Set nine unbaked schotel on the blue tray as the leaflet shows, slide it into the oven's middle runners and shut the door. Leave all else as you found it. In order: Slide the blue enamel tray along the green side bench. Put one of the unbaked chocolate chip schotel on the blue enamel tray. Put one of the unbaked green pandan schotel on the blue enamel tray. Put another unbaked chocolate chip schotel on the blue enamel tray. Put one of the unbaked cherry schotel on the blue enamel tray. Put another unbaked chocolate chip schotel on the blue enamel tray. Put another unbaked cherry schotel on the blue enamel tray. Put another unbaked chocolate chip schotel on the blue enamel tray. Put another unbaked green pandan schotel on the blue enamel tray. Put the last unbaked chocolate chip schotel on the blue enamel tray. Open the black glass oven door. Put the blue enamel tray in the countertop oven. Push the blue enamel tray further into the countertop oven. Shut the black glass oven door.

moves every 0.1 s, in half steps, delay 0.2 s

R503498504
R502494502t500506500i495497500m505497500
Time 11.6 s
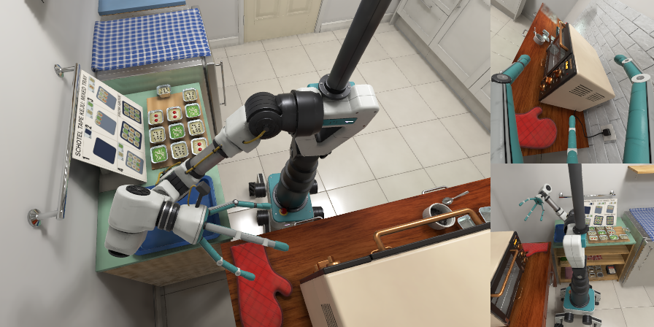C560 R516643281594530482490474404175t500404700i583548700m417548700e446696342

R502492502t500512500i490494500m510494500
R502490502t500512500i490494500m510494500
Rt500511500i491495500m509495500
Rt500511500i490495500m510495500
Rt500511500i491495500m509495500
Rt500511500i491495500m509495500
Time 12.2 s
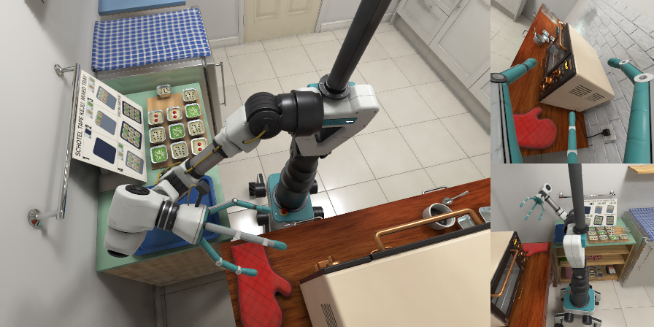C560 R516643281594530482490474404152t500418700i571541700m429541700e445696341

Rt500511500i491494500m509494500
Rt500511500i491494500m509494500
Rt500511500i490494500m510494500
R503496504t500510500i490495500m510495500
R505494505t500508500i489494500m511494500
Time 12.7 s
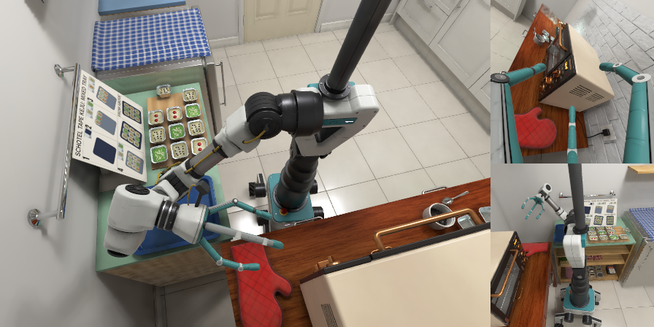C560 R516643281594530482490474404116t500437700i556532700m444532700e445696341

Rt500501500i499500500m501500500
Rt500503500i497498500m503498500
Rt500499500i501501500m499501500
hold
Rt500499500
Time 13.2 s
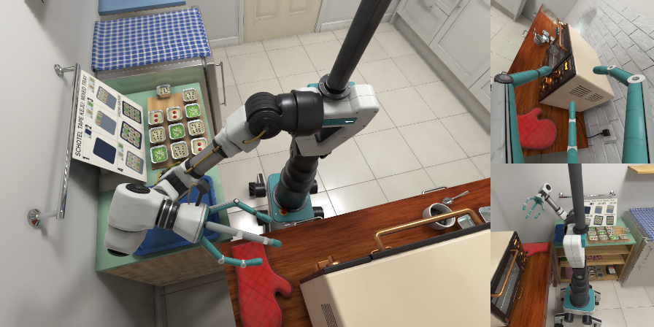C560 R516642282594530482490474404092t500448700i545526700m455526700e445696341

hold
B499500496
B498501489
B497501481
B495502473
B493502466
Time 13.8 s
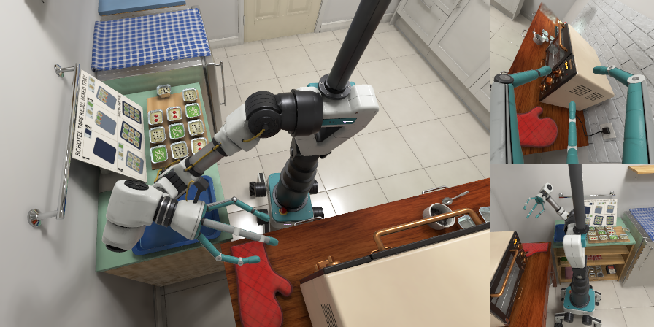C560 R514642283593530480488474404093t500447700i546527700m454527700e445696343

B492503459
B491503452
B490504445
B489504439
B488505434
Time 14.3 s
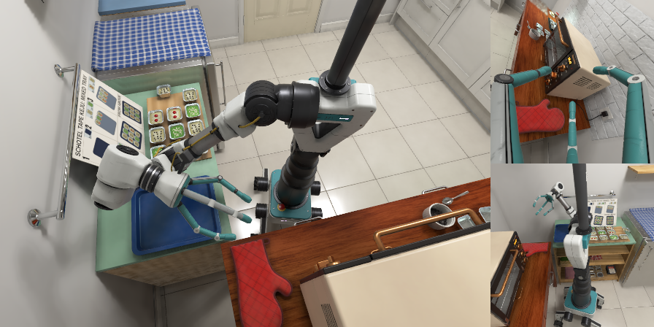C560 R500642297589530467474474407093t500447700i546527700m454527700e441696364

B486505429
B486506425
B485506422
B485506419
B485506418
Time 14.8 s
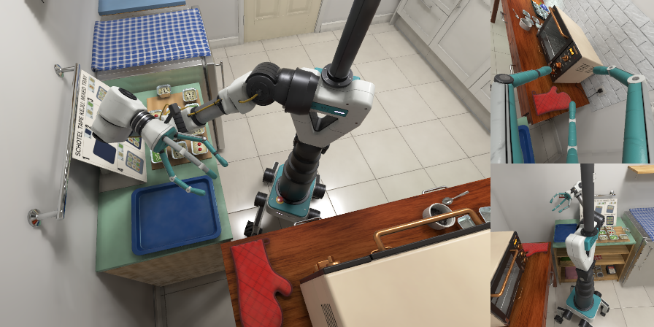C560 R482642325578530445451474417093t500447700i546527700m454527700e442696404

B485506417
B484506416
B484506416
B485506418
B485506420
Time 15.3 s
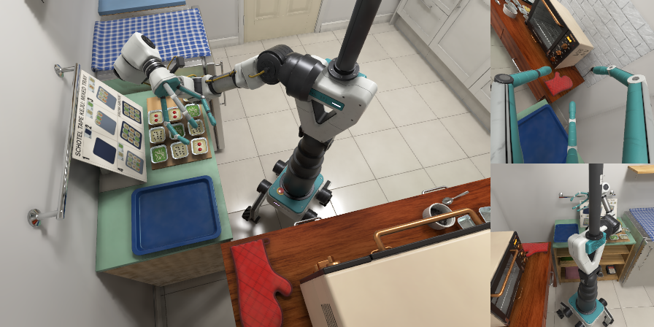C560 R470642366554530422426474438093t500447700i546527700m454527700e462696458

B486506422
B486506426
B487505430
B488505435
B489504440
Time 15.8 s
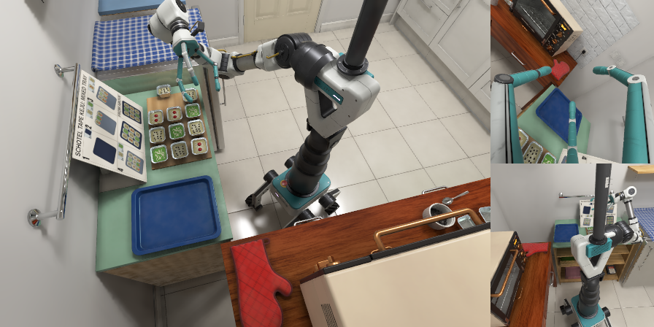C560 R471642399532530410412474460093t500447700i546527700m454527700e484696487

B490504446
B491503453
B492503460
B494502467
B496502474
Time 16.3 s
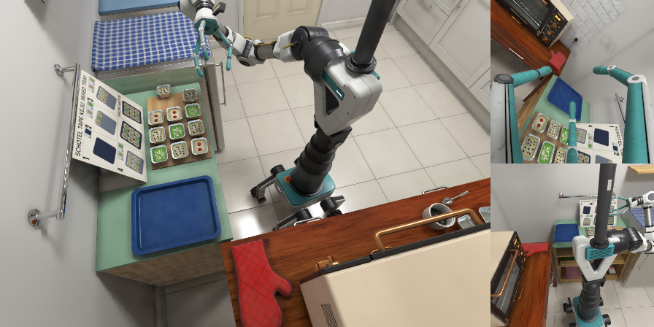C560 R478642424513530406406474479093t500447700i546527700m454527700e510696509

B497501482
B498501490
hold
hold
hold
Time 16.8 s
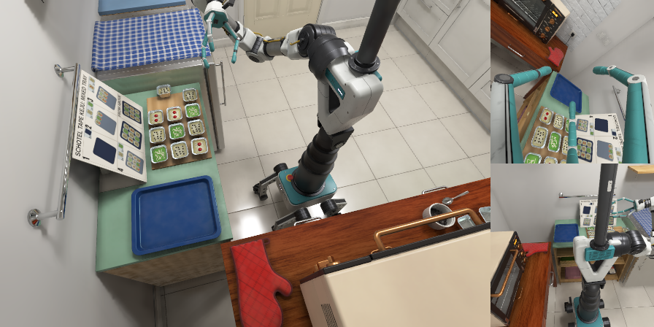C560 R482642433506530405404474486093t500447700i546527700m454527700e521696516

hold
R505496491498500488500
R505494481495498474500
R507492468494496454500
R509490458491496437500
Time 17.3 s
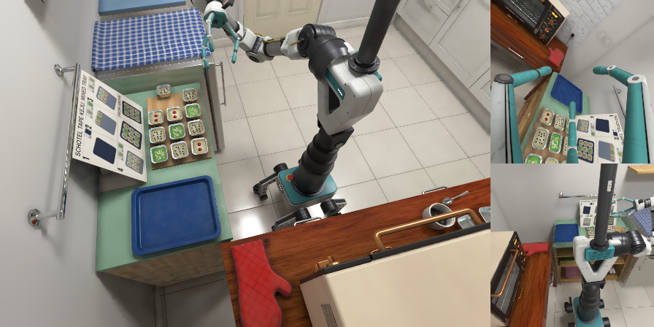C560 R482642432507530405404477485093t500447700i546527700m454527700e521696516

R509488450492494420500
R511488445492492410500
R508488444495490403500
R506488444498488399500
R505486446502486398500e493498497
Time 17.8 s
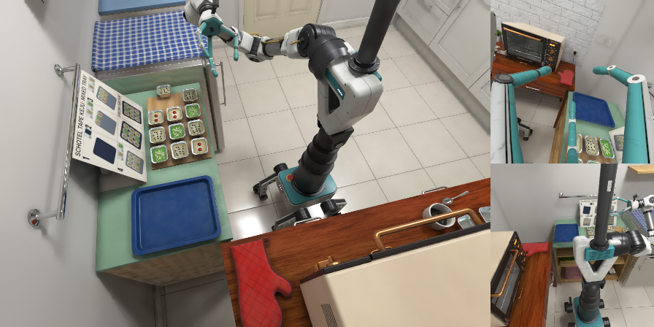C560 R484639423524516404406528481093t500447700i546527700m454527700e520695515

R503486447504482398500e493496497
R501488447508480397500e491496495
R499488447512478394500
R495490450516476394500
R495490450518474395500
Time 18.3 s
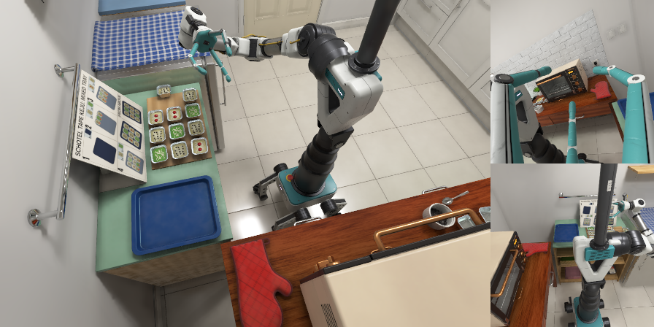C560 R485635412540494409455585474093t500447700i546527700m454527700e518694514

R493494448520470395500
R491494449522468395500
R489498447526466394500
R487498448528464395500
R484502446528460395500e484496489
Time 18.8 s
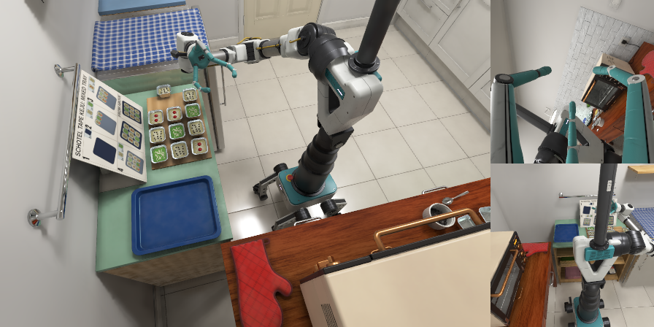C560 R483632401546472416534593488093t500447700i546527700m454527700e514694511

R482504444528460395500
R480508443530458395500
R482510442533456397500
R481516440533454397500
R481518440534452394500
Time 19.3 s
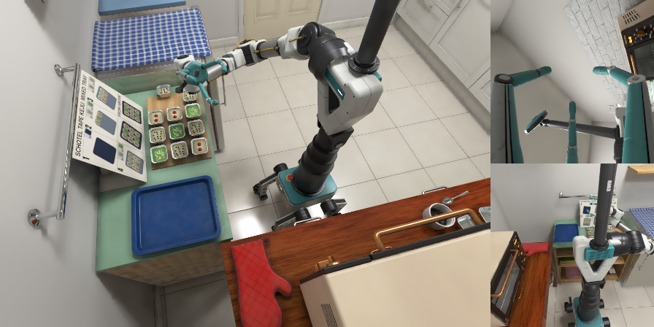C560 R479632390542454421588541523093t500447700i546527700m454527700e510694508

R479524439534450394500
R479526437534450394500
R480532434534450394500e484490491
R482536434534450394500e483488493
R484542434534450394500e483486493
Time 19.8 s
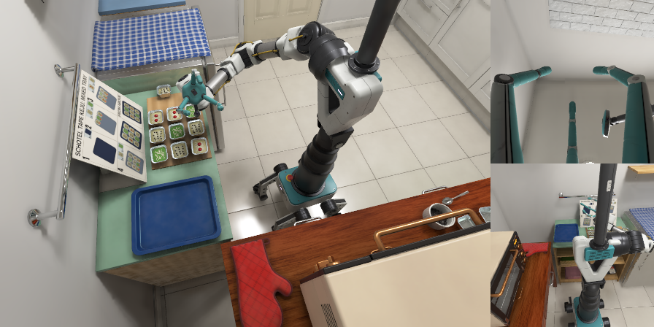C560 R473637377531445423574462556093t500447700i546527700m454527700e506694504

R484546434534450394500e483488493
R488550433532452395500e484486491
R490552435532452395500e484486491
R493554438531456399500e484484493
R496552444528460408500
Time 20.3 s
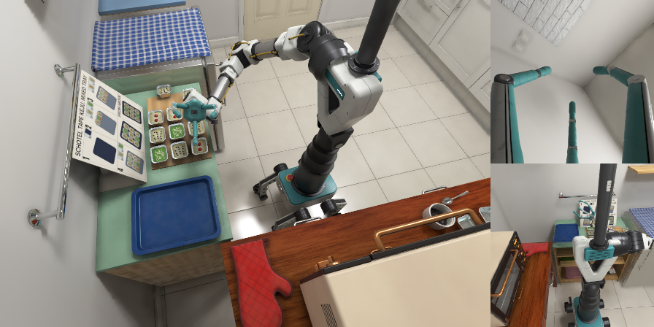C560 R468647363517445418499417555093t500447700i546527700m454527700e502692501

R498544454525468424500
R500534465519478444500
R502520479512488465500
hold
hold
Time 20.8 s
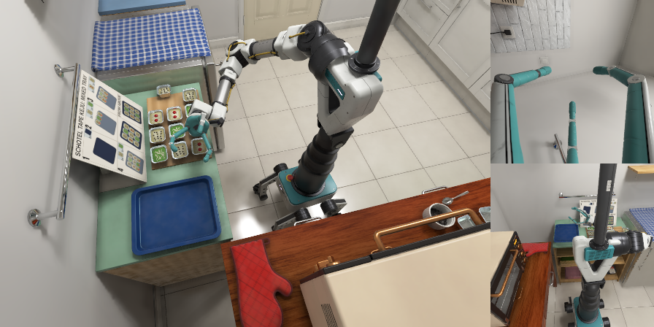C560 R466657352508453412440427533093t500447700i546527700m454527700e499689499

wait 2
R502498498
R499498492502500500500
R495500481505500495500
R490504467509500492500
R488506453514500487500
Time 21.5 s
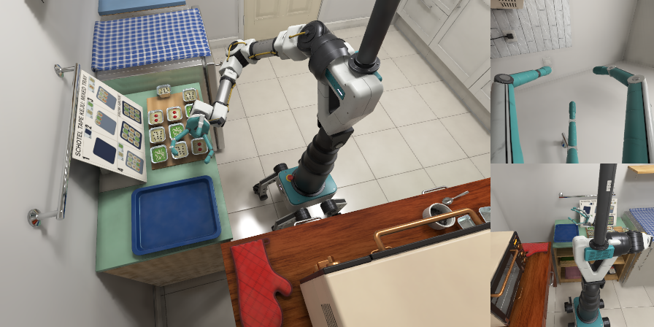C560 R466658351507455411436430531093t500447700i546527700m454527700e499689498

R483510440519500482500
R479512427524502477500
R477518417528502475500
R477522407531504470500
R481526402537504467500
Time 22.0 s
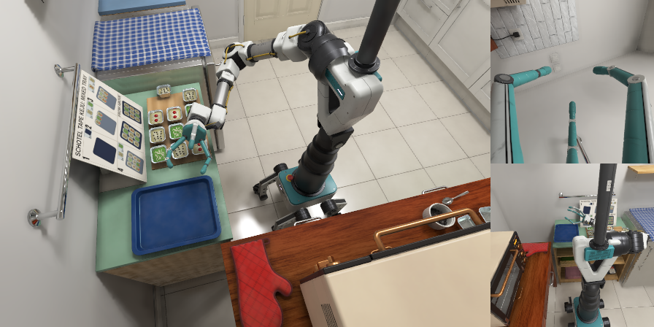C560 R462661341503464407429434524093t500447700i546527700m454527700e495689493

R486528397540504464500
R492532398544504464500
R496538397548506459500
R484542395552512450500e457466404
R473548395556516439500
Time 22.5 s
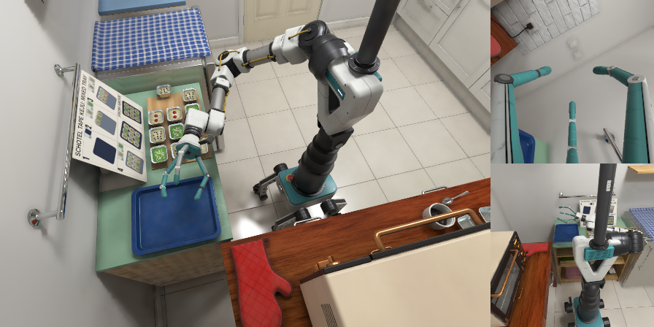C560 R457668320496489401415448509093t500447700i546527700m454527700e488687478

R470550402561522432500
R483546414563526432500e456418378
R502540431566530436500e466408376
R516532451567534441500e474402377
R517526473568538449500e485398383
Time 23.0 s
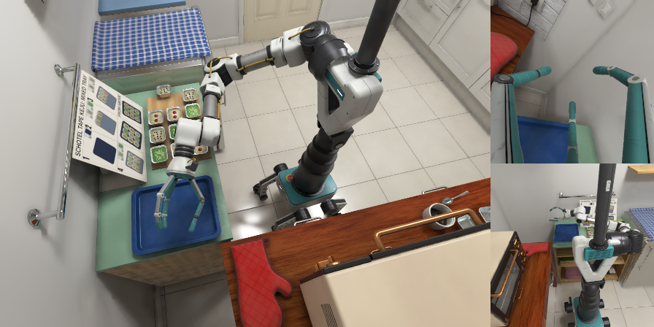C560 R452683297490537408401492508094t500447700i546527700m454527700e477673449

R504526501570540459500e493402392
R490520526569542465500
R487512543566542472500
R493496552563542477500
R504484556558540482500
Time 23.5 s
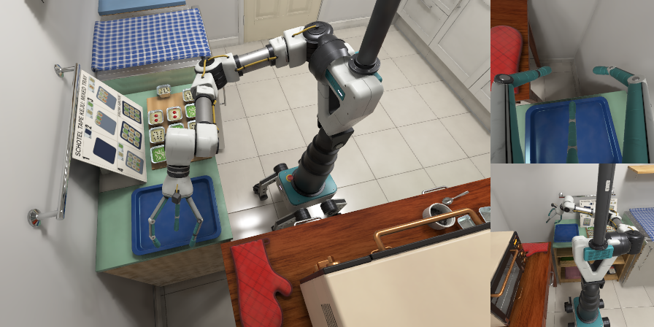C560 R452692296488576437407514534094t500447700i546527700m454527700e475657430

R510474555552536485500
R515470552547530488500
R516468546541526491500
R517470540533522494500
R516472532526518495500
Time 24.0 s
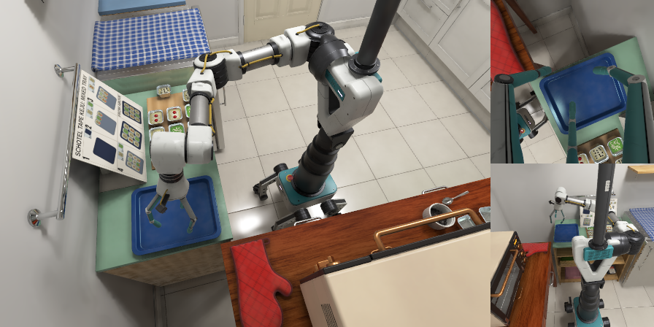C560 R452691310489596476423507563094t500447700i546527700m454527700e478641416

R512478524518512497500
R508486513512506498500
R505492505
hold
hold
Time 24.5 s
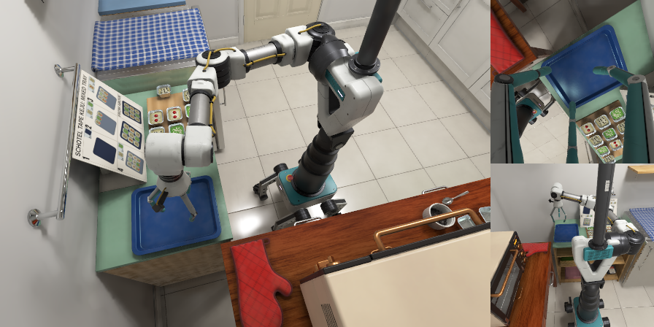C560 R455686318491599495431497573094t500447700i546527700m454527700e481634410

hold
hold
R505522493
R506548487502500498500
R507580481503500495500
R506598475503500493500e515546471
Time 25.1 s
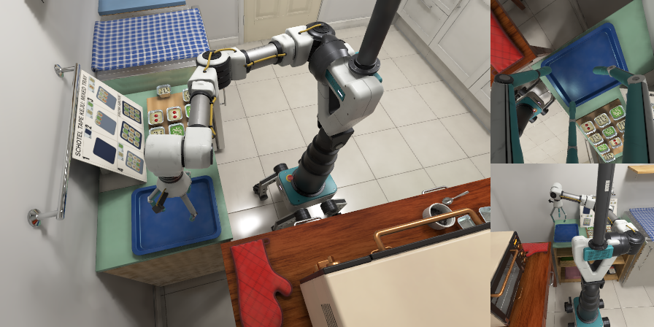C560 R455688318491600496431497573094t500447700i546527700m454527700e482634409

R507610472503500493500e519550468
R507614472503498493500
R507616470
R507616470501498496500
R506606477501500496500
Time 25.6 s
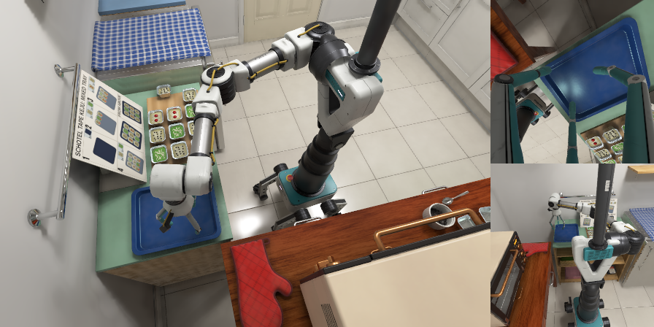C560 R456710313496600499431498572094t500447700i546527700m454527700e485644403

R507594481501500496500
R506576487
R503558495
R504544497
R502534502e507514493
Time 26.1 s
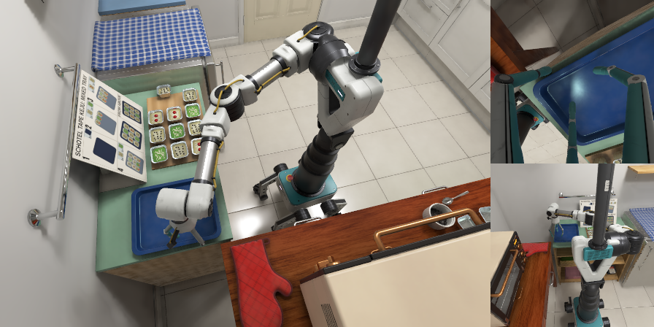C560 R457732308500600500431500572094t500447700i546527700m454527700e492656395

R502522500e507506493
R502510500
R502502502
hold
hold
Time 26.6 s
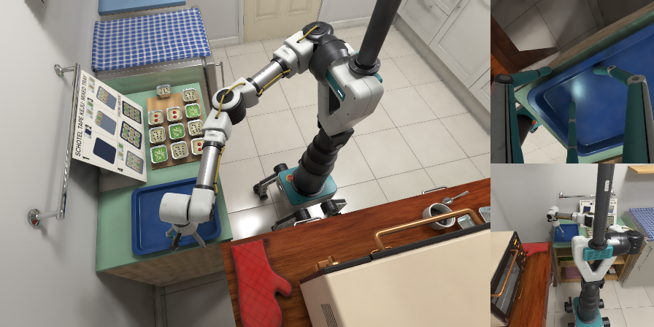C560 R457737308500600500431500572094t500447700i546527700m454527700e492658394

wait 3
R503498504
hold
Rm499500500
hold
hold
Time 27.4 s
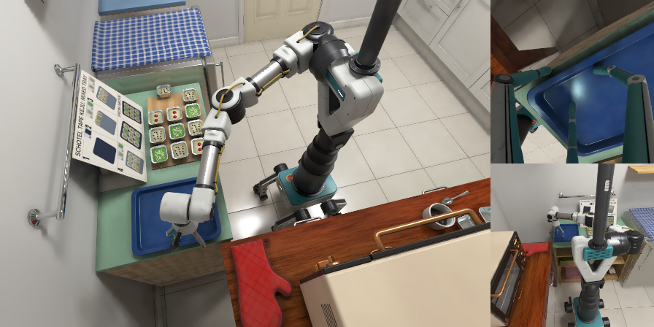C560 R457737309500600500431500572094t500447700i546527700m454527700e492658395

hold
R500498500500494500500m499499499
R500498500500488500500
R498496500500480500500
R498494502500474500500
R501494506500470500500m501501501
R506496511500468500500
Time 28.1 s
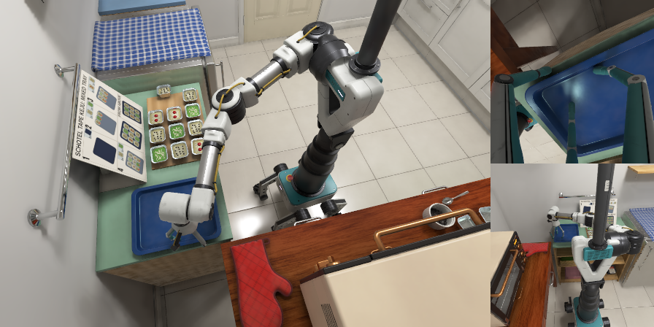C560 R457737309500600500424500565094t500447700i546527700m453526699e492658395

R511498516500470500500
R518498521500470500500
R521498525500472500500
R523498524500472500500i503498500
R523498524500472500500e479498530
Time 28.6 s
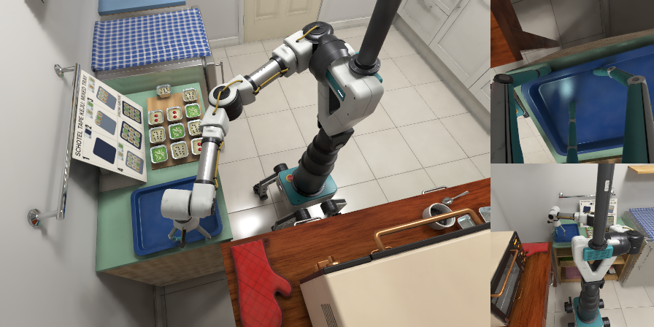C560 R458737312500600500412500548094t500446700i544528700m454527700e489658398

R522498522502472500500i504497500
R521498525502472500500i505497500
R519498525500472500500t500502500
R517498527500470500500i505497500
R517498527500470498500t500503499i506497499
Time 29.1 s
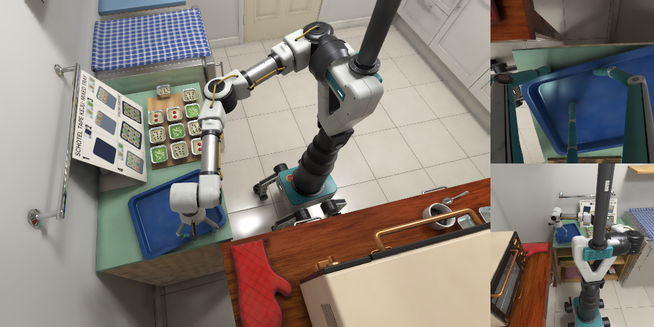C560 R462736317499600500405499530094t500445700i544528700m454527700e485659406

R517498527502470498500t500504499
R515498526500472498500
R515498526500472500500i505497500
R513498528500472500500
R513498528500472500500i504497501
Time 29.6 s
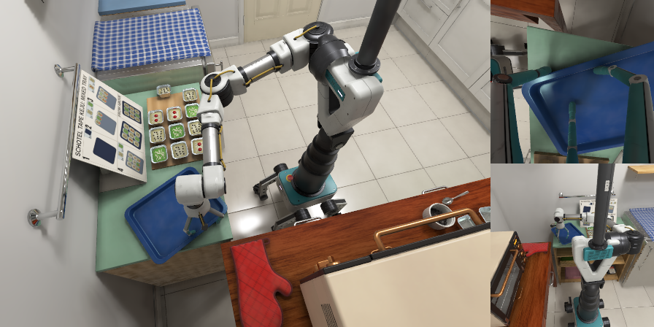C560 R465737323500600500400500509094t500447699i546527699m454527700e481659413

R511498530502472500500
R511498530502470500500
R510498531502470500500t500503501
R508498531500472498500i502497500
R506498532500472498500e489494530
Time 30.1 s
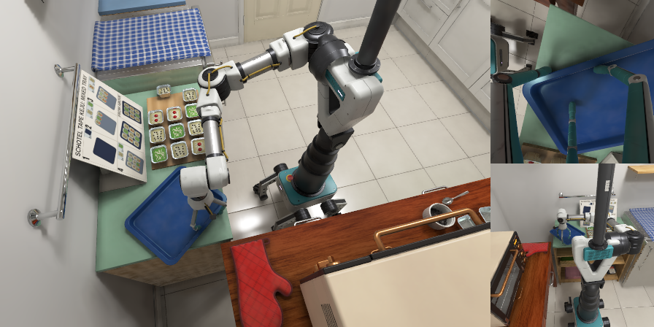C560 R467736329499600500401499489095t500447699i548527700m454527700e479660420

R506498533500472498500t500502500
R504498534502470500500i501497500
R504498534502470500500
R504498534502472500500
R504498534502472500500i501497500
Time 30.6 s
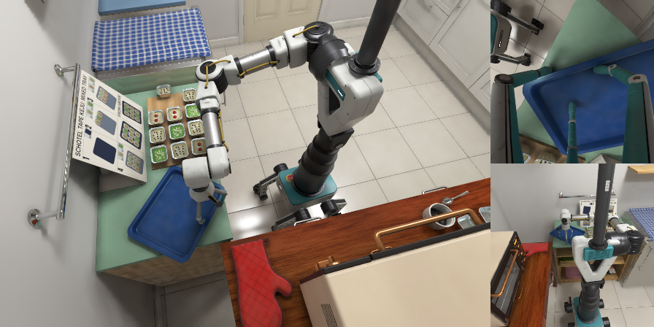C560 R468736336500600499405500469094t500447700i547527700m454527700e476659428

R502498536500472500500
R502498534500472500500i500497500
R500498535500472500500
R500498533502472500500
R498498535502470500500t500502499
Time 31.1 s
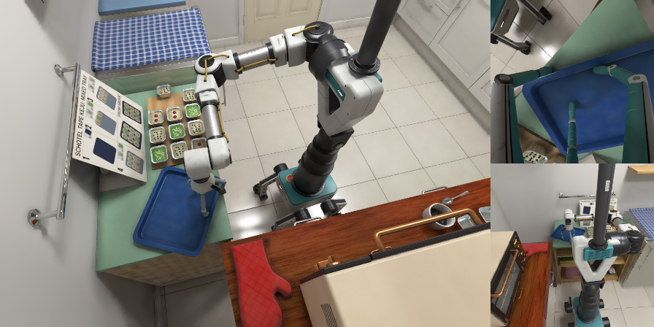C560 R468736344500600499413499450094t500447700i547526699m454527700e474658436

R500498535502472500500
R500498535502472500500
R504498534500472500500t500502500e496490533
R510498535500470500500
R523498539502472500500
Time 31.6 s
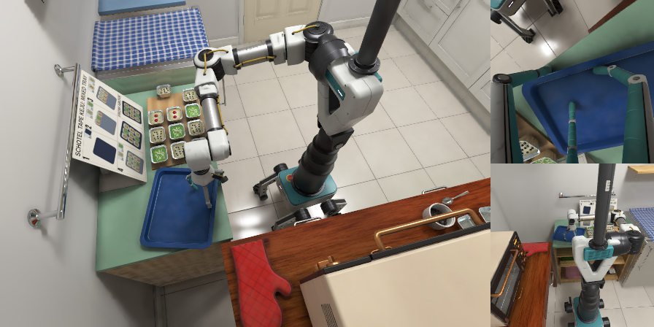C560 R468736351500600499425499434094t500447699i546527699m454527700e473658443

R538498540502472500500
R551500538502476500500
R563500534502480500500
R566500527502486500500i504496501
R563498521502490498500
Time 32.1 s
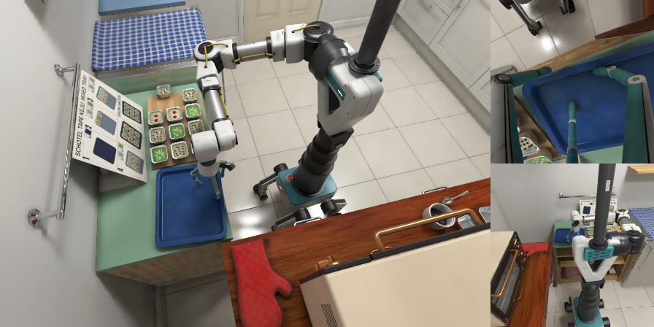C560 R474736360499600499439499421093t500447699i544527699m454527700e473657451

R558498518t500501501
R554500517502496498500i505497500
R551500513500496500500t500500501
R549500512e499500506
R546498510
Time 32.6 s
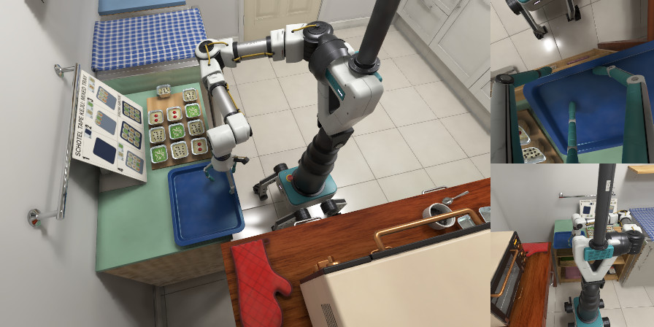C560 R486736364500600499444500417093t500448700i545527700m454527700e473658455

R546498510502498500500t500500499i504497499
R544498510i504497499
R540498509t500499499
R527498505
hold
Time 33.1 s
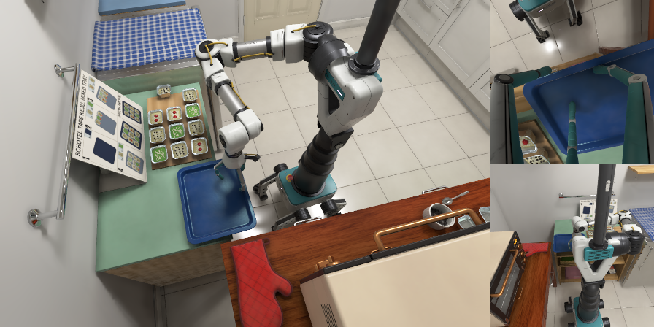C560 R495736367500600499445499417094t500447699i547526699m454527700e473658456

R506500499500498500500
Ri502499501
Ri501500501
hold
R502498500500504500500
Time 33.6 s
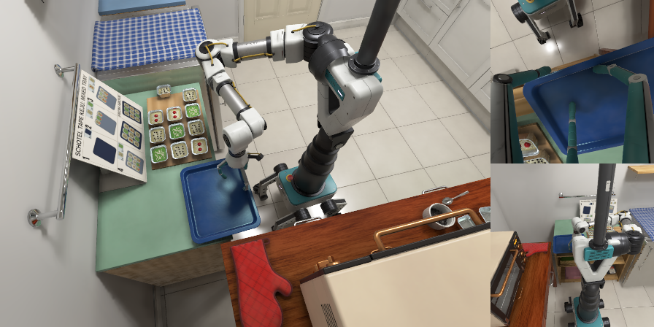C560 R498736367500600499445499416094t500446699i547525699m454527700e473659456

R502498502502514500500
R503482504502520500500
R503456504500522500500i499500500
R495426505500518500500t500503500i497500499m503498499
R482404511500514500500t500508500i490497499m509495499
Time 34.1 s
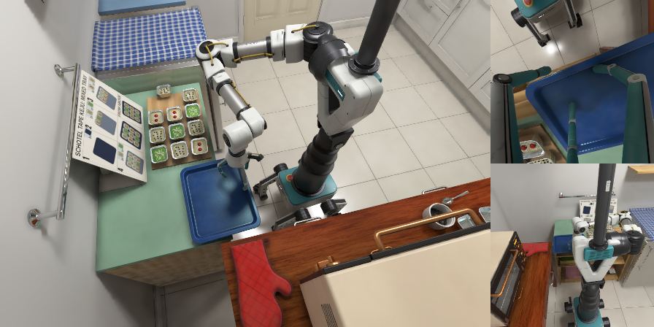C560 R498734368500600500438500422095t500446699i548525700m454527700e473658456

R455410520500516500500t500501500i498501500m500499500
R425440536500520500500m497501500
R400472546502526500500e506474566
R385490553502528500500
R381494553500528502500
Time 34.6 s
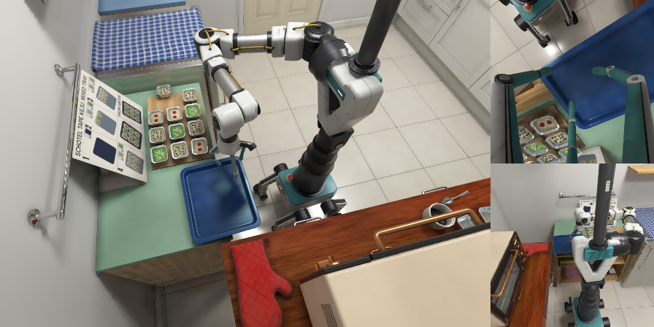C560 R489720372500600499429500430090t500449699i544526700m456525699e472651461

R381496553500528502500
R381496553500528502500
R381498553500530500500
R382498555500530502500
R382496555500530502500
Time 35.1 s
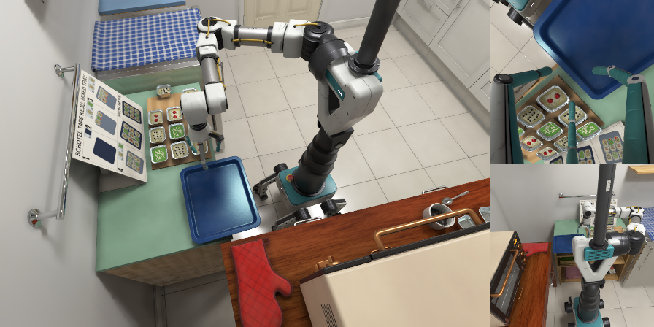C560 R463719384500600500416500446091t500448699i545526700m455526699e474648474

R383498553500528502500e505494519
R387500550500526502500e501492508
R408512543500522502500
R440524529500516502500
R470528515
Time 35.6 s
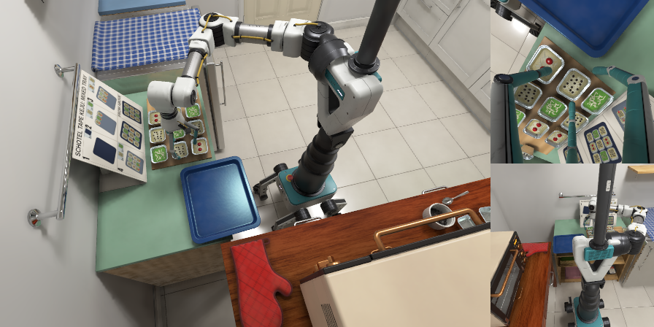C560 R438719395501600499406500465091t500448699i545526700m455526699e476647480

R491520504
hold
hold
hold
hold
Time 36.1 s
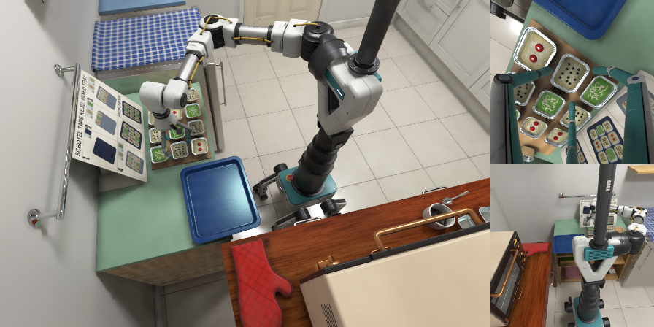C560 R432724398500600499405500470091t500448699i545526700m455526699e476649480

hold
hold
R504496497
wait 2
R504516497
R503536495502502500500
R504548497
R501542496
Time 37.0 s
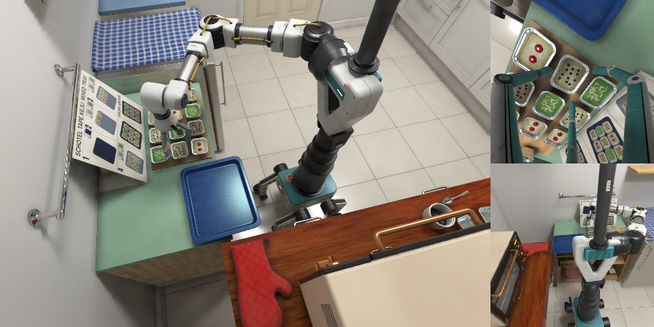C560 R432725398500600499405500470091t500448699i545526700m455526699e476649480

R502526498
R502512500
hold
Rt500503500i498498500m503499500
Rt500509500i493496500m508496500
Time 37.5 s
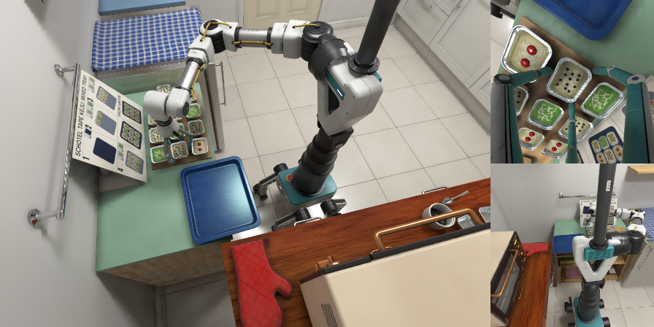C560 R432732398500600500404500471091t500448699i545526700m455526699e476653478

Rt500512501i490494500m511494501
Rt500512500i490494500m510494500
Rt500501500i498499500m502499500
Rt500499499i498499499m501499499
hold
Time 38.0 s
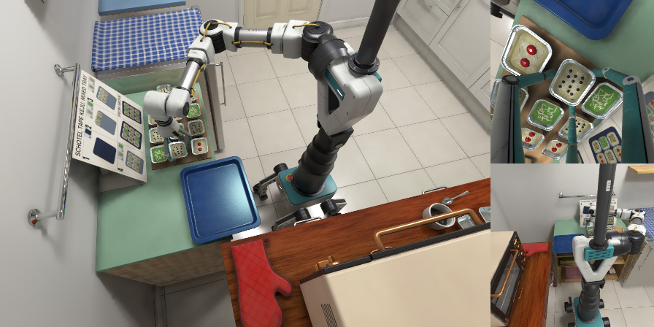C560 R432732398500600500404500471070t500460700i536521700m464521700e476653478

Rt500505499i494497499m505497499
Rt500505500i495497500
hold
Rm505497500
hold
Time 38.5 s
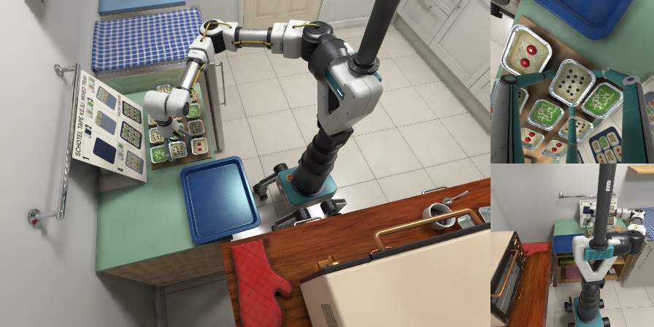C560 R432732398500600500404500471070t500460699i536521699m464521699e476653478

hold
R502470500
R503442495
R514424473e491464485
R525426445500500498500
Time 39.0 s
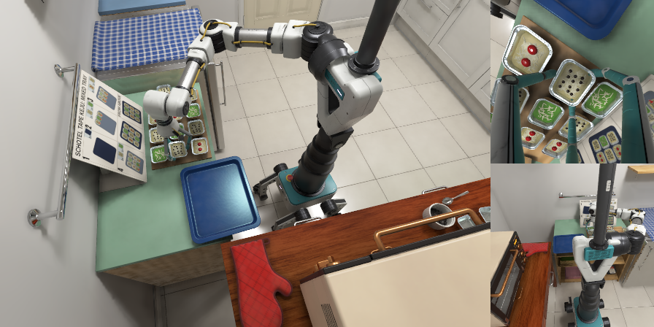C560 R432730398500600500404500471069t500459699i536521700m464520699e476653478

R540450414501500496500
R546472392
R552490381503500495500
R553494377501500496500e487500395
R555496375501500494500e493500392
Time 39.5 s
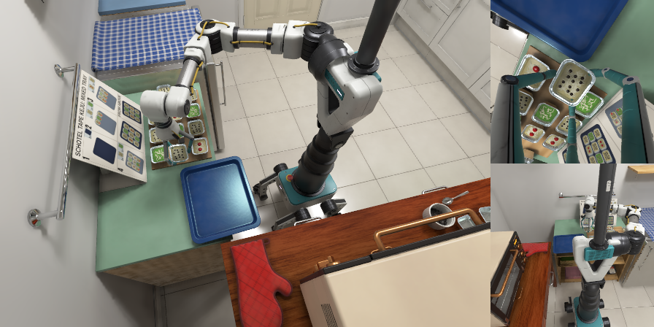C560 R438719383502600501404502471069t500459699i536521700m464520699e473648470

R553496377m505498499e497500391
R555498376501500496500e503502388
R553498377501500496500e510502386
R553498377501500496500e516502383
R553498377499502496500e522502382
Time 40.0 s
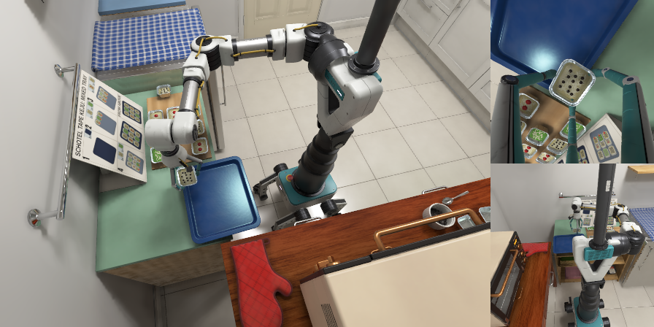C560 R449719357506600502404506471069t500460699i536521700m465521699e472647446

R556498378499500496500
R554498379499500496500
R553504385501500496500
R548516394i495498499
R534530427500500498500
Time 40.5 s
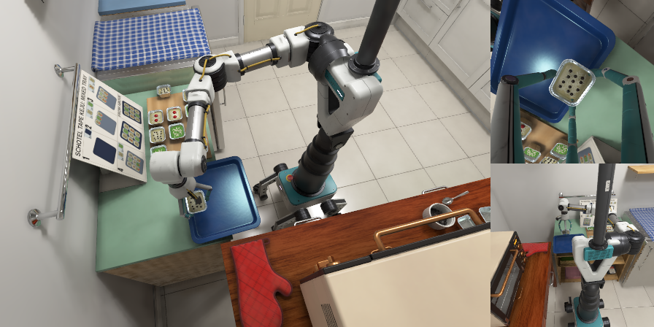C560 R461719331510599503405510472069t500460699i536521700m465521699e477648420

R519536460
R508528486
hold
hold
hold
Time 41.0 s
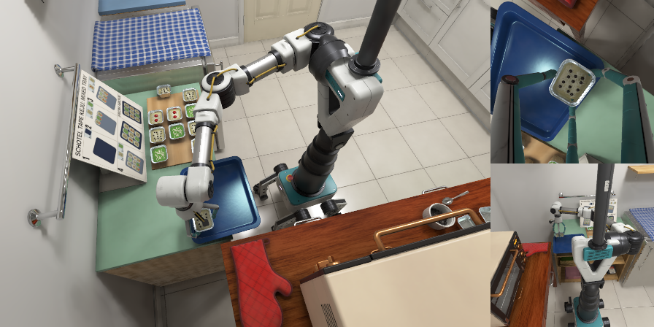C560 R466725319512599503405512472069t500460699i536521699m464521699e484651405

hold
hold
hold
R500500502
hold
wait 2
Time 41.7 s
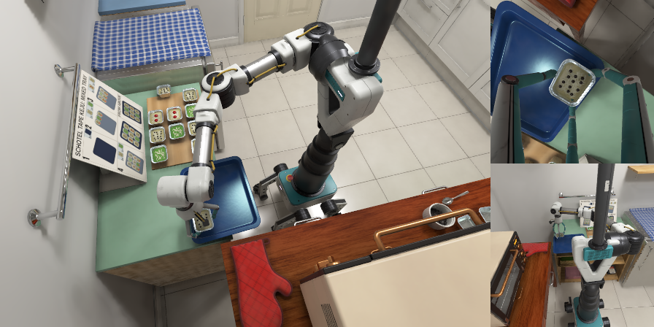C560 R466726319511599503405512472069t500460699i536521699m464521699e484651405

hold
R502510498503502495500
R498522498506502491500
R498532498506502491500
R500534500e516512477
R502532500502500498500
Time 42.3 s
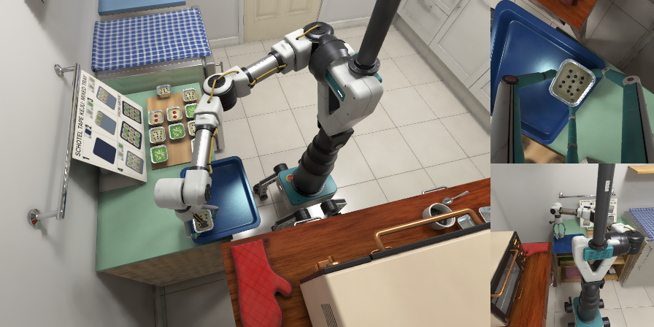C560 R465728319515599505405515473069t500460699i536521699m464521699e485652403

R502528500t500502500i496499500m504499500
Rt500501500i499500500m501500500
Rt500499500i501500500m499500500
Rt500498500i501500500m499500500
Rt500498500i502501500m498501500
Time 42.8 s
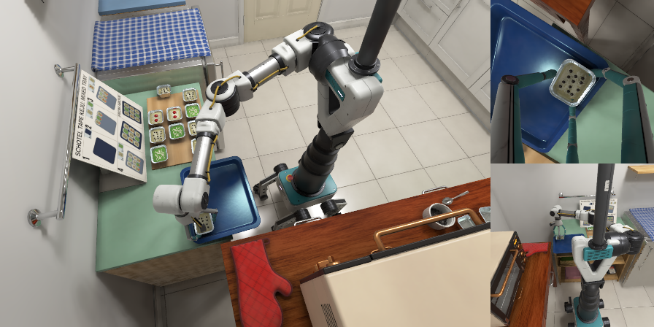C560 R465734319517598506405518473071t500460699i536522700m464522699e487655400

Rt500497500i502501500m498501500
Rt500494500i505503500m495503500
Rt500492500i507504500m494503500
Ri508505500
Ri508505500
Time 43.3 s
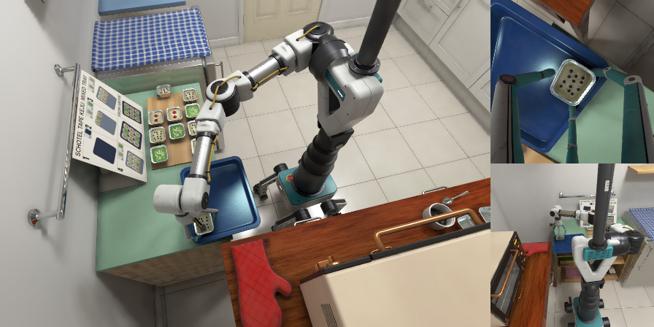C560 R465734319517598506405518473081t500452699i539523699m459524699e487655400

Ri508505500
R502496500
R502492500i506504500
R500486500i505503500
R500484500
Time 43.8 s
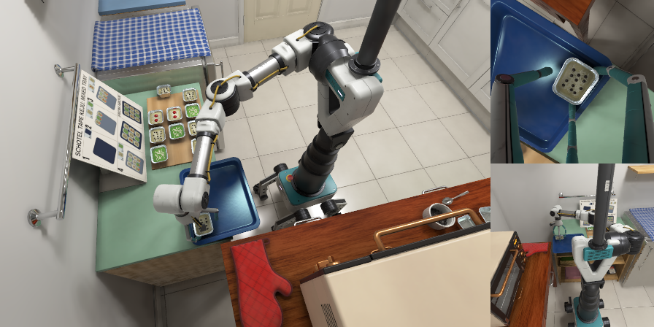C560 R465734319516598506405517473089t500449699i545526699m456525699e487655400

R500484500
R500484502i498499500
Ri495498500
Ri495497500
hold
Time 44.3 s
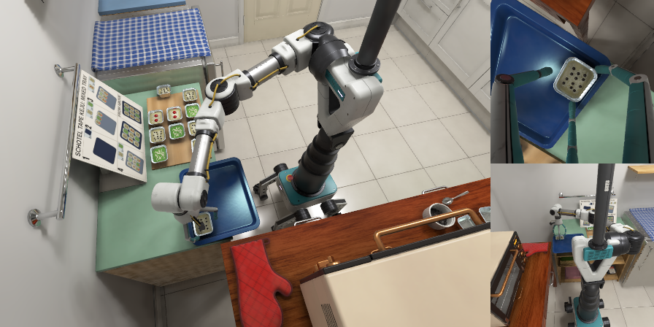C560 R465732319516598506405517473092t500449699i548528699m456525699e487654401

hold
Ri498499500
Ri497499500m501500500
hold
R504482499
R504456499
R492434514t500497500i501501500m498502500
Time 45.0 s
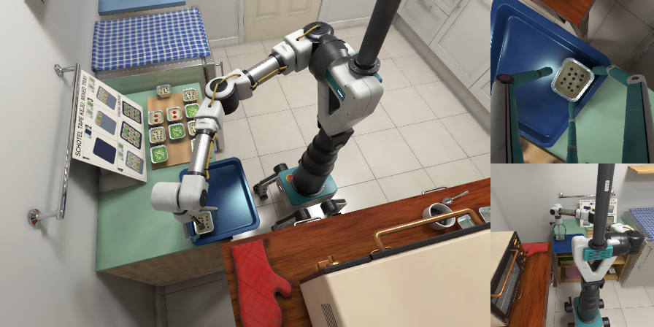C560 R465731319517598506405518473089t500449699i544525700m456525699e487653401

R476428537498500502500i503502500
R453442567499500504500t500497500i504502500e461468568
R437464590497500507500e455480589
R427484606m499500500e458490597
R426494611497502507500e461498600
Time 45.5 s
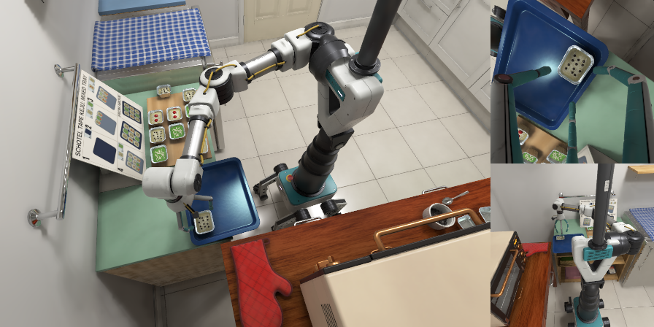C560 R459719326515599505405515473095t500446699i546527700m454527699e483648407

R424498611499502506500
R424498611499500506500
R424498611499500506500
R424498609497500507500
R424498609497500509500e486496584
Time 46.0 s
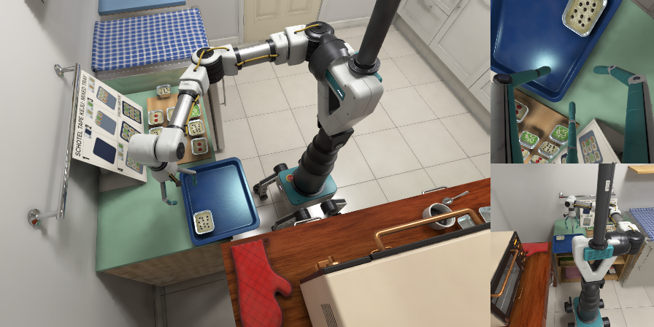C560 R442718349510599503404510473095t500446699i547527700m453527699e474647429

R424498609499500508500
R424496611499500508500
R424498611499500506500
R426498609497500507500
R427502604497500509500e500500559
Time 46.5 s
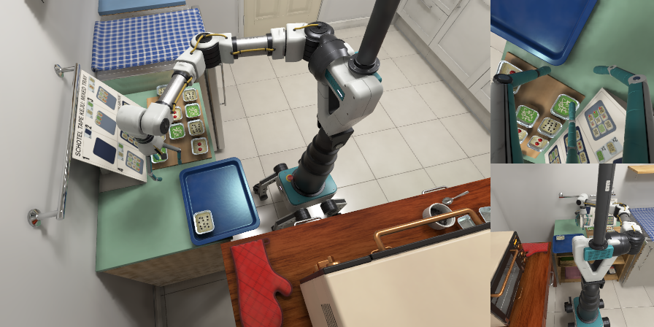C560 R425718373505600501404505473095t500446699i547527700m453527699e472646448

R440512586e504502548
R461526558
R481530530
hold
hold
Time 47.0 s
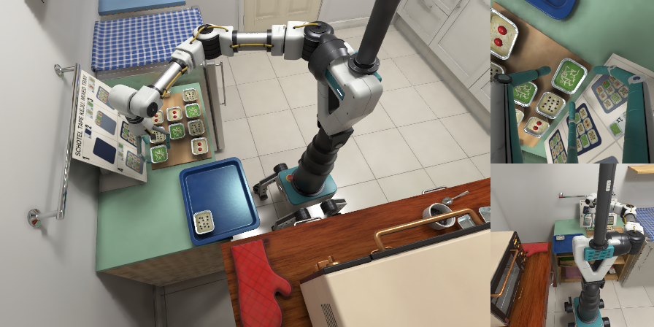C560 R411722392501600500404501473095t500446699i547527700m453527699e472647461

hold
R504498499
hold
R504502499
R502518502500500502500
R502536502
R502546502
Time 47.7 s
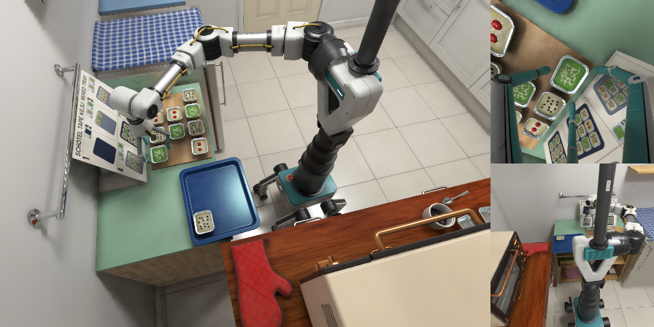C560 R411724392500600500404500473095t500446699i547527700m453527699e472648462

R504542499
R504526497
hold
hold
Rt500503500i498499500m503499500
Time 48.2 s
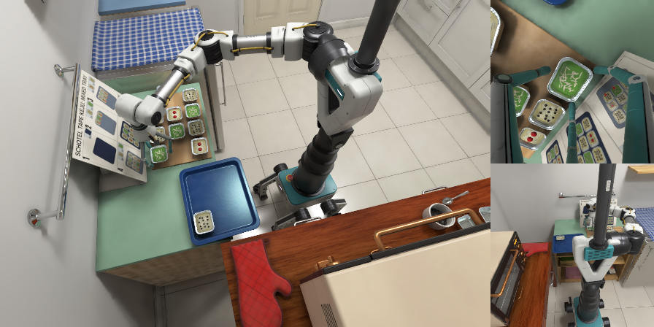C560 R411732393500600500404500473095t500446699i547527700m453527699e473653462

R502496500t500508500i493496500m507496500
Rt500512500i490494500m510494500
Rt500512500i490494500m510494500
Rt500512500i490494500m510494500
Rt500501499i497498499m503498499
Ri498499499m502499499
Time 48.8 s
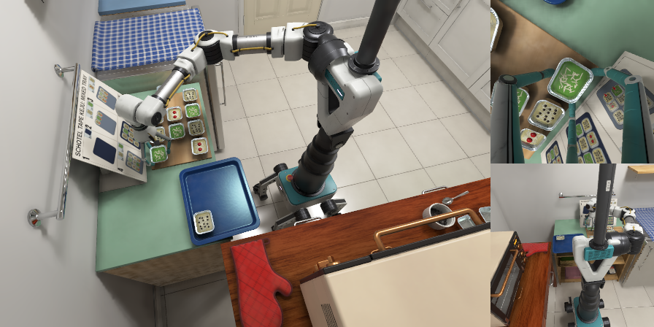C560 R411732393500600500404500473075t500457700i538522700m462522700e473653462

hold
Ri499500500m501500500
hold
hold
Rt500504500i496498500m504498500
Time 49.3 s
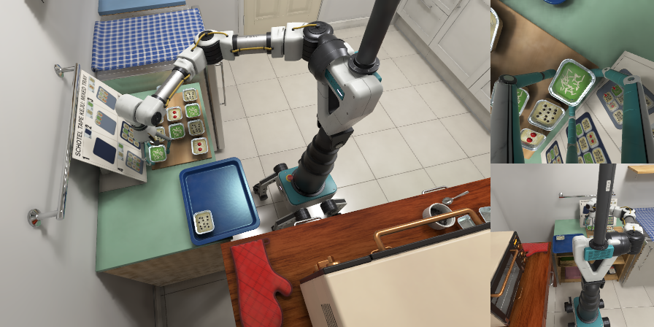C560 R411732393500600500404500473071t500458699i536521699m464520699e473653462

hold
R504496497
Ri496498499
hold
Rm504498499
Ri496498500
hold
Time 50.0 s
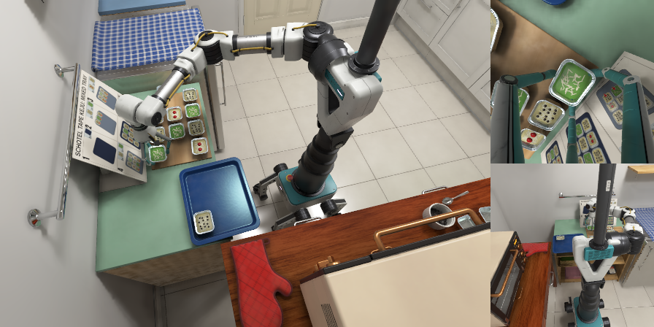C560 R411732393500600500404500473069t500459699i536520699m464520699e473653462

hold
R504468499
R508440497
R524422477500500500500e495464497
R547428457502500498500e496466487
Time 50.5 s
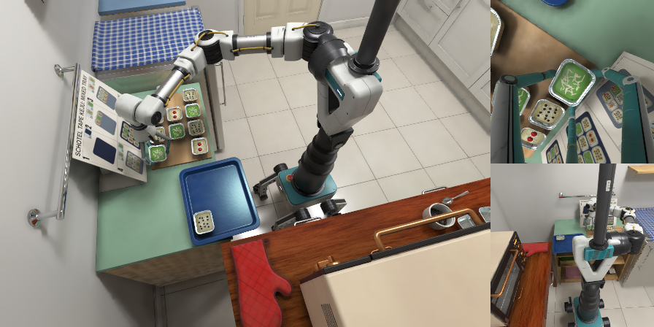C560 R411730393500600500404500473069t500459699i536521699m465520699e473652462

R571452431501500496500t500503500i496498499m505498500e495478474
R587474416t500503500m504498500
R595490406501498496500t500504500i497498500m503498500
R599496405501498494500t500504500i497497500m502498500
R601498403
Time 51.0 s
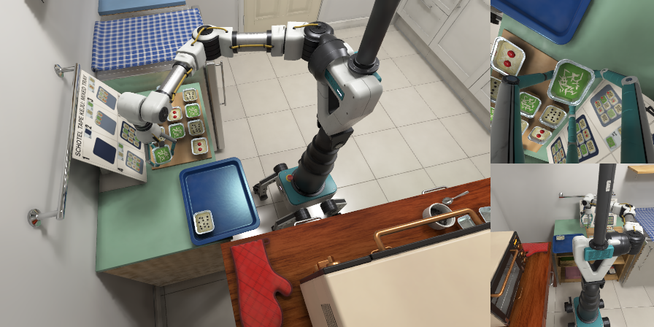C560 R423719381501600500404501473061t500463699i532519699m469518699e472647459

R601498403501500494500i497497500e501504439
R599496405m503498500e501500435
R599496405501500494500e504500430
R599498405501500494500
R599498403501500494500
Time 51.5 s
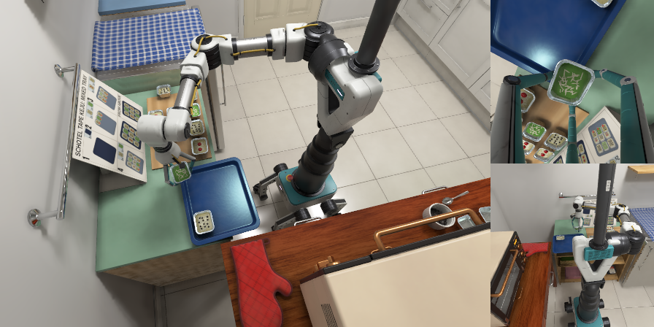C560 R444719360505600501404505472059t500464699i531518699m469518699e472647448

R601498403501500496500
R599498403501500496500
R599498405501498496500e521504413
R599498405e525500412
R595504408499500496500e528504416
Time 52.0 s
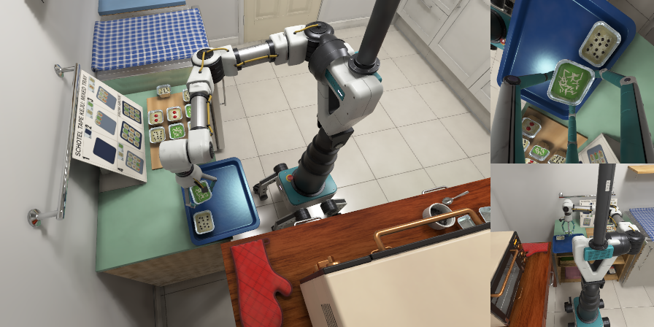C560 R465719340509600503404509472059t500464699i531518699m470518699e474649431

R587514418499500496500e529510422
R561530443
R535540469m501498500
R514532489
hold
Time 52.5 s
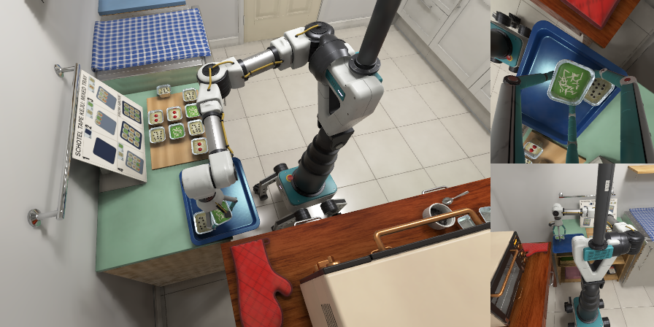C560 R482722323511599503405512472059t500464699i531518699m470518699e480650414

hold
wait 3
R500498500
R500500500
hold
hold
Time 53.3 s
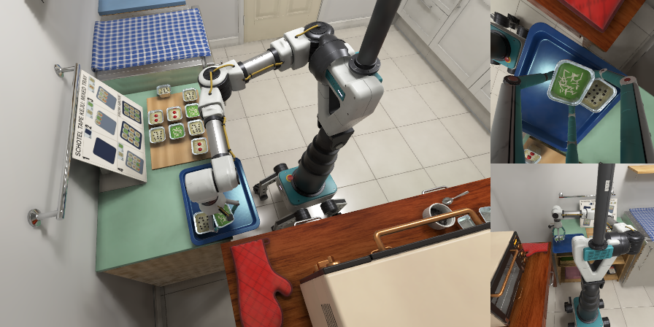C560 R483726323511599503405512472059t500464699i531518699m469517699e480652413

hold
R502502500501506508500
R502506500501512516500
R502512500502516524500
R502516502501518526500
R502524500502516520500
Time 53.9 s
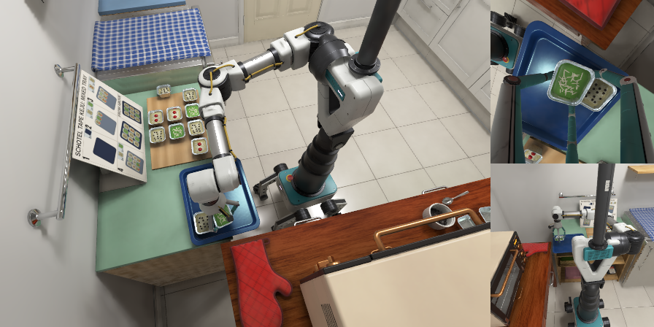C560 R483727323508600503404508475059t500464699i531518699m469517699e480652413

R502532500500510514500
R502538500
R504538499t500502500i498498500m502499500
Rt500501500i499499500m501500500
R502508500t500499500i501500500m499500500
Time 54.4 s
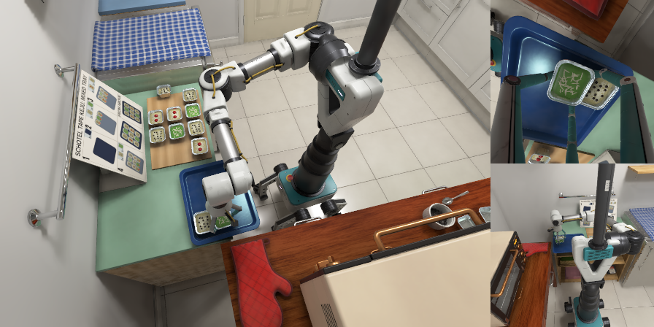C560 R482733323495600504401495484059t500464699i531518699m469517699e481654412

R502496500i501501500m498501500
R502492500t500498500i502501500m498501500
R502490500t500497500i502501500m497502500
R502490500t500494500i505503500m495503500
R502490498t500489500i509505500m491506500
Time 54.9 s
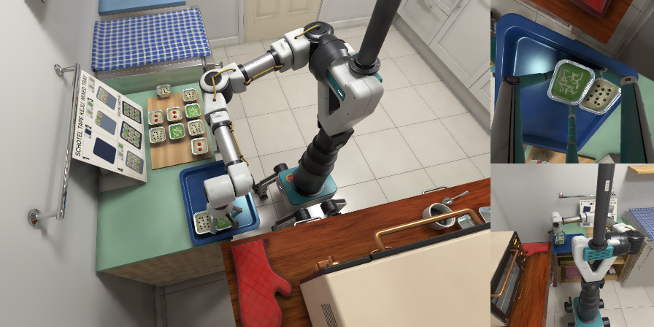C560 R482735323494600503401495484062t500463699i533519700m468518700e481656412

R502488498t500489500i509505500m491506500
R502486498i506504500
R502486498t500498500
R504484497
R504484497
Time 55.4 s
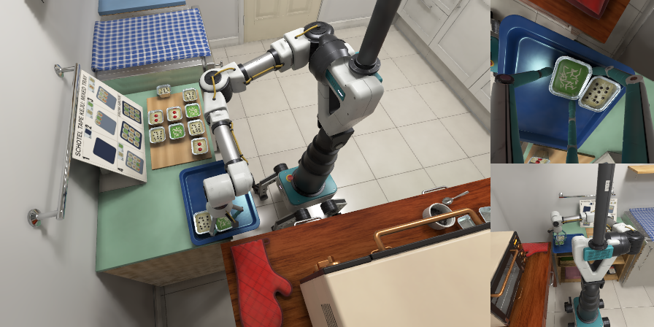C560 R482733323494600504401495484087t500449699i543525700m457525700e481655412

hold
R502494498
hold
hold
hold
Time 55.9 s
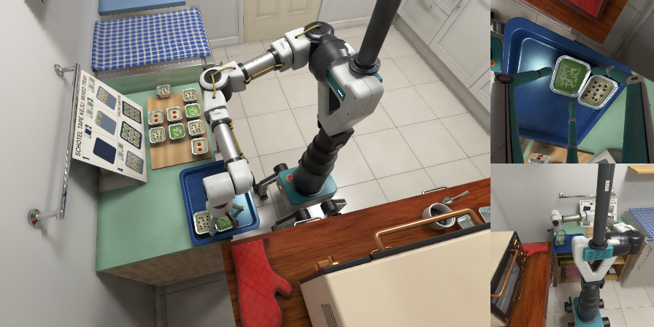C560 R482731323494600503401495484088t500449699i544525700m457525700e481654412

R502470500e498480498
R501444504t500498500i503501500m497502500e493466505
R493426528t500497500i503502500e483458529
R484434560500498498500e472466560
R472454592
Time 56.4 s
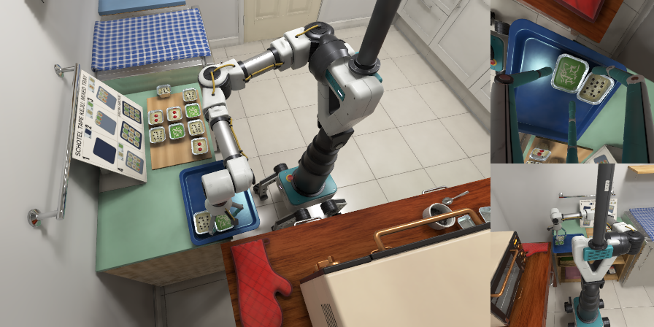C560 R481726323494600503401495484091t500448699i545526700m455526700e481651412

R465476612500496498500m499500500
R461492623500496498500
R459496627
R459498627500496498500e484500629
R461498627e492496627
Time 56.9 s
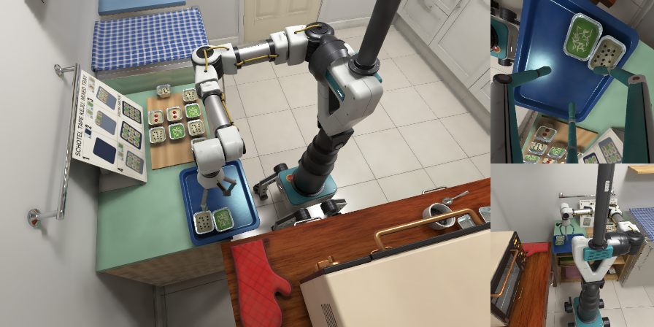C560 R475718344495600502402496482095t500446699i546527700m454527700e474647431

R461498627502496498500
R461498627501496496500
R461498625
R461498625500496498500
R461498627500496498500e525496619
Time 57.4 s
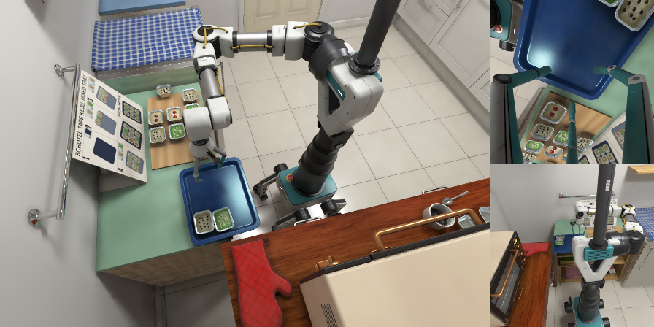C560 R466718371497600501402497479095t500446699i546527700m454527700e472647459

R459498627500496498500e533492620
R459498627502496498500
R461498627502496498500
R461498627
R461498625500496498500
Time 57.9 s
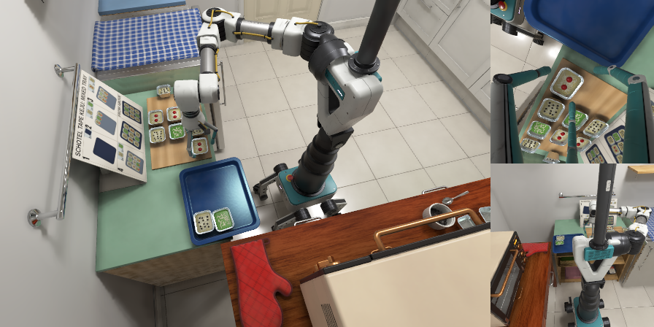C560 R457718399498600500403498476095t500446699i546527700m453527700e478646486

R460500621
R465506612500496498500
R476520581e536500553
R486530549
R496524521
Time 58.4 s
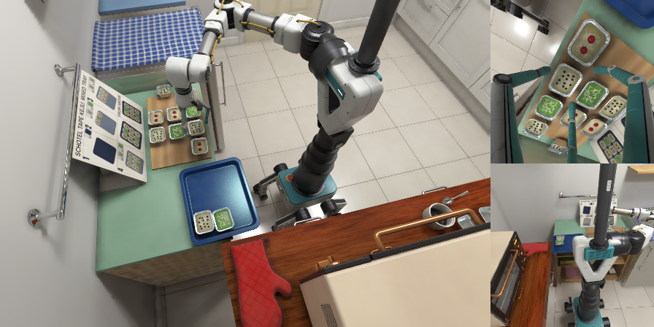C560 R448719425500600500404500474095t500446699i546527700m453527700e488646506

R499512506
hold
hold
hold
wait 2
R504496497
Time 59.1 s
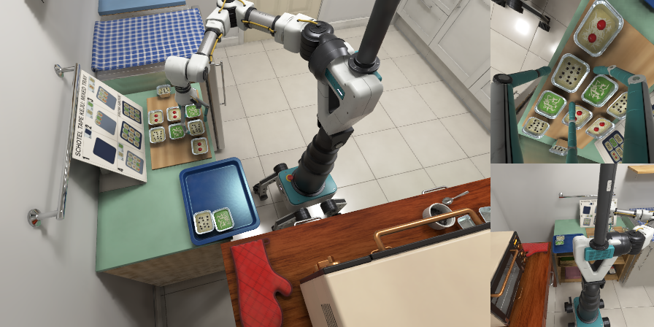C560 R447723429500600500404500473095t500446699i546527700m453527700e491647510

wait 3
R503518495
R505538493
R505548493500498500500
R504542497
R502526498
hold
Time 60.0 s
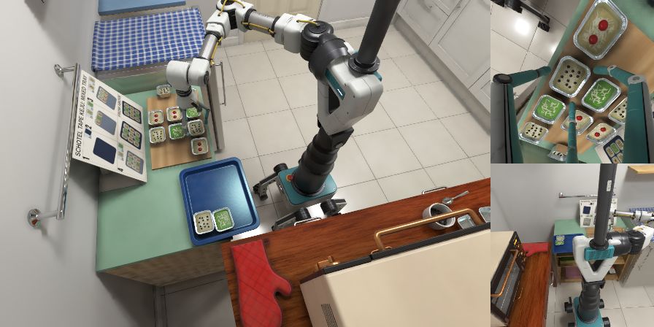C560 R447729428500600500404500473095t500446699i546527700m453527700e491649509

hold
Rt500503500i498498500m502499500
Rt500509500i493496500m507496500
Rt500512500i490494500m510494500
Rt500512500i490494500m510494500
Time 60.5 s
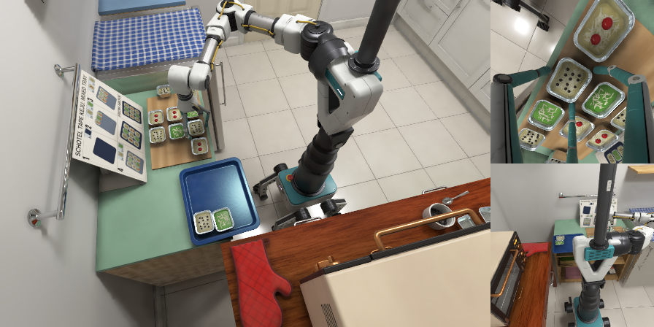C560 R447732428500600500404500472094t500447699i546527700m454527700e491650509

Rt500501500i499500500m501500500
Rt500500499i497499499m503499499
hold
Rt500505500i495497499m505497499
hold
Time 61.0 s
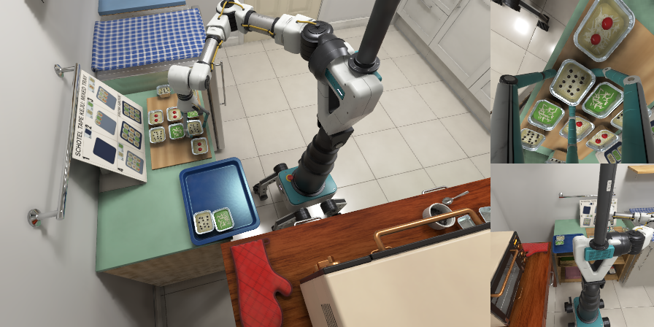C560 R447732428500600500404500472074t500457699i538522700m462522699e491650509

Ri496497500
Rm504497500
Ri496497500
hold
R504482499
R504454499
R509432482
R518426454502500500500
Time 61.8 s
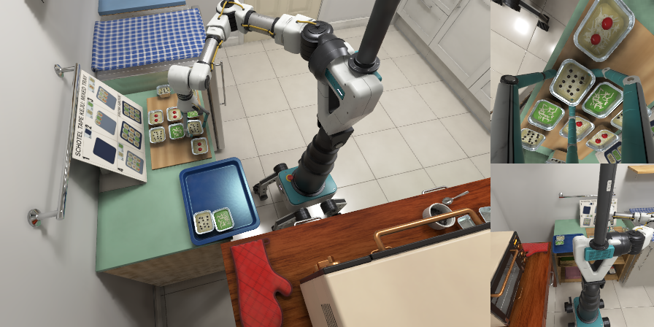C560 R447732428500600500404500472071t500459699i536521699m464521699e491650509

R532440419502500498500e462478448
R540464393501500496500i496498500m505498500e453486429
R547484378501500496500e451498415
R550494371501500496500e450504403
R552496371501500496500e453506397
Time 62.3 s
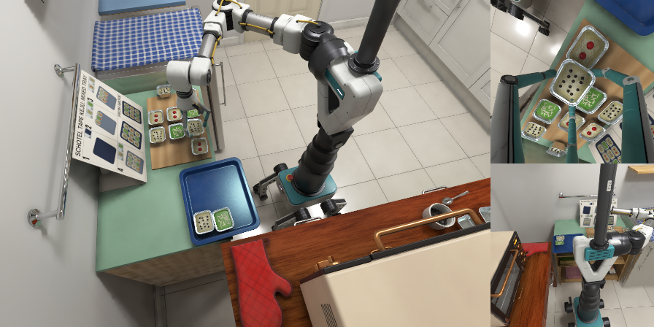C560 R451720417501600500404501472071t500459699i536521700m464521699e486646502

R555496373501500496500e459504396
R559498374501500496500e465506392
R561496373499500496500i495498499e471506391
R568498376499498496500e477506390
R570498378499500496500
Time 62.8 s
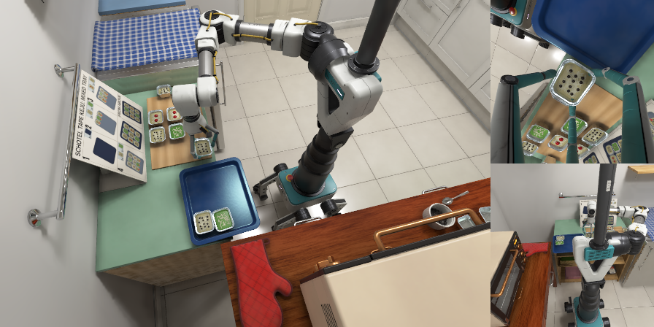C560 R463719387505600502404505473071t500459699i536521700m464521700e474646474

R574498381499500496500
R576498381499500496500
R577498383
R577496383499500496500
R577496385501500496500e512500384
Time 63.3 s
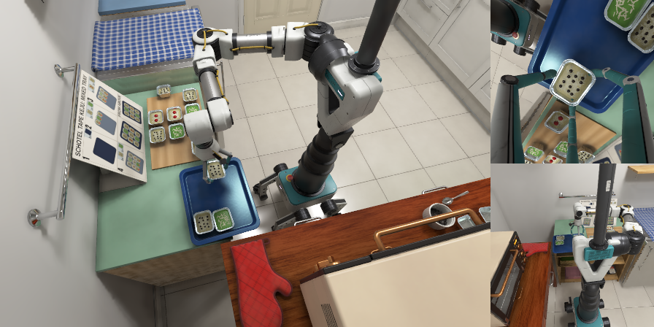C560 R477719364507600502404508472071t500459699i536521699m464521700e472648454

R577496385
R576502387500500498500
R574508391499498496500
R560522412
R539534444
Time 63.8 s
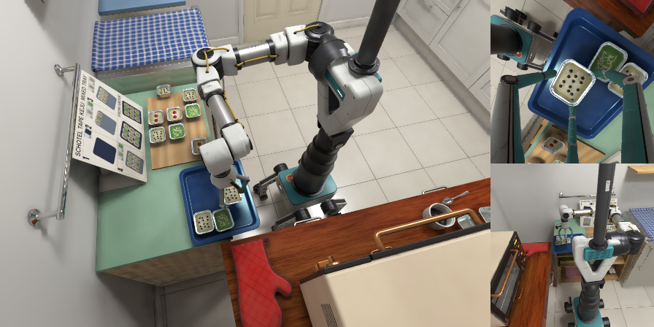C560 R493719339510599503404511472071t500459699i536521699m464521700e475648428

R520536474
R507524493
hold
hold
hold
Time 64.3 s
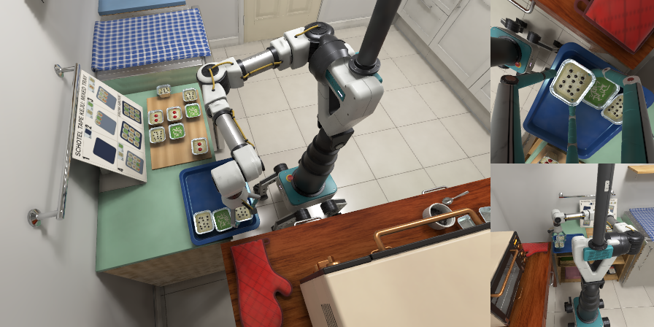C560 R501725328512599503405512472071t500459699i536521699m464521700e479652416

hold
hold
R500508498505500495500
R497518496510500488500
R497528496510500486500
R497534496508502490500
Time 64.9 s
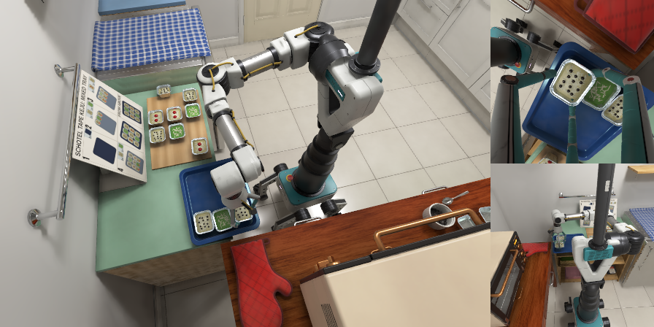C560 R501727328514599505405515472071t500459699i536521699m464521700e479653415

R500534498505500495500
R502532500t500502500i497499500m503499500e507512493
R502520500t500501500i499500500m501500500
Rt500499500i501500500m499500500
Rt500498500i501500500m499500500
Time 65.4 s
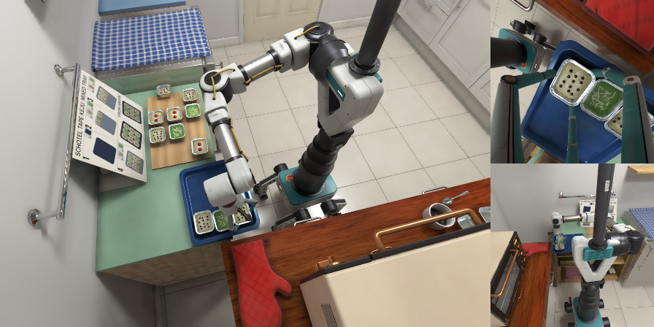C560 R501733327519598509406521473071t500459700i536522700m464522700e481657413

Rt500498500i502501500m498501500
Rt500497500i502501500m498501500
Rt500494500i505503500m495503500
Rt500493500i505503500m495503500
hold
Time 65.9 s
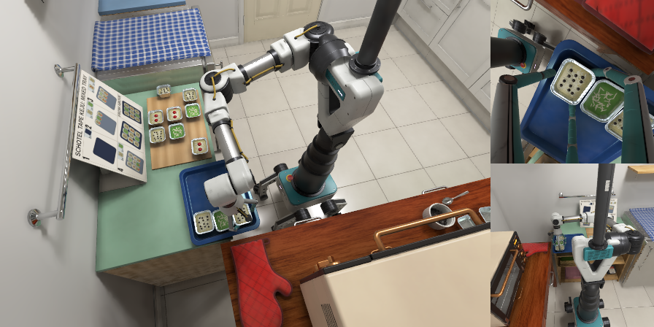C560 R501734328519598509406521473077t500456700i539523700m461523700e481657413

hold
Ri503501500
R500496498
R498492498i503501500
R493488497i503501500
R493486497i503501500
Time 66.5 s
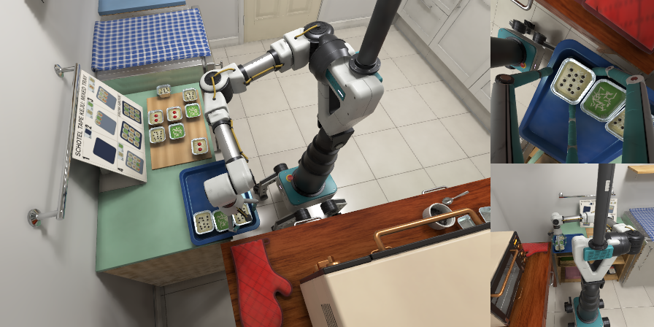C560 R500734328519598509406521473087t500450700i543525700m457525700e481657413

R493484497i501500500
R493484497i499500500
hold
hold
hold
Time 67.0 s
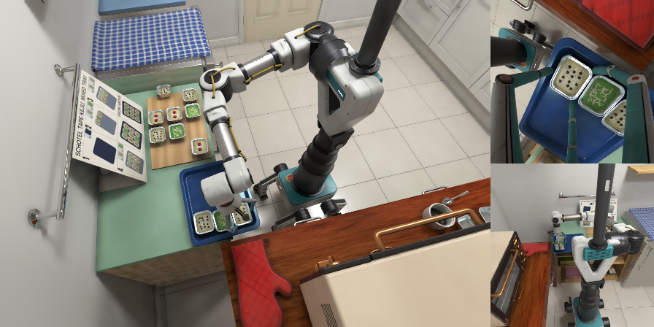C560 R499731327519598509406521473089t500450700i545526700m457525700e481655413

R502498500
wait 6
R502472500
R499446504t500497500i502501500m497501500
R486428525498502502500t500496500i503501500m496502500
R471434554499502504500
R456454583499504506500e465472589
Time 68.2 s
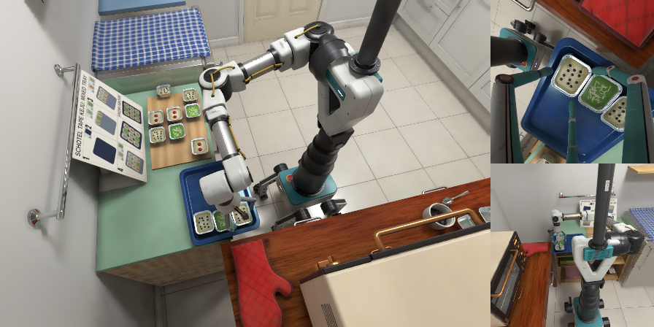C560 R498727327519598509406521473090t500449700i544526700m456526700e481653413

R445476601497504507500e466484604
R440492610497504507500e470490617
R437496615497504507500
R437498615497504509500
R437498615497504509500
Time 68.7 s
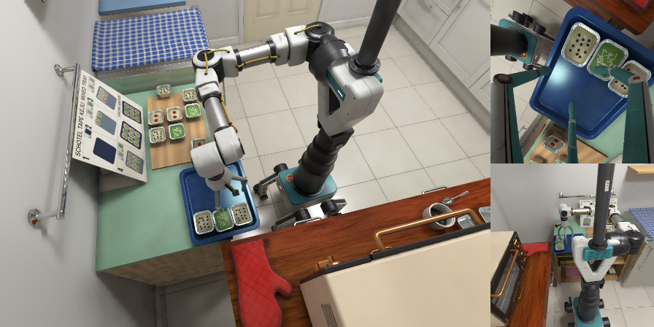C560 R488719344515599506405516475096t500446700i547527700m453527700e474648431

R437498613499504508500
R437498613499504508500
R437498613499504508500
R439498614497504509500e515492617
R437498615497504509500
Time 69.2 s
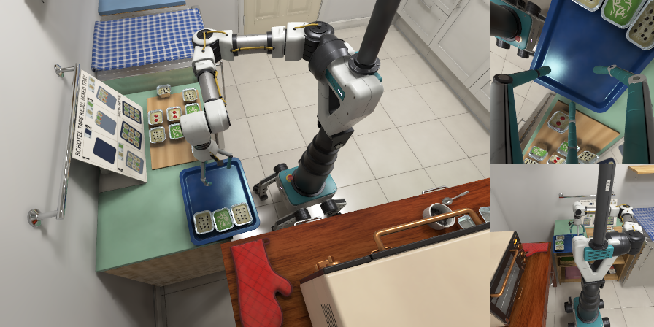C560 R474719368509600504403510477096t500446700i547527700m453527700e472648458

R439498612497504509500
R440500608497504509500
R444506599497504509500
R460520574
R477530545
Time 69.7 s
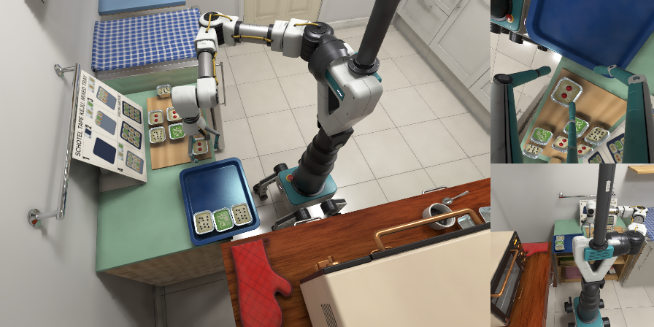C560 R459719393503600501402503480096t500446700i547527700m453527700e476647482

R491526518
R497514505500500502500
hold
R504498499
hold
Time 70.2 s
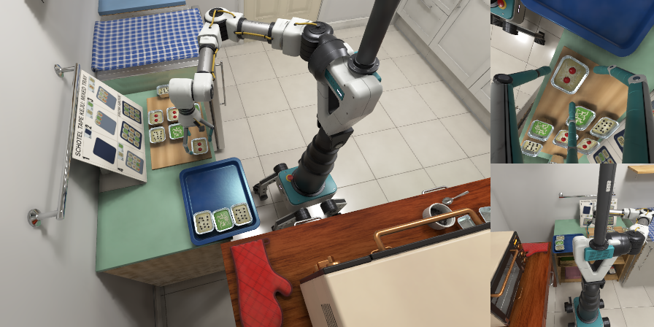C560 R453724403501600500402501481096t500446700i547527700m453527700e480649491

hold
hold
R502518500
R502536500e502512500
R502548500
R502542500
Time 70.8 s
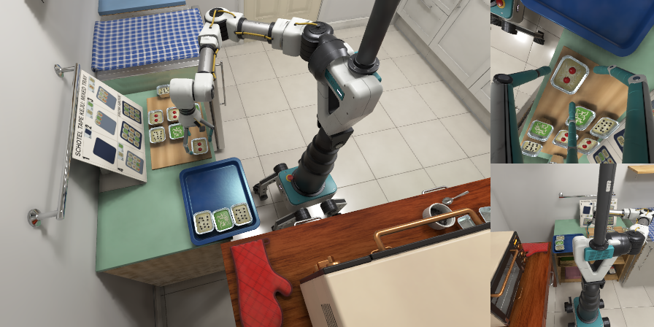C560 R453724403500600500402500481096t500446700i547527700m453527700e480649491

R502526498
R502512498
hold
Rt500503500i497499500m502499500
Rt500508500i493496500m507496500
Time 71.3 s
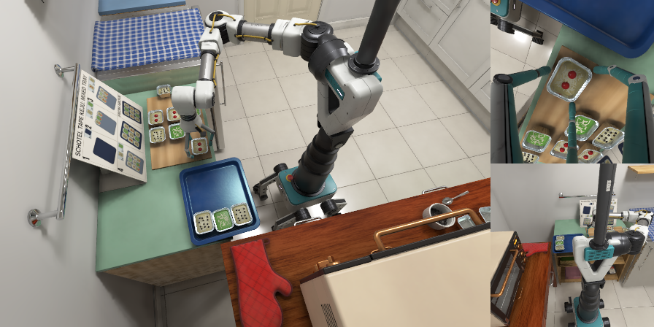C560 R453732403500600500402500481096t500446700i547527700m453527700e480652491

Rt500512500i490494500m510494500
Rt500512500i490494500m510494500
Rt500512500i490494500m510494500
Rt500501499i497498499m503498499
Ri498499499m502499499
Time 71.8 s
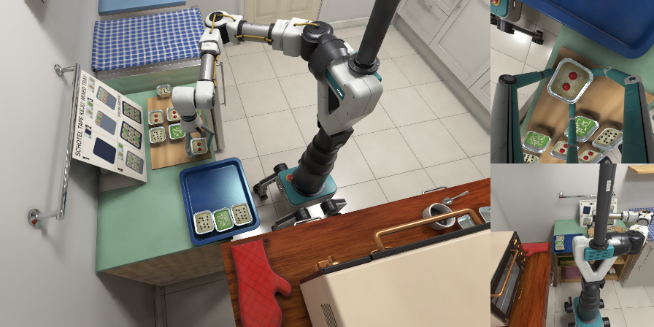C560 R453732403500600500402500481075t500457700i538522700m461522700e480652491

R502496500
Rt500504500i495498500m505498500
hold
hold
Rm505497499
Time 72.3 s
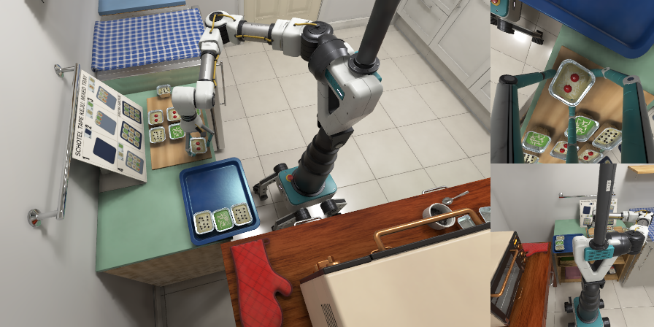C560 R453732403500600500402500481069t500459699i536520699m464521699e480652491

hold
R504482499
R504456499m504498499
R503434483500498500500
R505426457502498498500
R506438422501496496500
R509462393503496493500e464482401
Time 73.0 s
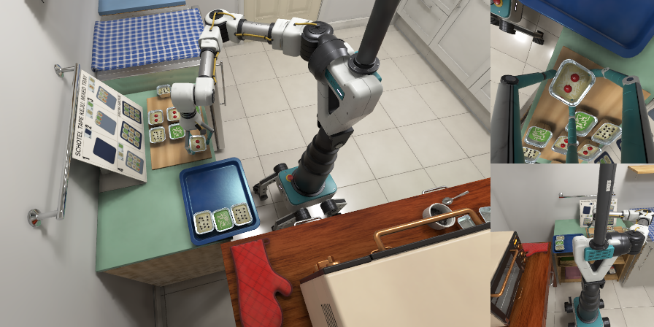C560 R453727403500600500402500481069t500460699i535520700m464520699e480650491

R511482376503494493500
R511494368503494493500
R511496366501494494500
R511496366501494494500
R513498366501494494500e495500367
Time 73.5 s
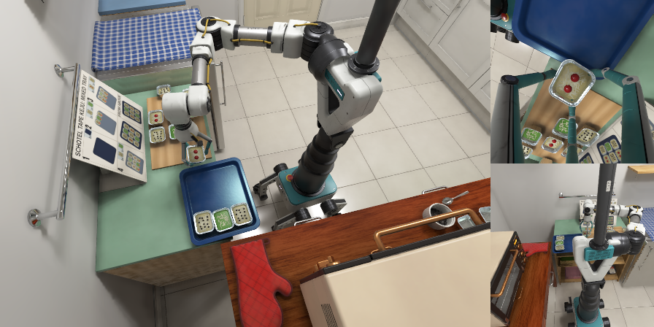C560 R455719382505600502403505477069t500460699i535520700m464521699e473647470

R513498366501496496500i495498499m505499500e503498365
R512502370501496496500e511500368
R511510378501496496500e520506373
R509522403499496496500
R508534440
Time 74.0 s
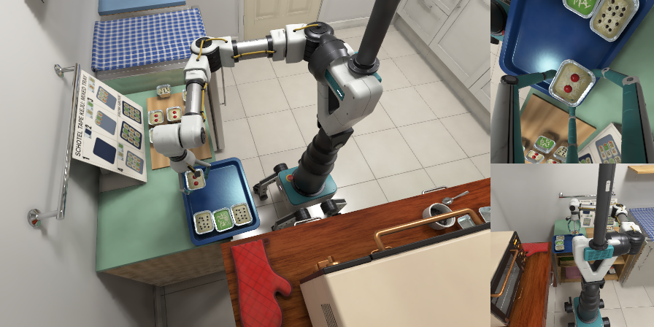C560 R457719353510599503404510474069t500460699i535520699m464521699e472647440

R505534473
R503522493
hold
R502500500
hold
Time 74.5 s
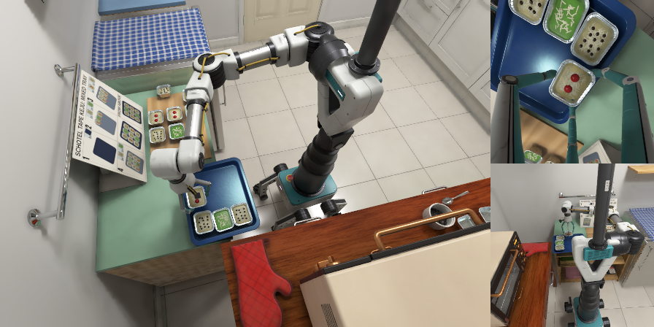C560 R458726340512599504405512472069t500460699i535520699m464521700e475650426

hold
R500512502502500498500
R499528504503500495500
R499536504
R500534502
R502530500502500500500
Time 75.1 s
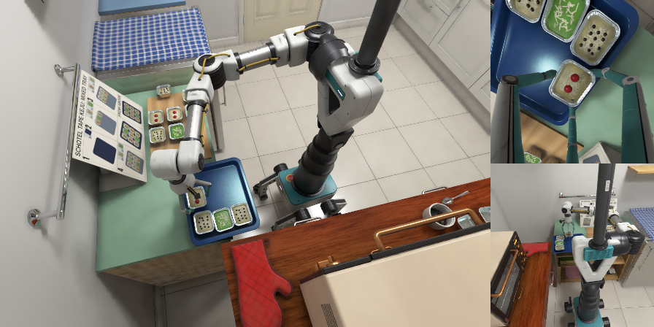C560 R458729341513599504405514472069t500460699i535520699m464521700e476653426

R504526499t500502500i496499500m504498500
R502516498t500501500i499500500m501499500
Rt500499500i501500500m499500500
Rt500498500i501500500m499501500
Rt500498500i502501500m498501500
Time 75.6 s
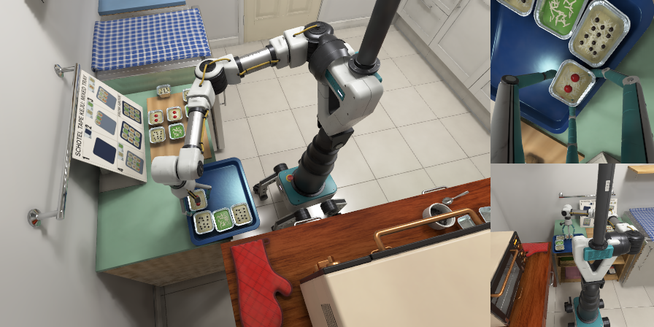C560 R458735341514599505405515472070t500460699i536521700m464521700e476655425

Rt500497500i502501500m498502500
Rt500494500i505503500m495503500
Rt500492500i506504500m494503500
Ri505503500
hold
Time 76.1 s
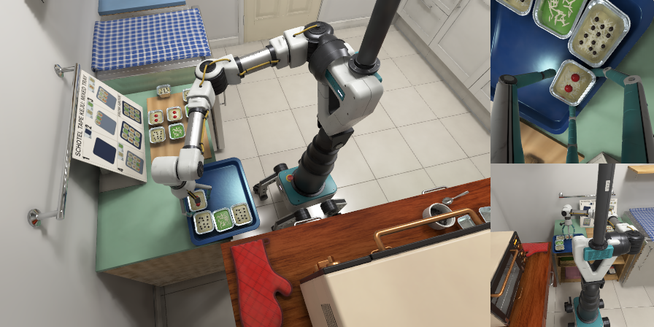C560 R458735341514599505405515472077t500456699i539522700m461524700e476655425

hold
R502494500
R502490500
R500486500
R500484500
R500484500
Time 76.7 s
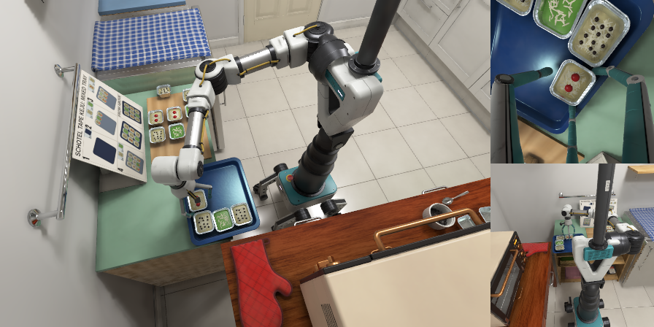C560 R458734341514599505405515473088t500450699i543525699m456526700e476655425

R500484500
hold
hold
hold
hold
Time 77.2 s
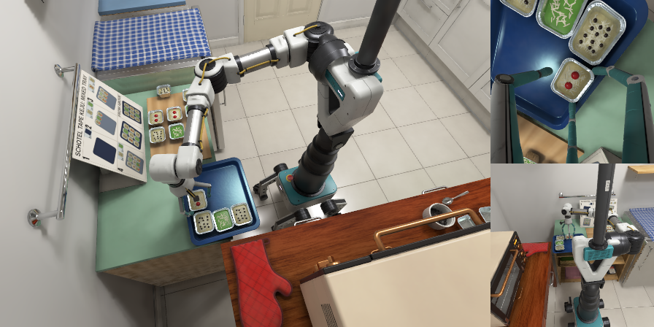C560 R457732341514599505405515473089t500450699i544525700m456526700e476654425

R504468497e498480498
R500440502t500498500i502501500m499501500
R484424525500500502500
R467430555499502504500
R446454585499502504500m499500500
R433474603499502504500e483486590
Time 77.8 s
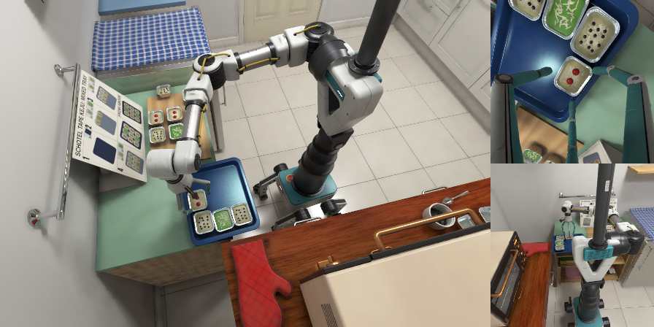C560 R456724342513599505405514473091t500448699i545526700m455526700e475649426

R426492613499502504500e488492592
R427496614499502504500e492494593
R427498614499502506500
R427498614499500506500
R425498615499500506500
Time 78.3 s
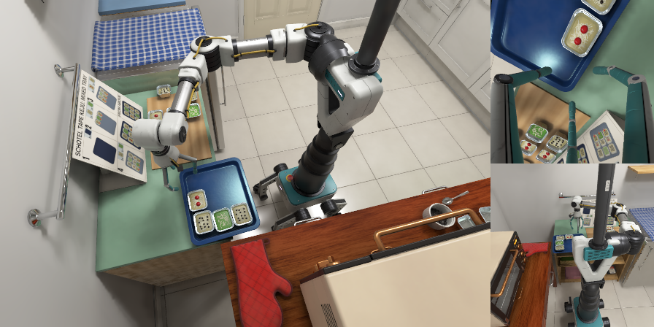C560 R442718363510599503404510474092t500448699i545526700m455526700e472646445

R425498615499502506500
R425498615499502506500e507496572
R425498615499502506500e510494569
R425496615499502506500e511494563
R425496615499502506500e512500555
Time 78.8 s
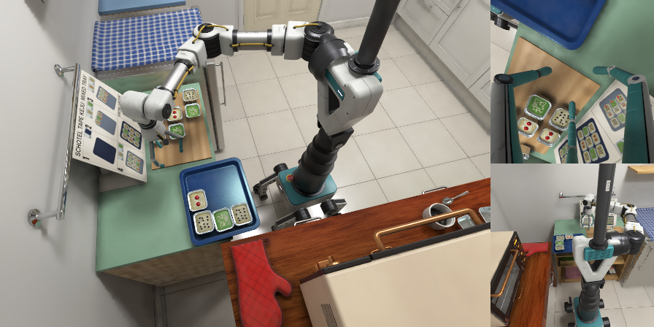C560 R425719388506600502403506475092t500448699i545526700m455526700e472646463

R428498610499502506500e510502545
R433504603499502506500e509504537
R451518578
R470530548501500504500
R489526520
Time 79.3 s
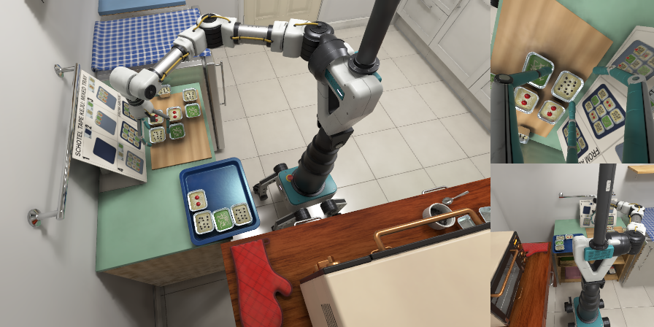C560 R408719412502600500403502476092t500448699i545526700m455526700e474645475

R499514506500500502500
hold
hold
hold
hold
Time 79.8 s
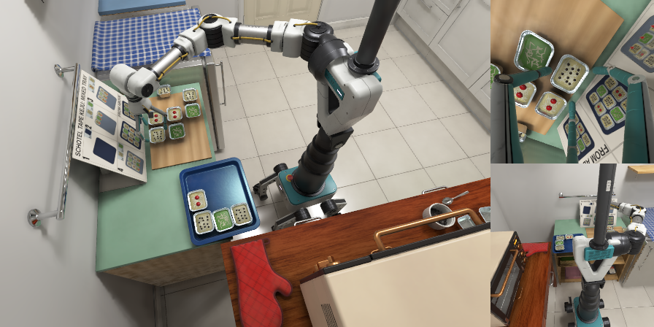C560 R404724418500600500403500476092t500448699i545526700m455526700e475647478

hold
hold
R502496498
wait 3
R504516499
R506536499
R506548499
R504544499
R502526498
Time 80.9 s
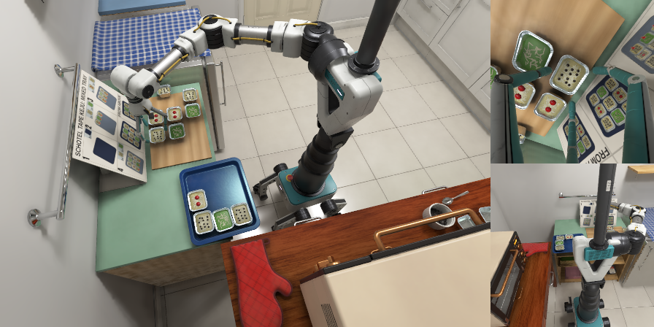C560 R404726418500600500403500476092t500448699i545526700m455526700e475648477

hold
hold
R504498499t500503500i498498500m502499500
Rt500509500i493496500m507496500
Rt500512500i490494500m510494500
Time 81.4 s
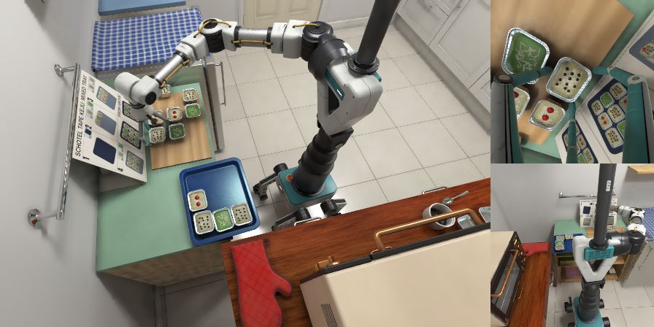C560 R404732418500600500403500476092t500448699i545526700m455526700e475651477

Rt500512500i490494500m510494500
Rt500501500i498499500m502499500
Rt500499499i498499499m502499499
hold
Rt500506500i494497499m506497499
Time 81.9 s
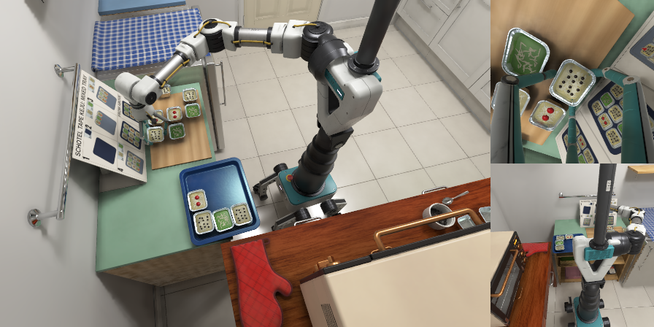C560 R404732418500600500403500476072t500459699i537521700m463521700e475651477

hold
Rt500505500
Ri495497500
hold
Rt500503500
R504482499
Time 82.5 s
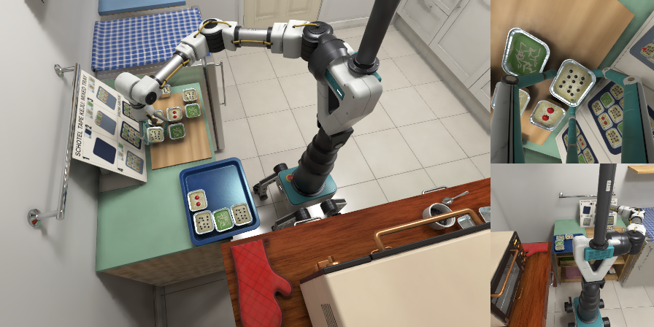C560 R404732418500600500403500476070t500460699i536521699m464521699e475651477

R504454499
R514430487e498468502
R535424465
R559438441502498498500
R579464419501498496500
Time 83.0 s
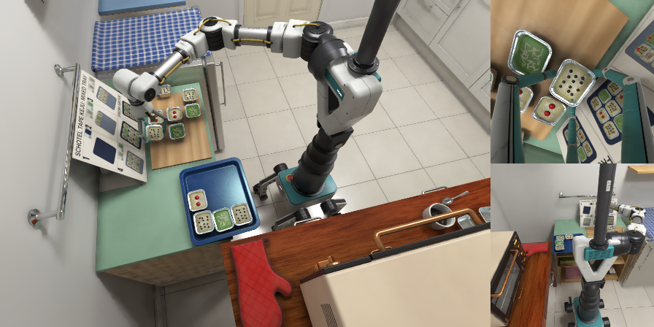C560 R405727418500600500403500476070t500460700i536521699m464521699e475649478

R591484407501498494500
R598494401e490502467
R600496401501498496500e492500465
R598496401501498496500e490500457
R598498401501498494500e489504447
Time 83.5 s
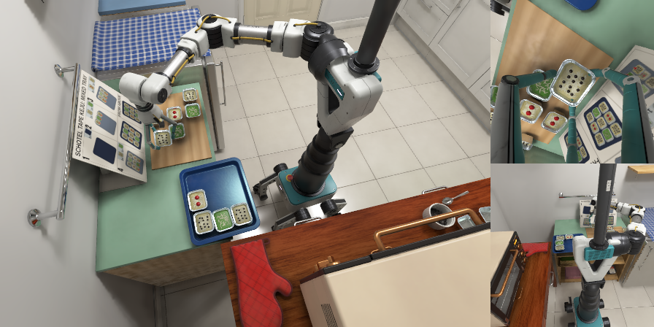C560 R421719401502600501403502475070t500460700i536521699m464521699e474646475

R598498399501498494500e490506445
R598498399501498494500e492506441
R598496401
R598496401501498496500
R598498401501498494500
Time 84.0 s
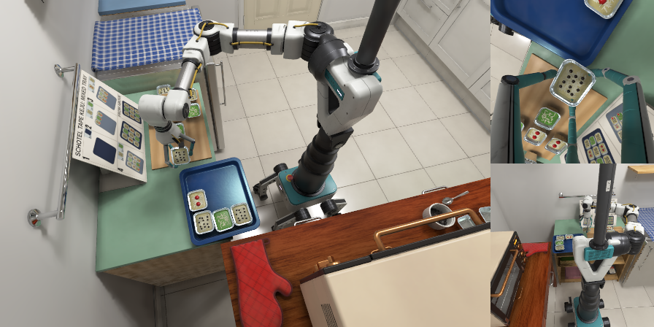C560 R443719378506600502404506473070t500460700i536521699m464521699e472646461

R598498401
R598498401501500494500e502504418
R597502404e506504418
R591508407499498496500e508506419
R574522426499498496500t500504499i495498499
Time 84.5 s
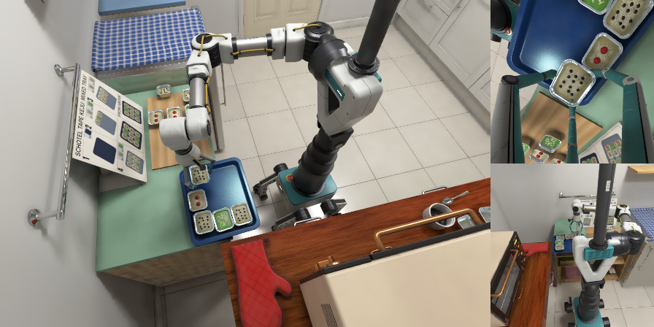C560 R462719359509600503404510473070t500460700i536521699m464521699e472648448

R547536453
R523536480
hold
R504508499
hold
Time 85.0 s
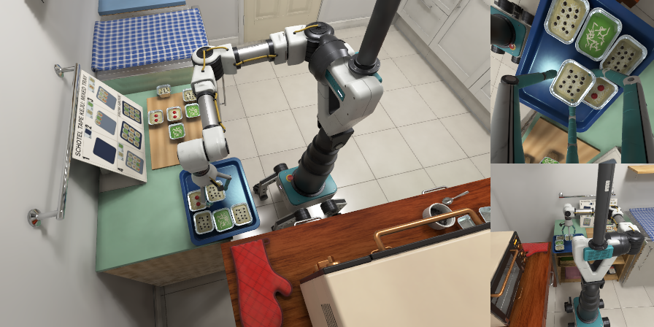C560 R476724345512599503405512472070t500460699i536521699m464521699e473651435

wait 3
R502498500
hold
hold
R499508496505500495500
R501518494508500488500
R501528492508500488500
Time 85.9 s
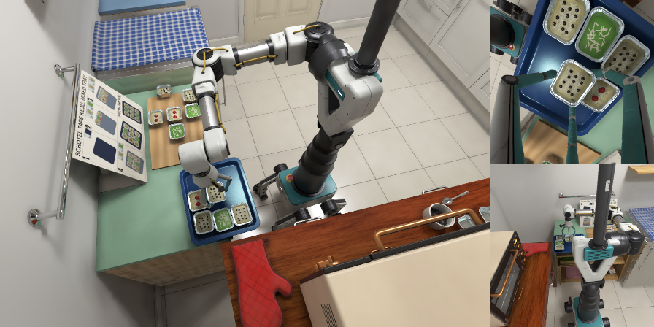C560 R476726345512599503405512472070t500460699i536521699m464521699e473651435

R503534493505500491500
R504534497503500495500
R504530499t500502500i496498500m504499500
R502518498t500501500i499499500m501500500
Rt500499500i501500500m499500500
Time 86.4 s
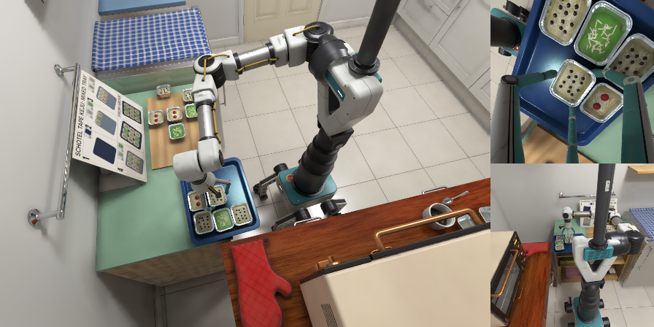C560 R477732345519598508406520473070t500460699i536521699m464521699e475655431

Rt500499500i501501500m499500500
R502498500t500498500i502501500m498501500
Rt500497500i502501500m498501500
Rt500493500i505502500m495503500
Rt500492500i506503500m494503500
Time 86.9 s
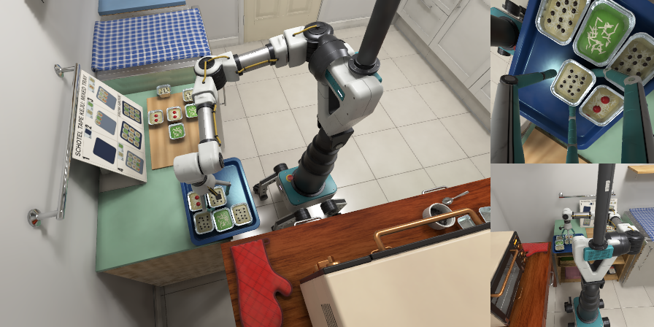C560 R476734345519598508406520473074t500458699i538523699m462522700e475656430

Ri506503500
Ri503502500m498501500
hold
R500494498
R498492498
R498488498
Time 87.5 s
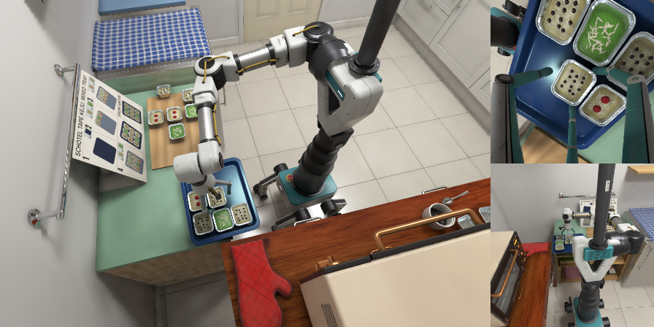C560 R476734345518598508406520473088t500450699i544525699m456526700e475656430

R497486496
R495484497i500499500
R495484497
R496488499
Ri499500500
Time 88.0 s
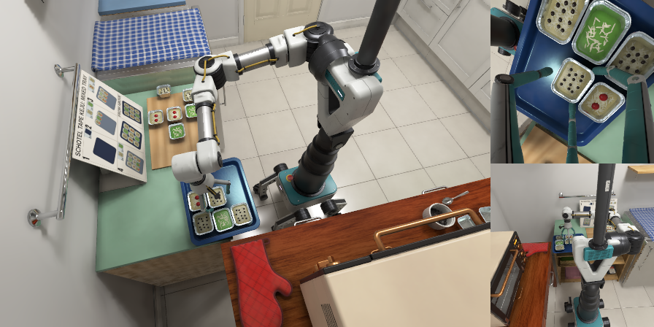C560 R475732344519598508406520473089t500450699i544526699m456526700e475655430

hold
hold
R502472500
R501446504t500497500i502501500m498501500
R490428524498500502500t500496500i503502500m497501500e490462524
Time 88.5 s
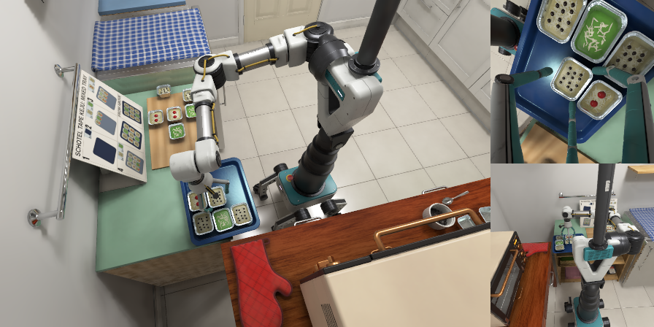C560 R475731344519598508406520473089t500450699i544525699m456526700e475655430

R478432549e487460551
R461452578499500504500
R450474598499500504500
R446490609499500504500
R445496613499502504500
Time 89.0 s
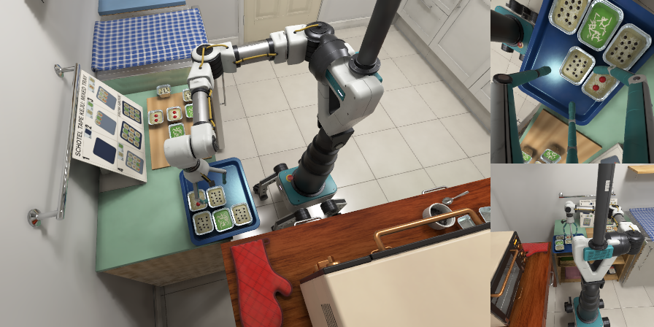C560 R471719351517598507406518473095t500446699i547527699m454526700e473648438

R445498613499502506500
R443498614499502506500e506494605
R443498614499500506500
R443496614499500506500
R443496614499500506500
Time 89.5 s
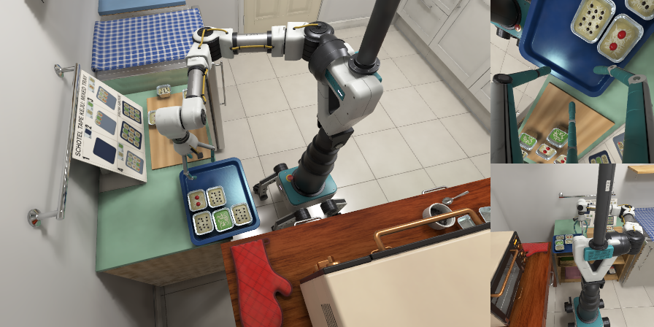C560 R458719375513599505405514473095t500446699i547527699m454527700e472647461

R443498614499502506500
R443498614499502506500e525496585
R445498613499500506500e529494582
R443496614499500506500e530494578
R443496614499500506500e531496574
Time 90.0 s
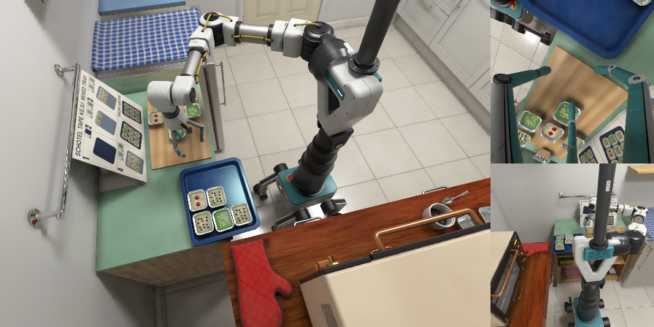C560 R444719402508600503404509474095t500446699i547527699m454526700e478646485

R443498614499502506500e533498569
R443498614499502506500e534498565
R445498613499502506500
R445498611499500506500
R446500607499500506500
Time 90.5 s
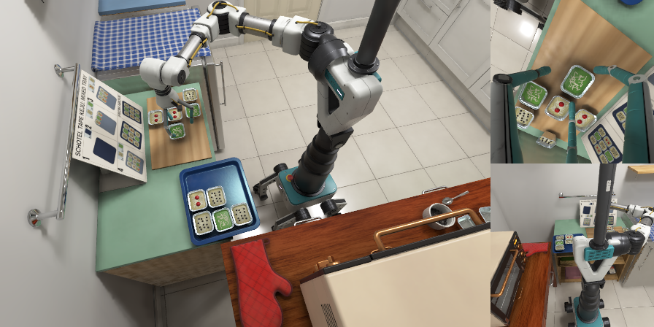C560 R432719424505600502404505474095t500446699i547527699m454526700e483645498

R450506598499500506500
R464518573
R479530544
R493524517500500502500
R499512504
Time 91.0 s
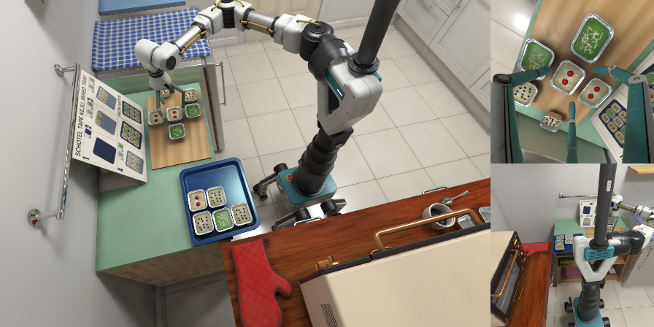C560 R420721447501600500403501474095t500446699i547527699m454526700e489647508

hold
R504498499
hold
hold
hold
hold
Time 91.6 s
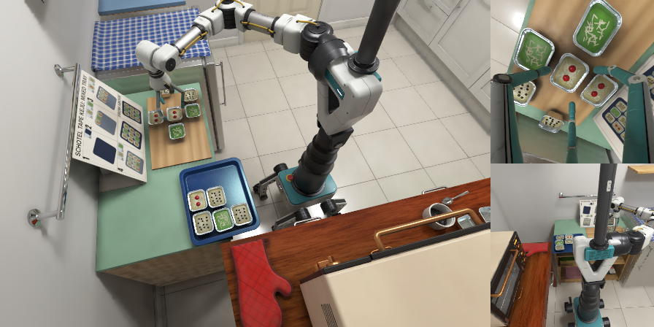C560 R419724449500600500403500474095t500446699i547527699m454527700e490647508

R504496497
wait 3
R504516497500504500500
R505536495500506500500e502510500
R505548495500506500500e499514496
R504542497e499514496
R504526497e500510498
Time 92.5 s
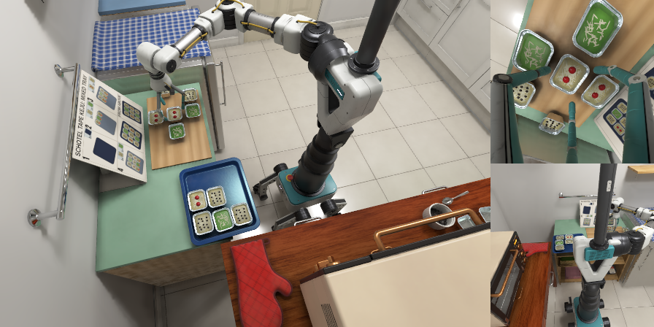C560 R419726449500600500403500476095t500446699i547527699m454526700e490648508

hold
hold
Rt500503500i498498500m503499500
Rt500509500i493496500m507496500
R502498500t500512500i490494500m510494500
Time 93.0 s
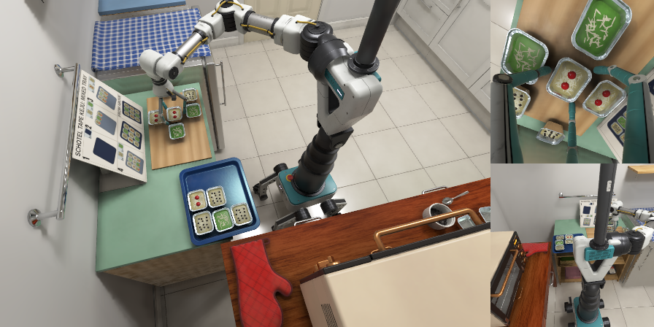C560 R419732448500600500403500477095t500446699i547527699m454527700e490650508

Rt500512500i489494500m510494500
Rt500501500i499500500m501500500
Rt500501500i498499500m503499500
Rt500499500
Rt500505499i495497499m505497499
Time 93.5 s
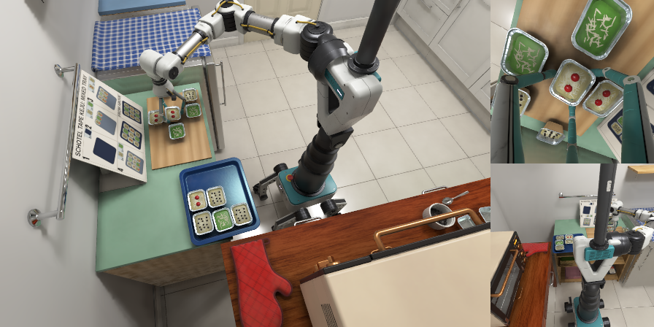C560 R419732448500600500403500477072t500459699i537521700m463521700e490650508

hold
Rt500504500
Rm504497500
hold
Ri496498500
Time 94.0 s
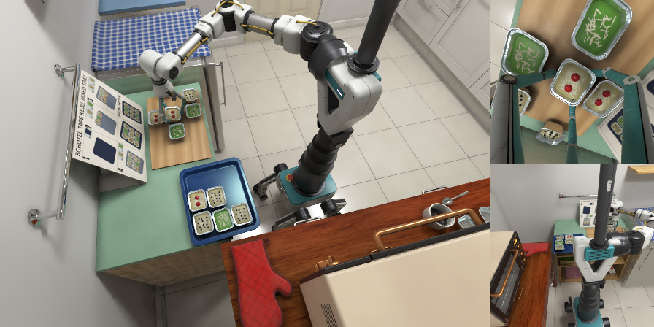C560 R419732448500600500403500477071t500459699i536521699m464521699e490650508

R504480499
R504454499
R512432486
R528424463
R547438433
R563462408502498498500m505498499
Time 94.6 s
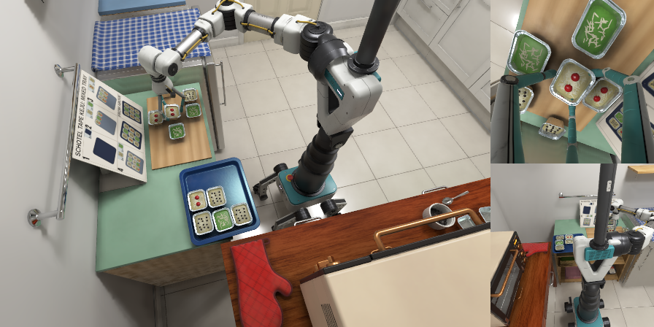C560 R420727448500600500403500477071t500459699i536521699m464521700e490648508

R573482394501498496500e475496464
R577494387501498494500e472498456
R577496387e471500452
R579496386501498496500e471504448
R579498386501498496500e470506442
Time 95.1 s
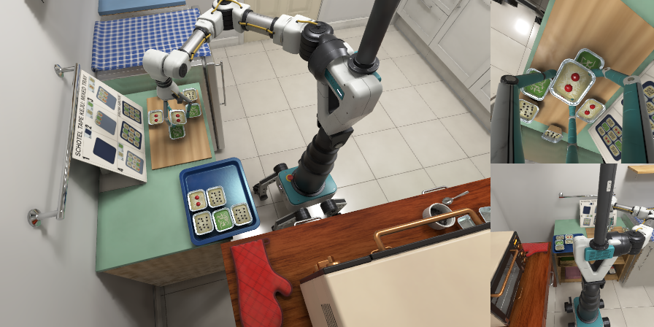C560 R432719430502600501403502476070t500459699i537521699m464521699e486646503

R579498386501498496500e468506437
R577498387499498496500e470506432
R578496389499498496500
R580496388499498496500
R582498390501498496500
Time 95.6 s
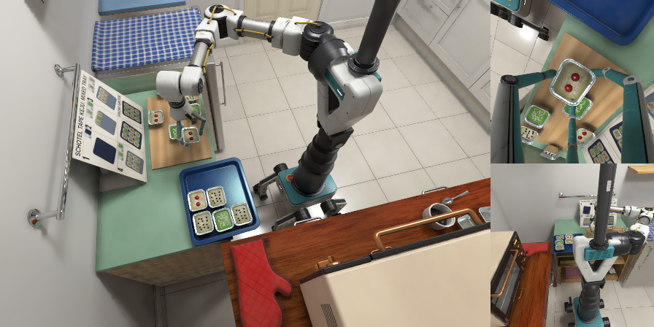C560 R449719406504600502403505475070t500459699i537521699m464521699e479646490

R584498390501498496500
R584498392499498496500e480504410
R587498393499498496500
R589498395499498496500
R591498397499498496500
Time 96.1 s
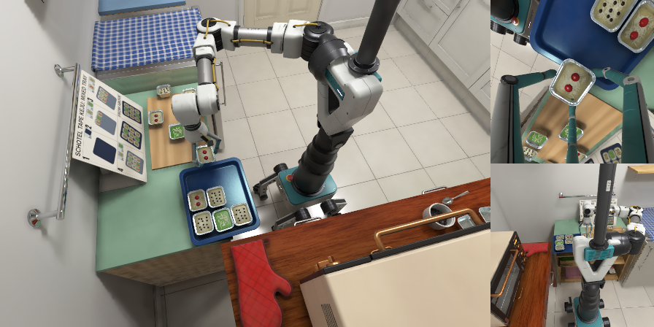C560 R466719382507600503404508474070t500459699i537521699m464521699e474648471

R592498398499498496500
R590502401499498496500
R587508405501498496500e505508402
R570520425
R545534454
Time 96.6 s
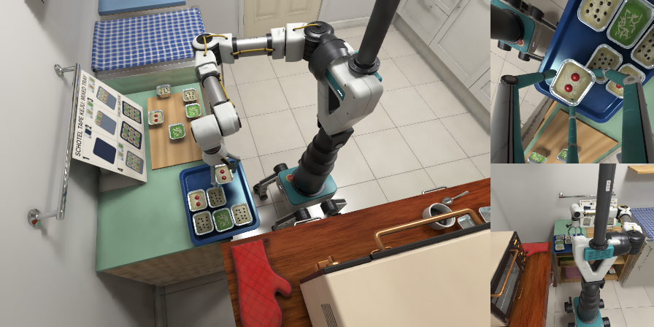C560 R485719360510599503404510472070t500459699i537521699m464521699e472650449

R521536480
R507524493
hold
hold
Rm504499500
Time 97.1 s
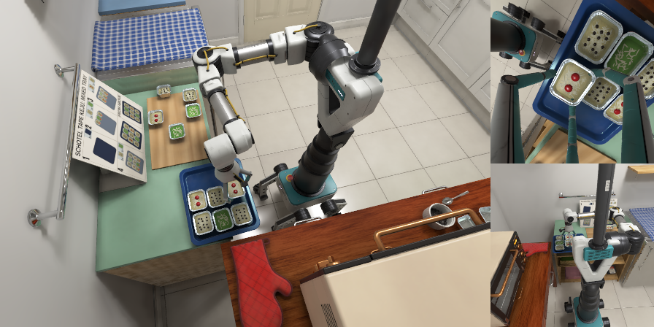C560 R494725350511599504405512472070t500459699i537521699m465521699e473653438

hold
hold
hold
R500506498503500495500
R498516498508502490500
R498528498508504488500
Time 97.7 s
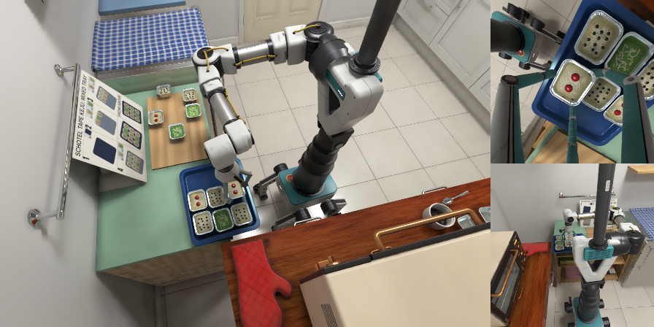C560 R494726350511599503405512472071t500459699i537521699m464522700e473653438

R500534498506504491500
R502534498
R502532498502500498500t500502500i497498500m503498500
R502520498t500501500i499499500m501499500
Rt500499500i501500500m499500500
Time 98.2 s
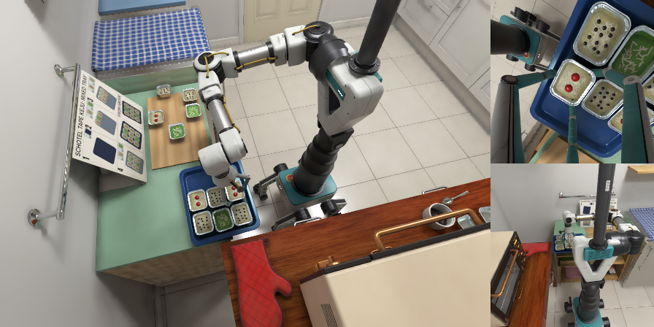C560 R494732350518598508405519474071t500459699i537521699m464522700e474657436

Rt500499500i501501500m499501500
R502498500t500498500i502501500m498501500
Rt500497500i502501500m498502500
Rt500494500i505503500m495503500
Rt500493500i505503500m494503500
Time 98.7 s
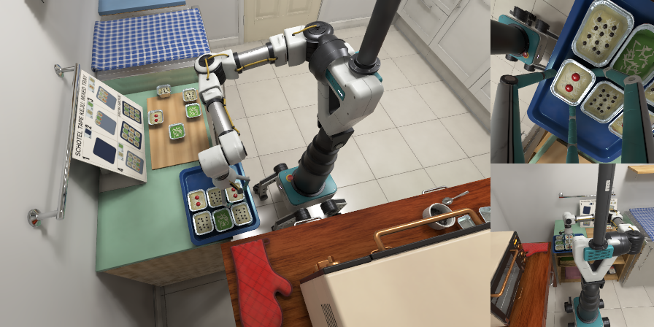C560 R494734350518598508405520474075t500457700i538522700m463523700e474658436

hold
Rm498500500
Rt500499500
R500494498
R498492498
R495488497
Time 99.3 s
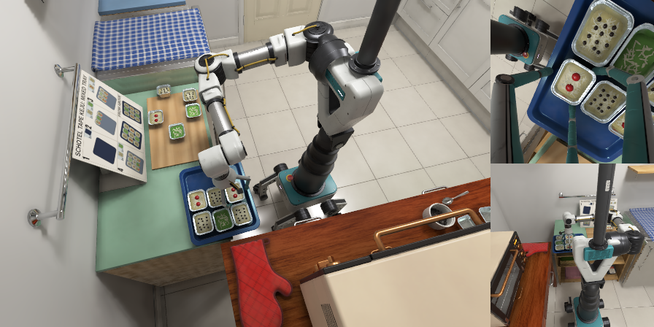C560 R494734350518598508405520474088t500450700i543525700m457525700e474658436

R495486497
R493484495
R493484495
R495488497
hold
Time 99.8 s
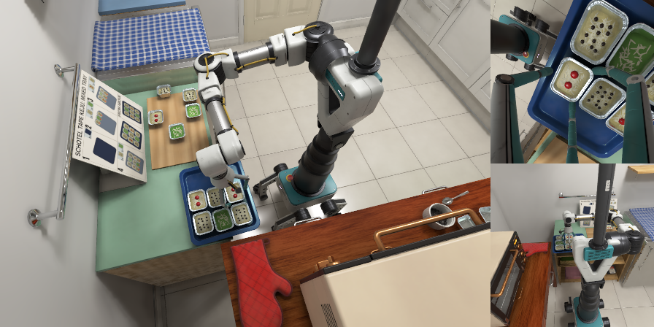C560 R492732349518598508405520474088t500450700i544525700m457525700e474657436

hold
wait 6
R502474500
R500448502t500497500i502501500m497501500
R490428524t500496500i503502500m497502500
R479432552500500502500e487458555
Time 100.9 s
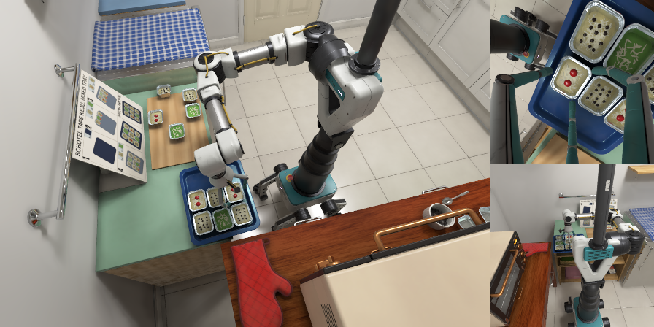C560 R492729349518598508405520474088t500450700i544525700m456525700e474656436

R466452583499500504500
R458476605499502504500
R453490616499502504500
R452496618499502504500
R452498618
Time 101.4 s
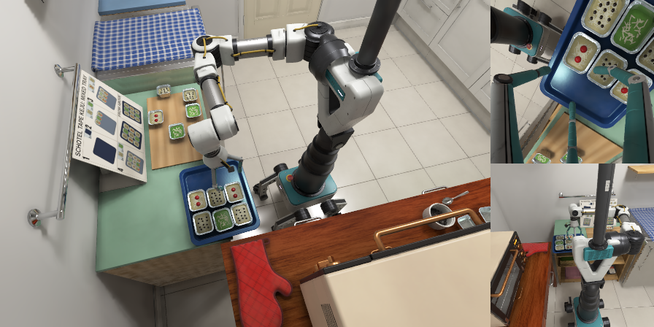C560 R484719366516599506405517475095t500446700i546527700m454527700e472649454

R452498618501502504500
R450498619501502506500e524492616
R452498618499500506500e530490614
R452498618499500506500e536490613
R452498618e542496610
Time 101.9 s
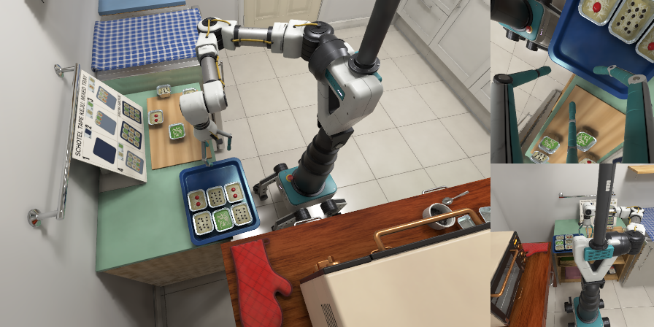C560 R473719392512599505404513476095t500446700i546527700m454527700e476648480

R452498618499502504500e547494603
R452498618499502506500
R452498618
R452498618499502506500
R450496619
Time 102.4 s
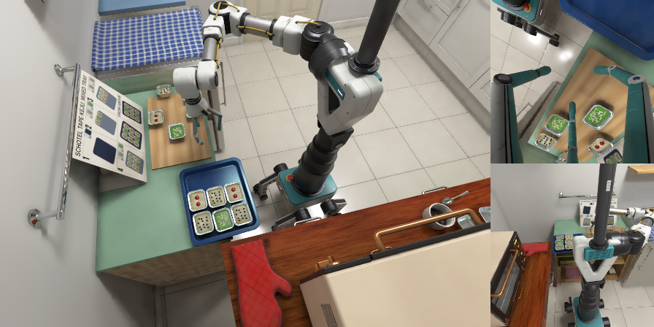C560 R463719415509600503403509476095t500446700i546527700m454527700e484647498

R450496619499502506500
R452496618
R452498618499500506500
R452498618e555490557
R452498620499502506500e551490550
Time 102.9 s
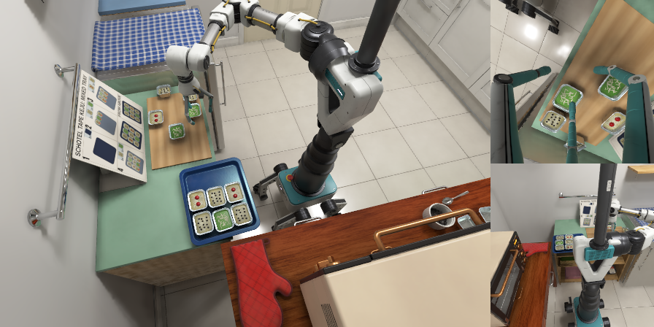C560 R451719441506600502403506477095t500446700i546527700m454527700e496646515

R450496619499502506500e548490544
R452496618499502506500e545494539
R453500614499502506500e540494533
R458506605
R471520576
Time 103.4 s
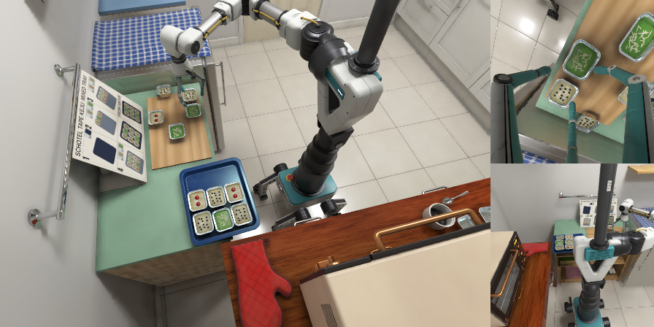C560 R440719466502600500402502478095t500446700i546527700m454527700e507644526

R483528544501500504500
R495524517
hold
R502502500
hold
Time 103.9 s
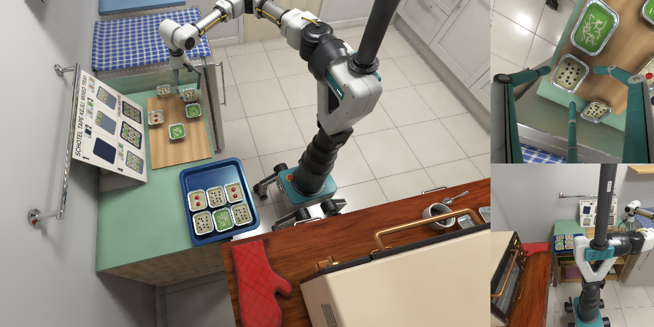C560 R434723479500600500402500478095t500446700i546527700m454527700e512644530

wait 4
R504496497
hold
hold
hold
R504516497500502500500
R503534495
R503546495
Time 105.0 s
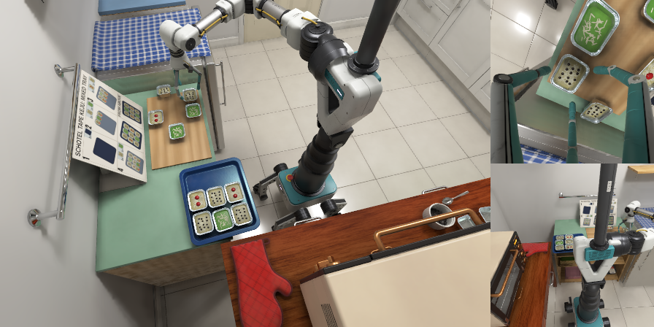C560 R434724479500600500402500479095t500446700i546527700m454527700e512644530

R502542498
R504526497
hold
hold
R502498500t500503500i498498500m502498500
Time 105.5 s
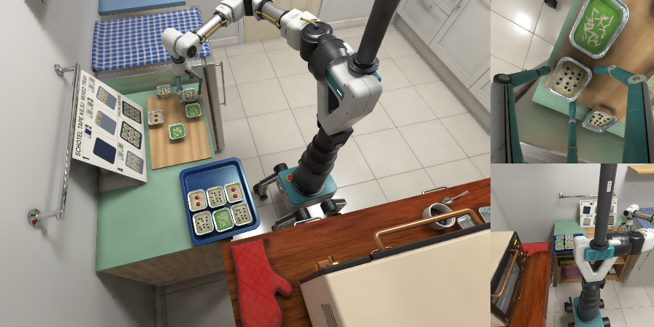C560 R435732479500600500402500479095t500446700i546527700m454527700e511646530

Rt500508500i493496500m507496500
Rt500512500i490494500m510494500
Rt500512500i490494500m510494500
Rt500506500i496498500m504498500
Rt500501499i497498499m503498499
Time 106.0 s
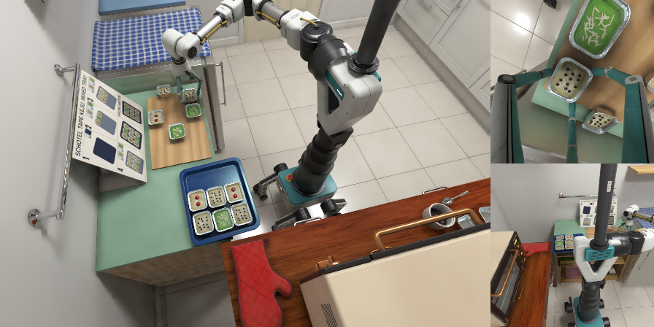C560 R435732479500600500402500479078t500455700i539523700m461523700e511646530

hold
Rt500504499i494497499m506497499
Rt500505500
hold
Rt500503500i495497500m505497500
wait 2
R504470499
R503444493
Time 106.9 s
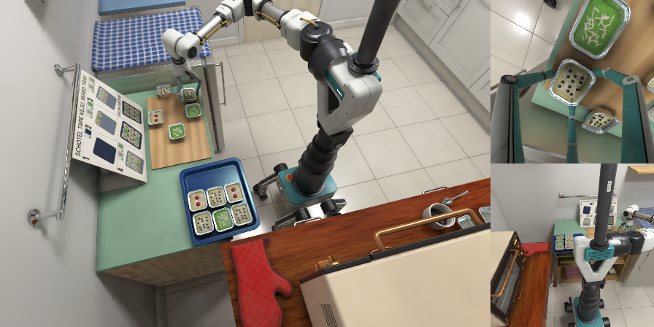C560 R435732479500600500402500479069t500460699i536520699m464520700e511646530

R505424473500500500500
R510426443502500498500
R515448410501498496500
R518472385501498496500
R520490375501498496500e442502449
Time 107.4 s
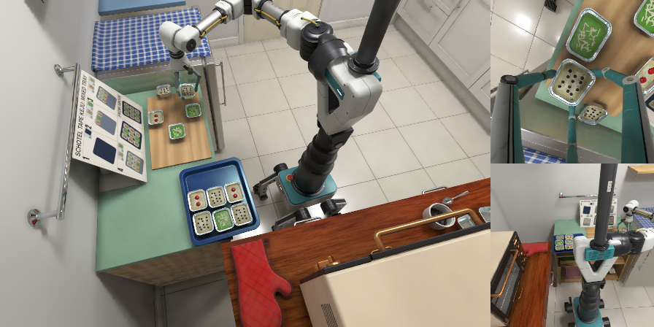C560 R435721473500600500402500479069t500460699i536520699m464520700e510645529

R521496368501498496500e439502442
R521496368501496496500
R521496368
R521498368499498496500
R521496368499498496500
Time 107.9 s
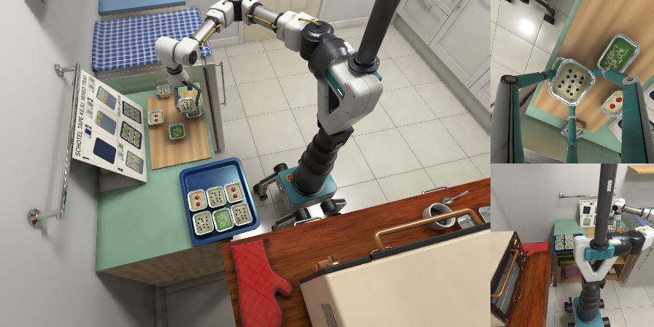C560 R439719447503600501403503477069t500460699i536520699m464520700e498645518

R522496370499498496500e443504417
R520496371499496496500e443502408
R520496371e449504407
R521498368500496498500e452506401
R521498368500498498500e455506396
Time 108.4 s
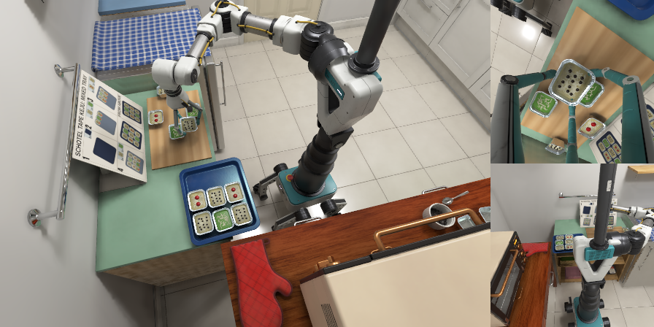C560 R443719419506600502403506475069t500460699i536520699m464520700e485647500

R521498368501498496500i495498499m505498499e460504391
R522496370
R522496370500498498500
R522496370500496498500
R520498371500496498500
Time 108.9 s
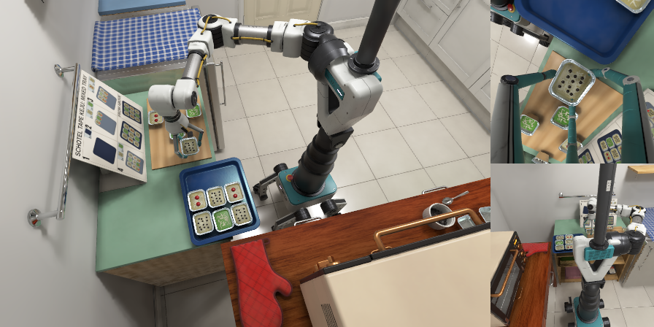C560 R448719388509600503404510474069t500460699i536521699m465521699e474648472

R519506377499498496500
R519516389500498498500e496508395
R515530424
R509536460
R504528487
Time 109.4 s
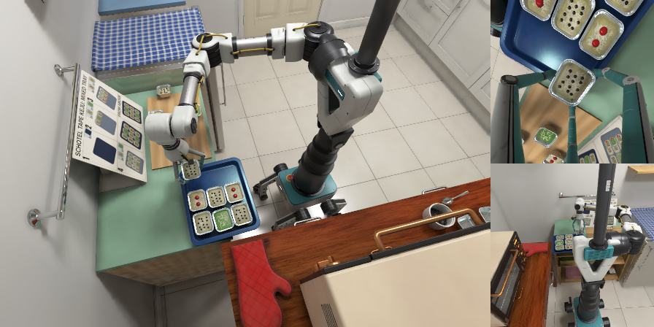C560 R452721365512599503405512472069t500460699i536521699m465521699e472649452

R502516498
hold
R502498500500500500500
hold
hold
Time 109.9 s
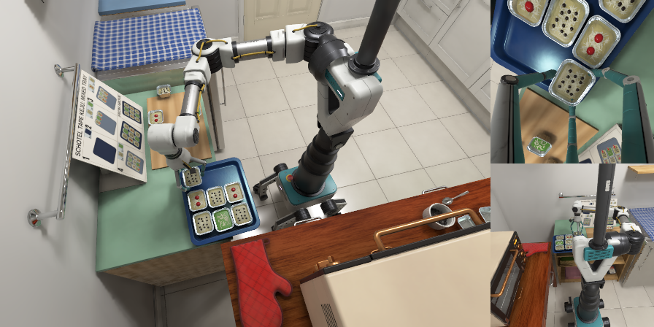C560 R452726362511599503405512472069t500460699i536521699m465521699e472651447

R502512498502500500500
R502526498504500497500
R502536498
R502534498
R502530500
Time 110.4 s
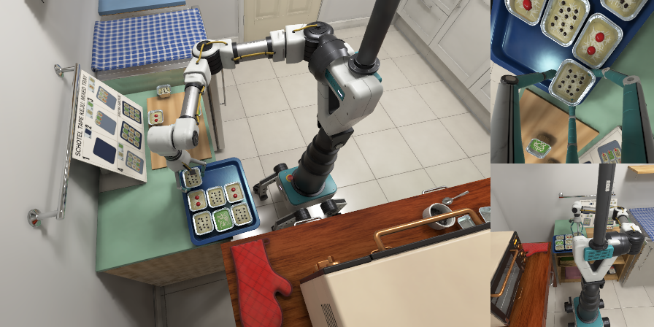C560 R452729362512599504405513472069t500460699i536521699m465521699e472652446

R502524500t500502500i496499500m504499500
Rt500501500i499500500m501500500
Rt500499500i501500500m499500500
Rt500498500i501500500m499500500
Rt500498500i502501500m498501500
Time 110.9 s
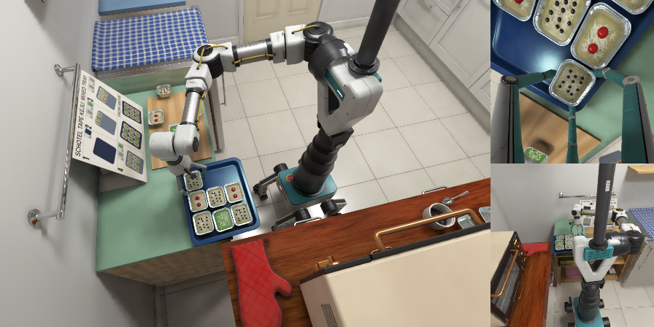C560 R452734362513599505405514472070t500460699i536521699m464521700e473656445

R502498500t500497500i502501500
Rt500494500i506503500m495503500
Rt500493500i507504500m494503500
Rm493504500
Rt500497500m493504500
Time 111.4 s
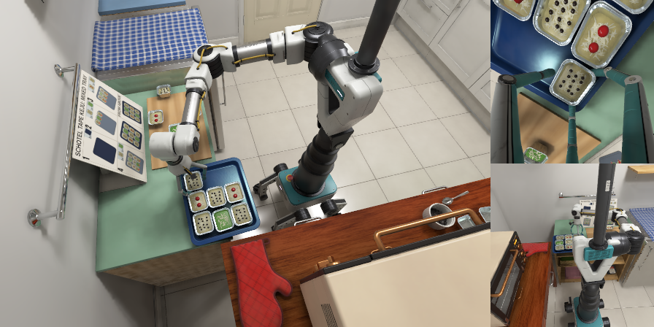C560 R452734362513599505405513472079t500454699i540523699m462522700e473656445

Ri501500500m492505500
Rm492505500
Rm491506500
R500496500m491506500
R500492500m491506500
R500488500m491506500
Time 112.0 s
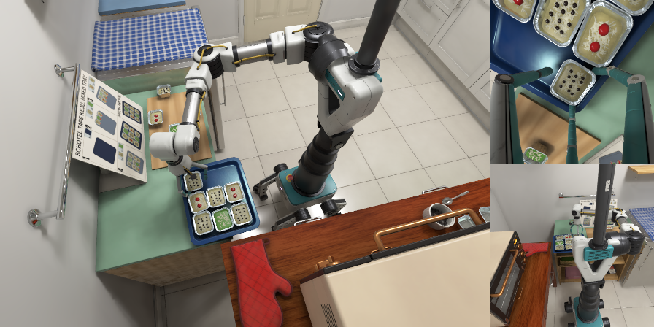C560 R452734362513599505405513472086t500449699i544526699m459523699e473656445

R500486498
R500484498
R502484498
R502488498m498502500
Rm501500500
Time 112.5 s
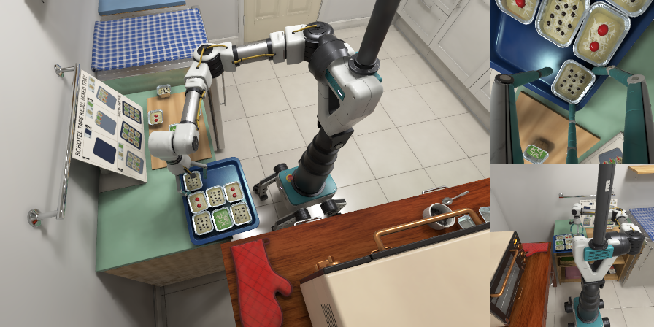C560 R452732362513599505405513472092t500449699i544525699m452527699e473655445

Rm505497500
Ri499500500m506496500
hold
hold
Rm502499500
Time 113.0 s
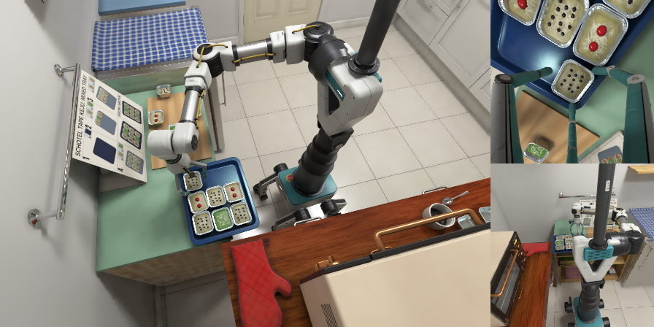C560 R451731361513599505405513472091t500449699i544525699m454527699e473654445

hold
R504482499m502499500
R504456499m503499500e496472499
R496432513t500496500i503502500m499501500e497464515
R485426541500500502500m497502500e495460540
R474440574499502504500
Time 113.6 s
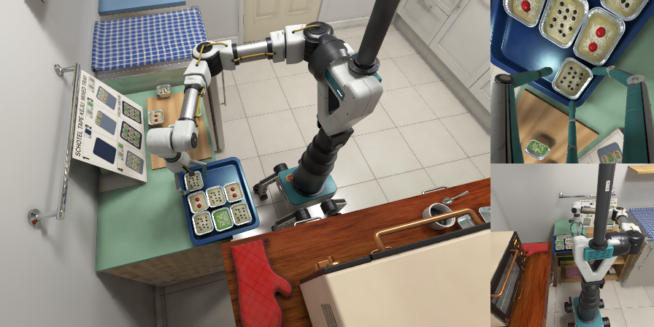C560 R451727361512599505405513472088t500449699i544526699m457525699e472653445

R463464600499502506500i501500500
R456484617497502507500
R453494622497502507500
R453498624499502506500e519496608
R453498624499502506500
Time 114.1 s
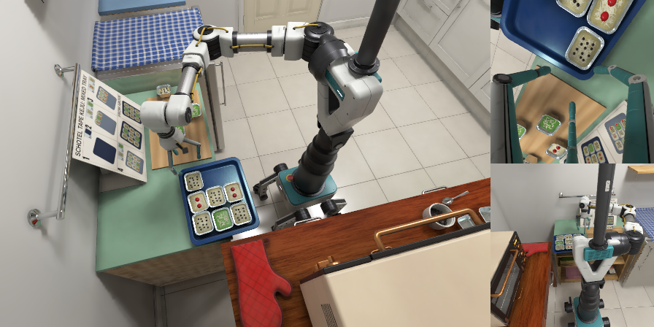C560 R444718379509600503404509473095t500446699i547527699m454527699e472647460

R453496624499502508500
R453496624497502509500
R454498622499500508500
R456502619499500506500e533498582
R464514598499500506500
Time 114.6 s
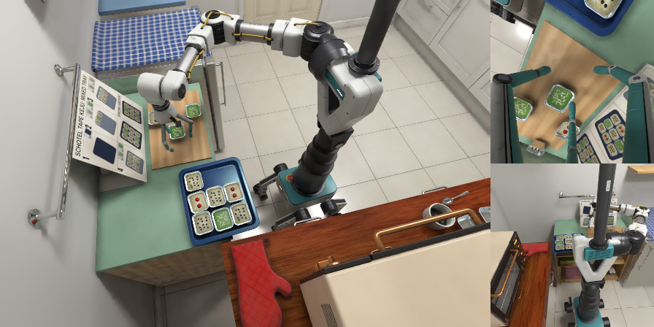C560 R433718406503600501403503474095t500446699i547527699m454527699e477647483

R475526565
R489530532
hold
R500506502
R502498500
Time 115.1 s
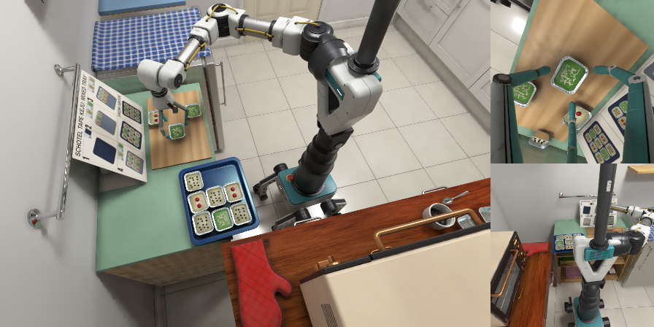C560 R426723423500600500403500474095t500446699i547527699m454527699e482648496

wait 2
R502518500500502500500
R502536500
R502548500
R502544500
R502526500
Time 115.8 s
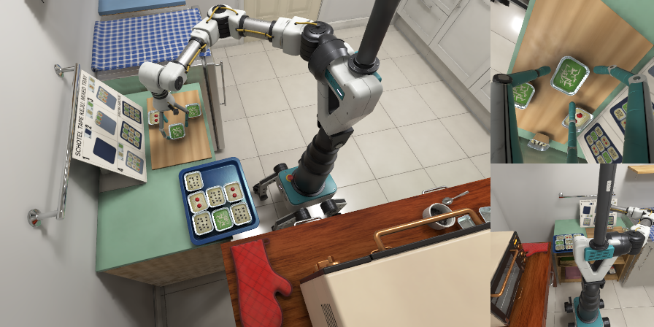C560 R426726423500600500403500475095t500446699i547527699m454527699e482650496

hold
hold
Rt500503500i497499500m502499500
R502498500t500509500i493496500m507496500
Rt500512500i489494500m510494500
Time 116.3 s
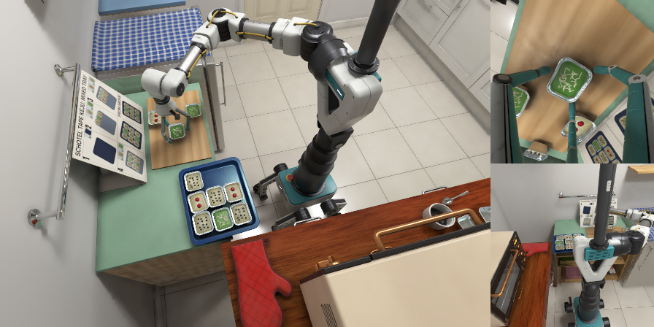C560 R426732423500600500403500475095t500446699i547527699m454527699e483652495

Rt500512500i490494500m510494500
Rt500501500i499500500m501500500
Rt500501500i498499500m503499500
hold
Rt500505499i495497499m505497499
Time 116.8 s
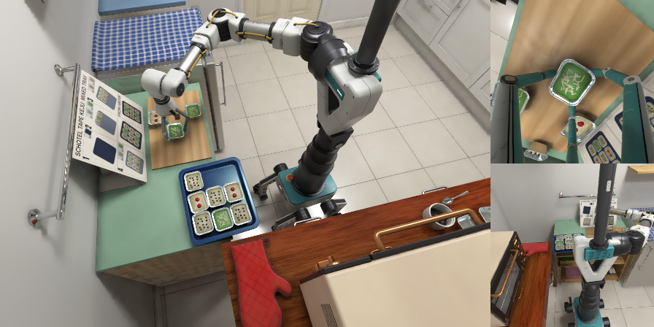C560 R426732423500600500403500475074t500457699i538522699m462522700e483652496

hold
Rt500504500
Ri496497500m504497500
hold
hold
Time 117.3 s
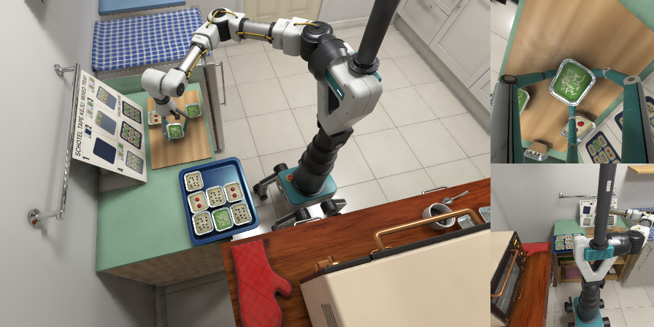C560 R426732423500600500403500475071t500459699i536521699m464521699e483652496

R504472497
R505446495
R517424479e495468495
R533426460502498498500
R553446430501498496500
R568472413503498493500
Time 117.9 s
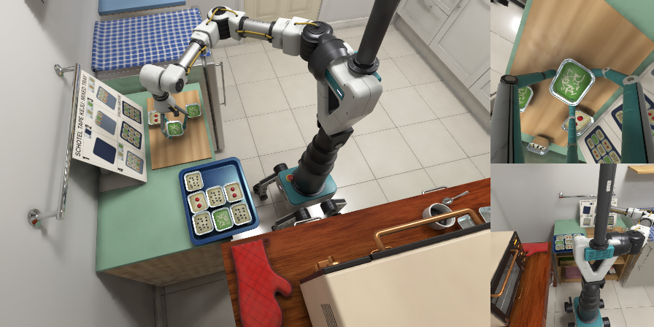C560 R427726422500600500403500475071t500459700i536521699m464521699e482650496

R576490401
R580496399503498493500e475502441
R579498397501498494500e477502437
R579496397501498494500e478504433
R579496397501498494500e479504429
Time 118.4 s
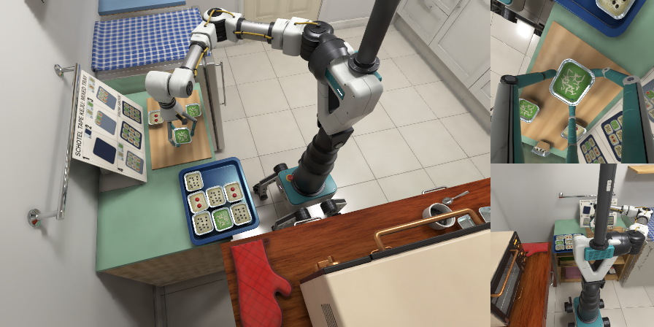C560 R440719405503600501404504474071t500459700i536521699m464521699e478648486

R579496397501498494500e481506424
R579498397501498494500e482506420
R580500399501498494500i496499499m504498499e485506417
R575508406501500494500
R566516415501500494500
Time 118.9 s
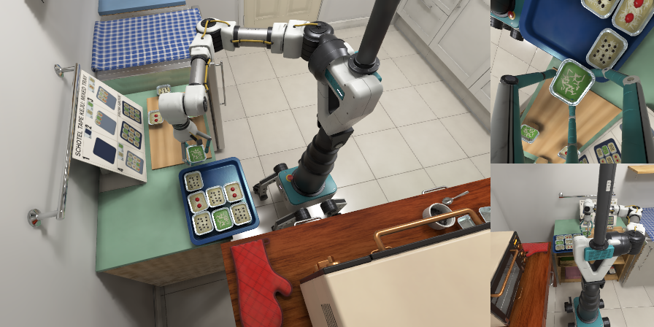C560 R457719383508600503404508472071t500459700i536521699m464521699e473648470

R546530441
R525538469
R510530490
hold
hold
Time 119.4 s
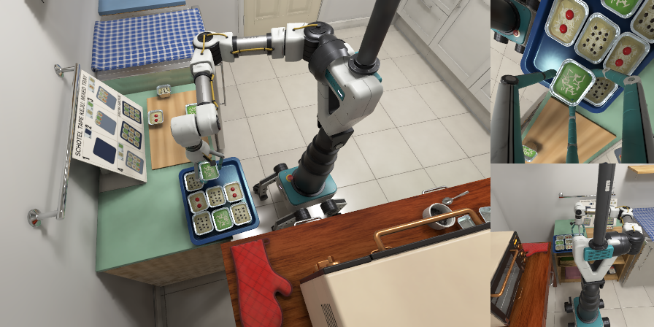C560 R469724367512599504405512472071t500459700i536522699m464521699e472651456

hold
hold
R502506498503498495500i496497500m505499500
R499516496506498489500
R499526496508498488500
R499532496506498491500
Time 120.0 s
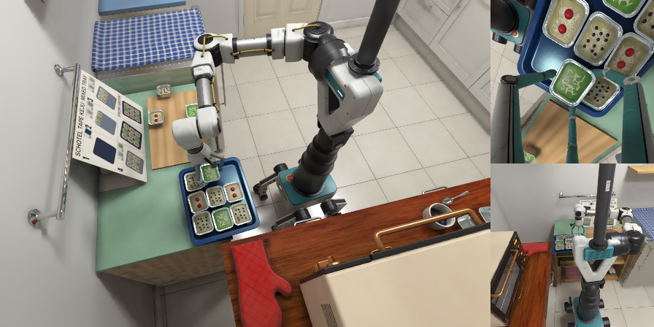C560 R469726367512599504405513472071t500459700i536521699m464521699e472653456

R502532498
R502530498t500502500i496498500m503498500
R502520500t500501500i499499500m501499500
R502508500t500499500i501500500m499500500
Rt500499500i501501500m499501500
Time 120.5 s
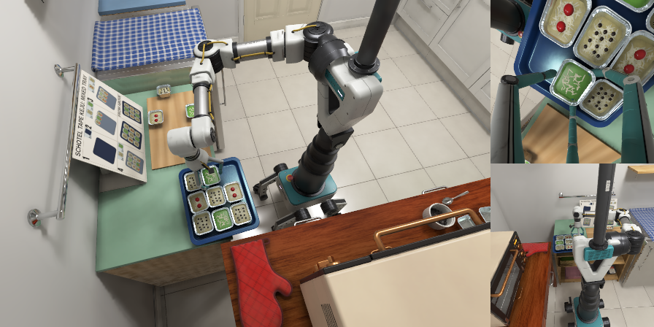C560 R469733367519598508406520471071t500459700i537521699m465522700e473656452

Rt500498500i502501500m498501500
Rt500497500i503501500m498502500
Rt500494500i505503500m495503500
Rt500493500i506503500m494503500
Rm495501500
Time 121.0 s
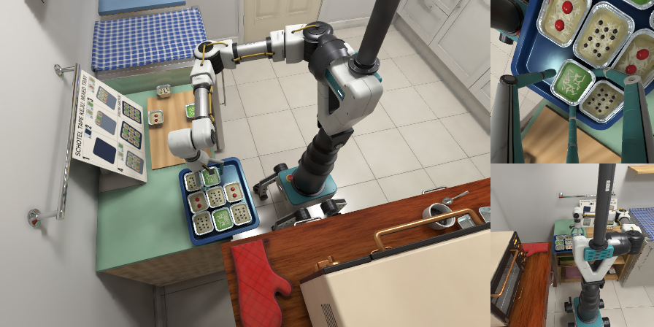C560 R469734367518598508406520471076t500457700i538522700m462523700e473657452

hold
hold
R500494498
R500490498
R497486496
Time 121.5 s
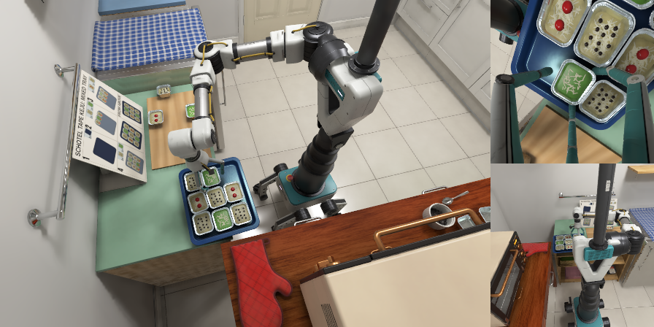C560 R469734367518598508406520471088t500450700i544525699m456525700e473657452

R497486496
R497484494
R497484494
hold
hold
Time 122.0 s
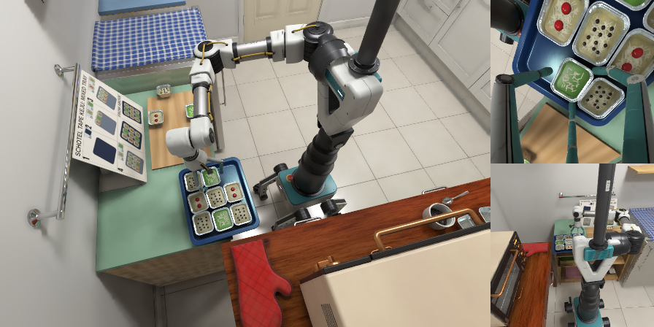C560 R468732366518598508406520471088t500450700i544525699m456525700e473656451

hold
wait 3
R502470500
R499446506t500498500i501501500m499501500e495468509
R484434533498500502500
R467446567499498504500
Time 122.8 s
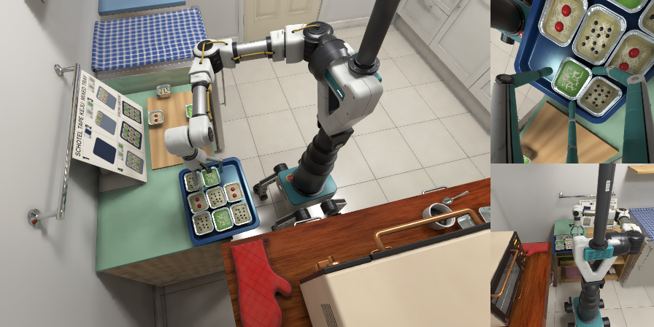C560 R468729366519598508406520471089t500450700i544525699m456525700e472655451

R450466596499496504500
R442482610499494504500
R439494614499494504500
R439498616499496504500e519494594
R437498617499496504500e522492592
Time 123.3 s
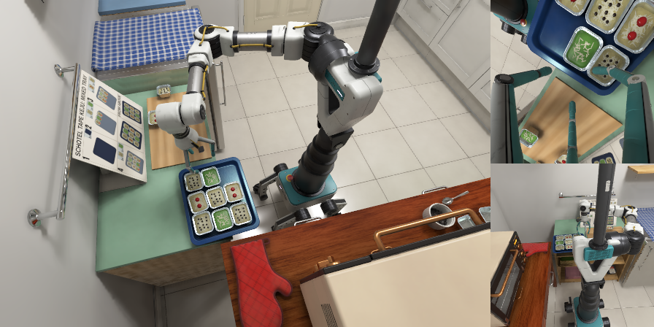C560 R459720382515599507406517469091t500448700i545526699m455526700e473649464

R439496616499496506500e523490585
R439496616499494506500
R439496616499494506500
R437496617499494506500
R437496617499496504500
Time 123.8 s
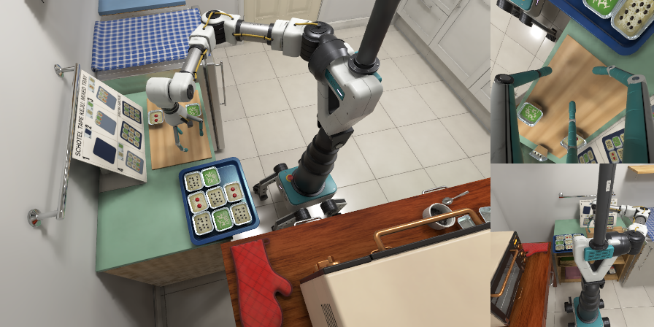C560 R444720408512599505407513465091t500448700i545526699m455526700e477647484

R437496615499496506500
R437496617499496506500e530492556
R439496616499494506500e529492552
R439496616499494506500e526492544
R439498616499494506500e525498540
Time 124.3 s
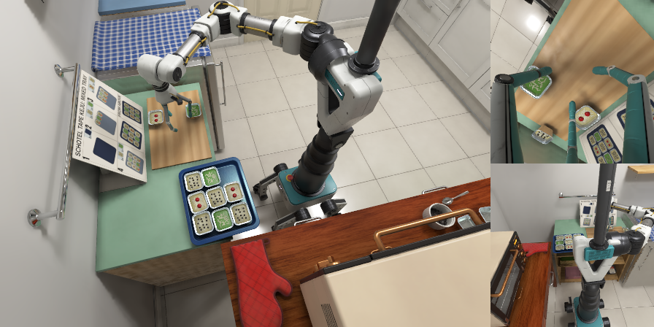C560 R429720435507600504408508461091t500448700i545526699m455526700e485646501

R437496617499496506500e522500533
R439496616497496507500e519498529
R439496616499496506500
R439496616499494506500
R439496614499494506500
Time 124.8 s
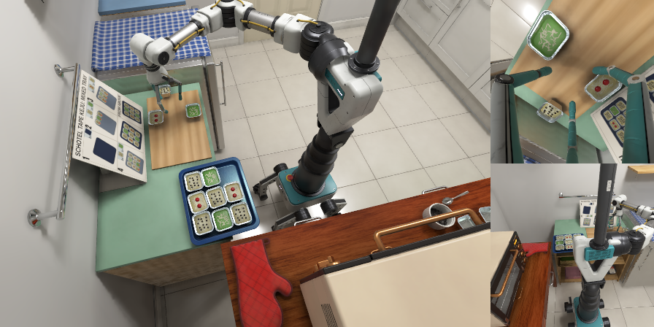C560 R416720458504600502409505458091t500448700i545526699m455526700e490646508

R443502612499496506500
R449510604499496506500
R463522578
R478530549
R492526522
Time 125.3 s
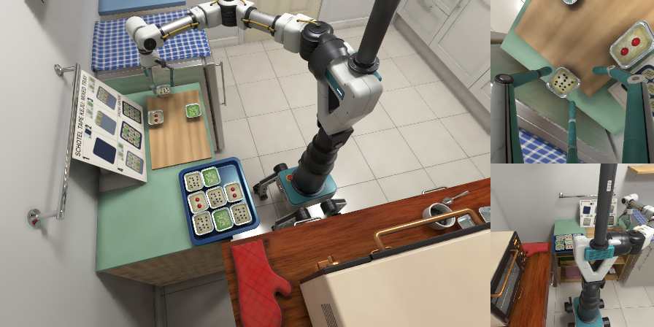C560 R403721482501600501411501455091t500448700i545526699m455526700e491646510

hold
hold
hold
R502510502500506500500e495500493
R503524504500510500500
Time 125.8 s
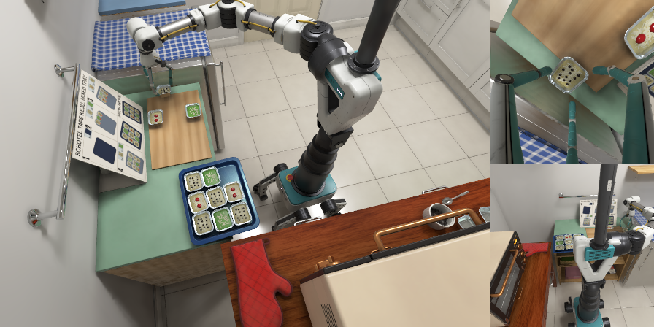C560 R401726486500600501411500455091t500448700i545526699m455526700e491648509

R503532504500510500500
R502534502
R502530500
R502524500
R504516499
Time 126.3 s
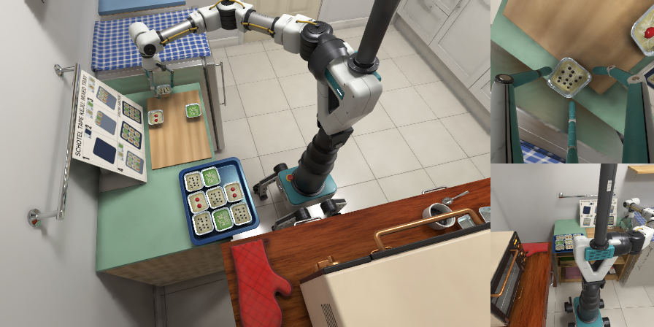C560 R401731487500600501409500459091t500448700i545526699m455526700e491649509

hold
hold
Rt500503500i498499500m502498500
Rt500508500i493496500m507496500
Rt500512500i490494500m510494500
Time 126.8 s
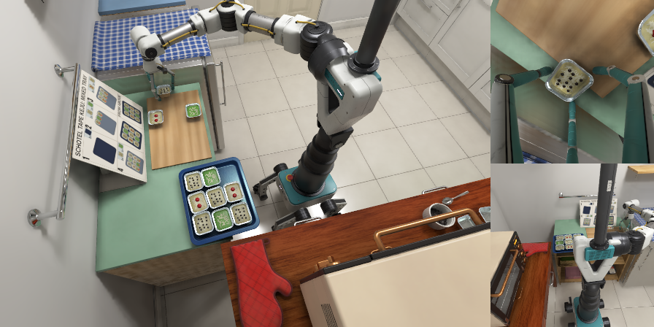C560 R401735487500600501409500459091t500448700i545526699m455526700e491650509

Rt500512500i490494500m510494500
Rt500506500i490494500m504497500
Rt500501500i495497500m501499500
Rt500503499i497498499m504498499
hold
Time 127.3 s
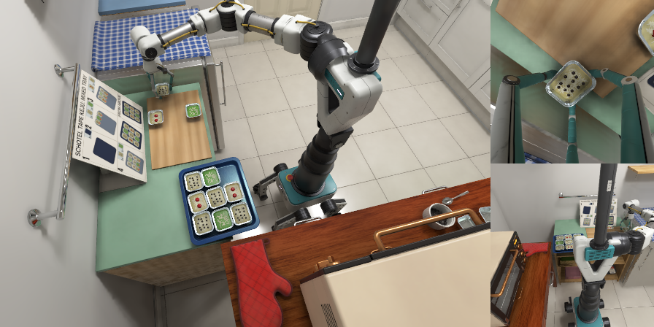C560 R401735487500600501409500459065t500461700i532519700m465520700e491650509

Rt500505499i497498499m506497499
Ri496498500
Rm504496500
Rt500503500i496498500m503497500
Rt500503500
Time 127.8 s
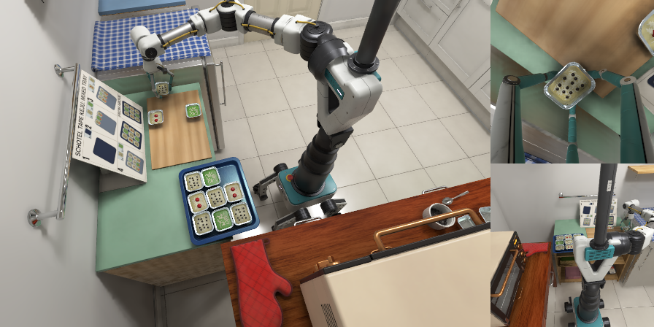C560 R401735487500600501409500459058t500464699i530517699m469519699e491650509

hold
Rt500503500i497498499m504498499
R502482498
R502456498
R510434486t500503500m503497500
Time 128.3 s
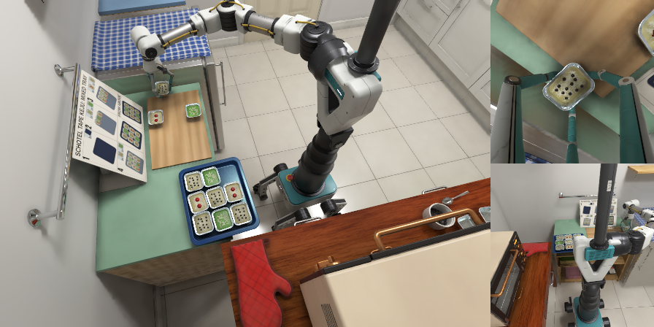C560 R401735487500600501409500459054t500466699i527516699m470518699e491650509

R525422467
R541436442
R553460422498500500500e509486515
R553490422
R542514440
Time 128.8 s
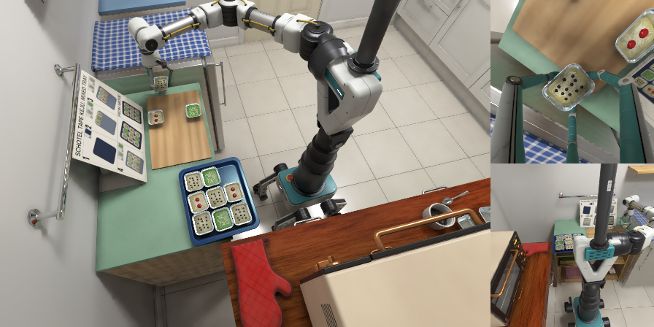C560 R404722481499600501409500459053t500467699i527516699m471517699e492647511

R526520465
R511516484
hold
R504498497
hold
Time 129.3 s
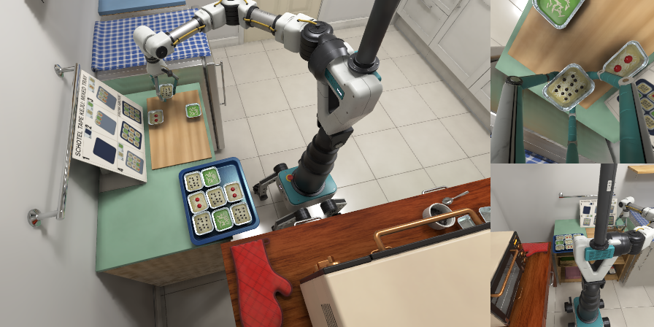C560 R411725471499600500409500459053t500467699i527516699m471517699e494647513

hold
R504502497492500501500
R503508493487500504500
R503516493483500505500
R503520493485500507500
R503526495489500506500
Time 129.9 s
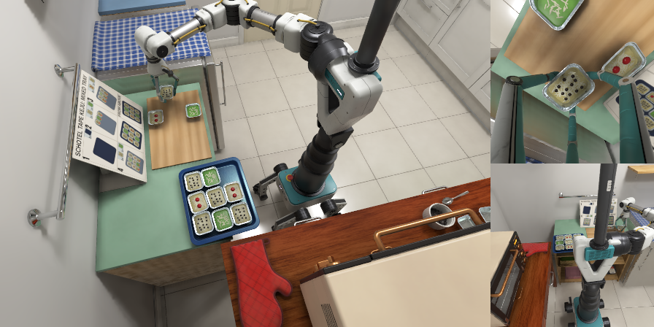C560 R411726470499600495409497459053t500467699i527516699m471517699e495647514

R503530495
R504530497
R502528500500500500500
Rt500501500i499500500m501499500
R502502498t500499500i501500500m499500500
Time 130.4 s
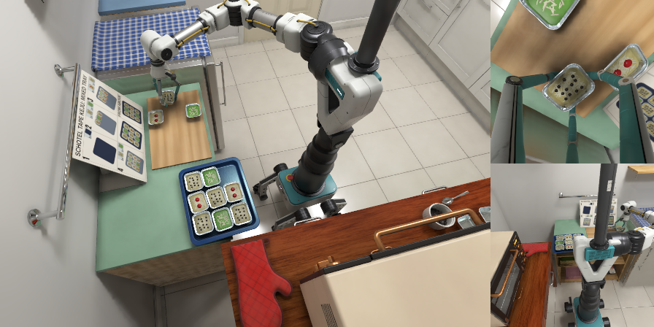C560 R411733469496599489409492460052t500467699i527516699m471517699e497650517

R504492497t500498500i501501500m499501500
R504488497t500498500i502501500m498501500
R504488499t500497500i503502500m498501500
R502488500t500494500i506503500m495503500
R502488502t500489500i510506501m491505500
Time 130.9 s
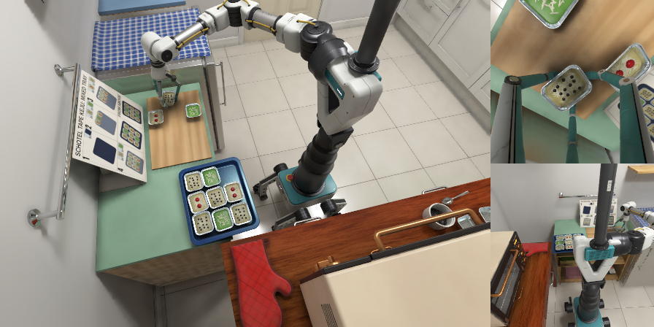C560 R411733469496599489409492459057t500465699i528517699m469519699e497650517

R503486504t500486500i513507501m486507500
R503486506t500491500m491505500
R503484506m496502500
R503484508i502501500
R503482508
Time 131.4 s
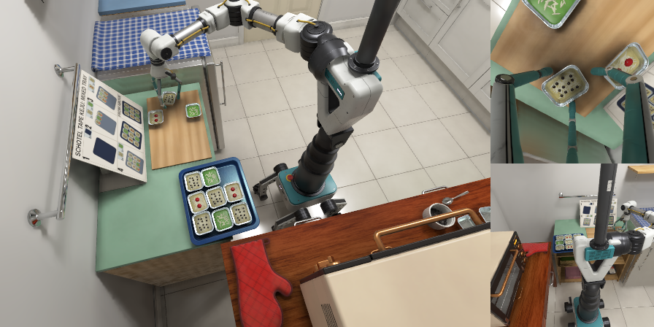C560 R411731470496599489409492459088t500450700i542524700m456526700e497650517

hold
hold
R504496499
hold
hold
R502486500502506500500t500496500i503502500m497501500
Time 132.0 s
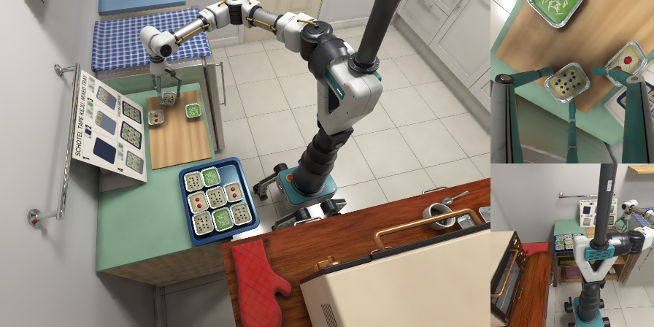C560 R411729471496599489409492459089t500450700i543525700m456526700e498649518

R500476500502514498500
R498476500506524497500m498501500
R498484502507534495500
R496492503509540494500
R494496503509542494500e484498480
R496496503509542494500
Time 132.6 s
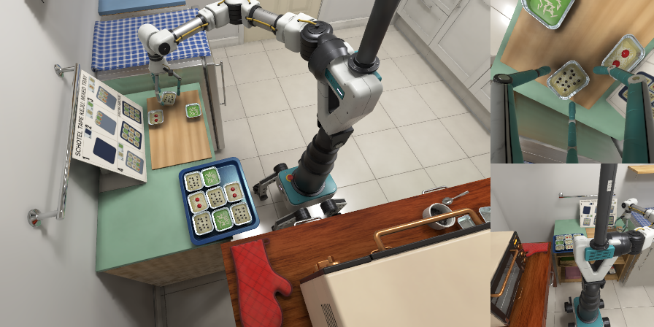C560 R410726472497600493404495474095t500446700i546527700m453527700e497648516

R496498503509540494500
R498508502508530497500
R500518502504520497500
R500528502502512500500
R502530500
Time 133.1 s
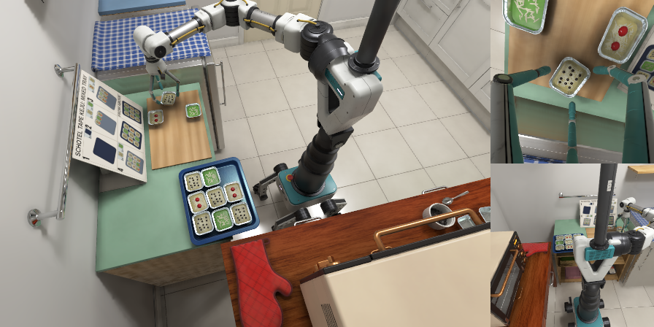C560 R409727473500600499400500500095t500446700i546527700m453527700e494648513

R502522498
hold
hold
Rt500503500i498499500m502499500
Rt500508500i493496500m507496500
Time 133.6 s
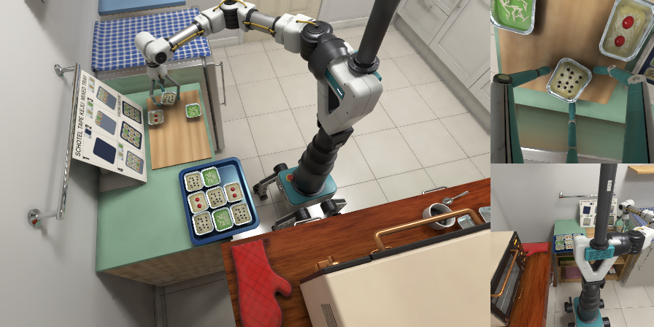C560 R409732474500600500400500505095t500446700i546527700m453527700e493650512

Rt500512500i490494500m510494500
Rt500512500i490494500m510494500
Rt500506500i490494500m510494500
Rt500501499i496498499m503498499
Ri499500499m501500499
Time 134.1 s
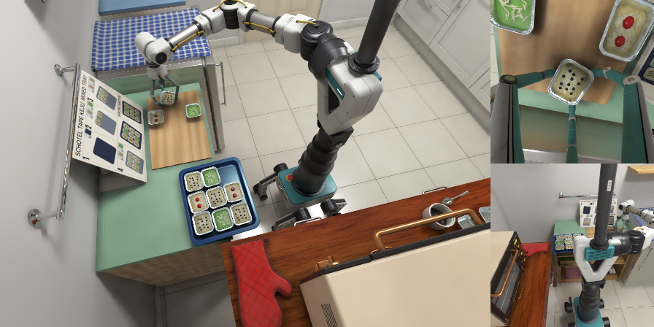C560 R409732474500600500400500505070t500459700i536520700m464521700e493650512

hold
Rt500504500i496498500m505498500
hold
hold
hold
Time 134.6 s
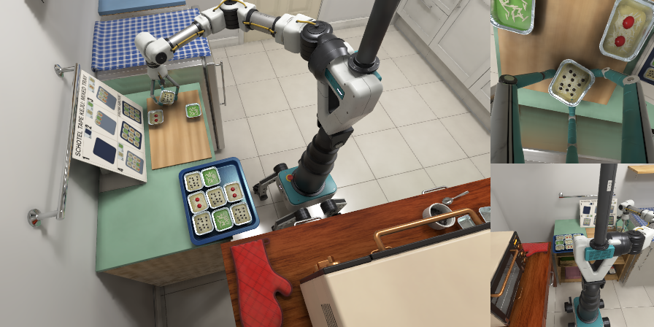C560 R409732474500600500400500505070t500459699i536520699m464520699e493650512

R504470499
R505444495i495498499
R516424477500498500500e496474501
R532426452502496498500
R549446422502492498500
R560470402501490496500
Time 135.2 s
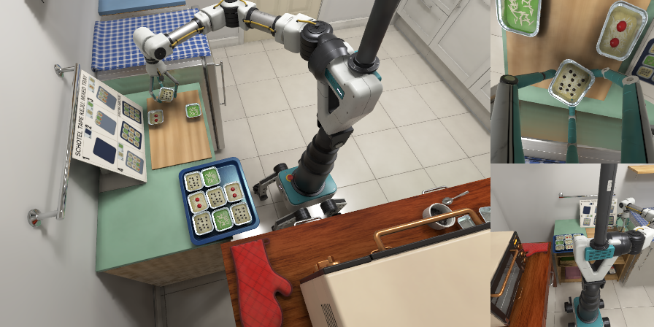C560 R410726473500600500400500504069t500459699i535520699m464520700e494648513

R568488390499490496500
R570496388499490496500e484500480
R571498386499490496500
R571496386501490496500
R569496386501490494500
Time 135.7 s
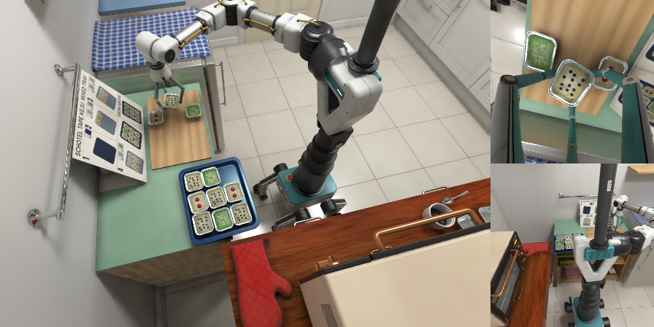C560 R422719453502600500400502498069t500459699i535520699m464520700e492646511

R569498386499490494500
R569498386499488496500
R572498388499488496500e469500449
R571496386499490496500
R569496386499490496500
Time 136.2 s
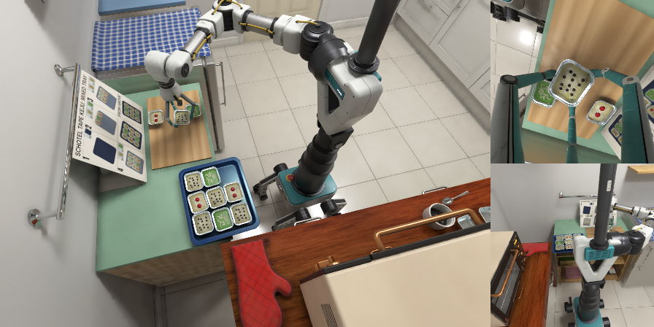C560 R436719429505600501401505490069t500459699i535520699m464520700e487647503

R571498386499490496500
R572498388501490496500
R574498389499490496500
R576496391499490496500e472504424
R584498398499490496500
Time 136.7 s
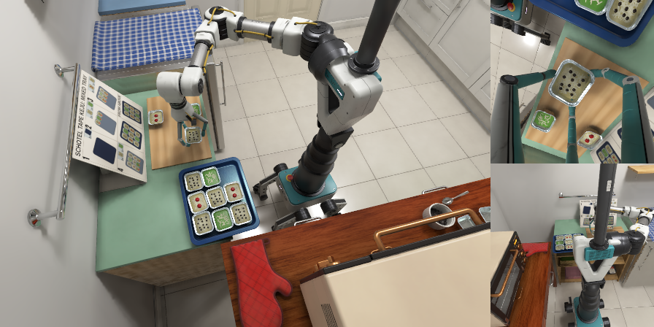C560 R451719405507600502402508483069t500459699i535520699m464520700e479648489

R590496403499490496500
R598498412499490496500
R604498421499492496500
R606506431499492496500
R600514444
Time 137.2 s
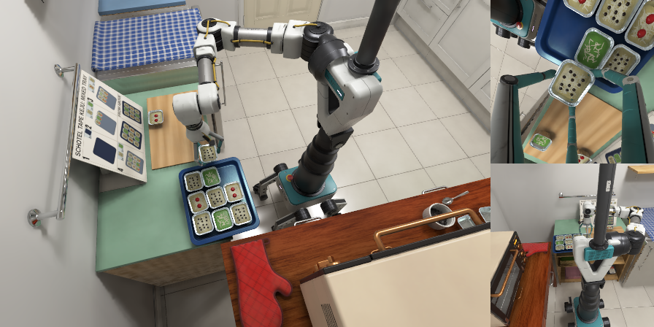C560 R469719383510599503404510475069t500459699i535520699m464520700e474649472

R573528463500496498500i496498500m505499499
R541536481e501518482
R515530493
hold
hold
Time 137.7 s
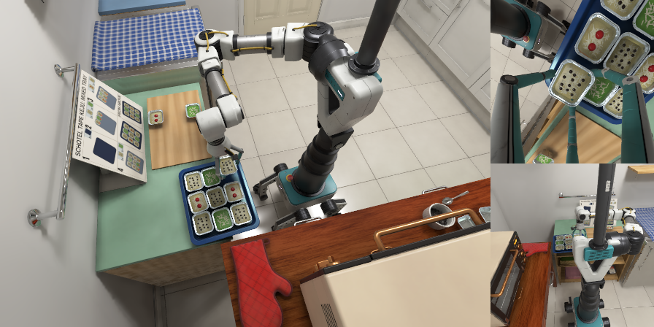C560 R487723372511599503405512471069t500459699i536520700m465521699e473653461

R502498498
hold
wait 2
R500512498502502498500
R499528496503504495500
R499536496
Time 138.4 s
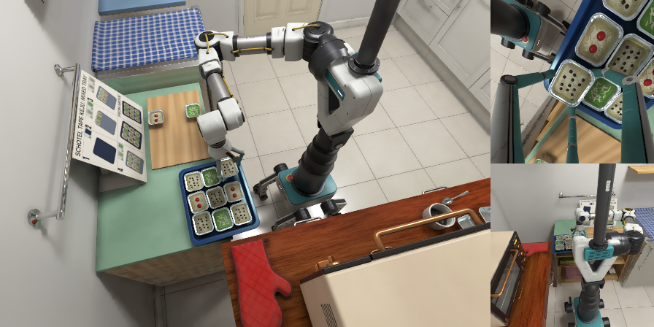C560 R487726372512599503405512471069t500459699i536520700m465521699e473654461

R500536498501502496500
R502530500
R502526500t500502500i496499499m503498500
R502516498t500501500i499500500m501499500
R502506498t500499500i501500500m499500500
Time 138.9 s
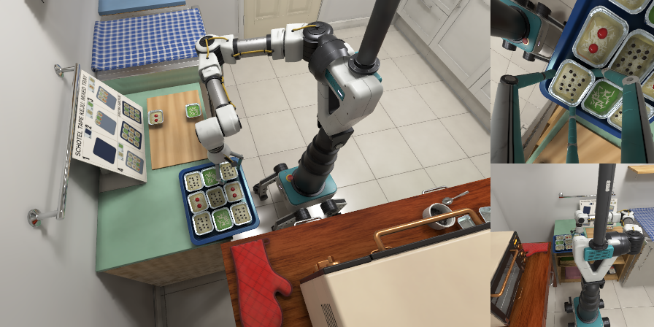C560 R487733372515599504405516473069t500459699i536520700m465521699e473658461

Rt500498500i501500500m499501500
Rt500498500i502501500m498501500
Rt500497500i502501500m498502500
Rt500495500i505503500m495503500
Rt500493500i507504500m494503500
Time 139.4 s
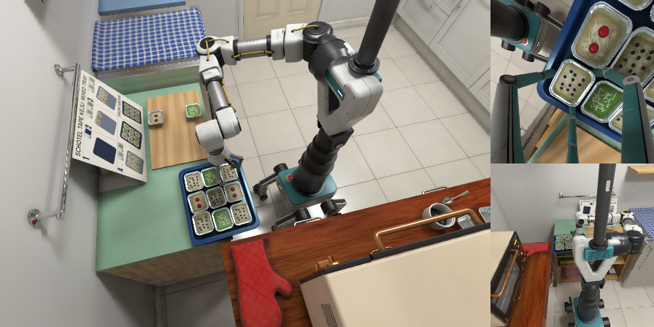C560 R487735372515599504405516473073t500457699i537521700m463522699e473659460

hold
hold
Ri501500500
R500494498
R498490498
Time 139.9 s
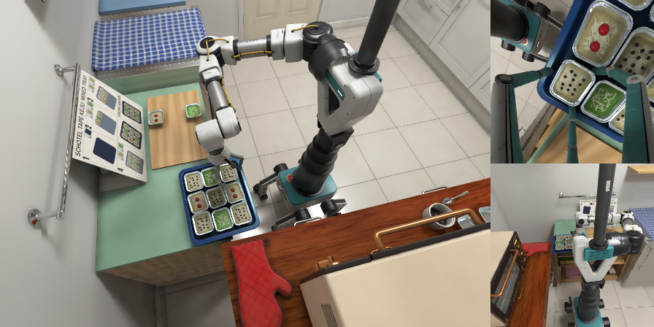C560 R487735372515599504405515473088t500450699i544525700m457525699e473659460

R495488497
R495486495
R495484495
R495484495
hold
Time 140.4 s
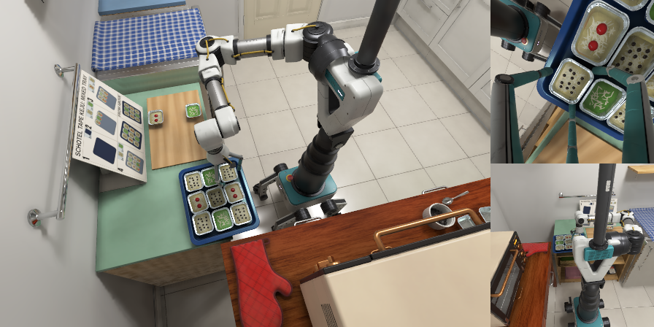C560 R486733371515599504405515473088t500450699i544525700m457525699e473657460

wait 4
R502498500
hold
hold
R502470500
R500440500500502502500t500503500i497499500m502498500
R492408503497506505500t500509500i493496500m507496500
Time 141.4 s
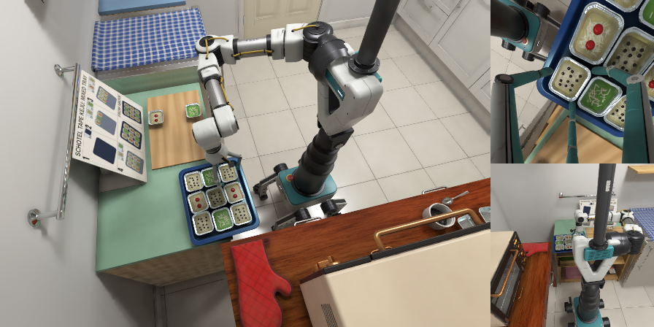C560 R485731371515599504405515473088t500450699i544525700m456525699e473657460

R486396511491512506500t500512500i489494500m510494500
R473408521485522509500t500512500i490494500m511494500e505454560
R464428529480530512500t500512500i489494500m510494500
R457446532478534514500t500512500i489494500m510494500
R455454532476536514500t500503500i495498499m504498499
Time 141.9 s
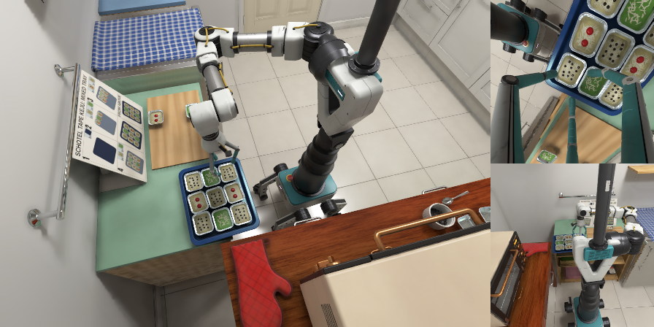C560 R482715372512599499403511479065t500462699i534519700m466520700e473649465

R453456533476536516500t500514497i482489495m519489495
R453458533476536516500t500502500i497498500m503498500
R455458530476536516500t500508498i491494498m509495498
R455458530476538516500t500495502i506504503m494504503
R455458530475538517500t500497501
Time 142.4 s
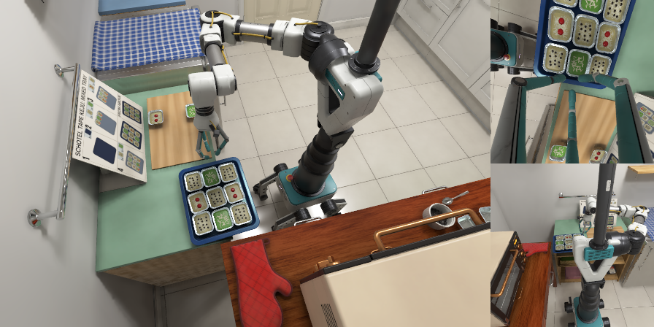C560 R470704379496598479400497507030t500478698i518510698m482510698e478646486

R457458530475536517500i505503502m495503502
R457460530475536517500
R455460530476536516500
R454460528476538516500
R456460528476538516500
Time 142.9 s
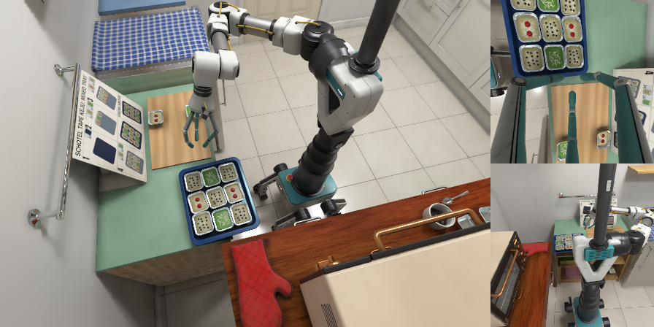C560 R459696384479592466406490532038t500475699i521512700m478513700e484647498

R456460528475536517500
R456460528475536517500
R456460528475536517500
R456460526476538516500e524504532
R456460526476538516500
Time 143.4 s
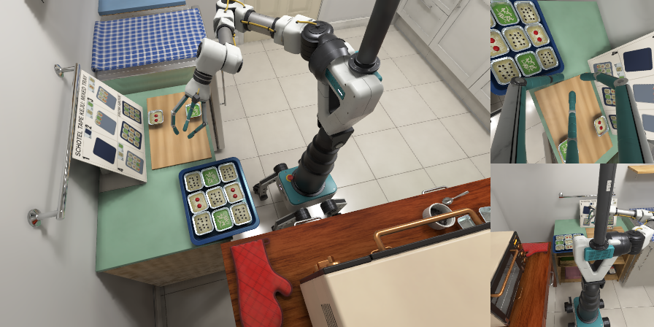C560 R448687390458581459420489559038t500475699i521512700m478513700e490649508

R456460526476538516500
R456460524475536517500
R456460524475536517500
R454460524476536516500
R454460524476538516500
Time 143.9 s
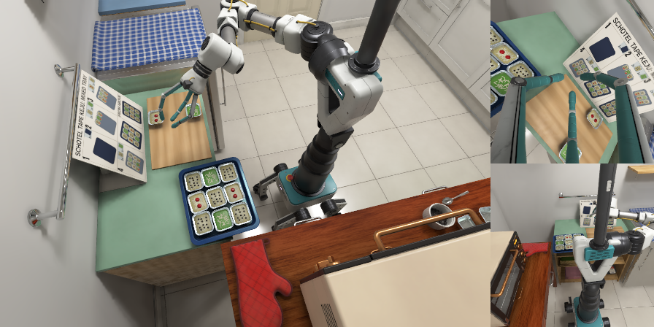C560 R436678396438568460440493580038t500475699i521512700m478513700e494650513

R455462522476536516500
R459464521478534516500
R468470516482528515500e496530489
R478476512486522511500e498532488
R487486506
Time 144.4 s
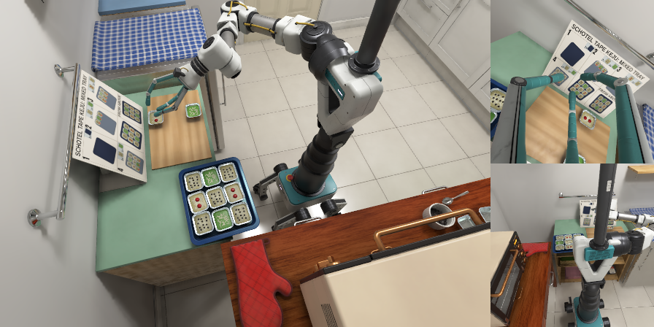C560 R425669402422553468464503593038t500475699i521512700m478513700e494654512

hold
hold
R502496498500502502500
hold
R504498497
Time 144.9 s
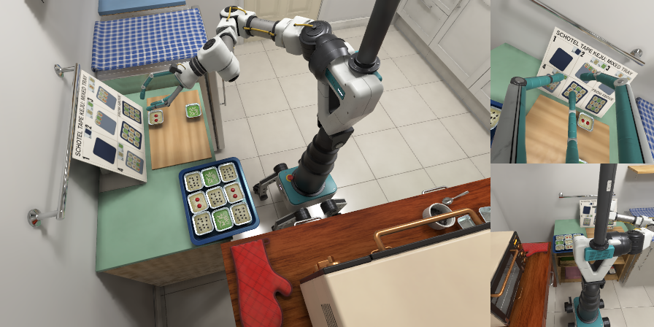C560 R421666404417548472473508596038t500475699i521512700m478513700e493658510

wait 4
R504496497
hold
hold
Re505512503
Re505538493
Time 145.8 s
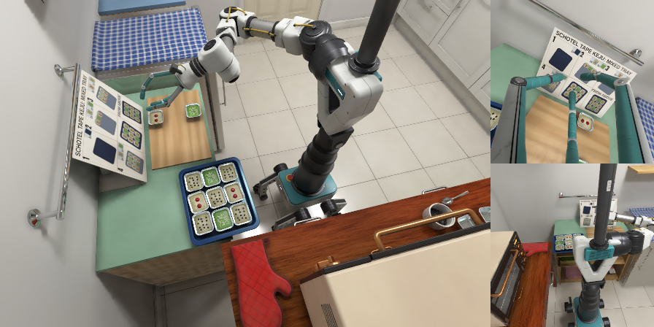C560 R421666404416547473473508596038t500475699i521512700m478513700e493658509

Re505564483
Re505580473
Re508588466
Re509592458
Re512594451
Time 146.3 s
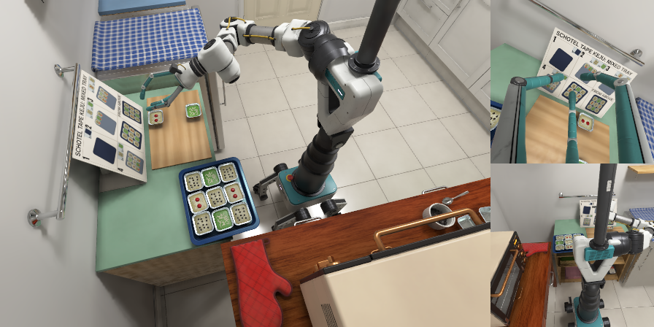C560 R421666404416547472473508596038t500475699i521512700m478513700e493667506

Re514596441
Re516596432
Re519596424
Re523592415
Re526588408
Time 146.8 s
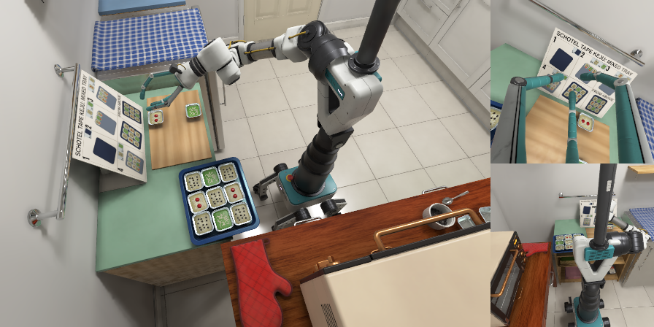C560 R421666404416547472473508596038t500475699i521512700m478513700e494687494

Re529582399
Re530576393
Re531568389
Re534558384
Re536550380
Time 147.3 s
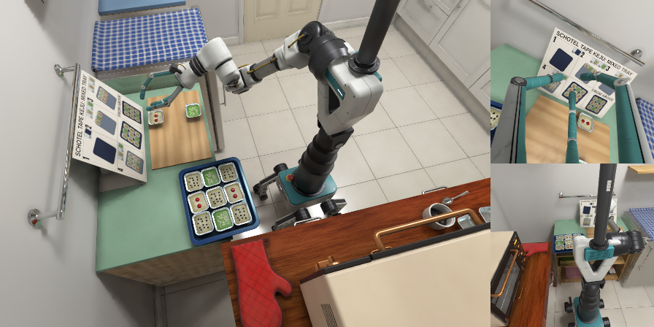C560 R421666404416547472473508596038t500475699i521512700m478513700e499705473

Re530534405
hold
R502498500
hold
hold
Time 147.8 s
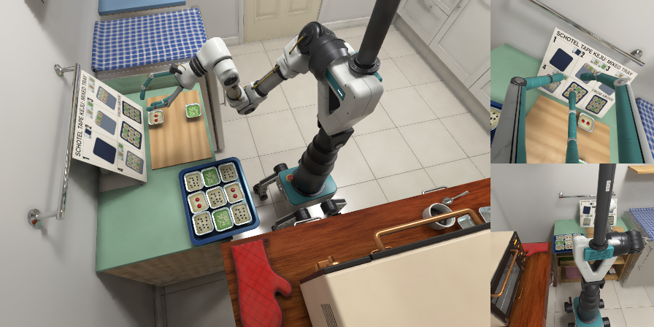C560 R421666404416547472473508596038t500475699i521512700m478513700e505714451

hold
hold
B498500502
B495499508
B491497516
B487495523
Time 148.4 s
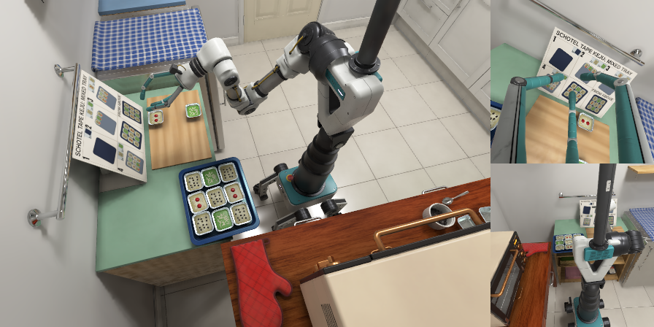C560 R422666403416547472472508596038t500475699i521512700m478513700e506714451

B483494530
B480493537
B476491543
B472490549
B469489555
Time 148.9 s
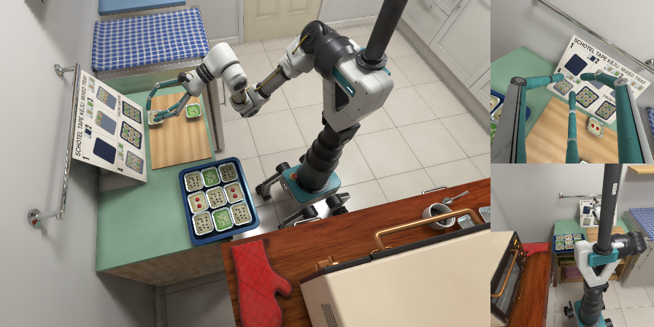C560 R430666390420547464463508592038t500475699i521512700m478513700e508714448

B467488561
B464486566
B461485570
B459484574
B458483577
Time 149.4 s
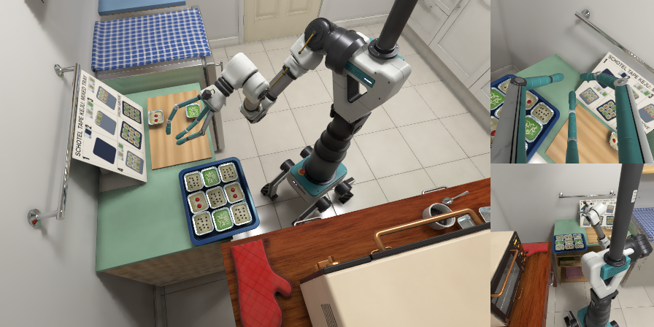C560 R452666366430547447443508582038t500475699i521512700m478513700e515714440

B456483580
B455482582
B454482583
B454482584
B454482585
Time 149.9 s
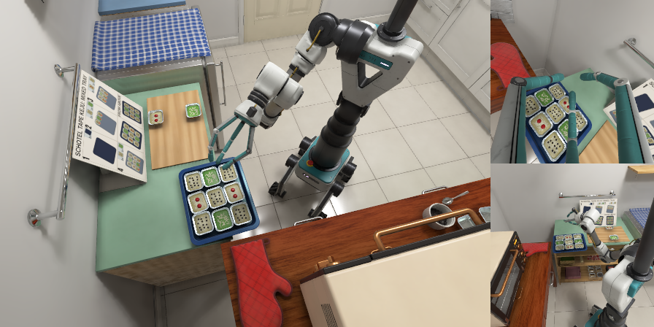C560 R489666344448547428422508562038t500475699i521512700m478513700e527714433

B454481585
B454481584
B455482582
B456483579
B457484577
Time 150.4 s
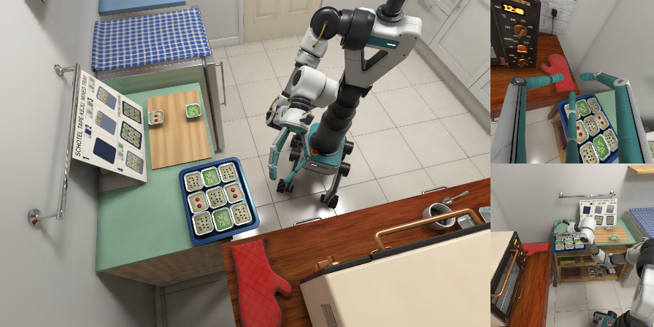C560 R533666332473547416406508534038t500475699i521512700m478513700e542714429

B459484574
B462485569
B464486565
B467488560
B470489555
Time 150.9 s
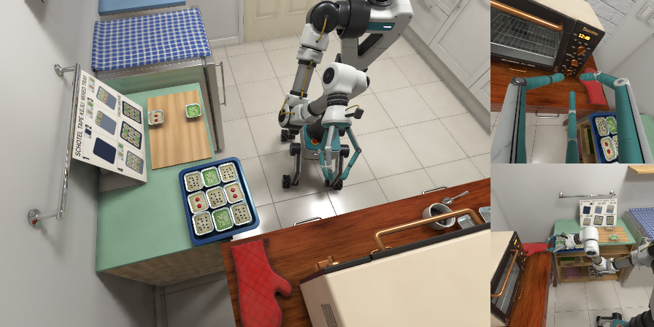C560 R573666334497547412401508507038t500475699i521512700m478513700e556714430

B473490549
B476491543
B480493536
B484494529
B487496523
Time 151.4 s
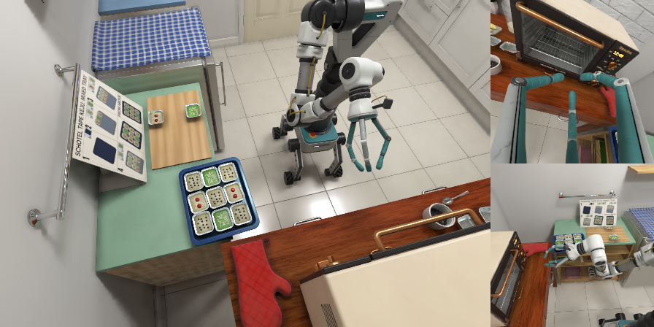C560 R600666342514547413401508488038t500475699i521512700m478513700e565714432

B491497516
B496499508
hold
R502498502
hold
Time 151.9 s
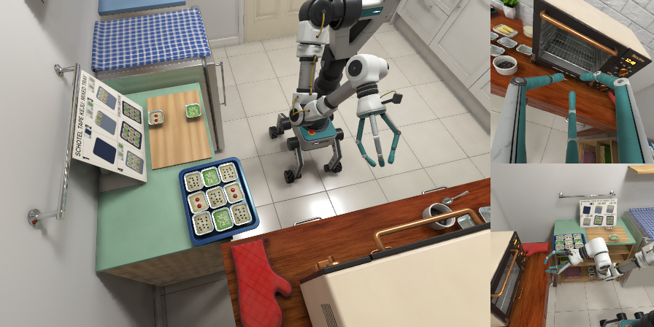C560 R608666345520547414402508482038t500475699i521512700m478513700e568714434

hold
hold
R507488483506504497500
R514476463513508494500
R520466444518512489500
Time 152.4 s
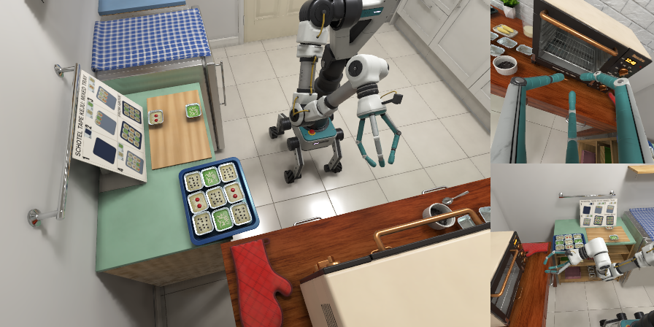C560 R608666345520547414402508482038t500475699i521512700m478513700e568714434

R524464439522512488500
R523464437522514488500e550426436
R523462435522514488500e544422439
R523462435522514488500
R521462435522514488500
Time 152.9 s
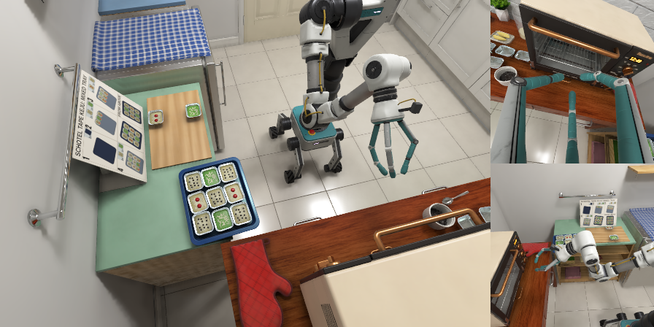C560 R612660333517558420402518492038t500475699i521512700m478513700e579703422

R523462437522514488500
R523464435522514488500
R523466433520514486500
R521472433520512488500
R521486435516510489500e516426473
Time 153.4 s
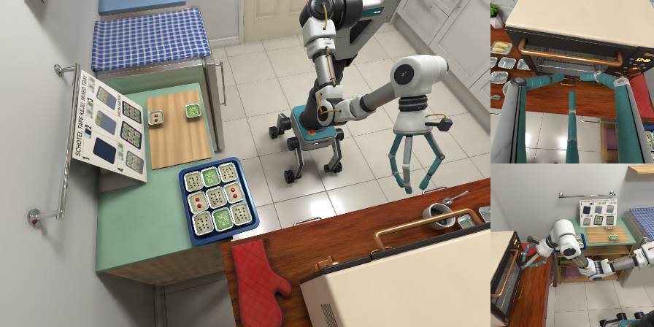C560 R616654319515570430404527506038t500475699i521512700m478513700e589685411

R519500438513510492500
R517514446507506495500
R513520459504504497500t500498500i502501500m499501500
R508516476
R504510489
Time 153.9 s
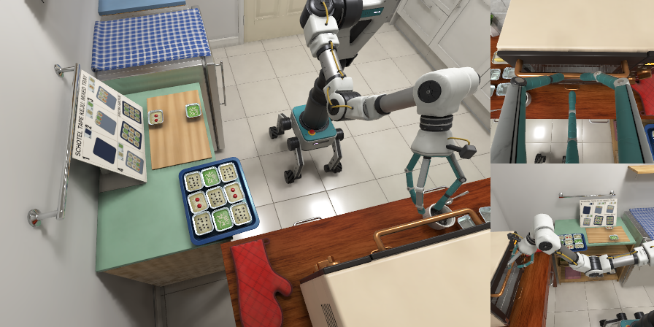C560 R620654305515577437406531516038t500475699i521512700m478513700e593669406

R505512491
R507520484
R508528478
R508532474
R508530476
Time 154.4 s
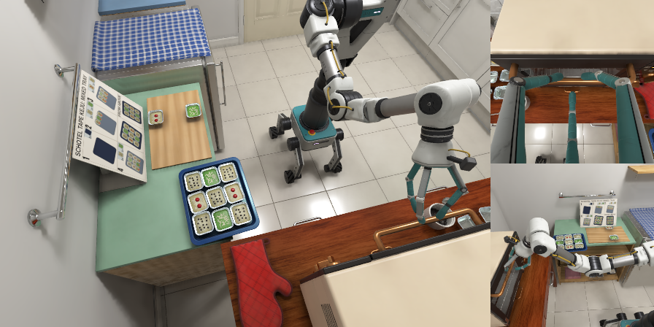C560 R621658301515577437407532517041t500473699i523513700m477514700e593669406

R506526479
R506516487
hold
R502500502
hold
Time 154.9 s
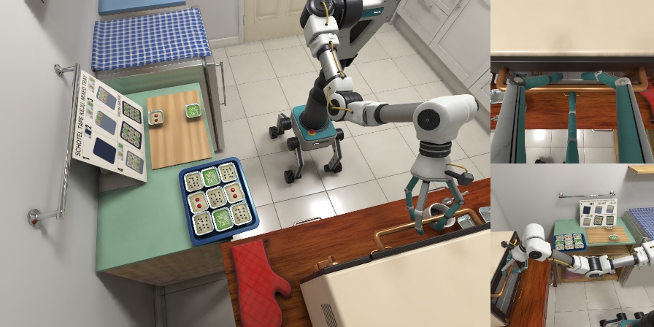C560 R622664296515577437407532517041t500473699i523513700m477514700e594670406

hold
R498502521496500499500
R493508540491500497500
R489514555487500496500e481578528
R487518563485500497500t500498500i502502500m497501500e478586534
R485528576481500495500t500498500i502502500e474604547
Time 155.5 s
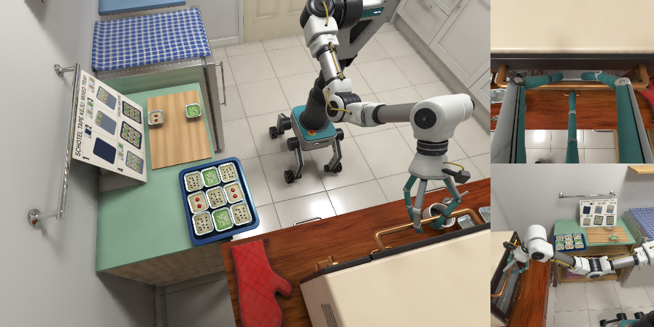C560 R622665299515574435407533516042t500472699i524513700m477514700e592678409

R481540589477500496500i502503499e471620566
R481552597475500494500e466632585
R479560599473500495500i500501500e463632600
R478570595472500493500i499500500e459630615
R480576591472500493500i499499500e456624630
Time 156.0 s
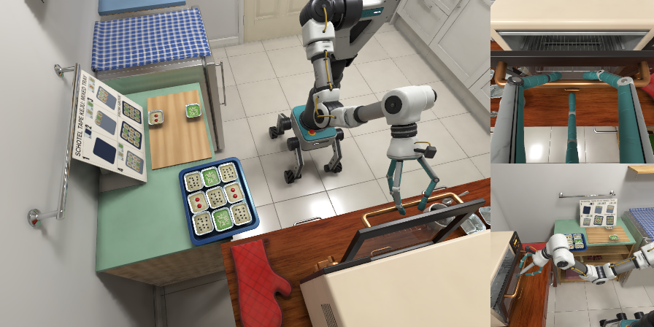C560 R618671313518564425408538511048t500469700i526515699m474515700e588697419

R482584582472500493500t500501500e452616643
R483588578471500495500e448604655
R486596570471500495500e448592666
R489600563470500493500t500501500
R489604553470498493500
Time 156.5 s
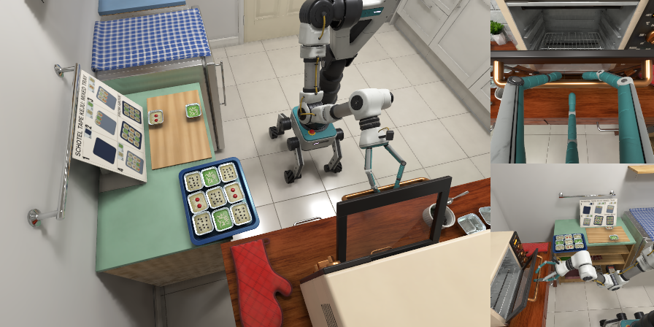C560 R614687331521546414411545502048t500469700i526515699m474515700e579724447

R492608544470500493500t500501500
R494610534470500493500e487526655
R497612527470500493500
R497608519473500495500
R500600514475500494500
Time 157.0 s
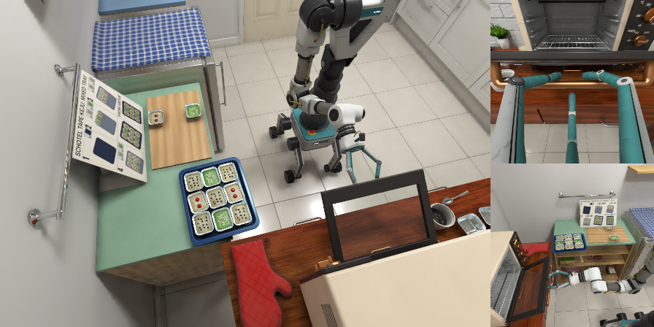C560 R611710342523523405413549491047t500471700i526515699m474515700e572737489

R501582508479500496500
R502566502483500497500
R502550500485500497500
R504540497487500498500
R502536498489500498500
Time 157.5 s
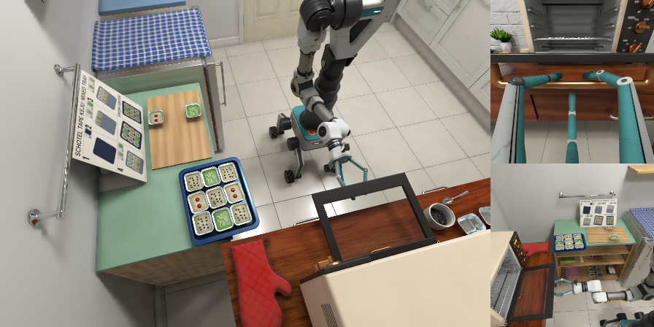C560 R611727343523508403415550484047t500471700i526515699m474515700e580737502

R504530497492500499500
R502520500496500499500
hold
R500502502
hold
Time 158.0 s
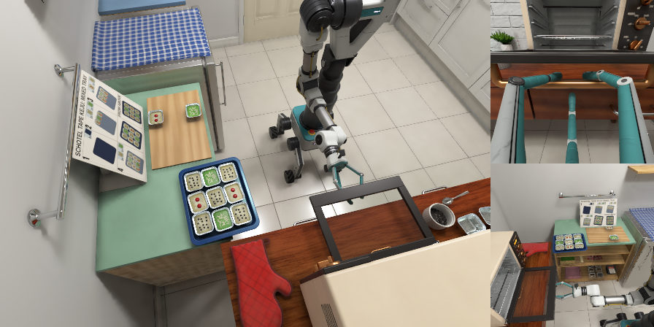C560 R611734343523501403416550480047t500470700i526515699m474515700e587736503

hold
R496496525t500498499i502502500m498501499
R490492548t500495499i504503500m496502499
R484488572502500502500t500495499m497502500
R482482580504500501500t500497500i502503500m497502501
R483460576509500503500t500493500i506504500m494504500e448494564
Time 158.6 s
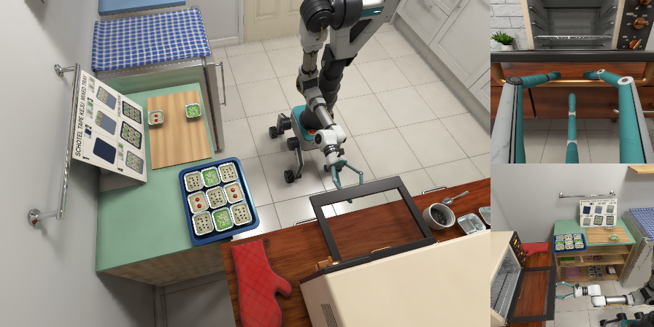C560 R611734345523501403416550480053t500466699i529516699m472516699e586736506

R485434566513500504500t500493501i507504500m493504500
R488400547521500506500
R493376530528500507500
R498370511536498510500e403512387
R500380498543496511500e422508337
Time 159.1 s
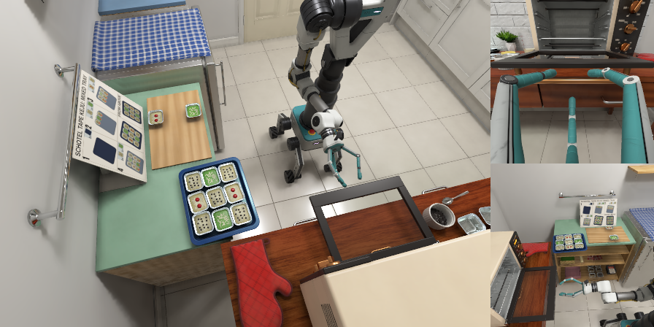C560 R607725360523509403415550484071t500457700i536521699m464521699e575735518

R500398486545494512500e449498302
R500414480545492512500e479484288
R502426475545490512500e499468289
R501432473543490513500e514452301
R502446475537492512500e520448336
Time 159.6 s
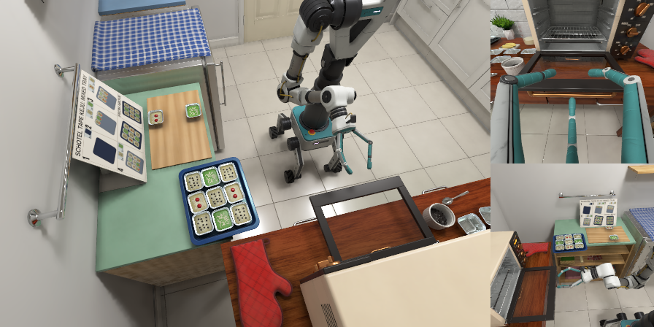C560 R606703359524537410412546496073t500457700i537521699m463521699e561736485

R501458484528496509500e518454381
R501476492517498505500e512470431
hold
hold
hold
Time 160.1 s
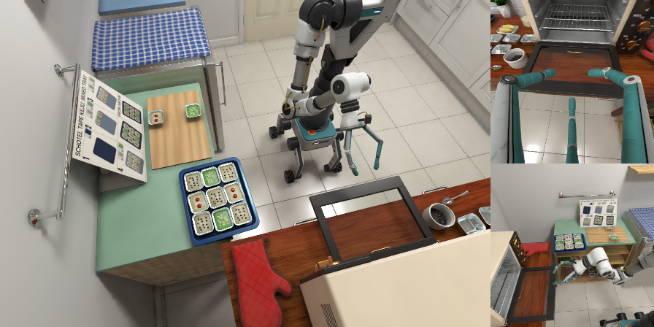C560 R607694355525559423408540502073t500457700i537521699m463521699e564727454

hold
B501501498
B504505492
B509510483
B514515474
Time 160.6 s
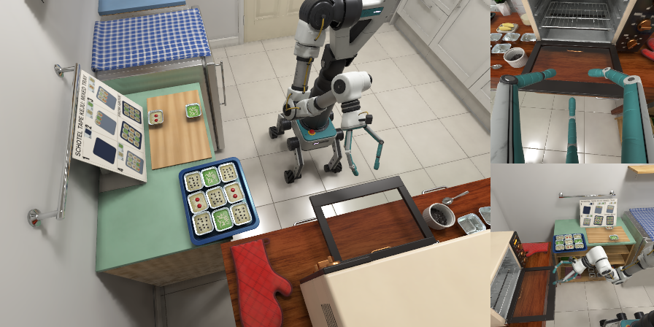C560 R606694355524560424408540502073t500457700i537521699m463521699e564726452

B519520466
B524525458
B528528449
B532532442
B536535436
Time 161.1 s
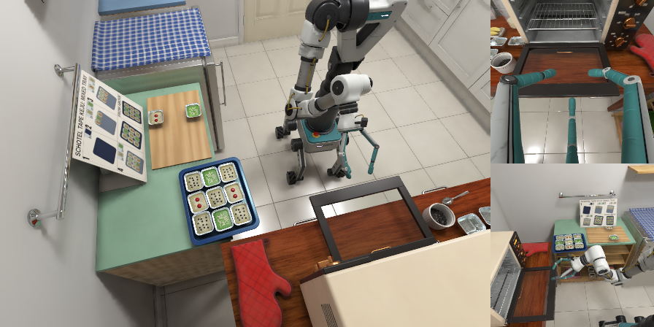C560 R599694351516560422409540512073t500457700i537521699m463521699e568726452

B539538431
B542540427
B545542423
B546543420
B547544418
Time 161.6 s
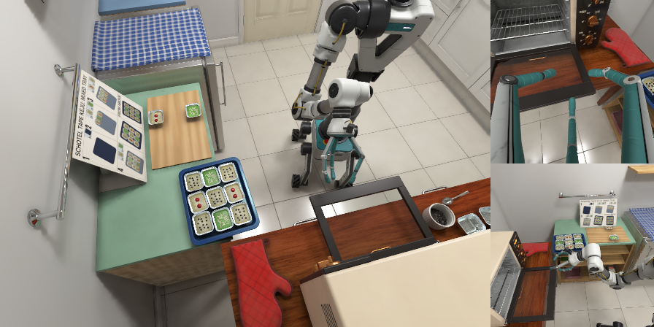C560 R581694345497560420415540534073t500457700i537521699m463521699e576726450

B547545417
B547545417
B547544419
B546543422
B543541425
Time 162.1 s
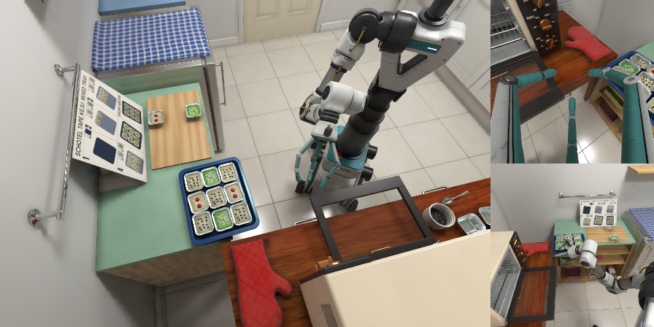C560 R557694343473560425429540558073t500457700i537521699m463521699e584726446

B540539429
B537536434
B534533440
B530530446
B526526454
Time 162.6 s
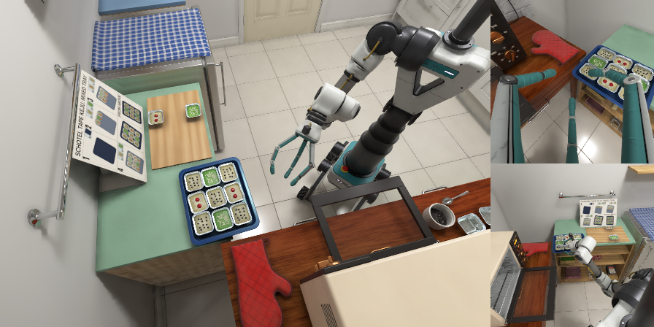C560 R535694348452560436449540576073t500457700i537521699m463521699e591726439

B521521462
B516517470
B511512479
B507507488
hold
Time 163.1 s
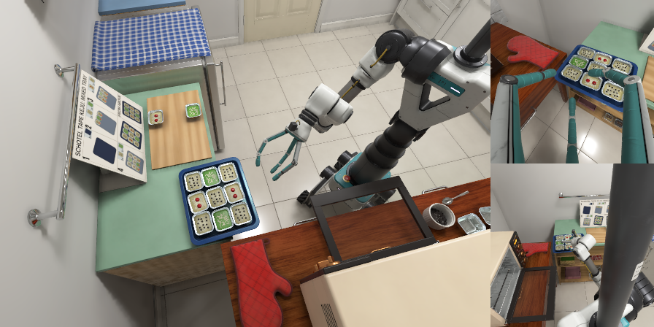C560 R525694353444560444460540583073t500457700i537521699m463521699e593726436

hold
hold
hold
hold
hold
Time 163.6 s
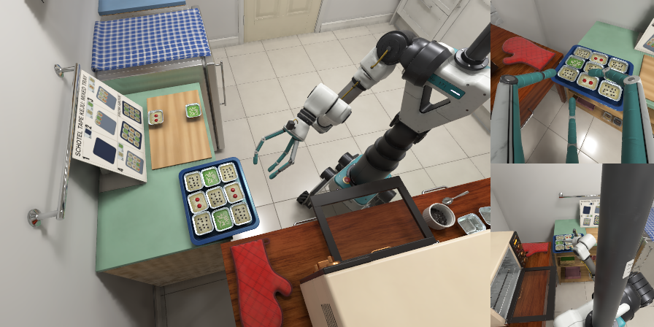C560 R523694355442560445462540583073t500457700i537521699m463521699e593726435

hold
hold
Re506502491
Re526508465
Re546510437
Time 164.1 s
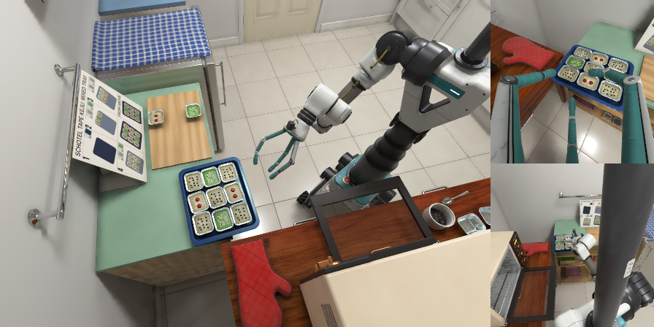C560 R523694354442560445462540583073t500457700i537521699m463521699e593726435

Re559510421
Re562504414
Re562498414
Re560492414
Re558486415
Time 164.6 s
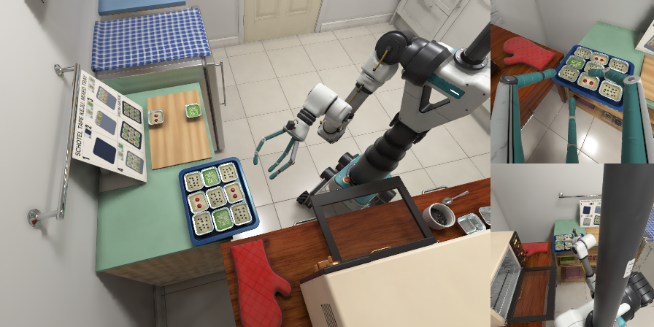C560 R523694354443560445462540583073t500457700i537521699m463521699e602728422

Re558482415
R502510502497500505500
R503526506490498510500e553522523
R502548512480494516500e572546583
R503564516473490521500e598552609
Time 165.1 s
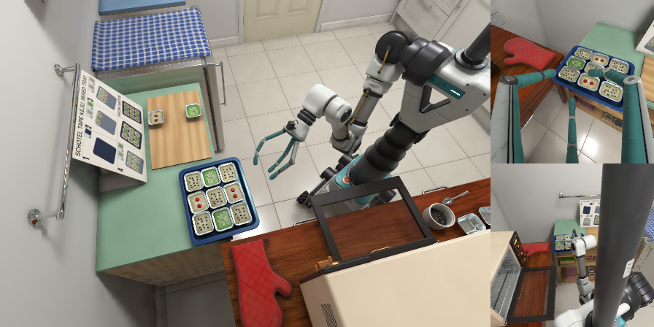C560 R523695354442559444461541583073t500457700i537521699m463521699e615726405

R503574516468488526500e620546617
R505578515464488529500e624534618
R503580516462488529500e613522622
R503582518462490529500e589512626
R501582518462490529500e559504638
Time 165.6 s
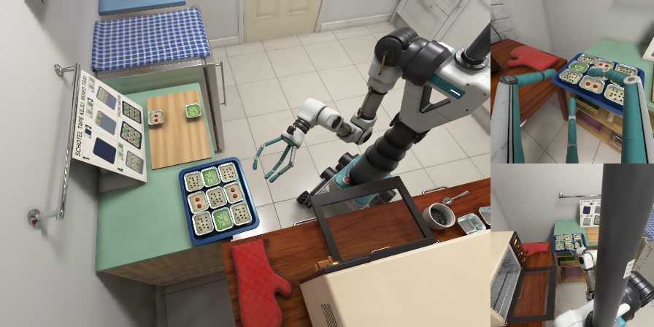C560 R523708356439536429448549570073t500457700i537521699m463521699e635735425

R501580518464490529500
R499574516466490526500
R497568515468494524500
R494562511471498521500
R489554506477508518500
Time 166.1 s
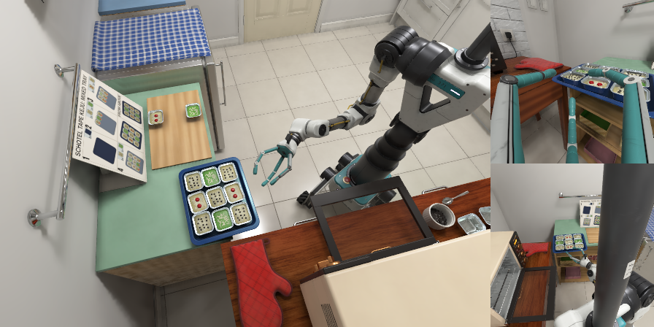C560 R523723358442504419432553551073t500457700i537521699m463521699e647736455

R484546501482518515500
R483532495488524510500e458492518
R484516491491528508500e513514457
R485504486495528505500
R487502484497528505500
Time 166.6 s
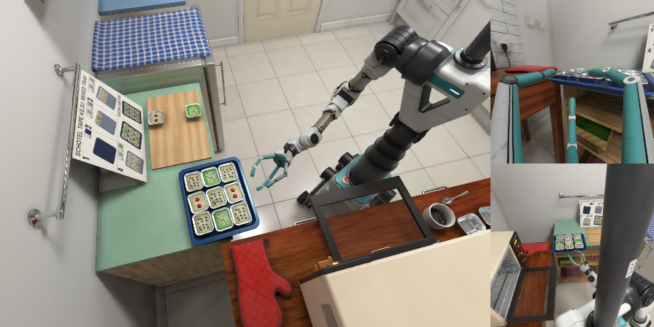C560 R519732359435485426431552550073t500457700i537521699m463521699e631731478

R487502484498528502500
R485502486498530502500
R483500485496528503500
R479502483497528505500
R471502483497526505500
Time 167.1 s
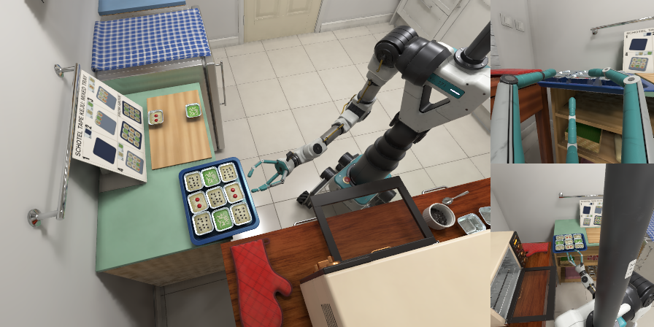C560 R515733357421481441441551562073t500457700i537521699m463521699e643736459

R464500482498524502500
R458498481498522502500
R454498480498518502500
R451498478499518504500
R451498478499516504500
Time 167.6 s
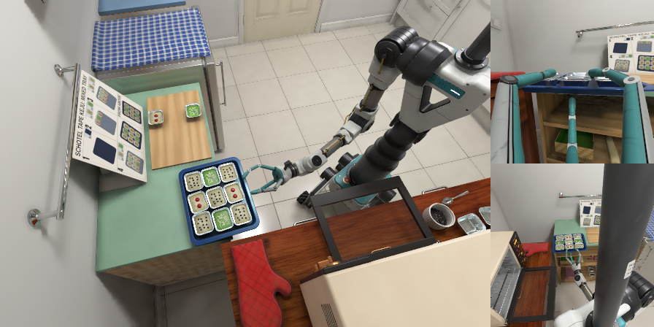C560 R507734354413478456452551571073t500457700i537521699m463521699e643737443

R451498478498516502500
R451498478498516502500
R454498480498516502500
R460498481498514502500
R474496488500510502500
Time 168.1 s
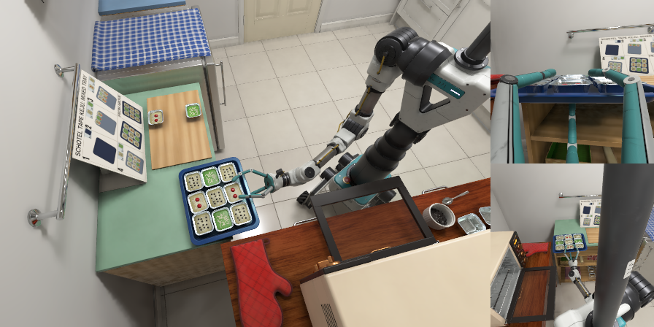C560 R495734351409475467459551576073t500457700i537521699m463521699e633736432

hold
hold
hold
hold
R504498499495500507500
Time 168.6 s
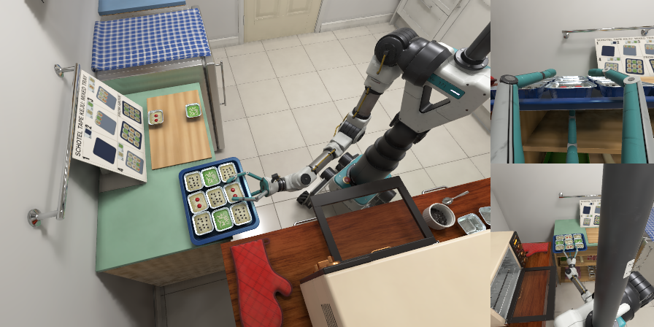C560 R490734349407474473463551578073t500457700i537521699m463521699e628735426

R506498501493500516500
R506496501492502522500
R509494503492502524500
R511490502492500522500
R511486502495500519500
R511484502497500515500
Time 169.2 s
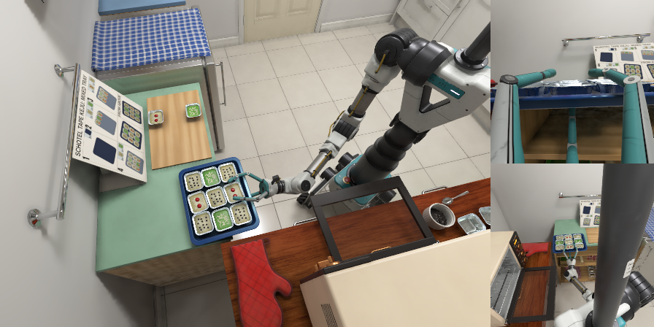C560 R491733349410464475458550576073t500457700i537521699m463521699e620735429

R508480501496500513500
R506482501496500511500m506497500
R504486499497500509500m509495500
R504488499497502509500m512493499
R502490502497502509500m515491499
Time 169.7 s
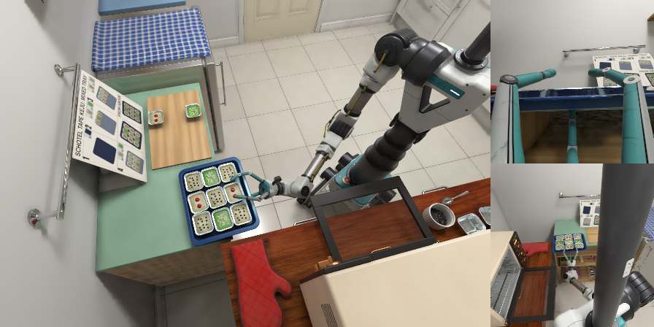C560 R493731350415454476453548574079t500457700i537521699m455526700e616734430

R502492502497500509500m516490499
R502492502497500509500m518489499
R504492499m519489498
R504492499497500507500m519489498
R504492499497500507500m518489498
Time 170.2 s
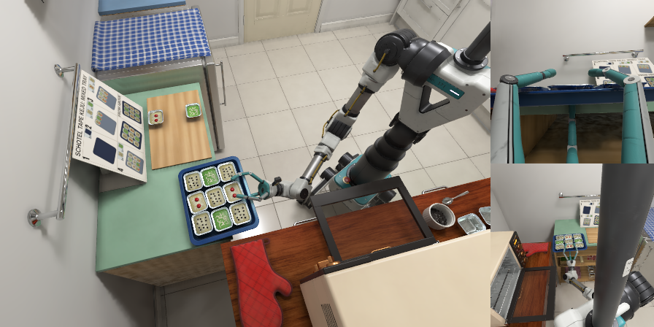C560 R493730350417450477451547574078t500457700i537521699m457525700e613733430

R504492501497500509500m518489498
R504490501497500509500m519488498
R504490499497500509500m520488497
Rt500506499i492497499m512492498
R502492500497500507500t500508499i489495499m511493499
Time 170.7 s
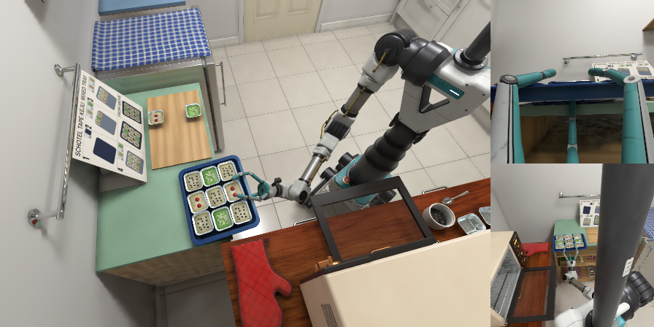C560 R494730350419446477450546573077t500457700i538521699m459524700e611732429

R502494500497500507500i491496499
R502494500497500507500m513493499
R502494500497500507500t500493501i507506501m509496500
R504494501497500507500i508507502m511495500
Ri508507501m513493500
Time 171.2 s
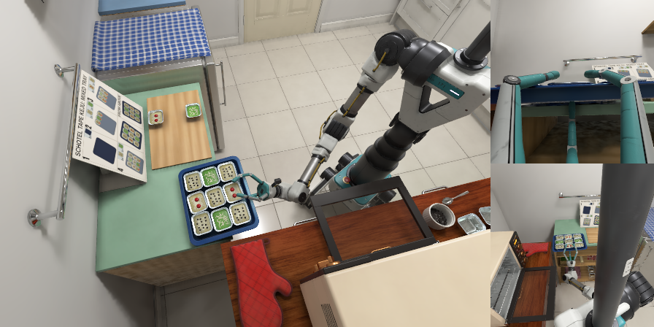C560 R494730350420444478448545573068t500465699i531516698m455525699e609732427

R502494502499500506500i502502500m515491500
R502494500499500506500i499499499m517490499
R502494500i498498500m518489499
R504494499497502507500i498499500m519489499
Ri497500500m521488498
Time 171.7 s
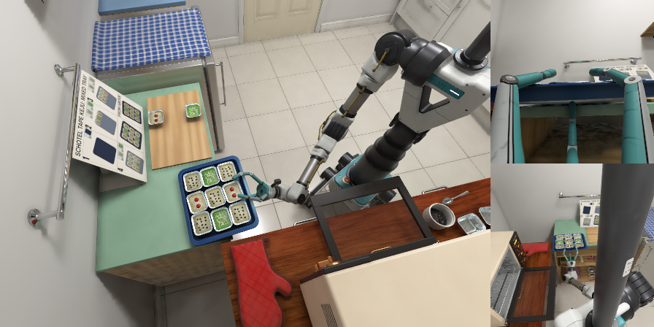C560 R494730350422441478447544573080t500458700i539522699m455526700e607731426

R504486499i497500500m522487498
R502482500499500504500m524486498
R502478502i497500500m525486497
R502476502m527485497
R502474502501500506500t500501499i496501500m528484496
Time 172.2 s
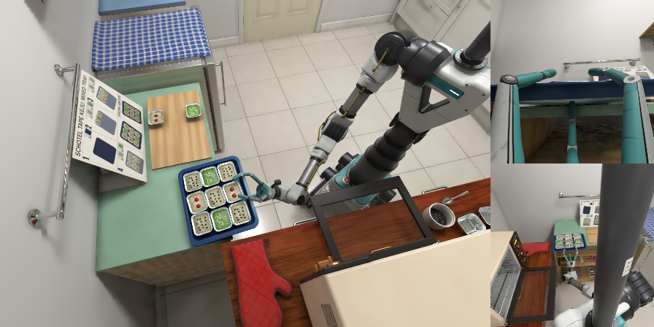C560 R494730350422440479447543573079t500457700i538521699m455526700e607731425

R504476499m530483496
R502472500m531482495
R502474500499500508500t500501500m532482495
R502476500m533481494
R502484500497500509500i496501500m534481494
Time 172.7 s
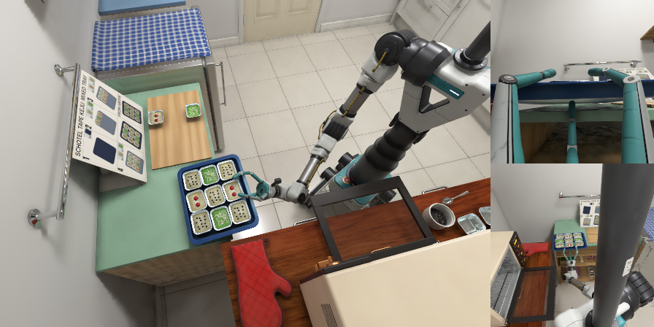C560 R494727350422441478447543573078t500457699i538521700m456525700e608731427

Rm535481493
Rt500502500i495502500m536480493
Rm536480492
Rm536480492
hold
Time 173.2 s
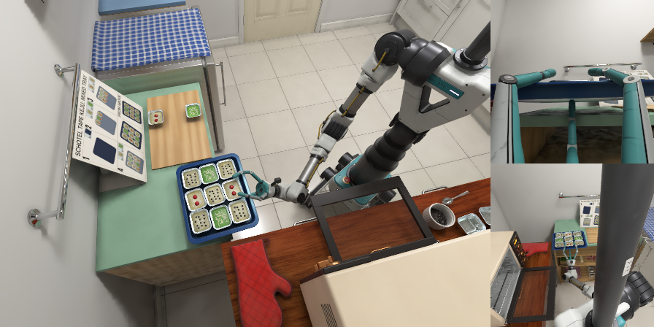C560 R494725350423439479446542573076t500457699i538521700m459523700e608731427

R504490501499500506500i495502500m535481492
R506492501500500502500m535481492
Rm535481491
Rt500502501i494502500m535481491
hold
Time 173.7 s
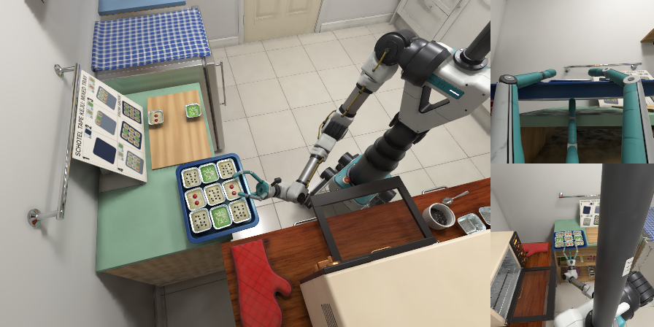C560 R494725350423439478446542573074t500457699i537521700m462522700e608731427

Rm534481491
hold
hold
R505480515499498504500t500502499
R510472531499494504500
R514460554499492504500i495501499m533481491
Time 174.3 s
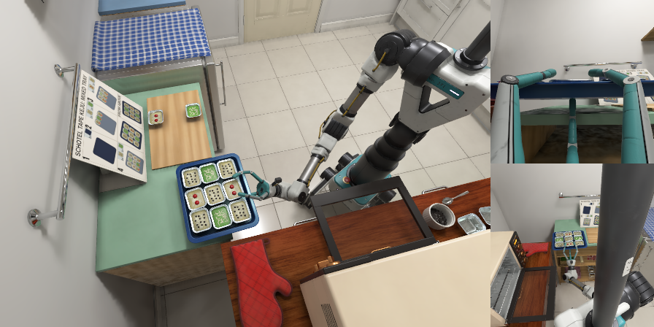C560 R495725350423441478447542573072t500457700i537522700m464522699e609732429

R516454570499488506500
R518446580499486506500i496500500m533481492
R520442588499486506500
R520438590497486505500m532481492
R522438590497486505500i496501500
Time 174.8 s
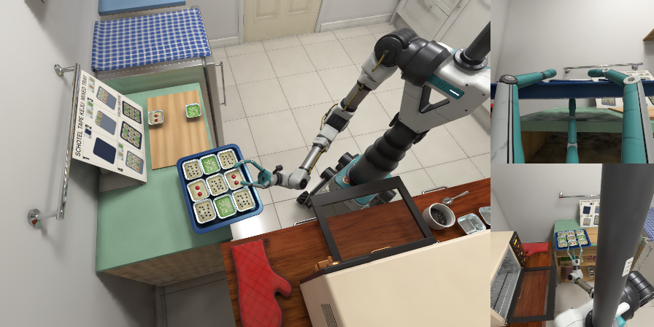C560 R497719361424441473443542570071t500458699i536521699m464521699e614735444

R522438590497484507500m532482492
R522438590499484506500
R520438590499484506500m531482492
R520438590497486507500
R520438590497486505500
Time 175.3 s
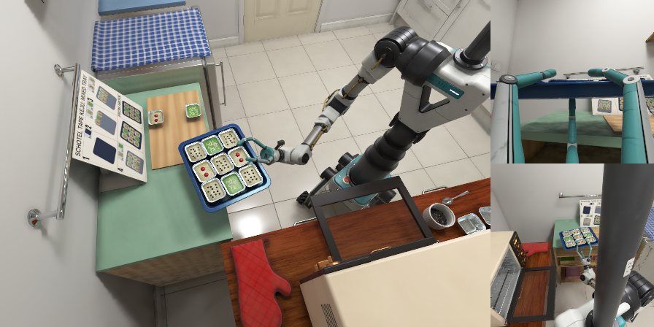C560 R501708380427442464435543563071t500458699i537521699m464521699e620733468

R520440588497486505500
R522438588497486505500i496502500m531482493
R521440586497486507500
R519442582497486507500m531483493
R518446576497486505500m530483493
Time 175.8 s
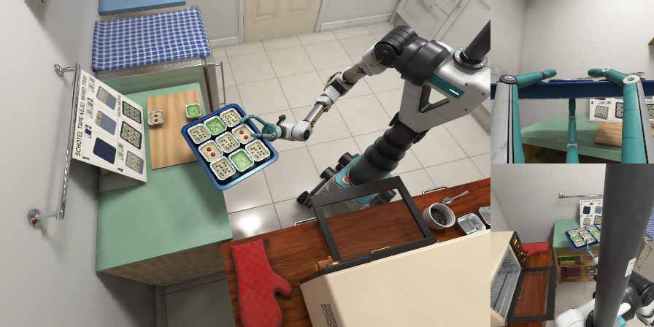C560 R505696400431443455428543555071t500458699i536521699m464521699e623721496

R515454560497490505500
R512464545497492505500
R508474525
Rt500502500
Rt500502501
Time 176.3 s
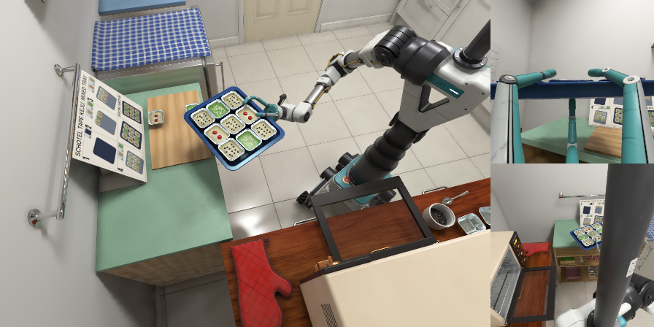C560 R508689413435443449424543549071t500458699i536521699m464521699e624711510

Rm529483494
hold
Ri497501501
hold
Rt500502499i497501500 B499499502
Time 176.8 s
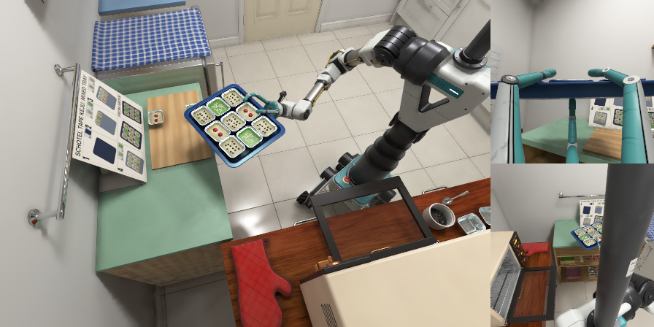C560 R509687415436443449424542548072t500457700i536522699m464521699e624710511

B494498508
B487495517
B480493526
Rm529483494 B474490535
Rm528483494 B468487543
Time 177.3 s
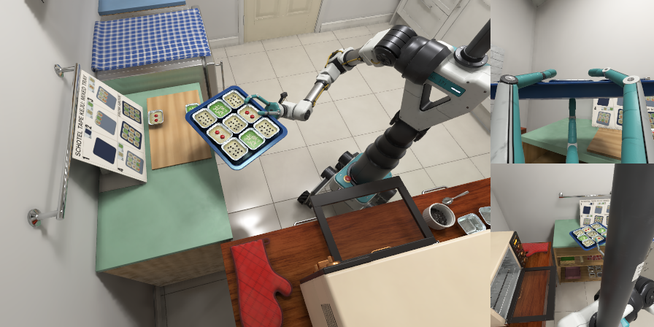C560 R511687412438443447422542546072t500458699i537522700m464521699e623710512

Ri496500500 B463484551
B458483557
B453481564
Ri496501499 B449479569
B446477574
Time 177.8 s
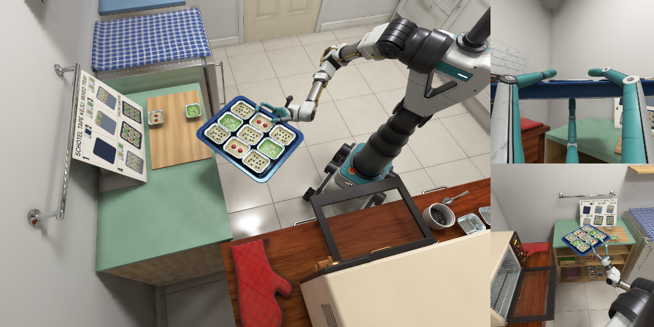C560 R523688401448443436415543531072t500458699i537521700m464521699e615710519

Rm528484494 B443475577
Ri497501500 B441474580
Rt500501500 B440473582
B440473583
Rm527484494 B440474582
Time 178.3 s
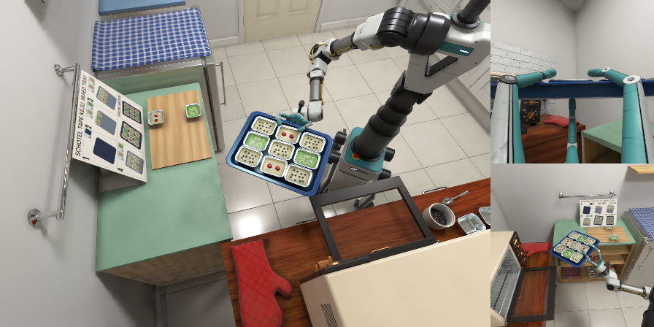C560 R546687388468443424410543505071t500458699i536521699m464521699e602710527

Ri497501500 B441475580
B443475578
Ri498502500 B446476575
B449478571
Ri498502501 B452480565
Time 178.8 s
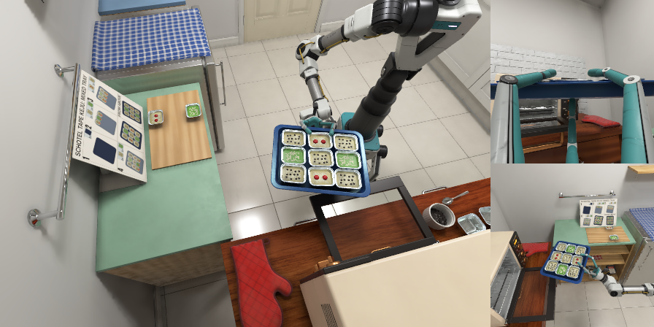C560 R576687381495443418413543476072t500457699i536521699m464521699e582710531

B456482559
B462484552
Rm526484494 B467487545
B473489537
Rm526485494 B479492528
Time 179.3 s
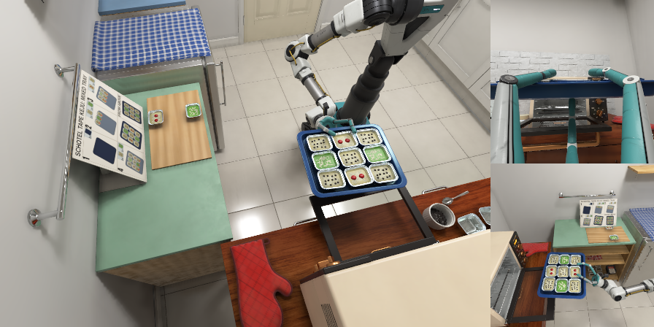C560 R596688382512443419420543458072t500457699i537522700m464521699e570710530

Ri497501499 B486495519
Rt500502500 B492497510
Ri497501499
Ri497501500
hold
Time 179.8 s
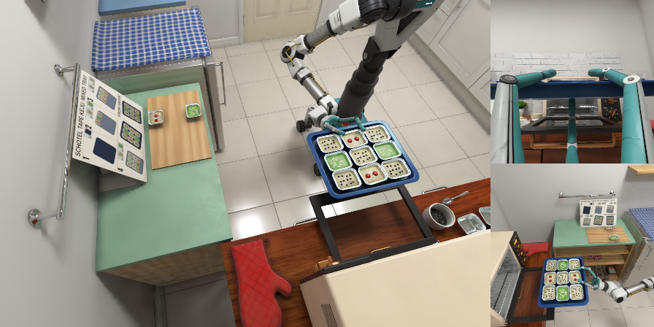C560 R602687384518443420423542453072t500457699i537521699m464521699e566710529

hold
R501496504500500500500
hold
Rm526485495
hold
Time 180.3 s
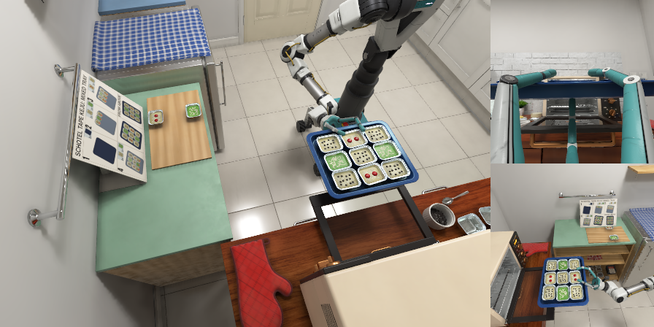C560 R601688384518444419423543453072t500458700i537521699m464521699e566710530

hold
hold
R506490489m526485495
R511488472
R516488452
R519488438m525485495
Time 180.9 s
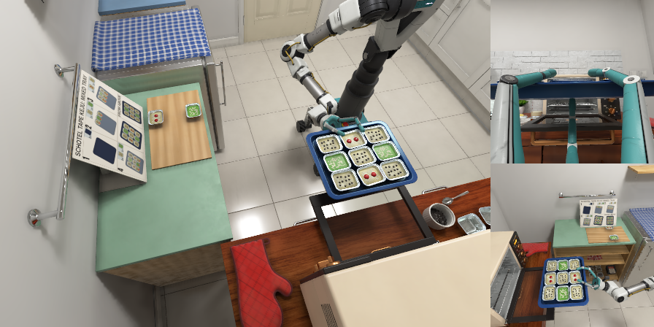C560 R601688383518445418423543454072t500458700i537521699m464521699e566710530

R520488431496500501500t500501500
R522486427498500500500
R522486427
R522486427
R521486425498502500500i498502500
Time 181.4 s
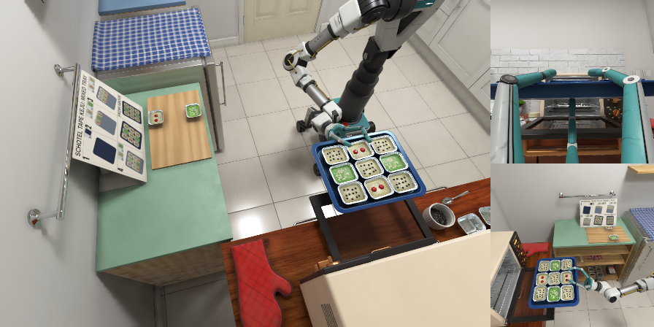C560 R605688370518445418422543454072t500458700i537521699m463521699e569715518

R522486427
R522486429
R521486433
R519486444498500498500
R513488459
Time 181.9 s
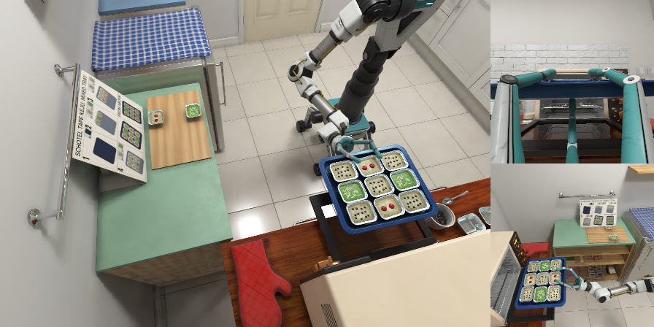C560 R609687354518446418422543455072t500458700i537521699m464521699e575719503

R510488478
R505490491496500501500
hold
hold
R503488504
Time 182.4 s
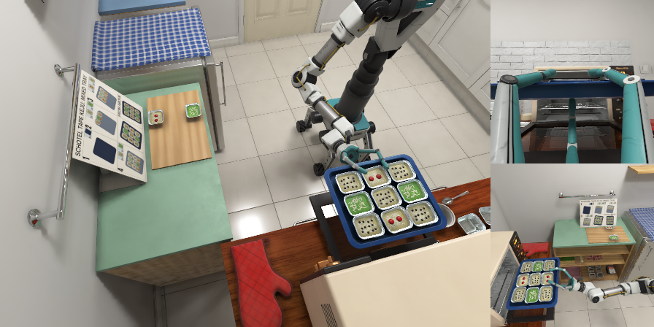C560 R611687345518447417422544455072t500458700i537521699m463521699e578720495

hold
hold
hold
hold
R505488491498500498500
R506484477500498498500m525485495
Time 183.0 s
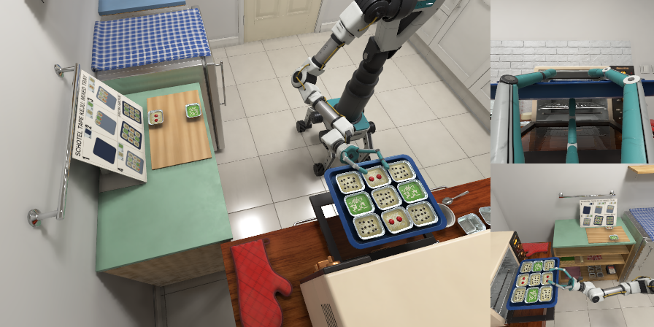C560 R611686345518448417422544455072t500458700i537521699m463521699e578720495

R508482466500498498500
R508482466500498498500t500501499
R511484468
R509486472
R510488474t500501500
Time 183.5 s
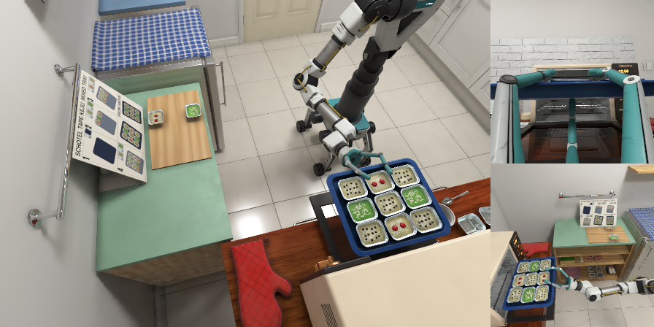C560 R612685339519450416423545456072t500458699i537521699m463521699e580720491

R510490476
R510490476i497501500m525486495
R510490476
R510490476t500501501i497501501
R508490478
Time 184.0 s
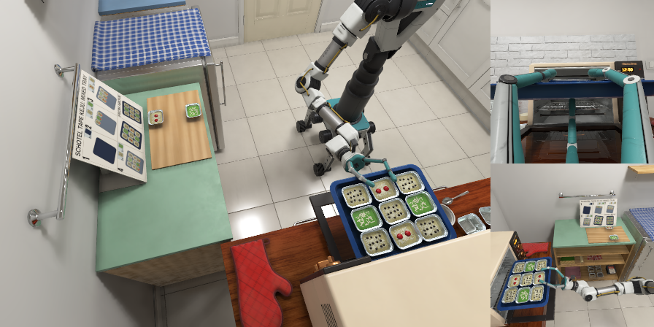C560 R614685333519450415423545456072t500458699i537521699m463521699e582720485

R506488487
hold
hold
Ri496500499
hold
hold
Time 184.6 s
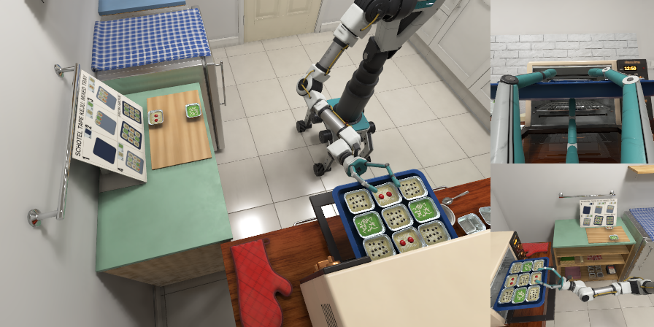C560 R615685329519450415423545456073t500457700i537522700m463521699e583719481

R502490502498500500500t500502499
R504492499502500502500
R504492499506502501500
R504492499506502501500
R504490501506500501500
R504492501506500501500
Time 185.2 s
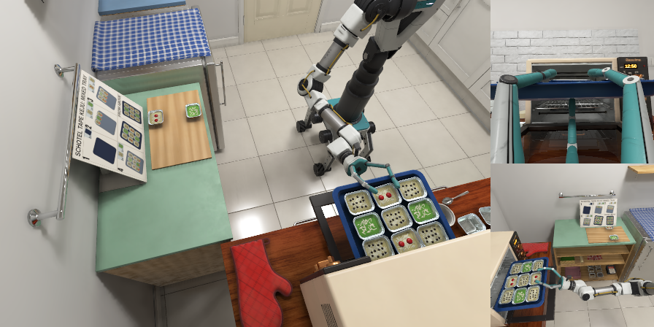C560 R615686328519454413422546458072t500458699i536521699m463521699e584720482

R504494499506500501500i498501499
R506494499508500501500t500500501
R506492497508500501500i499502500
R506490497511500502500m521488496
R506490489513500504500m519489496
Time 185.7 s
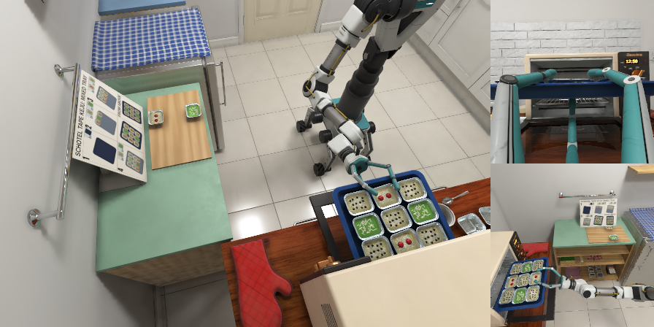C560 R615686327520461410421548462069t500458700i536521699m467519699e591724484

R507490483517498503500m517490496e603522472
R510492478519498503500m515491497e603512460
R512496476521498504500t500500499m513492497
R512496474521500504500i499499501m510493498
R507496472521500504500t500499500i501499501m508494499
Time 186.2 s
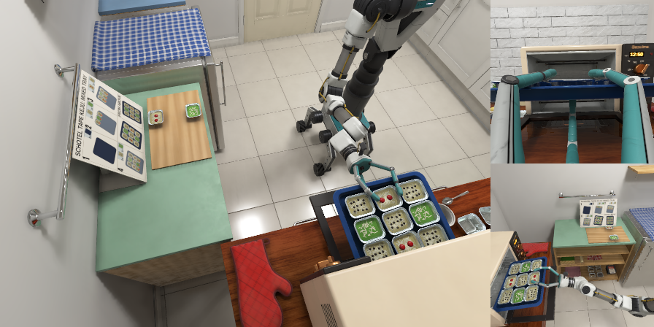C560 R616687323521473406420551467065t500458700i536523699m472517698e611730481

R509496468523500504500i501499500m506495499
R508494464523500504500m505496499
R513492457523500504500i501499500m505496499
R514494451521500506500m507496499
R517494444521500506500m508496499
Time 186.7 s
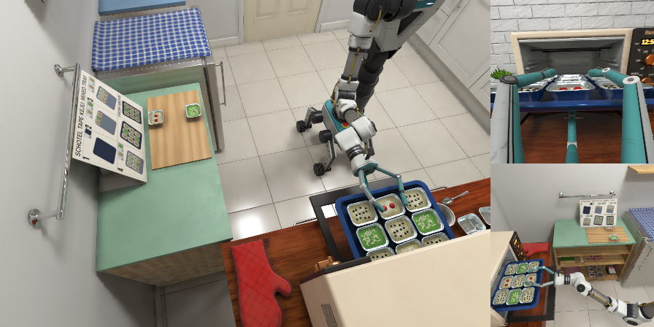C560 R618689315523492403418553477070t500457700i536521700m466519699e626727468

R516492440519500505500
R517492438517500505500
R517492438517500503500
R517492438517500503500
R516490438515500503500
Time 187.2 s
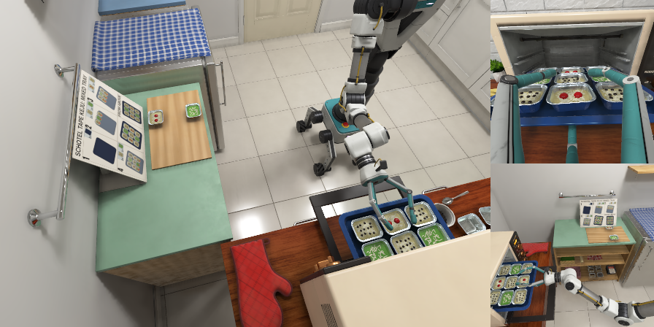C560 R621690303523505403417553483073t500457700i537521700m462522700e629720457

R516492438515500503500m512493498
R516492440513500504500
R517492444511500504500
R516492452511500502500m513492498
R511492470
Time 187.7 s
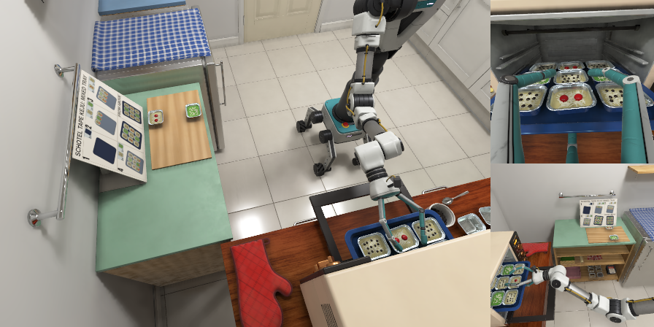C560 R624691289523517404415552489074t500457700i537521700m462522700e631709443

R506492487m513491498
Rm513491498
Rm513491497
hold
Rm514492497
R502500510501500504500
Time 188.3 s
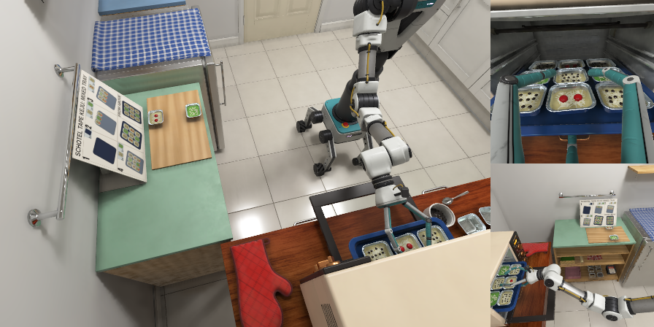C560 R625691283523521405415552491073t500457700i537521700m462522700e632702437

R500514520501500508500
R495520543501500508500
R488514569503500506500
R483502588505500503500m506496499
R481494597507500503500m503498500
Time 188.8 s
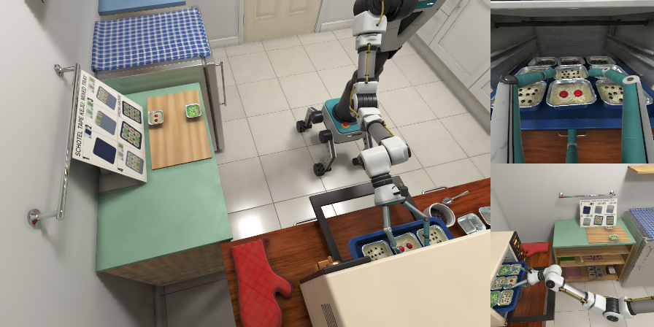C560 R624693287522522405413549491067t500457700i537521700m470517698e632707441

R483480588507500503500m500500501
R488462567509500503500m499501501
R494456534m494504501e484494493
R503464493506500501500m492505501
R510478466
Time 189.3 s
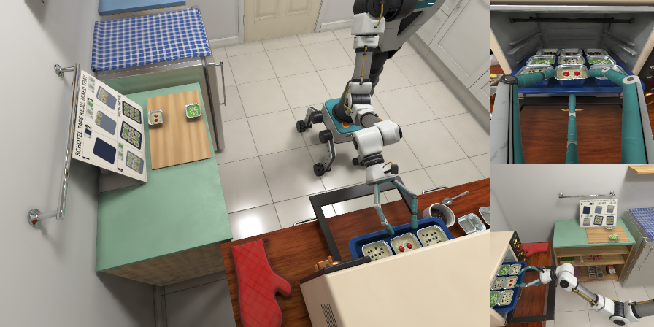C560 R621692303521526406412548493066t500457700i537521700m472516699e631714449

R515490449
R517494444502500502500m499501500
R516494442
R516494440
R516494440500500500500m504498500
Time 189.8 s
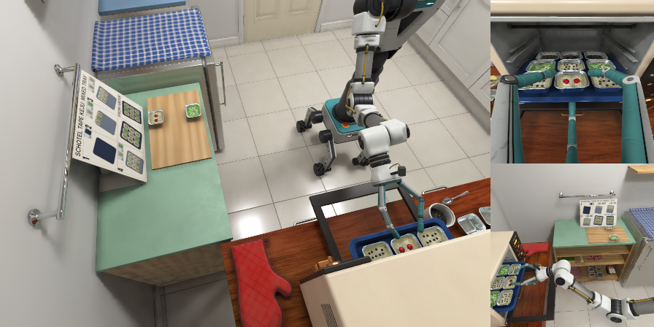C560 R622688298521530407412548495074t500457700i537521700m461523699e631708443

R516494442m505497500
R515494445
R515494449m506496500
R512494455m507496500
R513494459m507495500
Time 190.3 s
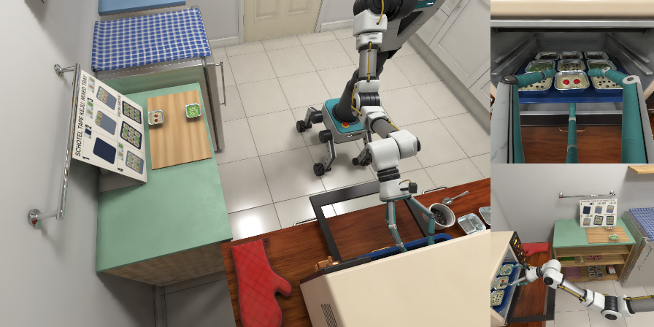C560 R625688285522531407412547495075t500457700i537521700m460523699e632699434

R511494461m508495500
R511494472m508495500
R507494484m509495500
hold
R502496502500500500500m506496499
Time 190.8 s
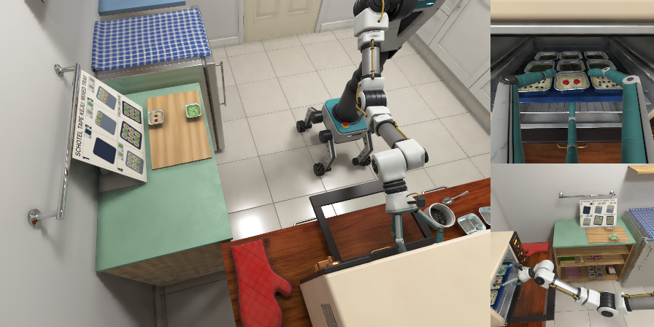C560 R627688276521531407412547496074t500457700i537521700m461522700e632691429

Rm506497499
Rm505497499
R501494506t500503500i497499500m503498500
R497496529498500500500t500509500i492496500m501500500
R490498557496500501500t500512500i489494500
R481502591496500499500t500501499i499499499m503499499e488582557
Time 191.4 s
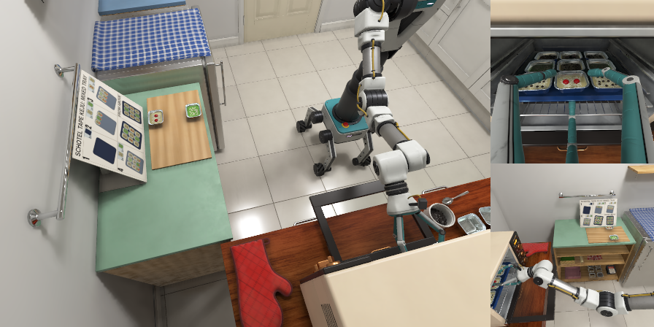C560 R627687275521531407412547496069t500459700i535520700m464520700e632690428

R475504612496500499500t500510498i488493497m517490497
R473506625496500499500t500522494i473484491m532481491
R472504629494500499500t500500501i500500501m499500501
R472504631494498499500t500495502i507504503m492505503
R472506631494498499500t500492503i512507504m489506504
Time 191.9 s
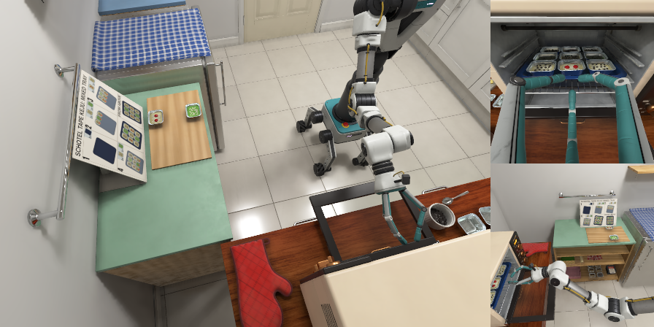C560 R623688295521528406412548494017t500482696i511506695m488507694e631706440

R472506631494498499500t500500501i503502501m500500501e480568593
R472506631494500499500e478562595
R473504633
R470504631496500499500
R472506631496498499500
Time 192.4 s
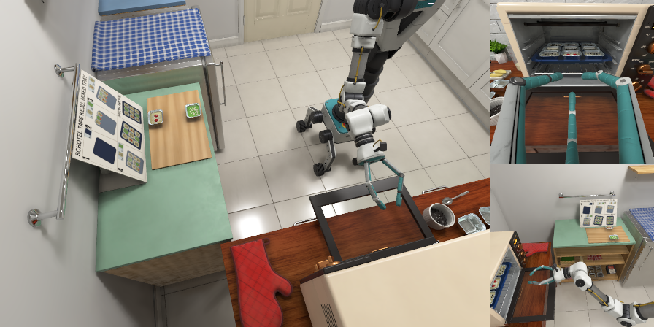C560 R616690323521523405413548492044t500472700i524514700m476514700e629722460

R472508629493498497500
R474516628493498497500
R475530622491500497500
R479560601489500498500
R485590576487500498500
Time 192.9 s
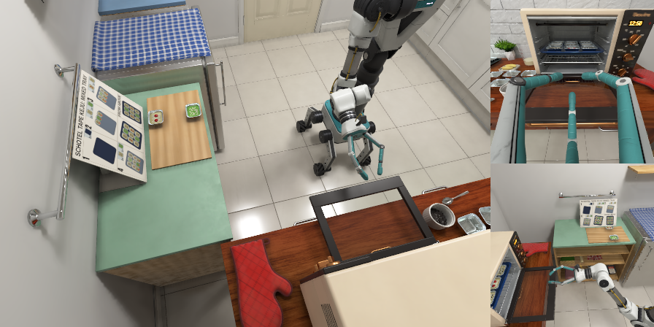C560 R610692350522519404413549490044t500472700i525514700m476514700e627733483

R491612542486498498500
R497624515485500497500
R502630498485500497500
R504628487487500496500
R506610477489500498500
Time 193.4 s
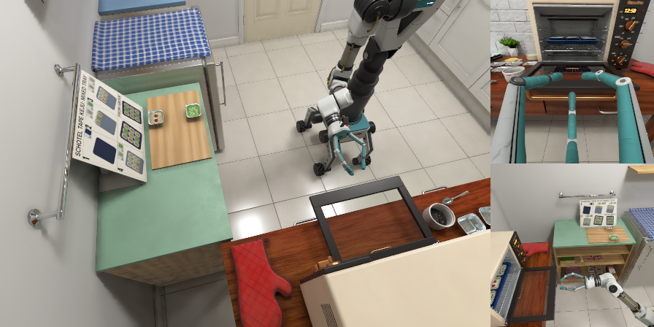C560 R607712362523510403414550485044t500472700i525514700m476514700e628737509

R508584464491500497500
R512550453
R515522449
R515504449
R513500449
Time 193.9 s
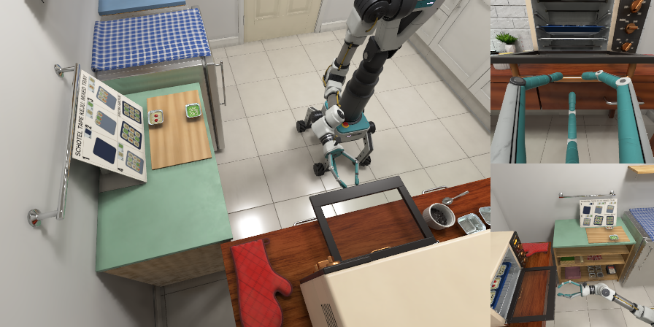C560 R609732354523502403416550481044t500472700i525514700m476514700e623737511

R514498451
R513496457
R509496472
hold
hold
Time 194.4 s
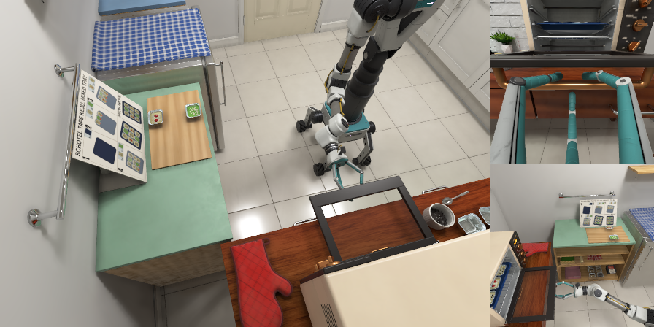C560 R612732344523502403416550481044t500472700i525514700m476514700e624736503

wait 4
R500498500
hold
hold
hold
R503468504507500503500
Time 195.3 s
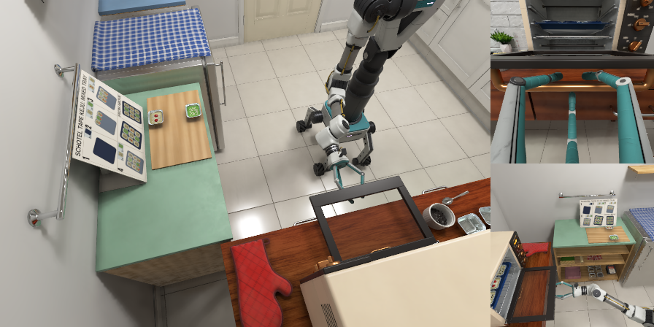C560 R612732343523502403415550481044t500472700i525514700m476514700e625736501

R503440504513500504500
R502408502521500506500
R502392500525500506500i502498500
R503382493528502507500
R504380487528502507500i503497500
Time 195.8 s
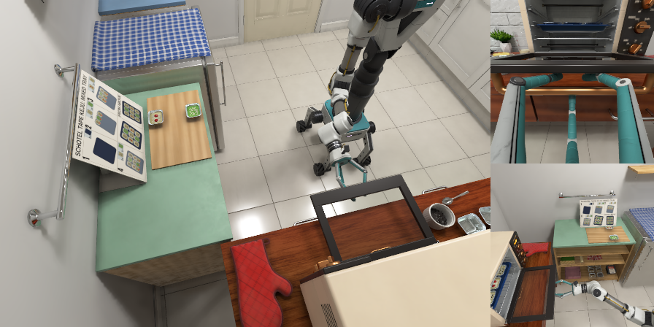C560 R612726343523509403415550484043t500472700i522516700m476514700e629736497

R506382479528502507500i504497500
R507384470528500507500i505496500
R508386462528500509500
R510390456528500509500i506497501
R513396447528500509500
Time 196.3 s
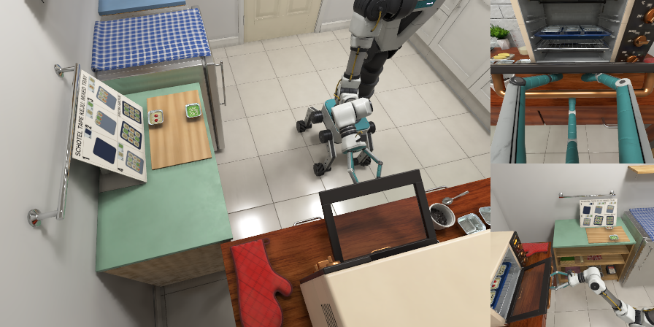C560 R613703339522529407413548495042t500472700i521515699m476514700e631731477

R516400440528500507500i506498501
R517404434528500507500i506498500
R518410428528500507500
R521418421528500507500
R522426417528500507500t500500499
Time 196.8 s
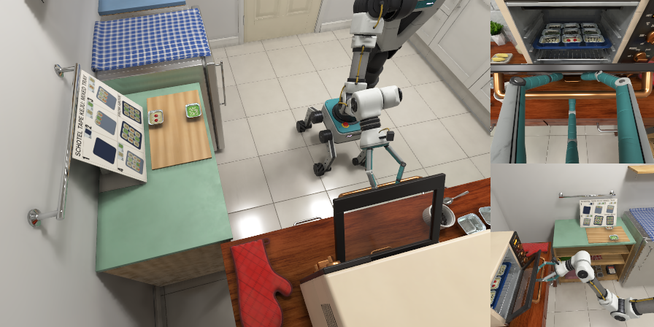C560 R615683328520549415410544504043t500472700i524514700m476514700e626713448

R522434417526500508500
R522442419523500506500
R519452425521500506500
R518460430519500505500
R517472444515500503500t500499501i505499501
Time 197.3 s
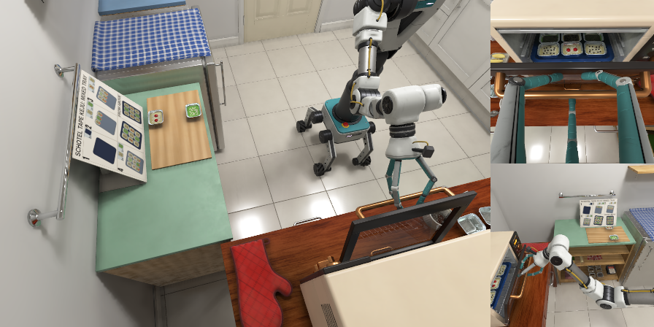C560 R619670310517566427408537513043t500472699i524513699m476514700e625686426

R513480457511500502500i505500501
R511486468507500503500i504500501
R507488472505500503500
R508490476505500503500
R507490481506500501500i498501500
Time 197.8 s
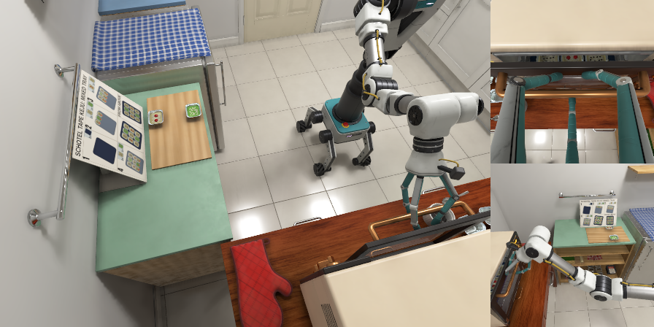C560 R622665299515575436407533517045t500471700i526513700m476514700e626664418

R506492487i496501500
hold
R502496502
hold
hold
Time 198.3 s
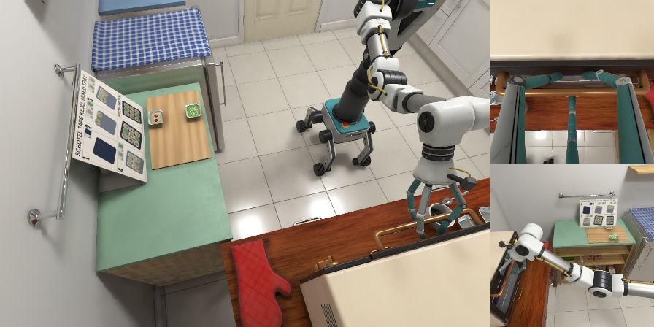C560 R623664294515578439407532518044t500471700i525514700m476514700e627655416

hold
hold
R503498506
hold
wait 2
R498482523498500500500t500498500i501501500m498501500
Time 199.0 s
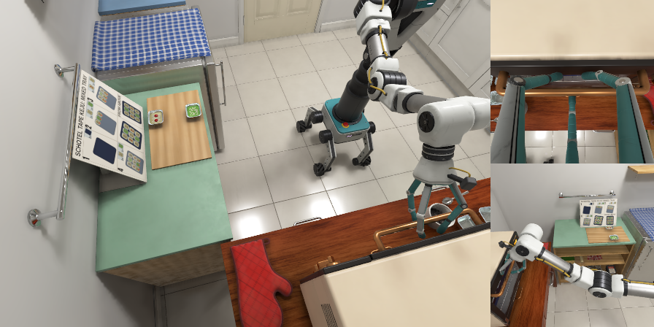C560 R623664294515577438407532518044t500471700i525514700m476514700e627656416

R492466544496500501500
R486446568494500499500t500493500i506504500m493504500e483536507
R482438584492500499500t500489500i511506500m490506500e481542509
R479456601485500497500t500485500i514508500m486508500e483576521
R477482614479500496500t500483500i515509500m485509500e488610535
R475508622472500493500t500483500i515509500m485509500e491634550
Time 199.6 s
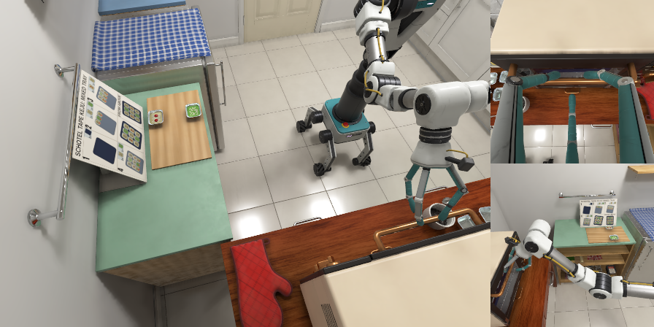C560 R620656305515575435407533517064t500461700i533519700m467519700e625666418

R473518625470500493500t500483499i515509499m485509499
R473522623470500493500t500484499i515509499m485509499
R475520614472500493500t500489500m490506500
R480518593477500494500
R486512570483500497500
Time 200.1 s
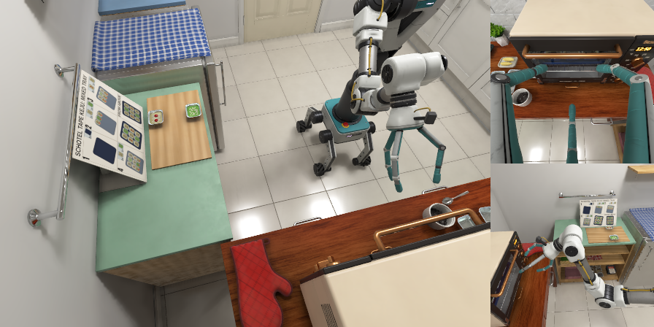C560 R616656327518560422409540510114t500436699i554532700m445532699e624689428

R493506542
R498502521
hold
hold
hold
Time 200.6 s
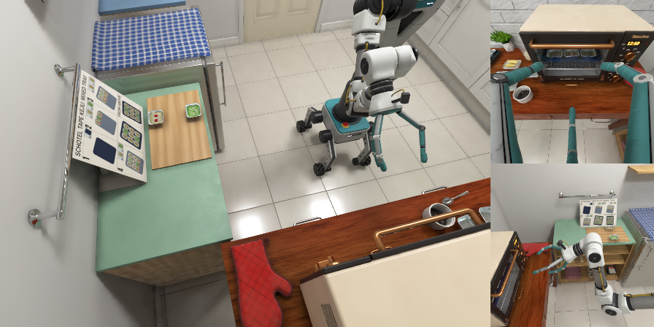C560 R612658340519550415410543505126t500431700i560535699m440535700e626701437

hold
hold
hold
R502496500
hold
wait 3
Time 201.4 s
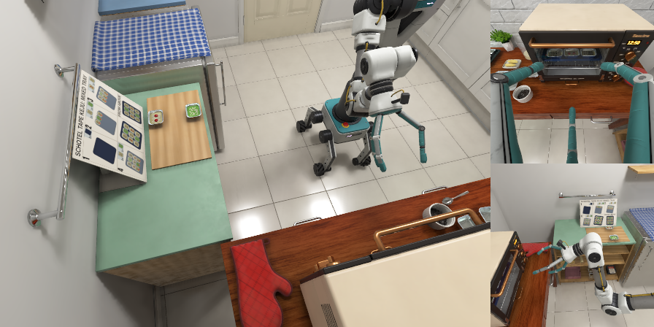C560 R612658340519550416410543505126t500431700i560535699m440535700e626701436

hold
hold
hold
hold
hold
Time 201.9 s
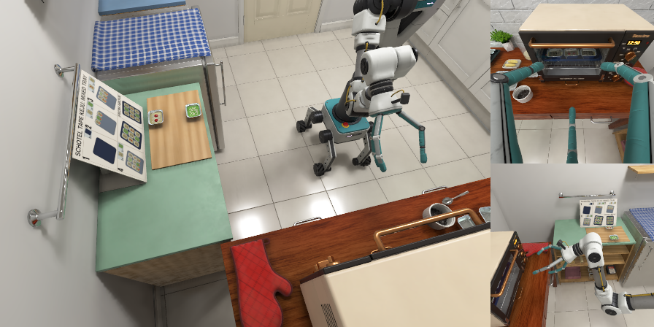C560 R612658340519550416410543505126t500431700i560535699m440535700e626701436

hold
hold
hold
hold
hold
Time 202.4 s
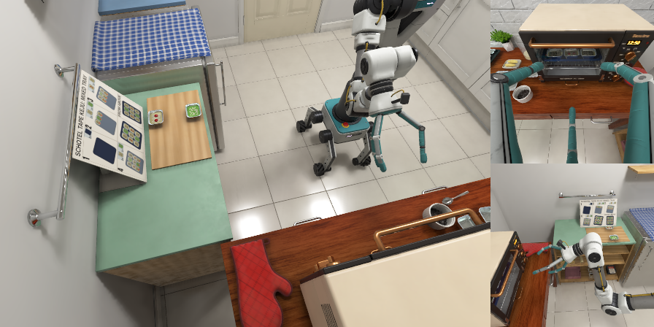C560 R612658340519550416410543505126t500431700i560535699m440535700e626701436

done
